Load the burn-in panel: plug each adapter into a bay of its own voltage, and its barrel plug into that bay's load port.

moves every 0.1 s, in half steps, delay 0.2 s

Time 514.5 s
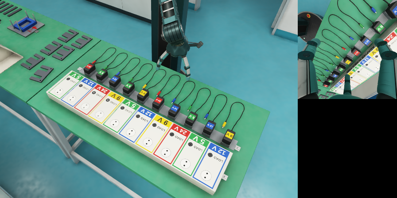C552 R529687444500600500456500410148t500416653i573542653m427542653e516611492

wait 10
R494502499500502500500
R470512493499512504500
R430528486496528511500e465536506
R389546483493546517500e445558512
R357554487492560522500e431570522
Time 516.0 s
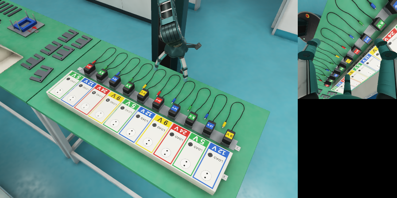C552 R520691442495600498444495417148t500416653i573542653m427542653e512615492

R342558500492566524500
R348552515492566522500
R372544525493558517500
R409532524496544513500
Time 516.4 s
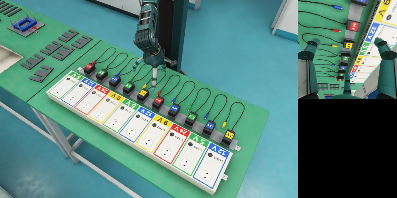C552 R488702443478598499415481452148t500416653i573542653m427542653e498630498

R450516515497524509500
R483506505
hold
R500500500500500500500
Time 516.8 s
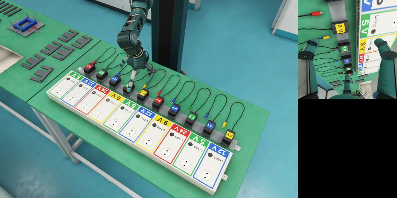C552 R478706446474597502409476466148t500416653i573542653m427542653e492637503

R500500500
R495502509502508500500t500504500i497498500m503498500
R480512534504534501500t500509500i492495500m508495500
R463522565507560503500t500512500i490494500m510494500
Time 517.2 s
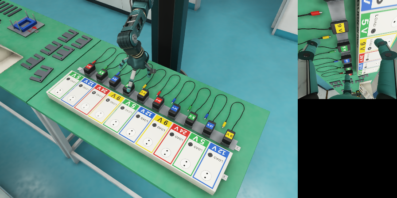C552 R478706447474597503408476468148t500417653i572542653m428542653e492637503

R451528590509580503500t500510500i491495500m509495500
R447526605509588503500t500507500i491495500m509495500
R447520613505590503500t500505500i491495500m509495500
R450514617503588504500t500505500i491495500m509495500
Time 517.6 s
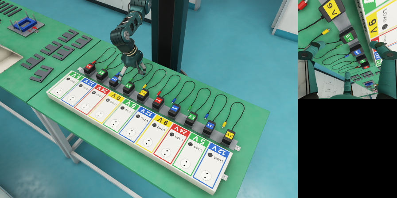C552 R469711464479595521405475516123t500430653i560535653m440535653e487653517

R452510616501586504500t500506500i491495500m509495500
R452508616499586506500t500507500i490494500m510495500
R452508618495588507500t500508500i490494500m510494500
R454506620493590507500t500508500i490494500m510494500
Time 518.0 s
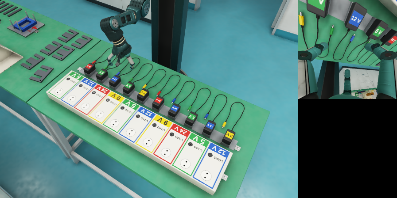C552 R459713489493595530433473569101t500437653i549528653m451528653e485668539

R458502621492590510500t500508499i490494495m510494495
R460500621490592512500t500508499i490494490m510494490
R465498622488592512500t500508500i493496492m507496492
R469498623486594513500t500511497i496498494m504498494
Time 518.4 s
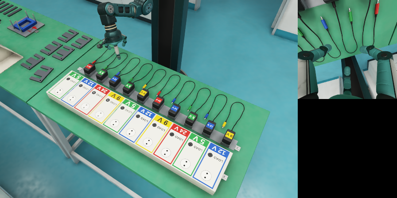C552 R450714514506597523492477597073t500448652i535520648m465520648e491676560

R473494625486594515500t500512492
R477492620487590517500t500509494i498499498m502499498
R480490607489578516500t500510501i487493494m513493494
R485492588490564514500t500500499i500500499m500500499
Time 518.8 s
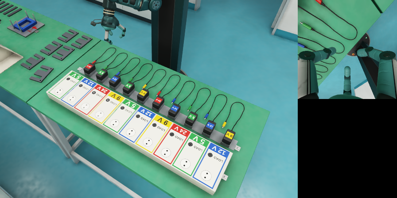C552 R445713539507599507557490582057t500461646i531518642m469518642e506680574

R490494561496546511500t500504496i497498499m503498499
R494496538499528508500t500498496i505503500m495503500
R497498517501512504500t500499496i504503501m496502501
Rt500498498
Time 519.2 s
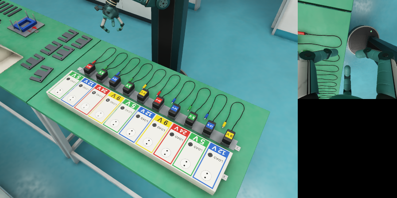C552 R443711553500600500583500556050t500465644i528516640m472516640e516679577

hold
Ri501501501m499501501
B500500501
B500500508
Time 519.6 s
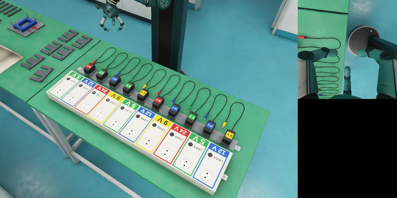C552 R442711554500600500583500555056t500464642i531518641m469518641e516679577

B500500520
B500500534
R500500498 B500500545
B500500555
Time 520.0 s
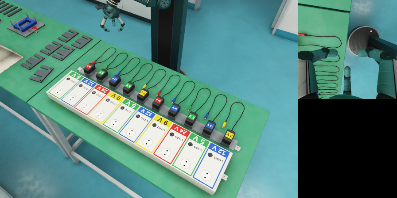C552 R445711549500600500579500561056t500464642i531518642m469518642e517679577

B500500564
B500500571
R502500500 B500500577
B500500579
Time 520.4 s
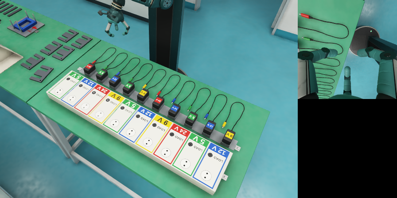C552 R455711536500600500566500575056t500464642i531518642m469518642e520679578

B500500581
B500500580
B500500577
B500500571
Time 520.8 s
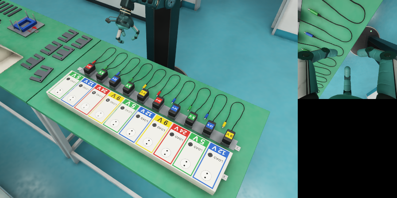C552 R468711524500600500550500587056t500464642i531518642m469518642e523679579

B500500563
B500500554
B500500544
R498500499 B500500533
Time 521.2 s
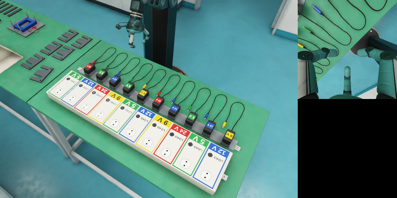C552 R483711516500600500531500595056t500464642i531518642m469518642e526679580

B500500520
hold
R499500502 B506500501
B516500499
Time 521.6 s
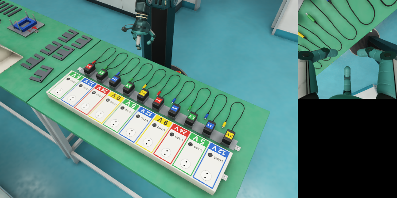C552 R487711514500600500526500597056t500464642i531518642m469518642e527679581

B528500500
B538500500
B547500500
R501502494 B555500500
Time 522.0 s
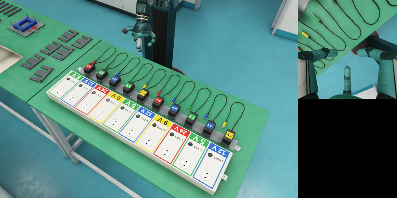C552 R490711502500600500526500597056t500464642i531518642m469518642e530679571

B562500500
B566500500
B569500500
B570500500
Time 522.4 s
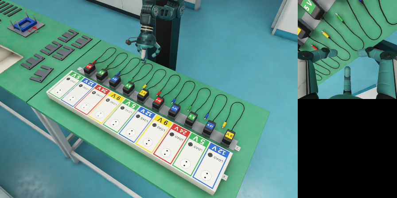C552 R497711477500600500526500597056t500464642i531518642m469518642e536679547

B569500500
B566500500
B562500500
B555500500
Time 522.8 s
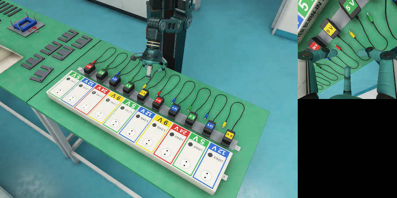C552 R504712452500600501526500597056t500464642i531518642m469518642e543679519

B547500500
B538500500
B529500500
B518500500
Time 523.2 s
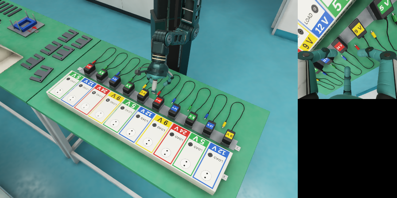C552 R509712432500600501526499597056t500464642i531518642m469518642e549679499

B507500498
B500500488
B499500471
R498498503 B500500453
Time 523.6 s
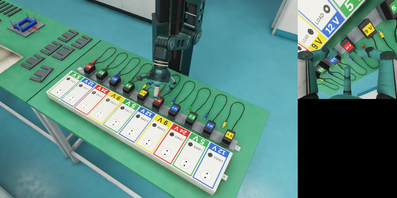C552 R509712428500600501527499596056t500464642i531518642m469518642e550679494

R498500499 B500500440
R497502496500502500500 B500500434
B500500436
B500500445
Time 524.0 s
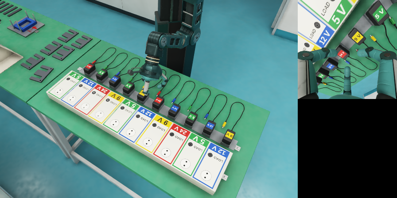C552 R497711434500600500542500591056t500464642i531518642m469518642e547679493

B500500460
B500500478
R502500499
R503500497500498500500
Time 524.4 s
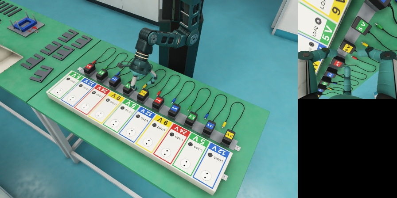C552 R488711441500600500554500584056t500464642i531518642m469518642e546679492

hold
hold
hold
E497500
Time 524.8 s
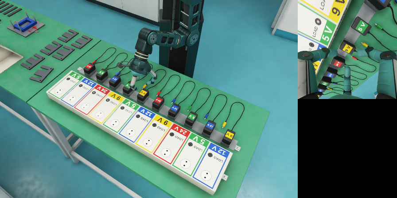C552 R488711440500600500553500585056t500464642i531518642m469518642e546679492

E480500
E449501
E414501
E386502
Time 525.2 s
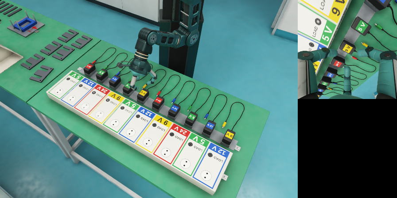C552 R488711440500600500553500585056t500464642i531518642m469518642e546679492

E373502
E376502
E397502
E432501
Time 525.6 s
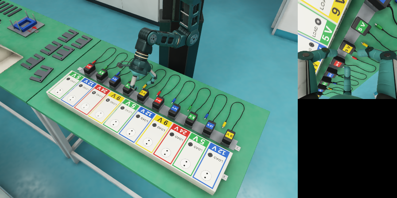C552 R488711440500600500553500585056t500464642i531518642m469518642e546679492

hold
hold
hold
hold
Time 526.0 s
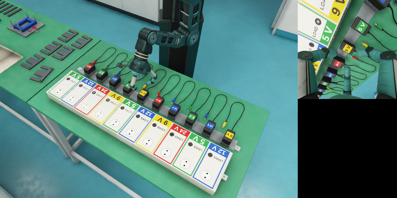C552 R488711440500600500553500585056t500464642i531518642m469518642e546679492

hold
hold
R501534495
R501570490
R501588490
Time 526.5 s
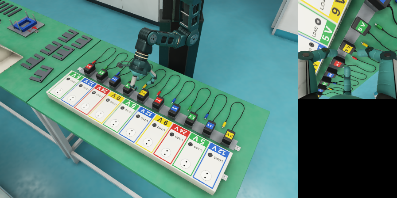C552 R488716440500600500553500585056t500464642i531518642m469518642e546679493

R499582491
R501568495
R501552497
R500528500
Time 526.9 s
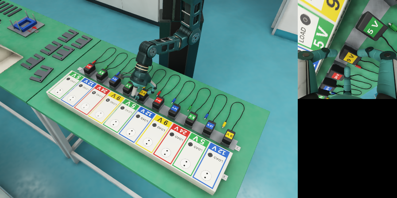C552 R488731438500600500553499585056t500464642i531518642m469518642e548679495

hold
R501508502502502499500t500505496i496497495m504498495
hold
Ri496498496m504498496
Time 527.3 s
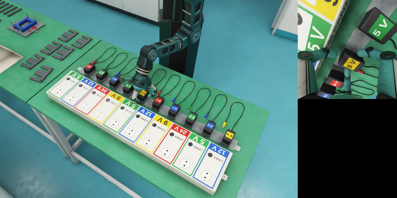C552 R488734438499600499553501585053t500466640i531518641m470517641e549679495

Ri496498498m503498498
Rm504498499
Ri498499500m505497500
Rt500501500i500500499m500500499
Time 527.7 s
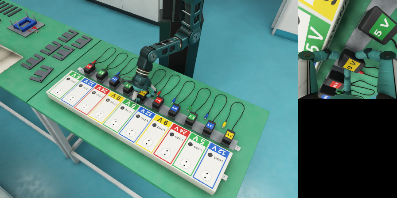C552 R488734438500600500553501584043t500471636i526515637m474515637e549679495

Rt500503500i500500499m499500499
Rt500505500
hold
Rt500500501
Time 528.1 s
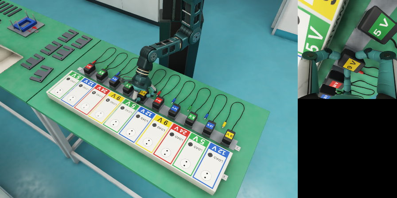C552 R488734438500600500554500584042t500474636i527515636m474515636e549679495

Rt500501499i495497498m506497498
Rt500505496i489494494m511494494
Rt500509494i486492492m514492492
Ri486492492
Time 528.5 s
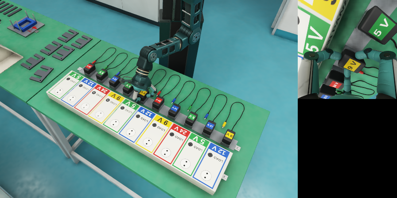C552 R488734438500600500554500584040t500476636i526515636m474515636e548679495

Rt500506497m514492492
hold
hold
R500478500
R496458498
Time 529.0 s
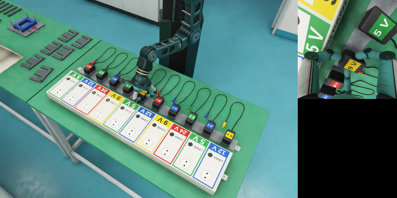C552 R488734438500600500554500584039t500477635i526515636m474515636e548679495

R480446486501498497500
R460448473502498496500
R431454456i485492492
R408464441i485492492
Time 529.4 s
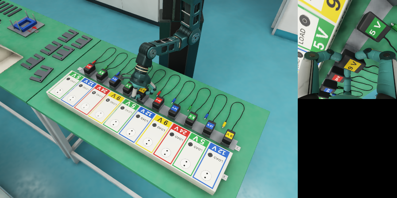C552 R486726436501600500553500585039t500477635i526515636m474515636e543680491

R394476433
R390488431502500499500
R388496432503500498500
R391500433
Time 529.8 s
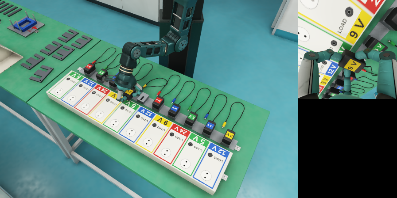C552 R464719422502600502553497585039t500477635i526515636m474515636e523677475

R403500440503502501500t500505498i485492491m515493491
R417500452i485492491m515493491
R440500466501500502500i485492491m515493491
R461502479i485493491m515493491
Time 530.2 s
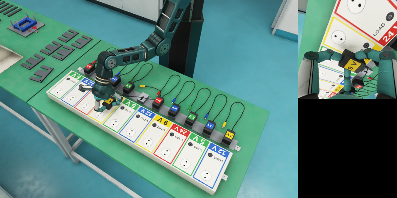C552 R443719410503600504553495584039t500477635i526515636m474515636e503667461

R484504489i485493491m515493491
R495506496i485493491m515493491
Ri485493491m515493491
Ri485493491m515493491
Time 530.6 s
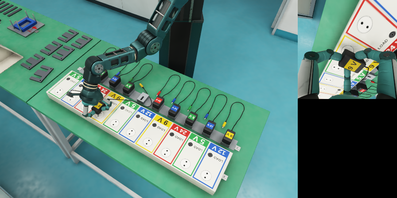C552 R438720407503600504553495585039t500477635i526515636m474515636e499663458

Ri485493491m515493491
Ri485493491m515493491
Ri485493491m515493491
R503502501499500503500i484493491m515493491
R504506502498500504500t500504499i484493491m516493491
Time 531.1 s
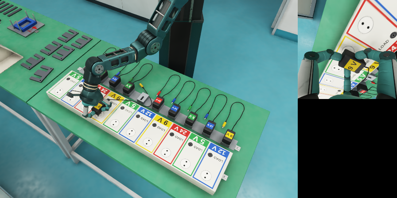C552 R438721407503600504553495585039t500477635i526515636m474515636e499664458

R504508502i484493491m516493491
R501510502i484493491m516493491
R500512500i484493491m516493491
R500514500i484493491m516493491
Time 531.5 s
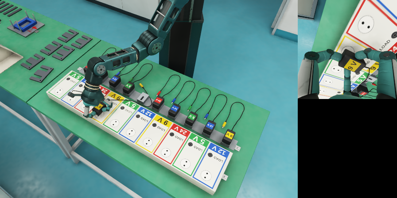C552 R438722407501600503553497585039t500477635i526515636m474515636e500665459

R500514500i484493491m516493491
R500514500i484493490m516493491
R500516500i484493490m516493491
R502520499i484493490m516494491
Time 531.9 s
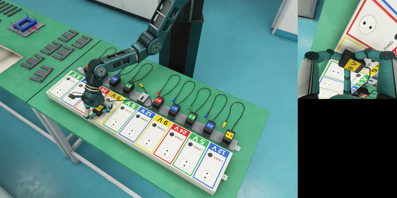C552 R438725407501600503553497585039t500477635i526515636m474515636e500665459

Ri484493491m516494491
R500510500i484494491m516494491
Ri484494491m516494491
Ri484494491m516494491
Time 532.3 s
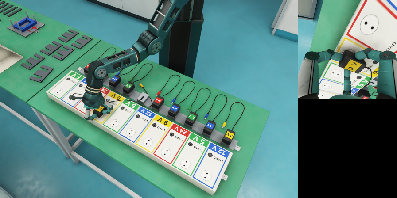C552 R438726407501600503553497585038t500478635i526515636m474515636e500664459

Rt500502500i485494492m515494492
R501504502t500501500i492497497m508497497
R501500502t500499500i499500500m501500500
R503498501i501500500m499500500
Rt500498500i502501501m498501500
R501490502t500498500i502501502m498501501
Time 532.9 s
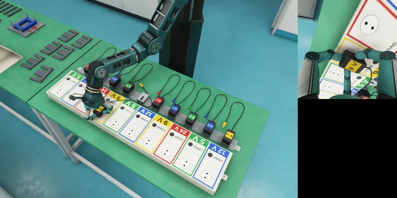C552 R438726407501600503553497585039t500477635i526515636m474515636e500665459

R501476502t500496500i503502504m497502503
R502466503498500501500t500492503i505503506m496502504
R505468509495500503500t500492503i502501503m498501502
R505478509t500494503i500500499
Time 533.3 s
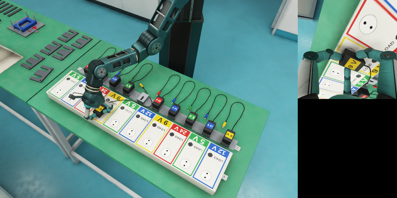C552 R438722407501600503553497585048t500473636i530518640m471517639e501665459

R503490505
hold
Rt500499501i499500499m500500499
Rt500506498i495497497m505497497
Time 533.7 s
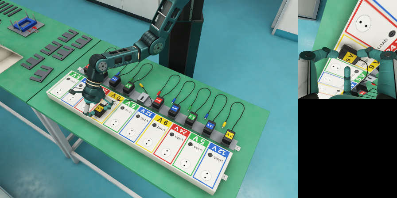C552 R439719408500600501553500585052t500467639i530517640m470517639e502666461

Rt500512497i490494497m510494497
Rt500510498i490494498m510494498
Ri491495499m509495499
Rt500505500i495497500m504497500
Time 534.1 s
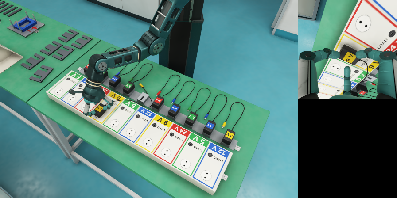C552 R439719408500600501553499585037t500475637i524514637m477514637e502666461

Rt500506500i495497500m504498500
Rt500503500i496498500m504498500
Rt500503500
Rt500501498i496498498m504498498
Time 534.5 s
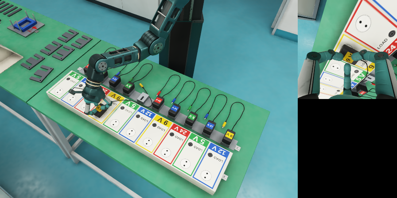C552 R439719408500600501553499585021t500482637i516510637m483510636e502666461

Rt500501500i499500500m501500500
R500504500t500502499i496498498m504498498
R500514500t500505497i493496495m507496495
R500518500t500500501i501501501m499501501
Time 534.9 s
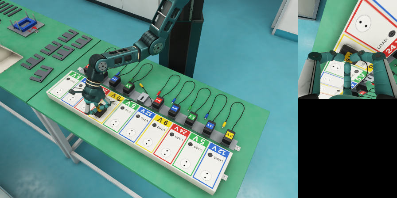C552 R439719408500600501553499585016t500483636i513508636m486508636e502666461

R501518502
R500514500t500497502
R503518501
R503524501t500497502
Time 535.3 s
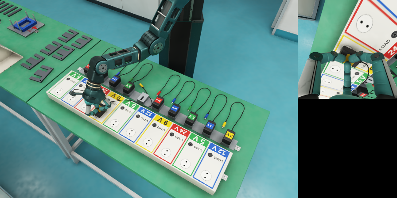C552 R439722408499600500553500585012t500486635i512507635m488507635e502666461

R503532501501500497500t500497503i503502503m497502503
R503534501t500496503i504502503
Rt500496504i504502504m496502504
Rt500495505m496503505
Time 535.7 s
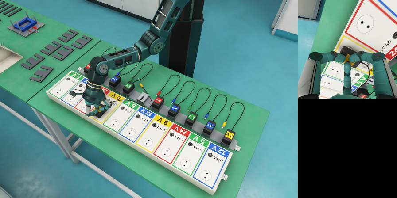C552 R439724408499600500553501585012t500486634i512507634m488507634e502666461

Ri505503505m495503505
Rt500494506m495503506
R504514502i506503506m494503506
R504494502t500492506i507504506m493504507
R505474504502500499500t500486504i512507504m487507505
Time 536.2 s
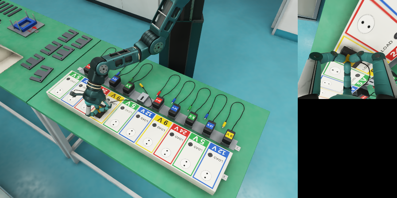C552 R439723408499600500553501585015t500484636i514508636m487508636e502666461

R506456506497498502500t500481502i517510502m483510502
R519456528493498504500i513507500m486508500
R542474561493498504500t500491502i508505502m491505502
R559494588t500497502m497502502
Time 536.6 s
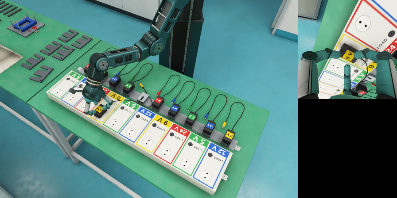C552 R440716410498600498552503585050t500466640i529516640m471517640e505669464

R568508599499498498500
R572514603502500496500
R574516602504500495500
R570514596507502496500
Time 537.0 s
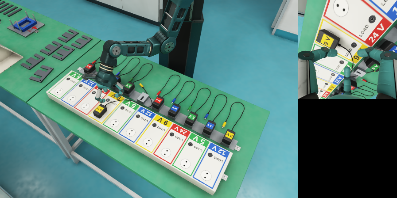C552 R454716430498600496552505585057t500463642i532518641m468518642e520677477

R562514582
R547510562505502497500
R533506543505502497500
R518506522
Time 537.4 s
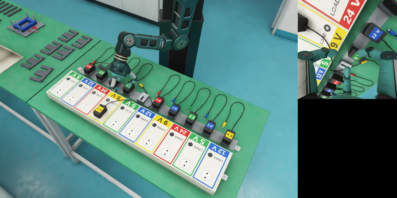C552 R467719448500600499553501585057t500463642i532518641m468518642e535680486

R507510508
R501510502
hold
hold
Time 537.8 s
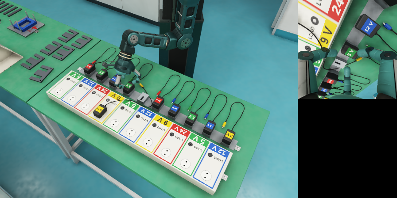C552 R469721450500600500553500585057t500463642i532518641m468518642e538680487

R499502498
R499522498
R497544499
R500552500
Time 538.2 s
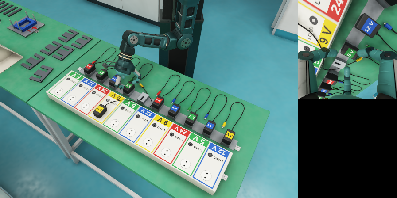C552 R469722450500600500553500585057t500463642i532518641m468518642e538680487

R501548502
R501540502
R500532500
R500518500
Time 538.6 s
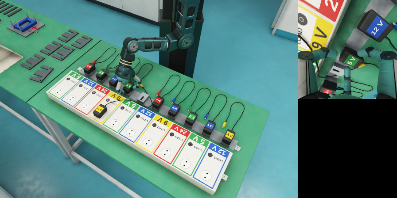C552 R469733450500600500553500585057t500464641i532518641m468518642e540680488

Rt500501499i497498496m503498496
Rt500506496i495497495m505497495
Rt500506496i495497496
Ri496498498m504498498
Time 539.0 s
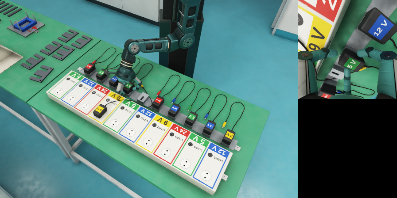C552 R469734450500600499553501585048t500468638i528516638m472516638e540680488

Rt500500499i497498499m503498499
Ri495497499m505497499
Rt500500501i499500500m501500500
hold
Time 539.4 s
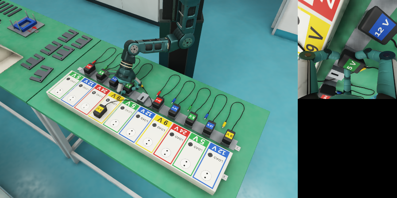C552 R469734450500600500553500585043t500471635i526515637m474515637e540680488

Rt500505501m500500499
hold
hold
Rt500499499i495497498m505497498
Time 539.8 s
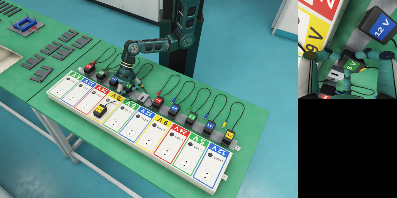C552 R469735450500600500553500585041t500476636i526515637m473515637e540680488

Rt500503497i490494495m510494495
Rt500507495i485492491m515492492
Ri485491490m515491491
hold
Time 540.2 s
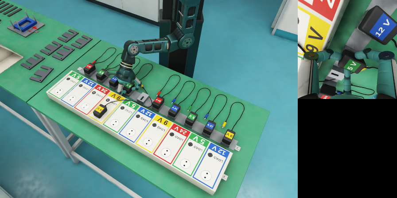C552 R469735450500600500553500585039t500477635i525515637m474515636e540680488

hold
R500478500
R498458497
R493446481502500499500t500505498m516492491
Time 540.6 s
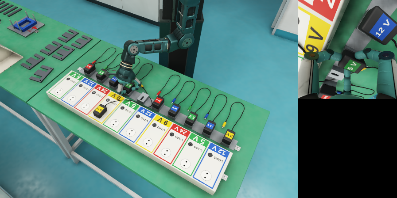C552 R469733450500600500553500585038t500477634i525515637m474515636e540680488

R487448459505500497500i484492490
R479454426504500495500m516492491
R471462398502500496500i484492490
R470476382502498496500i484492490m516492490
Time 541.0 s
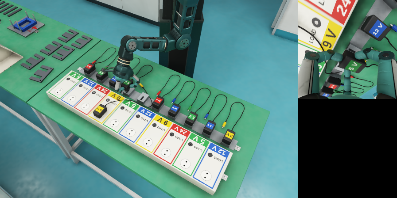C552 R466723442502600502553497584037t500479634i525515637m474515636e532679484

R473490376i484492490m516492490
R476498376i483492490m517492491
R479500377500500500500t500503499i483492490m517492491
R483500391i483492490m517492491
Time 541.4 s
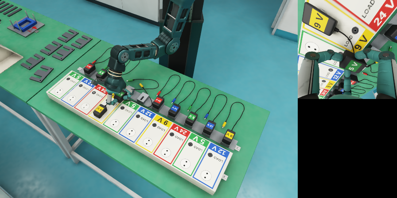C552 R460720417504600504553495585037t500479634i525515637m474515636e518675470

R488500407i484493490m517493490
R491502435499502503500i483493490m517493490
R496500458i483493490m517493490
R497502480i483493490m517493490
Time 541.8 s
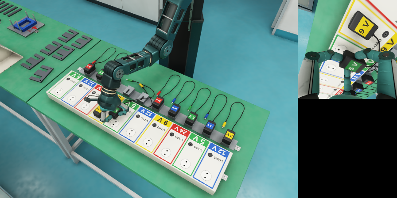C552 R457720396503600505553494584037t500479634i525515637m474515637e510668457

R499504494i483493490m517493490
Ri483493490m517493490
Ri482493490m517493490
Ri482494490m518493490
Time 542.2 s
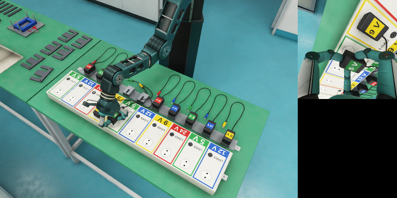C552 R457721394503600505553495584037t500479634i525515637m474515637e509667455

Ri482494490m518494490
Rt500502499i482494490m518494490
R500502500502500499500i482494490m518494490
R500506500502500496500i482494489m518494489
R500508500i482494489m518494489
R498508501502500499500i482494490m518494490
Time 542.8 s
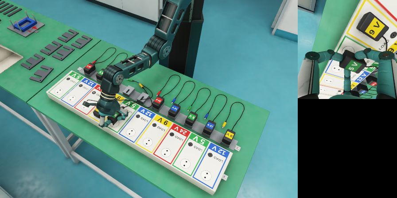C552 R457721394503600505553494584037t500479634i525515637m474515637e509667455

R500510500i482495490m517494490
R500512500i482495490m518494490
R500514500i482494490m518494490
R500516500t500501500i482495490m518495490
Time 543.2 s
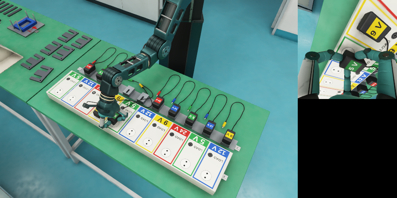C552 R457723394504600506553492584037t500479634i525515637m474515637e509667454

R500516500i482495490m518495490
R500520500i482495490m518495490
R500520500i482495490m518495491
R500516500i482495490m518495491
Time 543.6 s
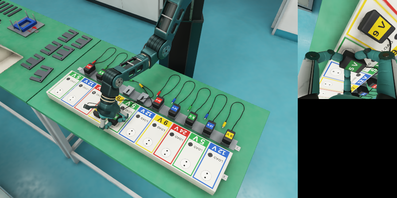C552 R457726395504600506553493584037t500479634i525515636m474515636e509667454

Ri482495490m518495491
Ri482495490m518495491
Ri484494491m516494491
R500506500i491498496m509498496
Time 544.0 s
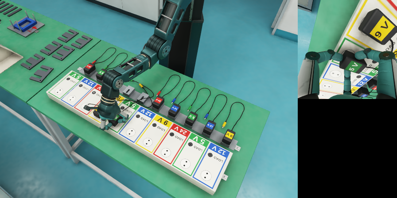C552 R457727395504600506553493584037t500479634i526515636m474515636e509667454

R500500500t500499500i499500500m501500500
R500498500i501500500m499500500
Rt500498500i502501500m498501500
R500490500t500497500i502501501m498501501
R500476500t500496500i503502503m497502504
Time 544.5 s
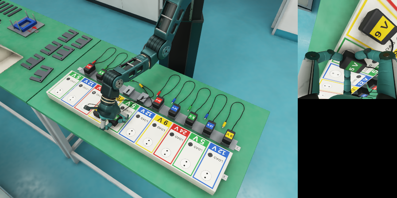C552 R457727395504600506553492584039t500478635i526515636m473515636e509667454

R503468505495500503500t500492503i504502505m495503506
R508470509488500507500t500492504i502501503m498501504
R510480513490498506500t500493503m501500500
Rm501499498
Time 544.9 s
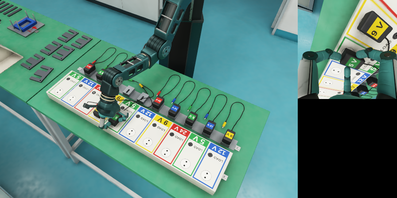C552 R458721395502600502553497584051t500470637i530518640m468518641e511669457

R501498502498500501500
Rt500499500i500500499
Rt500506498i495497496m505497497
Rt500511498i490494496m510494497
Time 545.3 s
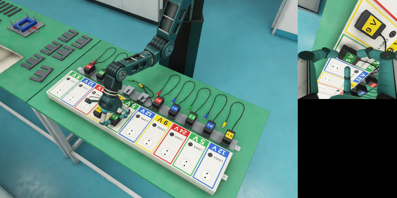C552 R458720396500600500553500585052t500467638i530517640m470517640e513670459

Rm510494497
Ri492495499m508495499
Rt500503500
Rt500506500i496497500m504497500
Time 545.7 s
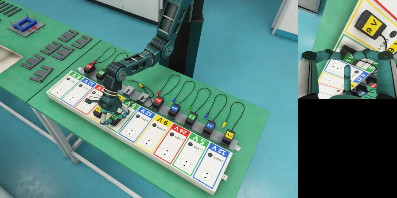C552 R458720396500600500553500585032t500477636i521512637m479512637e513670459

Rt500504500i496497500m504497500
Rt500503500
Rt500499499i499499499m501499499
Rt500503498i496497497m505497497
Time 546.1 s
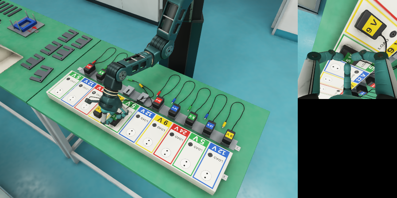C552 R458720396500600500553500585019t500482636i515509636m485509637e513670459

Rt500502500i499500500m501499500
Rt500502500i497498499m503498499
Rt500505498i493496496m507496496
Rt500500501i501501501m499501501
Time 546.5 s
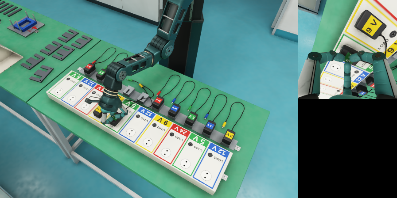C552 R458720396500600500553500585014t500484636i513507635m488507635e513670459

R500504500
R500512500
R500518500
R501518502
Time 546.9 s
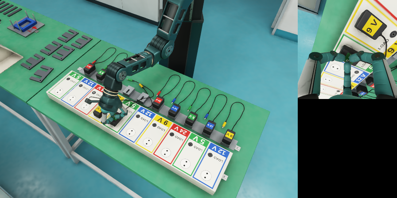C552 R458721396500600500553500585015t500484636i513508636m487508636e513670459

R501520502
R502524503
R502530503
R502538503t500499502i500500502m499501502
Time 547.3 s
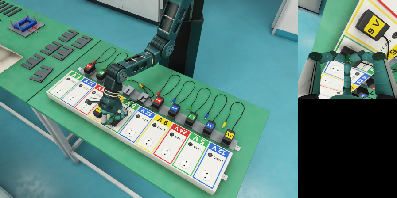C552 R458722396499600498553502585015t500484635i514508635m487508635e512670459

R504540502t500499502i501500502m499501502
R505538504t500501500i497499500m502499500
Rt500504498i494497497m506497497
Rt500505498i493496497m507496497
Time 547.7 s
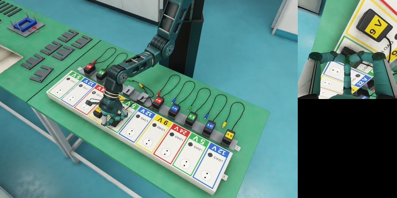C552 R458724396499600498553502585011t500486633i511507633m488507633e512670459

Rt500503500i496498499
R506510506503500498500t500500503i499499502m502499502
R505490504t500497504i500500503m500500503
R505472504504496500500t500495504i503502503m497502503
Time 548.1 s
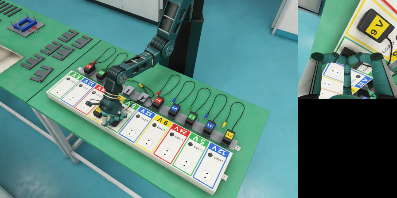C552 R458724396499600499553501585003t500490631i508505631m492505631e513670459

R503458501505490504500t500487506i512507506m489506506
R511456498511472514500t500479507i520512508m480511508
R523462495517448525500t500480505i520511507m480511507
R539474490526426531500
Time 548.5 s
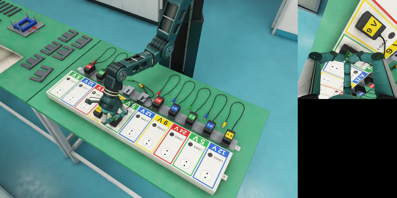C552 R459717396495600503545499589027t500477639i518510638m482510638e513670458

R553486487530416533500
R561496481532410534500
R566500481533408531500
R567502480532408530500
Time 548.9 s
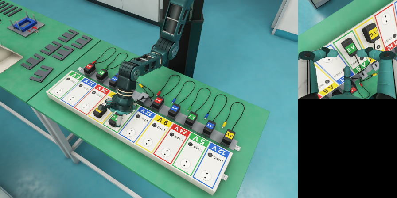C552 R468713394467594512491484598055t500464641i531518641m469518642e520672458

R566504478532408530500
R566504478532408530500t500499501
R568504477531408528500
R570506476530408526500
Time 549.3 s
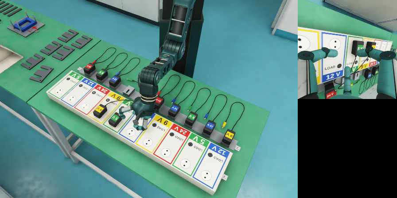C552 R482713389441581501440455566055t500464641i531518641m469518642e528674460

R569506479530406526500
R569504479528406527500
R572506480528406527500
R574504479527406526500
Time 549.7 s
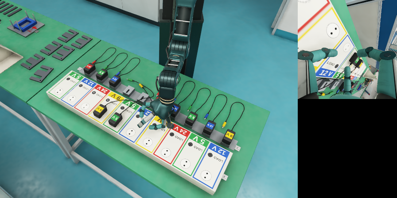C552 R498714383435570471427431498056t500464642i531518641m469518642e534676463

R574504479527406526500
R574504479526406524500
R576506482526404524500
R578506483526404524500
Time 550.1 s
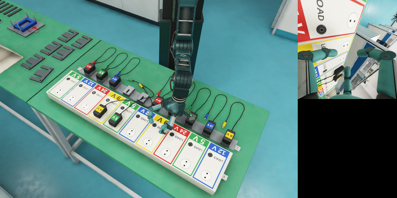C552 R514715378452567444462426444056t500464642i531518641m469518642e538677465

R579506484526404527500
R579508484526404527500
R580510489525404525500
R581510491525404525500
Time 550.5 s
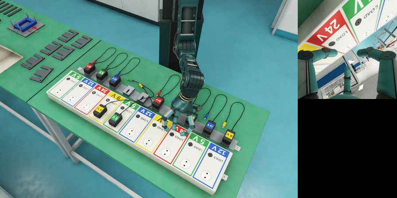C552 R529717375479572434515435425056t500464642i531518641m469518642e541677465

R579510492523404526500
R580508493522404529500
R580508496522404529500
R580506496522404529500
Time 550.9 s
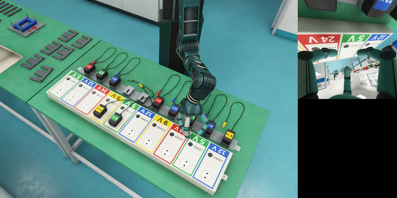C552 R547719374508581443572456447056t500464642i531518641m469518642e544675462

R577504500522404529500
R578502502521404531500
R577500503520404532500
R575500504520404532500
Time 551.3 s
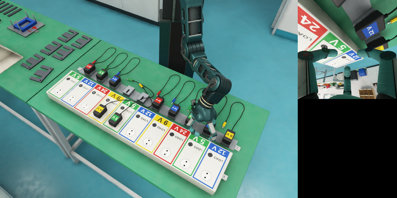C552 R563720374521592468598479503056t500464642i531518641m469518642e549673456

R574498506520406532500
R568498508516414530500
R558498507512424528500
R544498506511442522500
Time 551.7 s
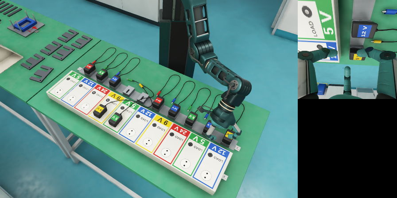C552 R579720376511599493578496563056t500464642i531518641m469518642e557669450

R531498505507460515500
R518502503502478508500
R505508501
R500506500500498500500
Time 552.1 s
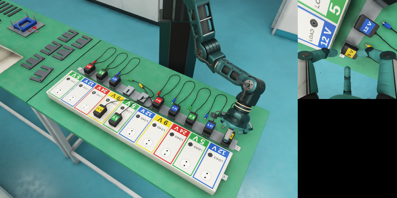C552 R585720377500600500554500584056t500464642i531518641m469518642e562667449

hold
R500502500
hold
hold
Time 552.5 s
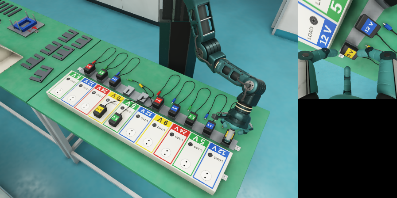C552 R586721377500600500553500585056t500464642i531518641m469518642e562667449

R500514500
R500534500
R498548501
R499550498
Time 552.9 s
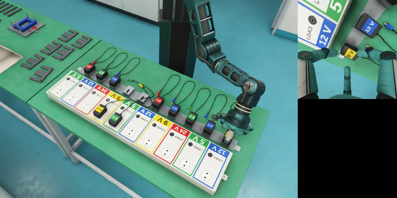C552 R586724377500600500553500585056t500464642i531518641m469518642e562667449

R499544498
R500534500
R500520500
R501512502502500499500i500500499m500500499
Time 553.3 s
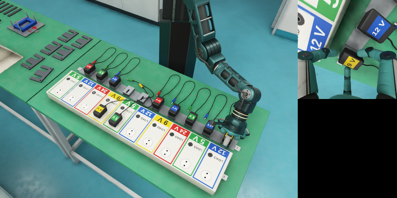C552 R585733377500600500553500585055t500464641i531518641m469518642e562667448

Rt500505495i496498495m504498495
hold
Ri496498496m504498496
Ri496498499m504498499
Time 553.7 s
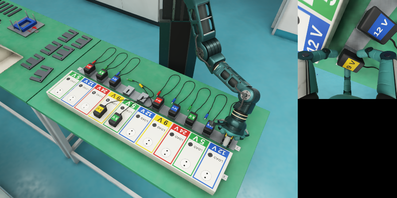C552 R586735377500600500553500585047t500469637i528516637m472516637e562667448

Ri495497500m505497500
Rt500500501i499500500m501500500
Rt500501501
Rt500503501
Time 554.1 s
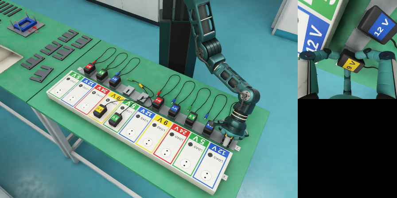C552 R586734377500600500553500585043t500471636i526515637m474515637e562667448

Rt500504500i500500499m500500499
Rt500504500
Rt500501499i495497498m505497498
Rt500503498i489494495m511494495
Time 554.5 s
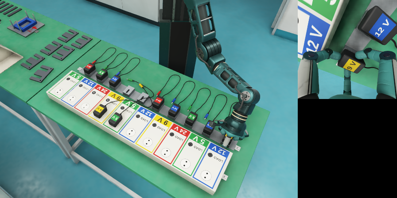C552 R585735377500600500553500585041t500475636i527515637m473515637e562667448

Rt500507496i485492492m515491492
Rt500507496i485492492
Rm515492491
Ri485492491m515492491
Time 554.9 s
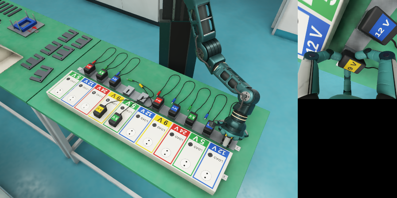C552 R585735377500600501553499585039t500477635i526515636m474515636e562666448

Rm515492491
Ri484492491m515492491
Ri484492491m515492491
R500486500
R500466500
R494452487503500501500
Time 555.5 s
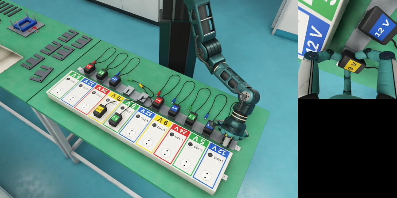C552 R585734377500600501553499585039t500477635i526515636m474515636e562667448

R483450468507500503500i484492491m516492491
R465452442507500503500i484492491m516492491
R445460421i484492491m516493491
R429468410501500497500i484493491m516493491
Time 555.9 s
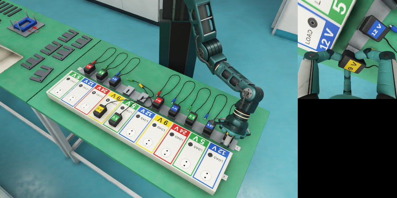C552 R582724371499600504553498585039t500477635i526515636m474515636e562663442

R418478407498500497500i484493491m516493491
R409488415495500496500i484493491m516493491
R399494423497500495500t500505498i484493491m516493491
R392500449500502496500i484493491m516493491
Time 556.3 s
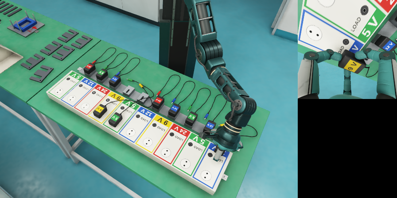C552 R565719352501600503553497585039t500477635i526515636m474515636e556653428

R383500480503502498500i484493491m516493491
R378504511506502499500i483493491m516493491
R379502532i483493491m516493491
R381502547502500499500i483493491m517493491
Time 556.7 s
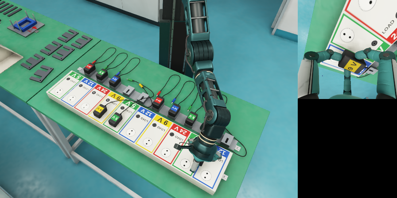C552 R538720347504600506554493584039t500477635i526515636m474515636e544650423

R383502555i483493491m517494491
R388502559i483494491m517494491
R392502561i483494491m517494491
R401500560498500501500i483494491m517494491
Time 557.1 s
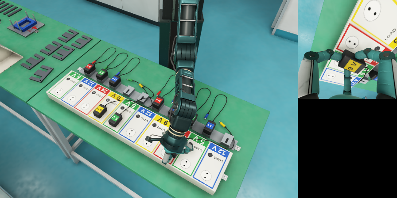C552 R517720357504600506554492584039t500477635i526515637m474515636e533660434

R416500554i483494491m517494491
R437500543498500501500i483494491m517494491
R458500530i483494491m517494491
R477502516499500503500i483494490m517494490
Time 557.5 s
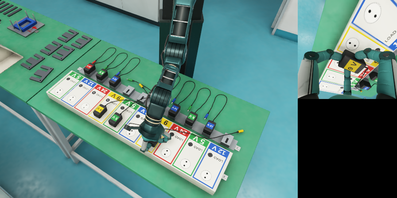C552 R498720369504600505554494584039t500477635i526515637m474515636e526666443

R491506505i483494490m517494490
Rt500504498i483494490m517494490
Ri482494490m517494490
Ri482494490m517494490
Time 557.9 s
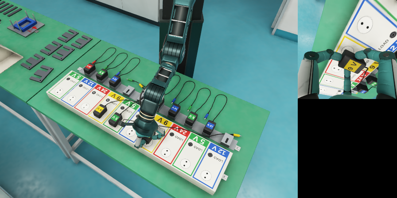C552 R496721370503600505554495584039t500477635i526515636m474515636e525667445

Ri482494490m517494490
R500500500i482494490m518494490
R500502500498498501500i482494490m518494490
R503504501497498502500i482494490m518494490
R503506501i482494490m518494490
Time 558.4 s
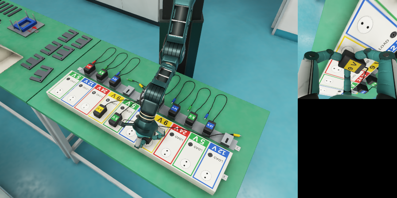C552 R496721370502600504554495584039t500477635i526515636m474515636e525667445

R503508501498500501500i482494490m518494490
R500512500i482494490m518494490
R500514500i482494490m518495490
R500514500i482494490m518495490
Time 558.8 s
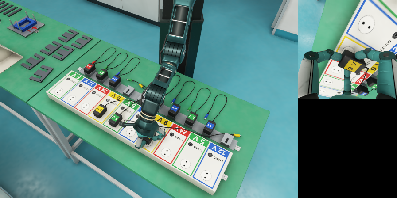C552 R496723370501600503553497585039t500477635i526515636m474515636e526668446

R500514500i482494490m518495490
R500516500t500503499i482494490m518495490
R500518500i482495491m518495491
R500518500i483495491m517495491
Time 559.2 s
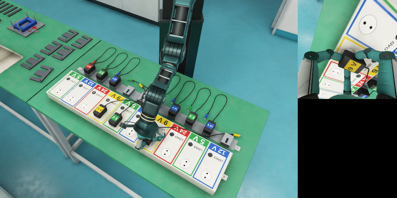C552 R496725370501600503553497585039t500477635i526515636m474515636e526668446

Ri483495491m517495491
Ri482495491m517495491
Ri482495490m517495491
Ri482495490m517496491
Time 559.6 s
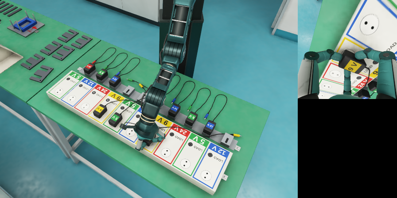C552 R496727370501600503553497585038t500478634i526515636m474515636e526668446

Ri484494491m516494492
R500504500t500501500i491498496m509498496
R500498500t500499500i499500500m501500500
Ri501500500m499500500
R502498499t500498500i502501500m498501500
R500488500t500497500i502501501m498501501
R500474500t500496500i503502503m497502503
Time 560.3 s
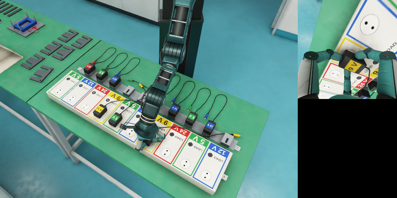C552 R496727370501600503553497585042t500476635i527516637m473516637e526668446

R502468503498500501500t500493505i504502506m497502504
R505468509496500500500t500493505i502501503m498501502
R505478511496500500500t500494504i501500500
hold
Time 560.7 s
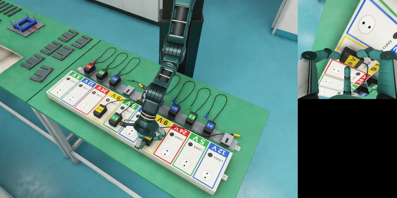C552 R497720371501600500553499585052t500468639i531518641m470517640e526669448

hold
Ri500500499m500500499
Rt500507497i495497497m505497497
Rt500512497i490494497m510494497
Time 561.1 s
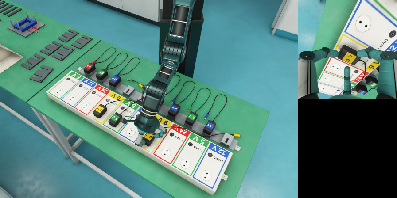C552 R497720372501600500553499585053t500466640i530518640m470517640e527669449

Ri490494498m510494498
Rt500505499i492495499m508495499
Rt500502499i495497499
Rt500506500i495497500m505497500
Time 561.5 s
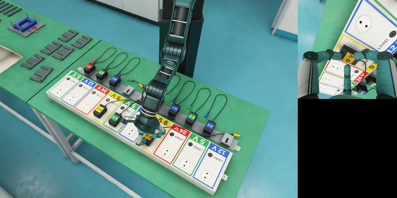C552 R497720372501600500553499585030t500477637i520512637m480511637e527669449

Rt500504500i495497500
Rt500503500m503498500
Rt500500499i498499499m502499499
Rt500503498i494497496m506496496
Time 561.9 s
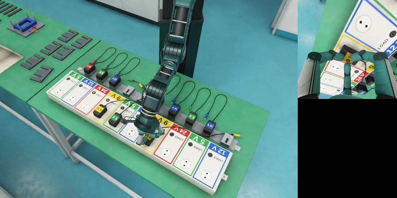C552 R497720372501600500553499585019t500482637i515509637m485509637e527669449

R500504500t500500499i498499499m502499499
R500514500t500504498i494497497m505497497
R500518500t500500501i503502502m497502502
R501518502i503502502
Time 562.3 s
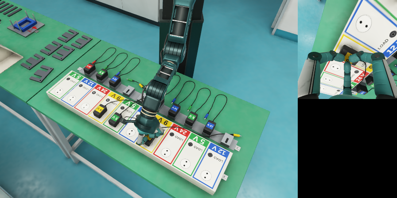C552 R497721372501600500553499585012t500484635i511506635m489507635e527669449

R502514499t500499502
R501518502i503502502
R501526502t500498503
R501534502i504502503m497502503
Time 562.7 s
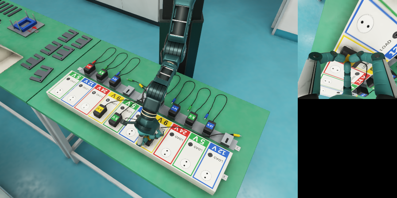C552 R497722371500600499553500585012t500485634i512507634m488507635e527669449

R502534503i504503504
Rt500496504m496502504
Rt500496505i505503505m496502505
Rt500495505i506503506m495503505
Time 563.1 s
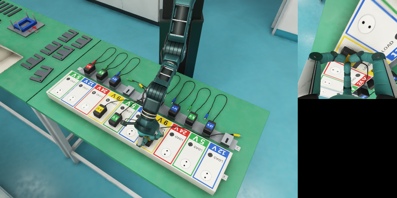C552 R497724371500600498553501585012t500486634i512507634m488507634e527669449

hold
R503516505t500494506i507504507m495503506
R502498503t500493506i508505507m493504506
R504476502504500500500t500486505i514508506m488507505
R507456503502500503500t500480502i519511502m483510502
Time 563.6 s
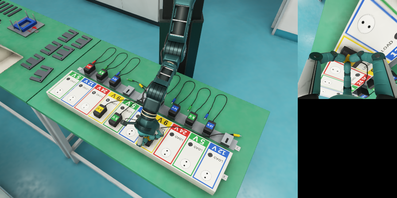C552 R497722371501600500553500585021t500482639i516509639m484510639e527669449

R526438505503502505500t500484500i515509500
R554434512506504506500t500491501i508505502m491505502
R584434515506504506500t500498501i502501502m497502502
R605438518505502504500t500501501
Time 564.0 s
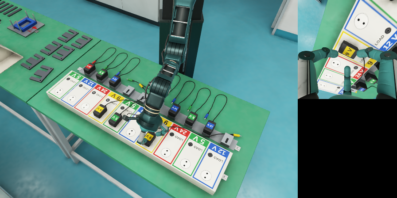C552 R502712373498600502554500584057t500464640i532519640m469518640e529670448

R614442522505500501500
R616446525
R615446528502498499500t500499501
R616446530501498497500
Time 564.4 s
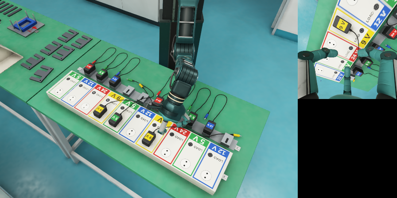C552 R525699377495600504555499583056t500465641i532519642m468518642e539670449

R616448533500498496500i499500500
R616448533497498495500
R606452532497498495500
R590456529497498495500
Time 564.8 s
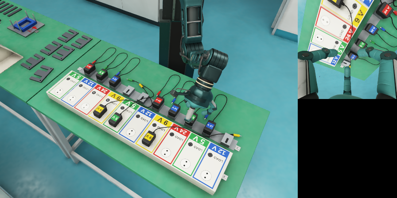C552 R549688384497600502554500584057t500464642i532518642m468518642e548670449

R568466524
R547476516500500496500
R527488509
hold
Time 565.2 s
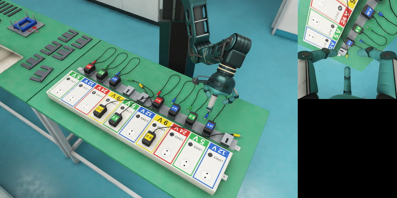C552 R565680389500600500553500585056t500464642i531518642m468518642e556668448

hold
hold
hold
hold
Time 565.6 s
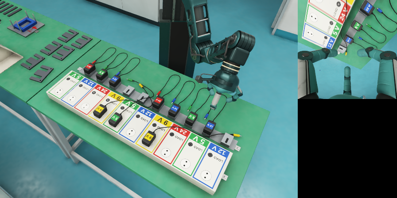C552 R566680389500600501553499585056t500464642i531518642m468518642e556668448

R500506500e498508501
R500518500e498520501
R500532500e498534501
R500544500e499542503
R500554500e497548507
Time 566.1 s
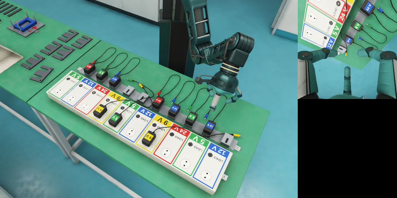C552 R566684389500600500553499585056t500464642i531518642m468518642e556671448

R500552500e497548507
R500546500e499546503
R500542500e500544500
R500542500e500544500
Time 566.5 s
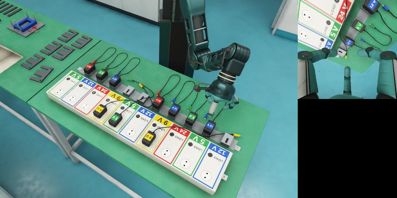C552 R566694389500600500553499585056t500464642i531518642m468518642e556681449

R500542500e498544501
R500542500e499544503
R500540500e500542500
R500542500e498544501
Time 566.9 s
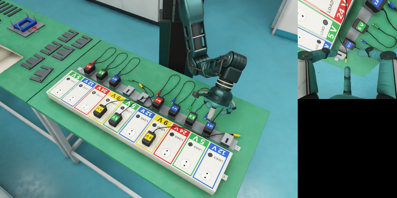C552 R566703389500600500553499585056t500464642i531518642m468518642e556690449

R500540500e500544500
R500542500e500544500
R500544500e498544501
R500542500e499544503
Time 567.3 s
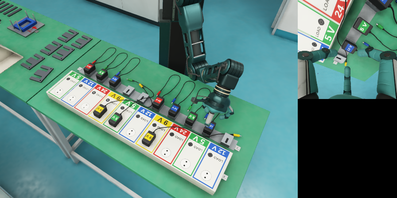C552 R566712389500600500553499585056t500464642i531518642m468518642e556699449

R500536500e500542500
R500526500e503538493
R500516500e501524495
hold
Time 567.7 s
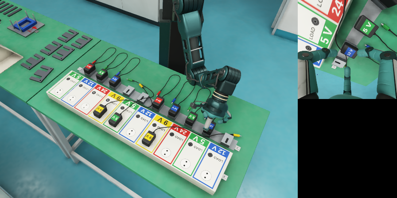C552 R566720389500600501553499585056t500464642i531518642m468518642e556707448

hold
R500500500
hold
hold
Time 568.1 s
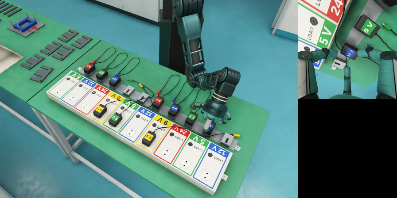C552 R566720389500600501553499585056t500464642i531518642m468518642e556708448

R500516500
R502538499498498501500
R502552499
R502552499
R500544500
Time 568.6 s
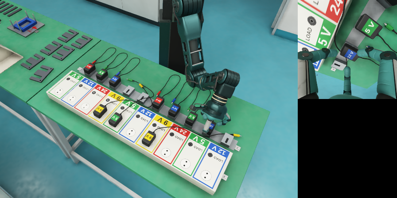C552 R566725389500600500553500585056t500464642i531518642m468518642e555710451

R500536500
R500524500
R500512500
Rt500502498i497498496m503498496
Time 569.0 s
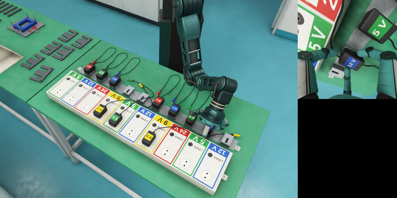C552 R566733389500600499553501585056t500464641i531518642m468518642e554712455

Rt500504495i496497495m505497495
Ri496498496
Ri496498498m504498498
Rt500501500m503498499
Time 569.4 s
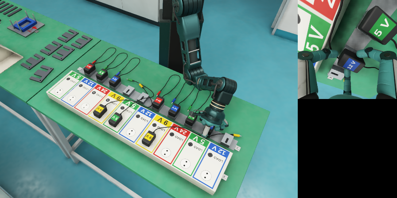C552 R566735389500600499553501585047t500469636i528516637m473516637e553713455

Ri496498499m505497500
Rt500500501i500500499m500500499
Rt500501501
Rt500504501m499500499
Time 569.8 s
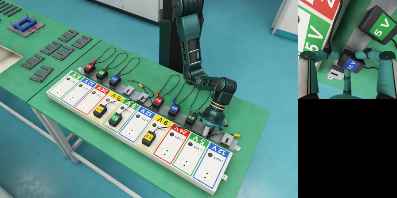C552 R566734389500600499552501585042t500472636i526515637m475515637e553713455

Rt500504501
Rt500498500
Rt500502498i494496497m506496497
Rt500505496i488493494m511493494
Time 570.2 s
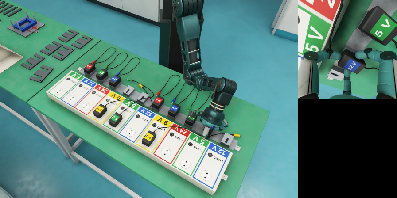C552 R566735389500600500553500585041t500475636i527515636m474515636e553713455

Rt500509495i485492492m514492492
Rm514492492
Rt500507497
hold
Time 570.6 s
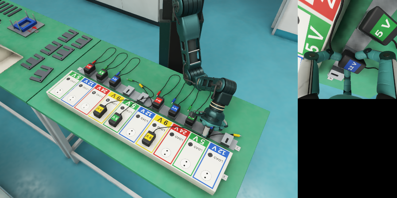C552 R566735389500600500553500585039t500477634i526515636m474515636e553712455

Rm515492492
Ri485491492
hold
R500492500
R500472500
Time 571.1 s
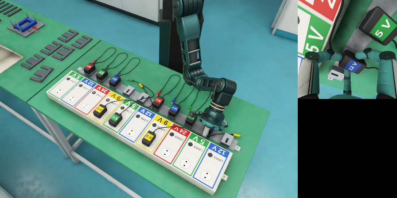C552 R566735389500600500553500585038t500478635i526515636m475515636e553712455

R499454491503502501500
R499448472508502502500
R494450445514502503500
R491456412514504503500
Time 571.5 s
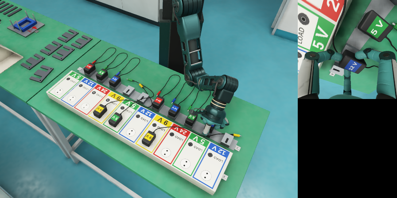C552 R566726385499600504553497585038t500478635i526515636m475515636e556709449

R485464390
R480478379503500501500
R475490377
R472496377498500497500
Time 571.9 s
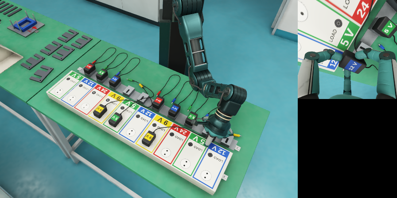C552 R563720366498599510555493583038t500478635i526515636m475515636e557695429

R470500382494500494500
R472502396491498494500
R477504416490498495500
R484502442491498496500
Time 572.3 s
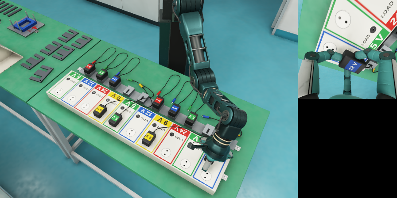C552 R557720342500600509554493584038t500478635i526515636m475515636e554677415

R491502466492498495500
R497504483
R499506494497500499500
hold
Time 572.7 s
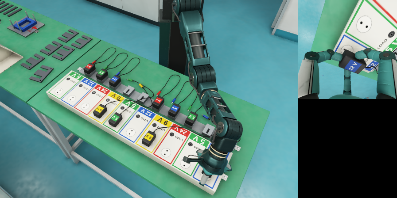C552 R555720333503600505553494585038t500478635i526515636m475515636e552669410

hold
hold
R500506500498500501500
R500512500497500502500
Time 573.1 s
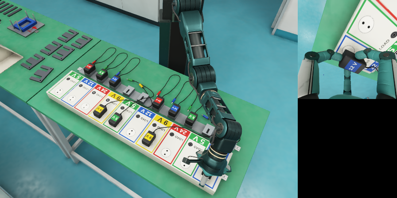C552 R555721333503600504553495585038t500478635i526515636m475515636e552670410

R500514500
R500512500499502503500
R500510500
R500512500500500500500
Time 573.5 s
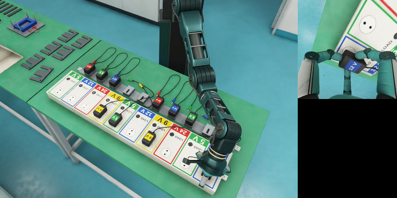C552 R555723333501600503553497584038t500478634i526515636m475515636e552671411

R500516500t500505497m515491491
R500516500i484491491
R500520500
R500522500t500504498
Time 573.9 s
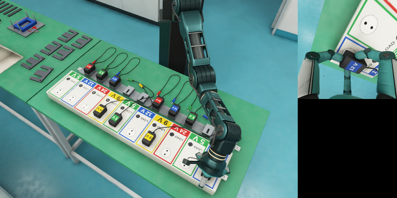C552 R555725333501600502553497585037t500480633i526515636m475515636e552671411

hold
Ri484491491
R500510500t500503499
hold
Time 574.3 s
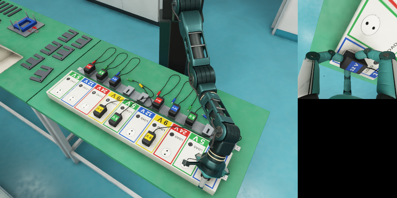C552 R554727333501600502553497585036t500481633i526515636m475515636e552671411

hold
Ri484492491m516492491
Ri485492492m515492492
R501504502t500501500i492496497m508496497
R501500502t500499500i499500500m501500500
R501498502i501500500m499500500
Rt500498500i502501500m498501500
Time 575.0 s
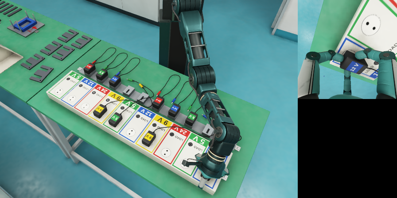C552 R554727333501600502553497585036t500481633i526515637m475515636e552672411

R501490502t500497500i502501501m498501501
R501474502t500496501i503502503m497502503
R502466503498500501500t500491504i505503506m495503506
R506466510495500503500t500490505i503502503m497502503
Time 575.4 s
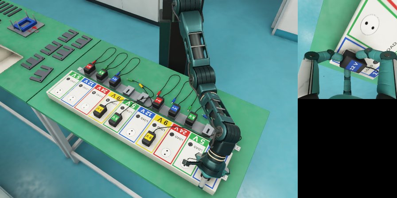C552 R555724333501600502553497585044t500476634i529517639m472516638e552672411

R506478513t500492505i500500499
R502490508498500501500t500495503i498499498m501500499
hold
Rt500499500i499500499
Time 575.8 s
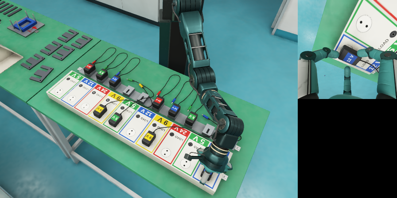C552 R556720335500600500553500585052t500467639i530518640m470518640e553675413

Rt500507497i495497497m505497496
Rt500512497i490494497m510494496
Ri490494498
Rt500505499i491495499m509495499
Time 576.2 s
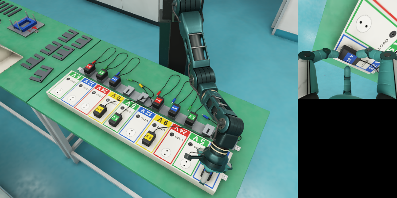C552 R555720335500600500553500585042t500472638i526515638m474515637e553675413

Rt500502500m505497500
Rt500506500i495497500m504497500
Rt500504500i496498500m504497500
Rt500504500
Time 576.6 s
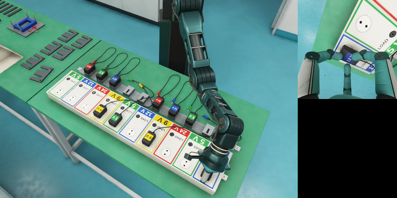C552 R555720335500600500553500585024t500479637i517510637m482510637e553675413

Rt500500499i498499499m502499499
Rt500504497i494496496m506497496
R500506500t500501499i498499499m502499499
R500514500t500504498i495497497m505497497
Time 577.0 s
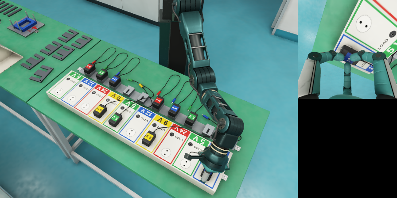C552 R555720335500600500553500585016t500483636i513508636m486508635e553675413

R500518500t500499502i503502502m498501502
R502516499
R500514500t500498502
R501520502m498501502
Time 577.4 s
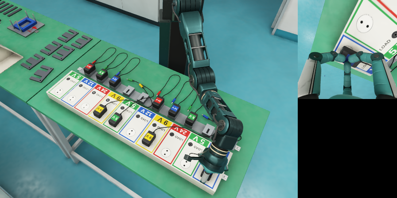C552 R555722334500600499553500585012t500486635i512507635m488507635e553675414

R501528502t500497503i503502502m497502502
R501536502i503502503
R501538502t500496504i504502504m496502503
hold
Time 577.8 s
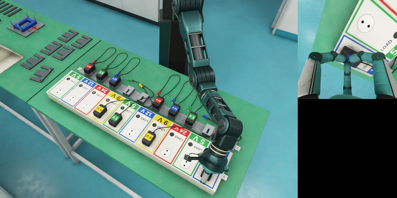C552 R555723334500600499553501585012t500486634i512507634m488507634e553676414

Ri505503505
Rt500495505m495503505
Ri506503506
R502518503
R502498503t500494506m494503506
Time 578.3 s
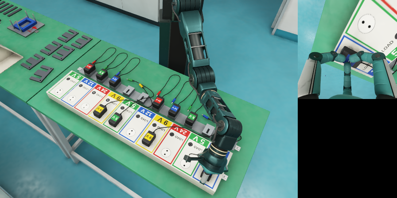C552 R555723334500600498553502585012t500485635i512507634m488507635e553675414

R501482502i507504506m494503505
R500472500
R500472500t500499500i500500499m501500499
R499484503t500503497i496498497m503498497
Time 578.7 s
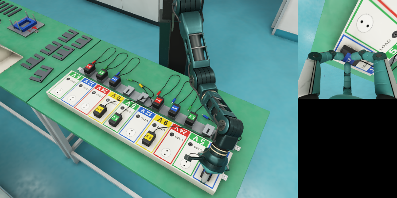C552 R556720334500600500553500585025t500480640i518511640m482510640e553675413

Ri496498496
Rt500503497
Rm501499499
hold
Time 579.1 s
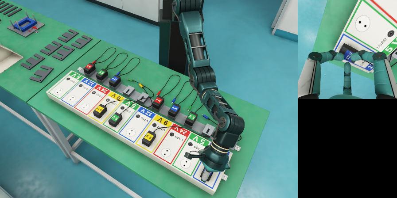C552 R556718335500600500553500585018t500483637i515509637m485509637e553675413

R500496500
R500486500e500488500
R500472500e500472500
R500460500e500460500
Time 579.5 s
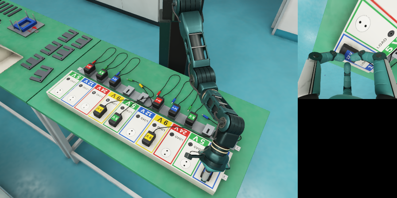C552 R556717335500600500553500585017t500484636i515509636m485508637e553674413

R500458500e500458500
R500464500e501464502
R500480500e501478502
hold
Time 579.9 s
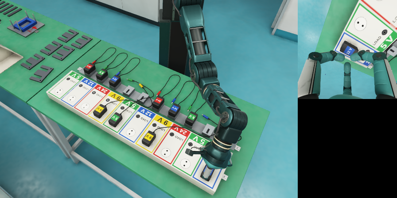C552 R556709335500600500553500585017t500484636i515509636m485508637e553665413

hold
hold
hold
R495508531501502502500t500498500i501501500m498501500
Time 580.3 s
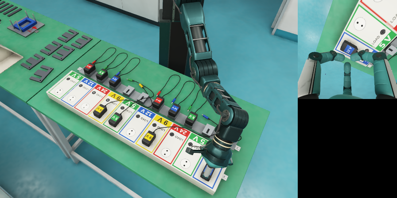C552 R556708335500600500553500585017t500484636i515509636m485508637e553665413

R491518566504502502500t500492500i506504500m494504500
R487528594504502502500t500487501i511506500m489506500
R487526606t500485503i514508504m486508504
R485526614t500488505i512507505m488507505
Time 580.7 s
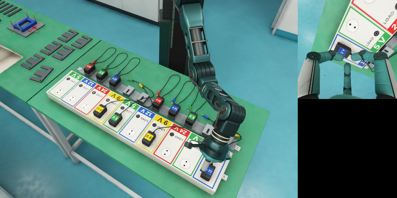C552 R554711346499600501554500584030t500476637i520511636m480511637e552677421

R485522617503500501500
R483520618i503502502
R485520617500500500500
R484518615
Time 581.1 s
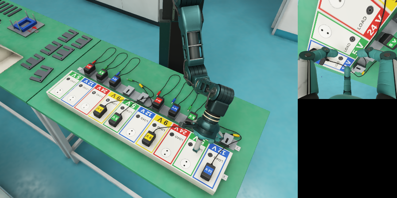C552 R551716369499600501555500584056t500464641i531518641m469518641e550694438

R484514613499498498500
R486510600t500499500
R489508582
R492506556502500499500
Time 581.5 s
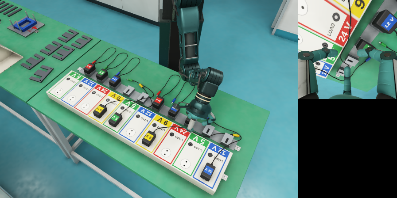C552 R548719392499600499554501584056t500464642i531518642m469518641e546704457

R495504538
R497506518
R499510505
hold
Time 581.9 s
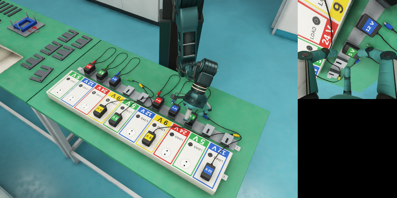C552 R547720401500600499554501584057t500464642i531518642m469518641e545707464

hold
R500500500
hold
R500504500
R500522500500498500500
R501542502
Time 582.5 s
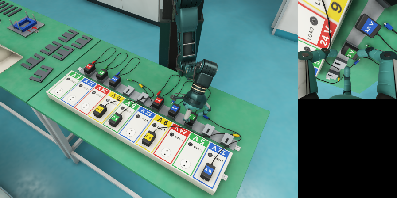C552 R547721401500600500554500584057t500464642i531518642m469518641e545707464

R501550502
R500548500
R500540500500500500500
R500530500
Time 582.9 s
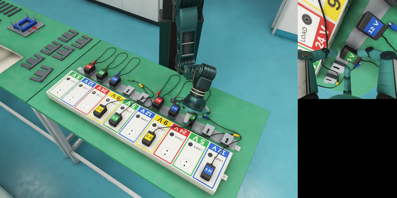C552 R547729401500600500553500585057t500463642i531518642m469518641e543708470

R500516500
R499510503t500502498i497498496m503498496
Rt500506495i495497495m505497495
hold
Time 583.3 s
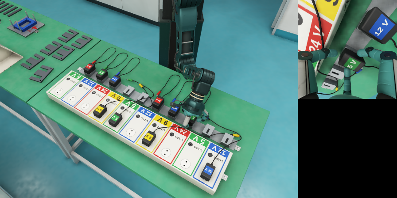C552 R547734401499600498553502585055t500463641i531518641m469518641e543709472

R500506500i496498498m504498498
Ri497498499m504498499
Rt500500501i498499500m505497500
Rt500500501i500500499m500500499
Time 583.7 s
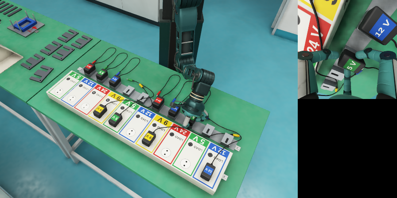C552 R547734401499600499553501585044t500471635i526515637m474515637e543709473

Rt500501501i500500499m499500499
Rt500505501
hold
hold
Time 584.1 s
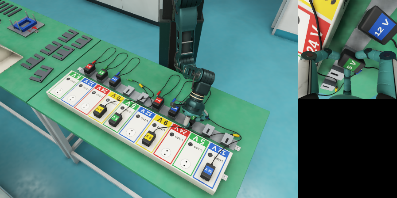C552 R547734401499600499553501585043t500473636i527515637m474515636e543709473

Rt500500499i496498499m504498499
Rt500503497i491495496m509495496
Rt500507494i486492492m514492492
Rt500508495i485492492m515492492
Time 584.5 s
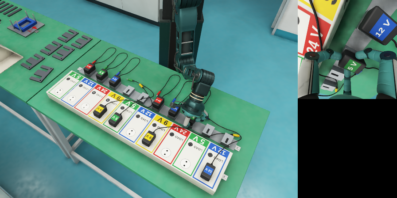C552 R547735401500600500553500585040t500475636i526515636m474515636e543709473

hold
hold
R500480500
R500458496
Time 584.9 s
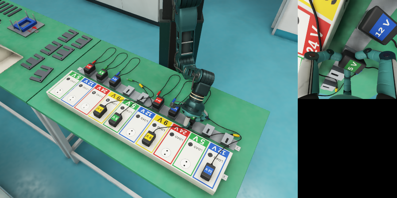C552 R547735401500600500553500585039t500477634i526515636m474515636e543709472

R498446478504500500500
R495448456509502499500t500504498i485491491
R488454423m515492491
R484462397504502500500t500503499
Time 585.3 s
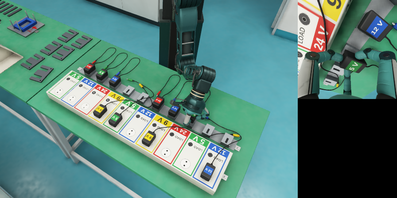C552 R546726398500600502553498585037t500480633i526515636m475515636e545706462

R479474381
R476486376503500501500m515492491
R473496376m515492491
R473500378499500498500i484492491m515492491
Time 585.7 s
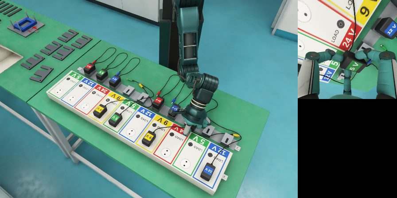C552 R543720377500600506554495584036t500480633i526515636m475515636e545696440

R474502392495498496500i484492491m516492491
R477502409i484492491m516492491
R484502435i484492490m516492490
R488502458496500498500i484492490m516492490
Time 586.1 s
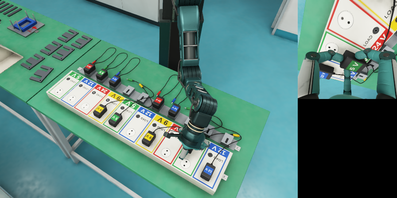C552 R537720353502600507553494584036t500480633i526515636m475515636e542683425

R495506480i484492491m516492491
R499506494t500502499i484493491m516493491
R503506501i484493491m516493491
Ri484493491m516493491
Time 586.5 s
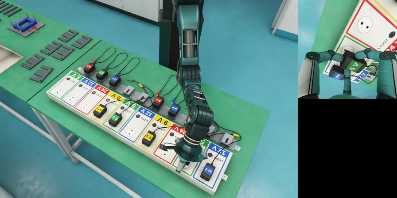C552 R535721345503600505553494584036t500480633i526515636m475515636e541679421

Ri484493491m516493491
R500500500t500502500i484493491m516493491
Ri484493491m516493491
R499502498507500496500i484493490m516493490
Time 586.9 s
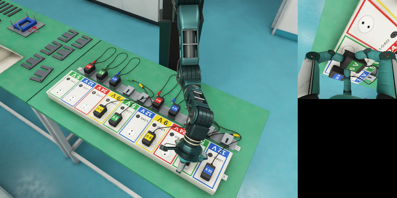C552 R535721345503600505553494585036t500480633i526515636m475515636e541679421

R498506497512500493500i484493490m516493490
R498508497i484493491m516493491
R499512498503500498500i484493491m516493491
R500512500i484493491m517494491
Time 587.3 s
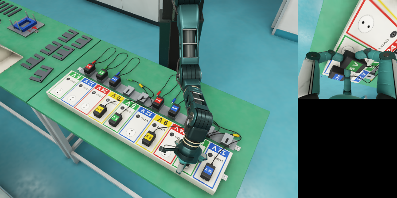C552 R535722345506599510553488584036t500480634i526515636m475515636e540676419

R498512501i484493490m517494490
R500514500i483493490m517494490
R500518500i483494490m517494490
R500518500i483494491m516494491
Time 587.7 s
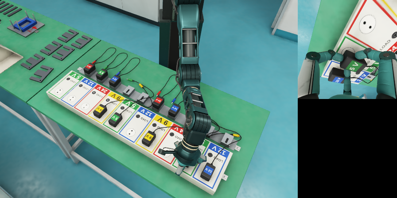C552 R535724345506599511553488584036t500480634i526515636m475515636e540676419

R500522500i483494491m517494491
Ri483494491m517494491
R500510500i483494491m517494491
Ri483494491m517495491
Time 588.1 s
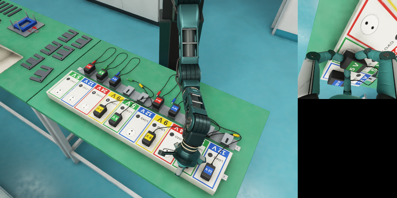C552 R535727345506599510553488584036t500481634i526515636m475515636e540676419

Ri483494491m517495491
Rt500501500i487495494m513496494
R500504500i495498498m505498498
R500498500t500499500i500500501m499500500
Rt500498500i501501500
R501496502t500497500i502501501m498501500
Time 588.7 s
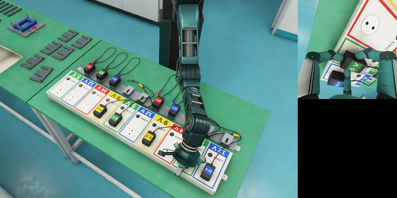C552 R535727345506599511553488584036t500480634i526515636m474515636e540676419

R501484502t500497500i502501502m498501501
R501472502498500501500t500493501i505503507m495503506
R504468507488500507500t500490505
R508472514480500512500t500491505i502501502m498501502
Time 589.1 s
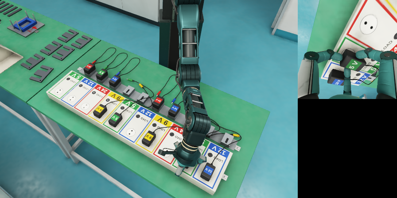C552 R535723345506599509553489584047t500474635i531518641m470517640e540676419

R508482516485500509500t500494504i499499498
R504492507493500504500t500497501i498499497
hold
Rt500501498i498499497m502499497
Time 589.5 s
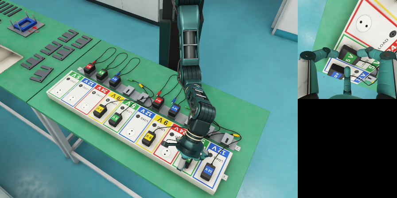C552 R536719347500600499553501585053t500467640i530518641m470518640e542683425

Rt500508497i494496496m507496496
Rt500511498i490494497m510494497
Ri491495499m509495499
Ri490494499m510494499
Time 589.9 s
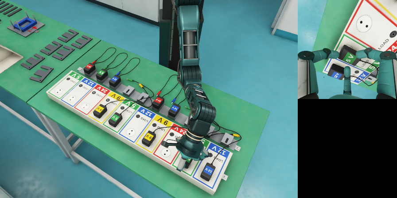C552 R536720347500600500553500585040t500473637i525514637m475514637e542683425

Rt500504500i495497500m505497500
Rt500505500i495497500m505497500
Rt500504500
Rt500504500
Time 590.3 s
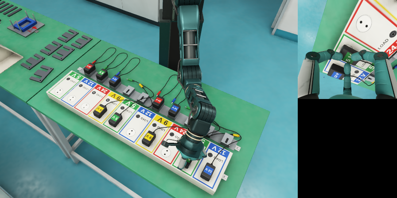C552 R536720347500600500553500585021t500481637i516509637m484509637e542683425

Rt500501498i497498498m503498498
Rt500504497i493496496m507496496
R500508500t500501500i501500500m500500499
R500516500i502501501m498501501
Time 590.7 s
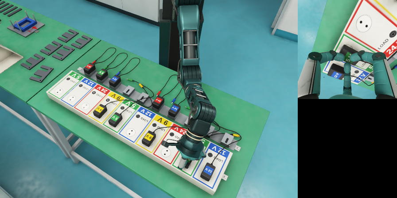C552 R536720347500600500553500585011t500484635i511506635m489506635e542683425

R500520500
R500516500
R499520503t500499501
R501524502m499501501
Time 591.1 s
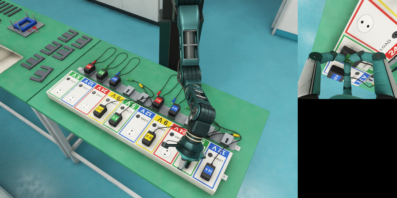C552 R536722347500600499553501585014t500485636i513508635m487508635e542683425

R501532502i502501502
R501538502t500498502i502501503m498501502
R499538503t500498503m498501503
Rt500500501i500500501m500500501
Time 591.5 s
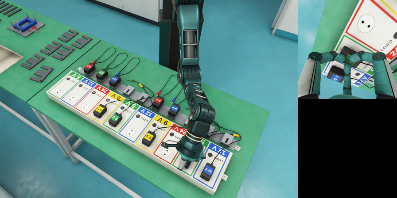C552 R536723347500600498553502585014t500485635i513508634m487508634e542684426

Rt500502500i497498499m504498499
Rt500505498i493496497m507496497
R501524502t500505498i493496497m507496496
R500504504t500503500i496498499m504498499
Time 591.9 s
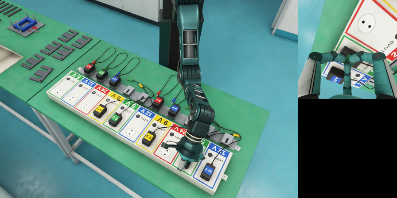C552 R536724346500600498553502585004t500489631i508505631m492505631e542684426

R500484504t500499502i499499501m501499501
R501464502500506496500t500493505i504502504m496502504
R500452500495516489500t500483507i515508507m485509507
R498454501489538474500t500477508i522513509m478513509
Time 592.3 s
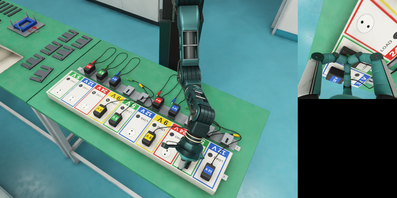C552 R536720347502600499556500583008t500486635i510506634m490506634e542683425

R499462503483558461500t500482504m481511506
R502470503479572450500t500490502i511507503
R507478503478580445500m495503501
R509482504479582443500
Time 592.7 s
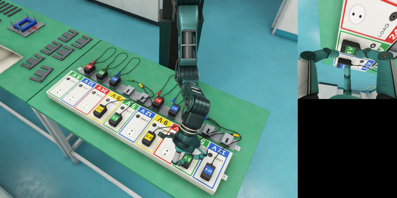C552 R537712347527594480584488553053t500465641i530517641m470517641e539684426

R512486504481582441500
R514488508481582441500
R515488510482584440500t500499500
R513490513484584439500t500499501
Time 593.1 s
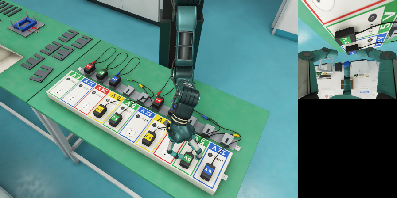C552 R540709347540577450591459509055t500465641i531518642m469518642e536691434

R513492518486584438500
R515496524490584438500
R515500528493584439500
R514508534498584438500
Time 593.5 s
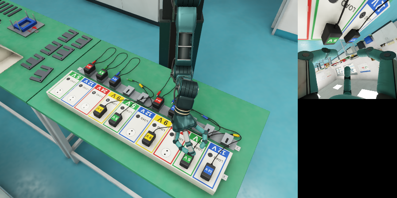C552 R542706350529554421556424468056t500464642i531518642m469518642e538699445

R511516540499584437500
R510520548502582438500
R511520552505582439500
R508520556509584438500
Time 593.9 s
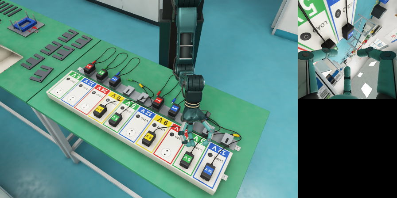C552 R544709358499547412494412453056t500464642i531518642m469518642e541704455

R508520559512584439500
R508520563515584440500
R509520565516584438500
R508518568519584439500
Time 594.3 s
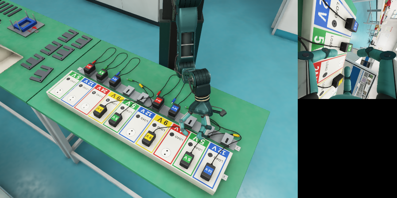C552 R546713371472560425434431470056t500464642i531518642m469518642e543706461

R509516569520584441500
R510516571523584442500
R510514571526584442500
R512512570528582443500
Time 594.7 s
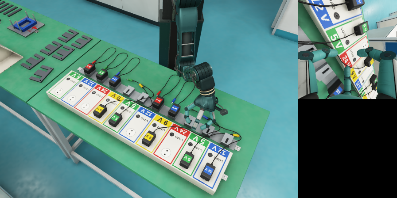C552 R548717386466583455406469514056t500464642i531518642m469518642e543707464

R512512570528580446500
R511510561526574451500
R509508553524564459500
R508504537519546470500
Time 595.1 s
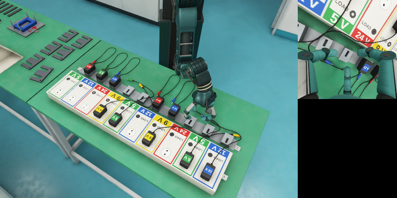C552 R551720403489599491425498566056t500464642i531518642m469518642e541708467

R506504525512530481500
R503502512506516491500
hold
hold
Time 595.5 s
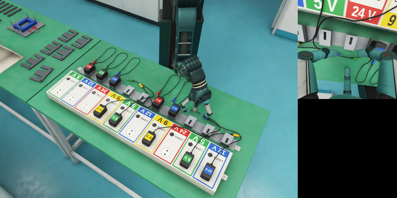C552 R552721408500600500439500579056t500464642i531518642m469518642e540708470

hold
B500500498
B500500492
B500500483
R500500500 B500500474
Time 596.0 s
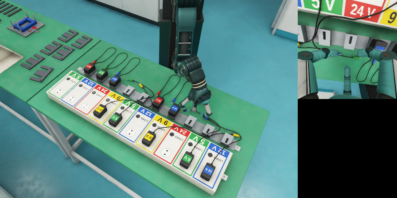C552 R552721407500600500439500580056t500464642i531518642m469518642e540708470

B500500466
B500500458
R497500500 B500500450
B500500444
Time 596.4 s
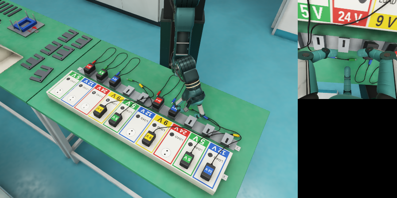C552 R542721407500600500447500585056t500464642i531518642m469518642e536708470

B500500437
B500500432
B500500426
B500500422
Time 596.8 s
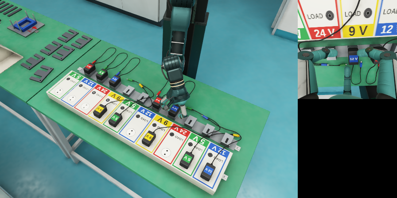C552 R521721408500600500465500594056t500464642i531518642m469518642e529708471

B500500418
B500500416
B500500415
B500500414
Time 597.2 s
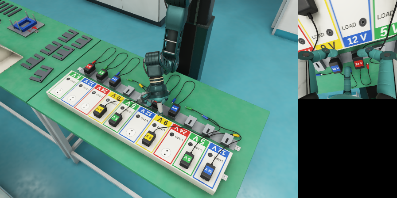C552 R501721414500600500485500599056t500464642i531518642m469518642e521708475

B500500414
B500500414
B500500417
B500500420
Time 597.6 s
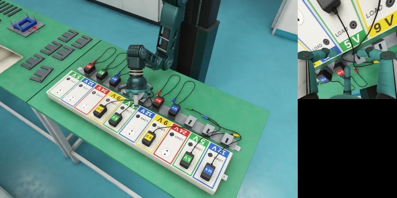C552 R479721427500600500510500599056t500464642i531518642m469518642e514708480

B500500424
B500500428
B500500434
B500500440
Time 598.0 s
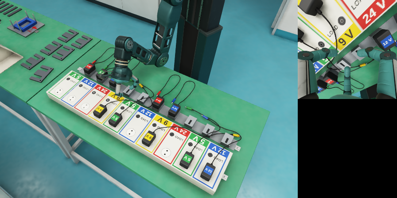C552 R461721444500600500535500594056t500464642i531518642m469518642e508708487

B500500447
B500500454
B500500461
B500500470
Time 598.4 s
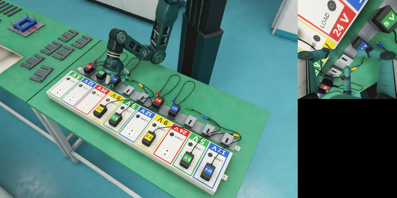C552 R453721456500600500547500588056t500464642i531518642m469518642e505708492

B500500478
R502500498 B500500487
hold
hold
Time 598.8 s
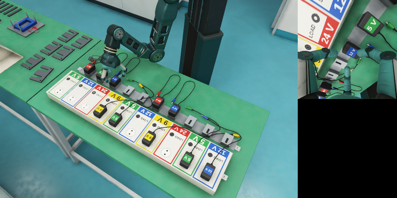C552 R450721462500600500553500585056t500464642i531518642m469518642e504708495

hold
B500500500 E503500
E520500
E548500
E582500
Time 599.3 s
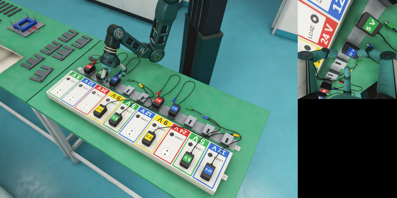C552 R450721462500600500553500585056t500464642i531518642m469518642e505708495

E614499
E638499
E652499
E653499
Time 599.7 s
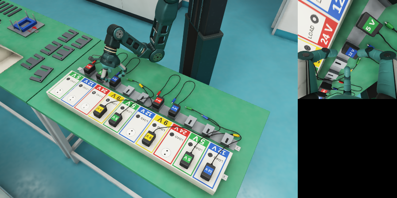C552 R450721462500600500553500585056t500464642i531518642m469518642e505708495

E642499
E620499
E589499
hold
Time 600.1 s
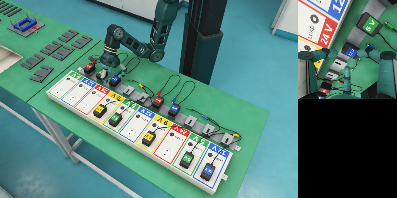C552 R450721462500600500553500585056t500464642i531518642m469518642e505708495

hold
hold
hold
hold
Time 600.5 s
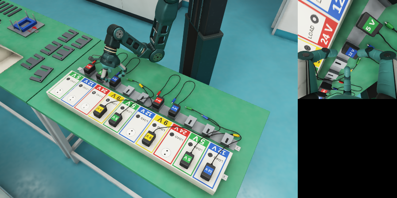C552 R450721462500600500553500585056t500464642i531518642m469518642e505708495

hold
hold
R497522502
R496544505
R496552505
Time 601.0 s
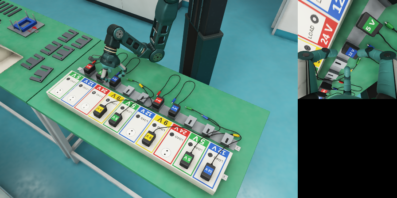C552 R450722462499600500553500585056t500464642i531518642m469518642e505709495

R498548504
R498540501500500500500
R500530500
R500516500
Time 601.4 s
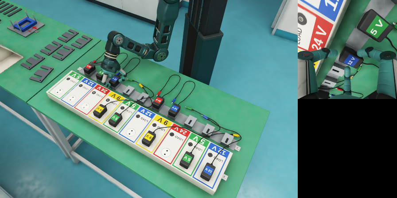C552 R449732462500600500553500585056t500464642i531518642m469518642e511710497

Rt500501498i498499496m502499496
Rt500505495i496498495m504498495
R499506498i496498496m504498496
Ri496498498m504498498
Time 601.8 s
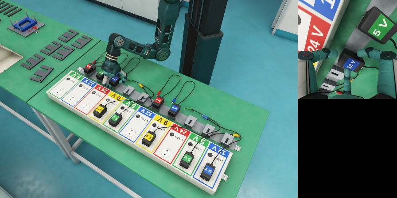C552 R449734463499600499553501585049t500468638i528516638m472516638e512710498

Ri496498499m504498499
Ri495497500m504498500
Rt500500501i500500499m500500499
Rt500501501i500500499m500500499
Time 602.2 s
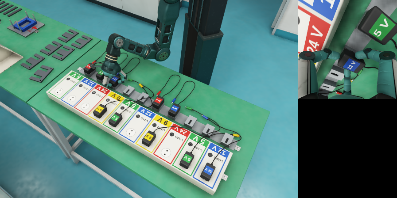C552 R449734463499600499553501585043t500471636i526515637m474515637e512710498

Rt500505501
hold
hold
Rt500501498i495497497m506497497
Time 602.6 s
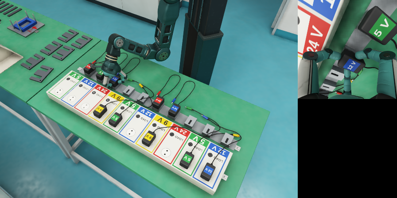C552 R449735462500600500553501585041t500475637i526515636m473515637e512710498

Rt500504496i489494494m511494494
Rt500507495i485492492m515492492
R500500500
hold
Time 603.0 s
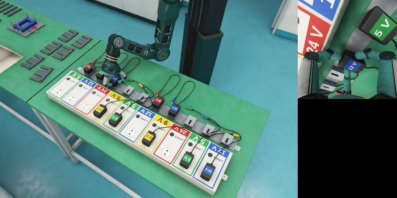C552 R449735462500600500553500585039t500477634i526515636m474515636e512710498

Rm515492492
Rm515492492
Ri485492492m515492492
R500496500i485492492m515492492
R500480500i485492492m515492492
R496460498
R479446489501498497500t500504498i485492491m516492491
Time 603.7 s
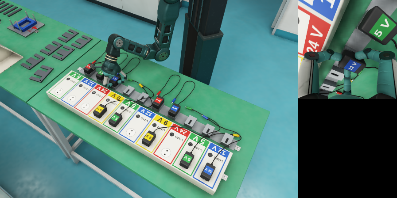C552 R449734462500600500553500585038t500478634i525515636m474515636e511710498

R458446477503498493500i485492491m516492491
R428454459t500503499i484493491m516492491
R407464444502500496500i484493491m516493491
R394476434i484493491m516493491
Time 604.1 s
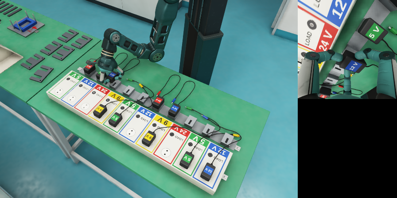C552 R443724459502600501552498585037t500479634i526515636m474515636e496706491

R390486431502500499500i484493491m516493491
R390496431i484493491m516493491
R393500432501500502500t500502499i484493491m516493491
R401502438502502503500i484493490m517493490
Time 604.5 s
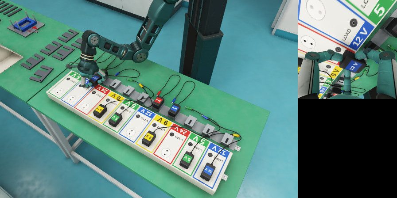C552 R422719446505600503552495585037t500479634i526515636m474515636e477695481

R417502445i484493490m517493490
R441502461i484494491m517494491
R462502476500500504500i484494491m516494491
R481506488i483494490m517494490
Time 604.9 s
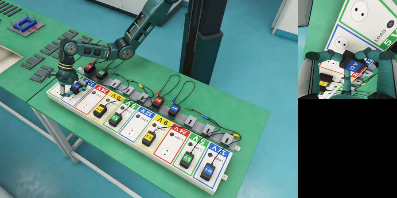C552 R403720433505600505553494585037t500479634i526515636m474515636e464682473

R493506497i483494490m517494490
R500506500i483494490m517494490
Rt500502500i483494491m517494491
Ri483494490m517494490
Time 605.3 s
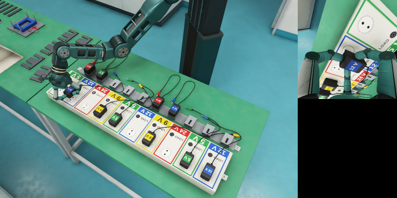C552 R399721431503600505553494585037t500479634i526515636m474515636e463681472

Ri483494490m517494490
Ri483494490m517494490
R500502500503500498500t500501499i483495490m517495490
R500506500505500497500i483495490m517495490
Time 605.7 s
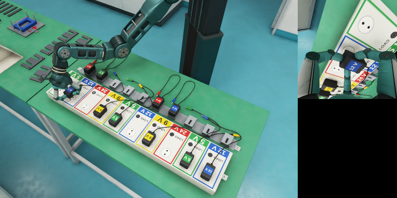C552 R399721431503600505553495585037t500479635i526515636m474515636e463681472

R499510498i483495490m518495490
R497512499502500499500t500501500i483495490m517495490
R498512501i483495490m517495490
R501512502i483495490m517495490
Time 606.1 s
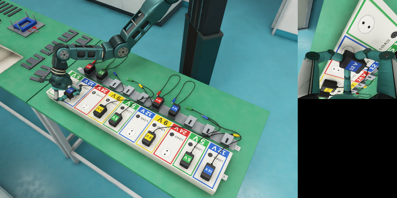C552 R399723431504600507553492584037t500479634i526515636m474515636e463680471

R501514502i483495490m517495490
R500516500i483495490m517495490
R500520500i483495490m517495490
R500522500i483495491m517495491
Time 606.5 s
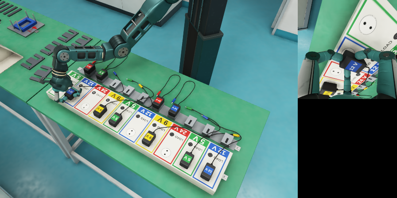C552 R399725431504600507553492584037t500479634i526515636m474515636e463680471

R499520498i483496491m517495491
Rt500500501i483496491m517496491
Ri483496491m518496491
Ri483496491m518496491
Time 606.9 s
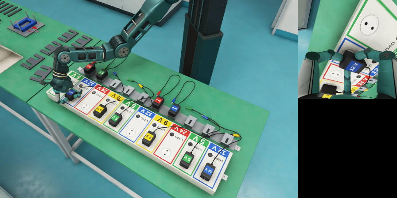C552 R399727431504600507553492584038t500479635i526515635m474515635e463680471

Ri483496491m518496491
R500504500i491498496m509498496
R500500500i499500500m501500500
R500498500t500499500i501500500m499500500
Rt500498500i502501501m498501502
R500490500t500497500i502501502m498501503
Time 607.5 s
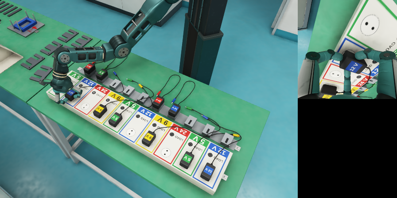C552 R399727431504600507553491584038t500479636i526515635m474515635e463680471

R500476500t500496500i503501504m497501504
R503466505495500503500t500491504i504502507m496502506
R507468512488500507500t500491504i503501504m498501503
R510478513486500508500t500493503i501500500m500500499
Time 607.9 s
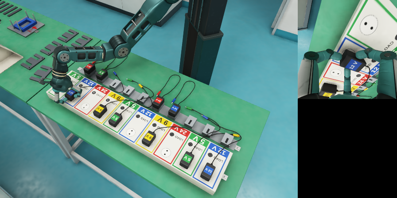C552 R399724431504600507553492584045t500475636i529517639m471517639e463680472

R507488507m501499498
Rt500498501
Rt500499500
Rt500506497i496497497m504497497
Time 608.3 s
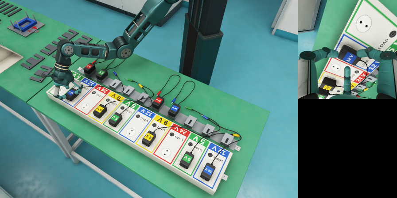C552 R400719433500600500553500585052t500466640i530517640m470517640e466684475

Rt500512497i491495497m509495497
Rt500510497i490494497m510494497
Ri492495499m508495499
Ri495497499
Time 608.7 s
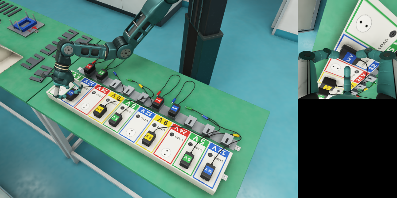C552 R400720433500600500553500585035t500476637i523513637m477513637e466684475

Rt500506500i495497500m505497500
Rt500504500i495497500m505497500
Rt500503500
Rt500499500i499499499m501499499
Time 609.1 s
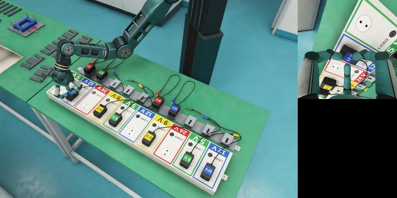C552 R400720433500600500553500585024t500480636i517510637m483510637e466684475

Rt500502498i496498497m504498497
Rt500501500i499500500m501500500
Rt500501499i498499499m502499499
Rt500505498i494496496m506496496
Rt500501500i499500500m501500500
R500504500t500503499i496498498m503498498
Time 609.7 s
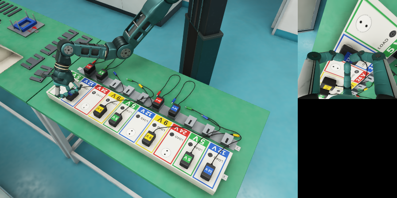C552 R400720433500600500553500585015t500482635i513507635m487507635e466684475

R500514500t500499502i504502503m496503503
R500520500
R500518500
R500516500
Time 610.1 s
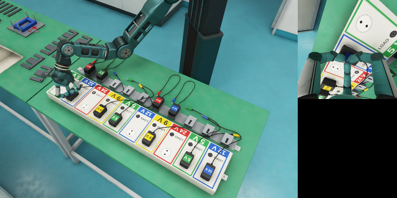C552 R400721433500600500553500585011t500485635i511506635m489507635e466685475

R501520502i502501502m498501502
R501528502t500498502i503502502m497502502
R500536500m497502503
R501538502t500498503i504502503
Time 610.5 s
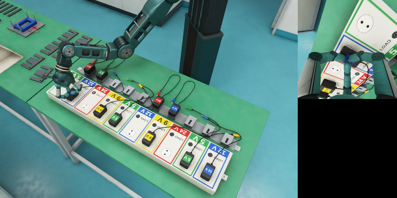C552 R400722433499600499553501585013t500485635i512507635m488507635e466685475

R501536502
Rt500497504i504502504m496502505
Ri505503505
Rt500497505m495503506
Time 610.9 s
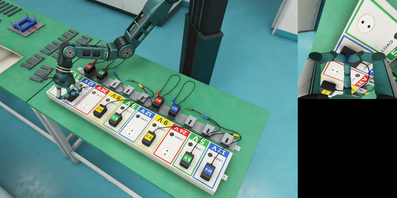C552 R400723433498600499553502585013t500485635i512507634m487507634e466685475

R501518502t500496505i505503506
R501500502i506503506m495503506
R502480503501500497500t500488504i512507504m488507505
R504460507497500502500t500482502i517510502m483510503
R518456526493498504500t500483500i516509500m484509500
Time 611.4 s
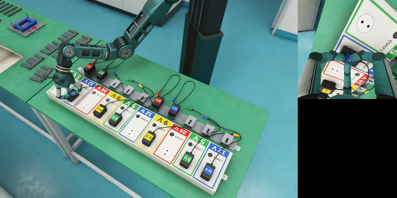C552 R400722433500600500553501585024t500480639i518510639m483510639e466685475

R540470558495498503500t500490501i510506503m490506502
R558490584497498502500i503502503m496502502
R567504598499498498500t500500501i500500502
R571512604502500496500
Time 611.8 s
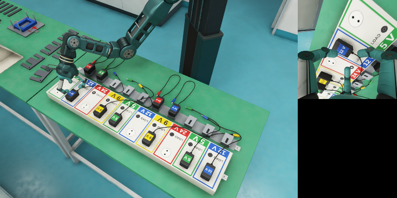C552 R409716446496600495552506585058t500464640i532519642m468519641e471692482

R573516603504500495500
R570516595504502495500t500499501
R563514584507502496500
R549510564t500499501
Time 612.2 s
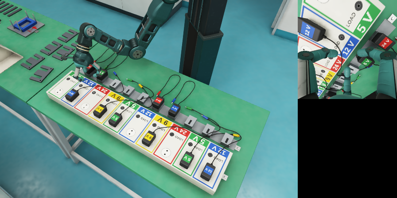C552 R422718464498600497552504585056t500465641i532518642m468518642e483701493

R534508545505502497500
R518508526
R506510510
R501510502
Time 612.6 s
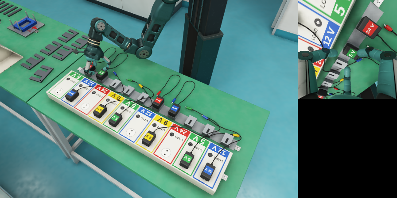C552 R430720475499600500553500585057t500464642i532518642m468518642e490704497

hold
hold
hold
R500522500
R500544500
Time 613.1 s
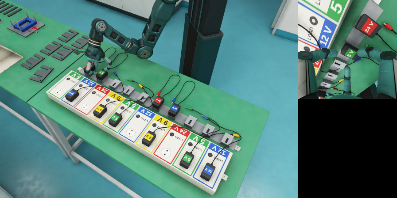C552 R430721475500600500553500585057t500464642i532518642m468518642e490704497

R502552499
R502546499
R500540500
R500530500
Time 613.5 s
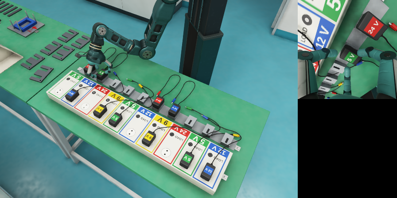C552 R430730474500600500553500585057t500464642i532518642m468518642e495706498

R500518500
R501510502t500501498i497498496m503498496
R501508502501500497500t500505496i495497495m505497495
hold
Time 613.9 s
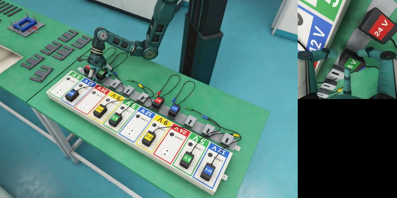C552 R430733474499600499553501585057t500464641i532518642m468518642e498707498

Ri496498498m504498498
Rt500501499i497498499m504498499
Ri496498500m505497500
R499502498t500501500i499500499m500500499
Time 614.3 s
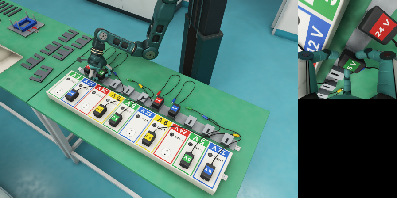C552 R430734475500600499553501585045t500470636i527515637m473515637e498707498

Rm500500499
Rt500505501
hold
Rt500500501
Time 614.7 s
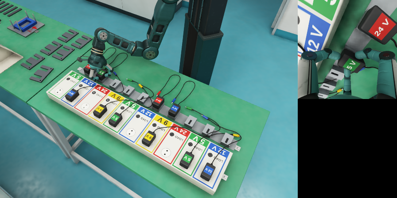C552 R430734475500600499553501585042t500473636i526515637m474515637e498707498

Rt500501498i494497497m506497497
Rt500505496i489494494m511494494
Rt500508495i485492492m515492492
hold
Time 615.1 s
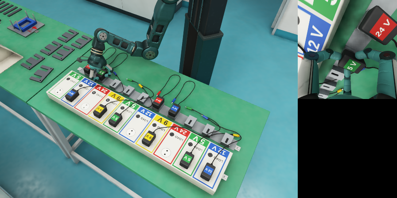C552 R430735475500600499553500585040t500476635i526515636m474515636e497707498

hold
R500478500i485492492
R496458498
R479446489501498495500m515492491
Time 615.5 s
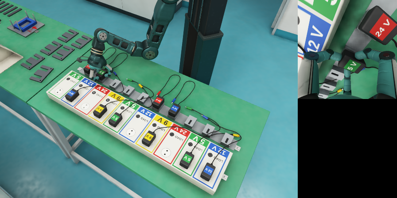C552 R430733475500600500553500585039t500477635i526515636m474515636e497707498

R456448478502496487500t500505497i485492491m515492491
R426454459502496487500t500504498i485492491m516492491
R404462446502498492500i484492491m516492491
R391476437502498496500t500503499i484492491m516492491
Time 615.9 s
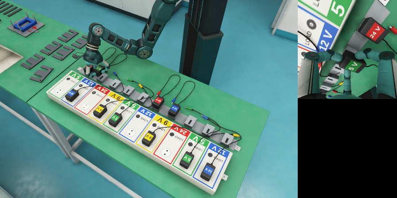C552 R422723470506600501552496586037t500479633i526515636m474515636e481700494

R391488433502500499500i484492491m516492491
R392496430i484493491m516492491
R393500432502502503500i484493491m516493491
R402502436502502508500i484493491m516493491
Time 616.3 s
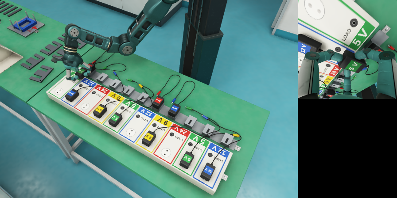C552 R399719456510600502551493586037t500479634i526515636m474515636e462685486

R417502445502502511500i484493491m517493491
R443502460502502511500i484493491m516493491
R464500475501502509500i484493491m516493491
R481504488i483493490m516493490
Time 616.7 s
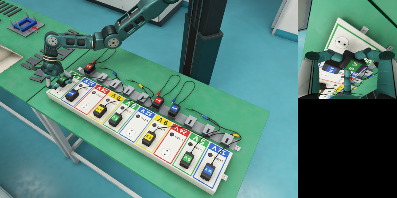C552 R382720445506600504553493585037t500479634i526515636m474515636e451667478

R491506496t500502499i483494490m517493490
Ri483494490m517494490
Ri484494491m516494491
Ri484494491m517494491
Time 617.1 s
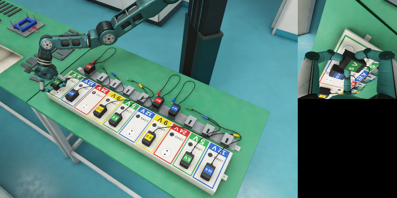C552 R379721443503600504553495585037t500479634i526515636m474515636e449665477

Ri483494491m517494491
Ri483494490m517494490
Rt500502500i483494491m517494491
R500502500502500499500i483495491m517495491
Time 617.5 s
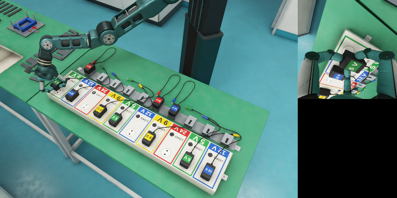C552 R379721443503600504553495585037t500479634i526515636m474515636e449665477

R500506500507500496500i483495491m517495491
R500510500507500496500i483495490m517495490
R499508498504500500500i482495490m518494490
R502510499t500501499i482495490m517495490
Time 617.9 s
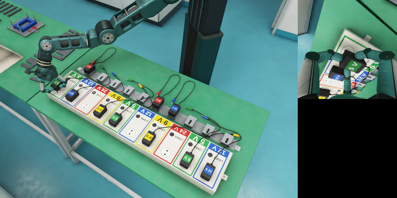C552 R379722444505600507553491584037t500479635i526515636m474515636e448662476

R502512499i483495490m517495490
R500514500i483495490m517495490
R500516500t500501500i483495491m517495490
R500516500i483495491m517495490
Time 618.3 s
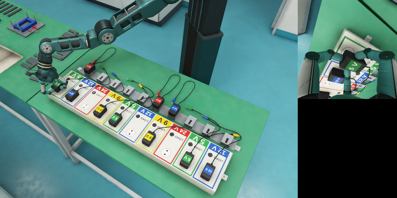C552 R379724443505600508553491584037t500479634i526515636m474515636e448662476

R500522500i483496491m517495491
R502522499i483496491m517495491
Ri483496491m517495491
R499512498i482496491m517495491
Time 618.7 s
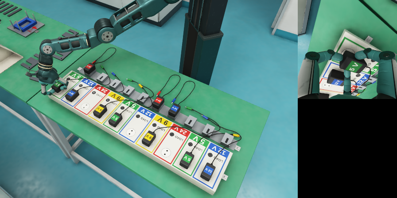C552 R380726444504600508553491584037t500479634i526515636m474515635e448661476

Ri482496491m517496491
Rt500499501i482496491m518496492
Ri482496491m518496492
R500502500i491498496m509498496
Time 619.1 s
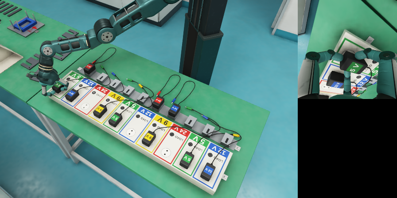C552 R379727444505600508553491584038t500479635i526515636m474515635e448661476

R500500500t500501499i499500500m501500500
R500498500t500500499i501500500m499500500
Rt500498500i502501500m498501501
R502492499t500497500i502501501m498501502
R502476499t500496500i503502503m497502504
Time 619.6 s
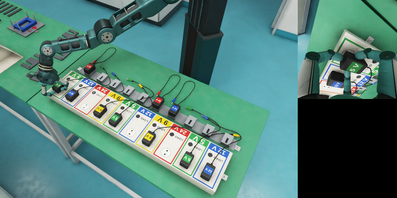C552 R379727444505600508553491584039t500479634i527515636m473515636e448661476

R502466503495500503500t500491504i505503506m496502506
R506466510486502508500t500491504i504502505m498501503
R509476515485500509500t500493504i501500501m499500500
Rt500496502
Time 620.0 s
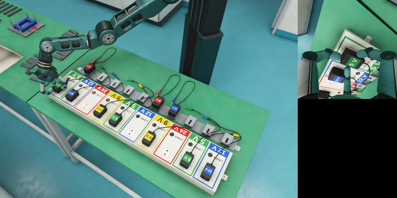C552 R380721444501600502554498584053t500469638i532518642m469518641e451668478

hold
hold
Rt500506497i495497496m505497497
Rt500512497i491495496m510494497
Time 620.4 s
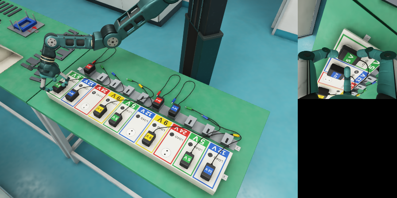C552 R380720445500600500553500585053t500466640i531518640m470518640e453671480

Ri490494497m510494497
Ri492495499m508495499
Ri493496499m505497499
Rt500505500i495497500m505497500
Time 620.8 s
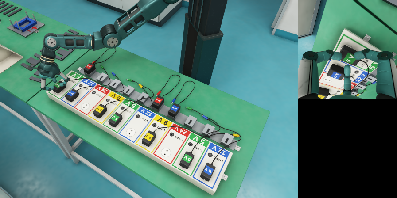C552 R380720445500600500553500585030t500477637i521512637m480512637e452671480

Ri496497500m505497500
Ri497498500
Rt500500499i498499499m502499499
Rt500503497i494497496m506497496
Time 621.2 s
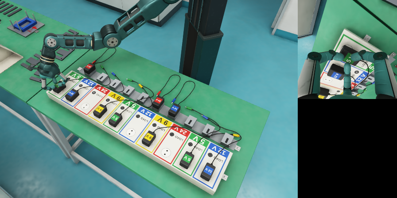C552 R380720445500600500553500585019t500482637i515509637m485509637e452671480

R500504500t500500499i499499499m502499499
R502512499t500504498i495497497m505497497
R502518499t500500502i502501502m497501502
R500518500
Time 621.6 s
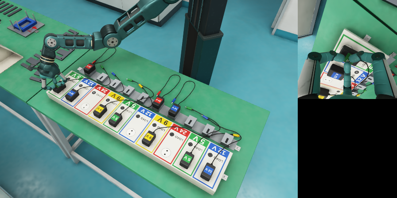C552 R380721445500600500553500585012t500484635i512507634m489507635e453671480

R501518502
R502522503
R502530503t500498503i503502502m496502503
R502538503t500497503
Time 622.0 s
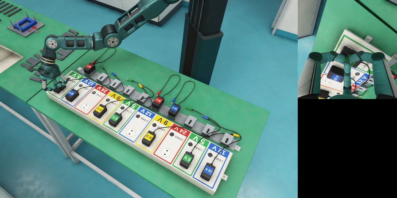C552 R380722445498600499553501585012t500485634i512507635m488507634e453671480

R502540503t500497504i504502503m495503504
Ri504502504m495503505
Rt500496505i504503505
Ri505503505m494503506
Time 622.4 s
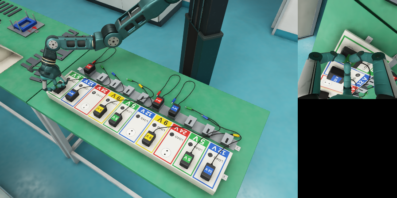C552 R380723445498600499553502585012t500485634i512507634m488507633e452671480

Rt500496506i505503506m493504507
Rt500495505i505503505
R502532503i506503506m493504507
R502534503t500495505
R502536503t500494506i506504506
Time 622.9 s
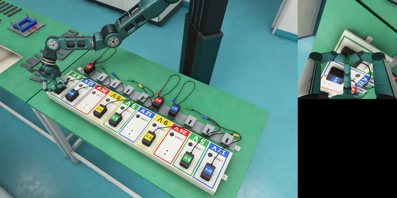C552 R380723445498600499553502585013t500485635i512507635m487507635e453671480

R502538503i507504506
R502540503m492505507
Rt500493506i508504506
Rm491505508
hold
R502536503t500492506i509505506
R502516503i509505506m491505508
R503494505t500489506i511506506m488507508
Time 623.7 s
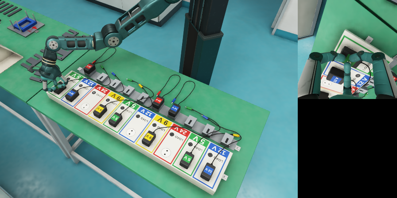C552 R380723445498600499553502585013t500485636i513507635m487507635e452671480

R506474506499500498500t500484504i515509504m483510506
R513460513497500502500t500479502i518510500m479512501
R531462542495498503500t500487500i511506501m486508501
R549478573495498503500t500495501i504502501m496502500
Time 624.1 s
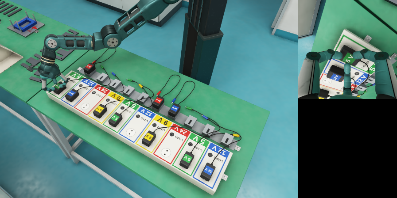C552 R381720445499600499553502585043t500471641i526515641m474515643e454674481

R562498593497498499500t500501500i499499501m502499500
R567510602t500502500m504498499
R571516604504500495500
R574518602
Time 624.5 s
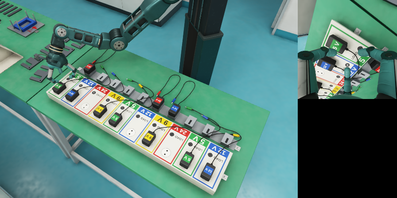C552 R393716463497600496552505585058t500463642i532519642m467519642e463687491

R569514589504502495500
R560512576504502495500
R542510554505502497500
R526510535
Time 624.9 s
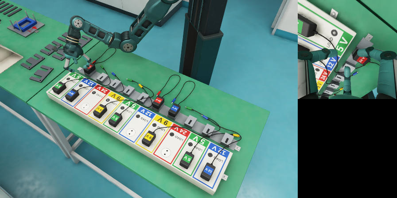C552 R407719482499600498553502585057t500464642i532518642m468518642e473696500

R513510518
R506510506
hold
hold
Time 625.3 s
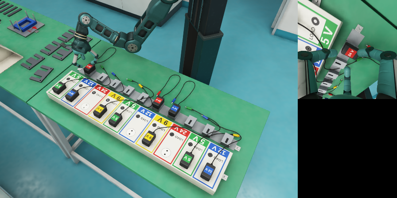C552 R411721487499600500553501585057t500464642i532518642m468518642e477698502

hold
R497524499
R497544499
R500554500
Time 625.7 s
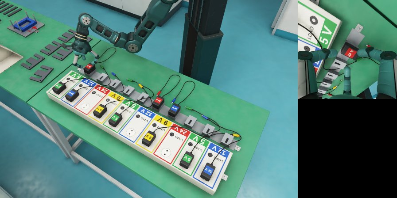C552 R410722487500600500553500585057t500464642i532518642m468518642e477698502

R500548500502500499500
R500540500
R500530500
R500516500
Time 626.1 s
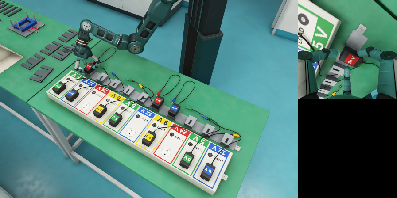C552 R410733487501600501553499585057t500464642i532518642m468518642e480700501

hold
R500508500t500503497i495497495m505497495
Rt500503496
Rt500503496i495497496
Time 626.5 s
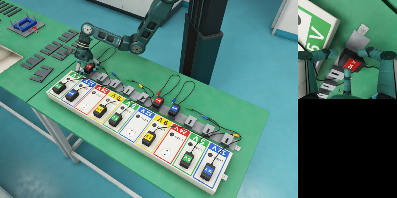C552 R410734487500600500553500585056t500465641i532518641m469518641e481700502

Ri496498499m503498499
Ri496498499m504497499
Rt500500501i499500500m502499500
Rt500500501i500500499m500500499
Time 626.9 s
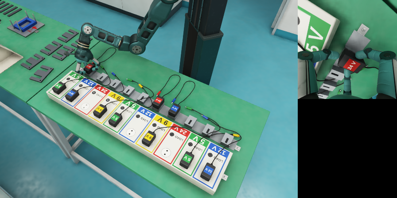C552 R410734487500600500553500585044t500471635i526515637m474515637e481701502

Rt500502501
Rt500504501
hold
Rt500499500i497499499m503499499
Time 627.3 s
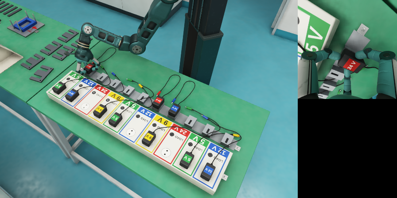C552 R410735487500600500553500585042t500474635i526515637m474515637e481701502

Rt500502498i492495496m508495496
Rt500506496i487492493m513492493
Rt500507496i486492492m514492492
hold
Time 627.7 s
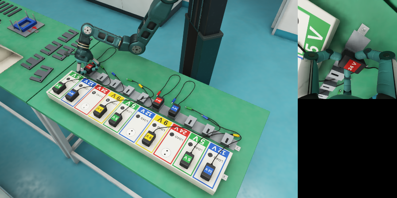C552 R410735487500600500553500585039t500477634i526515636m474515636e481701501

Ri485492492m515492492
hold
Rm515492492
Ri485492492m515492492
R500488500i485492492m515492492
R500470500i485492492m515492492
R499454491502502499500
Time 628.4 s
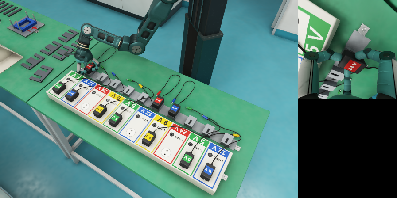C552 R410735487501600501553499585039t500477634i526515636m474515636e481700501

R499446472504504495500
R504450441507502493500
R509460410507500493500t500505498i485492491m515493491
R511472388505498492500
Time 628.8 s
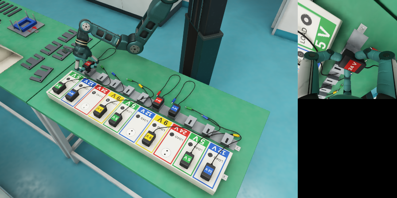C552 R410725483502600502555497584039t500477634i526515636m474515636e476698498

R512480378i485493491m515493491
R515488376i485493491m515493491
R518494376500498500500i484493491m515493491
R517496377i484493491m515493491
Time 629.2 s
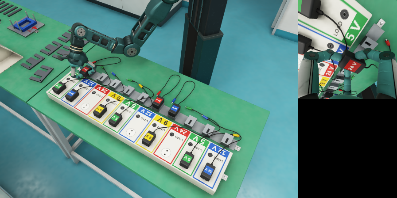C552 R413720460506600506554492584039t500477634i526515636m474515636e473694486

R517500377498500501500i484493491m515493491
R515502386498500504500i484493491m515493491
R512502401498500504500i484493491m516493491
R508502425498500504500i484493491m516493491
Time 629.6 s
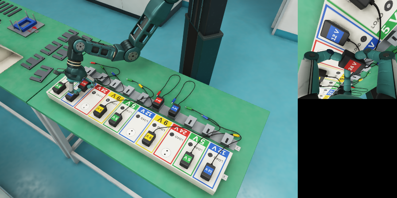C552 R416720434506600506553492584039t500477634i526515636m474515636e474690473

R505502447498500504500i484493491m516493491
R503502470i484493491m516493491
R502504487i484493491m516493491
R501504497498500501500i484493491m516494491
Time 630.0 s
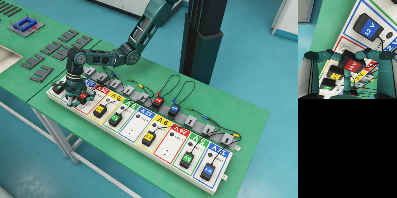C552 R418720420504600505553494584039t500477634i526515636m474515636e474688467

R501504502i484493491m516494491
Ri484494491m516494491
Ri484494491m516494491
Ri484494491m516494491
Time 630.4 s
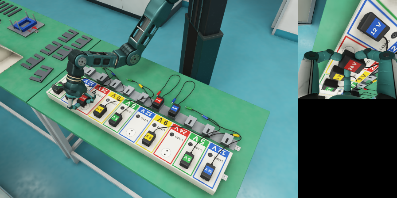C552 R418721419503600504553495584039t500477634i526515636m474515636e475688467

R501500502498500501500i484494491m516494491
R503502505498500504500i484494491m516494491
R504506507496500505500i484494491m516494491
R502510503i484494491m516494491
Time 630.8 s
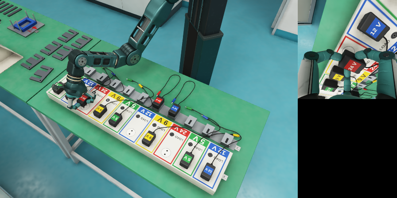C552 R418721419503600504553496584039t500477634i526515636m474515636e475689468

R498510501i483494491m516494491
R500512500i483494491m516494491
R500514500i483494491m516494491
R500516500i483494491m517494491
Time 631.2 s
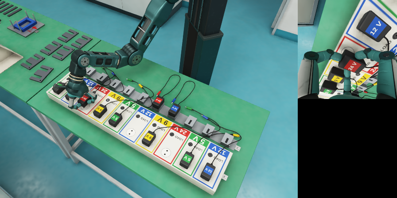C552 R418723420501600502553498585039t500477634i526515636m474515636e477691469

R498516501t500504499i483494491m517494491
R501520502i483494490m516495491
R500520500i483494490m516495491
Ri484495491m516495491
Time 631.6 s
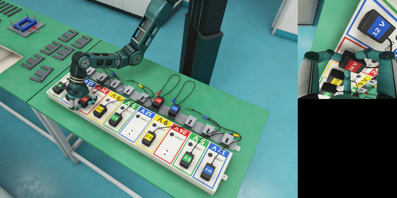C552 R418725420501600502553498584038t500478634i526515636m474515636e477691470

Ri484495491m516495491
Rt500502499i483495491m517495492
Ri483494490m517495491
Ri483495491m517495492
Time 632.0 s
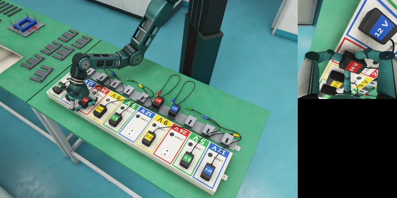C552 R418727419501600502553498584038t500479634i526515636m474515636e478691470

Ri487496494m512496495
R501502502t500501500i496499499m504499499
R501498502t500499500i501500500m499500500
Rt500498500i501501500m499501500
R499494503t500497500i502501500m498501501
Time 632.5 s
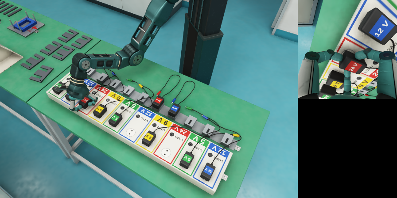C552 R418727419501600502553498585038t500478634i526515636m474515636e478691470

R501482502t500497500i502501502m498501503
R500470500t500494502i505503506m495503507
R502468503498500501500t500492505i503502504
R505472509497500502500t500493504i501501501m499501501
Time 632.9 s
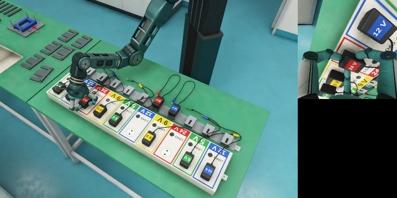C552 R419724420501600502553498585044t500475634i528516637m472516638e477691469

R507484507t500495503m501499498
hold
hold
Rt500503497i497498497m502499496
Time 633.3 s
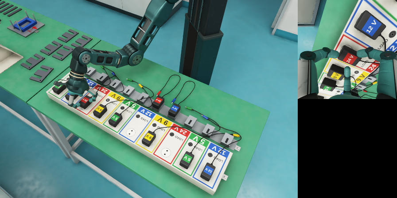C552 R420720421500600501553500585052t500466640i530517640m470517640e477691470

Rt500509497i492496497m507496496
Rt500511497i490494497m510494497
Rt500508499i491495499m509495499
Ri490494500m510494500
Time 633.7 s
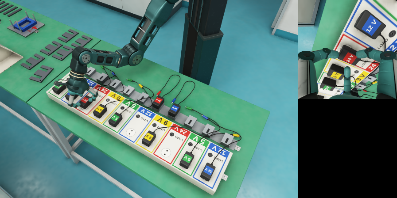C552 R419720421500600501553499585042t500472637i525515637m474515637e477691470

Rt500505500i496497500m504497500
Ri496497500m504497500
Rm503498500
Rt500503500
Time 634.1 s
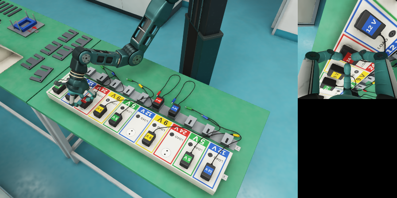C552 R419720421500600501553500585023t500480636i516509637m483510637e477691470

Rt500501499i497498498m503498498
R500502500t500504497i493496495m507496495
R500510500t500501500i498499499m502499499
R500516500i502501501m498501501
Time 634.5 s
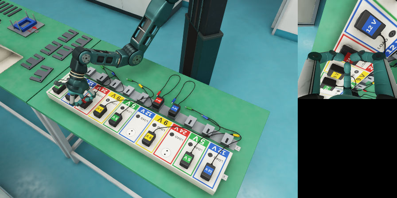C552 R419720421500600501553500585013t500483635i512507635m488507635e477691470

R500518500i504502503m496502503
R500516500
R501520502t500499502
R501526502m498501502
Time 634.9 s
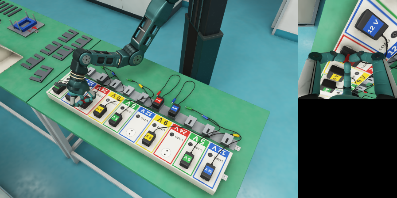C552 R419722420499600500553500585013t500485635i513507635m488507635e478692470

R501538502501500497500
R502546503t500498503i502501502m497502503
R502544503i503501503
Ri503502504m496502504
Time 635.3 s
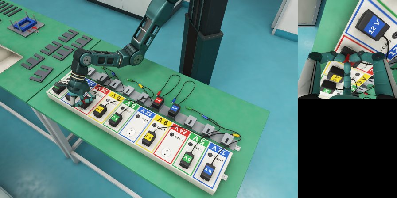C552 R419723420499600499553502585013t500485635i513507634m488507634e478692471

Rt500500501i500500501m500500501
Rt500502500i496498499m503498499
R502530503t500505498i493496497m507496497
R502508503t500505499i493496497m507496497
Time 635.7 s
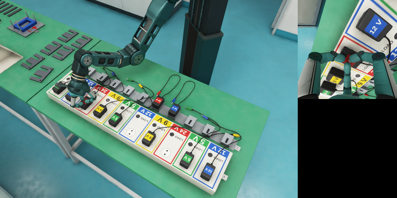C552 R419724420498600499553502585011t500486633i511507633m488507632e478692471

R502482503503498498500t500502501i496498499m504498499
R501462502504494502500t500494504i504502503m497502503
R504452500506484510500t500482508i515509508m485509508
R512456497515462524500t500476508i523513509m478513509
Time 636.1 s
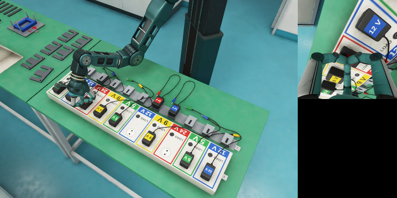C552 R419721421499600501552500585004t500489633i508505632m492505632e477692470

R522464494524440535500t500481506i520511507m481511507
R531474490531426542500
R540482489533420546500m495503501
R548486490533416546500
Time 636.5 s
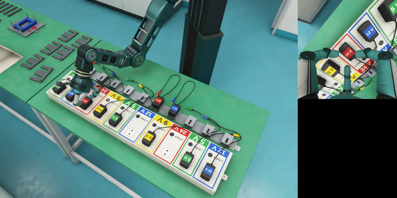C552 R423713420474596510517494598053t500465642i530517641m471517641e482693467

R550490490534416545500
R553492491534416545500
R555494490534414545500
R557494489536414544500
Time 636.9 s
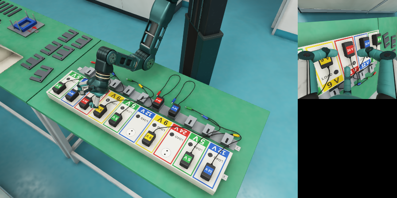C552 R432710418439579505464467588056t500464642i531518642m469518642e494700470

R558496491536414544500
R560498491534414545500
R562502490534414545500
R564506489535416542500
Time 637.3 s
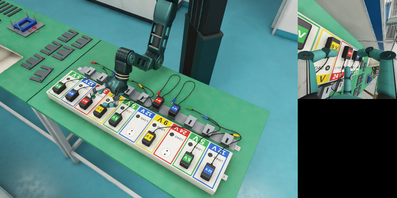C552 R444708415422558477439434543056t500464642i531518642m469518642e506706478

R565510488535414542500
R567514487535414542500
R567514487535414542500
R567514487538414543500
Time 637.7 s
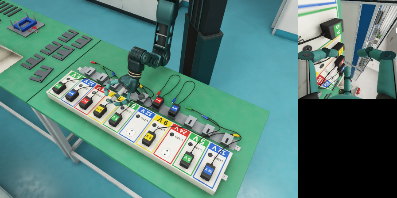C552 R458710412431544443454412488056t500464642i531518642m469518642e514709489

R568512489538414543500
R571512490535412542500
R572512491534412540500
R571512494537412541500
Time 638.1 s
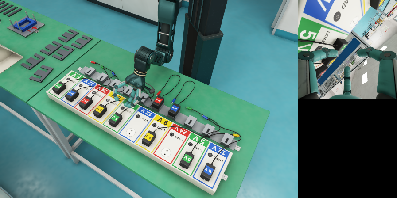C552 R473712409462546420502414449056t500464642i531518642m469518642e518710494

R571510497535414542500
R571510497534414540500
R569510498534412540500
R567508499532410541500
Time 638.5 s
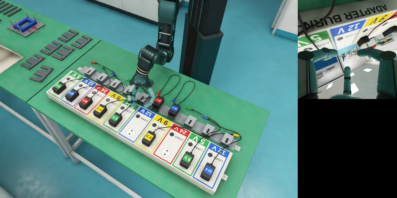C552 R491715408501563422565440453056t500464642i531518642m469518642e518710494

R567508502532412541500
R568508503532412541500
R566506504532410541500
R564506505531410542500
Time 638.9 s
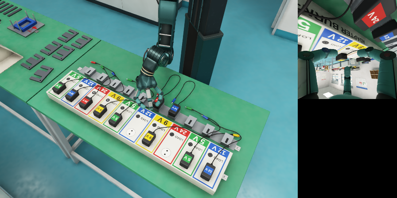C552 R504717409520580444594468489056t500464642i531518642m469518642e518709488

R562504506529412541500
R564504508529412541500
R560504510527414540500
R553504510525422537500
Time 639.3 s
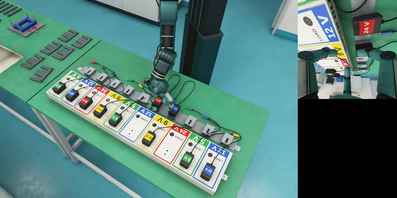C552 R517719411519596478589493546056t500464642i531518642m469518642e521708480

R543502509520436530500
R531500505515454521500
R518502503510470513500
R508506502
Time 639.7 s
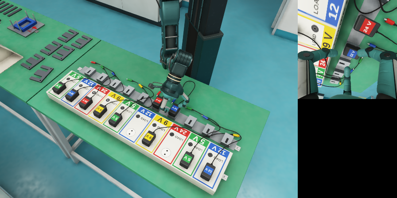C552 R526719413502600498559500581056t500464642i531518642m469518642e526706476

R501508502501496502500
hold
R500502500
hold
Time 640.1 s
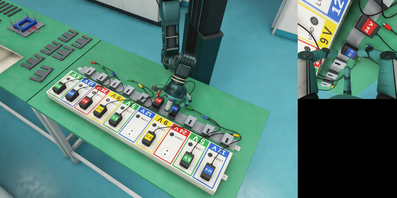C552 R527721413499600500553500585056t500464642i531518642m469518642e526706477

hold
R501524502
R501546502499500498500
R501554502
R500548500
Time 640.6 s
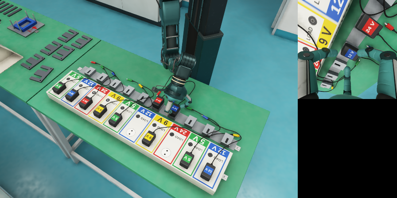C552 R527725413500600500553500585056t500464642i531518642m469518642e526707480

R500540500
R500532500
R500516500
Rt500500498i498499496m503499496
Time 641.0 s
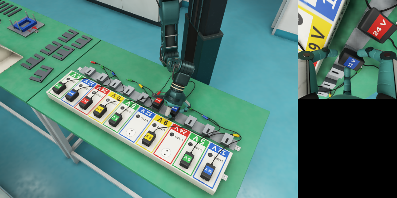C552 R527733413500600499553501585055t500465641i531518642m469518642e525708484

Rt500504496i496497495m504497495
R499508498t500504496m504498496
Rt500502498i496498498m504498498
Ri496498499m504498499
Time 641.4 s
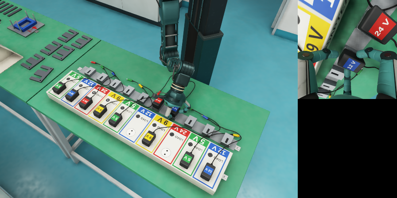C552 R527735413500600499553501585047t500470637i528516637m472516637e524709485

Rt500499501i496498500m505497500
Rt500500501i500500499m500500499
Rt500502500i500500499m500500499
Rt500505500i500500499
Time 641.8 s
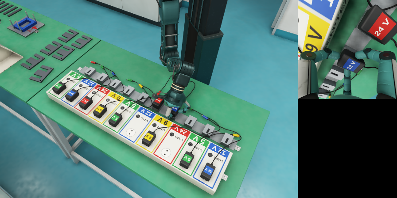C552 R527735414500600499553501585042t500472636i526515637m475515637e524709486

hold
Rt500499500i497498499m503498499
Rt500502498i491495496m509495496
Rt500506496i486492492m514492492
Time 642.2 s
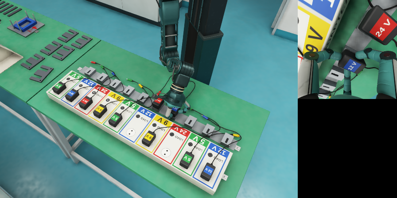C552 R527735413500600500553500585041t500475636i527515637m474515636e524709485

Rt500508496i485492492m514492492
Rt500506497m515492492
Ri485492491
hold
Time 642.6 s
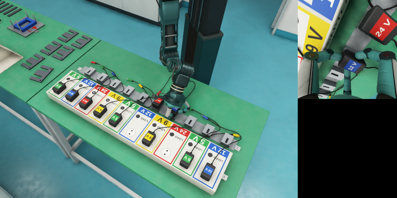C552 R527735413500600500553500585039t500477635i526515636m475515636e524709485

Rm515492491
Ri485492491m515492491
R500496500
R500478500
R496458498
R482446485503500498500t500504498i484492491m515492491
R463444471507498496500i484492491m515493491
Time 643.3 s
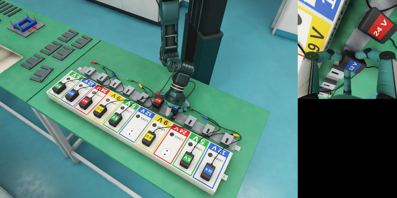C552 R527729413500600500553500585038t500478634i526515636m475515636e525708483

R435452451507498496500i484493491m516493491
R410466438506500499500t500503499i484493491m516493491
R395480431i484493491m516493491
R390490431503502501500i484493491m516493491
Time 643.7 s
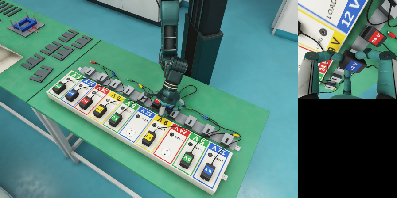C552 R512720402503600505553494585038t500478634i526515636m475515636e522704468

R387496433i484493491m516493491
R390500436i484493491m516493491
R400502444i484493491m516494491
R415502453496500500500i484494491m516494491
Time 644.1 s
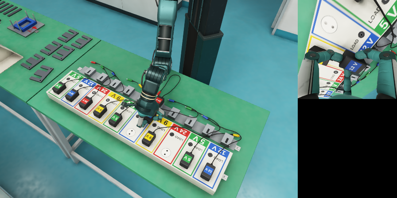C552 R489720389503600506553493584038t500479634i526515636m475515636e511697456

R438502468i483494491m516494491
R460502480i483494490m517494490
R482504490i483494490m517494490
R495506496i483494491m516494491
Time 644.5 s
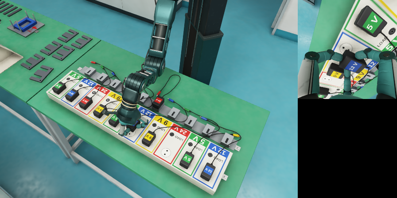C552 R477720383503600505553494584038t500479634i526515636m475515636e504691451

Ri484495491m516495491
Ri483495491m517495491
Rt500502499i483494490m517494490
Ri483494490m517494490
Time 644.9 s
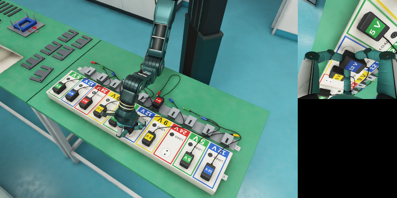C552 R477721382503600504553495584038t500479634i526515636m475515636e504691451

Ri483495491m517495491
R500502500501500497500t500502500i483495491m517495491
R500504500i483495491m517495491
R500506500502498499500i483495490m517495490
R500508500i483495490m517495490
R500510500t500501499i483495490m517495490
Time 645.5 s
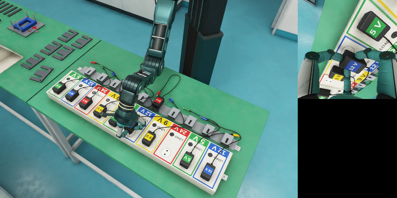C552 R477722382504600505553494584038t500479635i526515636m475515636e503691451

R500512500i483495490m517495490
R500514500i483495490m517495490
R501516502i483495491m517495491
R501516502t500501500i483495491m517496491
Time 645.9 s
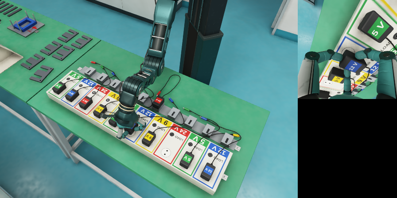C552 R477724382504600505553493585038t500478634i526515636m475515636e504692451

R500520500i483496491m517496491
R500522500i483496491m517496491
Ri483496491m517496491
Ri483496491m517496491
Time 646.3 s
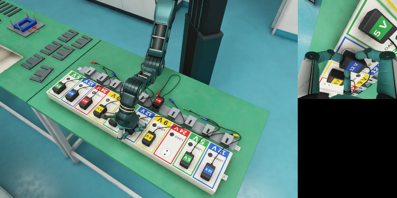C552 R477726382504600505553494585038t500479634i526515636m475515636e504693452

Ri483496491m517496491
Ri483496491m517496491
R500506500i491498496m509498496
R500500500t500500501i499500500m501500500
R500498500t500499500i501500500m499500500
Rt500498500i502501501m498501500
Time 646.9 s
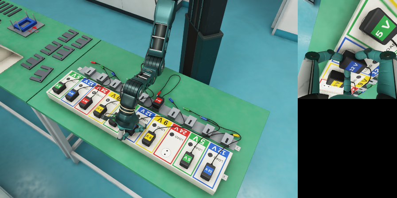C552 R477727382504600505553493585038t500478635i526515635m475515635e504693452

R500490500t500497500i502501503m498501502
R500478500t500497500i502501504m498501503
R502468503497500502500t500491504i504502506m496502505
R505468511491502505500i502501503m498501503
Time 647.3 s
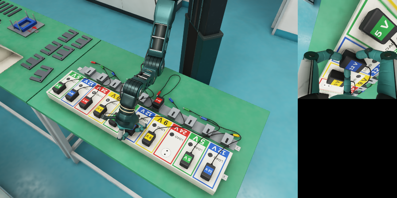C552 R477725382504600505553493585044t500476635i529517638m472516637e504692451

R506476513490502506500t500493504i501500500m499501501
hold
Rt500498501
hold
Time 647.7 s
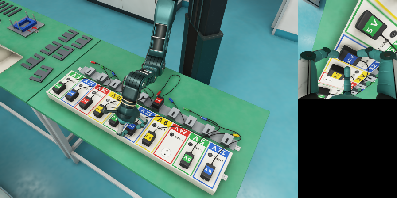C552 R478720384500600500553500585052t500467640i530518640m470517640e505694454

R500500500t500506497i495497497m505497497
Rt500511497i490494497m509495497
Ri490494497m510494497
Ri492496499m508495499
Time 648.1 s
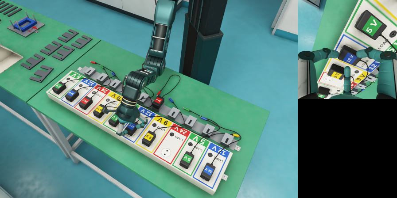C552 R478720384501600500553500585043t500472638i526515638m474515638e505694454

Ri495497499
Rt500505500i495497500m505497500
Ri495497500m505497500
hold
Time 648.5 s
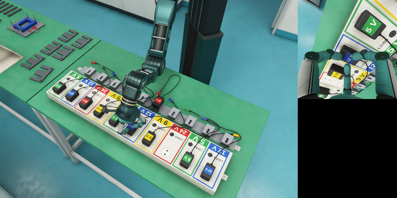C552 R478720384501600500553500585026t500478637i518510637m482510637e505694454

Rt500499499i499499499m501499499
Rt500502498i496498497m504498497
R500504500t500502500i499500500m500500499
R500514500t500502500i497498499m503498499
R500518500t500505497i493496496m507496496
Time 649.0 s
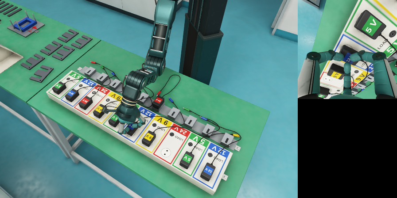C552 R478720384501600500553500585016t500482636i513508635m487508635e505694454

R500518500t500501500i501501500m499501501
R500518500t500500502i503502502
R501518502t500497504m495503503
R501528502t500497505i505503504m495503504
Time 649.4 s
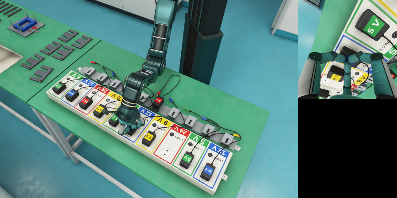C552 R478722384500600499553501585008t500486633i510506633m490506633e505695455

R501540502t500496505i506503504m495503504
R502544503t500495505i506504505
Rt500495506i507504506m494503505
R502536503t500494506m494504506
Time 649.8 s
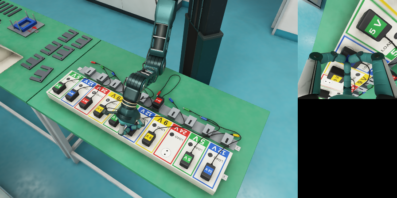C552 R477724383500600498553502584010t500486634i511507633m489507633e506695455

Rt500493507i508504507
Rm492504507
R502524503t500492507i509505508
R502500503t500492508i510506509m491505508
R503480505503500498500t500485507i516509508m485508507
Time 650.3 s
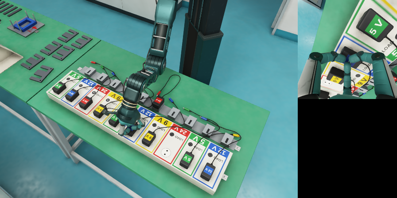C552 R477724383499600498553502584011t500486634i511507633m488507634e506695455

R504462507498504501500t500479504i520511504m481511503
R518456526495506503500t500479500i519511500
R542468557493506504500t500489501i508505501m492505501
R562490582t500499501i501500501m498501502
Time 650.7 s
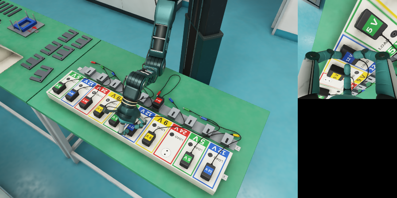C552 R478718385500600498555502584049t500468641i529517641m472516641e506695455

R572504594i497498501
R575512600503500498500t500503500m501499500
R574516602505498497500
R567514598508496498500
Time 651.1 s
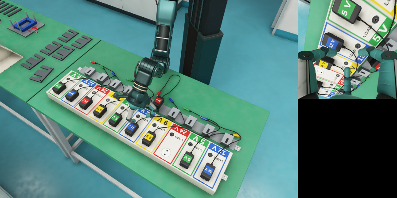C552 R491716402498600495556505582058t500463642i533519642m468519642e514704469

R558512587508494498500
R545510566505496497500
R533508546505498497500
R518508526503498498500
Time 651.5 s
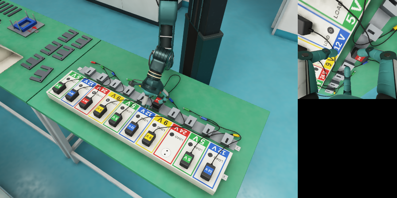C552 R504719421499600499554502584057t500464642i532518642m468518642e519708484

R506510510
R501508502
R500506500
hold
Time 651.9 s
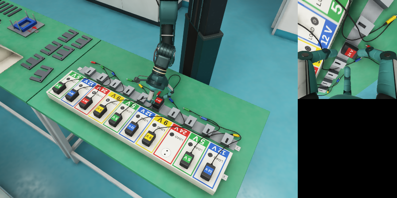C552 R508720426500600500553500585057t500464642i532518642m468518642e520709487

hold
hold
R500522500
R502544499
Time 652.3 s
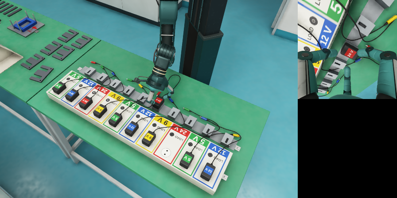C552 R508721426500600500553500585057t500464642i532518642m468518642e520709488

R501552502
R500548500
R500540500
R500532500
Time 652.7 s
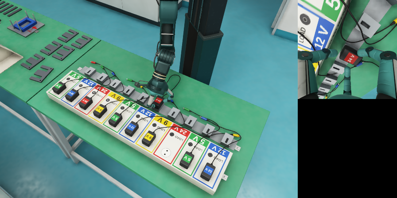C552 R508731426500600500553499585057t500464642i532518642m468518642e521710495

R500518500
hold
Rt500502496i495497494m505497495
Rt500503495
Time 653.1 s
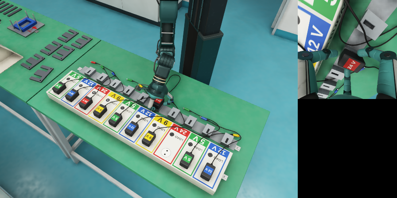C552 R508734426500600500553500585056t500465641i532518642m468518641e521710497

hold
Rt500501499i497498499m503498499
Ri496497500m504498499
Rt500500501m505497500
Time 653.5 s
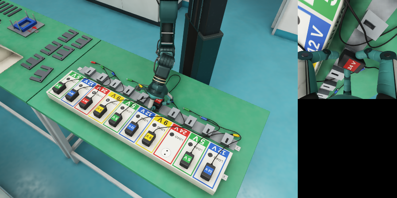C552 R508734426500600499553501585045t500470636i527515636m473515637e521710498

Rt500501501i500500499m500500499
Rt500502501i501500499m500500499
Rt500505501
hold
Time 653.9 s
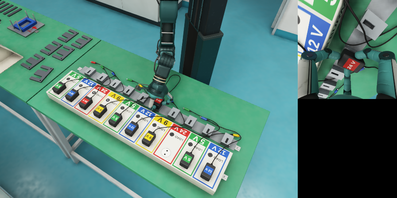C552 R508734426500600499553501585042t500474636i527515636m474515637e521710498

Rt500499500i499499500
Rt500501498i493496497m507496497
Rt500505496i488493494m512493494
Rt500508495i486492492m515492492
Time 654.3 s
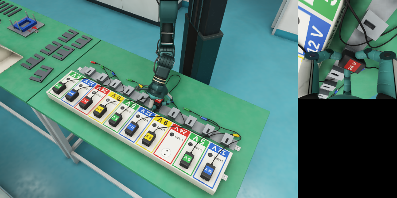C552 R508735426500600500553500585040t500475636i526515636m474515636e521710497

hold
Rt500506497
hold
Ri485492491m515492491
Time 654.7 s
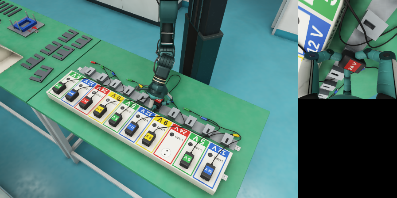C552 R508734426500600500553500585038t500477634i526515636m474515636e521710497

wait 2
R500488500m515492491
R500468500m515492491
R502452487502500499500m515492491
R506450468504502500500t500504498i485492491m515492491
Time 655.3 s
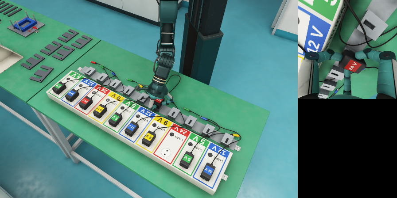C552 R508733426500600500553500585038t500478634i526515636m474515636e521710496

R511454437506502499500i485492491m515492491
R514462407i485492491m515492491
R514470388504500500500i485492491m515492491
R516480380503500498500i485492491m516492491
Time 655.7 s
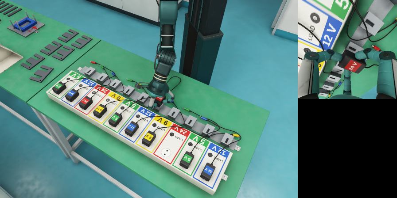C552 R509723417501600503554497584038t500478634i526515636m474515636e520707477

R514490377i485492491m516492491
R513496375500500500500i484492491m516493491
R514498377500500500500i484493491m516493491
R514500377i484493491m516493491
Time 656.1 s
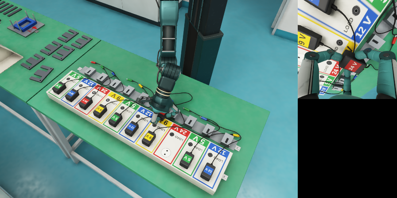C552 R512720391502600506554494584038t500478634i526515636m474515636e521697455

R511502388496498498500i484493491m516493491
R509502403t500504499i484493491m516493491
R506500426i484493491m516493491
R504500449495500499500i484493491m516493491
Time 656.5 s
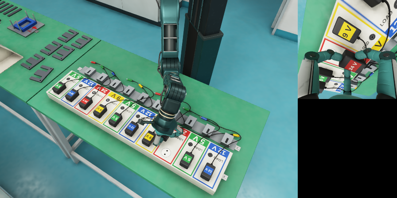C552 R515720367502600507553493584038t500478634i526515636m474515636e522683439

R502504473i484493490m516493490
R501506490i484493491m516493490
R499504498i484493491m516493490
Ri484493490m516493490
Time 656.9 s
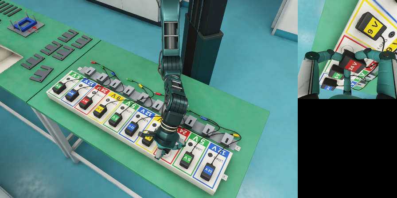C552 R516720358503600505553494584038t500478635i526515636m474515636e522678434

Rt500503498i484493490m517493490
R500500500i484493490m517493490
Ri484494491m516494490
Ri484494491m516494490
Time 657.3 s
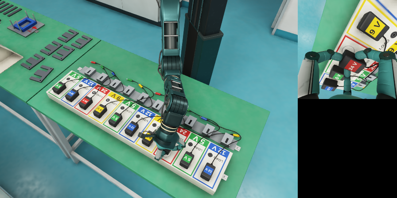C552 R516721358503600504553495585038t500478635i526515636m474515636e522678434

Rt500503499i484494491m517494490
Ri484494491m517494490
Ri484494491m517494490
R500502500i484494491m517494490
R501506502498500501500i484494491m517494490
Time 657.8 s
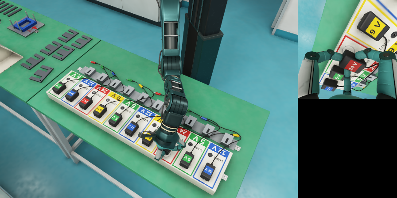C552 R516721358503600504553495585038t500478635i526515636m474515636e522678434

R499508503i484494491m517494490
R499510503i484494491m517494490
R500512500i484494491m517494490
R500514500i484494491m517494490
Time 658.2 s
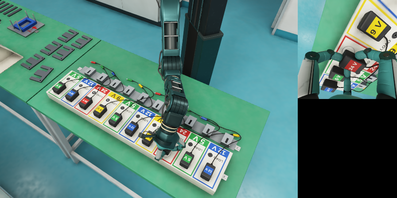C552 R516722358503600503553496585038t500478635i526515636m474515636e522679435

R500514500t500502499i483494490m517494490
R500514500i483494490m517494489
R500516500i483495491m517494490
R500520500i483495491m517495490
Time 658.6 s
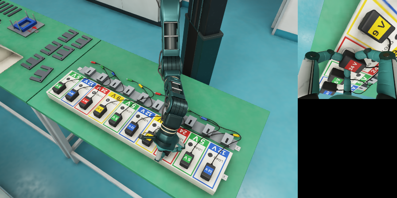C552 R516725358503600503553496585038t500478635i526515636m474515636e522679435

R500520500t500502500i483495491m517495490
Ri483495491m517495490
Ri483495492m517495491
Ri483495492m517495491
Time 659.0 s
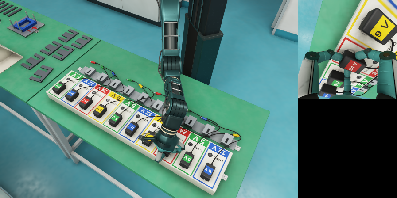C552 R516727358503600503553496585038t500478635i526515635m474515636e522680436

Ri485494492m516494491
R500506500t500501500i492497497m508497497
R500500500t500499500i499500500m501500500
Ri501500500m499500500
R500500500t500498500i502501501m498501500
R500490500t500497500i502501502m498501502
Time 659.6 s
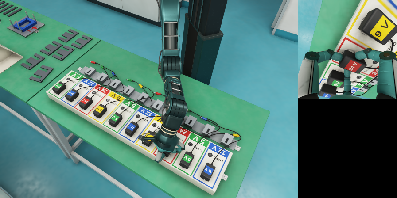C552 R516727358503600504553496585040t500477635i527515636m474515636e522680436

R500476500t500496500i503502504m497502504
R502468503497500502500t500492503i504502505m496502505
R506468510494500506500t500493503i502501502m498501502
R507478512t500494503
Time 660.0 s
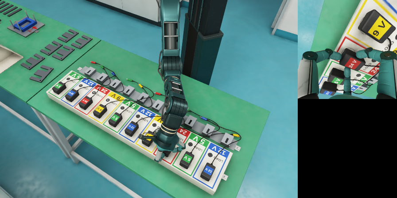C552 R516722358502600502553498585050t500471637i531518640m470517640e523680436

hold
R501500502500500500500
Rt500499501i499500499m500500499
Rt500506498i495497497m505497497
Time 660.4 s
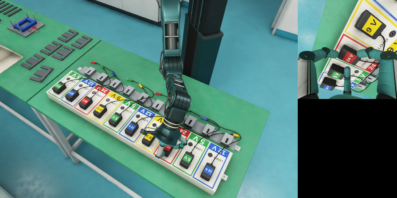C552 R517720359500600500553500585053t500467639i530518640m470517640e524681437

Rt500512498i490494497m510494497
Rt500510498i490494498m510494498
Ri492495499m508495499
Rt500503499i495497499m505497499
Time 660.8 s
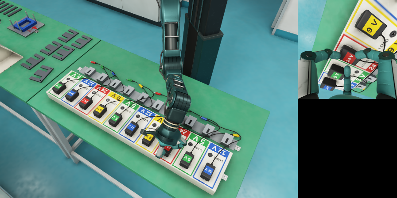C552 R517720359500600500553500585034t500476637i522513637m478513637e524681437

Rt500507500i495497500m505497500
Rt500504500i496497500m504497500
Rt500503500
Rt500500499i497498498m503498498
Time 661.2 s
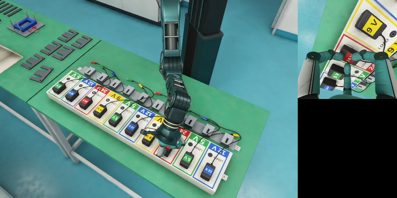C552 R517720359500600500553500585020t500482637i516509637m484509637e524681437

Rt500504497i493496496m506496496
R500504500t500500499i498499499m502499499
R500514500t500503498i495497497m505497497
R500518500t500499502i503502502m497502502
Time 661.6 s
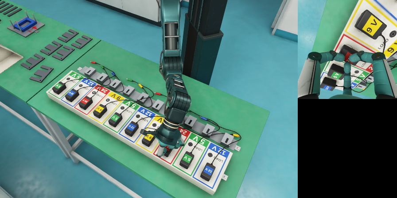C552 R517720359500600500553500585011t500484635i511506634m489506634e524681437

R500516500
R500516500
R499522503i504502503m497502503
R499530503t500497503i505503503m496502503
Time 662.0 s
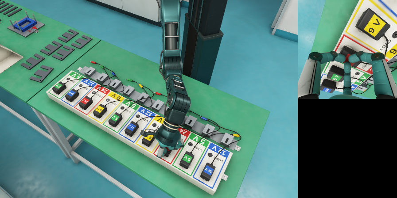C552 R517722359500600499553501585011t500486634i511506634m488507634e524682437

R499540503t500497504i505503504
R499542503t500496504i506503504m495503504
Ri506503505m495503505
Rt500495505i506503506
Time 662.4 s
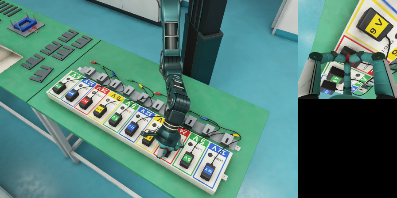C552 R517724359500600498553502585011t500486634i512507633m488507634e524682438

Rt500494506i507504507m494503506
Rm493504506
R500522504t500493507i508504508m493504507
R502500503
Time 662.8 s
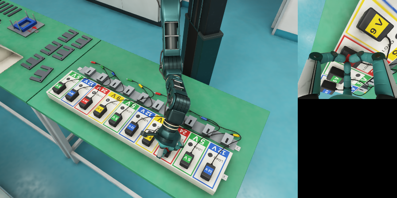C552 R517724359500600498553502585011t500486634i512507634m488507634e523682438

R501482502i508505508m493504507
R500472500t500495504
R498472501t500499501i502501501m500500499
Rt500503497i496498496m504498496
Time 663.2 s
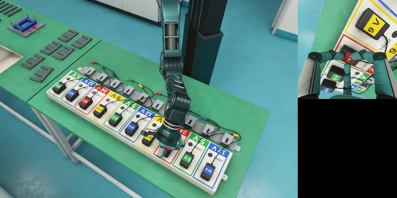C552 R517719359500600500553500585027t500479641i520511642m481511641e524681437

Rt500504496i495497495
Rm503498497
Rt500502498
Ri499499499
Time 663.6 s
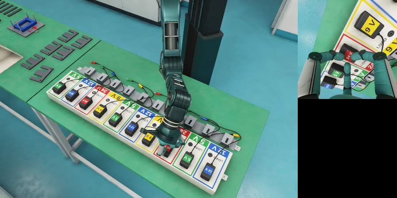C552 R517718359500600500553500585018t500483637i515509637m485509637e524681437

R500498500
R501488502e500490500
R500472500e500474500
R500458500e500460500
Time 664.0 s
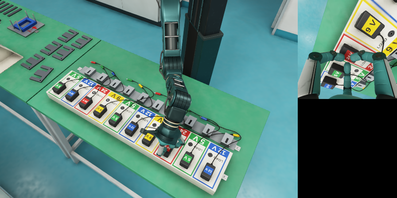C552 R517717359500600500553500585017t500484636i515508637m485508636e524680437

R500448500e499454498
R501450502e500456500
R500456500e500458500
R500462500e500460500
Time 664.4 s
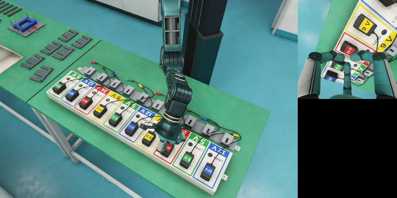C552 R517707359500600500553500585017t500484636i515508637m485508636e524671436

R500462500e500460500
R500466500e499460503
R500478500e500468504
hold
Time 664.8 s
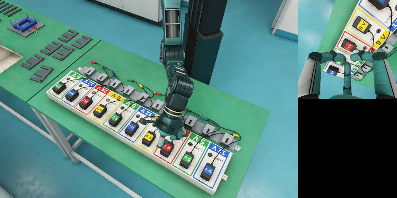C552 R517699359500600500553500585017t500484636i515508637m485508636e524663436

hold
hold
hold
hold
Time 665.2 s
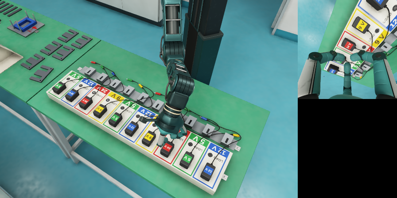C552 R517699359500600500553500585017t500484636i515508637m485508636e524661437

R501508506490524487500t500497500i502501500m498501500
R505518511479550473500
R505528516472570461500
R507530519468578456500
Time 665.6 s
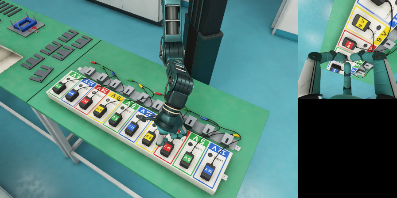C552 R518701360508599492567500574020t500482636i516509637m484509636e523664440

R506534522467584454500
R507532524467584454500
R508530528466584453500
R508528533465582451500
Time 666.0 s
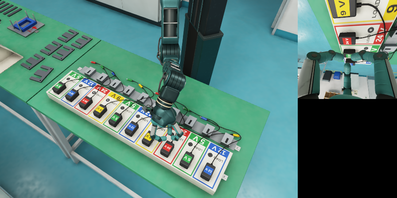C552 R519707363525588459595485527022t500481636i516509637m484509636e521676454

R506524536465582451500
R506520541467582450500
R505518546466582448500
R502516553466582448500
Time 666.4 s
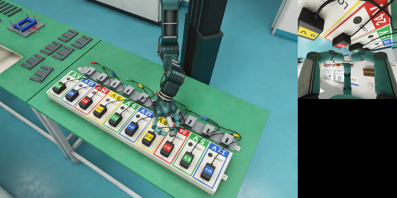C552 R521711370518565426586453479022t500481636i516509637m484509636e522685472

R500514558466582448500
R499510564468582447500
R498508569467582445500
R496508575468580444500
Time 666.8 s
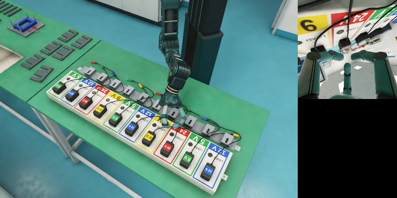C552 R520714383484541410533417456022t500481636i516509637m484509636e523689489

R496510578468580444500
R494510579470580443500
R493514581472580442500
R493516584472580442500
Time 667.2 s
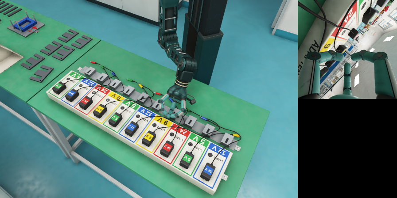C552 R519715398453535419482406470022t500481636i516509637m484509636e521690501

R494520586473582444500
R496522585475582443500
R497526586477584444500
R497528586477584444500
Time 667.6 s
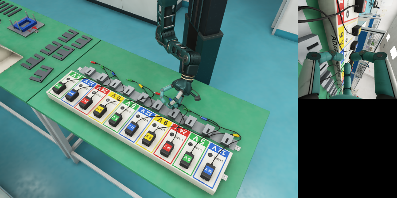C552 R517720416430547446439421511022t500481636i516509637m484509636e518690508

R499528587478584445500
R500528584479582447500
R502526576482574455500
R503522566486564462500
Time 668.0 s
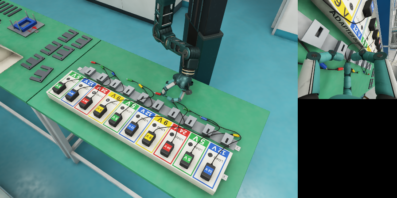C552 R517726435431569480436453561022t500481636i516509637m484509636e514689514

R503516547489548471500
R500512531494532483500
R499508514498516492500
R499506505
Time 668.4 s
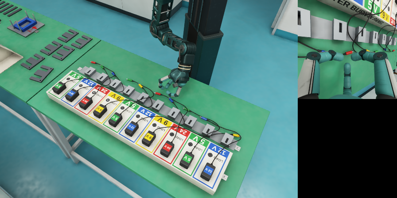C552 R517730446443582497454471584022t500481636i516509637m484509636e511688520

hold
hold
hold
R488518500
R477536497
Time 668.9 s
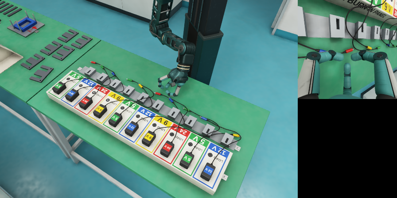C552 R517731447444583498456472585022t500481636i516509637m484509636e511687521

R473542498
R476538498
R481528500
R487520501
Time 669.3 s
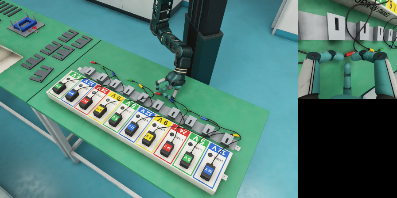C552 R512738447444583498456472585022t500481636i516509637m484509636e512687524

R493514500
R497512499
Rt500503500i497498499m502499500
Rt500506501i495497500m503498501
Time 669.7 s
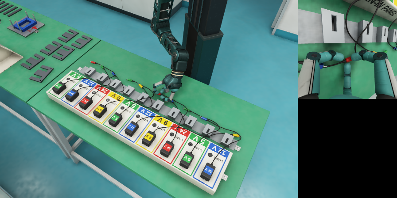C552 R511741447444583498456472585021t500481636i516509637m484509636e513687525

Rt500505500m503498501
R499508498498500501500t500505500i496498500m503498501
Rt500504500i495497500m504498501
Rt500504500
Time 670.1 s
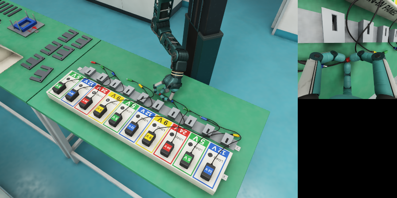C552 R511741447445583498455472585012t500487636i512507637m487508636e513687525

R496506498t500502498i495497497m504498497
Rm505497495
hold
R497500499t500502498
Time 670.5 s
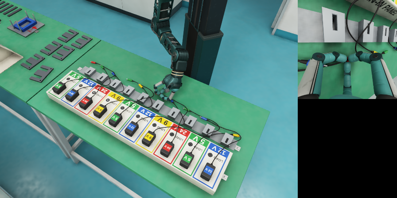C552 R511741447445583498455472585009t500489636i510506636m487508637e513687525

R497492499m507496495
R497482499t500503498i496498498
R499474498t500504497i496498498m508495495
R500468500t500505497i495497497
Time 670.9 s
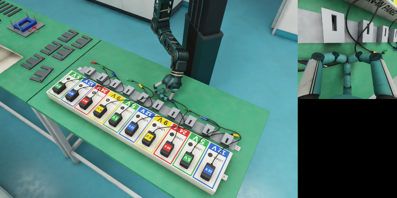C552 R511740447444583498455472585006t500489636i508504635m488507635e512687525

R500468500t500506497i494497496m507496496
R500478500t500506496i495497496m507496495
Rt500507496i494497496m508495495
Rt500508495i493496495m509495494
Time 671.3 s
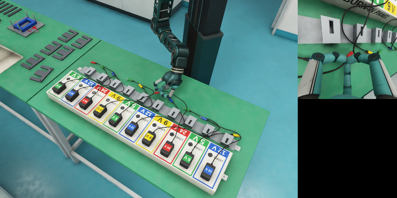C552 R510734447444583497455473585003t500490636i505503633m490506635e512687525

Rm510494493
Rt500509494i492495494m511494492
R502498496499500498500
R510486470493506485500t500510493i491495493m512493491
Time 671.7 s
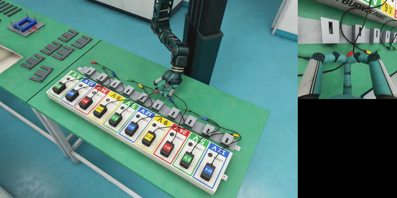C552 R510734447444583498455472585002t500490636i505503634m490506636e512687525

R519474439488514472500t500511493i490494492m513492490
R526464412480520460500
R527460399478520452500t500512491i488493490m514492488
R524460394477518446500t500513490m515491487
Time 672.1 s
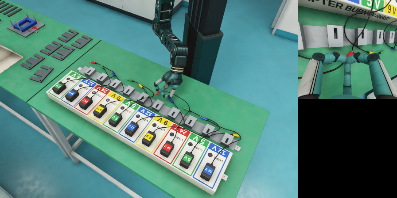C552 R514730439455589496458483589002t500490637i505503634m490506636e518689518

R522460390477518444500i487493488m516491486
R517464389479516443500t500514490i487492488m517490486
R516468387481514441500t500515489i486492487m517490485
R513476387483514438500t500515488m518490484
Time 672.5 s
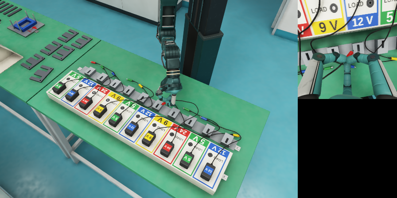C552 R520722416491598484470513595002t500490637i505503634m490506636e521690501

R509484389486512436500t500516488i485491486m518489483
R503494402490512441500t500516487i484491485m519489482
R501502417493512450500
R502506442495510465500t500517486i483490484m520488481
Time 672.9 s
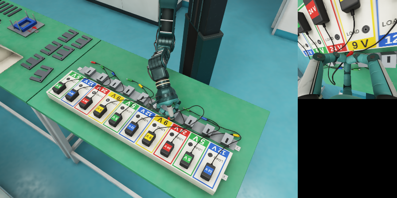C552 R523718392532591473490531594001t500490637i505503634m490506637e517688484

R501508464497508476500
R502508485t500518485i482490482m521488479
R501508495t500519484i481489481m522487478
Rm522487477
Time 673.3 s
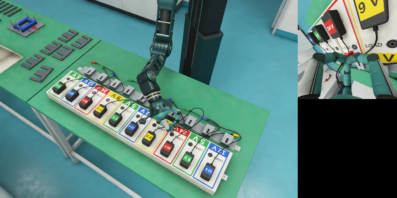C552 R524719380551580468504535594001t500490637i505503635m490506637e514687478

R501502502500500500500t500520484i481489480
hold
hold
R500502500
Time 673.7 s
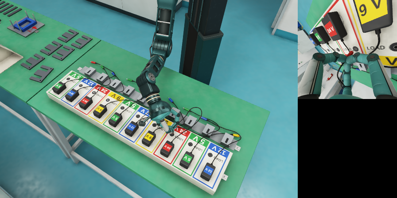C552 R524719380551580468504535594001t500490637i505503635m490506637e514687478

R498504504501506495500
R496508505503510489500
R498510504502508492500
R498508501
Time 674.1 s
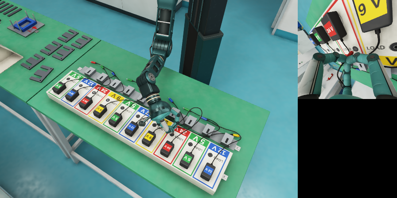C552 R524720381552579467508534594001t500490638i505503635m490506637e514687479

R500512500
R500514500
R500516500
R499522503t500522481i478487476m525485473
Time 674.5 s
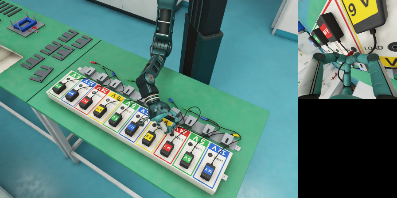C552 R524722381553578466511533594001t500490637i504503635m490506637e514687480

R501526502t500524478i476486472m527484469
R501530502503500501500t500525477i475486470m528484467
Rt500525476i475485469m529483465
hold
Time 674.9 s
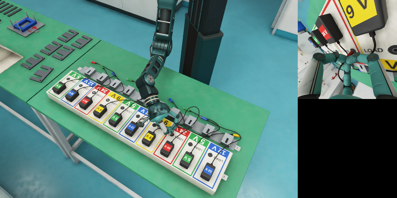C552 R523724381553577465511534593001t500490637i504503634m490506637e514687480

hold
hold
R501512502
R501504502
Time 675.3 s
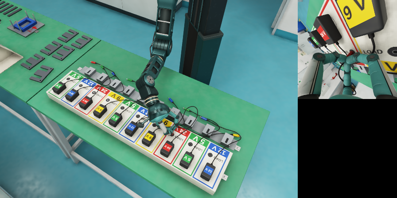C552 R523724381554577465511534593001t500490637i504503634m490506637e514687480

R501502502t500518483i482489480m522487476
Rt500503494i498499494m507496491
Rt500491500i512507502m494504499
Rt500489501i514508503m491505500
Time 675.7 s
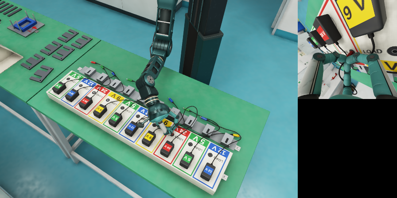C552 R523724381553578466511533594002t500489636i505503633m490506636e514687480

Rt500488502m490506502
Rt500495500i506503502m495503502
Rt500500499i502501500m499501500
R498498501
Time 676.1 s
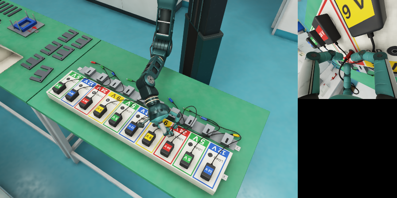C552 R523724381553578466511533594026t500478637i517510637m482511637e514687480

R490484506
R479468515
R472460519
R467460523500496504500
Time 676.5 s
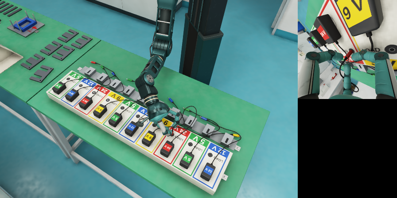C552 R521721382553578466511533594025t500480636i518510636m482510636e514687481

R454470535498492515500t500503499i497498499m503498499
R438484552498488524500t500501500i499499500m501499500
R424502572502490529500t500503499i497498498m503498498
R415512583504492530500t500499501i501500501m500500501
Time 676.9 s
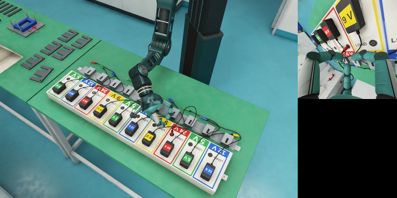C552 R512715390547582468503535594021t500481636i516509636m484510636e513688483

R412520589506494529500
R414522590509496530500
R417522591511498529500
R416522593511498529500
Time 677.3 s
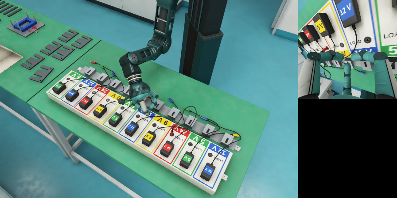C552 R491719410527592473491530595022t500481637i517510637m484510637e513689491

R416520593511498529500
R417520595513500529500
R420518596513502529500
R421518597513502529500
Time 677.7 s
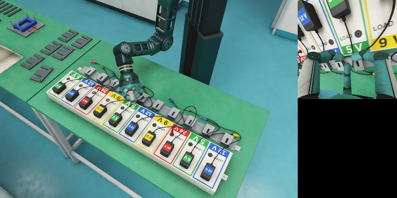C552 R475723428510597479486522597022t500481637i517510637m483510637e516690497

R422516599515502528500
R422516599516502526500
R423516601516502526500
R424516602517502527500
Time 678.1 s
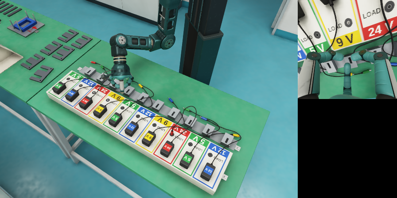C552 R459726449491599488484510598022t500481637i517510637m483510637e518690500

R427514603518502526500
R428514605518502526500
R429512607518502526500
R431512605518502526500
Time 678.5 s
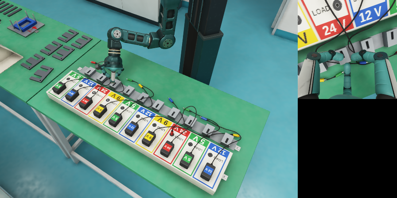C552 R443729470473596499485496599022t500481637i517510637m483510637e518690501

R432508607518502526500
R435508608519500524500
R443504595517500520500
R453502580516500518500
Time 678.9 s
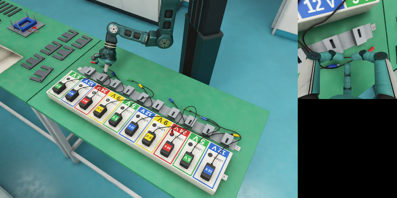C552 R429730493456589511487482598022t500480637i517510637m483510637e516690502

R467502560511500514500
R479502539508500509500
R488502519
R494504506
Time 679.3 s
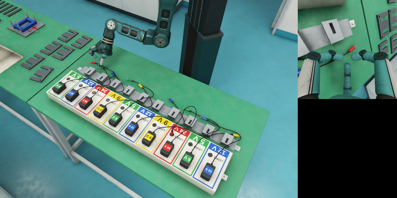C552 R421731507448583518489473596022t500480637i517510637m483510637e513690503

hold
hold
hold
R489518505500506500500
R477536509500508500500
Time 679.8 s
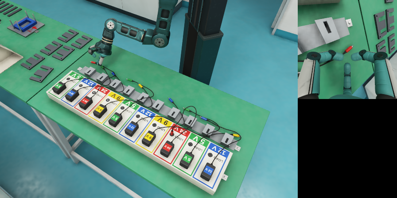C552 R420731507447583518489472595022t500480637i517510637m483510637e513690503

R473540509500508500500
R476534507500508500500
R483526506
R489520505
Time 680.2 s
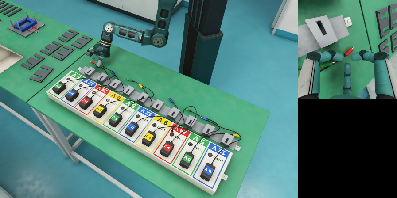C552 R416738509448583521494472596022t500480637i517510637m483510637e509690503

R494514501
R496514500
Rt500503500i497498500m503498500
R496510498t500505500i495497500m505497500
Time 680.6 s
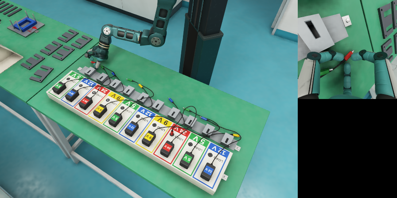C552 R414741510448583521495473596022t500481637i517510637m484509637e508689504

hold
Rt500504500i495497500m504497500
Rt500504500i495497500m505497500
Rt500504500i495497500
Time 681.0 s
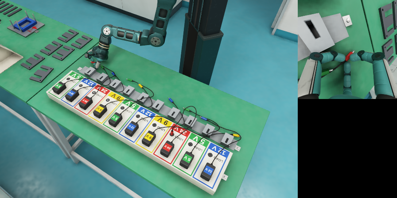C552 R414741510449583521495473596011t500487636i512507637m488507636e508689504

Rt500500499i499499499m501500499
Rt500503497i496497496m505497496
Rm505497495
R499500498t500504497i495497497m507496495
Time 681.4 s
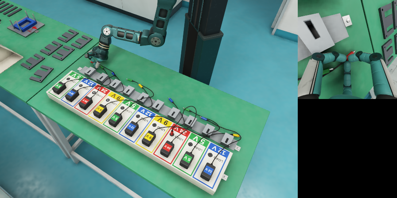C552 R414741510448583521495472596007t500488637i510505637m489506637e508689504

R499492498t500505497i497498499
R499482498m508495495
R499474498t500506496i498499500m508495493
R502468499i495497497m508495494
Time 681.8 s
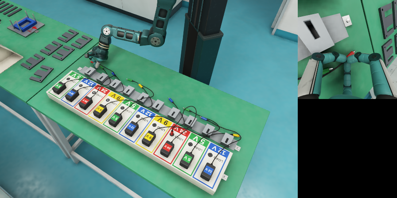C552 R414740510449583521495472596003t500489636i506503634m490506636e508689504

R500466500t500506496
R500478500t500507495i494497496m509495493
Ri494496496m510494492
hold
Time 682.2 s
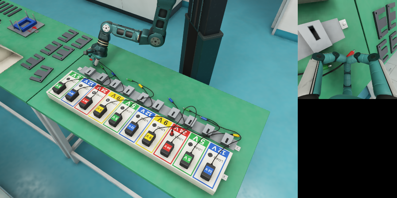C552 R414734510449583522496472596002t500489636i505503634m491505637e507689504

Rt500508494i492496495m512493491
R500498496497500499500
R499490468484504486500t500510493i491495493m513493489
R497480434468508470500
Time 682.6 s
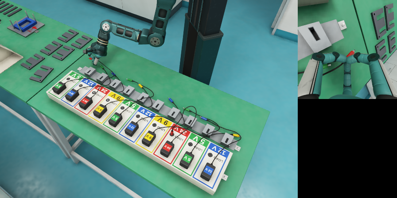C552 R414734510449583522496472596002t500489636i505503634m491505637e507689504

R496468409458510458500t500511492i490494492m514492488
R500460397453510449500m515491487
R506456391452510445500t500512492i489493491
R512454389454508444500t500512491i488493490m516491486
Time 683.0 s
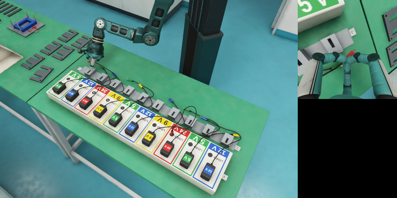C552 R414729495470595503498496600001t500490637i505503634m491505637e493686504

R515458390457508442500t500513490m517490485
R519464390461508440500i487492489m518490484
R523474388464510440500t500514489i486492488m518489483
R525486391467512443500
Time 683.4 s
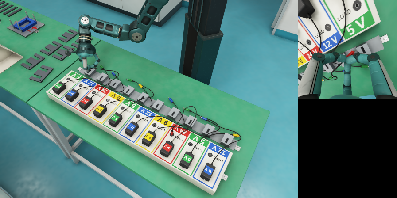C552 R419719468514594470511528595001t500490637i505503634m491505637e478679502

R525498403473514448500t500515489i485491487m520489482
R524506420481512458500t500515488i484491486m520488481
R519508444488510470500t500516487i484491485m521488480
R513506464492508479500t500517486i483490484m522488479
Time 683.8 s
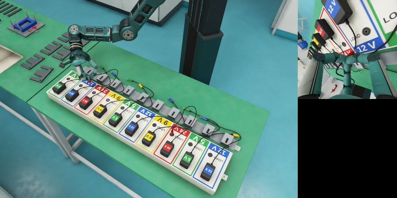C552 R425718447544576451532538587001t500490637i505503634m491505638e470674497

R506508482i483490483m522487478
R501508495t500518485i482490482m523487477
hold
Ri481489481m524486475
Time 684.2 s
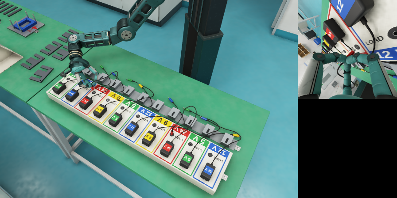C552 R427719442549569447538537585001t500490637i504503634m491505638e469673495

R500500500t500519484
hold
hold
R500500500499500498500
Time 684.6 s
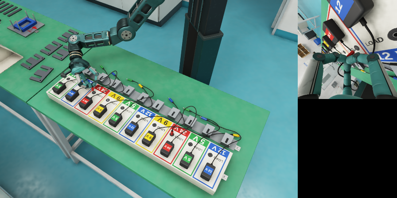C552 R426719442549570447538537584000t500490637i504503634m491505638e470673495

R498504501496502493500
R498508501493504488500
R498508501
R499510503
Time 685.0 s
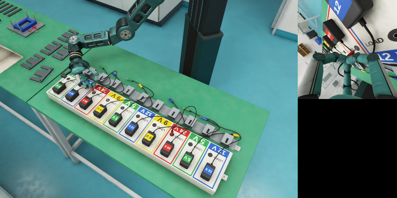C552 R427720442552565444542538583000t500490637i504503634m491505638e468671495

R500510500500500500500
R500514500
R500516500
R500520500t500520483i479488479m525485473
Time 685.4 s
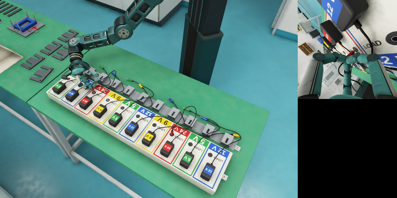C552 R426722442552565444542538582000t500490637i504503634m491505638e466670495

R500524500t500522480i477487475m527484469
R500528500t500524477i475486471m529483464
Ri475486470
R502518499m530483463
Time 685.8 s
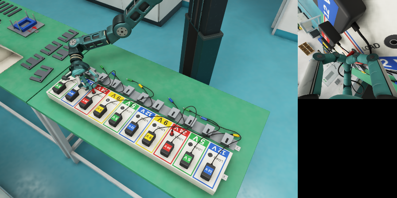C552 R426724442552564443542539582000t500490637i504502634m491505638e464668495

Rt500525476
hold
R502516499
R502508499
R502502499
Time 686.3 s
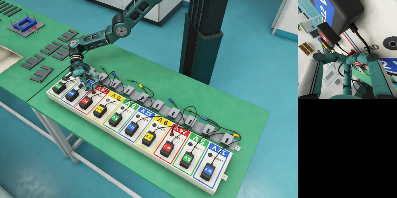C552 R426724442552564443542539582000t500490637i504502634m491505638e464668495

R502500499t500518483i482490480m523487474
Rt500503494i499499495m507496490
Rt500491499i512507502m493504498
Rt500490500i514508503m491505499
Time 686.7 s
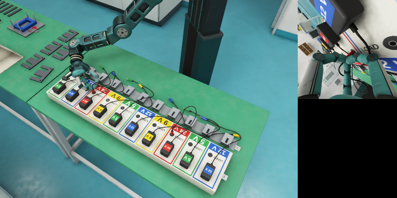C552 R426724442552565444542538582001t500490637i504502634m491505637e465670495

R498498501t500489502i514508504m490506501
Rt500496501i511506503m495503501
Ri509505503
R498502504i508505503
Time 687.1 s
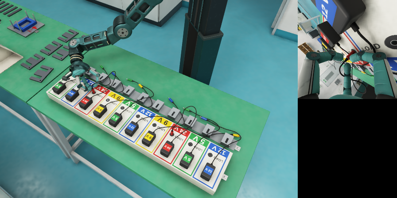C552 R426723442551565444542538583023t500479637i515509635m482510636e465669495

R489492513
R480478524i508505504
R473470528502498499500
R477470531508496505500t500501500i499499500m501499501
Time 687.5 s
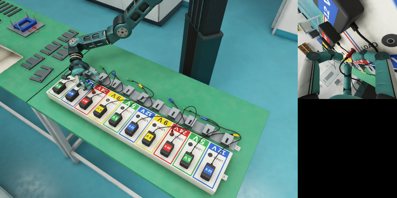C552 R424720445551565444542538583029t500479637i522513638m482510636e464669496

R485480537522494517500t500502499i496498497m502499499
R498490546536492528500t500506496i490494493m507496495
R508500556547492535500t500501500i495497499m501500500
R522510574552498536500t500502499i495497498m504498498
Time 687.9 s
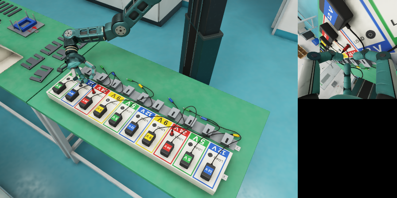C552 R421717454543581460533527590019t500483635i517510634m486508634e466670498

R531518589558502537500t500497502i501501503m497502503
R544522599561508538500
R558524598564512540500
R581530579570516546500
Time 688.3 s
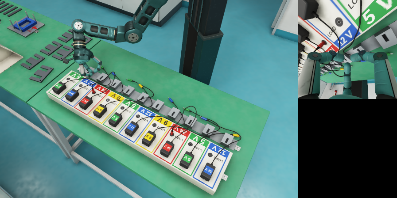C552 R428722474518598497533496594022t500481636i517510636m484509636e483681498

R596534554571516551500
R594532513557508552500
R579528480542500549500
R554522469524494539500
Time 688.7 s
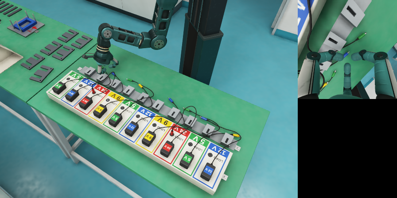C552 R443728484489592536547472584023t500481636i517510637m483510637e516690500

R532516476511492526500
R513510487506494513500
R503508498
hold
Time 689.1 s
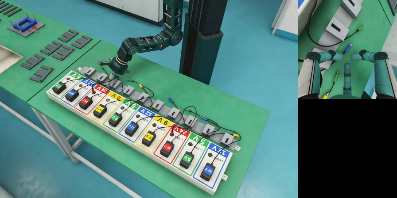C552 R451731479468583546549472583023t500481636i517510637m483510637e528690507

hold
hold
R493518511499508498500
R487536522499516498500
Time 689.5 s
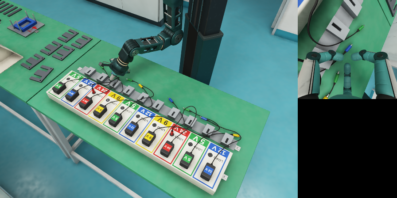C552 R451731479469583547549472582023t500481636i517510637m483510637e529690507

R484542524500518500500
R486536520500516500500
R492528517
R496522512
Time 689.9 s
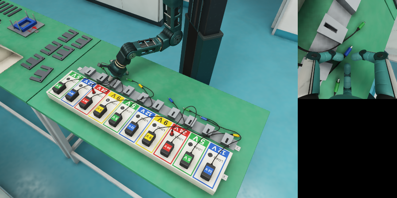C552 R448739484476583550559472576023t500481636i517510637m483510637e527690506

R498516508
R500512504
R500512504t500505501i495497500m504497500
hold
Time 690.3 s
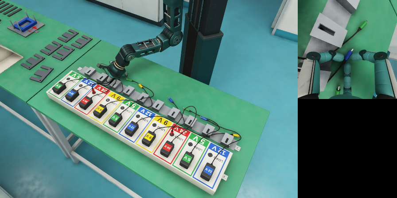C552 R447741485474583549559473576022t500481636i517510637m483510636e528690506

R501512506503502498500
Rt500504501i495497500m504497500
Rt500504501i495497500m504498500
Rt500504500i495497499m504498500
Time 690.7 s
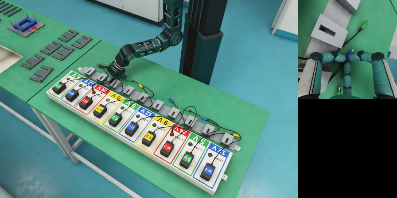C552 R447741485474583549559474576010t500487636i511506637m488507637e528690506

Rt500504497i494497496m505497496
Rt500504497m506497496
R503506505i495497497
R503500505t500504498i496498498m506496496
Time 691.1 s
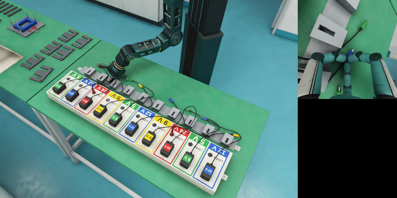C552 R447741485475583549559473576005t500488636i507504634m489506637e528690506

R503490505
R502480503t500505497i496498499m507496495
R500470500t500506497i496498498m508496495
R500466500t500506496i495497497m508495494
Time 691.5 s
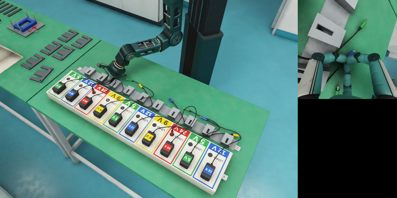C552 R447739485475583550559472576002t500489636i505503633m490506636e528690506

R500472500t500507496m509495493
R500486500500500500500t500508495i493496496m510494492
Ri493496495m511494491
R500500500t500509494i492495494m512493491
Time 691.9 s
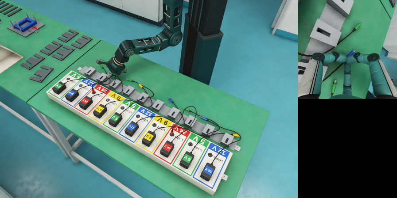C552 R447734485475583550559472576002t500489637i505503634m490506637e527690505

hold
R483490506490506495500t500510493i491495493m513492489
R452474518471514487500t500511492i490494492m514492488
R422460515448518480500
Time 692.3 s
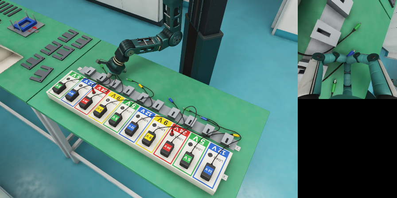C552 R447733486477585548560473576001t500490637i504503634m491505637e526690505

R402452497430516477500t500512491i489494491m515491487
R398450471418508477500
R405456443418502480500t500513491i488493490m516491486
R415464423419500479500t500513490i487493489m517490485
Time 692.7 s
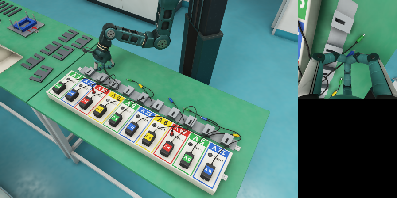C552 R426724482497600499565503576001t500490637i504503634m491505637e505689500

R424470410420502476500t500514489i487492488m518490484
R434478411424504476500i486492488m518489483
R447492417433508475500t500515489i485492487
R462504434447510478500t500515488i485491486m519489482
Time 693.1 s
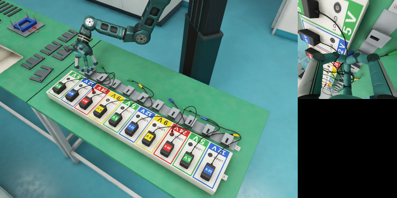C552 R411717463512584447570531565001t500490637i504502634m491505637e484682503

R477510451465510484500t500516488m520488481
R488510470480506491500t500516487i484491485m521488480
R498510485t500517486i483490484m521488479
R501508495i483490483m522487478
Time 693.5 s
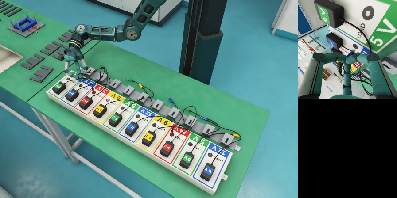C552 R407718455517569429576537553001t500490637i504502634m491505638e476678503

R502506499498502501500t500518485i482490482
Rm523487477
R502502499500500500500t500519484i481489481m523487476
R502500499i481489480m524486475
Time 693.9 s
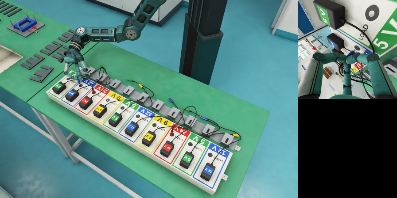C552 R407719454516567428577537552001t500490637i504502634m491505638e476678503

R500502500499500498500
R498508501494504494500
R498510501491504494500
R500510500
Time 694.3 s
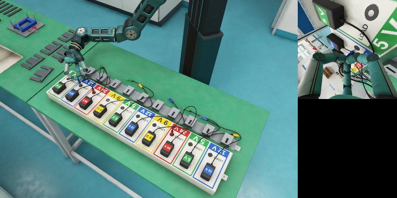C552 R407720454517566427578537551000t500490637i504502634m491505638e476677503

R500510500
R500512500
R500514500
R501520502t500520483i479488479m525486473
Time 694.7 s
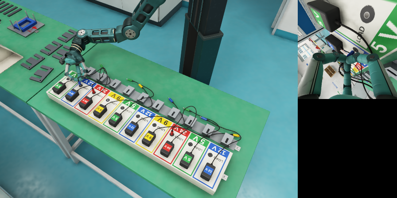C552 R407722454517564425579537550000t500490637i504502634m491505638e475677503

R500522500t500522480i477487475m527484469
R500526500t500523479i476486473m528484467
R500522500i476486472m528484466
Rt500524478m529483466
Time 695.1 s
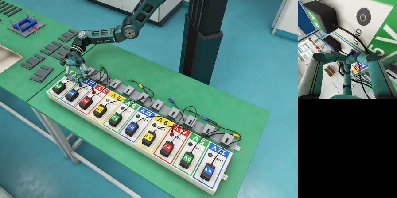C552 R407724454517563424578538549000t500490637i504502634m491505638e474676503

Ri475486471m529483465
Rt500525477i475486470m530483464
Rt500525476m530483463
R501516497i475485469
R501508497
R501504497503500498500t500522479i477487473m528484467
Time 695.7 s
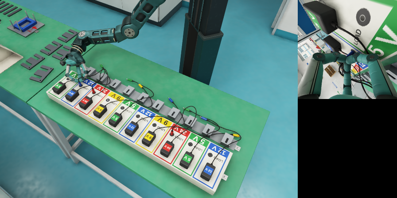C552 R407724454517563424578538549000t500490637i504502634m491505638e474676503

R501502497t500511489i490494488m516491483
Rt500495498i507504500m499501496
Rt500490501i514508503m492505499
Rt500490501i514508504m491505500
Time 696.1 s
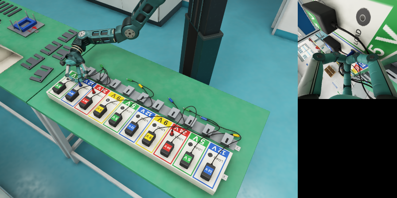C552 R407724454517564425579537550001t500490637i504502634m491505637e475677503

Ri512507504m492505502
Ri509505503
Ri509505503
R497500511i509505503m498501500
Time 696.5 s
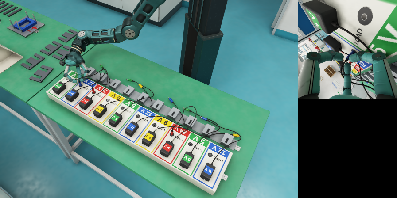C552 R407723454517564425579537550021t500480637i514508635m483510636e475677503

R495488526i509505503
R492476537500500500500i509505503
R493468542501500502500m500500501
R496462543516496511500t500502499i499499499m501499499
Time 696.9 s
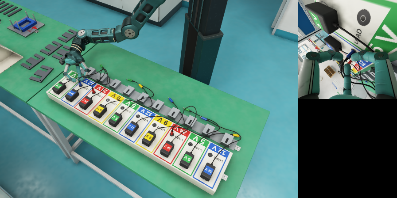C552 R406722457517565426579536550028t500479637i520512637m481511636e474676505

R503462547538488524500t500507496i489494494m508496495
R517464555558486533500t500501500i494497499m502499500
R533468566569488535500t500498501i498499500m499500501
R548474574575490534500t500503499i495497498m505497498
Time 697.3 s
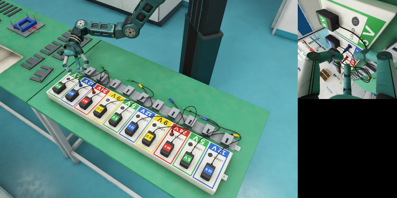C552 R406714469510582444570534563019t500483634i517510635m485509634e478679506

R563484581583494532500t500498501i500500501m500500501
R577502580587498531500t500503498i495497497m505497497
R581534563584496526500t500497501i502501502m497502502
R576564545577494519500
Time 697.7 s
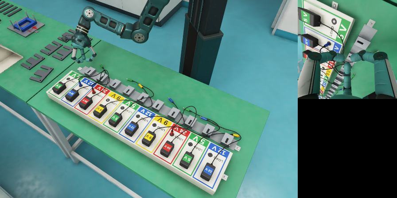C552 R416711484492599491562513578018t500482635i515509635m486508635e494686501

R559580520564490513500
R542578503548486510500t500499501
R526560496533486508500
R517538497522490505500
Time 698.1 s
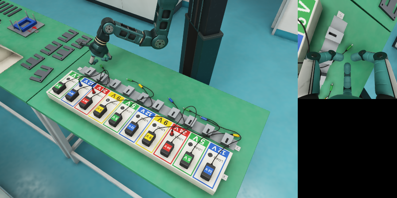C552 R430723493477589539558480579022t500481636i516509636m484509636e515690500

R509520499
R503510501
R498504501
hold
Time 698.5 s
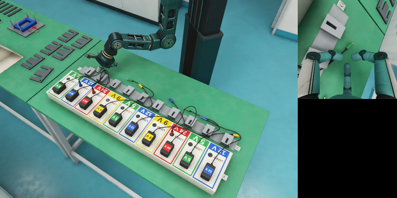C552 R433731493472583549554471579022t500480636i516510636m484509636e519690501

hold
R498502501
R489516513500498500500
R479532527500494500500
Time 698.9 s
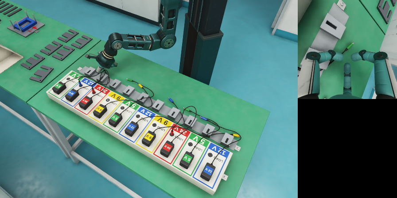C552 R432731493472583549554472579022t500480636i516510636m484509636e519690501

R477540531499494503500
R481538526499494503500
R486530520
R489522513500498500500
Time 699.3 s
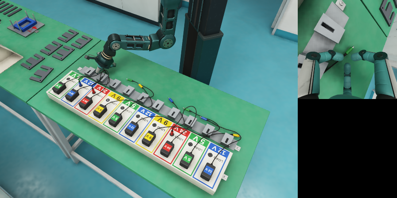C552 R429737498470583547552472581022t500480636i516510636m484509636e519690501

R494516506
R499512503
hold
Rt500504501i496498500m504498500
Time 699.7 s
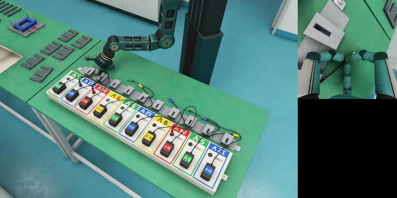C552 R426741500469583547551473582021t500482635i516510636m484509636e518690501

hold
Rt500504501i496497500
Rt500504501i496497500m504498501
R501508502t500504501i496497500m503498501
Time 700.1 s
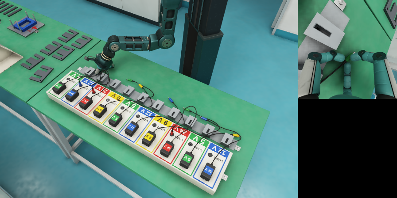C552 R427741501469583546551473582013t500486636i513508637m487507636e518690501

Rt500504500i496497500m503498501
Rt500503497i495497496m504498497
Ri496498497
R498504501
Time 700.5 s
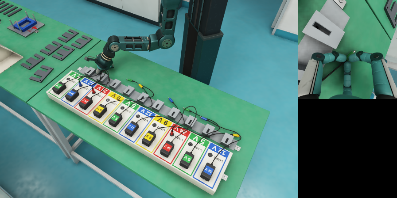C552 R427741501469583547551472582008t500488638i511506637m489506637e518690501

R498496501m504498497
R498488501t500503498m505497497
R500478500t500504498i497499500m506496496
R503470501t500504497i497498499m506496495
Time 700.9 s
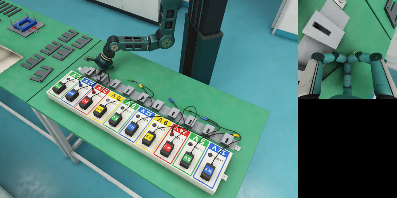C552 R427741501470583547550472582005t500489636i508505634m490506635e518690501

R502466499t500505497i496498499m507495495
R502472499t500506496i496498498m508495494
Ri495497497m509494493
R500496500t500507495i492495494
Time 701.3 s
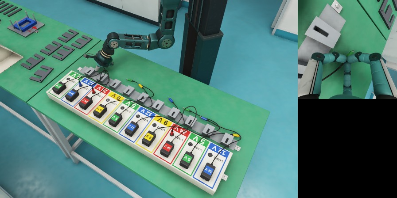C552 R427735501469583547550472582005t500489636i508504635m490506636e518690501

hold
Rt500508495i493496495m511494492
R481492500489506497500
R449478501469514495500t500509494i492495494m512493491
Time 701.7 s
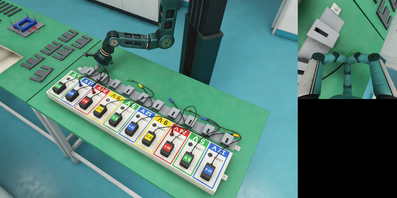C552 R427734501469583547551472582002t500490636i505503633m490505636e518690501

R418464496451522492500t500510493i491495493m513493489
R400454486436524492500
R398450466427524488500t500511492i490494492m514492488
R407454444425522485500t500512492i489494492m515492488
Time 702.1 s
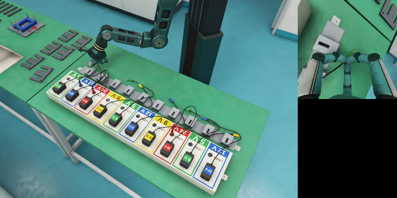C552 R413728499478595522561495579002t500490636i505503633m491505636e500688501

R419460425424520483500t500512491i489493491m515491487
R428468413425520480500t500513491i488493490m516491486
R441480412431522479500t500514490i487492489m517490485
R453494419440522478500i486492488m517490484
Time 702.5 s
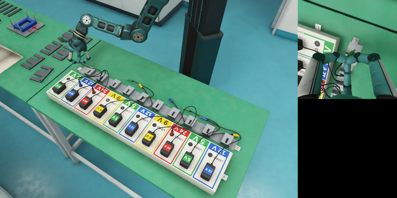C552 R395719483491595472573526563001t500490637i505503634m491505637e478679505

R468504433453520480500t500515488m518489483
R480508451467514485500i485491487m519489482
R491510470481510493500t500516488i485491486
R497510488492504498500t500516487i484491485m520488481
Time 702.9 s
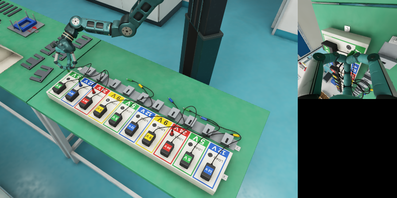C552 R388718469497582443584533543001t500490637i505503634m491505637e470673505

R501508497t500517487m521488480
Rt500517486i483490484m521488479
Rt500518485i482490483m522487478
Ri482489482m522487477
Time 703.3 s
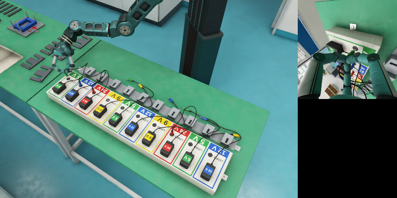C552 R387719467498578438586533538001t500490637i505503634m491505637e469673505

R502500499t500519484i481489481m523487476
hold
hold
hold
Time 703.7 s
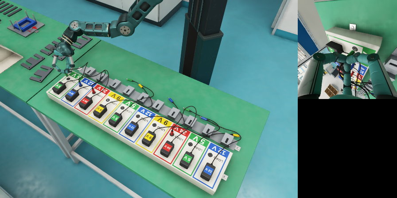C552 R387720467497578438586533539001t500490637i505503634m491505637e469673505

R502502499482504497500
R503504501465508493500
R502504503472506496500
R499502503
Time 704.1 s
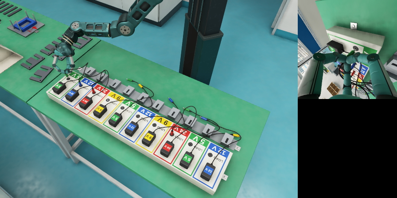C552 R388720466498571429588535532001t500490637i505503634m491505637e469673506

R500504500
R500508500500500500500
R500512500
R500514500
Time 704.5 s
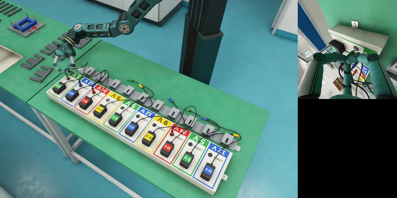C552 R388721466497567426588537530001t500490637i505503634m491505637e468672507

R500516500
R500520500t500520483i480488479m524486474
R500524500t500522480i478487475m527485470
R500528500t500524478i476486472m529484466
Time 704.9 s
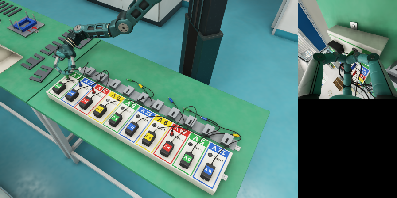C552 R387722466497566425588538529001t500490637i505503634m491505637e467671507

R503526501t500525476i475485470m529483464
hold
hold
hold
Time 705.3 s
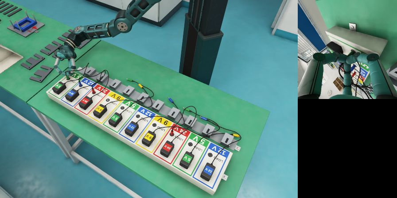C552 R387724466496566425588538529001t500490637i505503634m491505637e466670508

R502508499
R502500499t500524477i475486471
Rt500517484i482490481m523487475
R502500499t500502494i498499495m507496490
Rt500491499i511507502m493504498
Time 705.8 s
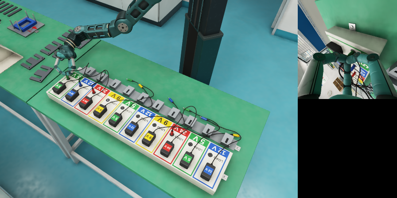C552 R387724466497567426588537530001t500490637i505503634m491505637e467671507

Rt500489500i514508503m491505499
Rt500489502m489506501
Rt500495501m494503502
Rt500499500m499501501
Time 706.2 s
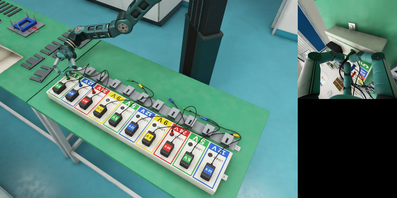C552 R388724466497567426588537530021t500480636i515508635m484509636e467671507

R501500502t500501500i504502502
R501490513
R501480525i504502502
R500472531i502501501
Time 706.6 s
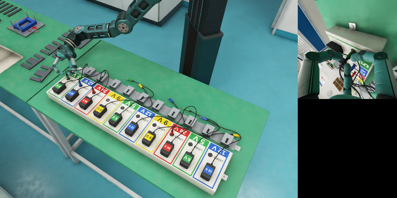C552 R388722468497567426588537530025t500479636i518510637m482510636e468671508

R502470529i499500500
R502464522
R503458512
R500454504
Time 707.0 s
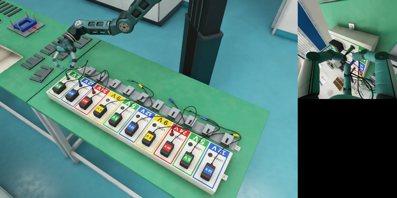C552 R388715473497567426588537530025t500479636i518511637m482510636e469672510

R498456501
R500472500
hold
R500500500
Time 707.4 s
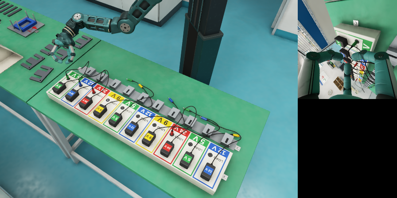C552 R388708474497567426588537530025t500479636i518510637m482510636e470673510

hold
hold
hold
hold
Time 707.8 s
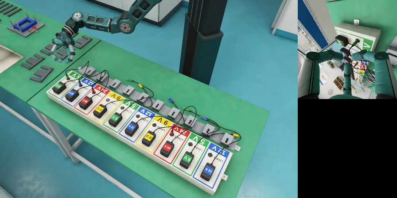C552 R388708474497567426588537530025t500479636i518510637m482510636e470673510

R499500503
R498500504500502500500 B500500501
R499500503 B500500503
R501500502 B500500505
R500500504 B500500506
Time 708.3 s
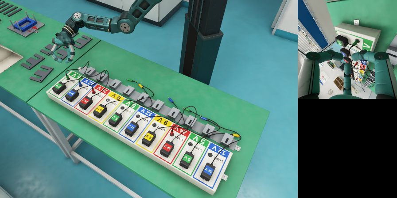C552 R388708474497567426588537529025t500479636i518510637m482510636e470673510

R500500507 B500500506
R497500511500502500500 B500500507
R496500514 B500500509
R496500514500504500500 B500500510
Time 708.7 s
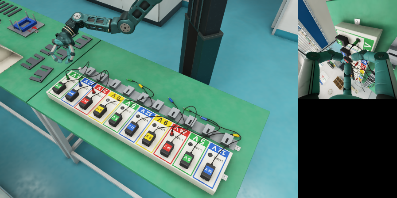C552 R388708473498567426588537530025t500479636i518510637m482510636e470673510

R497500515 B500500511
R496500518500504500500 B500500511
R495498523500504500500 B500500512
R494498526500504500500 B500500513
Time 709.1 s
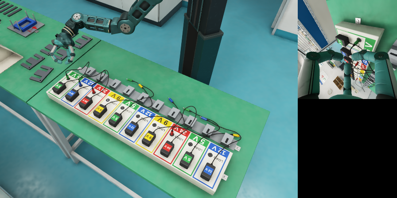C552 R388708471498567426588537531025t500479636i518510637m482510636e470673509

R493500526500504500500 B500500515
R494500528500506500500 B500500516
R495500530500506500500 B500500517
R493500532500506500500 B500500517
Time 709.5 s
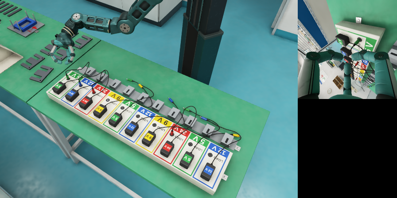C552 R388708471499567426587537532025t500479636i518510637m482510636e470672508

R492500535500506500500 B500500518
R493500536500508500500 B500500519
R493500538500508500500 B500500520
R493502540500508500500 B500500521
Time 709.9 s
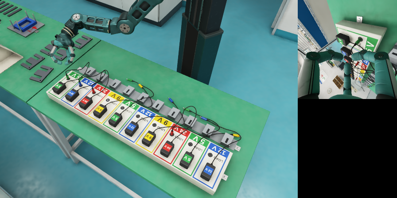C552 R389708470499567426587537532025t500479636i518510637m482510636e470672507

R491500541500508500500 B500500521
R489500543502508499500 B500500522
R489500545502508499500 B500500522
R491500546500508500500 B500500523
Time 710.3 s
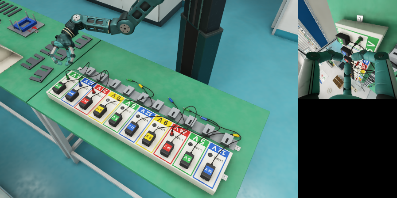C552 R389708469499567425587537532025t500479636i518510637m482510636e470671507

R491500547500508500500 B500500524
R490500549500510500500 B500500524
R488500550500510500500 B500500524
R489500551500510500500 B500500525
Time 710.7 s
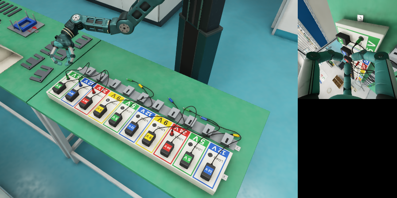C552 R389708469500567426587537533025t500479636i518510637m482510636e470671506

R489500553500510500500 B500500526
R490500552500510500500 B500500526
R487500554500510500500 B500500525
R487500556500510500500 B500500525
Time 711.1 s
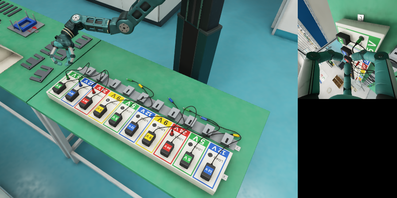C552 R389708468500567425587537532025t500479636i518510637m482510636e470670505

R488500555500510500500 B500500526
R489498555502510500500 B500500527
R488500554502510500500 B500500526
R488500554500510500500 B500500526
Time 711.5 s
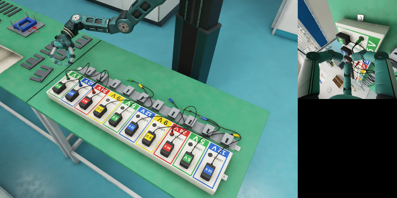C552 R389708469500567425587537532025t500479636i518510637m482510636e469668505

R488500556500512500500 B500500526
R487500557500512500500 B500500526
R488500555500510500500 B500500526
R489500555500510500500 B500500526
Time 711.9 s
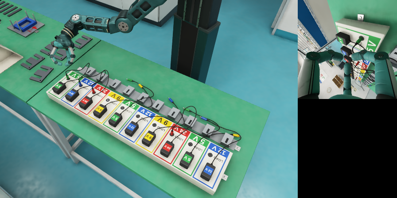C552 R389708469500567426587536532025t500479636i518510637m482510636e469667504

R488500554500510500500 B500500526
R488500554500510500500 B500500525
R487498554502510500500 B500500524
R488500556502510500500 B500500524
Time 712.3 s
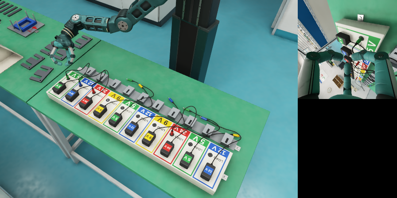C552 R389708469500567425587537532025t500479636i518510637m482510636e468665504

R490500554500510500500 B500500524
R491500552500510500500 B500500523
R488500549500510500500 B500500523
R487500549500510500500 B500500522
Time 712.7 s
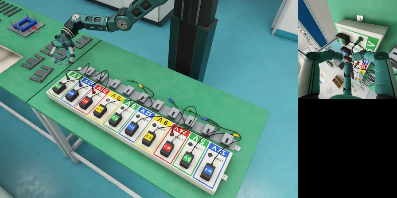C552 R389708469500567426587536532025t500479636i518510637m482510636e468664504

R490500549500510500500 B500500522
R492500549500510500500 B500500521
R491500545500508500500 B500500520
R491500545500508500500 B500500519
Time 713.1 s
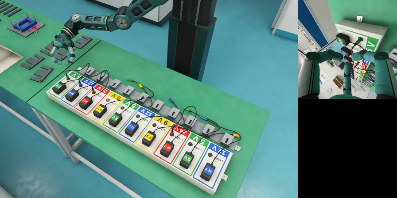C552 R389708470499567426588536531025t500479636i518510637m482510636e468662504

R490500543502508500500 B500500518
R490500541502508500500 B500500518
R492500539500508500500 B500500517
R492500537500508500500 B500500516
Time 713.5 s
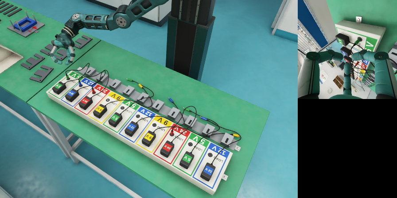C552 R388708471499567426588536531025t500479636i518510637m482510636e467661505

R493500537500506500500 B500500515
R491498535500506500500 B500500514
R494500533500506500500 B500500513
R494500530500506500500 B500500512
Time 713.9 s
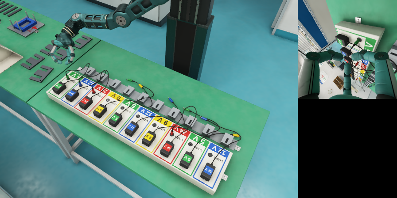C552 R388708472498567426588536531025t500479636i518510637m482510636e467659505

R494500528500506500500 B500500511
R495498526500506500500 B500500510
R495500524 B500500509
R496500522500504500500 B500500508
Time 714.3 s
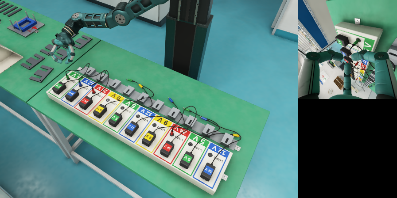C552 R388708473498567426588536530025t500479636i518510637m482510636e467658506

R496500520 B500500507
R496502518500504500500 B500500506
R497500516 B500500504
R498500514502502501500 B500500503
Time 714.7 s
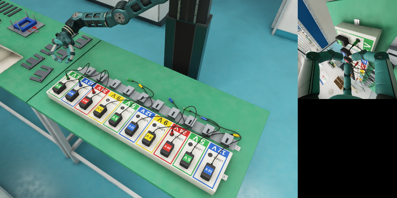C552 R388708474497567425588536530025t500479636i518510637m482510636e466656506

R499498510502502501500
R497498508500502500500
R498500506
R499500504
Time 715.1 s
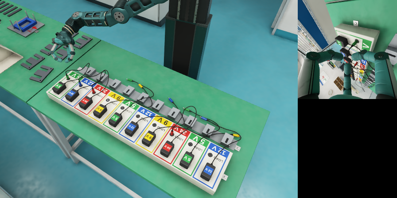C552 R387708475496567426589536529025t500479636i518510637m482510636e466656507

R501500503
hold
R500500500
hold
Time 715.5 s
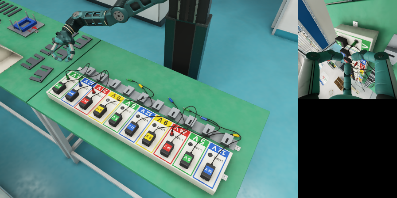C552 R387708476496567426589537528025t500479636i518510637m482510636e466655507

hold
hold
E496500
E476500
E444501
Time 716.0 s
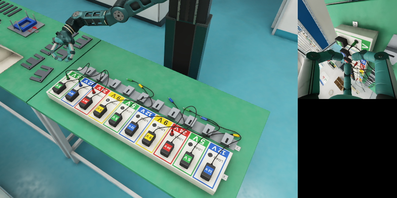C552 R387708476496567426589537528025t500479636i518510637m482510636e465655507

E409501
E382501
E368501
E370501
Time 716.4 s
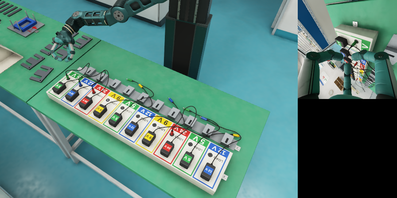C552 R387708476496567426589537528025t500479636i518510637m482510636e465655507

E389501
E422501
hold
hold
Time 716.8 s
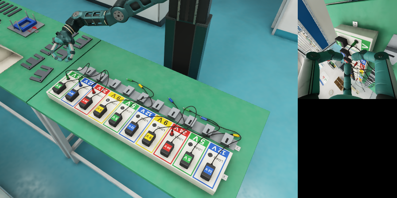C552 R387708476496567426589536528025t500479636i518510637m482510636e465655507

hold
hold
hold
hold
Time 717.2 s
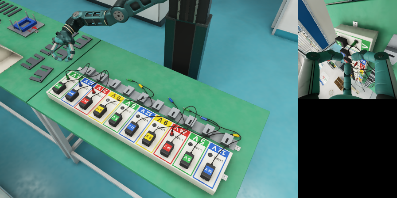C552 R387708476496567426589536528025t500479636i518510637m482510636e465655507

hold
R507498489517482516500t500501499i498499499m502499499
R515498475534462533500t500504498i495497497m505497497
R524502462549446545500t500501499i498499499m502499499
R530504456556438550500t500500501i501500501m499500501
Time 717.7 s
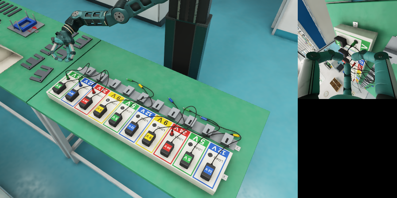C552 R389708473497577437576543549019t500482635i515509635m485509635e467657505

R533504454558436554500
R536502455558434554500
R541502456560436553500
R546500456560436553500
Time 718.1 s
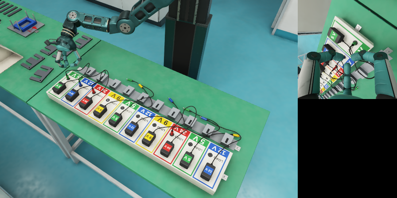C552 R395710466488593467533536587022t500481636i517510637m484509636e474667495

R551500457560434553500
R556496457559434551500
R561494458559434551500
R565490461560432548500
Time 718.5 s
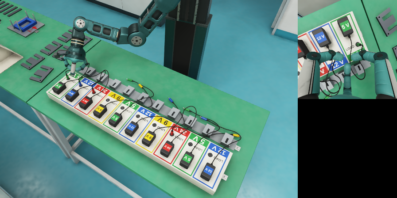C552 R405710458459591496481496598022t500481637i517510637m484509636e487677484

R571488462560432545500
R576486463560430545500
R581484467560428541500
R585482470561426538500
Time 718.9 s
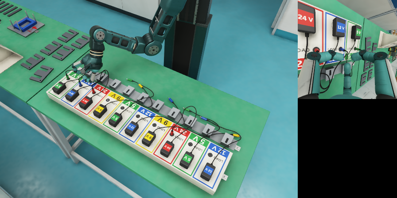C552 R419707450430571504448446566022t500481637i517510637m484509636e506685479

R586484472560424534500
R588490472561422531500
R589496474562422525500
R590500476562422521500
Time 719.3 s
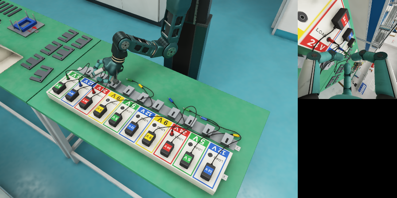C552 R439703443416551484449414496022t500481637i517510637m484509636e524690483

R591506477562420518500
R593512479563420516500
R594514481562420514500
R592514482561418512500
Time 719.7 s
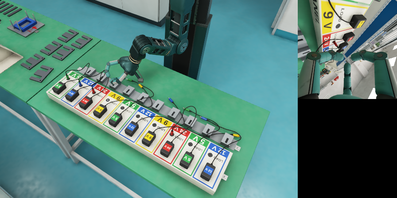C552 R456704438423552463475422442022t500481637i517510637m484509636e536690492

R590514483562418509500
R588516484562418509500
R587516485560416510500
R588516487559414509500
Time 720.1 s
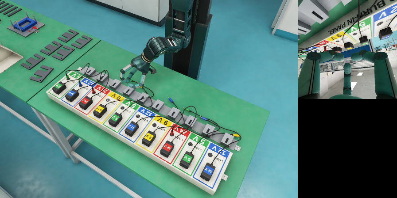C552 R478708434448569450532461413022t500481637i517510637m484509636e538689501

R587516489557414510500
R588518491557414510500
R587518494556414508500
R588516496556414508500
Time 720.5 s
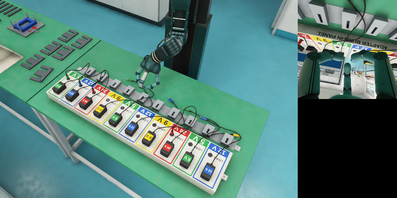C552 R495711432469584456576494435022t500481637i517510637m484509636e535689505

R588516498555414509500
R586518499553412510500
R587518501553412510500
R587518501553412510500
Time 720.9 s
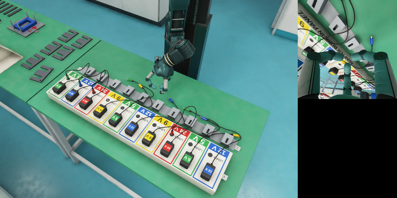C552 R516716432484597482599517503022t500481637i517510637m484509636e530689503

R586518504551412511500
R585518502551410511500
R586520499549410512500
R586524495548410513500
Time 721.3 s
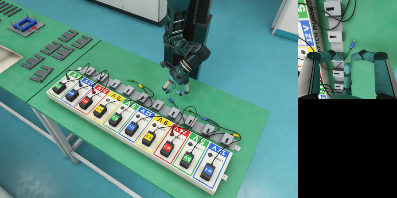C552 R532719433479598505579514560022t500481637i517510637m484509636e529690495

R584530484548410513500
R580534470546412514500
R567536457541420513500
R553536449534434510500
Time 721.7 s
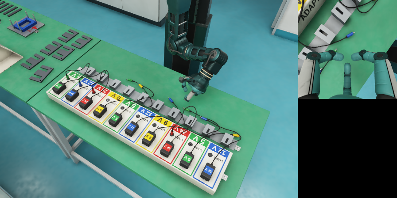C552 R548724431460590519526491596022t500481637i517510637m484509636e536690485

R536530455525452506500
R520520467516468504500
R507512484507484500500
R500506496
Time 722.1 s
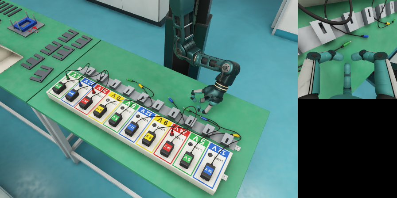C552 R557730422447583518490472596022t500481637i517510637m484509636e543689477

hold
hold
hold
R502484499496524498500
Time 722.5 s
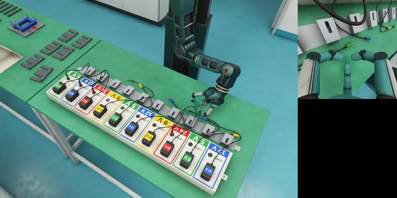C552 R557731421447583518488472595022t500481637i517510637m484509636e543689477

R501470497492548495500
R491476489492566495500
R481496484498574497500
R474510481502568499500
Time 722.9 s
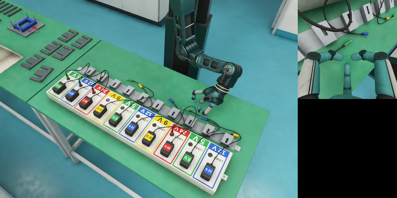C552 R556727420458585531521476595022t500481637i517510637m484509636e545688473

R474514481503556498500
R480514486502540499500
R486510492503526501500
R493508497501512502500
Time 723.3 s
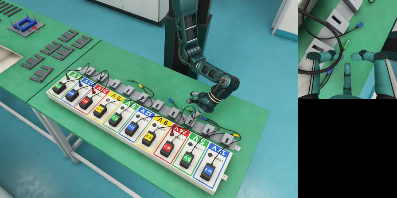C552 R552730418473585545552474581022t500481637i517510637m484509636e546685464

R497506502500504500500
hold
hold
hold
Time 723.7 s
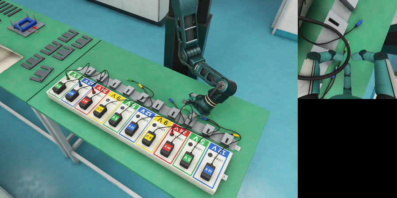C552 R551731417475585547557473578022t500481637i517510637m484509636e546685463

R495518510
R489536521
R487542524
R489538521
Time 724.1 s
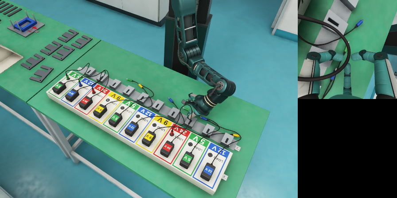C552 R550736420475585547557473578022t500481637i517510637m484509636e545686465

R490530515
R495522510
R498514504
R499512503
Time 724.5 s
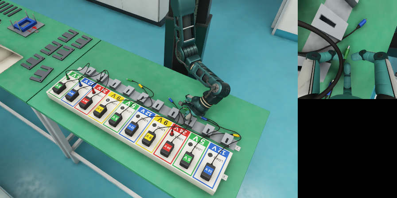C552 R548741423475585547557473578022t500481636i517510637m484509636e543687469

Rt500502501i497498500m502499500
Rt500504501i495497500m504498500
hold
Rt500504501i495497500m504498500
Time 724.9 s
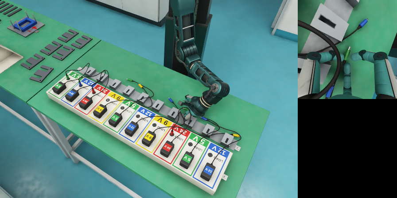C552 R548741423475586545557475578018t500483636i515508637m485509636e543687469

Rt500504501i495497500m504498500
Rt500504501i495497500m504498500
Rt500503497i495497496m504498497
hold
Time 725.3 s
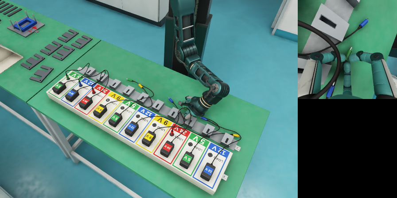C552 R548741423475586545557475578010t500486638i511506637m489506637e543687469

Rt500504496
R501502502i497498498
R502494503t500504498i499499501m505497497
R501482502t500504499i499499501m505496496
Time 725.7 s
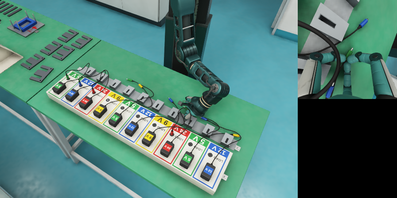C552 R548741423475585546557475578006t500487635i507504633m489506636e543687469

R500474500t500504498i498498500m506496495
R500468500t500505497i496497498m507496495
R500466500t500505497i494496496m507496495
R500478500t500506497i494496496m508495495
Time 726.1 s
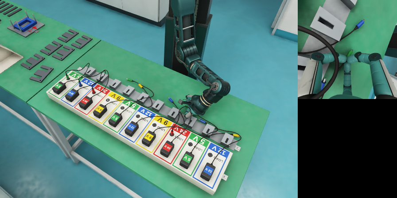C552 R548737423475585547557474578003t500489635i506504634m491505635e543687469

R500492500i494496495m509495494
Rt500507496i493496495m510494493
Rt500508495i492496495m511494492
R503498498
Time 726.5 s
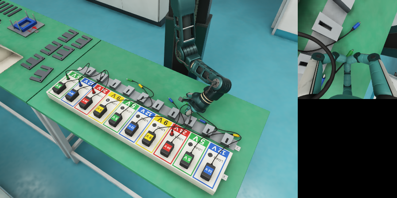C552 R548734423475585547557473578002t500489636i505503634m491505636e543687469

R528486488493498497500t500509494i491495493m512493490
R555472476486498492500t500510493i490494492m513492489
R573452463478500487500
R575440454475502482500t500511492i489494491m515492488
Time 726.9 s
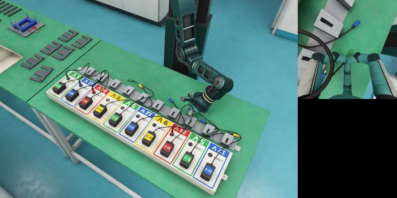C552 R554731420477588542555476580002t500489636i505503634m491505636e545687467

R565434437466500474500i488493490m515491487
R548438424457498468500
R518452410449498466500t500513491i487493489m517490486
R493468399446500465500
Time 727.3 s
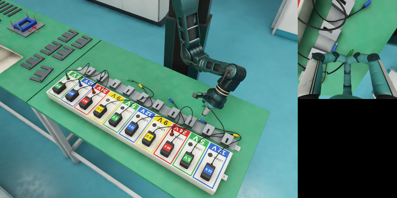C552 R568719407493598520552487584001t500490636i505503634m491505637e549685463

R462486399446504469500t500514489i486492487m518490484
R440500405448506473500i485491486m519489483
R425512415451508476500t500515488m519489482
R418516423452510478500i484491485m520488481
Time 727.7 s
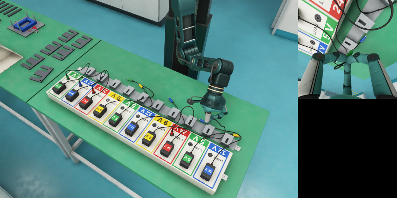C552 R561715383517596478553510584001t500490637i505503634m491505637e541687467

R423518439458510481500t500516487i483490484
R433518454467510485500m521488480
R448514468477508488500t500517486i482490483m522487479
R465512481484506493500i482489482m522487478
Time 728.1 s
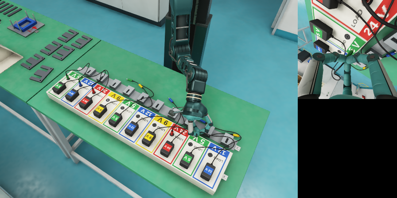C552 R546717370527584452561524576001t500490637i504503635m491505637e535689474

R483510491t500518485i481489481m523487477
R495510499497502499500i480489480m523486476
Rt500519484m524486475
hold
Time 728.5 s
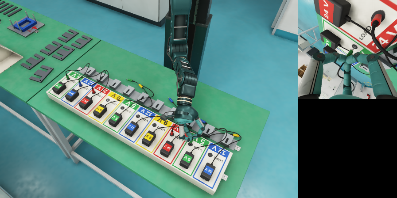C552 R543719368528581448563526573001t500490637i504503635m491505637e533689476

Ri480488479
hold
hold
hold
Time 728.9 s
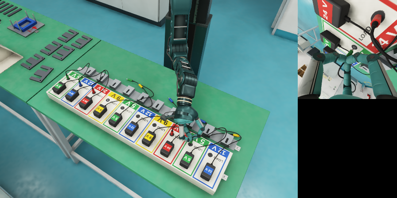C552 R543719368528581448563526573001t500490637i504503635m491505638e533689476

hold
R500504500496500498500
R498508501492502495500
R498510501
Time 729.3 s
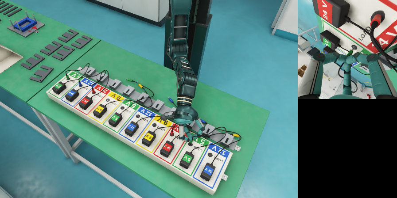C552 R543719368528580447563526573001t500490637i504503635m491505638e533689477

R498510501
R500512500
R500514500
R500516500
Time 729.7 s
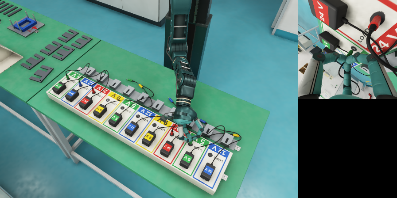C552 R543721368529578444564527572001t500490637i504503635m491505638e533690478

R501522502t500521481i478487475m526485471
R499528503t500523479i476486472m528484467
R499530503t500525476i474485468m530483463
hold
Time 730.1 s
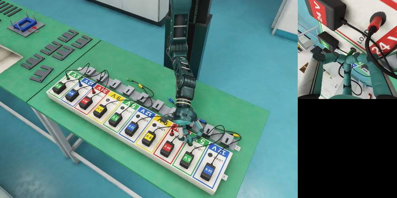C552 R543723368529577443564528571001t500490637i504502634m491505638e533690479

R498526504
hold
hold
hold
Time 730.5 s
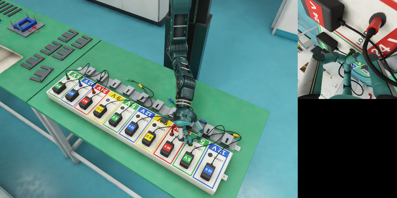C552 R543724368529577443564528571000t500490637i504502634m490505638e533690479

hold
hold
R498510501
R499504503t500525477i475485469
R498502501t500518483i482490479m524486473
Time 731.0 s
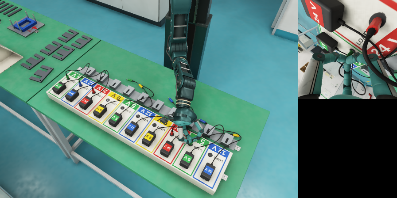C552 R543724368529577444564528571000t500490637i504502634m491505638e533690479

Rt500503495i499499495m507496490
Rt500491499i512507502m494504498
Rt500490500i514508503m491505499
Rt500489502i512507504m490506501
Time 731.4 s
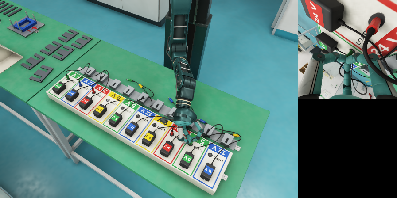C552 R543724368529578445564527572003t500488635i506503633m490506635e533690479

Rt500496501m495503501
Ri502501500
R501496502
R495484510
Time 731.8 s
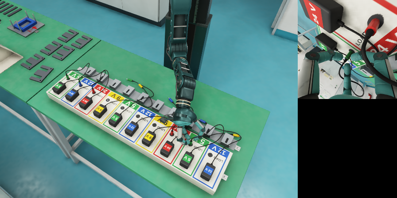C552 R543724368529578445564527572025t500479637i517510637m482510636e533690479

R489470521
R484460528501500502500
R489458532505498504500t500498500i503501500m498501500
R508454544517494516500t500492500i507504500m493504500
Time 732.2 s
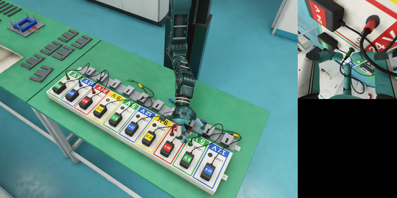C552 R541718372528578445564527572025t500479637i517510637m482510636e533690481

R530454557529488525500t500488502i512507503m489507503
R552460571537482527500t500486507i515508510m486508510
R570472584540476523500t500485515i513508514m487507514
R576492592540474520500t500488512i511507512m489507512
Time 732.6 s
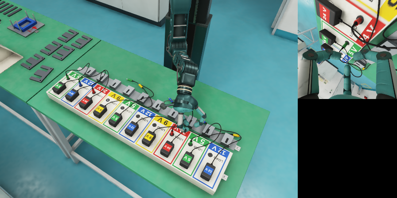C552 R546710384520590461555523581049t500467640i528516641m472516640e534690480

R575512593543474516500
R567540588545476513500
R559560581546480510500
R543566567540484508500t500498500
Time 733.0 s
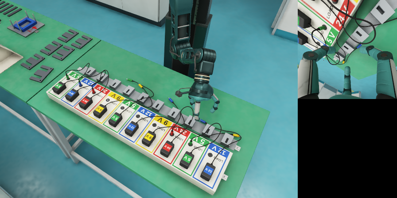C552 R559710401513598487540506592074t500456652i539523652m461523652e538689477

R529562552532488506500
R517548536524492504500
R511534526515496502500
R506520513508498502500
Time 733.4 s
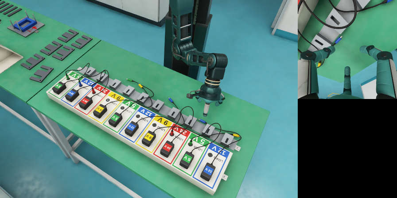C552 R567724415507599515530484594075t500454652i540523652m460523652e539689477

R500510504
R500504500
hold
R500500500
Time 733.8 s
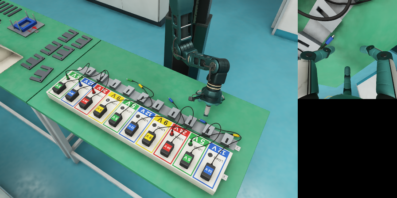C552 R568727418506598520529479593075t500454652i540523652m460523652e539689477

hold
R497500495
R487510475
R479520457499502498500
R482528462
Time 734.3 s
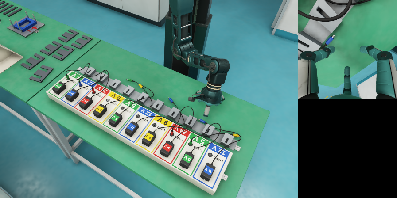C552 R567728416506598520529479593075t500454652i540523652m460523652e539689476

R490532480
R497532495
R500528500
R501516502
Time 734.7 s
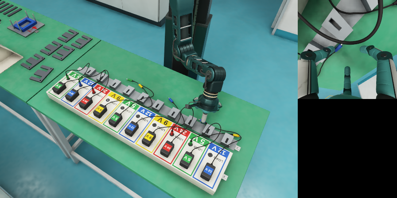C552 R564734411507598520529479593075t500454652i540523652m460523652e539689474

R502506503
R507502515
R515502528t500500501
R522500536
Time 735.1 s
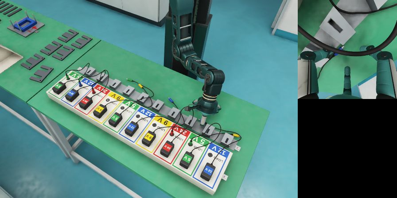C552 R565736412507598519529480593076t500454652i540523652m460523652e539689476

R522502533
R514500519
hold
hold
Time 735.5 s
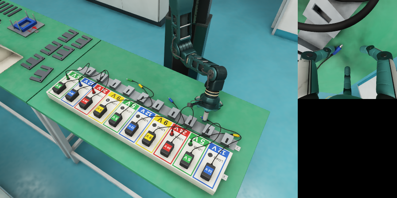C552 R569736418506598519529480593076t500454653i540523652m460523652e538690479

R500500500
hold
R500496500
R498492497
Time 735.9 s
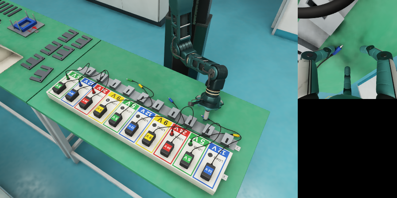C552 R569736418507598519529480593076t500454653i540523652m460523652e538690479

R499480494504500502500
R501466495506504506500
R514462485515514517500t500506494i495497495m505497495
R530468468529530529500t500510489i490494487m510494487
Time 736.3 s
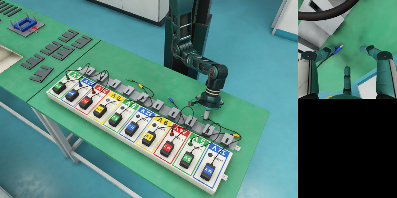C552 R569734417505598521530478593075t500454653i540523652m460523652e540689477

R536478455536538537500t500512485i489494485m511494485
R521494450532540534500t500511489i491495489m509495489
R504508449526536531500t500508494i491495495m509495495
R492514456520532525500i491495499m509495499
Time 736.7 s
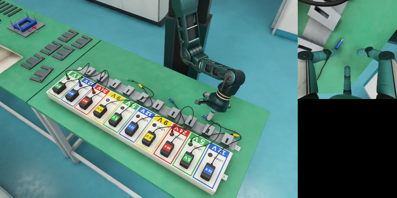C552 R574728411493591540554470579050t500466640i528516639m472516639e554680454

R488512465512526521500t500503500i495497500m505497500
R489512481507516512500t500504500i496497500m504497500
R494510494503508505500t500506500i496498500m504498500
Rt500506500
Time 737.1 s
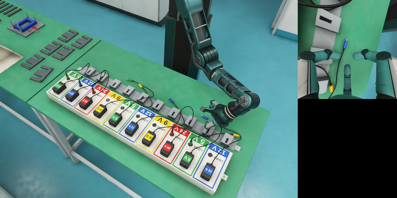C552 R572730403488583554575472560032t500474637i520511637m480511637e560668439

hold
Rt500500499i497499499m502499499
Rt500504497i492495495m508495495
Rt500501499i498499499m502499499
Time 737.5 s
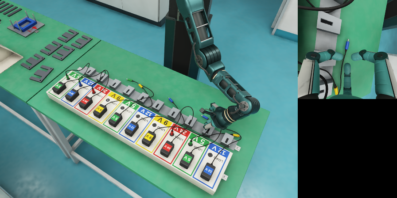C552 R572731403488583555576472559023t500479637i517510637m483510637e560668439

R498510508500496500500t500501501i502501501m498501501
R493528523500490500500
R492540533500488500500
R492540533500490500500i502501501
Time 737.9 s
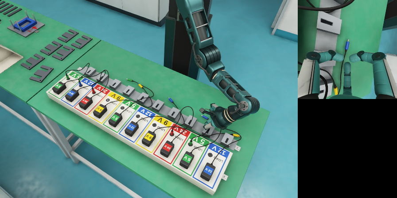C552 R571733405486583554574472561020t500480636i515509636m485509636e560670441

R492534526500492500500
R494526518
R497518511
R500514504
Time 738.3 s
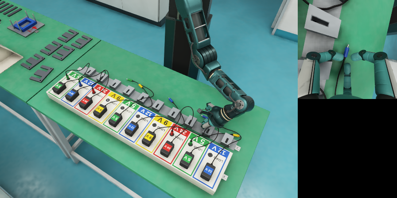C552 R570740410483583553570472566022t500480636i517510637m484509636e558674446

R500514504
R500512504502500499500t500504501i495497500m504498500
hold
R500512504t500504501m504498500
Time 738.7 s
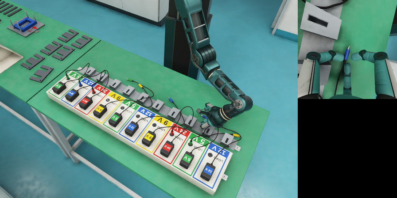C552 R569741410483584552570474566020t500482635i516509637m484509636e558675447

Rt500504501i495497499m504498500
Rt500503501m504498500
Rt500503501i496497500m503498501
Rt500502498i495497497m504498497
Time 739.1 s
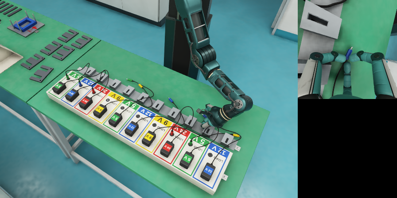C552 R570741410483584552570473566009t500488636i511506636m489507636e558675447

Rt500503498
R498506504m504497497
R498498504t500504498i496498498m505497497
R498488504
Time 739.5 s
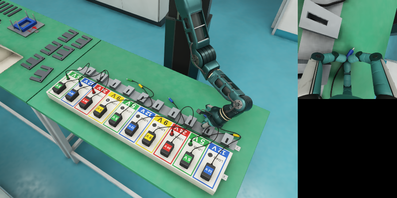C552 R570742410484584552570472566006t500488636i508504634m489506636e558675447

R499478503t500504498i497498499m505497497
R498470501t500505497i496498498m506496496
R498466501i495497498m507496495
R500472500t500506496i495497497m508495494
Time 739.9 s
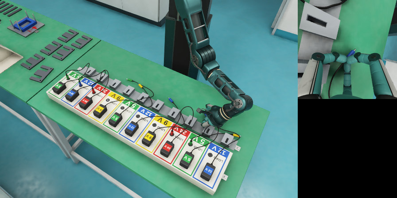C552 R569738411483583553570472566002t500490636i506503633m491505636e558675448

R500486500t500507496i494497497
Rt500507495i493496496m509495493
Rt500508495i493496495m510494492
Rt500509494i492495494m511494491
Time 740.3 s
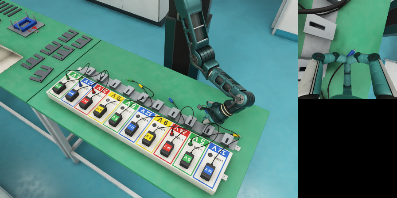C552 R569734411483583553570472566002t500490636i505503634m491505636e557676448

R512484493492496498500
R534458479477492493500t500510493i491495493m513493490
R551430464461488486500i490494492m513492489
R555410452451486481500t500511492i489494492m514492489
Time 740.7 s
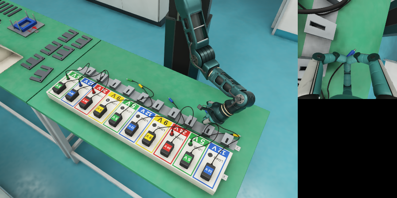C552 R572730409484587546568476569001t500490637i505503634m491505636e558676450

R543406439444490478500i489493491m515492488
R521410422439494476500t500512491i488493490m515491487
R493434404433498475500t500513490i487493489m516491486
R471470391431502474500i487492489m517490485
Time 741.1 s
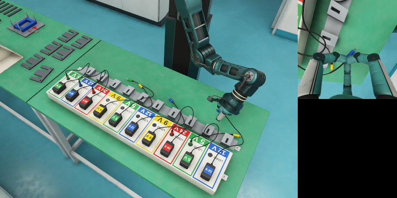C552 R581714397494599514560493579001t500490637i505503634m491505637e558678454

R455504387430502472500t500514490i486492488
R443530390430500470500t500514489m518490484
R438544405435498467500t500515489i485491487m518489483
R439546422445496468500t500516488i484491486m519489482
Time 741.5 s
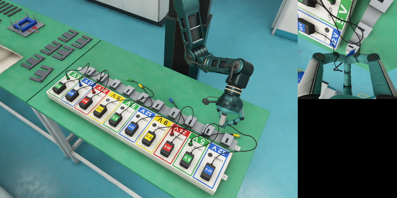C552 R576709373512593466562520576001t500490637i505503634m491505637e547684461

R449538442457494472500t500516487i484490485m520489481
R461530463469494479500t500517486i483490483m520488480
R476522480480496486500i482490483m521488479
R489516493t500518485i482489482
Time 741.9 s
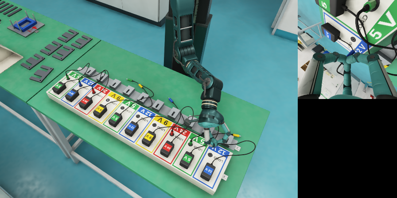C552 R565716357531571437565532569001t500490637i505503635m491505637e538688469

Rm522487478
R498504501i481489481m523487477
Rt500519484i480489480m523487476
hold
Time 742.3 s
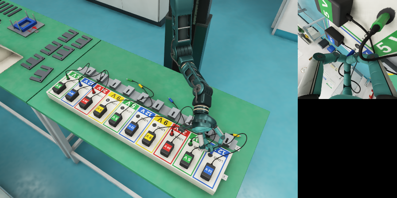C552 R563718356535566433565534568000t500490637i505503635m491505637e537688470

hold
R498506501497500499500i480488479
R498510501
R499512503497498499500
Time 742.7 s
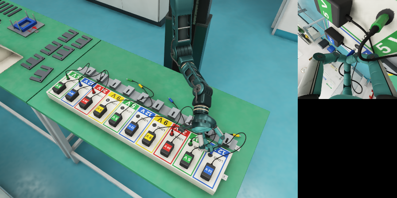C552 R563719356535565433566534567000t500490637i505503635m491505637e537688470

R498512501
R500512500
R500512500
R500518500t500520482i479488477m525486473
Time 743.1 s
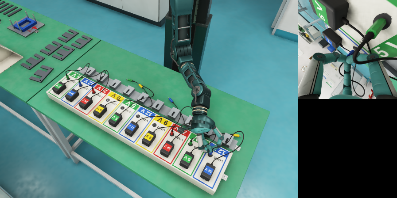C552 R562721356536564432565535567000t500490637i505503635m491505637e537688471

R500524500t500522480i477486474m527485470
R498528501t500523479i476486472m528484468
R499532503t500524478i475486471m528484467
Rm529484466
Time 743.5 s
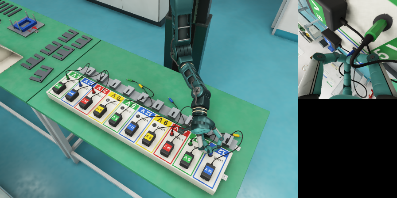C552 R563722356536563431565536567000t500490637i504503634m491505637e537688471

R497528502t500524477i475485470m529483465
Rt500525476i474485469m529483464
hold
Rm530483463
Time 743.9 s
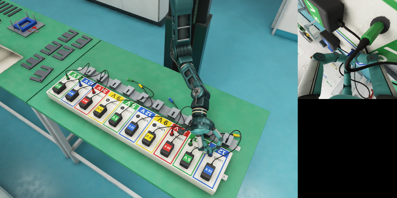C552 R563723356536563431565536567000t500490637i504503634m491505637e537688471

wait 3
R498512501
R498504501m529483464
Rt500518483i481489479m523487474
R500504500t500502494i498499495m507496491
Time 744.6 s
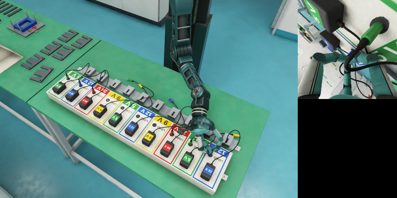C552 R563723356536564432565535567000t500490637i504503635m491505638e537688471

Rt500491498i511507501m493504498
Rt500490499i514508502m491505499
Rt500490502m490506501
R498500501t500496501i509505503m494503501
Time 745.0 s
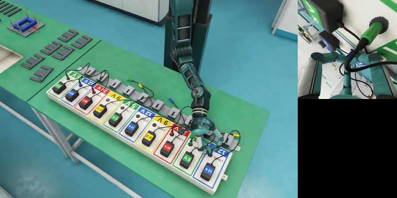C552 R563724356536564432565535568017t500482635i512507634m485509635e537688471

Ri507504503m498501501
R498502504i507504503
R492494514
R487484524i506504503
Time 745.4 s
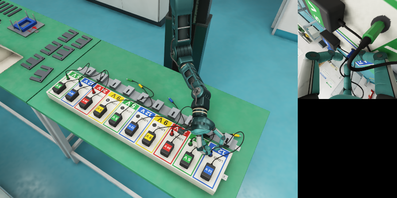C552 R563723356536564432565535568024t500480636i517510636m482511636e537688471

R483476529m501500500
R484470528i501501501
R489462521i497498499
R496456512
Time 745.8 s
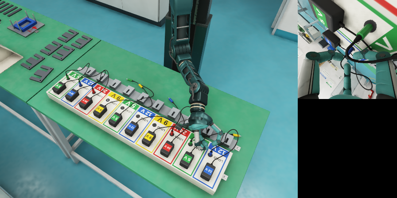C552 R559718362536564432565535568027t500480636i521512638m482510636e535689477

R498454504
R500458500
R499472498
hold
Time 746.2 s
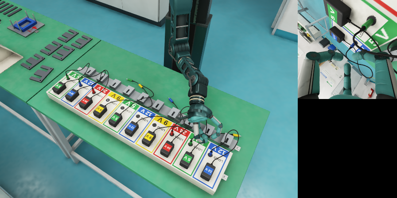C552 R559710363536564432565535567025t500480636i518511637m482510636e535689477

R500498500
hold
hold
hold
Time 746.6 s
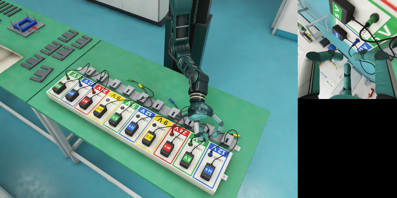C552 R559708363536564432565535568025t500480636i518511637m482510636e535689477

R497500499 B500500501
R496500500500502500500 B500500503
R496500500 B500500505
R497500499 B500500506
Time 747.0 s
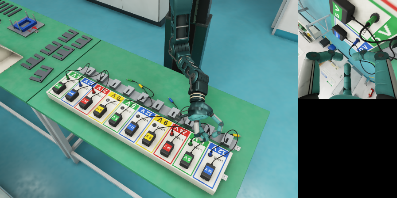C552 R559708363536564432565535567025t500480636i518511637m482510636e535689477

R493500497 B500500507
R489500497500502500500 B500500508
R486500499500504500500 B500500510
R486500499 B500500511
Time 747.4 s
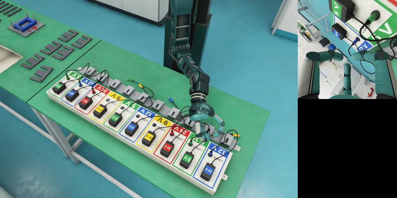C552 R560708363536564433564535568025t500480636i518511637m482510636e536689477

R483500498500504500500 B500500512
R480500497500504500500 B500500513
R476500497500504500500 B500500514
R474500498500506500500 B500500516
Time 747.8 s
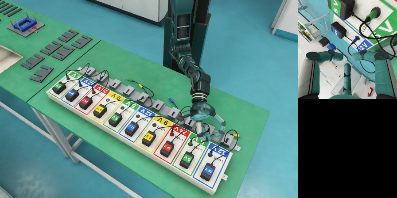C552 R562708363537564433564535569025t500480636i518511637m482510636e536689477

R473500496500506500500 B500500517
R471500496500506500500 B500500518
R469500495500506500500 B500500518
R465500496500508500500 B500500520
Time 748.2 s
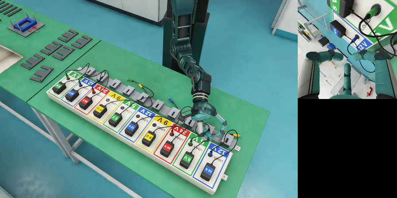C552 R563708363538564433563535569025t500480636i518511637m482510636e537690477

R463500495500508500500 B500500521
R463502494500508500500 B500500522
R461500495500508500500 B500500522
R457500496500508500500 B500500522
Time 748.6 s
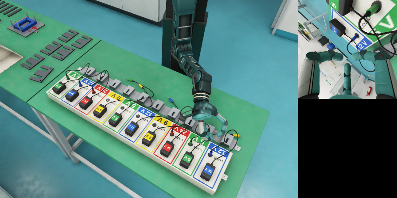C552 R564708364538564434563534570025t500480636i518511637m482510636e538690477

R455500494500508500500 B500500523
R455500493500510500500 B500500524
R456500494500510500500 B500500525
R456500493500510500500 B500500525
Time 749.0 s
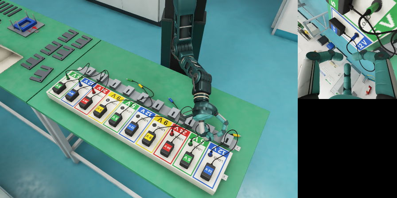C552 R564708364539564434563534570025t500480636i518511637m482510636e539690478

R452500494500510500500 B500500525
R450500493500510500500 B500500525
R450500492500510500500 B500500526
R451500491500510502500 B500500526
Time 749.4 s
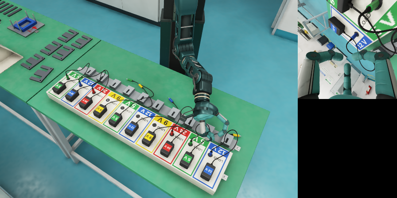C552 R565708364539564434563534570025t500480636i518511637m482510636e540690478

R451500492500510502500 B500500526
R449498492500510500500 B500500526
R450500493500512500500 B500500526
R448500492500512500500 B500500526
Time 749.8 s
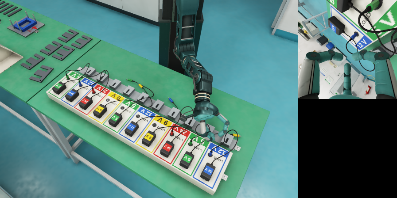C552 R565708364539564434562534571025t500480636i518511637m482510636e542690478

R449500493500510500500 B500500525
R451500492500510500500 B500500525
R451500493500510500500 B500500525
R451500492500510500500 B500500524
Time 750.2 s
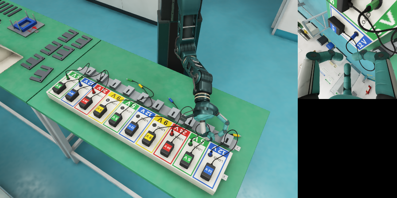C552 R565708364539564434562534570025t500480636i518511637m482510636e543690478

R451500493498510500500 B500500523
R452500493500510502500 B500500523
R454500494500510502500 B500500523
R456498493500510500500 B500500522
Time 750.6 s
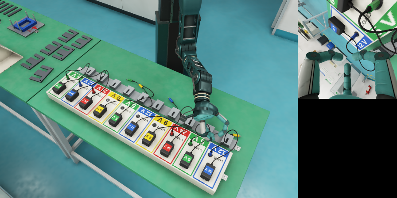C552 R565708364539564434562534570025t500480636i518511637m482510636e544690478

R456500494500510500500 B500500521
R456500493500510500500 B500500520
R458500495500508500500 B500500519
R460500494500508500500 B500500518
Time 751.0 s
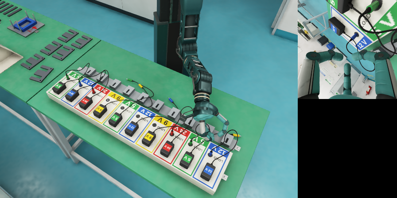C552 R564708364538564434563534570025t500480636i518511637m482510636e545690479

R462500494500508500500 B500500517
R464500494500508500500 B500500516
R466500495500508500500 B500500514
R468500495500506500500 B500500513
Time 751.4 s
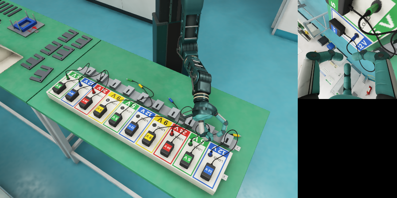C552 R563708363538564434563534569025t500480636i518511637m482510636e546690479

R470500497500506502500 B500500512
R472500497500506502500 B500500511
R476500497500506500500 B500500510
R478500497 B500500509
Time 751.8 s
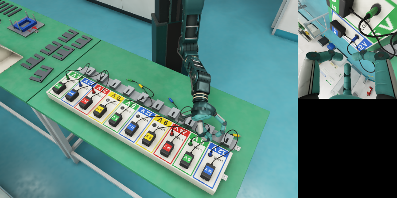C552 R562708363537564433564535569025t500480636i518511637m482510636e547690479

R480498497500504500500 B500500508
R484498498500504500500 B500500506
R484500498 B500500504
R486500498500502500500 B500500503
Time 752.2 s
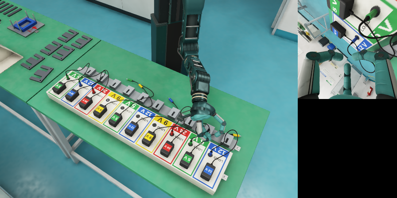C552 R561708363537564433564534569025t500480636i518511637m482510636e547690479

R490500498500502500500
R494500499500502500500
R494500499
hold
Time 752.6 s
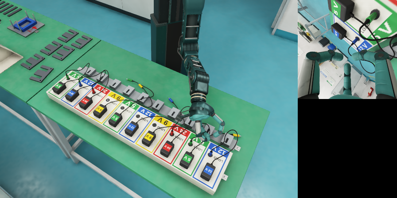C552 R560708363537564433565534568025t500480636i518511637m482510636e547690479

R498500500
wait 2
E491500
E468500
E435500
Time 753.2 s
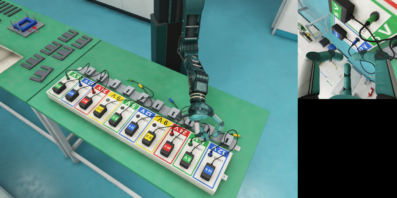C552 R559708363536564433565534568025t500480636i518511637m482510636e547690479

E403500
E383500
E381500
E399500
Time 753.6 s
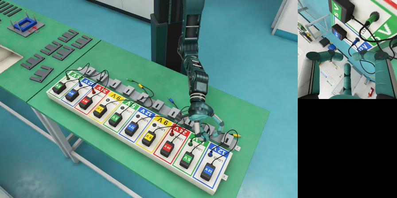C552 R559708363536564433565534568025t500480636i518511637m482510636e547690479

E432500
hold
hold
hold
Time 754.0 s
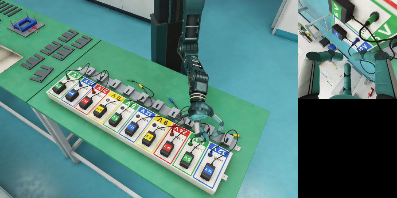C552 R559708363536564433565534568025t500480636i518511637m482510636e547690479

hold
hold
hold
R531484512512494512500t500498500i501501499m498501500
R563468527525488522500t500492500i506504499m493504500
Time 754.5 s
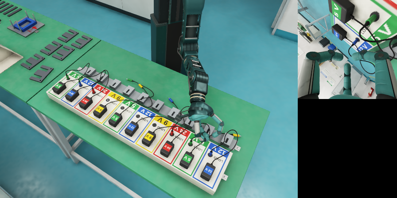C552 R559708363536564433565534568025t500480636i518511637m482510636e547690479

R589460539535484530500t500488502i511506502m489507502
R600464549539482533500t500486507i514508510m486508509
R608472554542480531500t500483516i516509516m488507514
R605486557544478527500t500487514m488507513
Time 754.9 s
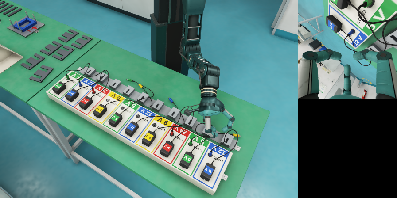C552 R573703369529581449553531579043t500470637i525515638m475515638e552688470

R599514562550480524500
R587542566551482523500t500498502
R569570563548484517500
R549586557545488512500t500499499
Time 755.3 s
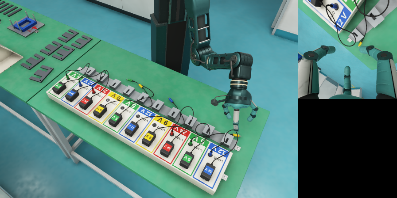C552 R593703383517597481537511592074t500455653i539523652m461523652e564683458

R530584545536492509500
R517570536527496507500
R512552528519498505500
R508538521515498502500
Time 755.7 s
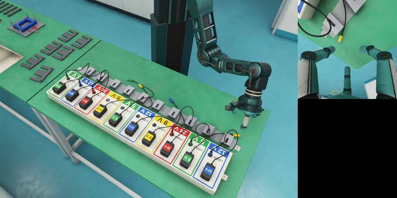C552 R603719395508599511530487595075t500454652i539523652m460523653e568681457

R505524511
R499512503
R498506501
hold
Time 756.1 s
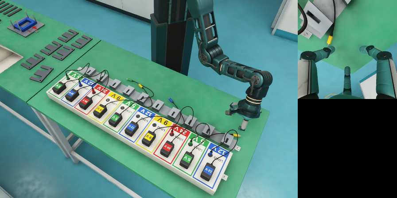C552 R604727399506598520529479593075t500454652i539523652m460523653e569681457

R500500500
hold
R500500496
R491510473
R482522455
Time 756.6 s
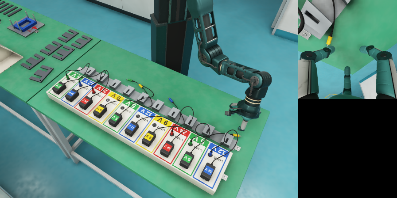C552 R604727399506598520529479593075t500454652i539523652m460523653e568681457

R483530461
R492532479
R497532495
R500526500
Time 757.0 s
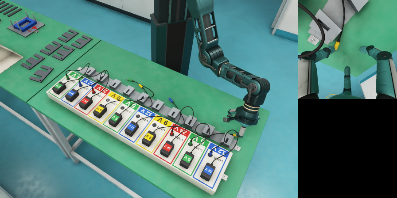C552 R601733391506598520529479593075t500454652i539523652m460523653e568679452

R499516503
R500506504
R505502516
R511500529
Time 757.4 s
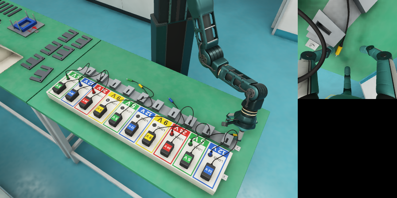C552 R601736392506598520529479593075t500454652i539523652m460523653e568680453

R512498539
R509498541
R503500543
R498502543
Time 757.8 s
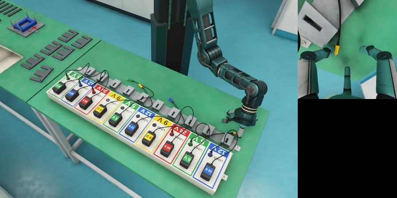C552 R603736399506598519529480593075t500454652i539523652m460523653e567682458

R494500541
R492500540
R486500539
R484500535
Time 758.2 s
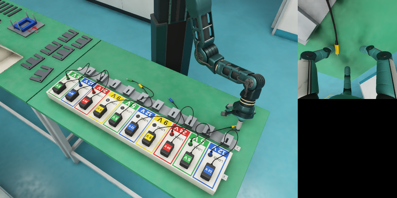C552 R602736406507598519529480594075t500454652i539523652m460523653e564685465

R489500521
hold
hold
R500500500
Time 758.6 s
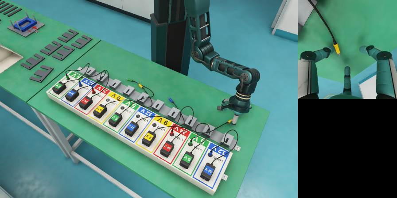C552 R600736412507598519529480593075t500454652i539523652m460523653e561687469

hold
R500496500
R502492496
R503480493500502504500
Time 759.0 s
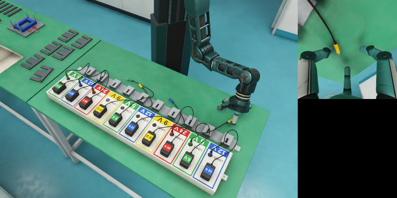C552 R600736412506598520529479593075t500454652i539523652m460523653e561687469

R504466495502504508500
R512454485508510521500t500506494i495497493m505497494
R523446472514522538500t500510489i490494485m510494486
R526442458518534545500t500513485i489494485m511494485
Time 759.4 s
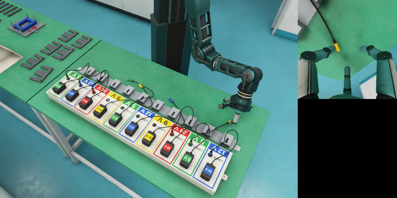C552 R600731411503598521532479592075t500455652i539523652m460523652e566684464

R517448447517542539500t500512490i490494491m510494490
R506456440514544531500i491495497m510495496
R480480449515554521500i491495499m509495499
R448512461521568511500t500502499i495497499m505497499
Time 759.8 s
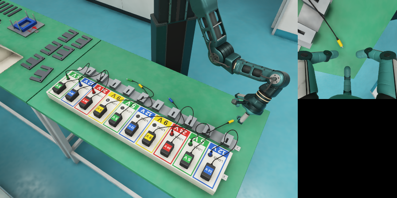C552 R604720403483592534559482578044t500470637i526515637m474515637e583668444

R434542480521566499500t500504500i495497500m505497500
R440554494516554492500t500506500
R456552505511538491500t500505500
R472540508506524494500t500504500
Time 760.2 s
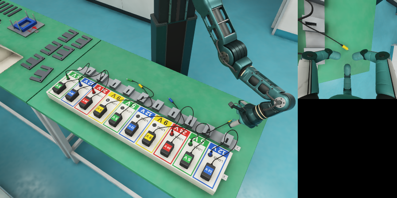C552 R595723396497585552588477542029t500475637i518511637m481511637e579657429

R486524508502512496500t500501499i497498498m503498498
R496512505t500505497i492496495m508495495
R499506503t500501499i499499499m502499499
R500502500t500501501i503502502m497502502
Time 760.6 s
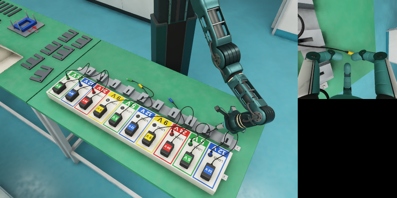C552 R590730398509583555592472527021t500479636i515509636m484509636e574658428

Rm495503503
hold
hold
R500496500e500496500
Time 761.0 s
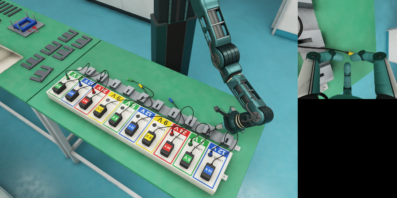C552 R590731398509583555592472527021t500481636i516509636m484509636e575658428

R500484500e500484500
R500468500e500468500
R500452500e499462503
R500446500e498464504
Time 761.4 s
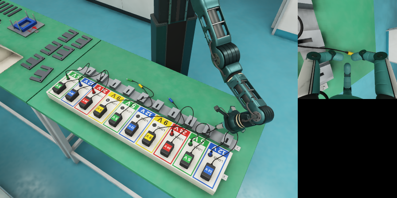C552 R590729397509583555592472527022t500481636i517510637m483510637e574655428

R499452503e498464504
R499456503e498460501
R500456500e500456500
R500458500e500456500
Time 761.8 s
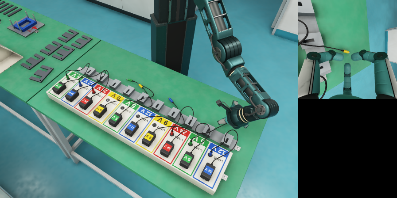C552 R590717398509583555592472527022t500481636i517510637m483510637e574647428

R500460500e499456498
R500462500e500456500
R500466500e502454496
Re501462495
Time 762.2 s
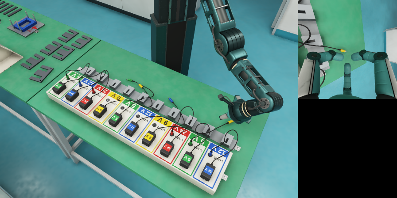C552 R590708397509583555592472527022t500481636i517510637m483510637e574638428

R500494500
hold
hold
hold
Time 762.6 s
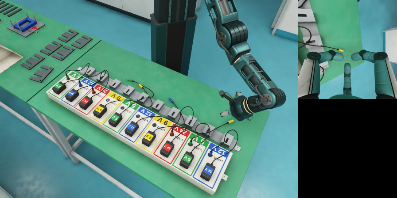C552 R590706398509583555592472527022t500481636i517510637m483510637e575633428

R513512499492524484500
R527522498486550466500
R524528502483572457500
R516526507482584455500
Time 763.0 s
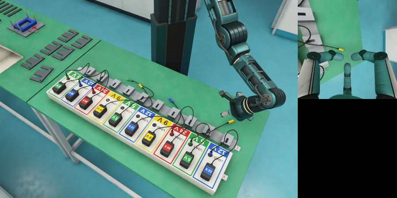C552 R592708397521584551592466518022t500481636i517510637m483510637e570639432

R494526518489592462500
R475528525499596472500
R462542526516596488500
R456556524532592502500
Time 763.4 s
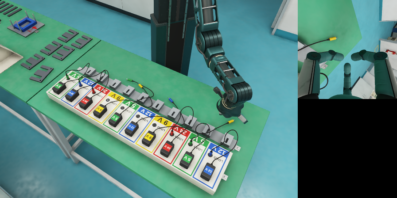C552 R594714399567574509571440463022t500481636i517510637m483510637e554657451

R468564517541576513500
R486564511544558518500
R499548503536538518500
R504530500524524513500
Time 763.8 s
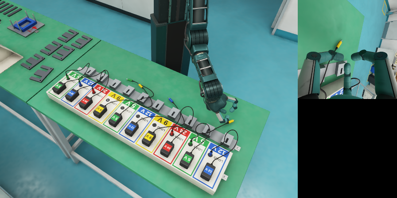C552 R588726403562578492540460418022t500481636i517510637m483510637e551659456

R506514499512510509500
R504508500
R503502501500500500500
R500500500
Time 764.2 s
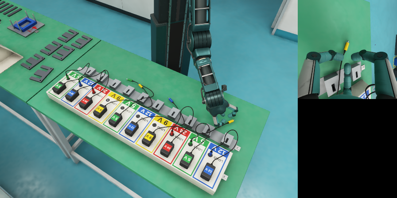C552 R588731402555583495533472410022t500481636i517510637m483510637e552657451

hold
hold
R513518499500502500500
R525536499
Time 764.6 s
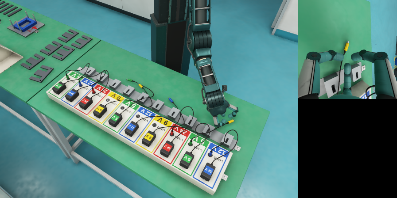C552 R588731402556583495533472410022t500481636i517510637m483510637e552657451

R528542497501504502500
R524536497
R520528497
R513522499
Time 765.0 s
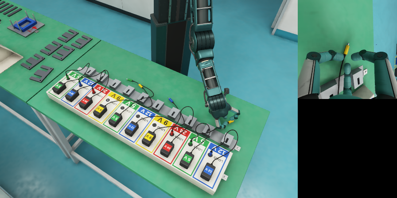C552 R594739402555583494531473409022t500481636i517510637m483510637e555654446

R507514500
R503510501
R501510502500500500500t500503500i497498500m501499501
Rt500505500i495497500m503498501
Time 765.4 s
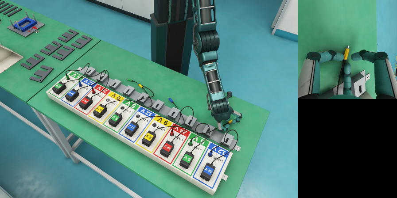C552 R595741402555583493531472409022t500481636i517510637m484509636e557651442

hold
Rt500504501i495497500m504498501
Rt500504501i495497500m503498501
Rt500499500i500500499m504498500
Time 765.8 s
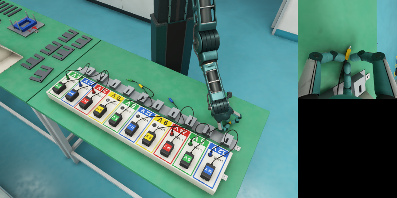C552 R595741401554584493531472409013t500486636i513507637m487508636e557651442

Rt500501499i499499499m500500499
Rt500505497i494497497m505497497
hold
R501500506t500504498
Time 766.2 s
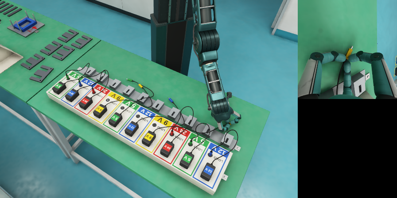C552 R595742401555583493531472409010t500487636i511506636m489506636e557651442

R503494505
R504484502
R500474500t500503498i498499499m504498497
R498466501t500504498i497498498m504498497
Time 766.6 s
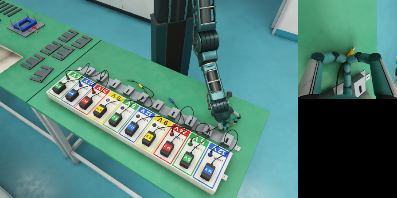C552 R596741402555583493531472409003t500489636i506503634m490506636e557652444

R498466501m505497497
R499478503t500505498i496498498m506497496
Rt500505497i495497497m507496495
Rt500506496m508496494
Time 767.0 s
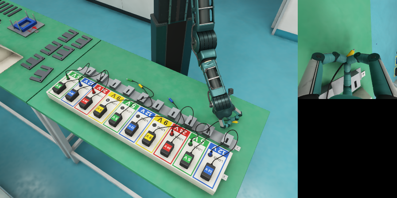C552 R595734402555583493531472409002t500490636i505503634m491505636e556655449

R501500497t500507496i494496496m509495494
R497498499498500501500t500507495i493496495m509495493
R486488508485492507500t500508495i492496494m510494492
R474476518471484513500
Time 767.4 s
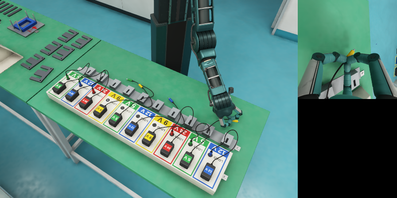C552 R596734402555583493531472409002t500490636i505503634m491505636e555655449

R463466525462480518500t500509494i491495493m511493491
R451452523456482524500t500510493i490494492m512493490
R437442520452484529500m513493490
R423434512453490531500t500511492i489494491m513492489
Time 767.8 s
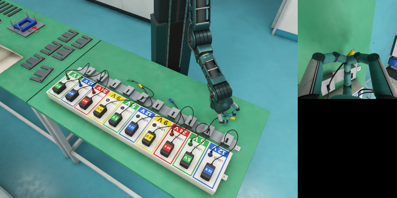C552 R589729405548586481544458420001t500490636i505503634m491505636e552663468

R412432502457494533500i488493490m514492488
R404434493461498536500t500512491m515491487
R400438486467502539500i487493489
R398448483476506541500t500513490i487492488m516491486
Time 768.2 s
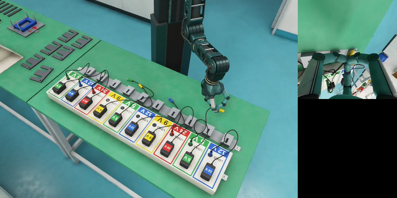C552 R572715406530585456560448439001t500490636i505503635m491505636e547665485

R394458480484510543500
R390472478490514546500t500514490i485492487m517490485
R388484477499516548500t500514489i485491486m518490484
R386500478506516552500t500515489m518489483
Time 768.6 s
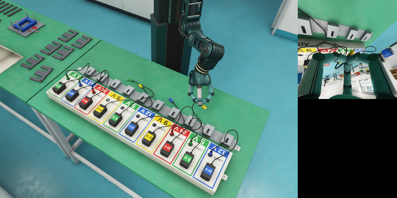C552 R547704403499582442572461443001t500490637i505503635m491505637e546665488

R386516478512516554500t500516488i483490484m519489482
R391532475519514554500
R400546470525510553500t500517487i482490483m520488480
R414552470527504549500t500517486i482489482m521488479
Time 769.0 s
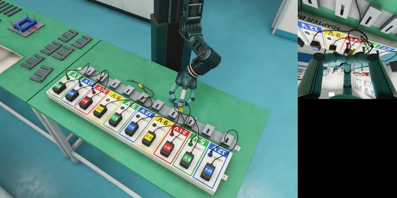C552 R525706399468580449575488435001t500490637i505503635m491505637e547665480

R429550473527500540500t500518485i481489481
R447540478522498529500i480489480m522487478
R465526484516498518500t500519484i480488479m523487476
R481516493508498509500
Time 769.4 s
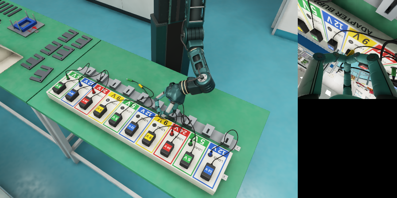C552 R507715394442573464571524434000t500490637i505503635m491505637e548663466

R493510497
R500506500
hold
hold
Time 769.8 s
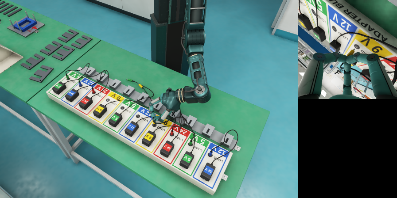C552 R504719393438572467571532437000t500490637i505503635m491505637e548662463

R500500500
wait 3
R502504499499502503500
R502506499498504504500
R502508499
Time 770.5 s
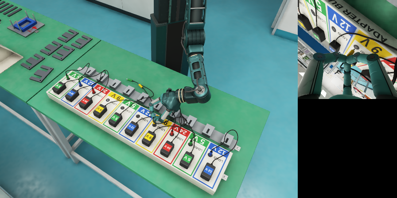C552 R504719393438571467570532436000t500490637i505503635m491505637e548661462

R500510500
R500512500
R500514500
R500518500t500520483i478488477m524486474
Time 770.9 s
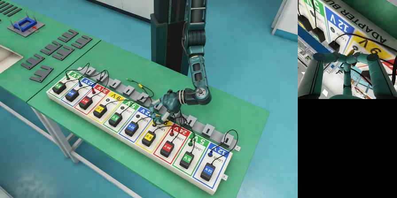C552 R504721393437570467569532435000t500490637i505503635m491505637e548661461

R500522500t500522480i476486473m526485470
R498524501t500524478i474485469m528484466
R498524501t500525476i473485467m529483464
R500522500
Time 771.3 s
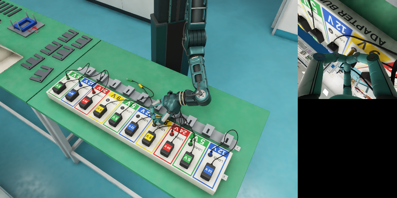C552 R504723393436569467568532435000t500490637i505503635m491505637e549660459

hold
hold
hold
R498512501
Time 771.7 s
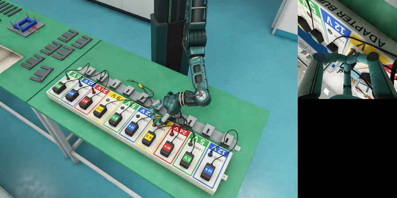C552 R504723393436569467568532434000t500490637i505503635m491505637e549660459

R498504501t500525477i474485468m529483465
Rt500518483i481489478m522487475
Rt500502495i498499494m506496491
R500504500t500491499i511506501m493504499
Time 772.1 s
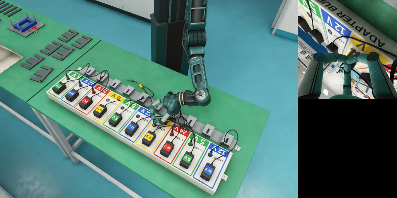C552 R504723393436570467569532435000t500490637i505503635m491505637e548661460

Rt500489500i514508502m491505500
R500500500t500488502m489506502
Rt500495501i506504502m493504501
Rt500499500
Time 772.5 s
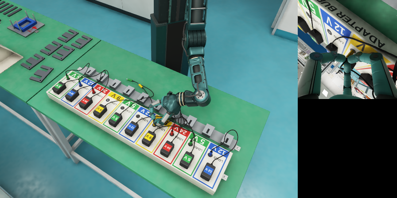C552 R504723393437570468569532435022t500480636i516509636m484509636e548660460

R501498502t500501500m498501500
R513486506t500501500
R526472512t500501500m499501501
R533466515502498499500m500500501
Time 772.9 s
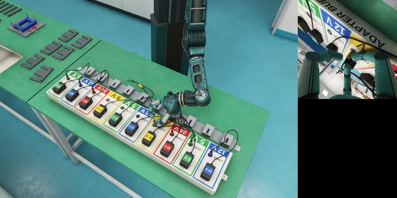C552 R504723393437570468569532435026t500479637i518510637m481511636e549661461

R532466518508494498500t500501500i499499500m502499500
R535464523527482491500t500502499i498499499m502499499
R540464532548470482500t500505497i493496496m507496496
R548468548565456477500t500500499i499499499m502499499
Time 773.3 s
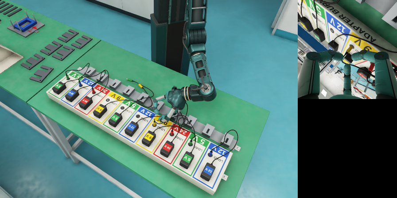C552 R512715397441575470574535442024t500480636i517510636m481511636e549663468

R554472561572446472500t500503499i495497498m505497498
R554478570574442471500t500498502i503502502m498501502
R552484574572438472500
R548498574572434472500
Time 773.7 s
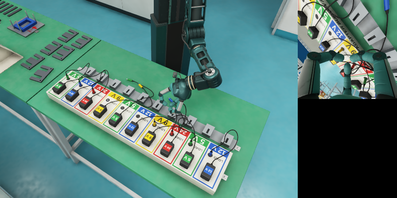C552 R522710407461592490591537483016t500483635i513508634m486508634e549664476

R538514570570432473500
R525542560569432474500
R511568549564432475500
R498582532554440477500
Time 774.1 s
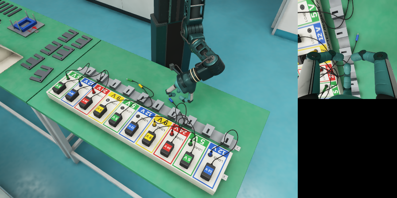C552 R532712425476593528588508548022t500481636i516510636m483510636e548665481

R491582515541450479500
R489564505527464483500
R490542504517476490500
R495522503507488493500
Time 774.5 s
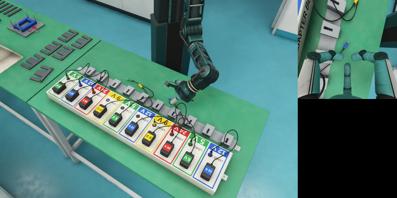C552 R531727430475584548565478573022t500481636i517510636m483510636e548665479

R497510502
hold
hold
hold
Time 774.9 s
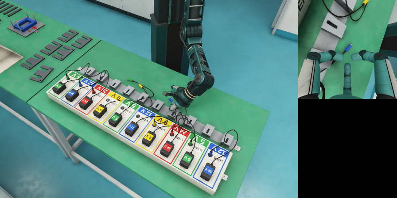C552 R530731430475583550559472576022t500481636i517510636m483510636e547665479

R496518512
R490536522
R488540526
R489534523498502501500
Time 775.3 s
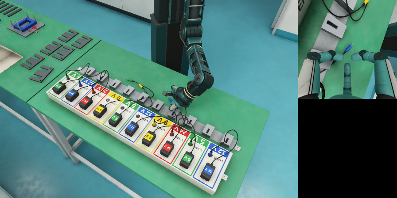C552 R530734432475583550559472576022t500481636i517510636m483510636e547665481

R491528520
R494522513
R497514507
R499510503
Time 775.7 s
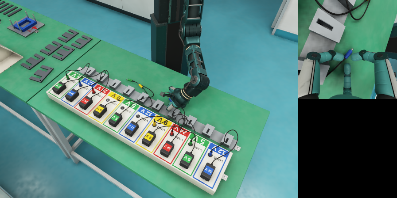C552 R527741436475583550559473576022t500481636i517510636m483510636e547665483

R499510503t500502501i498499500m502499500
Rt500505501i496498500m504498500
hold
R500510504t500504500i496498500m504498500
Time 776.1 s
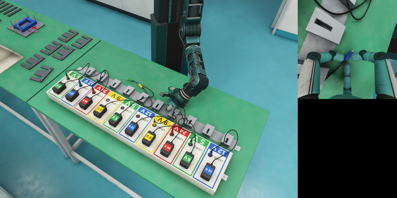C552 R527741436474584549559474576020t500483636i516509636m484509636e547665483

Rt500504500i496498500m504498500
Rt500503501i496498500m503498501
Rt500503501i496498500m503498501
Rt500503498i494497496m505497497
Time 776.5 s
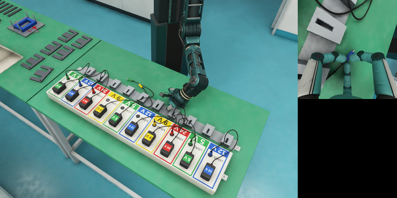C552 R527741436475584549559473576008t500489636i511507636m489507635e547665483

Rt500512489i484490485m516491485
Rt500514487i483490484m518490482
Rt500515488i485491487m519489483
R498498504
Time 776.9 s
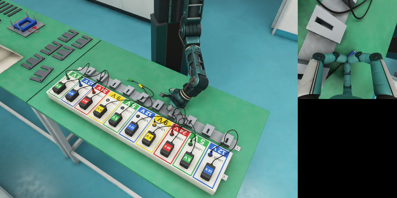C552 R528742436476584549559473576002t500490635i505503632m490506635e547665483

R498492504i485491487m519489482
R499482503t500517487i484491486m520488481
R500472500t500517486i483490484m521488479
R500468500t500518486
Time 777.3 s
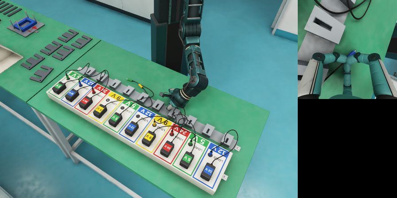C552 R527740437475583550559473576001t500490636i505503633m491505636e547665484

R500468500i482490483
R500478500
Rt500518485m522488478
hold
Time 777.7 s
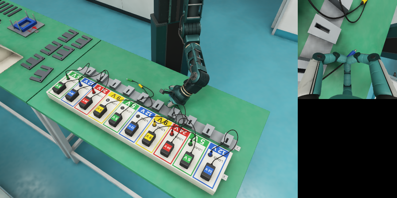C552 R527734437475583550559473576001t500490636i505503633m491505636e547665485

hold
R491472508479514508500
R481442514457530517500
R469422510437542520500t500520484i481489481m523487476
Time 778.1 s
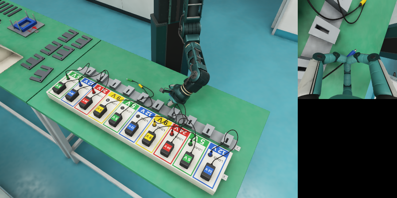C552 R527733437475583549560474576000t500490636i505503633m491505637e546665488

R458418493426546521500t500522481i478488477m525485471
R442430467421548520500t500523479i477487475m526485469
R431448441420546518500i477487474m527484468
R420474427419542517500t500524478i476486473m527484467
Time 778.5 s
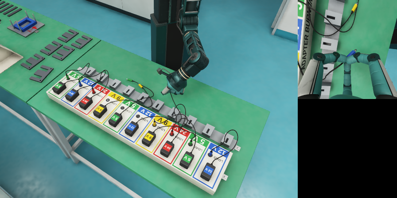C552 R520718436472595515581515556000t500491637i505503633m491505637e545664504

R414496421420534514500
R412514425419526510500t500525477i475486472m528484466
R414520428421520506500t500525476i475486470m528484464
R423522439432514500500
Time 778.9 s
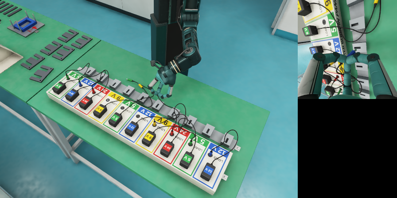C552 R500714418460585465589546509000t500491637i505503634m491505637e549664504

R434518449444508497500m529483464
R451514462459504494500
R468512475474502495500
R484510489486502497500t500524477i476486472m528484466
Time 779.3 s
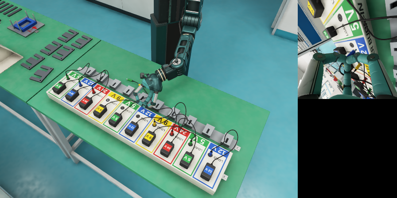C552 R487717407458567439589543485000t500491637i505503634m491505637e550665497

R496506498t500522481i479488477m525486472
Rt500520484i481489481m523487476
R500502500
hold
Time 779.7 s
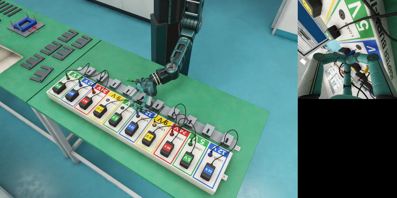C552 R485719405458562433590540481000t500491637i505503634m491505637e549665496

Rt500520483
hold
hold
R501502502497502499500
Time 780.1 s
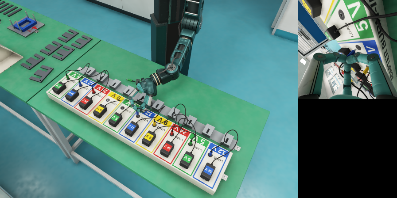C552 R484719405458562434590540481000t500491637i505503634m491505638e549665495

R501504502495504499500
R501508502
R499510503499502498500
R498510501
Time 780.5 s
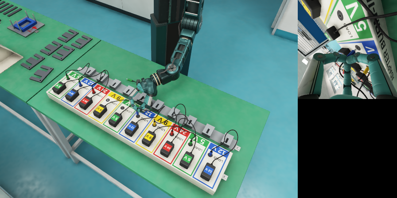C552 R485720405457561433590539478000t500491637i505503634m491505638e549665495

R500512500
R500516500
R500518500
R500522500t500522481i478488477m525485472
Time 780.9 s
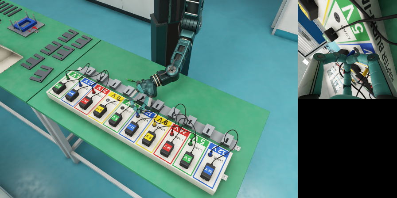C552 R485722405457560433590538478000t500491637i505503634m491505638e549665494

R501526502t500524478i476486473m527484467
R501522502t500526475i474485469m529483463
R501520502
hold
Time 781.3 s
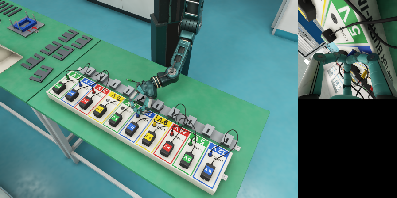C552 R484723405457559432589539477000t500491637i505503634m491505638e548665493

hold
R501510502
R501502502t500525476i475485470m529483464
R500500500t500518483i482489480m522487475
Rt500502494i498499495m506496491
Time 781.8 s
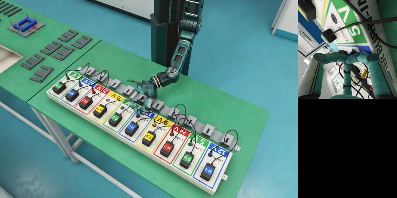C552 R485723405457560433590538478000t500491637i505503634m491505638e548665494

Rt500491498i511506501m493504498
Rt500489500i514508503m491505499
Rt500490502i512507504m491505501
hold
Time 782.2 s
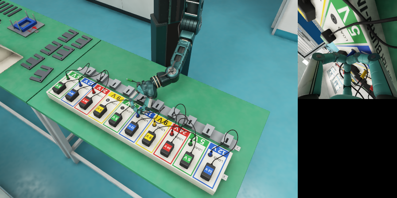C552 R485723405457561433590538478008t500486635i509505633m489506635e549665494

Rt500499500i506503502m498501501
R503502505
R510492517i507504503
R518480529
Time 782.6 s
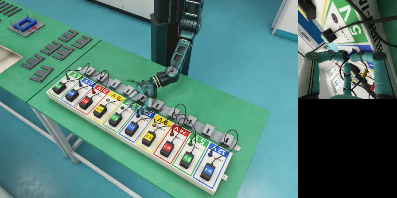C552 R484723405457561433590538478022t500479636i514508635m482510636e549665494

R522470536496502498500
R519466535490506492500t500501500i499499500m501499500
R510468531474520476500t500503499i496497498m503498498
R497468530457534461500t500501500i497498499m501499500
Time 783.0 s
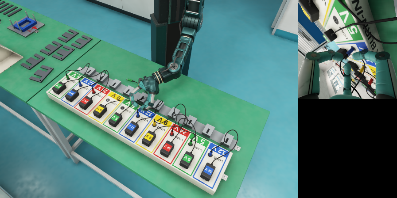C552 R488718412458560432590535475027t500480636i520512637m482510637e552664503

R483468534445546449500t500502499i497498498m503498498
R473470540441554445500t500499501i499500500m499500501
R471476548438560444500
R474486553439562446500
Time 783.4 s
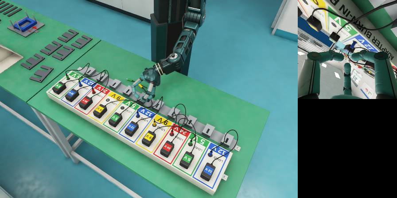C552 R486711419454549426582490443020t500482636i517510636m485509635e556663508

R479496557439564446500
R484504562440564448500
R490510565441564449500
R496514566441566449500
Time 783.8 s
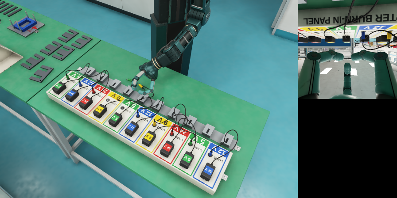C552 R480709431437537431537436432022t500481637i517510636m484510637e562661509

R501514563442568451500
R504516563443570453500
R504518561444572454500
R506520560445574456500
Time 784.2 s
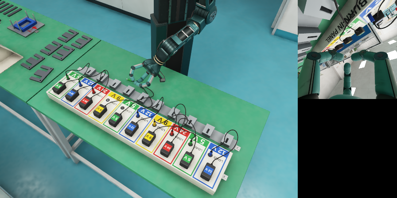C552 R480712445421537452481409462022t500481637i517510636m484510637e569660510

R503524555446576458500
R500528549448578457500
R497532544449578459500
R493534542450580460500
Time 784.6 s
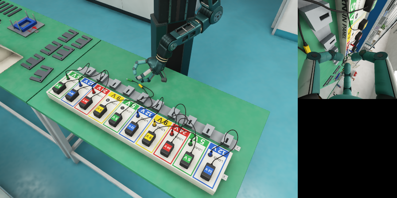C552 R480716456415548477449415511022t500481637i517510636m483510637e574659506

R491538538451580462500
R489538535454580463500
R491534531459572467500
R492528526464562472500
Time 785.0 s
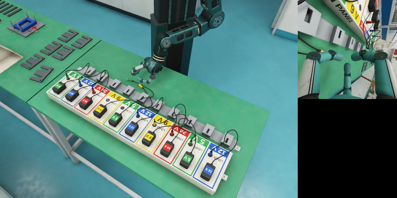C552 R479724466427568504452445568022t500481637i517510636m483510637e572661498

R495522519474546481500
R497514514485530488500
R497508507494514494500
R497506502
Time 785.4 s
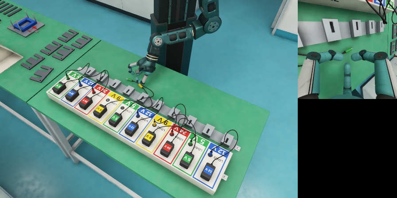C552 R478730471445582514480471593022t500481637i517510636m483510637e569662494

hold
hold
hold
R488518503500502500500
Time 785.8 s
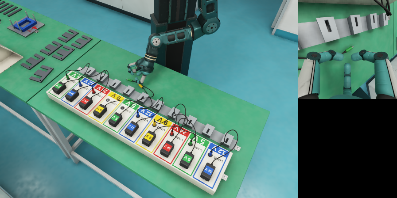C552 R478731471446583514481472594022t500481637i517510636m483510637e568662493

R477536505
R473540505500504500500
R477534505
R482528504
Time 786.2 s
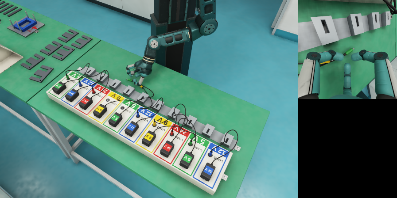C552 R473738472446583515483472594022t500481637i517510636m483510637e564664492

R488520503
R494514501
R498510501
hold
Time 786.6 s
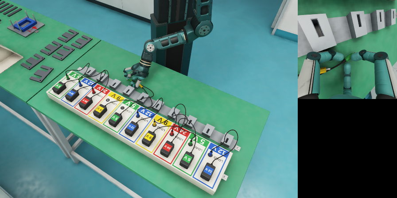C552 R471741473446583515483472594022t500481637i517510636m484509636e560664491

Rt500505500i496498500m504498500
hold
Rt500505500i496498500
Rt500504500i496498500m503498501
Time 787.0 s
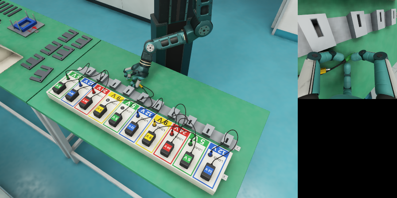C552 R471741473446583515483472594016t500484636i514508636m486508636e560664491

Rt500504500i496498500m503498501
Rt500504500i496498500m503498501
R499506498498500501500t500500499i499500500m500500499
Rt500508493i489493491m512493490
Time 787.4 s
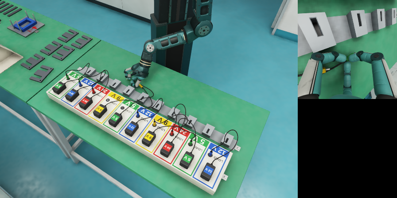C552 R471741473446583515483472594009t500488637i511506636m488507637e560664491

Rt500517485i479488479m523487477
Rt500523479i474485471m528484467
R499502498i478488477m527485470
R499496498t500522481
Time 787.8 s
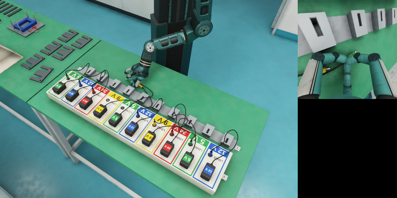C552 R471742473446583515483472594000t500490635i504502630m491505634e560664491

R499486498
R497476499t500522481i479488478m526485471
R500470500t500519485i482489483m524486476
R501466502t500499501i502501505m500500501
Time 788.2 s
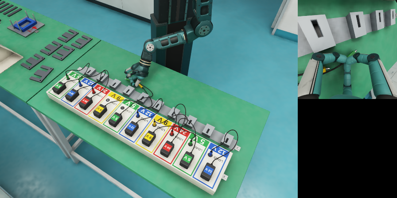C552 R471739473446583515483472595000t500490636i504502632m491505636e561664491

R503472501i499500505
R500486500
Rt500505497i497498498m506496496
Rt500515488i485491484m519489483
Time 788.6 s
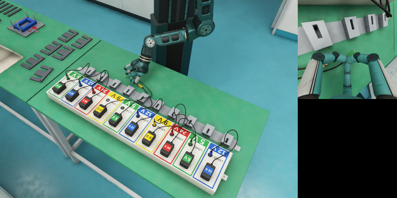C552 R471734473446583515483472595002t500488637i504502637m490506637e562664491

Rt500522480i477487471m527484470
Rt500519484i480489478m523487476
hold
R501490497497502499500
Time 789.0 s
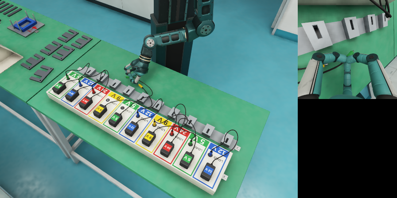C552 R471734473446583515483472595000t500490637i504502635m491505637e562664491

R504456491486510497500
R503422482473518493500
R503398470462522491500t500519484i480488477m524486476
R500396453453522484500t500522481i477487473m526485472
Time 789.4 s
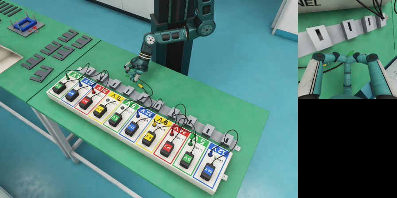C552 R471725471449585510489482598000t500490637i504502636m491505637e564664491

R492416425446518472500t500524478i475486469m528484467
R481448404441514461500t500525476i474485466m530483464
R474488389440510448500
R475518386444508436500
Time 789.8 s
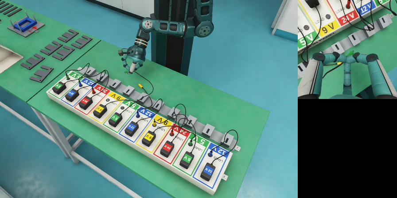C552 R470708453469593478505525597000t500490637i504502636m491505637e557665490

R475534391451508431500
R479540396457508430500
R481538408464510433500
R485532418473512437500
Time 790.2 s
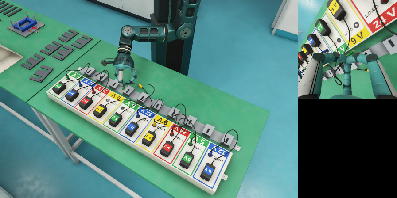C552 R467714430512585448529547583000t500490637i504502636m491505637e532664486

R488526437481512450500
R492518460489508467500
R497512480495506484500
R500508493
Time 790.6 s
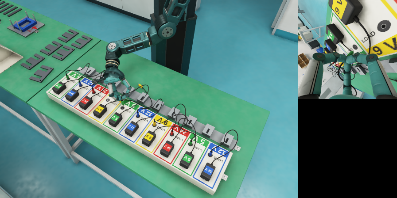C552 R465718418532571438548544575000t500490637i504502636m491505637e514659481

hold
R501502502
hold
hold
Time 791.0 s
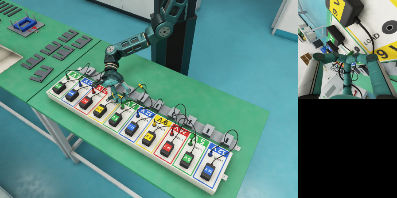C552 R465719417533570437550544574000t500490637i504502636m491505637e513658481

R500506500499500498500
R501508502497498495500
R501510502
R499510503
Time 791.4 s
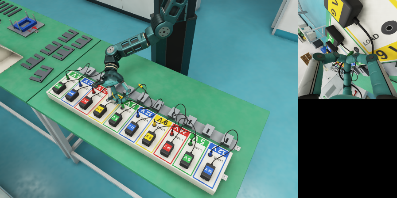C552 R465720417534569436551544574000t500490637i504502636m491505637e512658481

R501514502
R503518501
R505524497
R507530496
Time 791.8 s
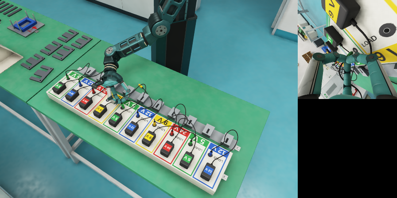C552 R464721418534568435551545573000t500490637i504502636m491505637e509656480

R511536495503500501500
R512532493
Rt500522480i475485468m527484468
R503506501i475485467
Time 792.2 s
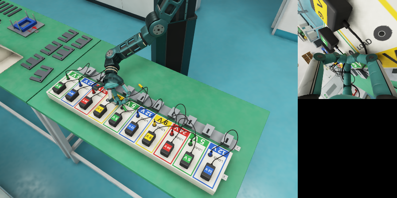C552 R465726418534568435551544574000t500492636i503502636m493504636e506655480

Rt500523478i474485465m528484466
hold
hold
hold
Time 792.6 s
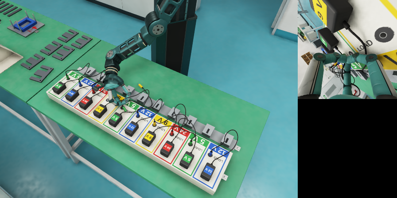C552 R465726418534568436551544574000t500492635i503502636m493504636e506655479

R502498499t500520482i477486470m526485471
R500490500t500509491i489494485m514492486
R499478505t500493500i507504498m496502498
R495468510t500488502i514508501m490506501
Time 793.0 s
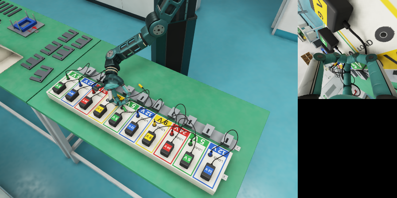C552 R465725418534569436551544574000t500492635i503502636m493504636e507656480

R493464516t500487503i514508502m488507502
R491462520t500491501
R493470519t500498500i504502501m497502501
R492478514
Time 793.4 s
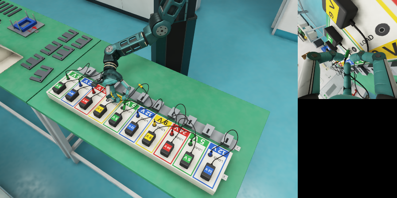C552 R464718421534569436551544574024t500479637i517510636m482510636e511658482

R495490508
R498496501
hold
hold
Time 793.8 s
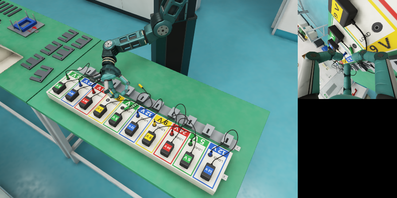C552 R463715423534568436551544574025t500479637i518510637m482510636e512658483

hold
R507502496507486519500t500501500i499500500m501499500
R515504491514470543500
R524506485520458560500
R530506484525452567500
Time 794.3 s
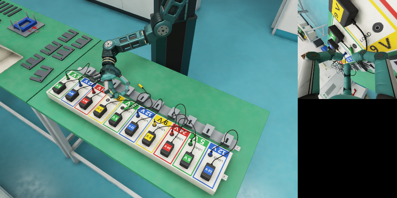C552 R463716422532573440542546578024t500480637i517510637m483510636e514659482

R531506486527448570500
R532506487525448571500
R534504491524446570500
R534502494526446569500
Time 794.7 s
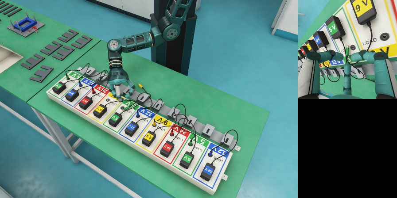C552 R469718419503593465483535592023t500480637i517510637m483510636e525663480

R535500495526446569500
R537500499525446564500
R533500501522452555500
R527502502518460545500
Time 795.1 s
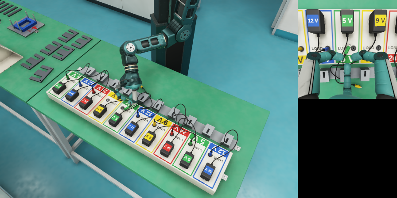C552 R476718419467592476439499579023t500480637i517510637m483510636e538665483

R518502503514472531500
R511502503510482520500
R503504501504490510500
R499504498
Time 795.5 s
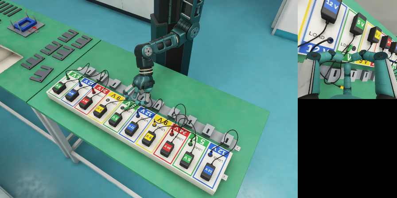C552 R479718419451584477427475563023t500480637i517510637m483510636e545665487

R499502498500500500500
hold
hold
hold
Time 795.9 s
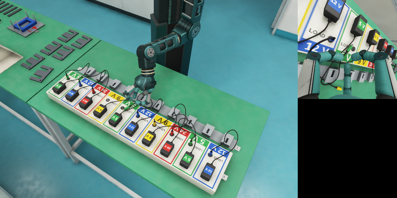C552 R479718419449583476426472561023t500480637i517510637m483510636e545665487

R486518499500482500500
R470534497500464500500
R465540493500458500500
R471538492502464499500
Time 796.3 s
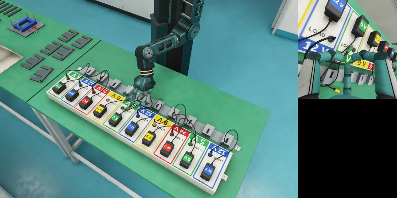C552 R476723418454583468417472548023t500480637i517510637m483510636e542665485

R480530491502478499500
R488522491
R494516494500498500500
R499512498t500503500i498499500m502499500
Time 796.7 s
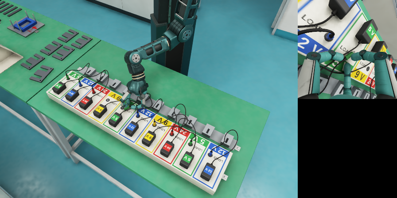C552 R472728417459583463411472536023t500480637i517510637m483510636e534664481

Rt500504500i496497500m504498500
Rt500504500
Rt500504500i496497500m504498500
Rt500504501i495497500
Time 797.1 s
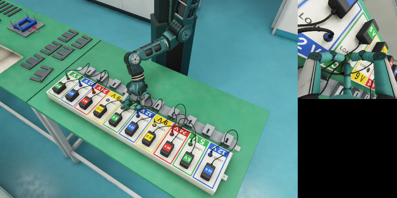C552 R472729417459583463411472536015t500485636i513508637m486508636e534664480

Ri500500499m503498501
Rt500499500i501501500m504498501
hold
Rm504497500
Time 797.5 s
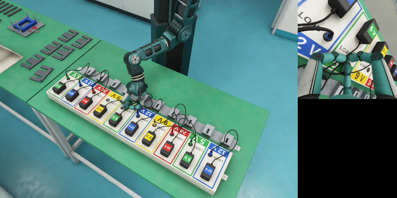C552 R472729417459583463411472536011t500487637i512507636m487507637e534664480

Rt500504498i495497497m504498497
Ri495497497
R502502496
R502494496m504498497
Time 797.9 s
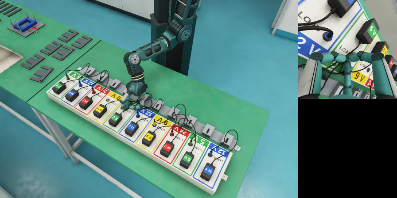C552 R472729417459583463411472536008t500488636i510506635m489506636e534664480

R502484496t500503498i497498498m505497497
R502474499t500504498
R500468500i497498498m506497496
R501468502t500505497i497498498m507496495
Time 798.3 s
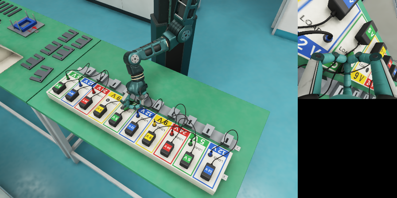C552 R472726416459583463411472536004t500489635i507504633m490506635e534664481

R501478502t500505497i497498499m508496495
R500492500t500506496i496498498m508495494
Rt500507496i496497498m509495494
Ri495497497m510494493
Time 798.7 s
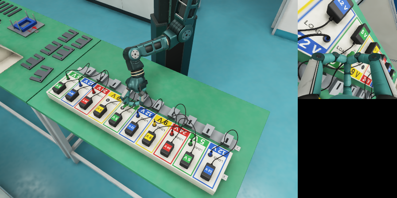C552 R472721416459583463411472536002t500490635i506503632m490505636e535664481

R498500501499504498500t500508495i494497496m511494492
R493498500493522481500
R486496499488542461500t500509494i492496495m512493490
R480494498484558444500
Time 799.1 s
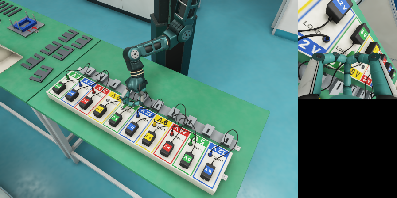C552 R472721416461585464412478542002t500490636i505503633m491505636e534664481

R480494498483568433500t500510493i491495494m514492489
R480492498481570427500t500511492i491495493m514492488
R484490500480568425500t500512492i490494492m515491487
R487488501482568424500t500512491i489494491m516491486
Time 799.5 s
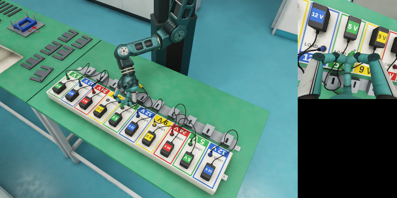C552 R468720416490593464446525581001t500490636i505503633m491505637e525662478

R488490503484566423500t500513491
R489492505484564423500t500513490i488493490m517490485
R488494507484562423500t500514489i487493489m518490484
R490500506485556429500t500515489m518489483
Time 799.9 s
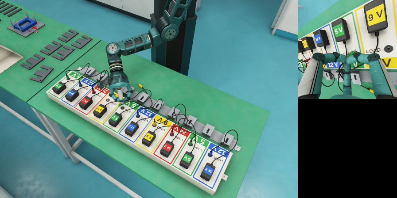C552 R466718416521584450510549587001t500490637i505503633m491505637e517660479

R494504506488548442500i486492487m519489482
R498506504493534458500t500516488
R499506503495522473500t500516487i485491486m520488480
R499506503497512488500t500517487m521488480
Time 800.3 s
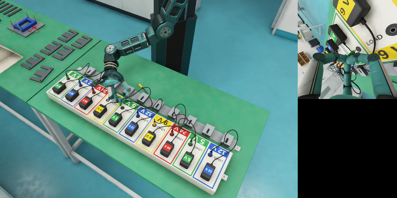C552 R465718417533570436551543574001t500490637i505503633m491505637e514659481

R501508502500504496500t500517486i484491485m521488479
Rt500518486i483490484m522487478
Rt500518485i483490483
Rt500519485m523487477
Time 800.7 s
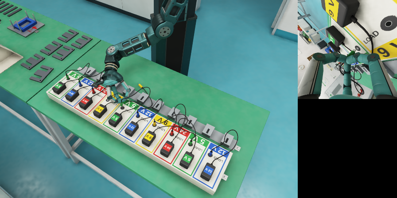C552 R465719417534567434558541571000t500490637i505503634m491505637e513659481

Rt500519484i482490482m523486476
hold
hold
hold
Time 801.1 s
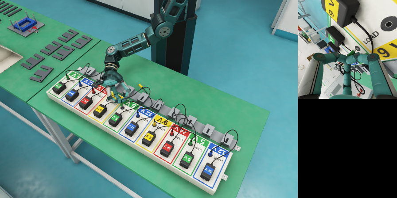C552 R465719417534567434557541571000t500490637i505503634m491505637e513659481

R498504501498504492500
R499508503494506487500
R499510503496506490500
R500510500
R500510500
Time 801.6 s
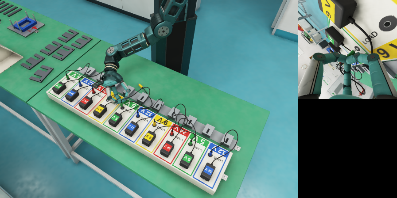C552 R465720417536563431562539568000t500490637i505503634m491505638e511658481

R500512500
R500516500
R500522500t500520483i481489480m525486474
R500526500t500522480i478488476m527484469
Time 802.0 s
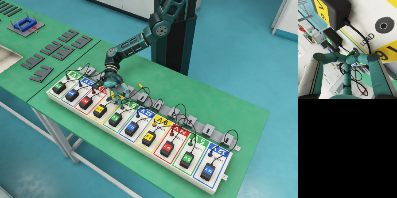C552 R465722417536563431562539568000t500490637i505503634m491505637e509656481

R500526500t500524477i477487472m529483465
R502524499t500525476i476486471m530483464
R502518499503500501500
hold
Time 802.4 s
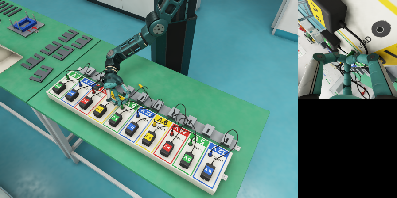C552 R465724417536562430562540568000t500490637i504502633m491505637e506655480

hold
hold
hold
R502510499
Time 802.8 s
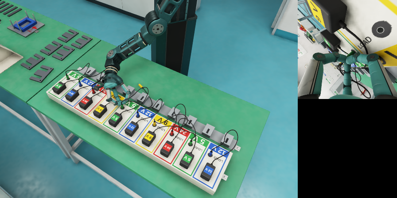C552 R465724417536562430562540568000t500490637i504502633m491505637e505655480

R502502499
R502500499t500518483i483490481m523487475
Rt500503494i499499495m507496490
Rt500491500i512507502m493504498
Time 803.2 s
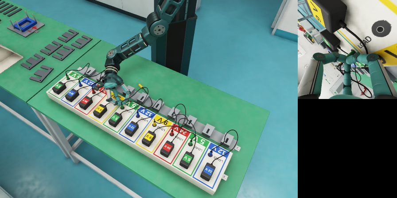C552 R465724417536563431562539568000t500490637i504502634m491505637e508656480

Rt500489500i513508503m491505499
Rt500489502i513507505m490506502
Rt500495500i510506504m495503502
Rt500499500i509505503
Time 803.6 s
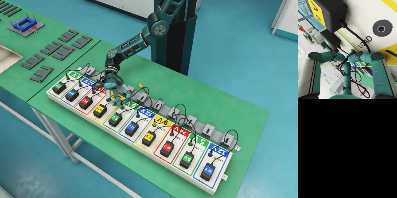C552 R465723417536563431562539568019t500480637i513507634m484509636e508656480

R499502503t500501500i509505503
R493492516t500501500i509505504
R485480530i509505504
R484472535i507504503
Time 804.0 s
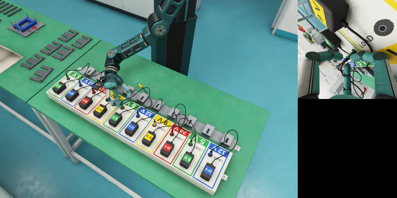C552 R465723418536563431562539568025t500479637i517510636m482510637e509656481

R488468533504498502500t500501500i499500500m501499500
R502468529518492510500t500503499i494497497m504498498
R516468526530488519500t500501500i496498498m501499500
R526470527538488524500t500502499i496498497m503499498
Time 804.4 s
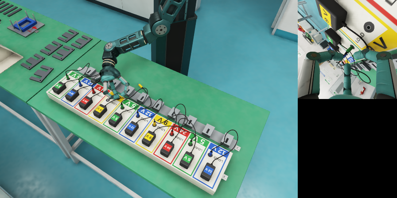C552 R462717425535568436559537571026t500481636i521512638m483510636e513659484

R537476538546492526500t500499501i498499500m499501501
R548482552553494529500t500499500
R558488565558498530500
R567494576565500533500
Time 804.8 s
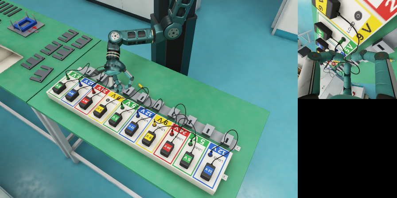C552 R471712436521592468548518586022t500481636i517510636m484510636e529664485

R575508581570502534500
R574534575572500538500
R563558560567494541500
R545572536557488543500
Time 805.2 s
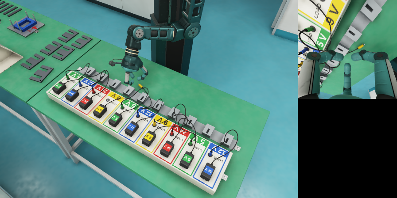C552 R485716453496598517548487587023t500480636i517510636m483510637e550665491

R528572516544482537500
R515556502528482527500
R509538499516486518500
R502520499506492510500
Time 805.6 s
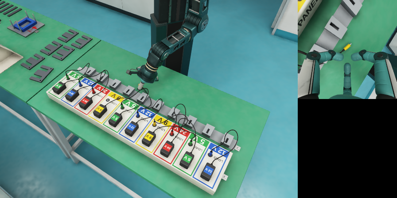C552 R490728457472587540543474586023t500480636i517510636m483510637e555664500

R499508503
R499502503
hold
hold
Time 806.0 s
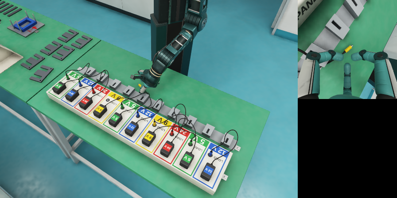C552 R490731457467585542542474587023t500480636i517510636m483510637e555664501

R494520509
R487538517
R485542521
R484536517
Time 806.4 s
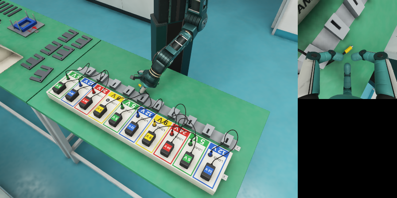C552 R489736459467585542542473587023t500480636i517510636m483510637e555664500

R489528513
R492520510
R496514505
R499512503
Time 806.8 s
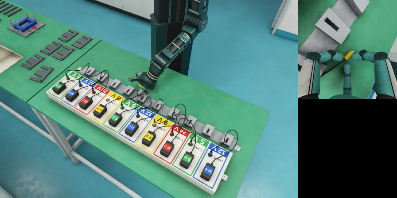C552 R487741462467585541541474587022t500481636i517510636m483510637e555664498

Rt500499502
Rt500504502i496498500m504498500
Rt500504501
Rt500504501i496497500m504498500
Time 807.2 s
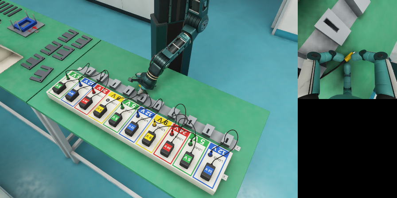C552 R486741461466585540541475588020t500482636i516509637m484509636e555664498

Rt500504500i496497500m504498500
Rt500504501i496497500m504498500
Rt500504501i495497500m504498501
R501510506503500498500t500503498i495497497m505497497
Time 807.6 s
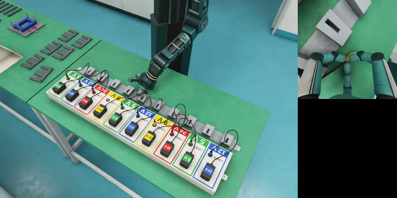C552 R486741461466585540542475587010t500488636i512507637m488507636e555664498

R501510506t500504497i494497497m505497496
R501506506m506497496
R501498506t500505497i495497498m506496496
R500488504
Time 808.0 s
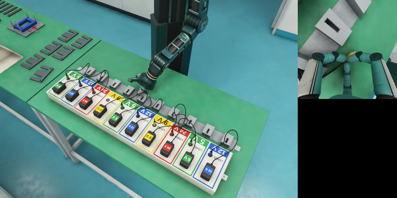C552 R486742461467585541541474587005t500489637i508504634m490506636e555665498

R501478502m506497496
R502470499t500505497i497498499m507496496
R502466499t500506496m507496495
R500472500i496498498m508495494
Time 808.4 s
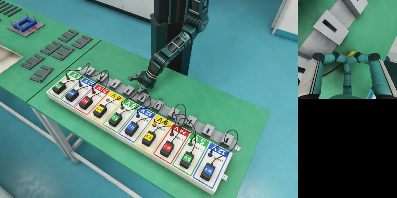C552 R486738462467585541541474587002t500489637i505503633m490506637e556664499

R500486500t500507495i495497497m509495493
hold
Rt500508494i494497496m510494492
Rt500509494i493496495m511494491
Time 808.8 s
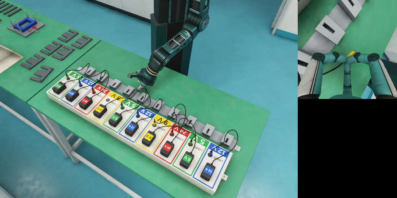C552 R486734462467585541541473587002t500490637i505503634m490506637e557664500

R489484505490512495500
R471454513469530488500t500510493i492496494m513493490
R451432504446540481500
R435424479425540478500t500511492i491495493m514492489
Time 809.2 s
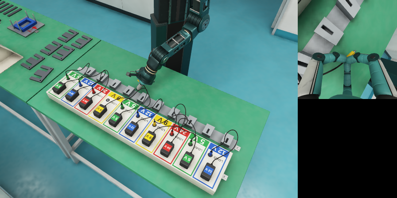C552 R484730463475590536549480585002t500490637i505503634m490506637e558664498

R422432449415532479500i490494492m515492488
R414454428411522481500t500512491i490494491m515491487
R409478417412516483500
R407494416413516485500t500513490i489493490m516491486
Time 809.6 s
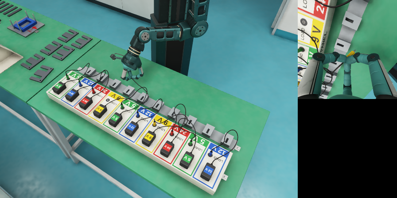C552 R470717453493598484567517572001t500490637i504503634m491505637e550665489

R413504422420520483500t500514490m517490485
R423512432432522481500i487493489
R440516448449522482500t500515489i487492488m518490484
R461516463468518487500t500515488i486492487m519489482
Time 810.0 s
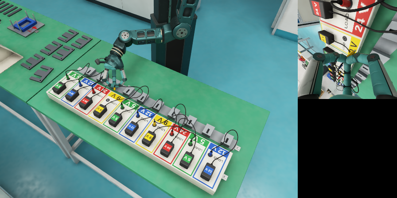C552 R451716435498575434579542545001t500490637i504503634m491505637e530664487

R481514476483512492500t500516488
R493510488t500516487i485491486m520488481
R500506496499500498500i484491485
Rt500517486m521488479
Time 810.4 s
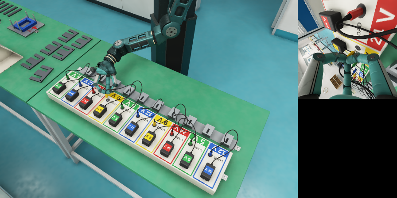C552 R445719430496564423585542531001t500490637i504503634m491505637e522662486

R503502501500500500500t500518486i483490484m522488479
Rt500518485i483490483m522487478
hold
R502502499498502497500t500519484i482489481m523486476
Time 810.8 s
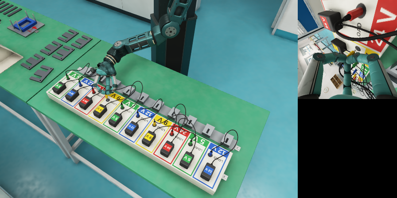C552 R445719430497564423585542531000t500490637i504503634m491505638e522662486

R503508501494504494500m524486475
R504510502493506493500
R501510502495504496500
R500510500
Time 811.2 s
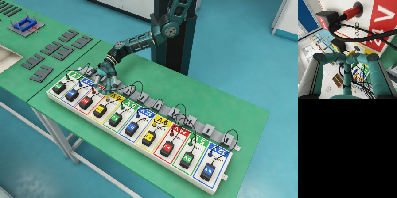C552 R446721430497561421588539527000t500490637i504502634m491505638e522662486

R500512500
R500514500
R502520499t500521482i480488479m525486473
R502524499t500522480i478487476m527484470
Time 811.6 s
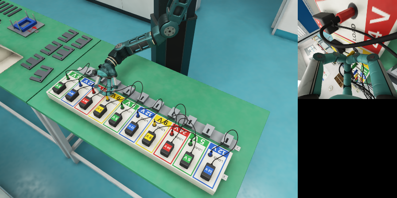C552 R446722430496560420588540526000t500490637i504502634m491505638e520661486

R503528501t500523479i478487475m527484469
R504528500i477487474m528484468
Rm528484467
Rt500524478i477487473
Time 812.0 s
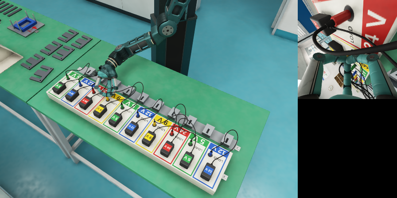C552 R446724430496559420588541526000t500490637i504502634m491505638e518660486

Ri476486472m529483465
Rt500525477
R502516499i476486471m530483464
R502506499t500525476i475486470m530483463
R502502499t500523479i478487474m528484468
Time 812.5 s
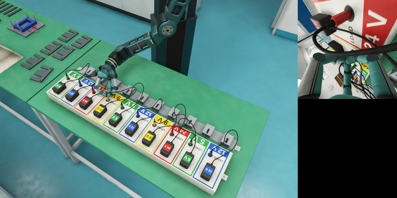C552 R446724430496560420588541526000t500490637i504502634m491505638e518661486

R502502499t500511489i490494488m516491483
Rt500496497i507504500m499501496
Rt500490499i513508502m492505499
Rt500490501i514508504
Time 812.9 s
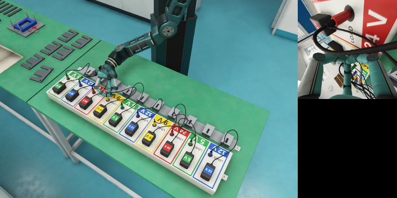C552 R446724430497561421588540527002t500489636i505503633m491505636e519661486

Ri514508505m493504502
Ri512507504m496502501
Ri511506503
Rm498501500
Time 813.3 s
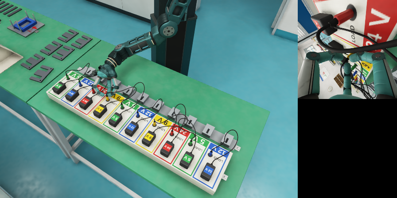C552 R446723429496561421588540527021t500480637i514508635m483510636e519661486

Ri511506503
R505502511i511507503
R505490527i512507504
R505478539
R503468540i508505504m501500500
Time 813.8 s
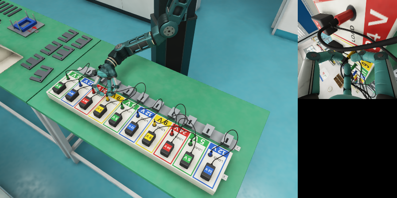C552 R446722433496561421588540527028t500479637i521512636m481511636e521662487

R503452528t500494499i505503500m495503500
R501430513t500488499i504502498m491505500
R501406502t500486505i507504505m486508507
R500386500t500488508i506503507m489506508
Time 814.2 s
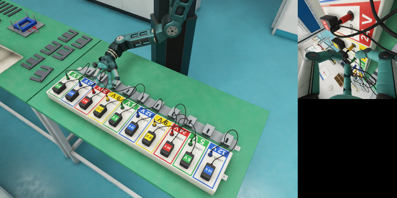C552 R446710438496561421588540527043t500471636i528516637m476514637e527663488

R500378500
R500380500
R500394500
R499416498
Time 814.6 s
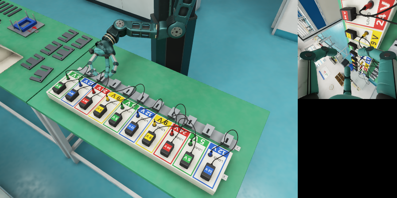C552 R446688438496561421588540527060t500462644i534519644m467519644e530664488

R499446498
R499476498
R500494500
hold
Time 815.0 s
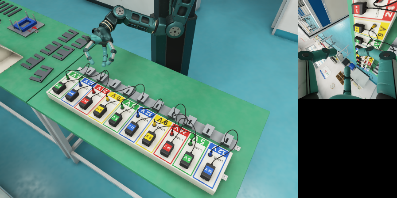C552 R446676438497561421588540527061t500462644i533519645m467519644e528663488

hold
R488498515513500520500
R476496529525500541500
R469494538534500556500
R467494541541500564500
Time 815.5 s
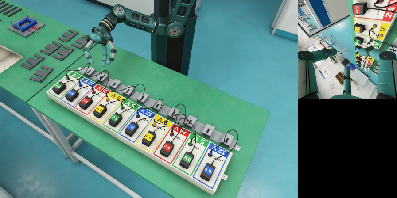C552 R444675440491565424584546529061t500462644i533519645m467519644e529664489

R467494541542500566500
R469494538538500561500
R469496538528500546500
R467496539519500531500
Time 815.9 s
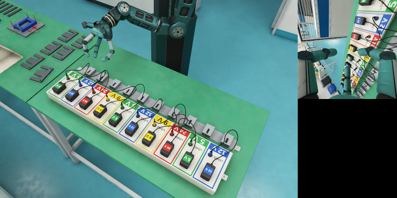C552 R437674449459572444558568546061t500462644i533519645m467519644e534665489

R470496535509500515500
R476496526
R488498515
R498500504500500500500
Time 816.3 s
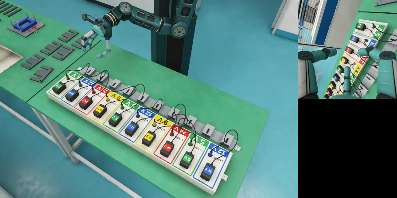C552 R429673457445569453544572554061t500462644i533519645m467519644e532664490

hold
hold
hold
hold
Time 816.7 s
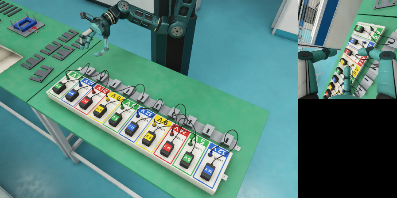C552 R429673457445569453544572554061t500462644i533519645m467519644e532664490

hold
hold
hold
hold
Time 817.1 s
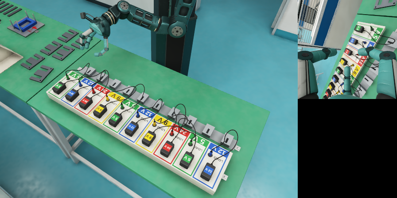C552 R429673457445569453544572554061t500462644i533519645m467519644e532664490

hold
hold
hold
hold
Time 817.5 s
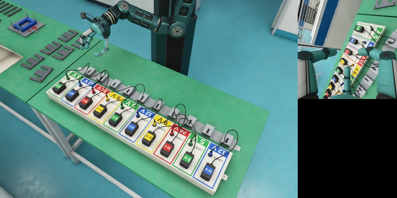C552 R429673457445569453544572554061t500462644i533519645m467519644e532664490

hold
hold
hold
hold
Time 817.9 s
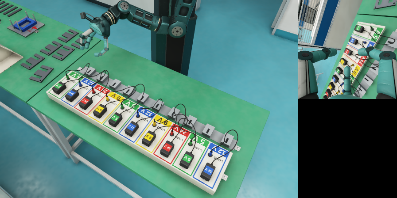C552 R429673457445569453544572554061t500462644i533519645m467519644e532664490

done
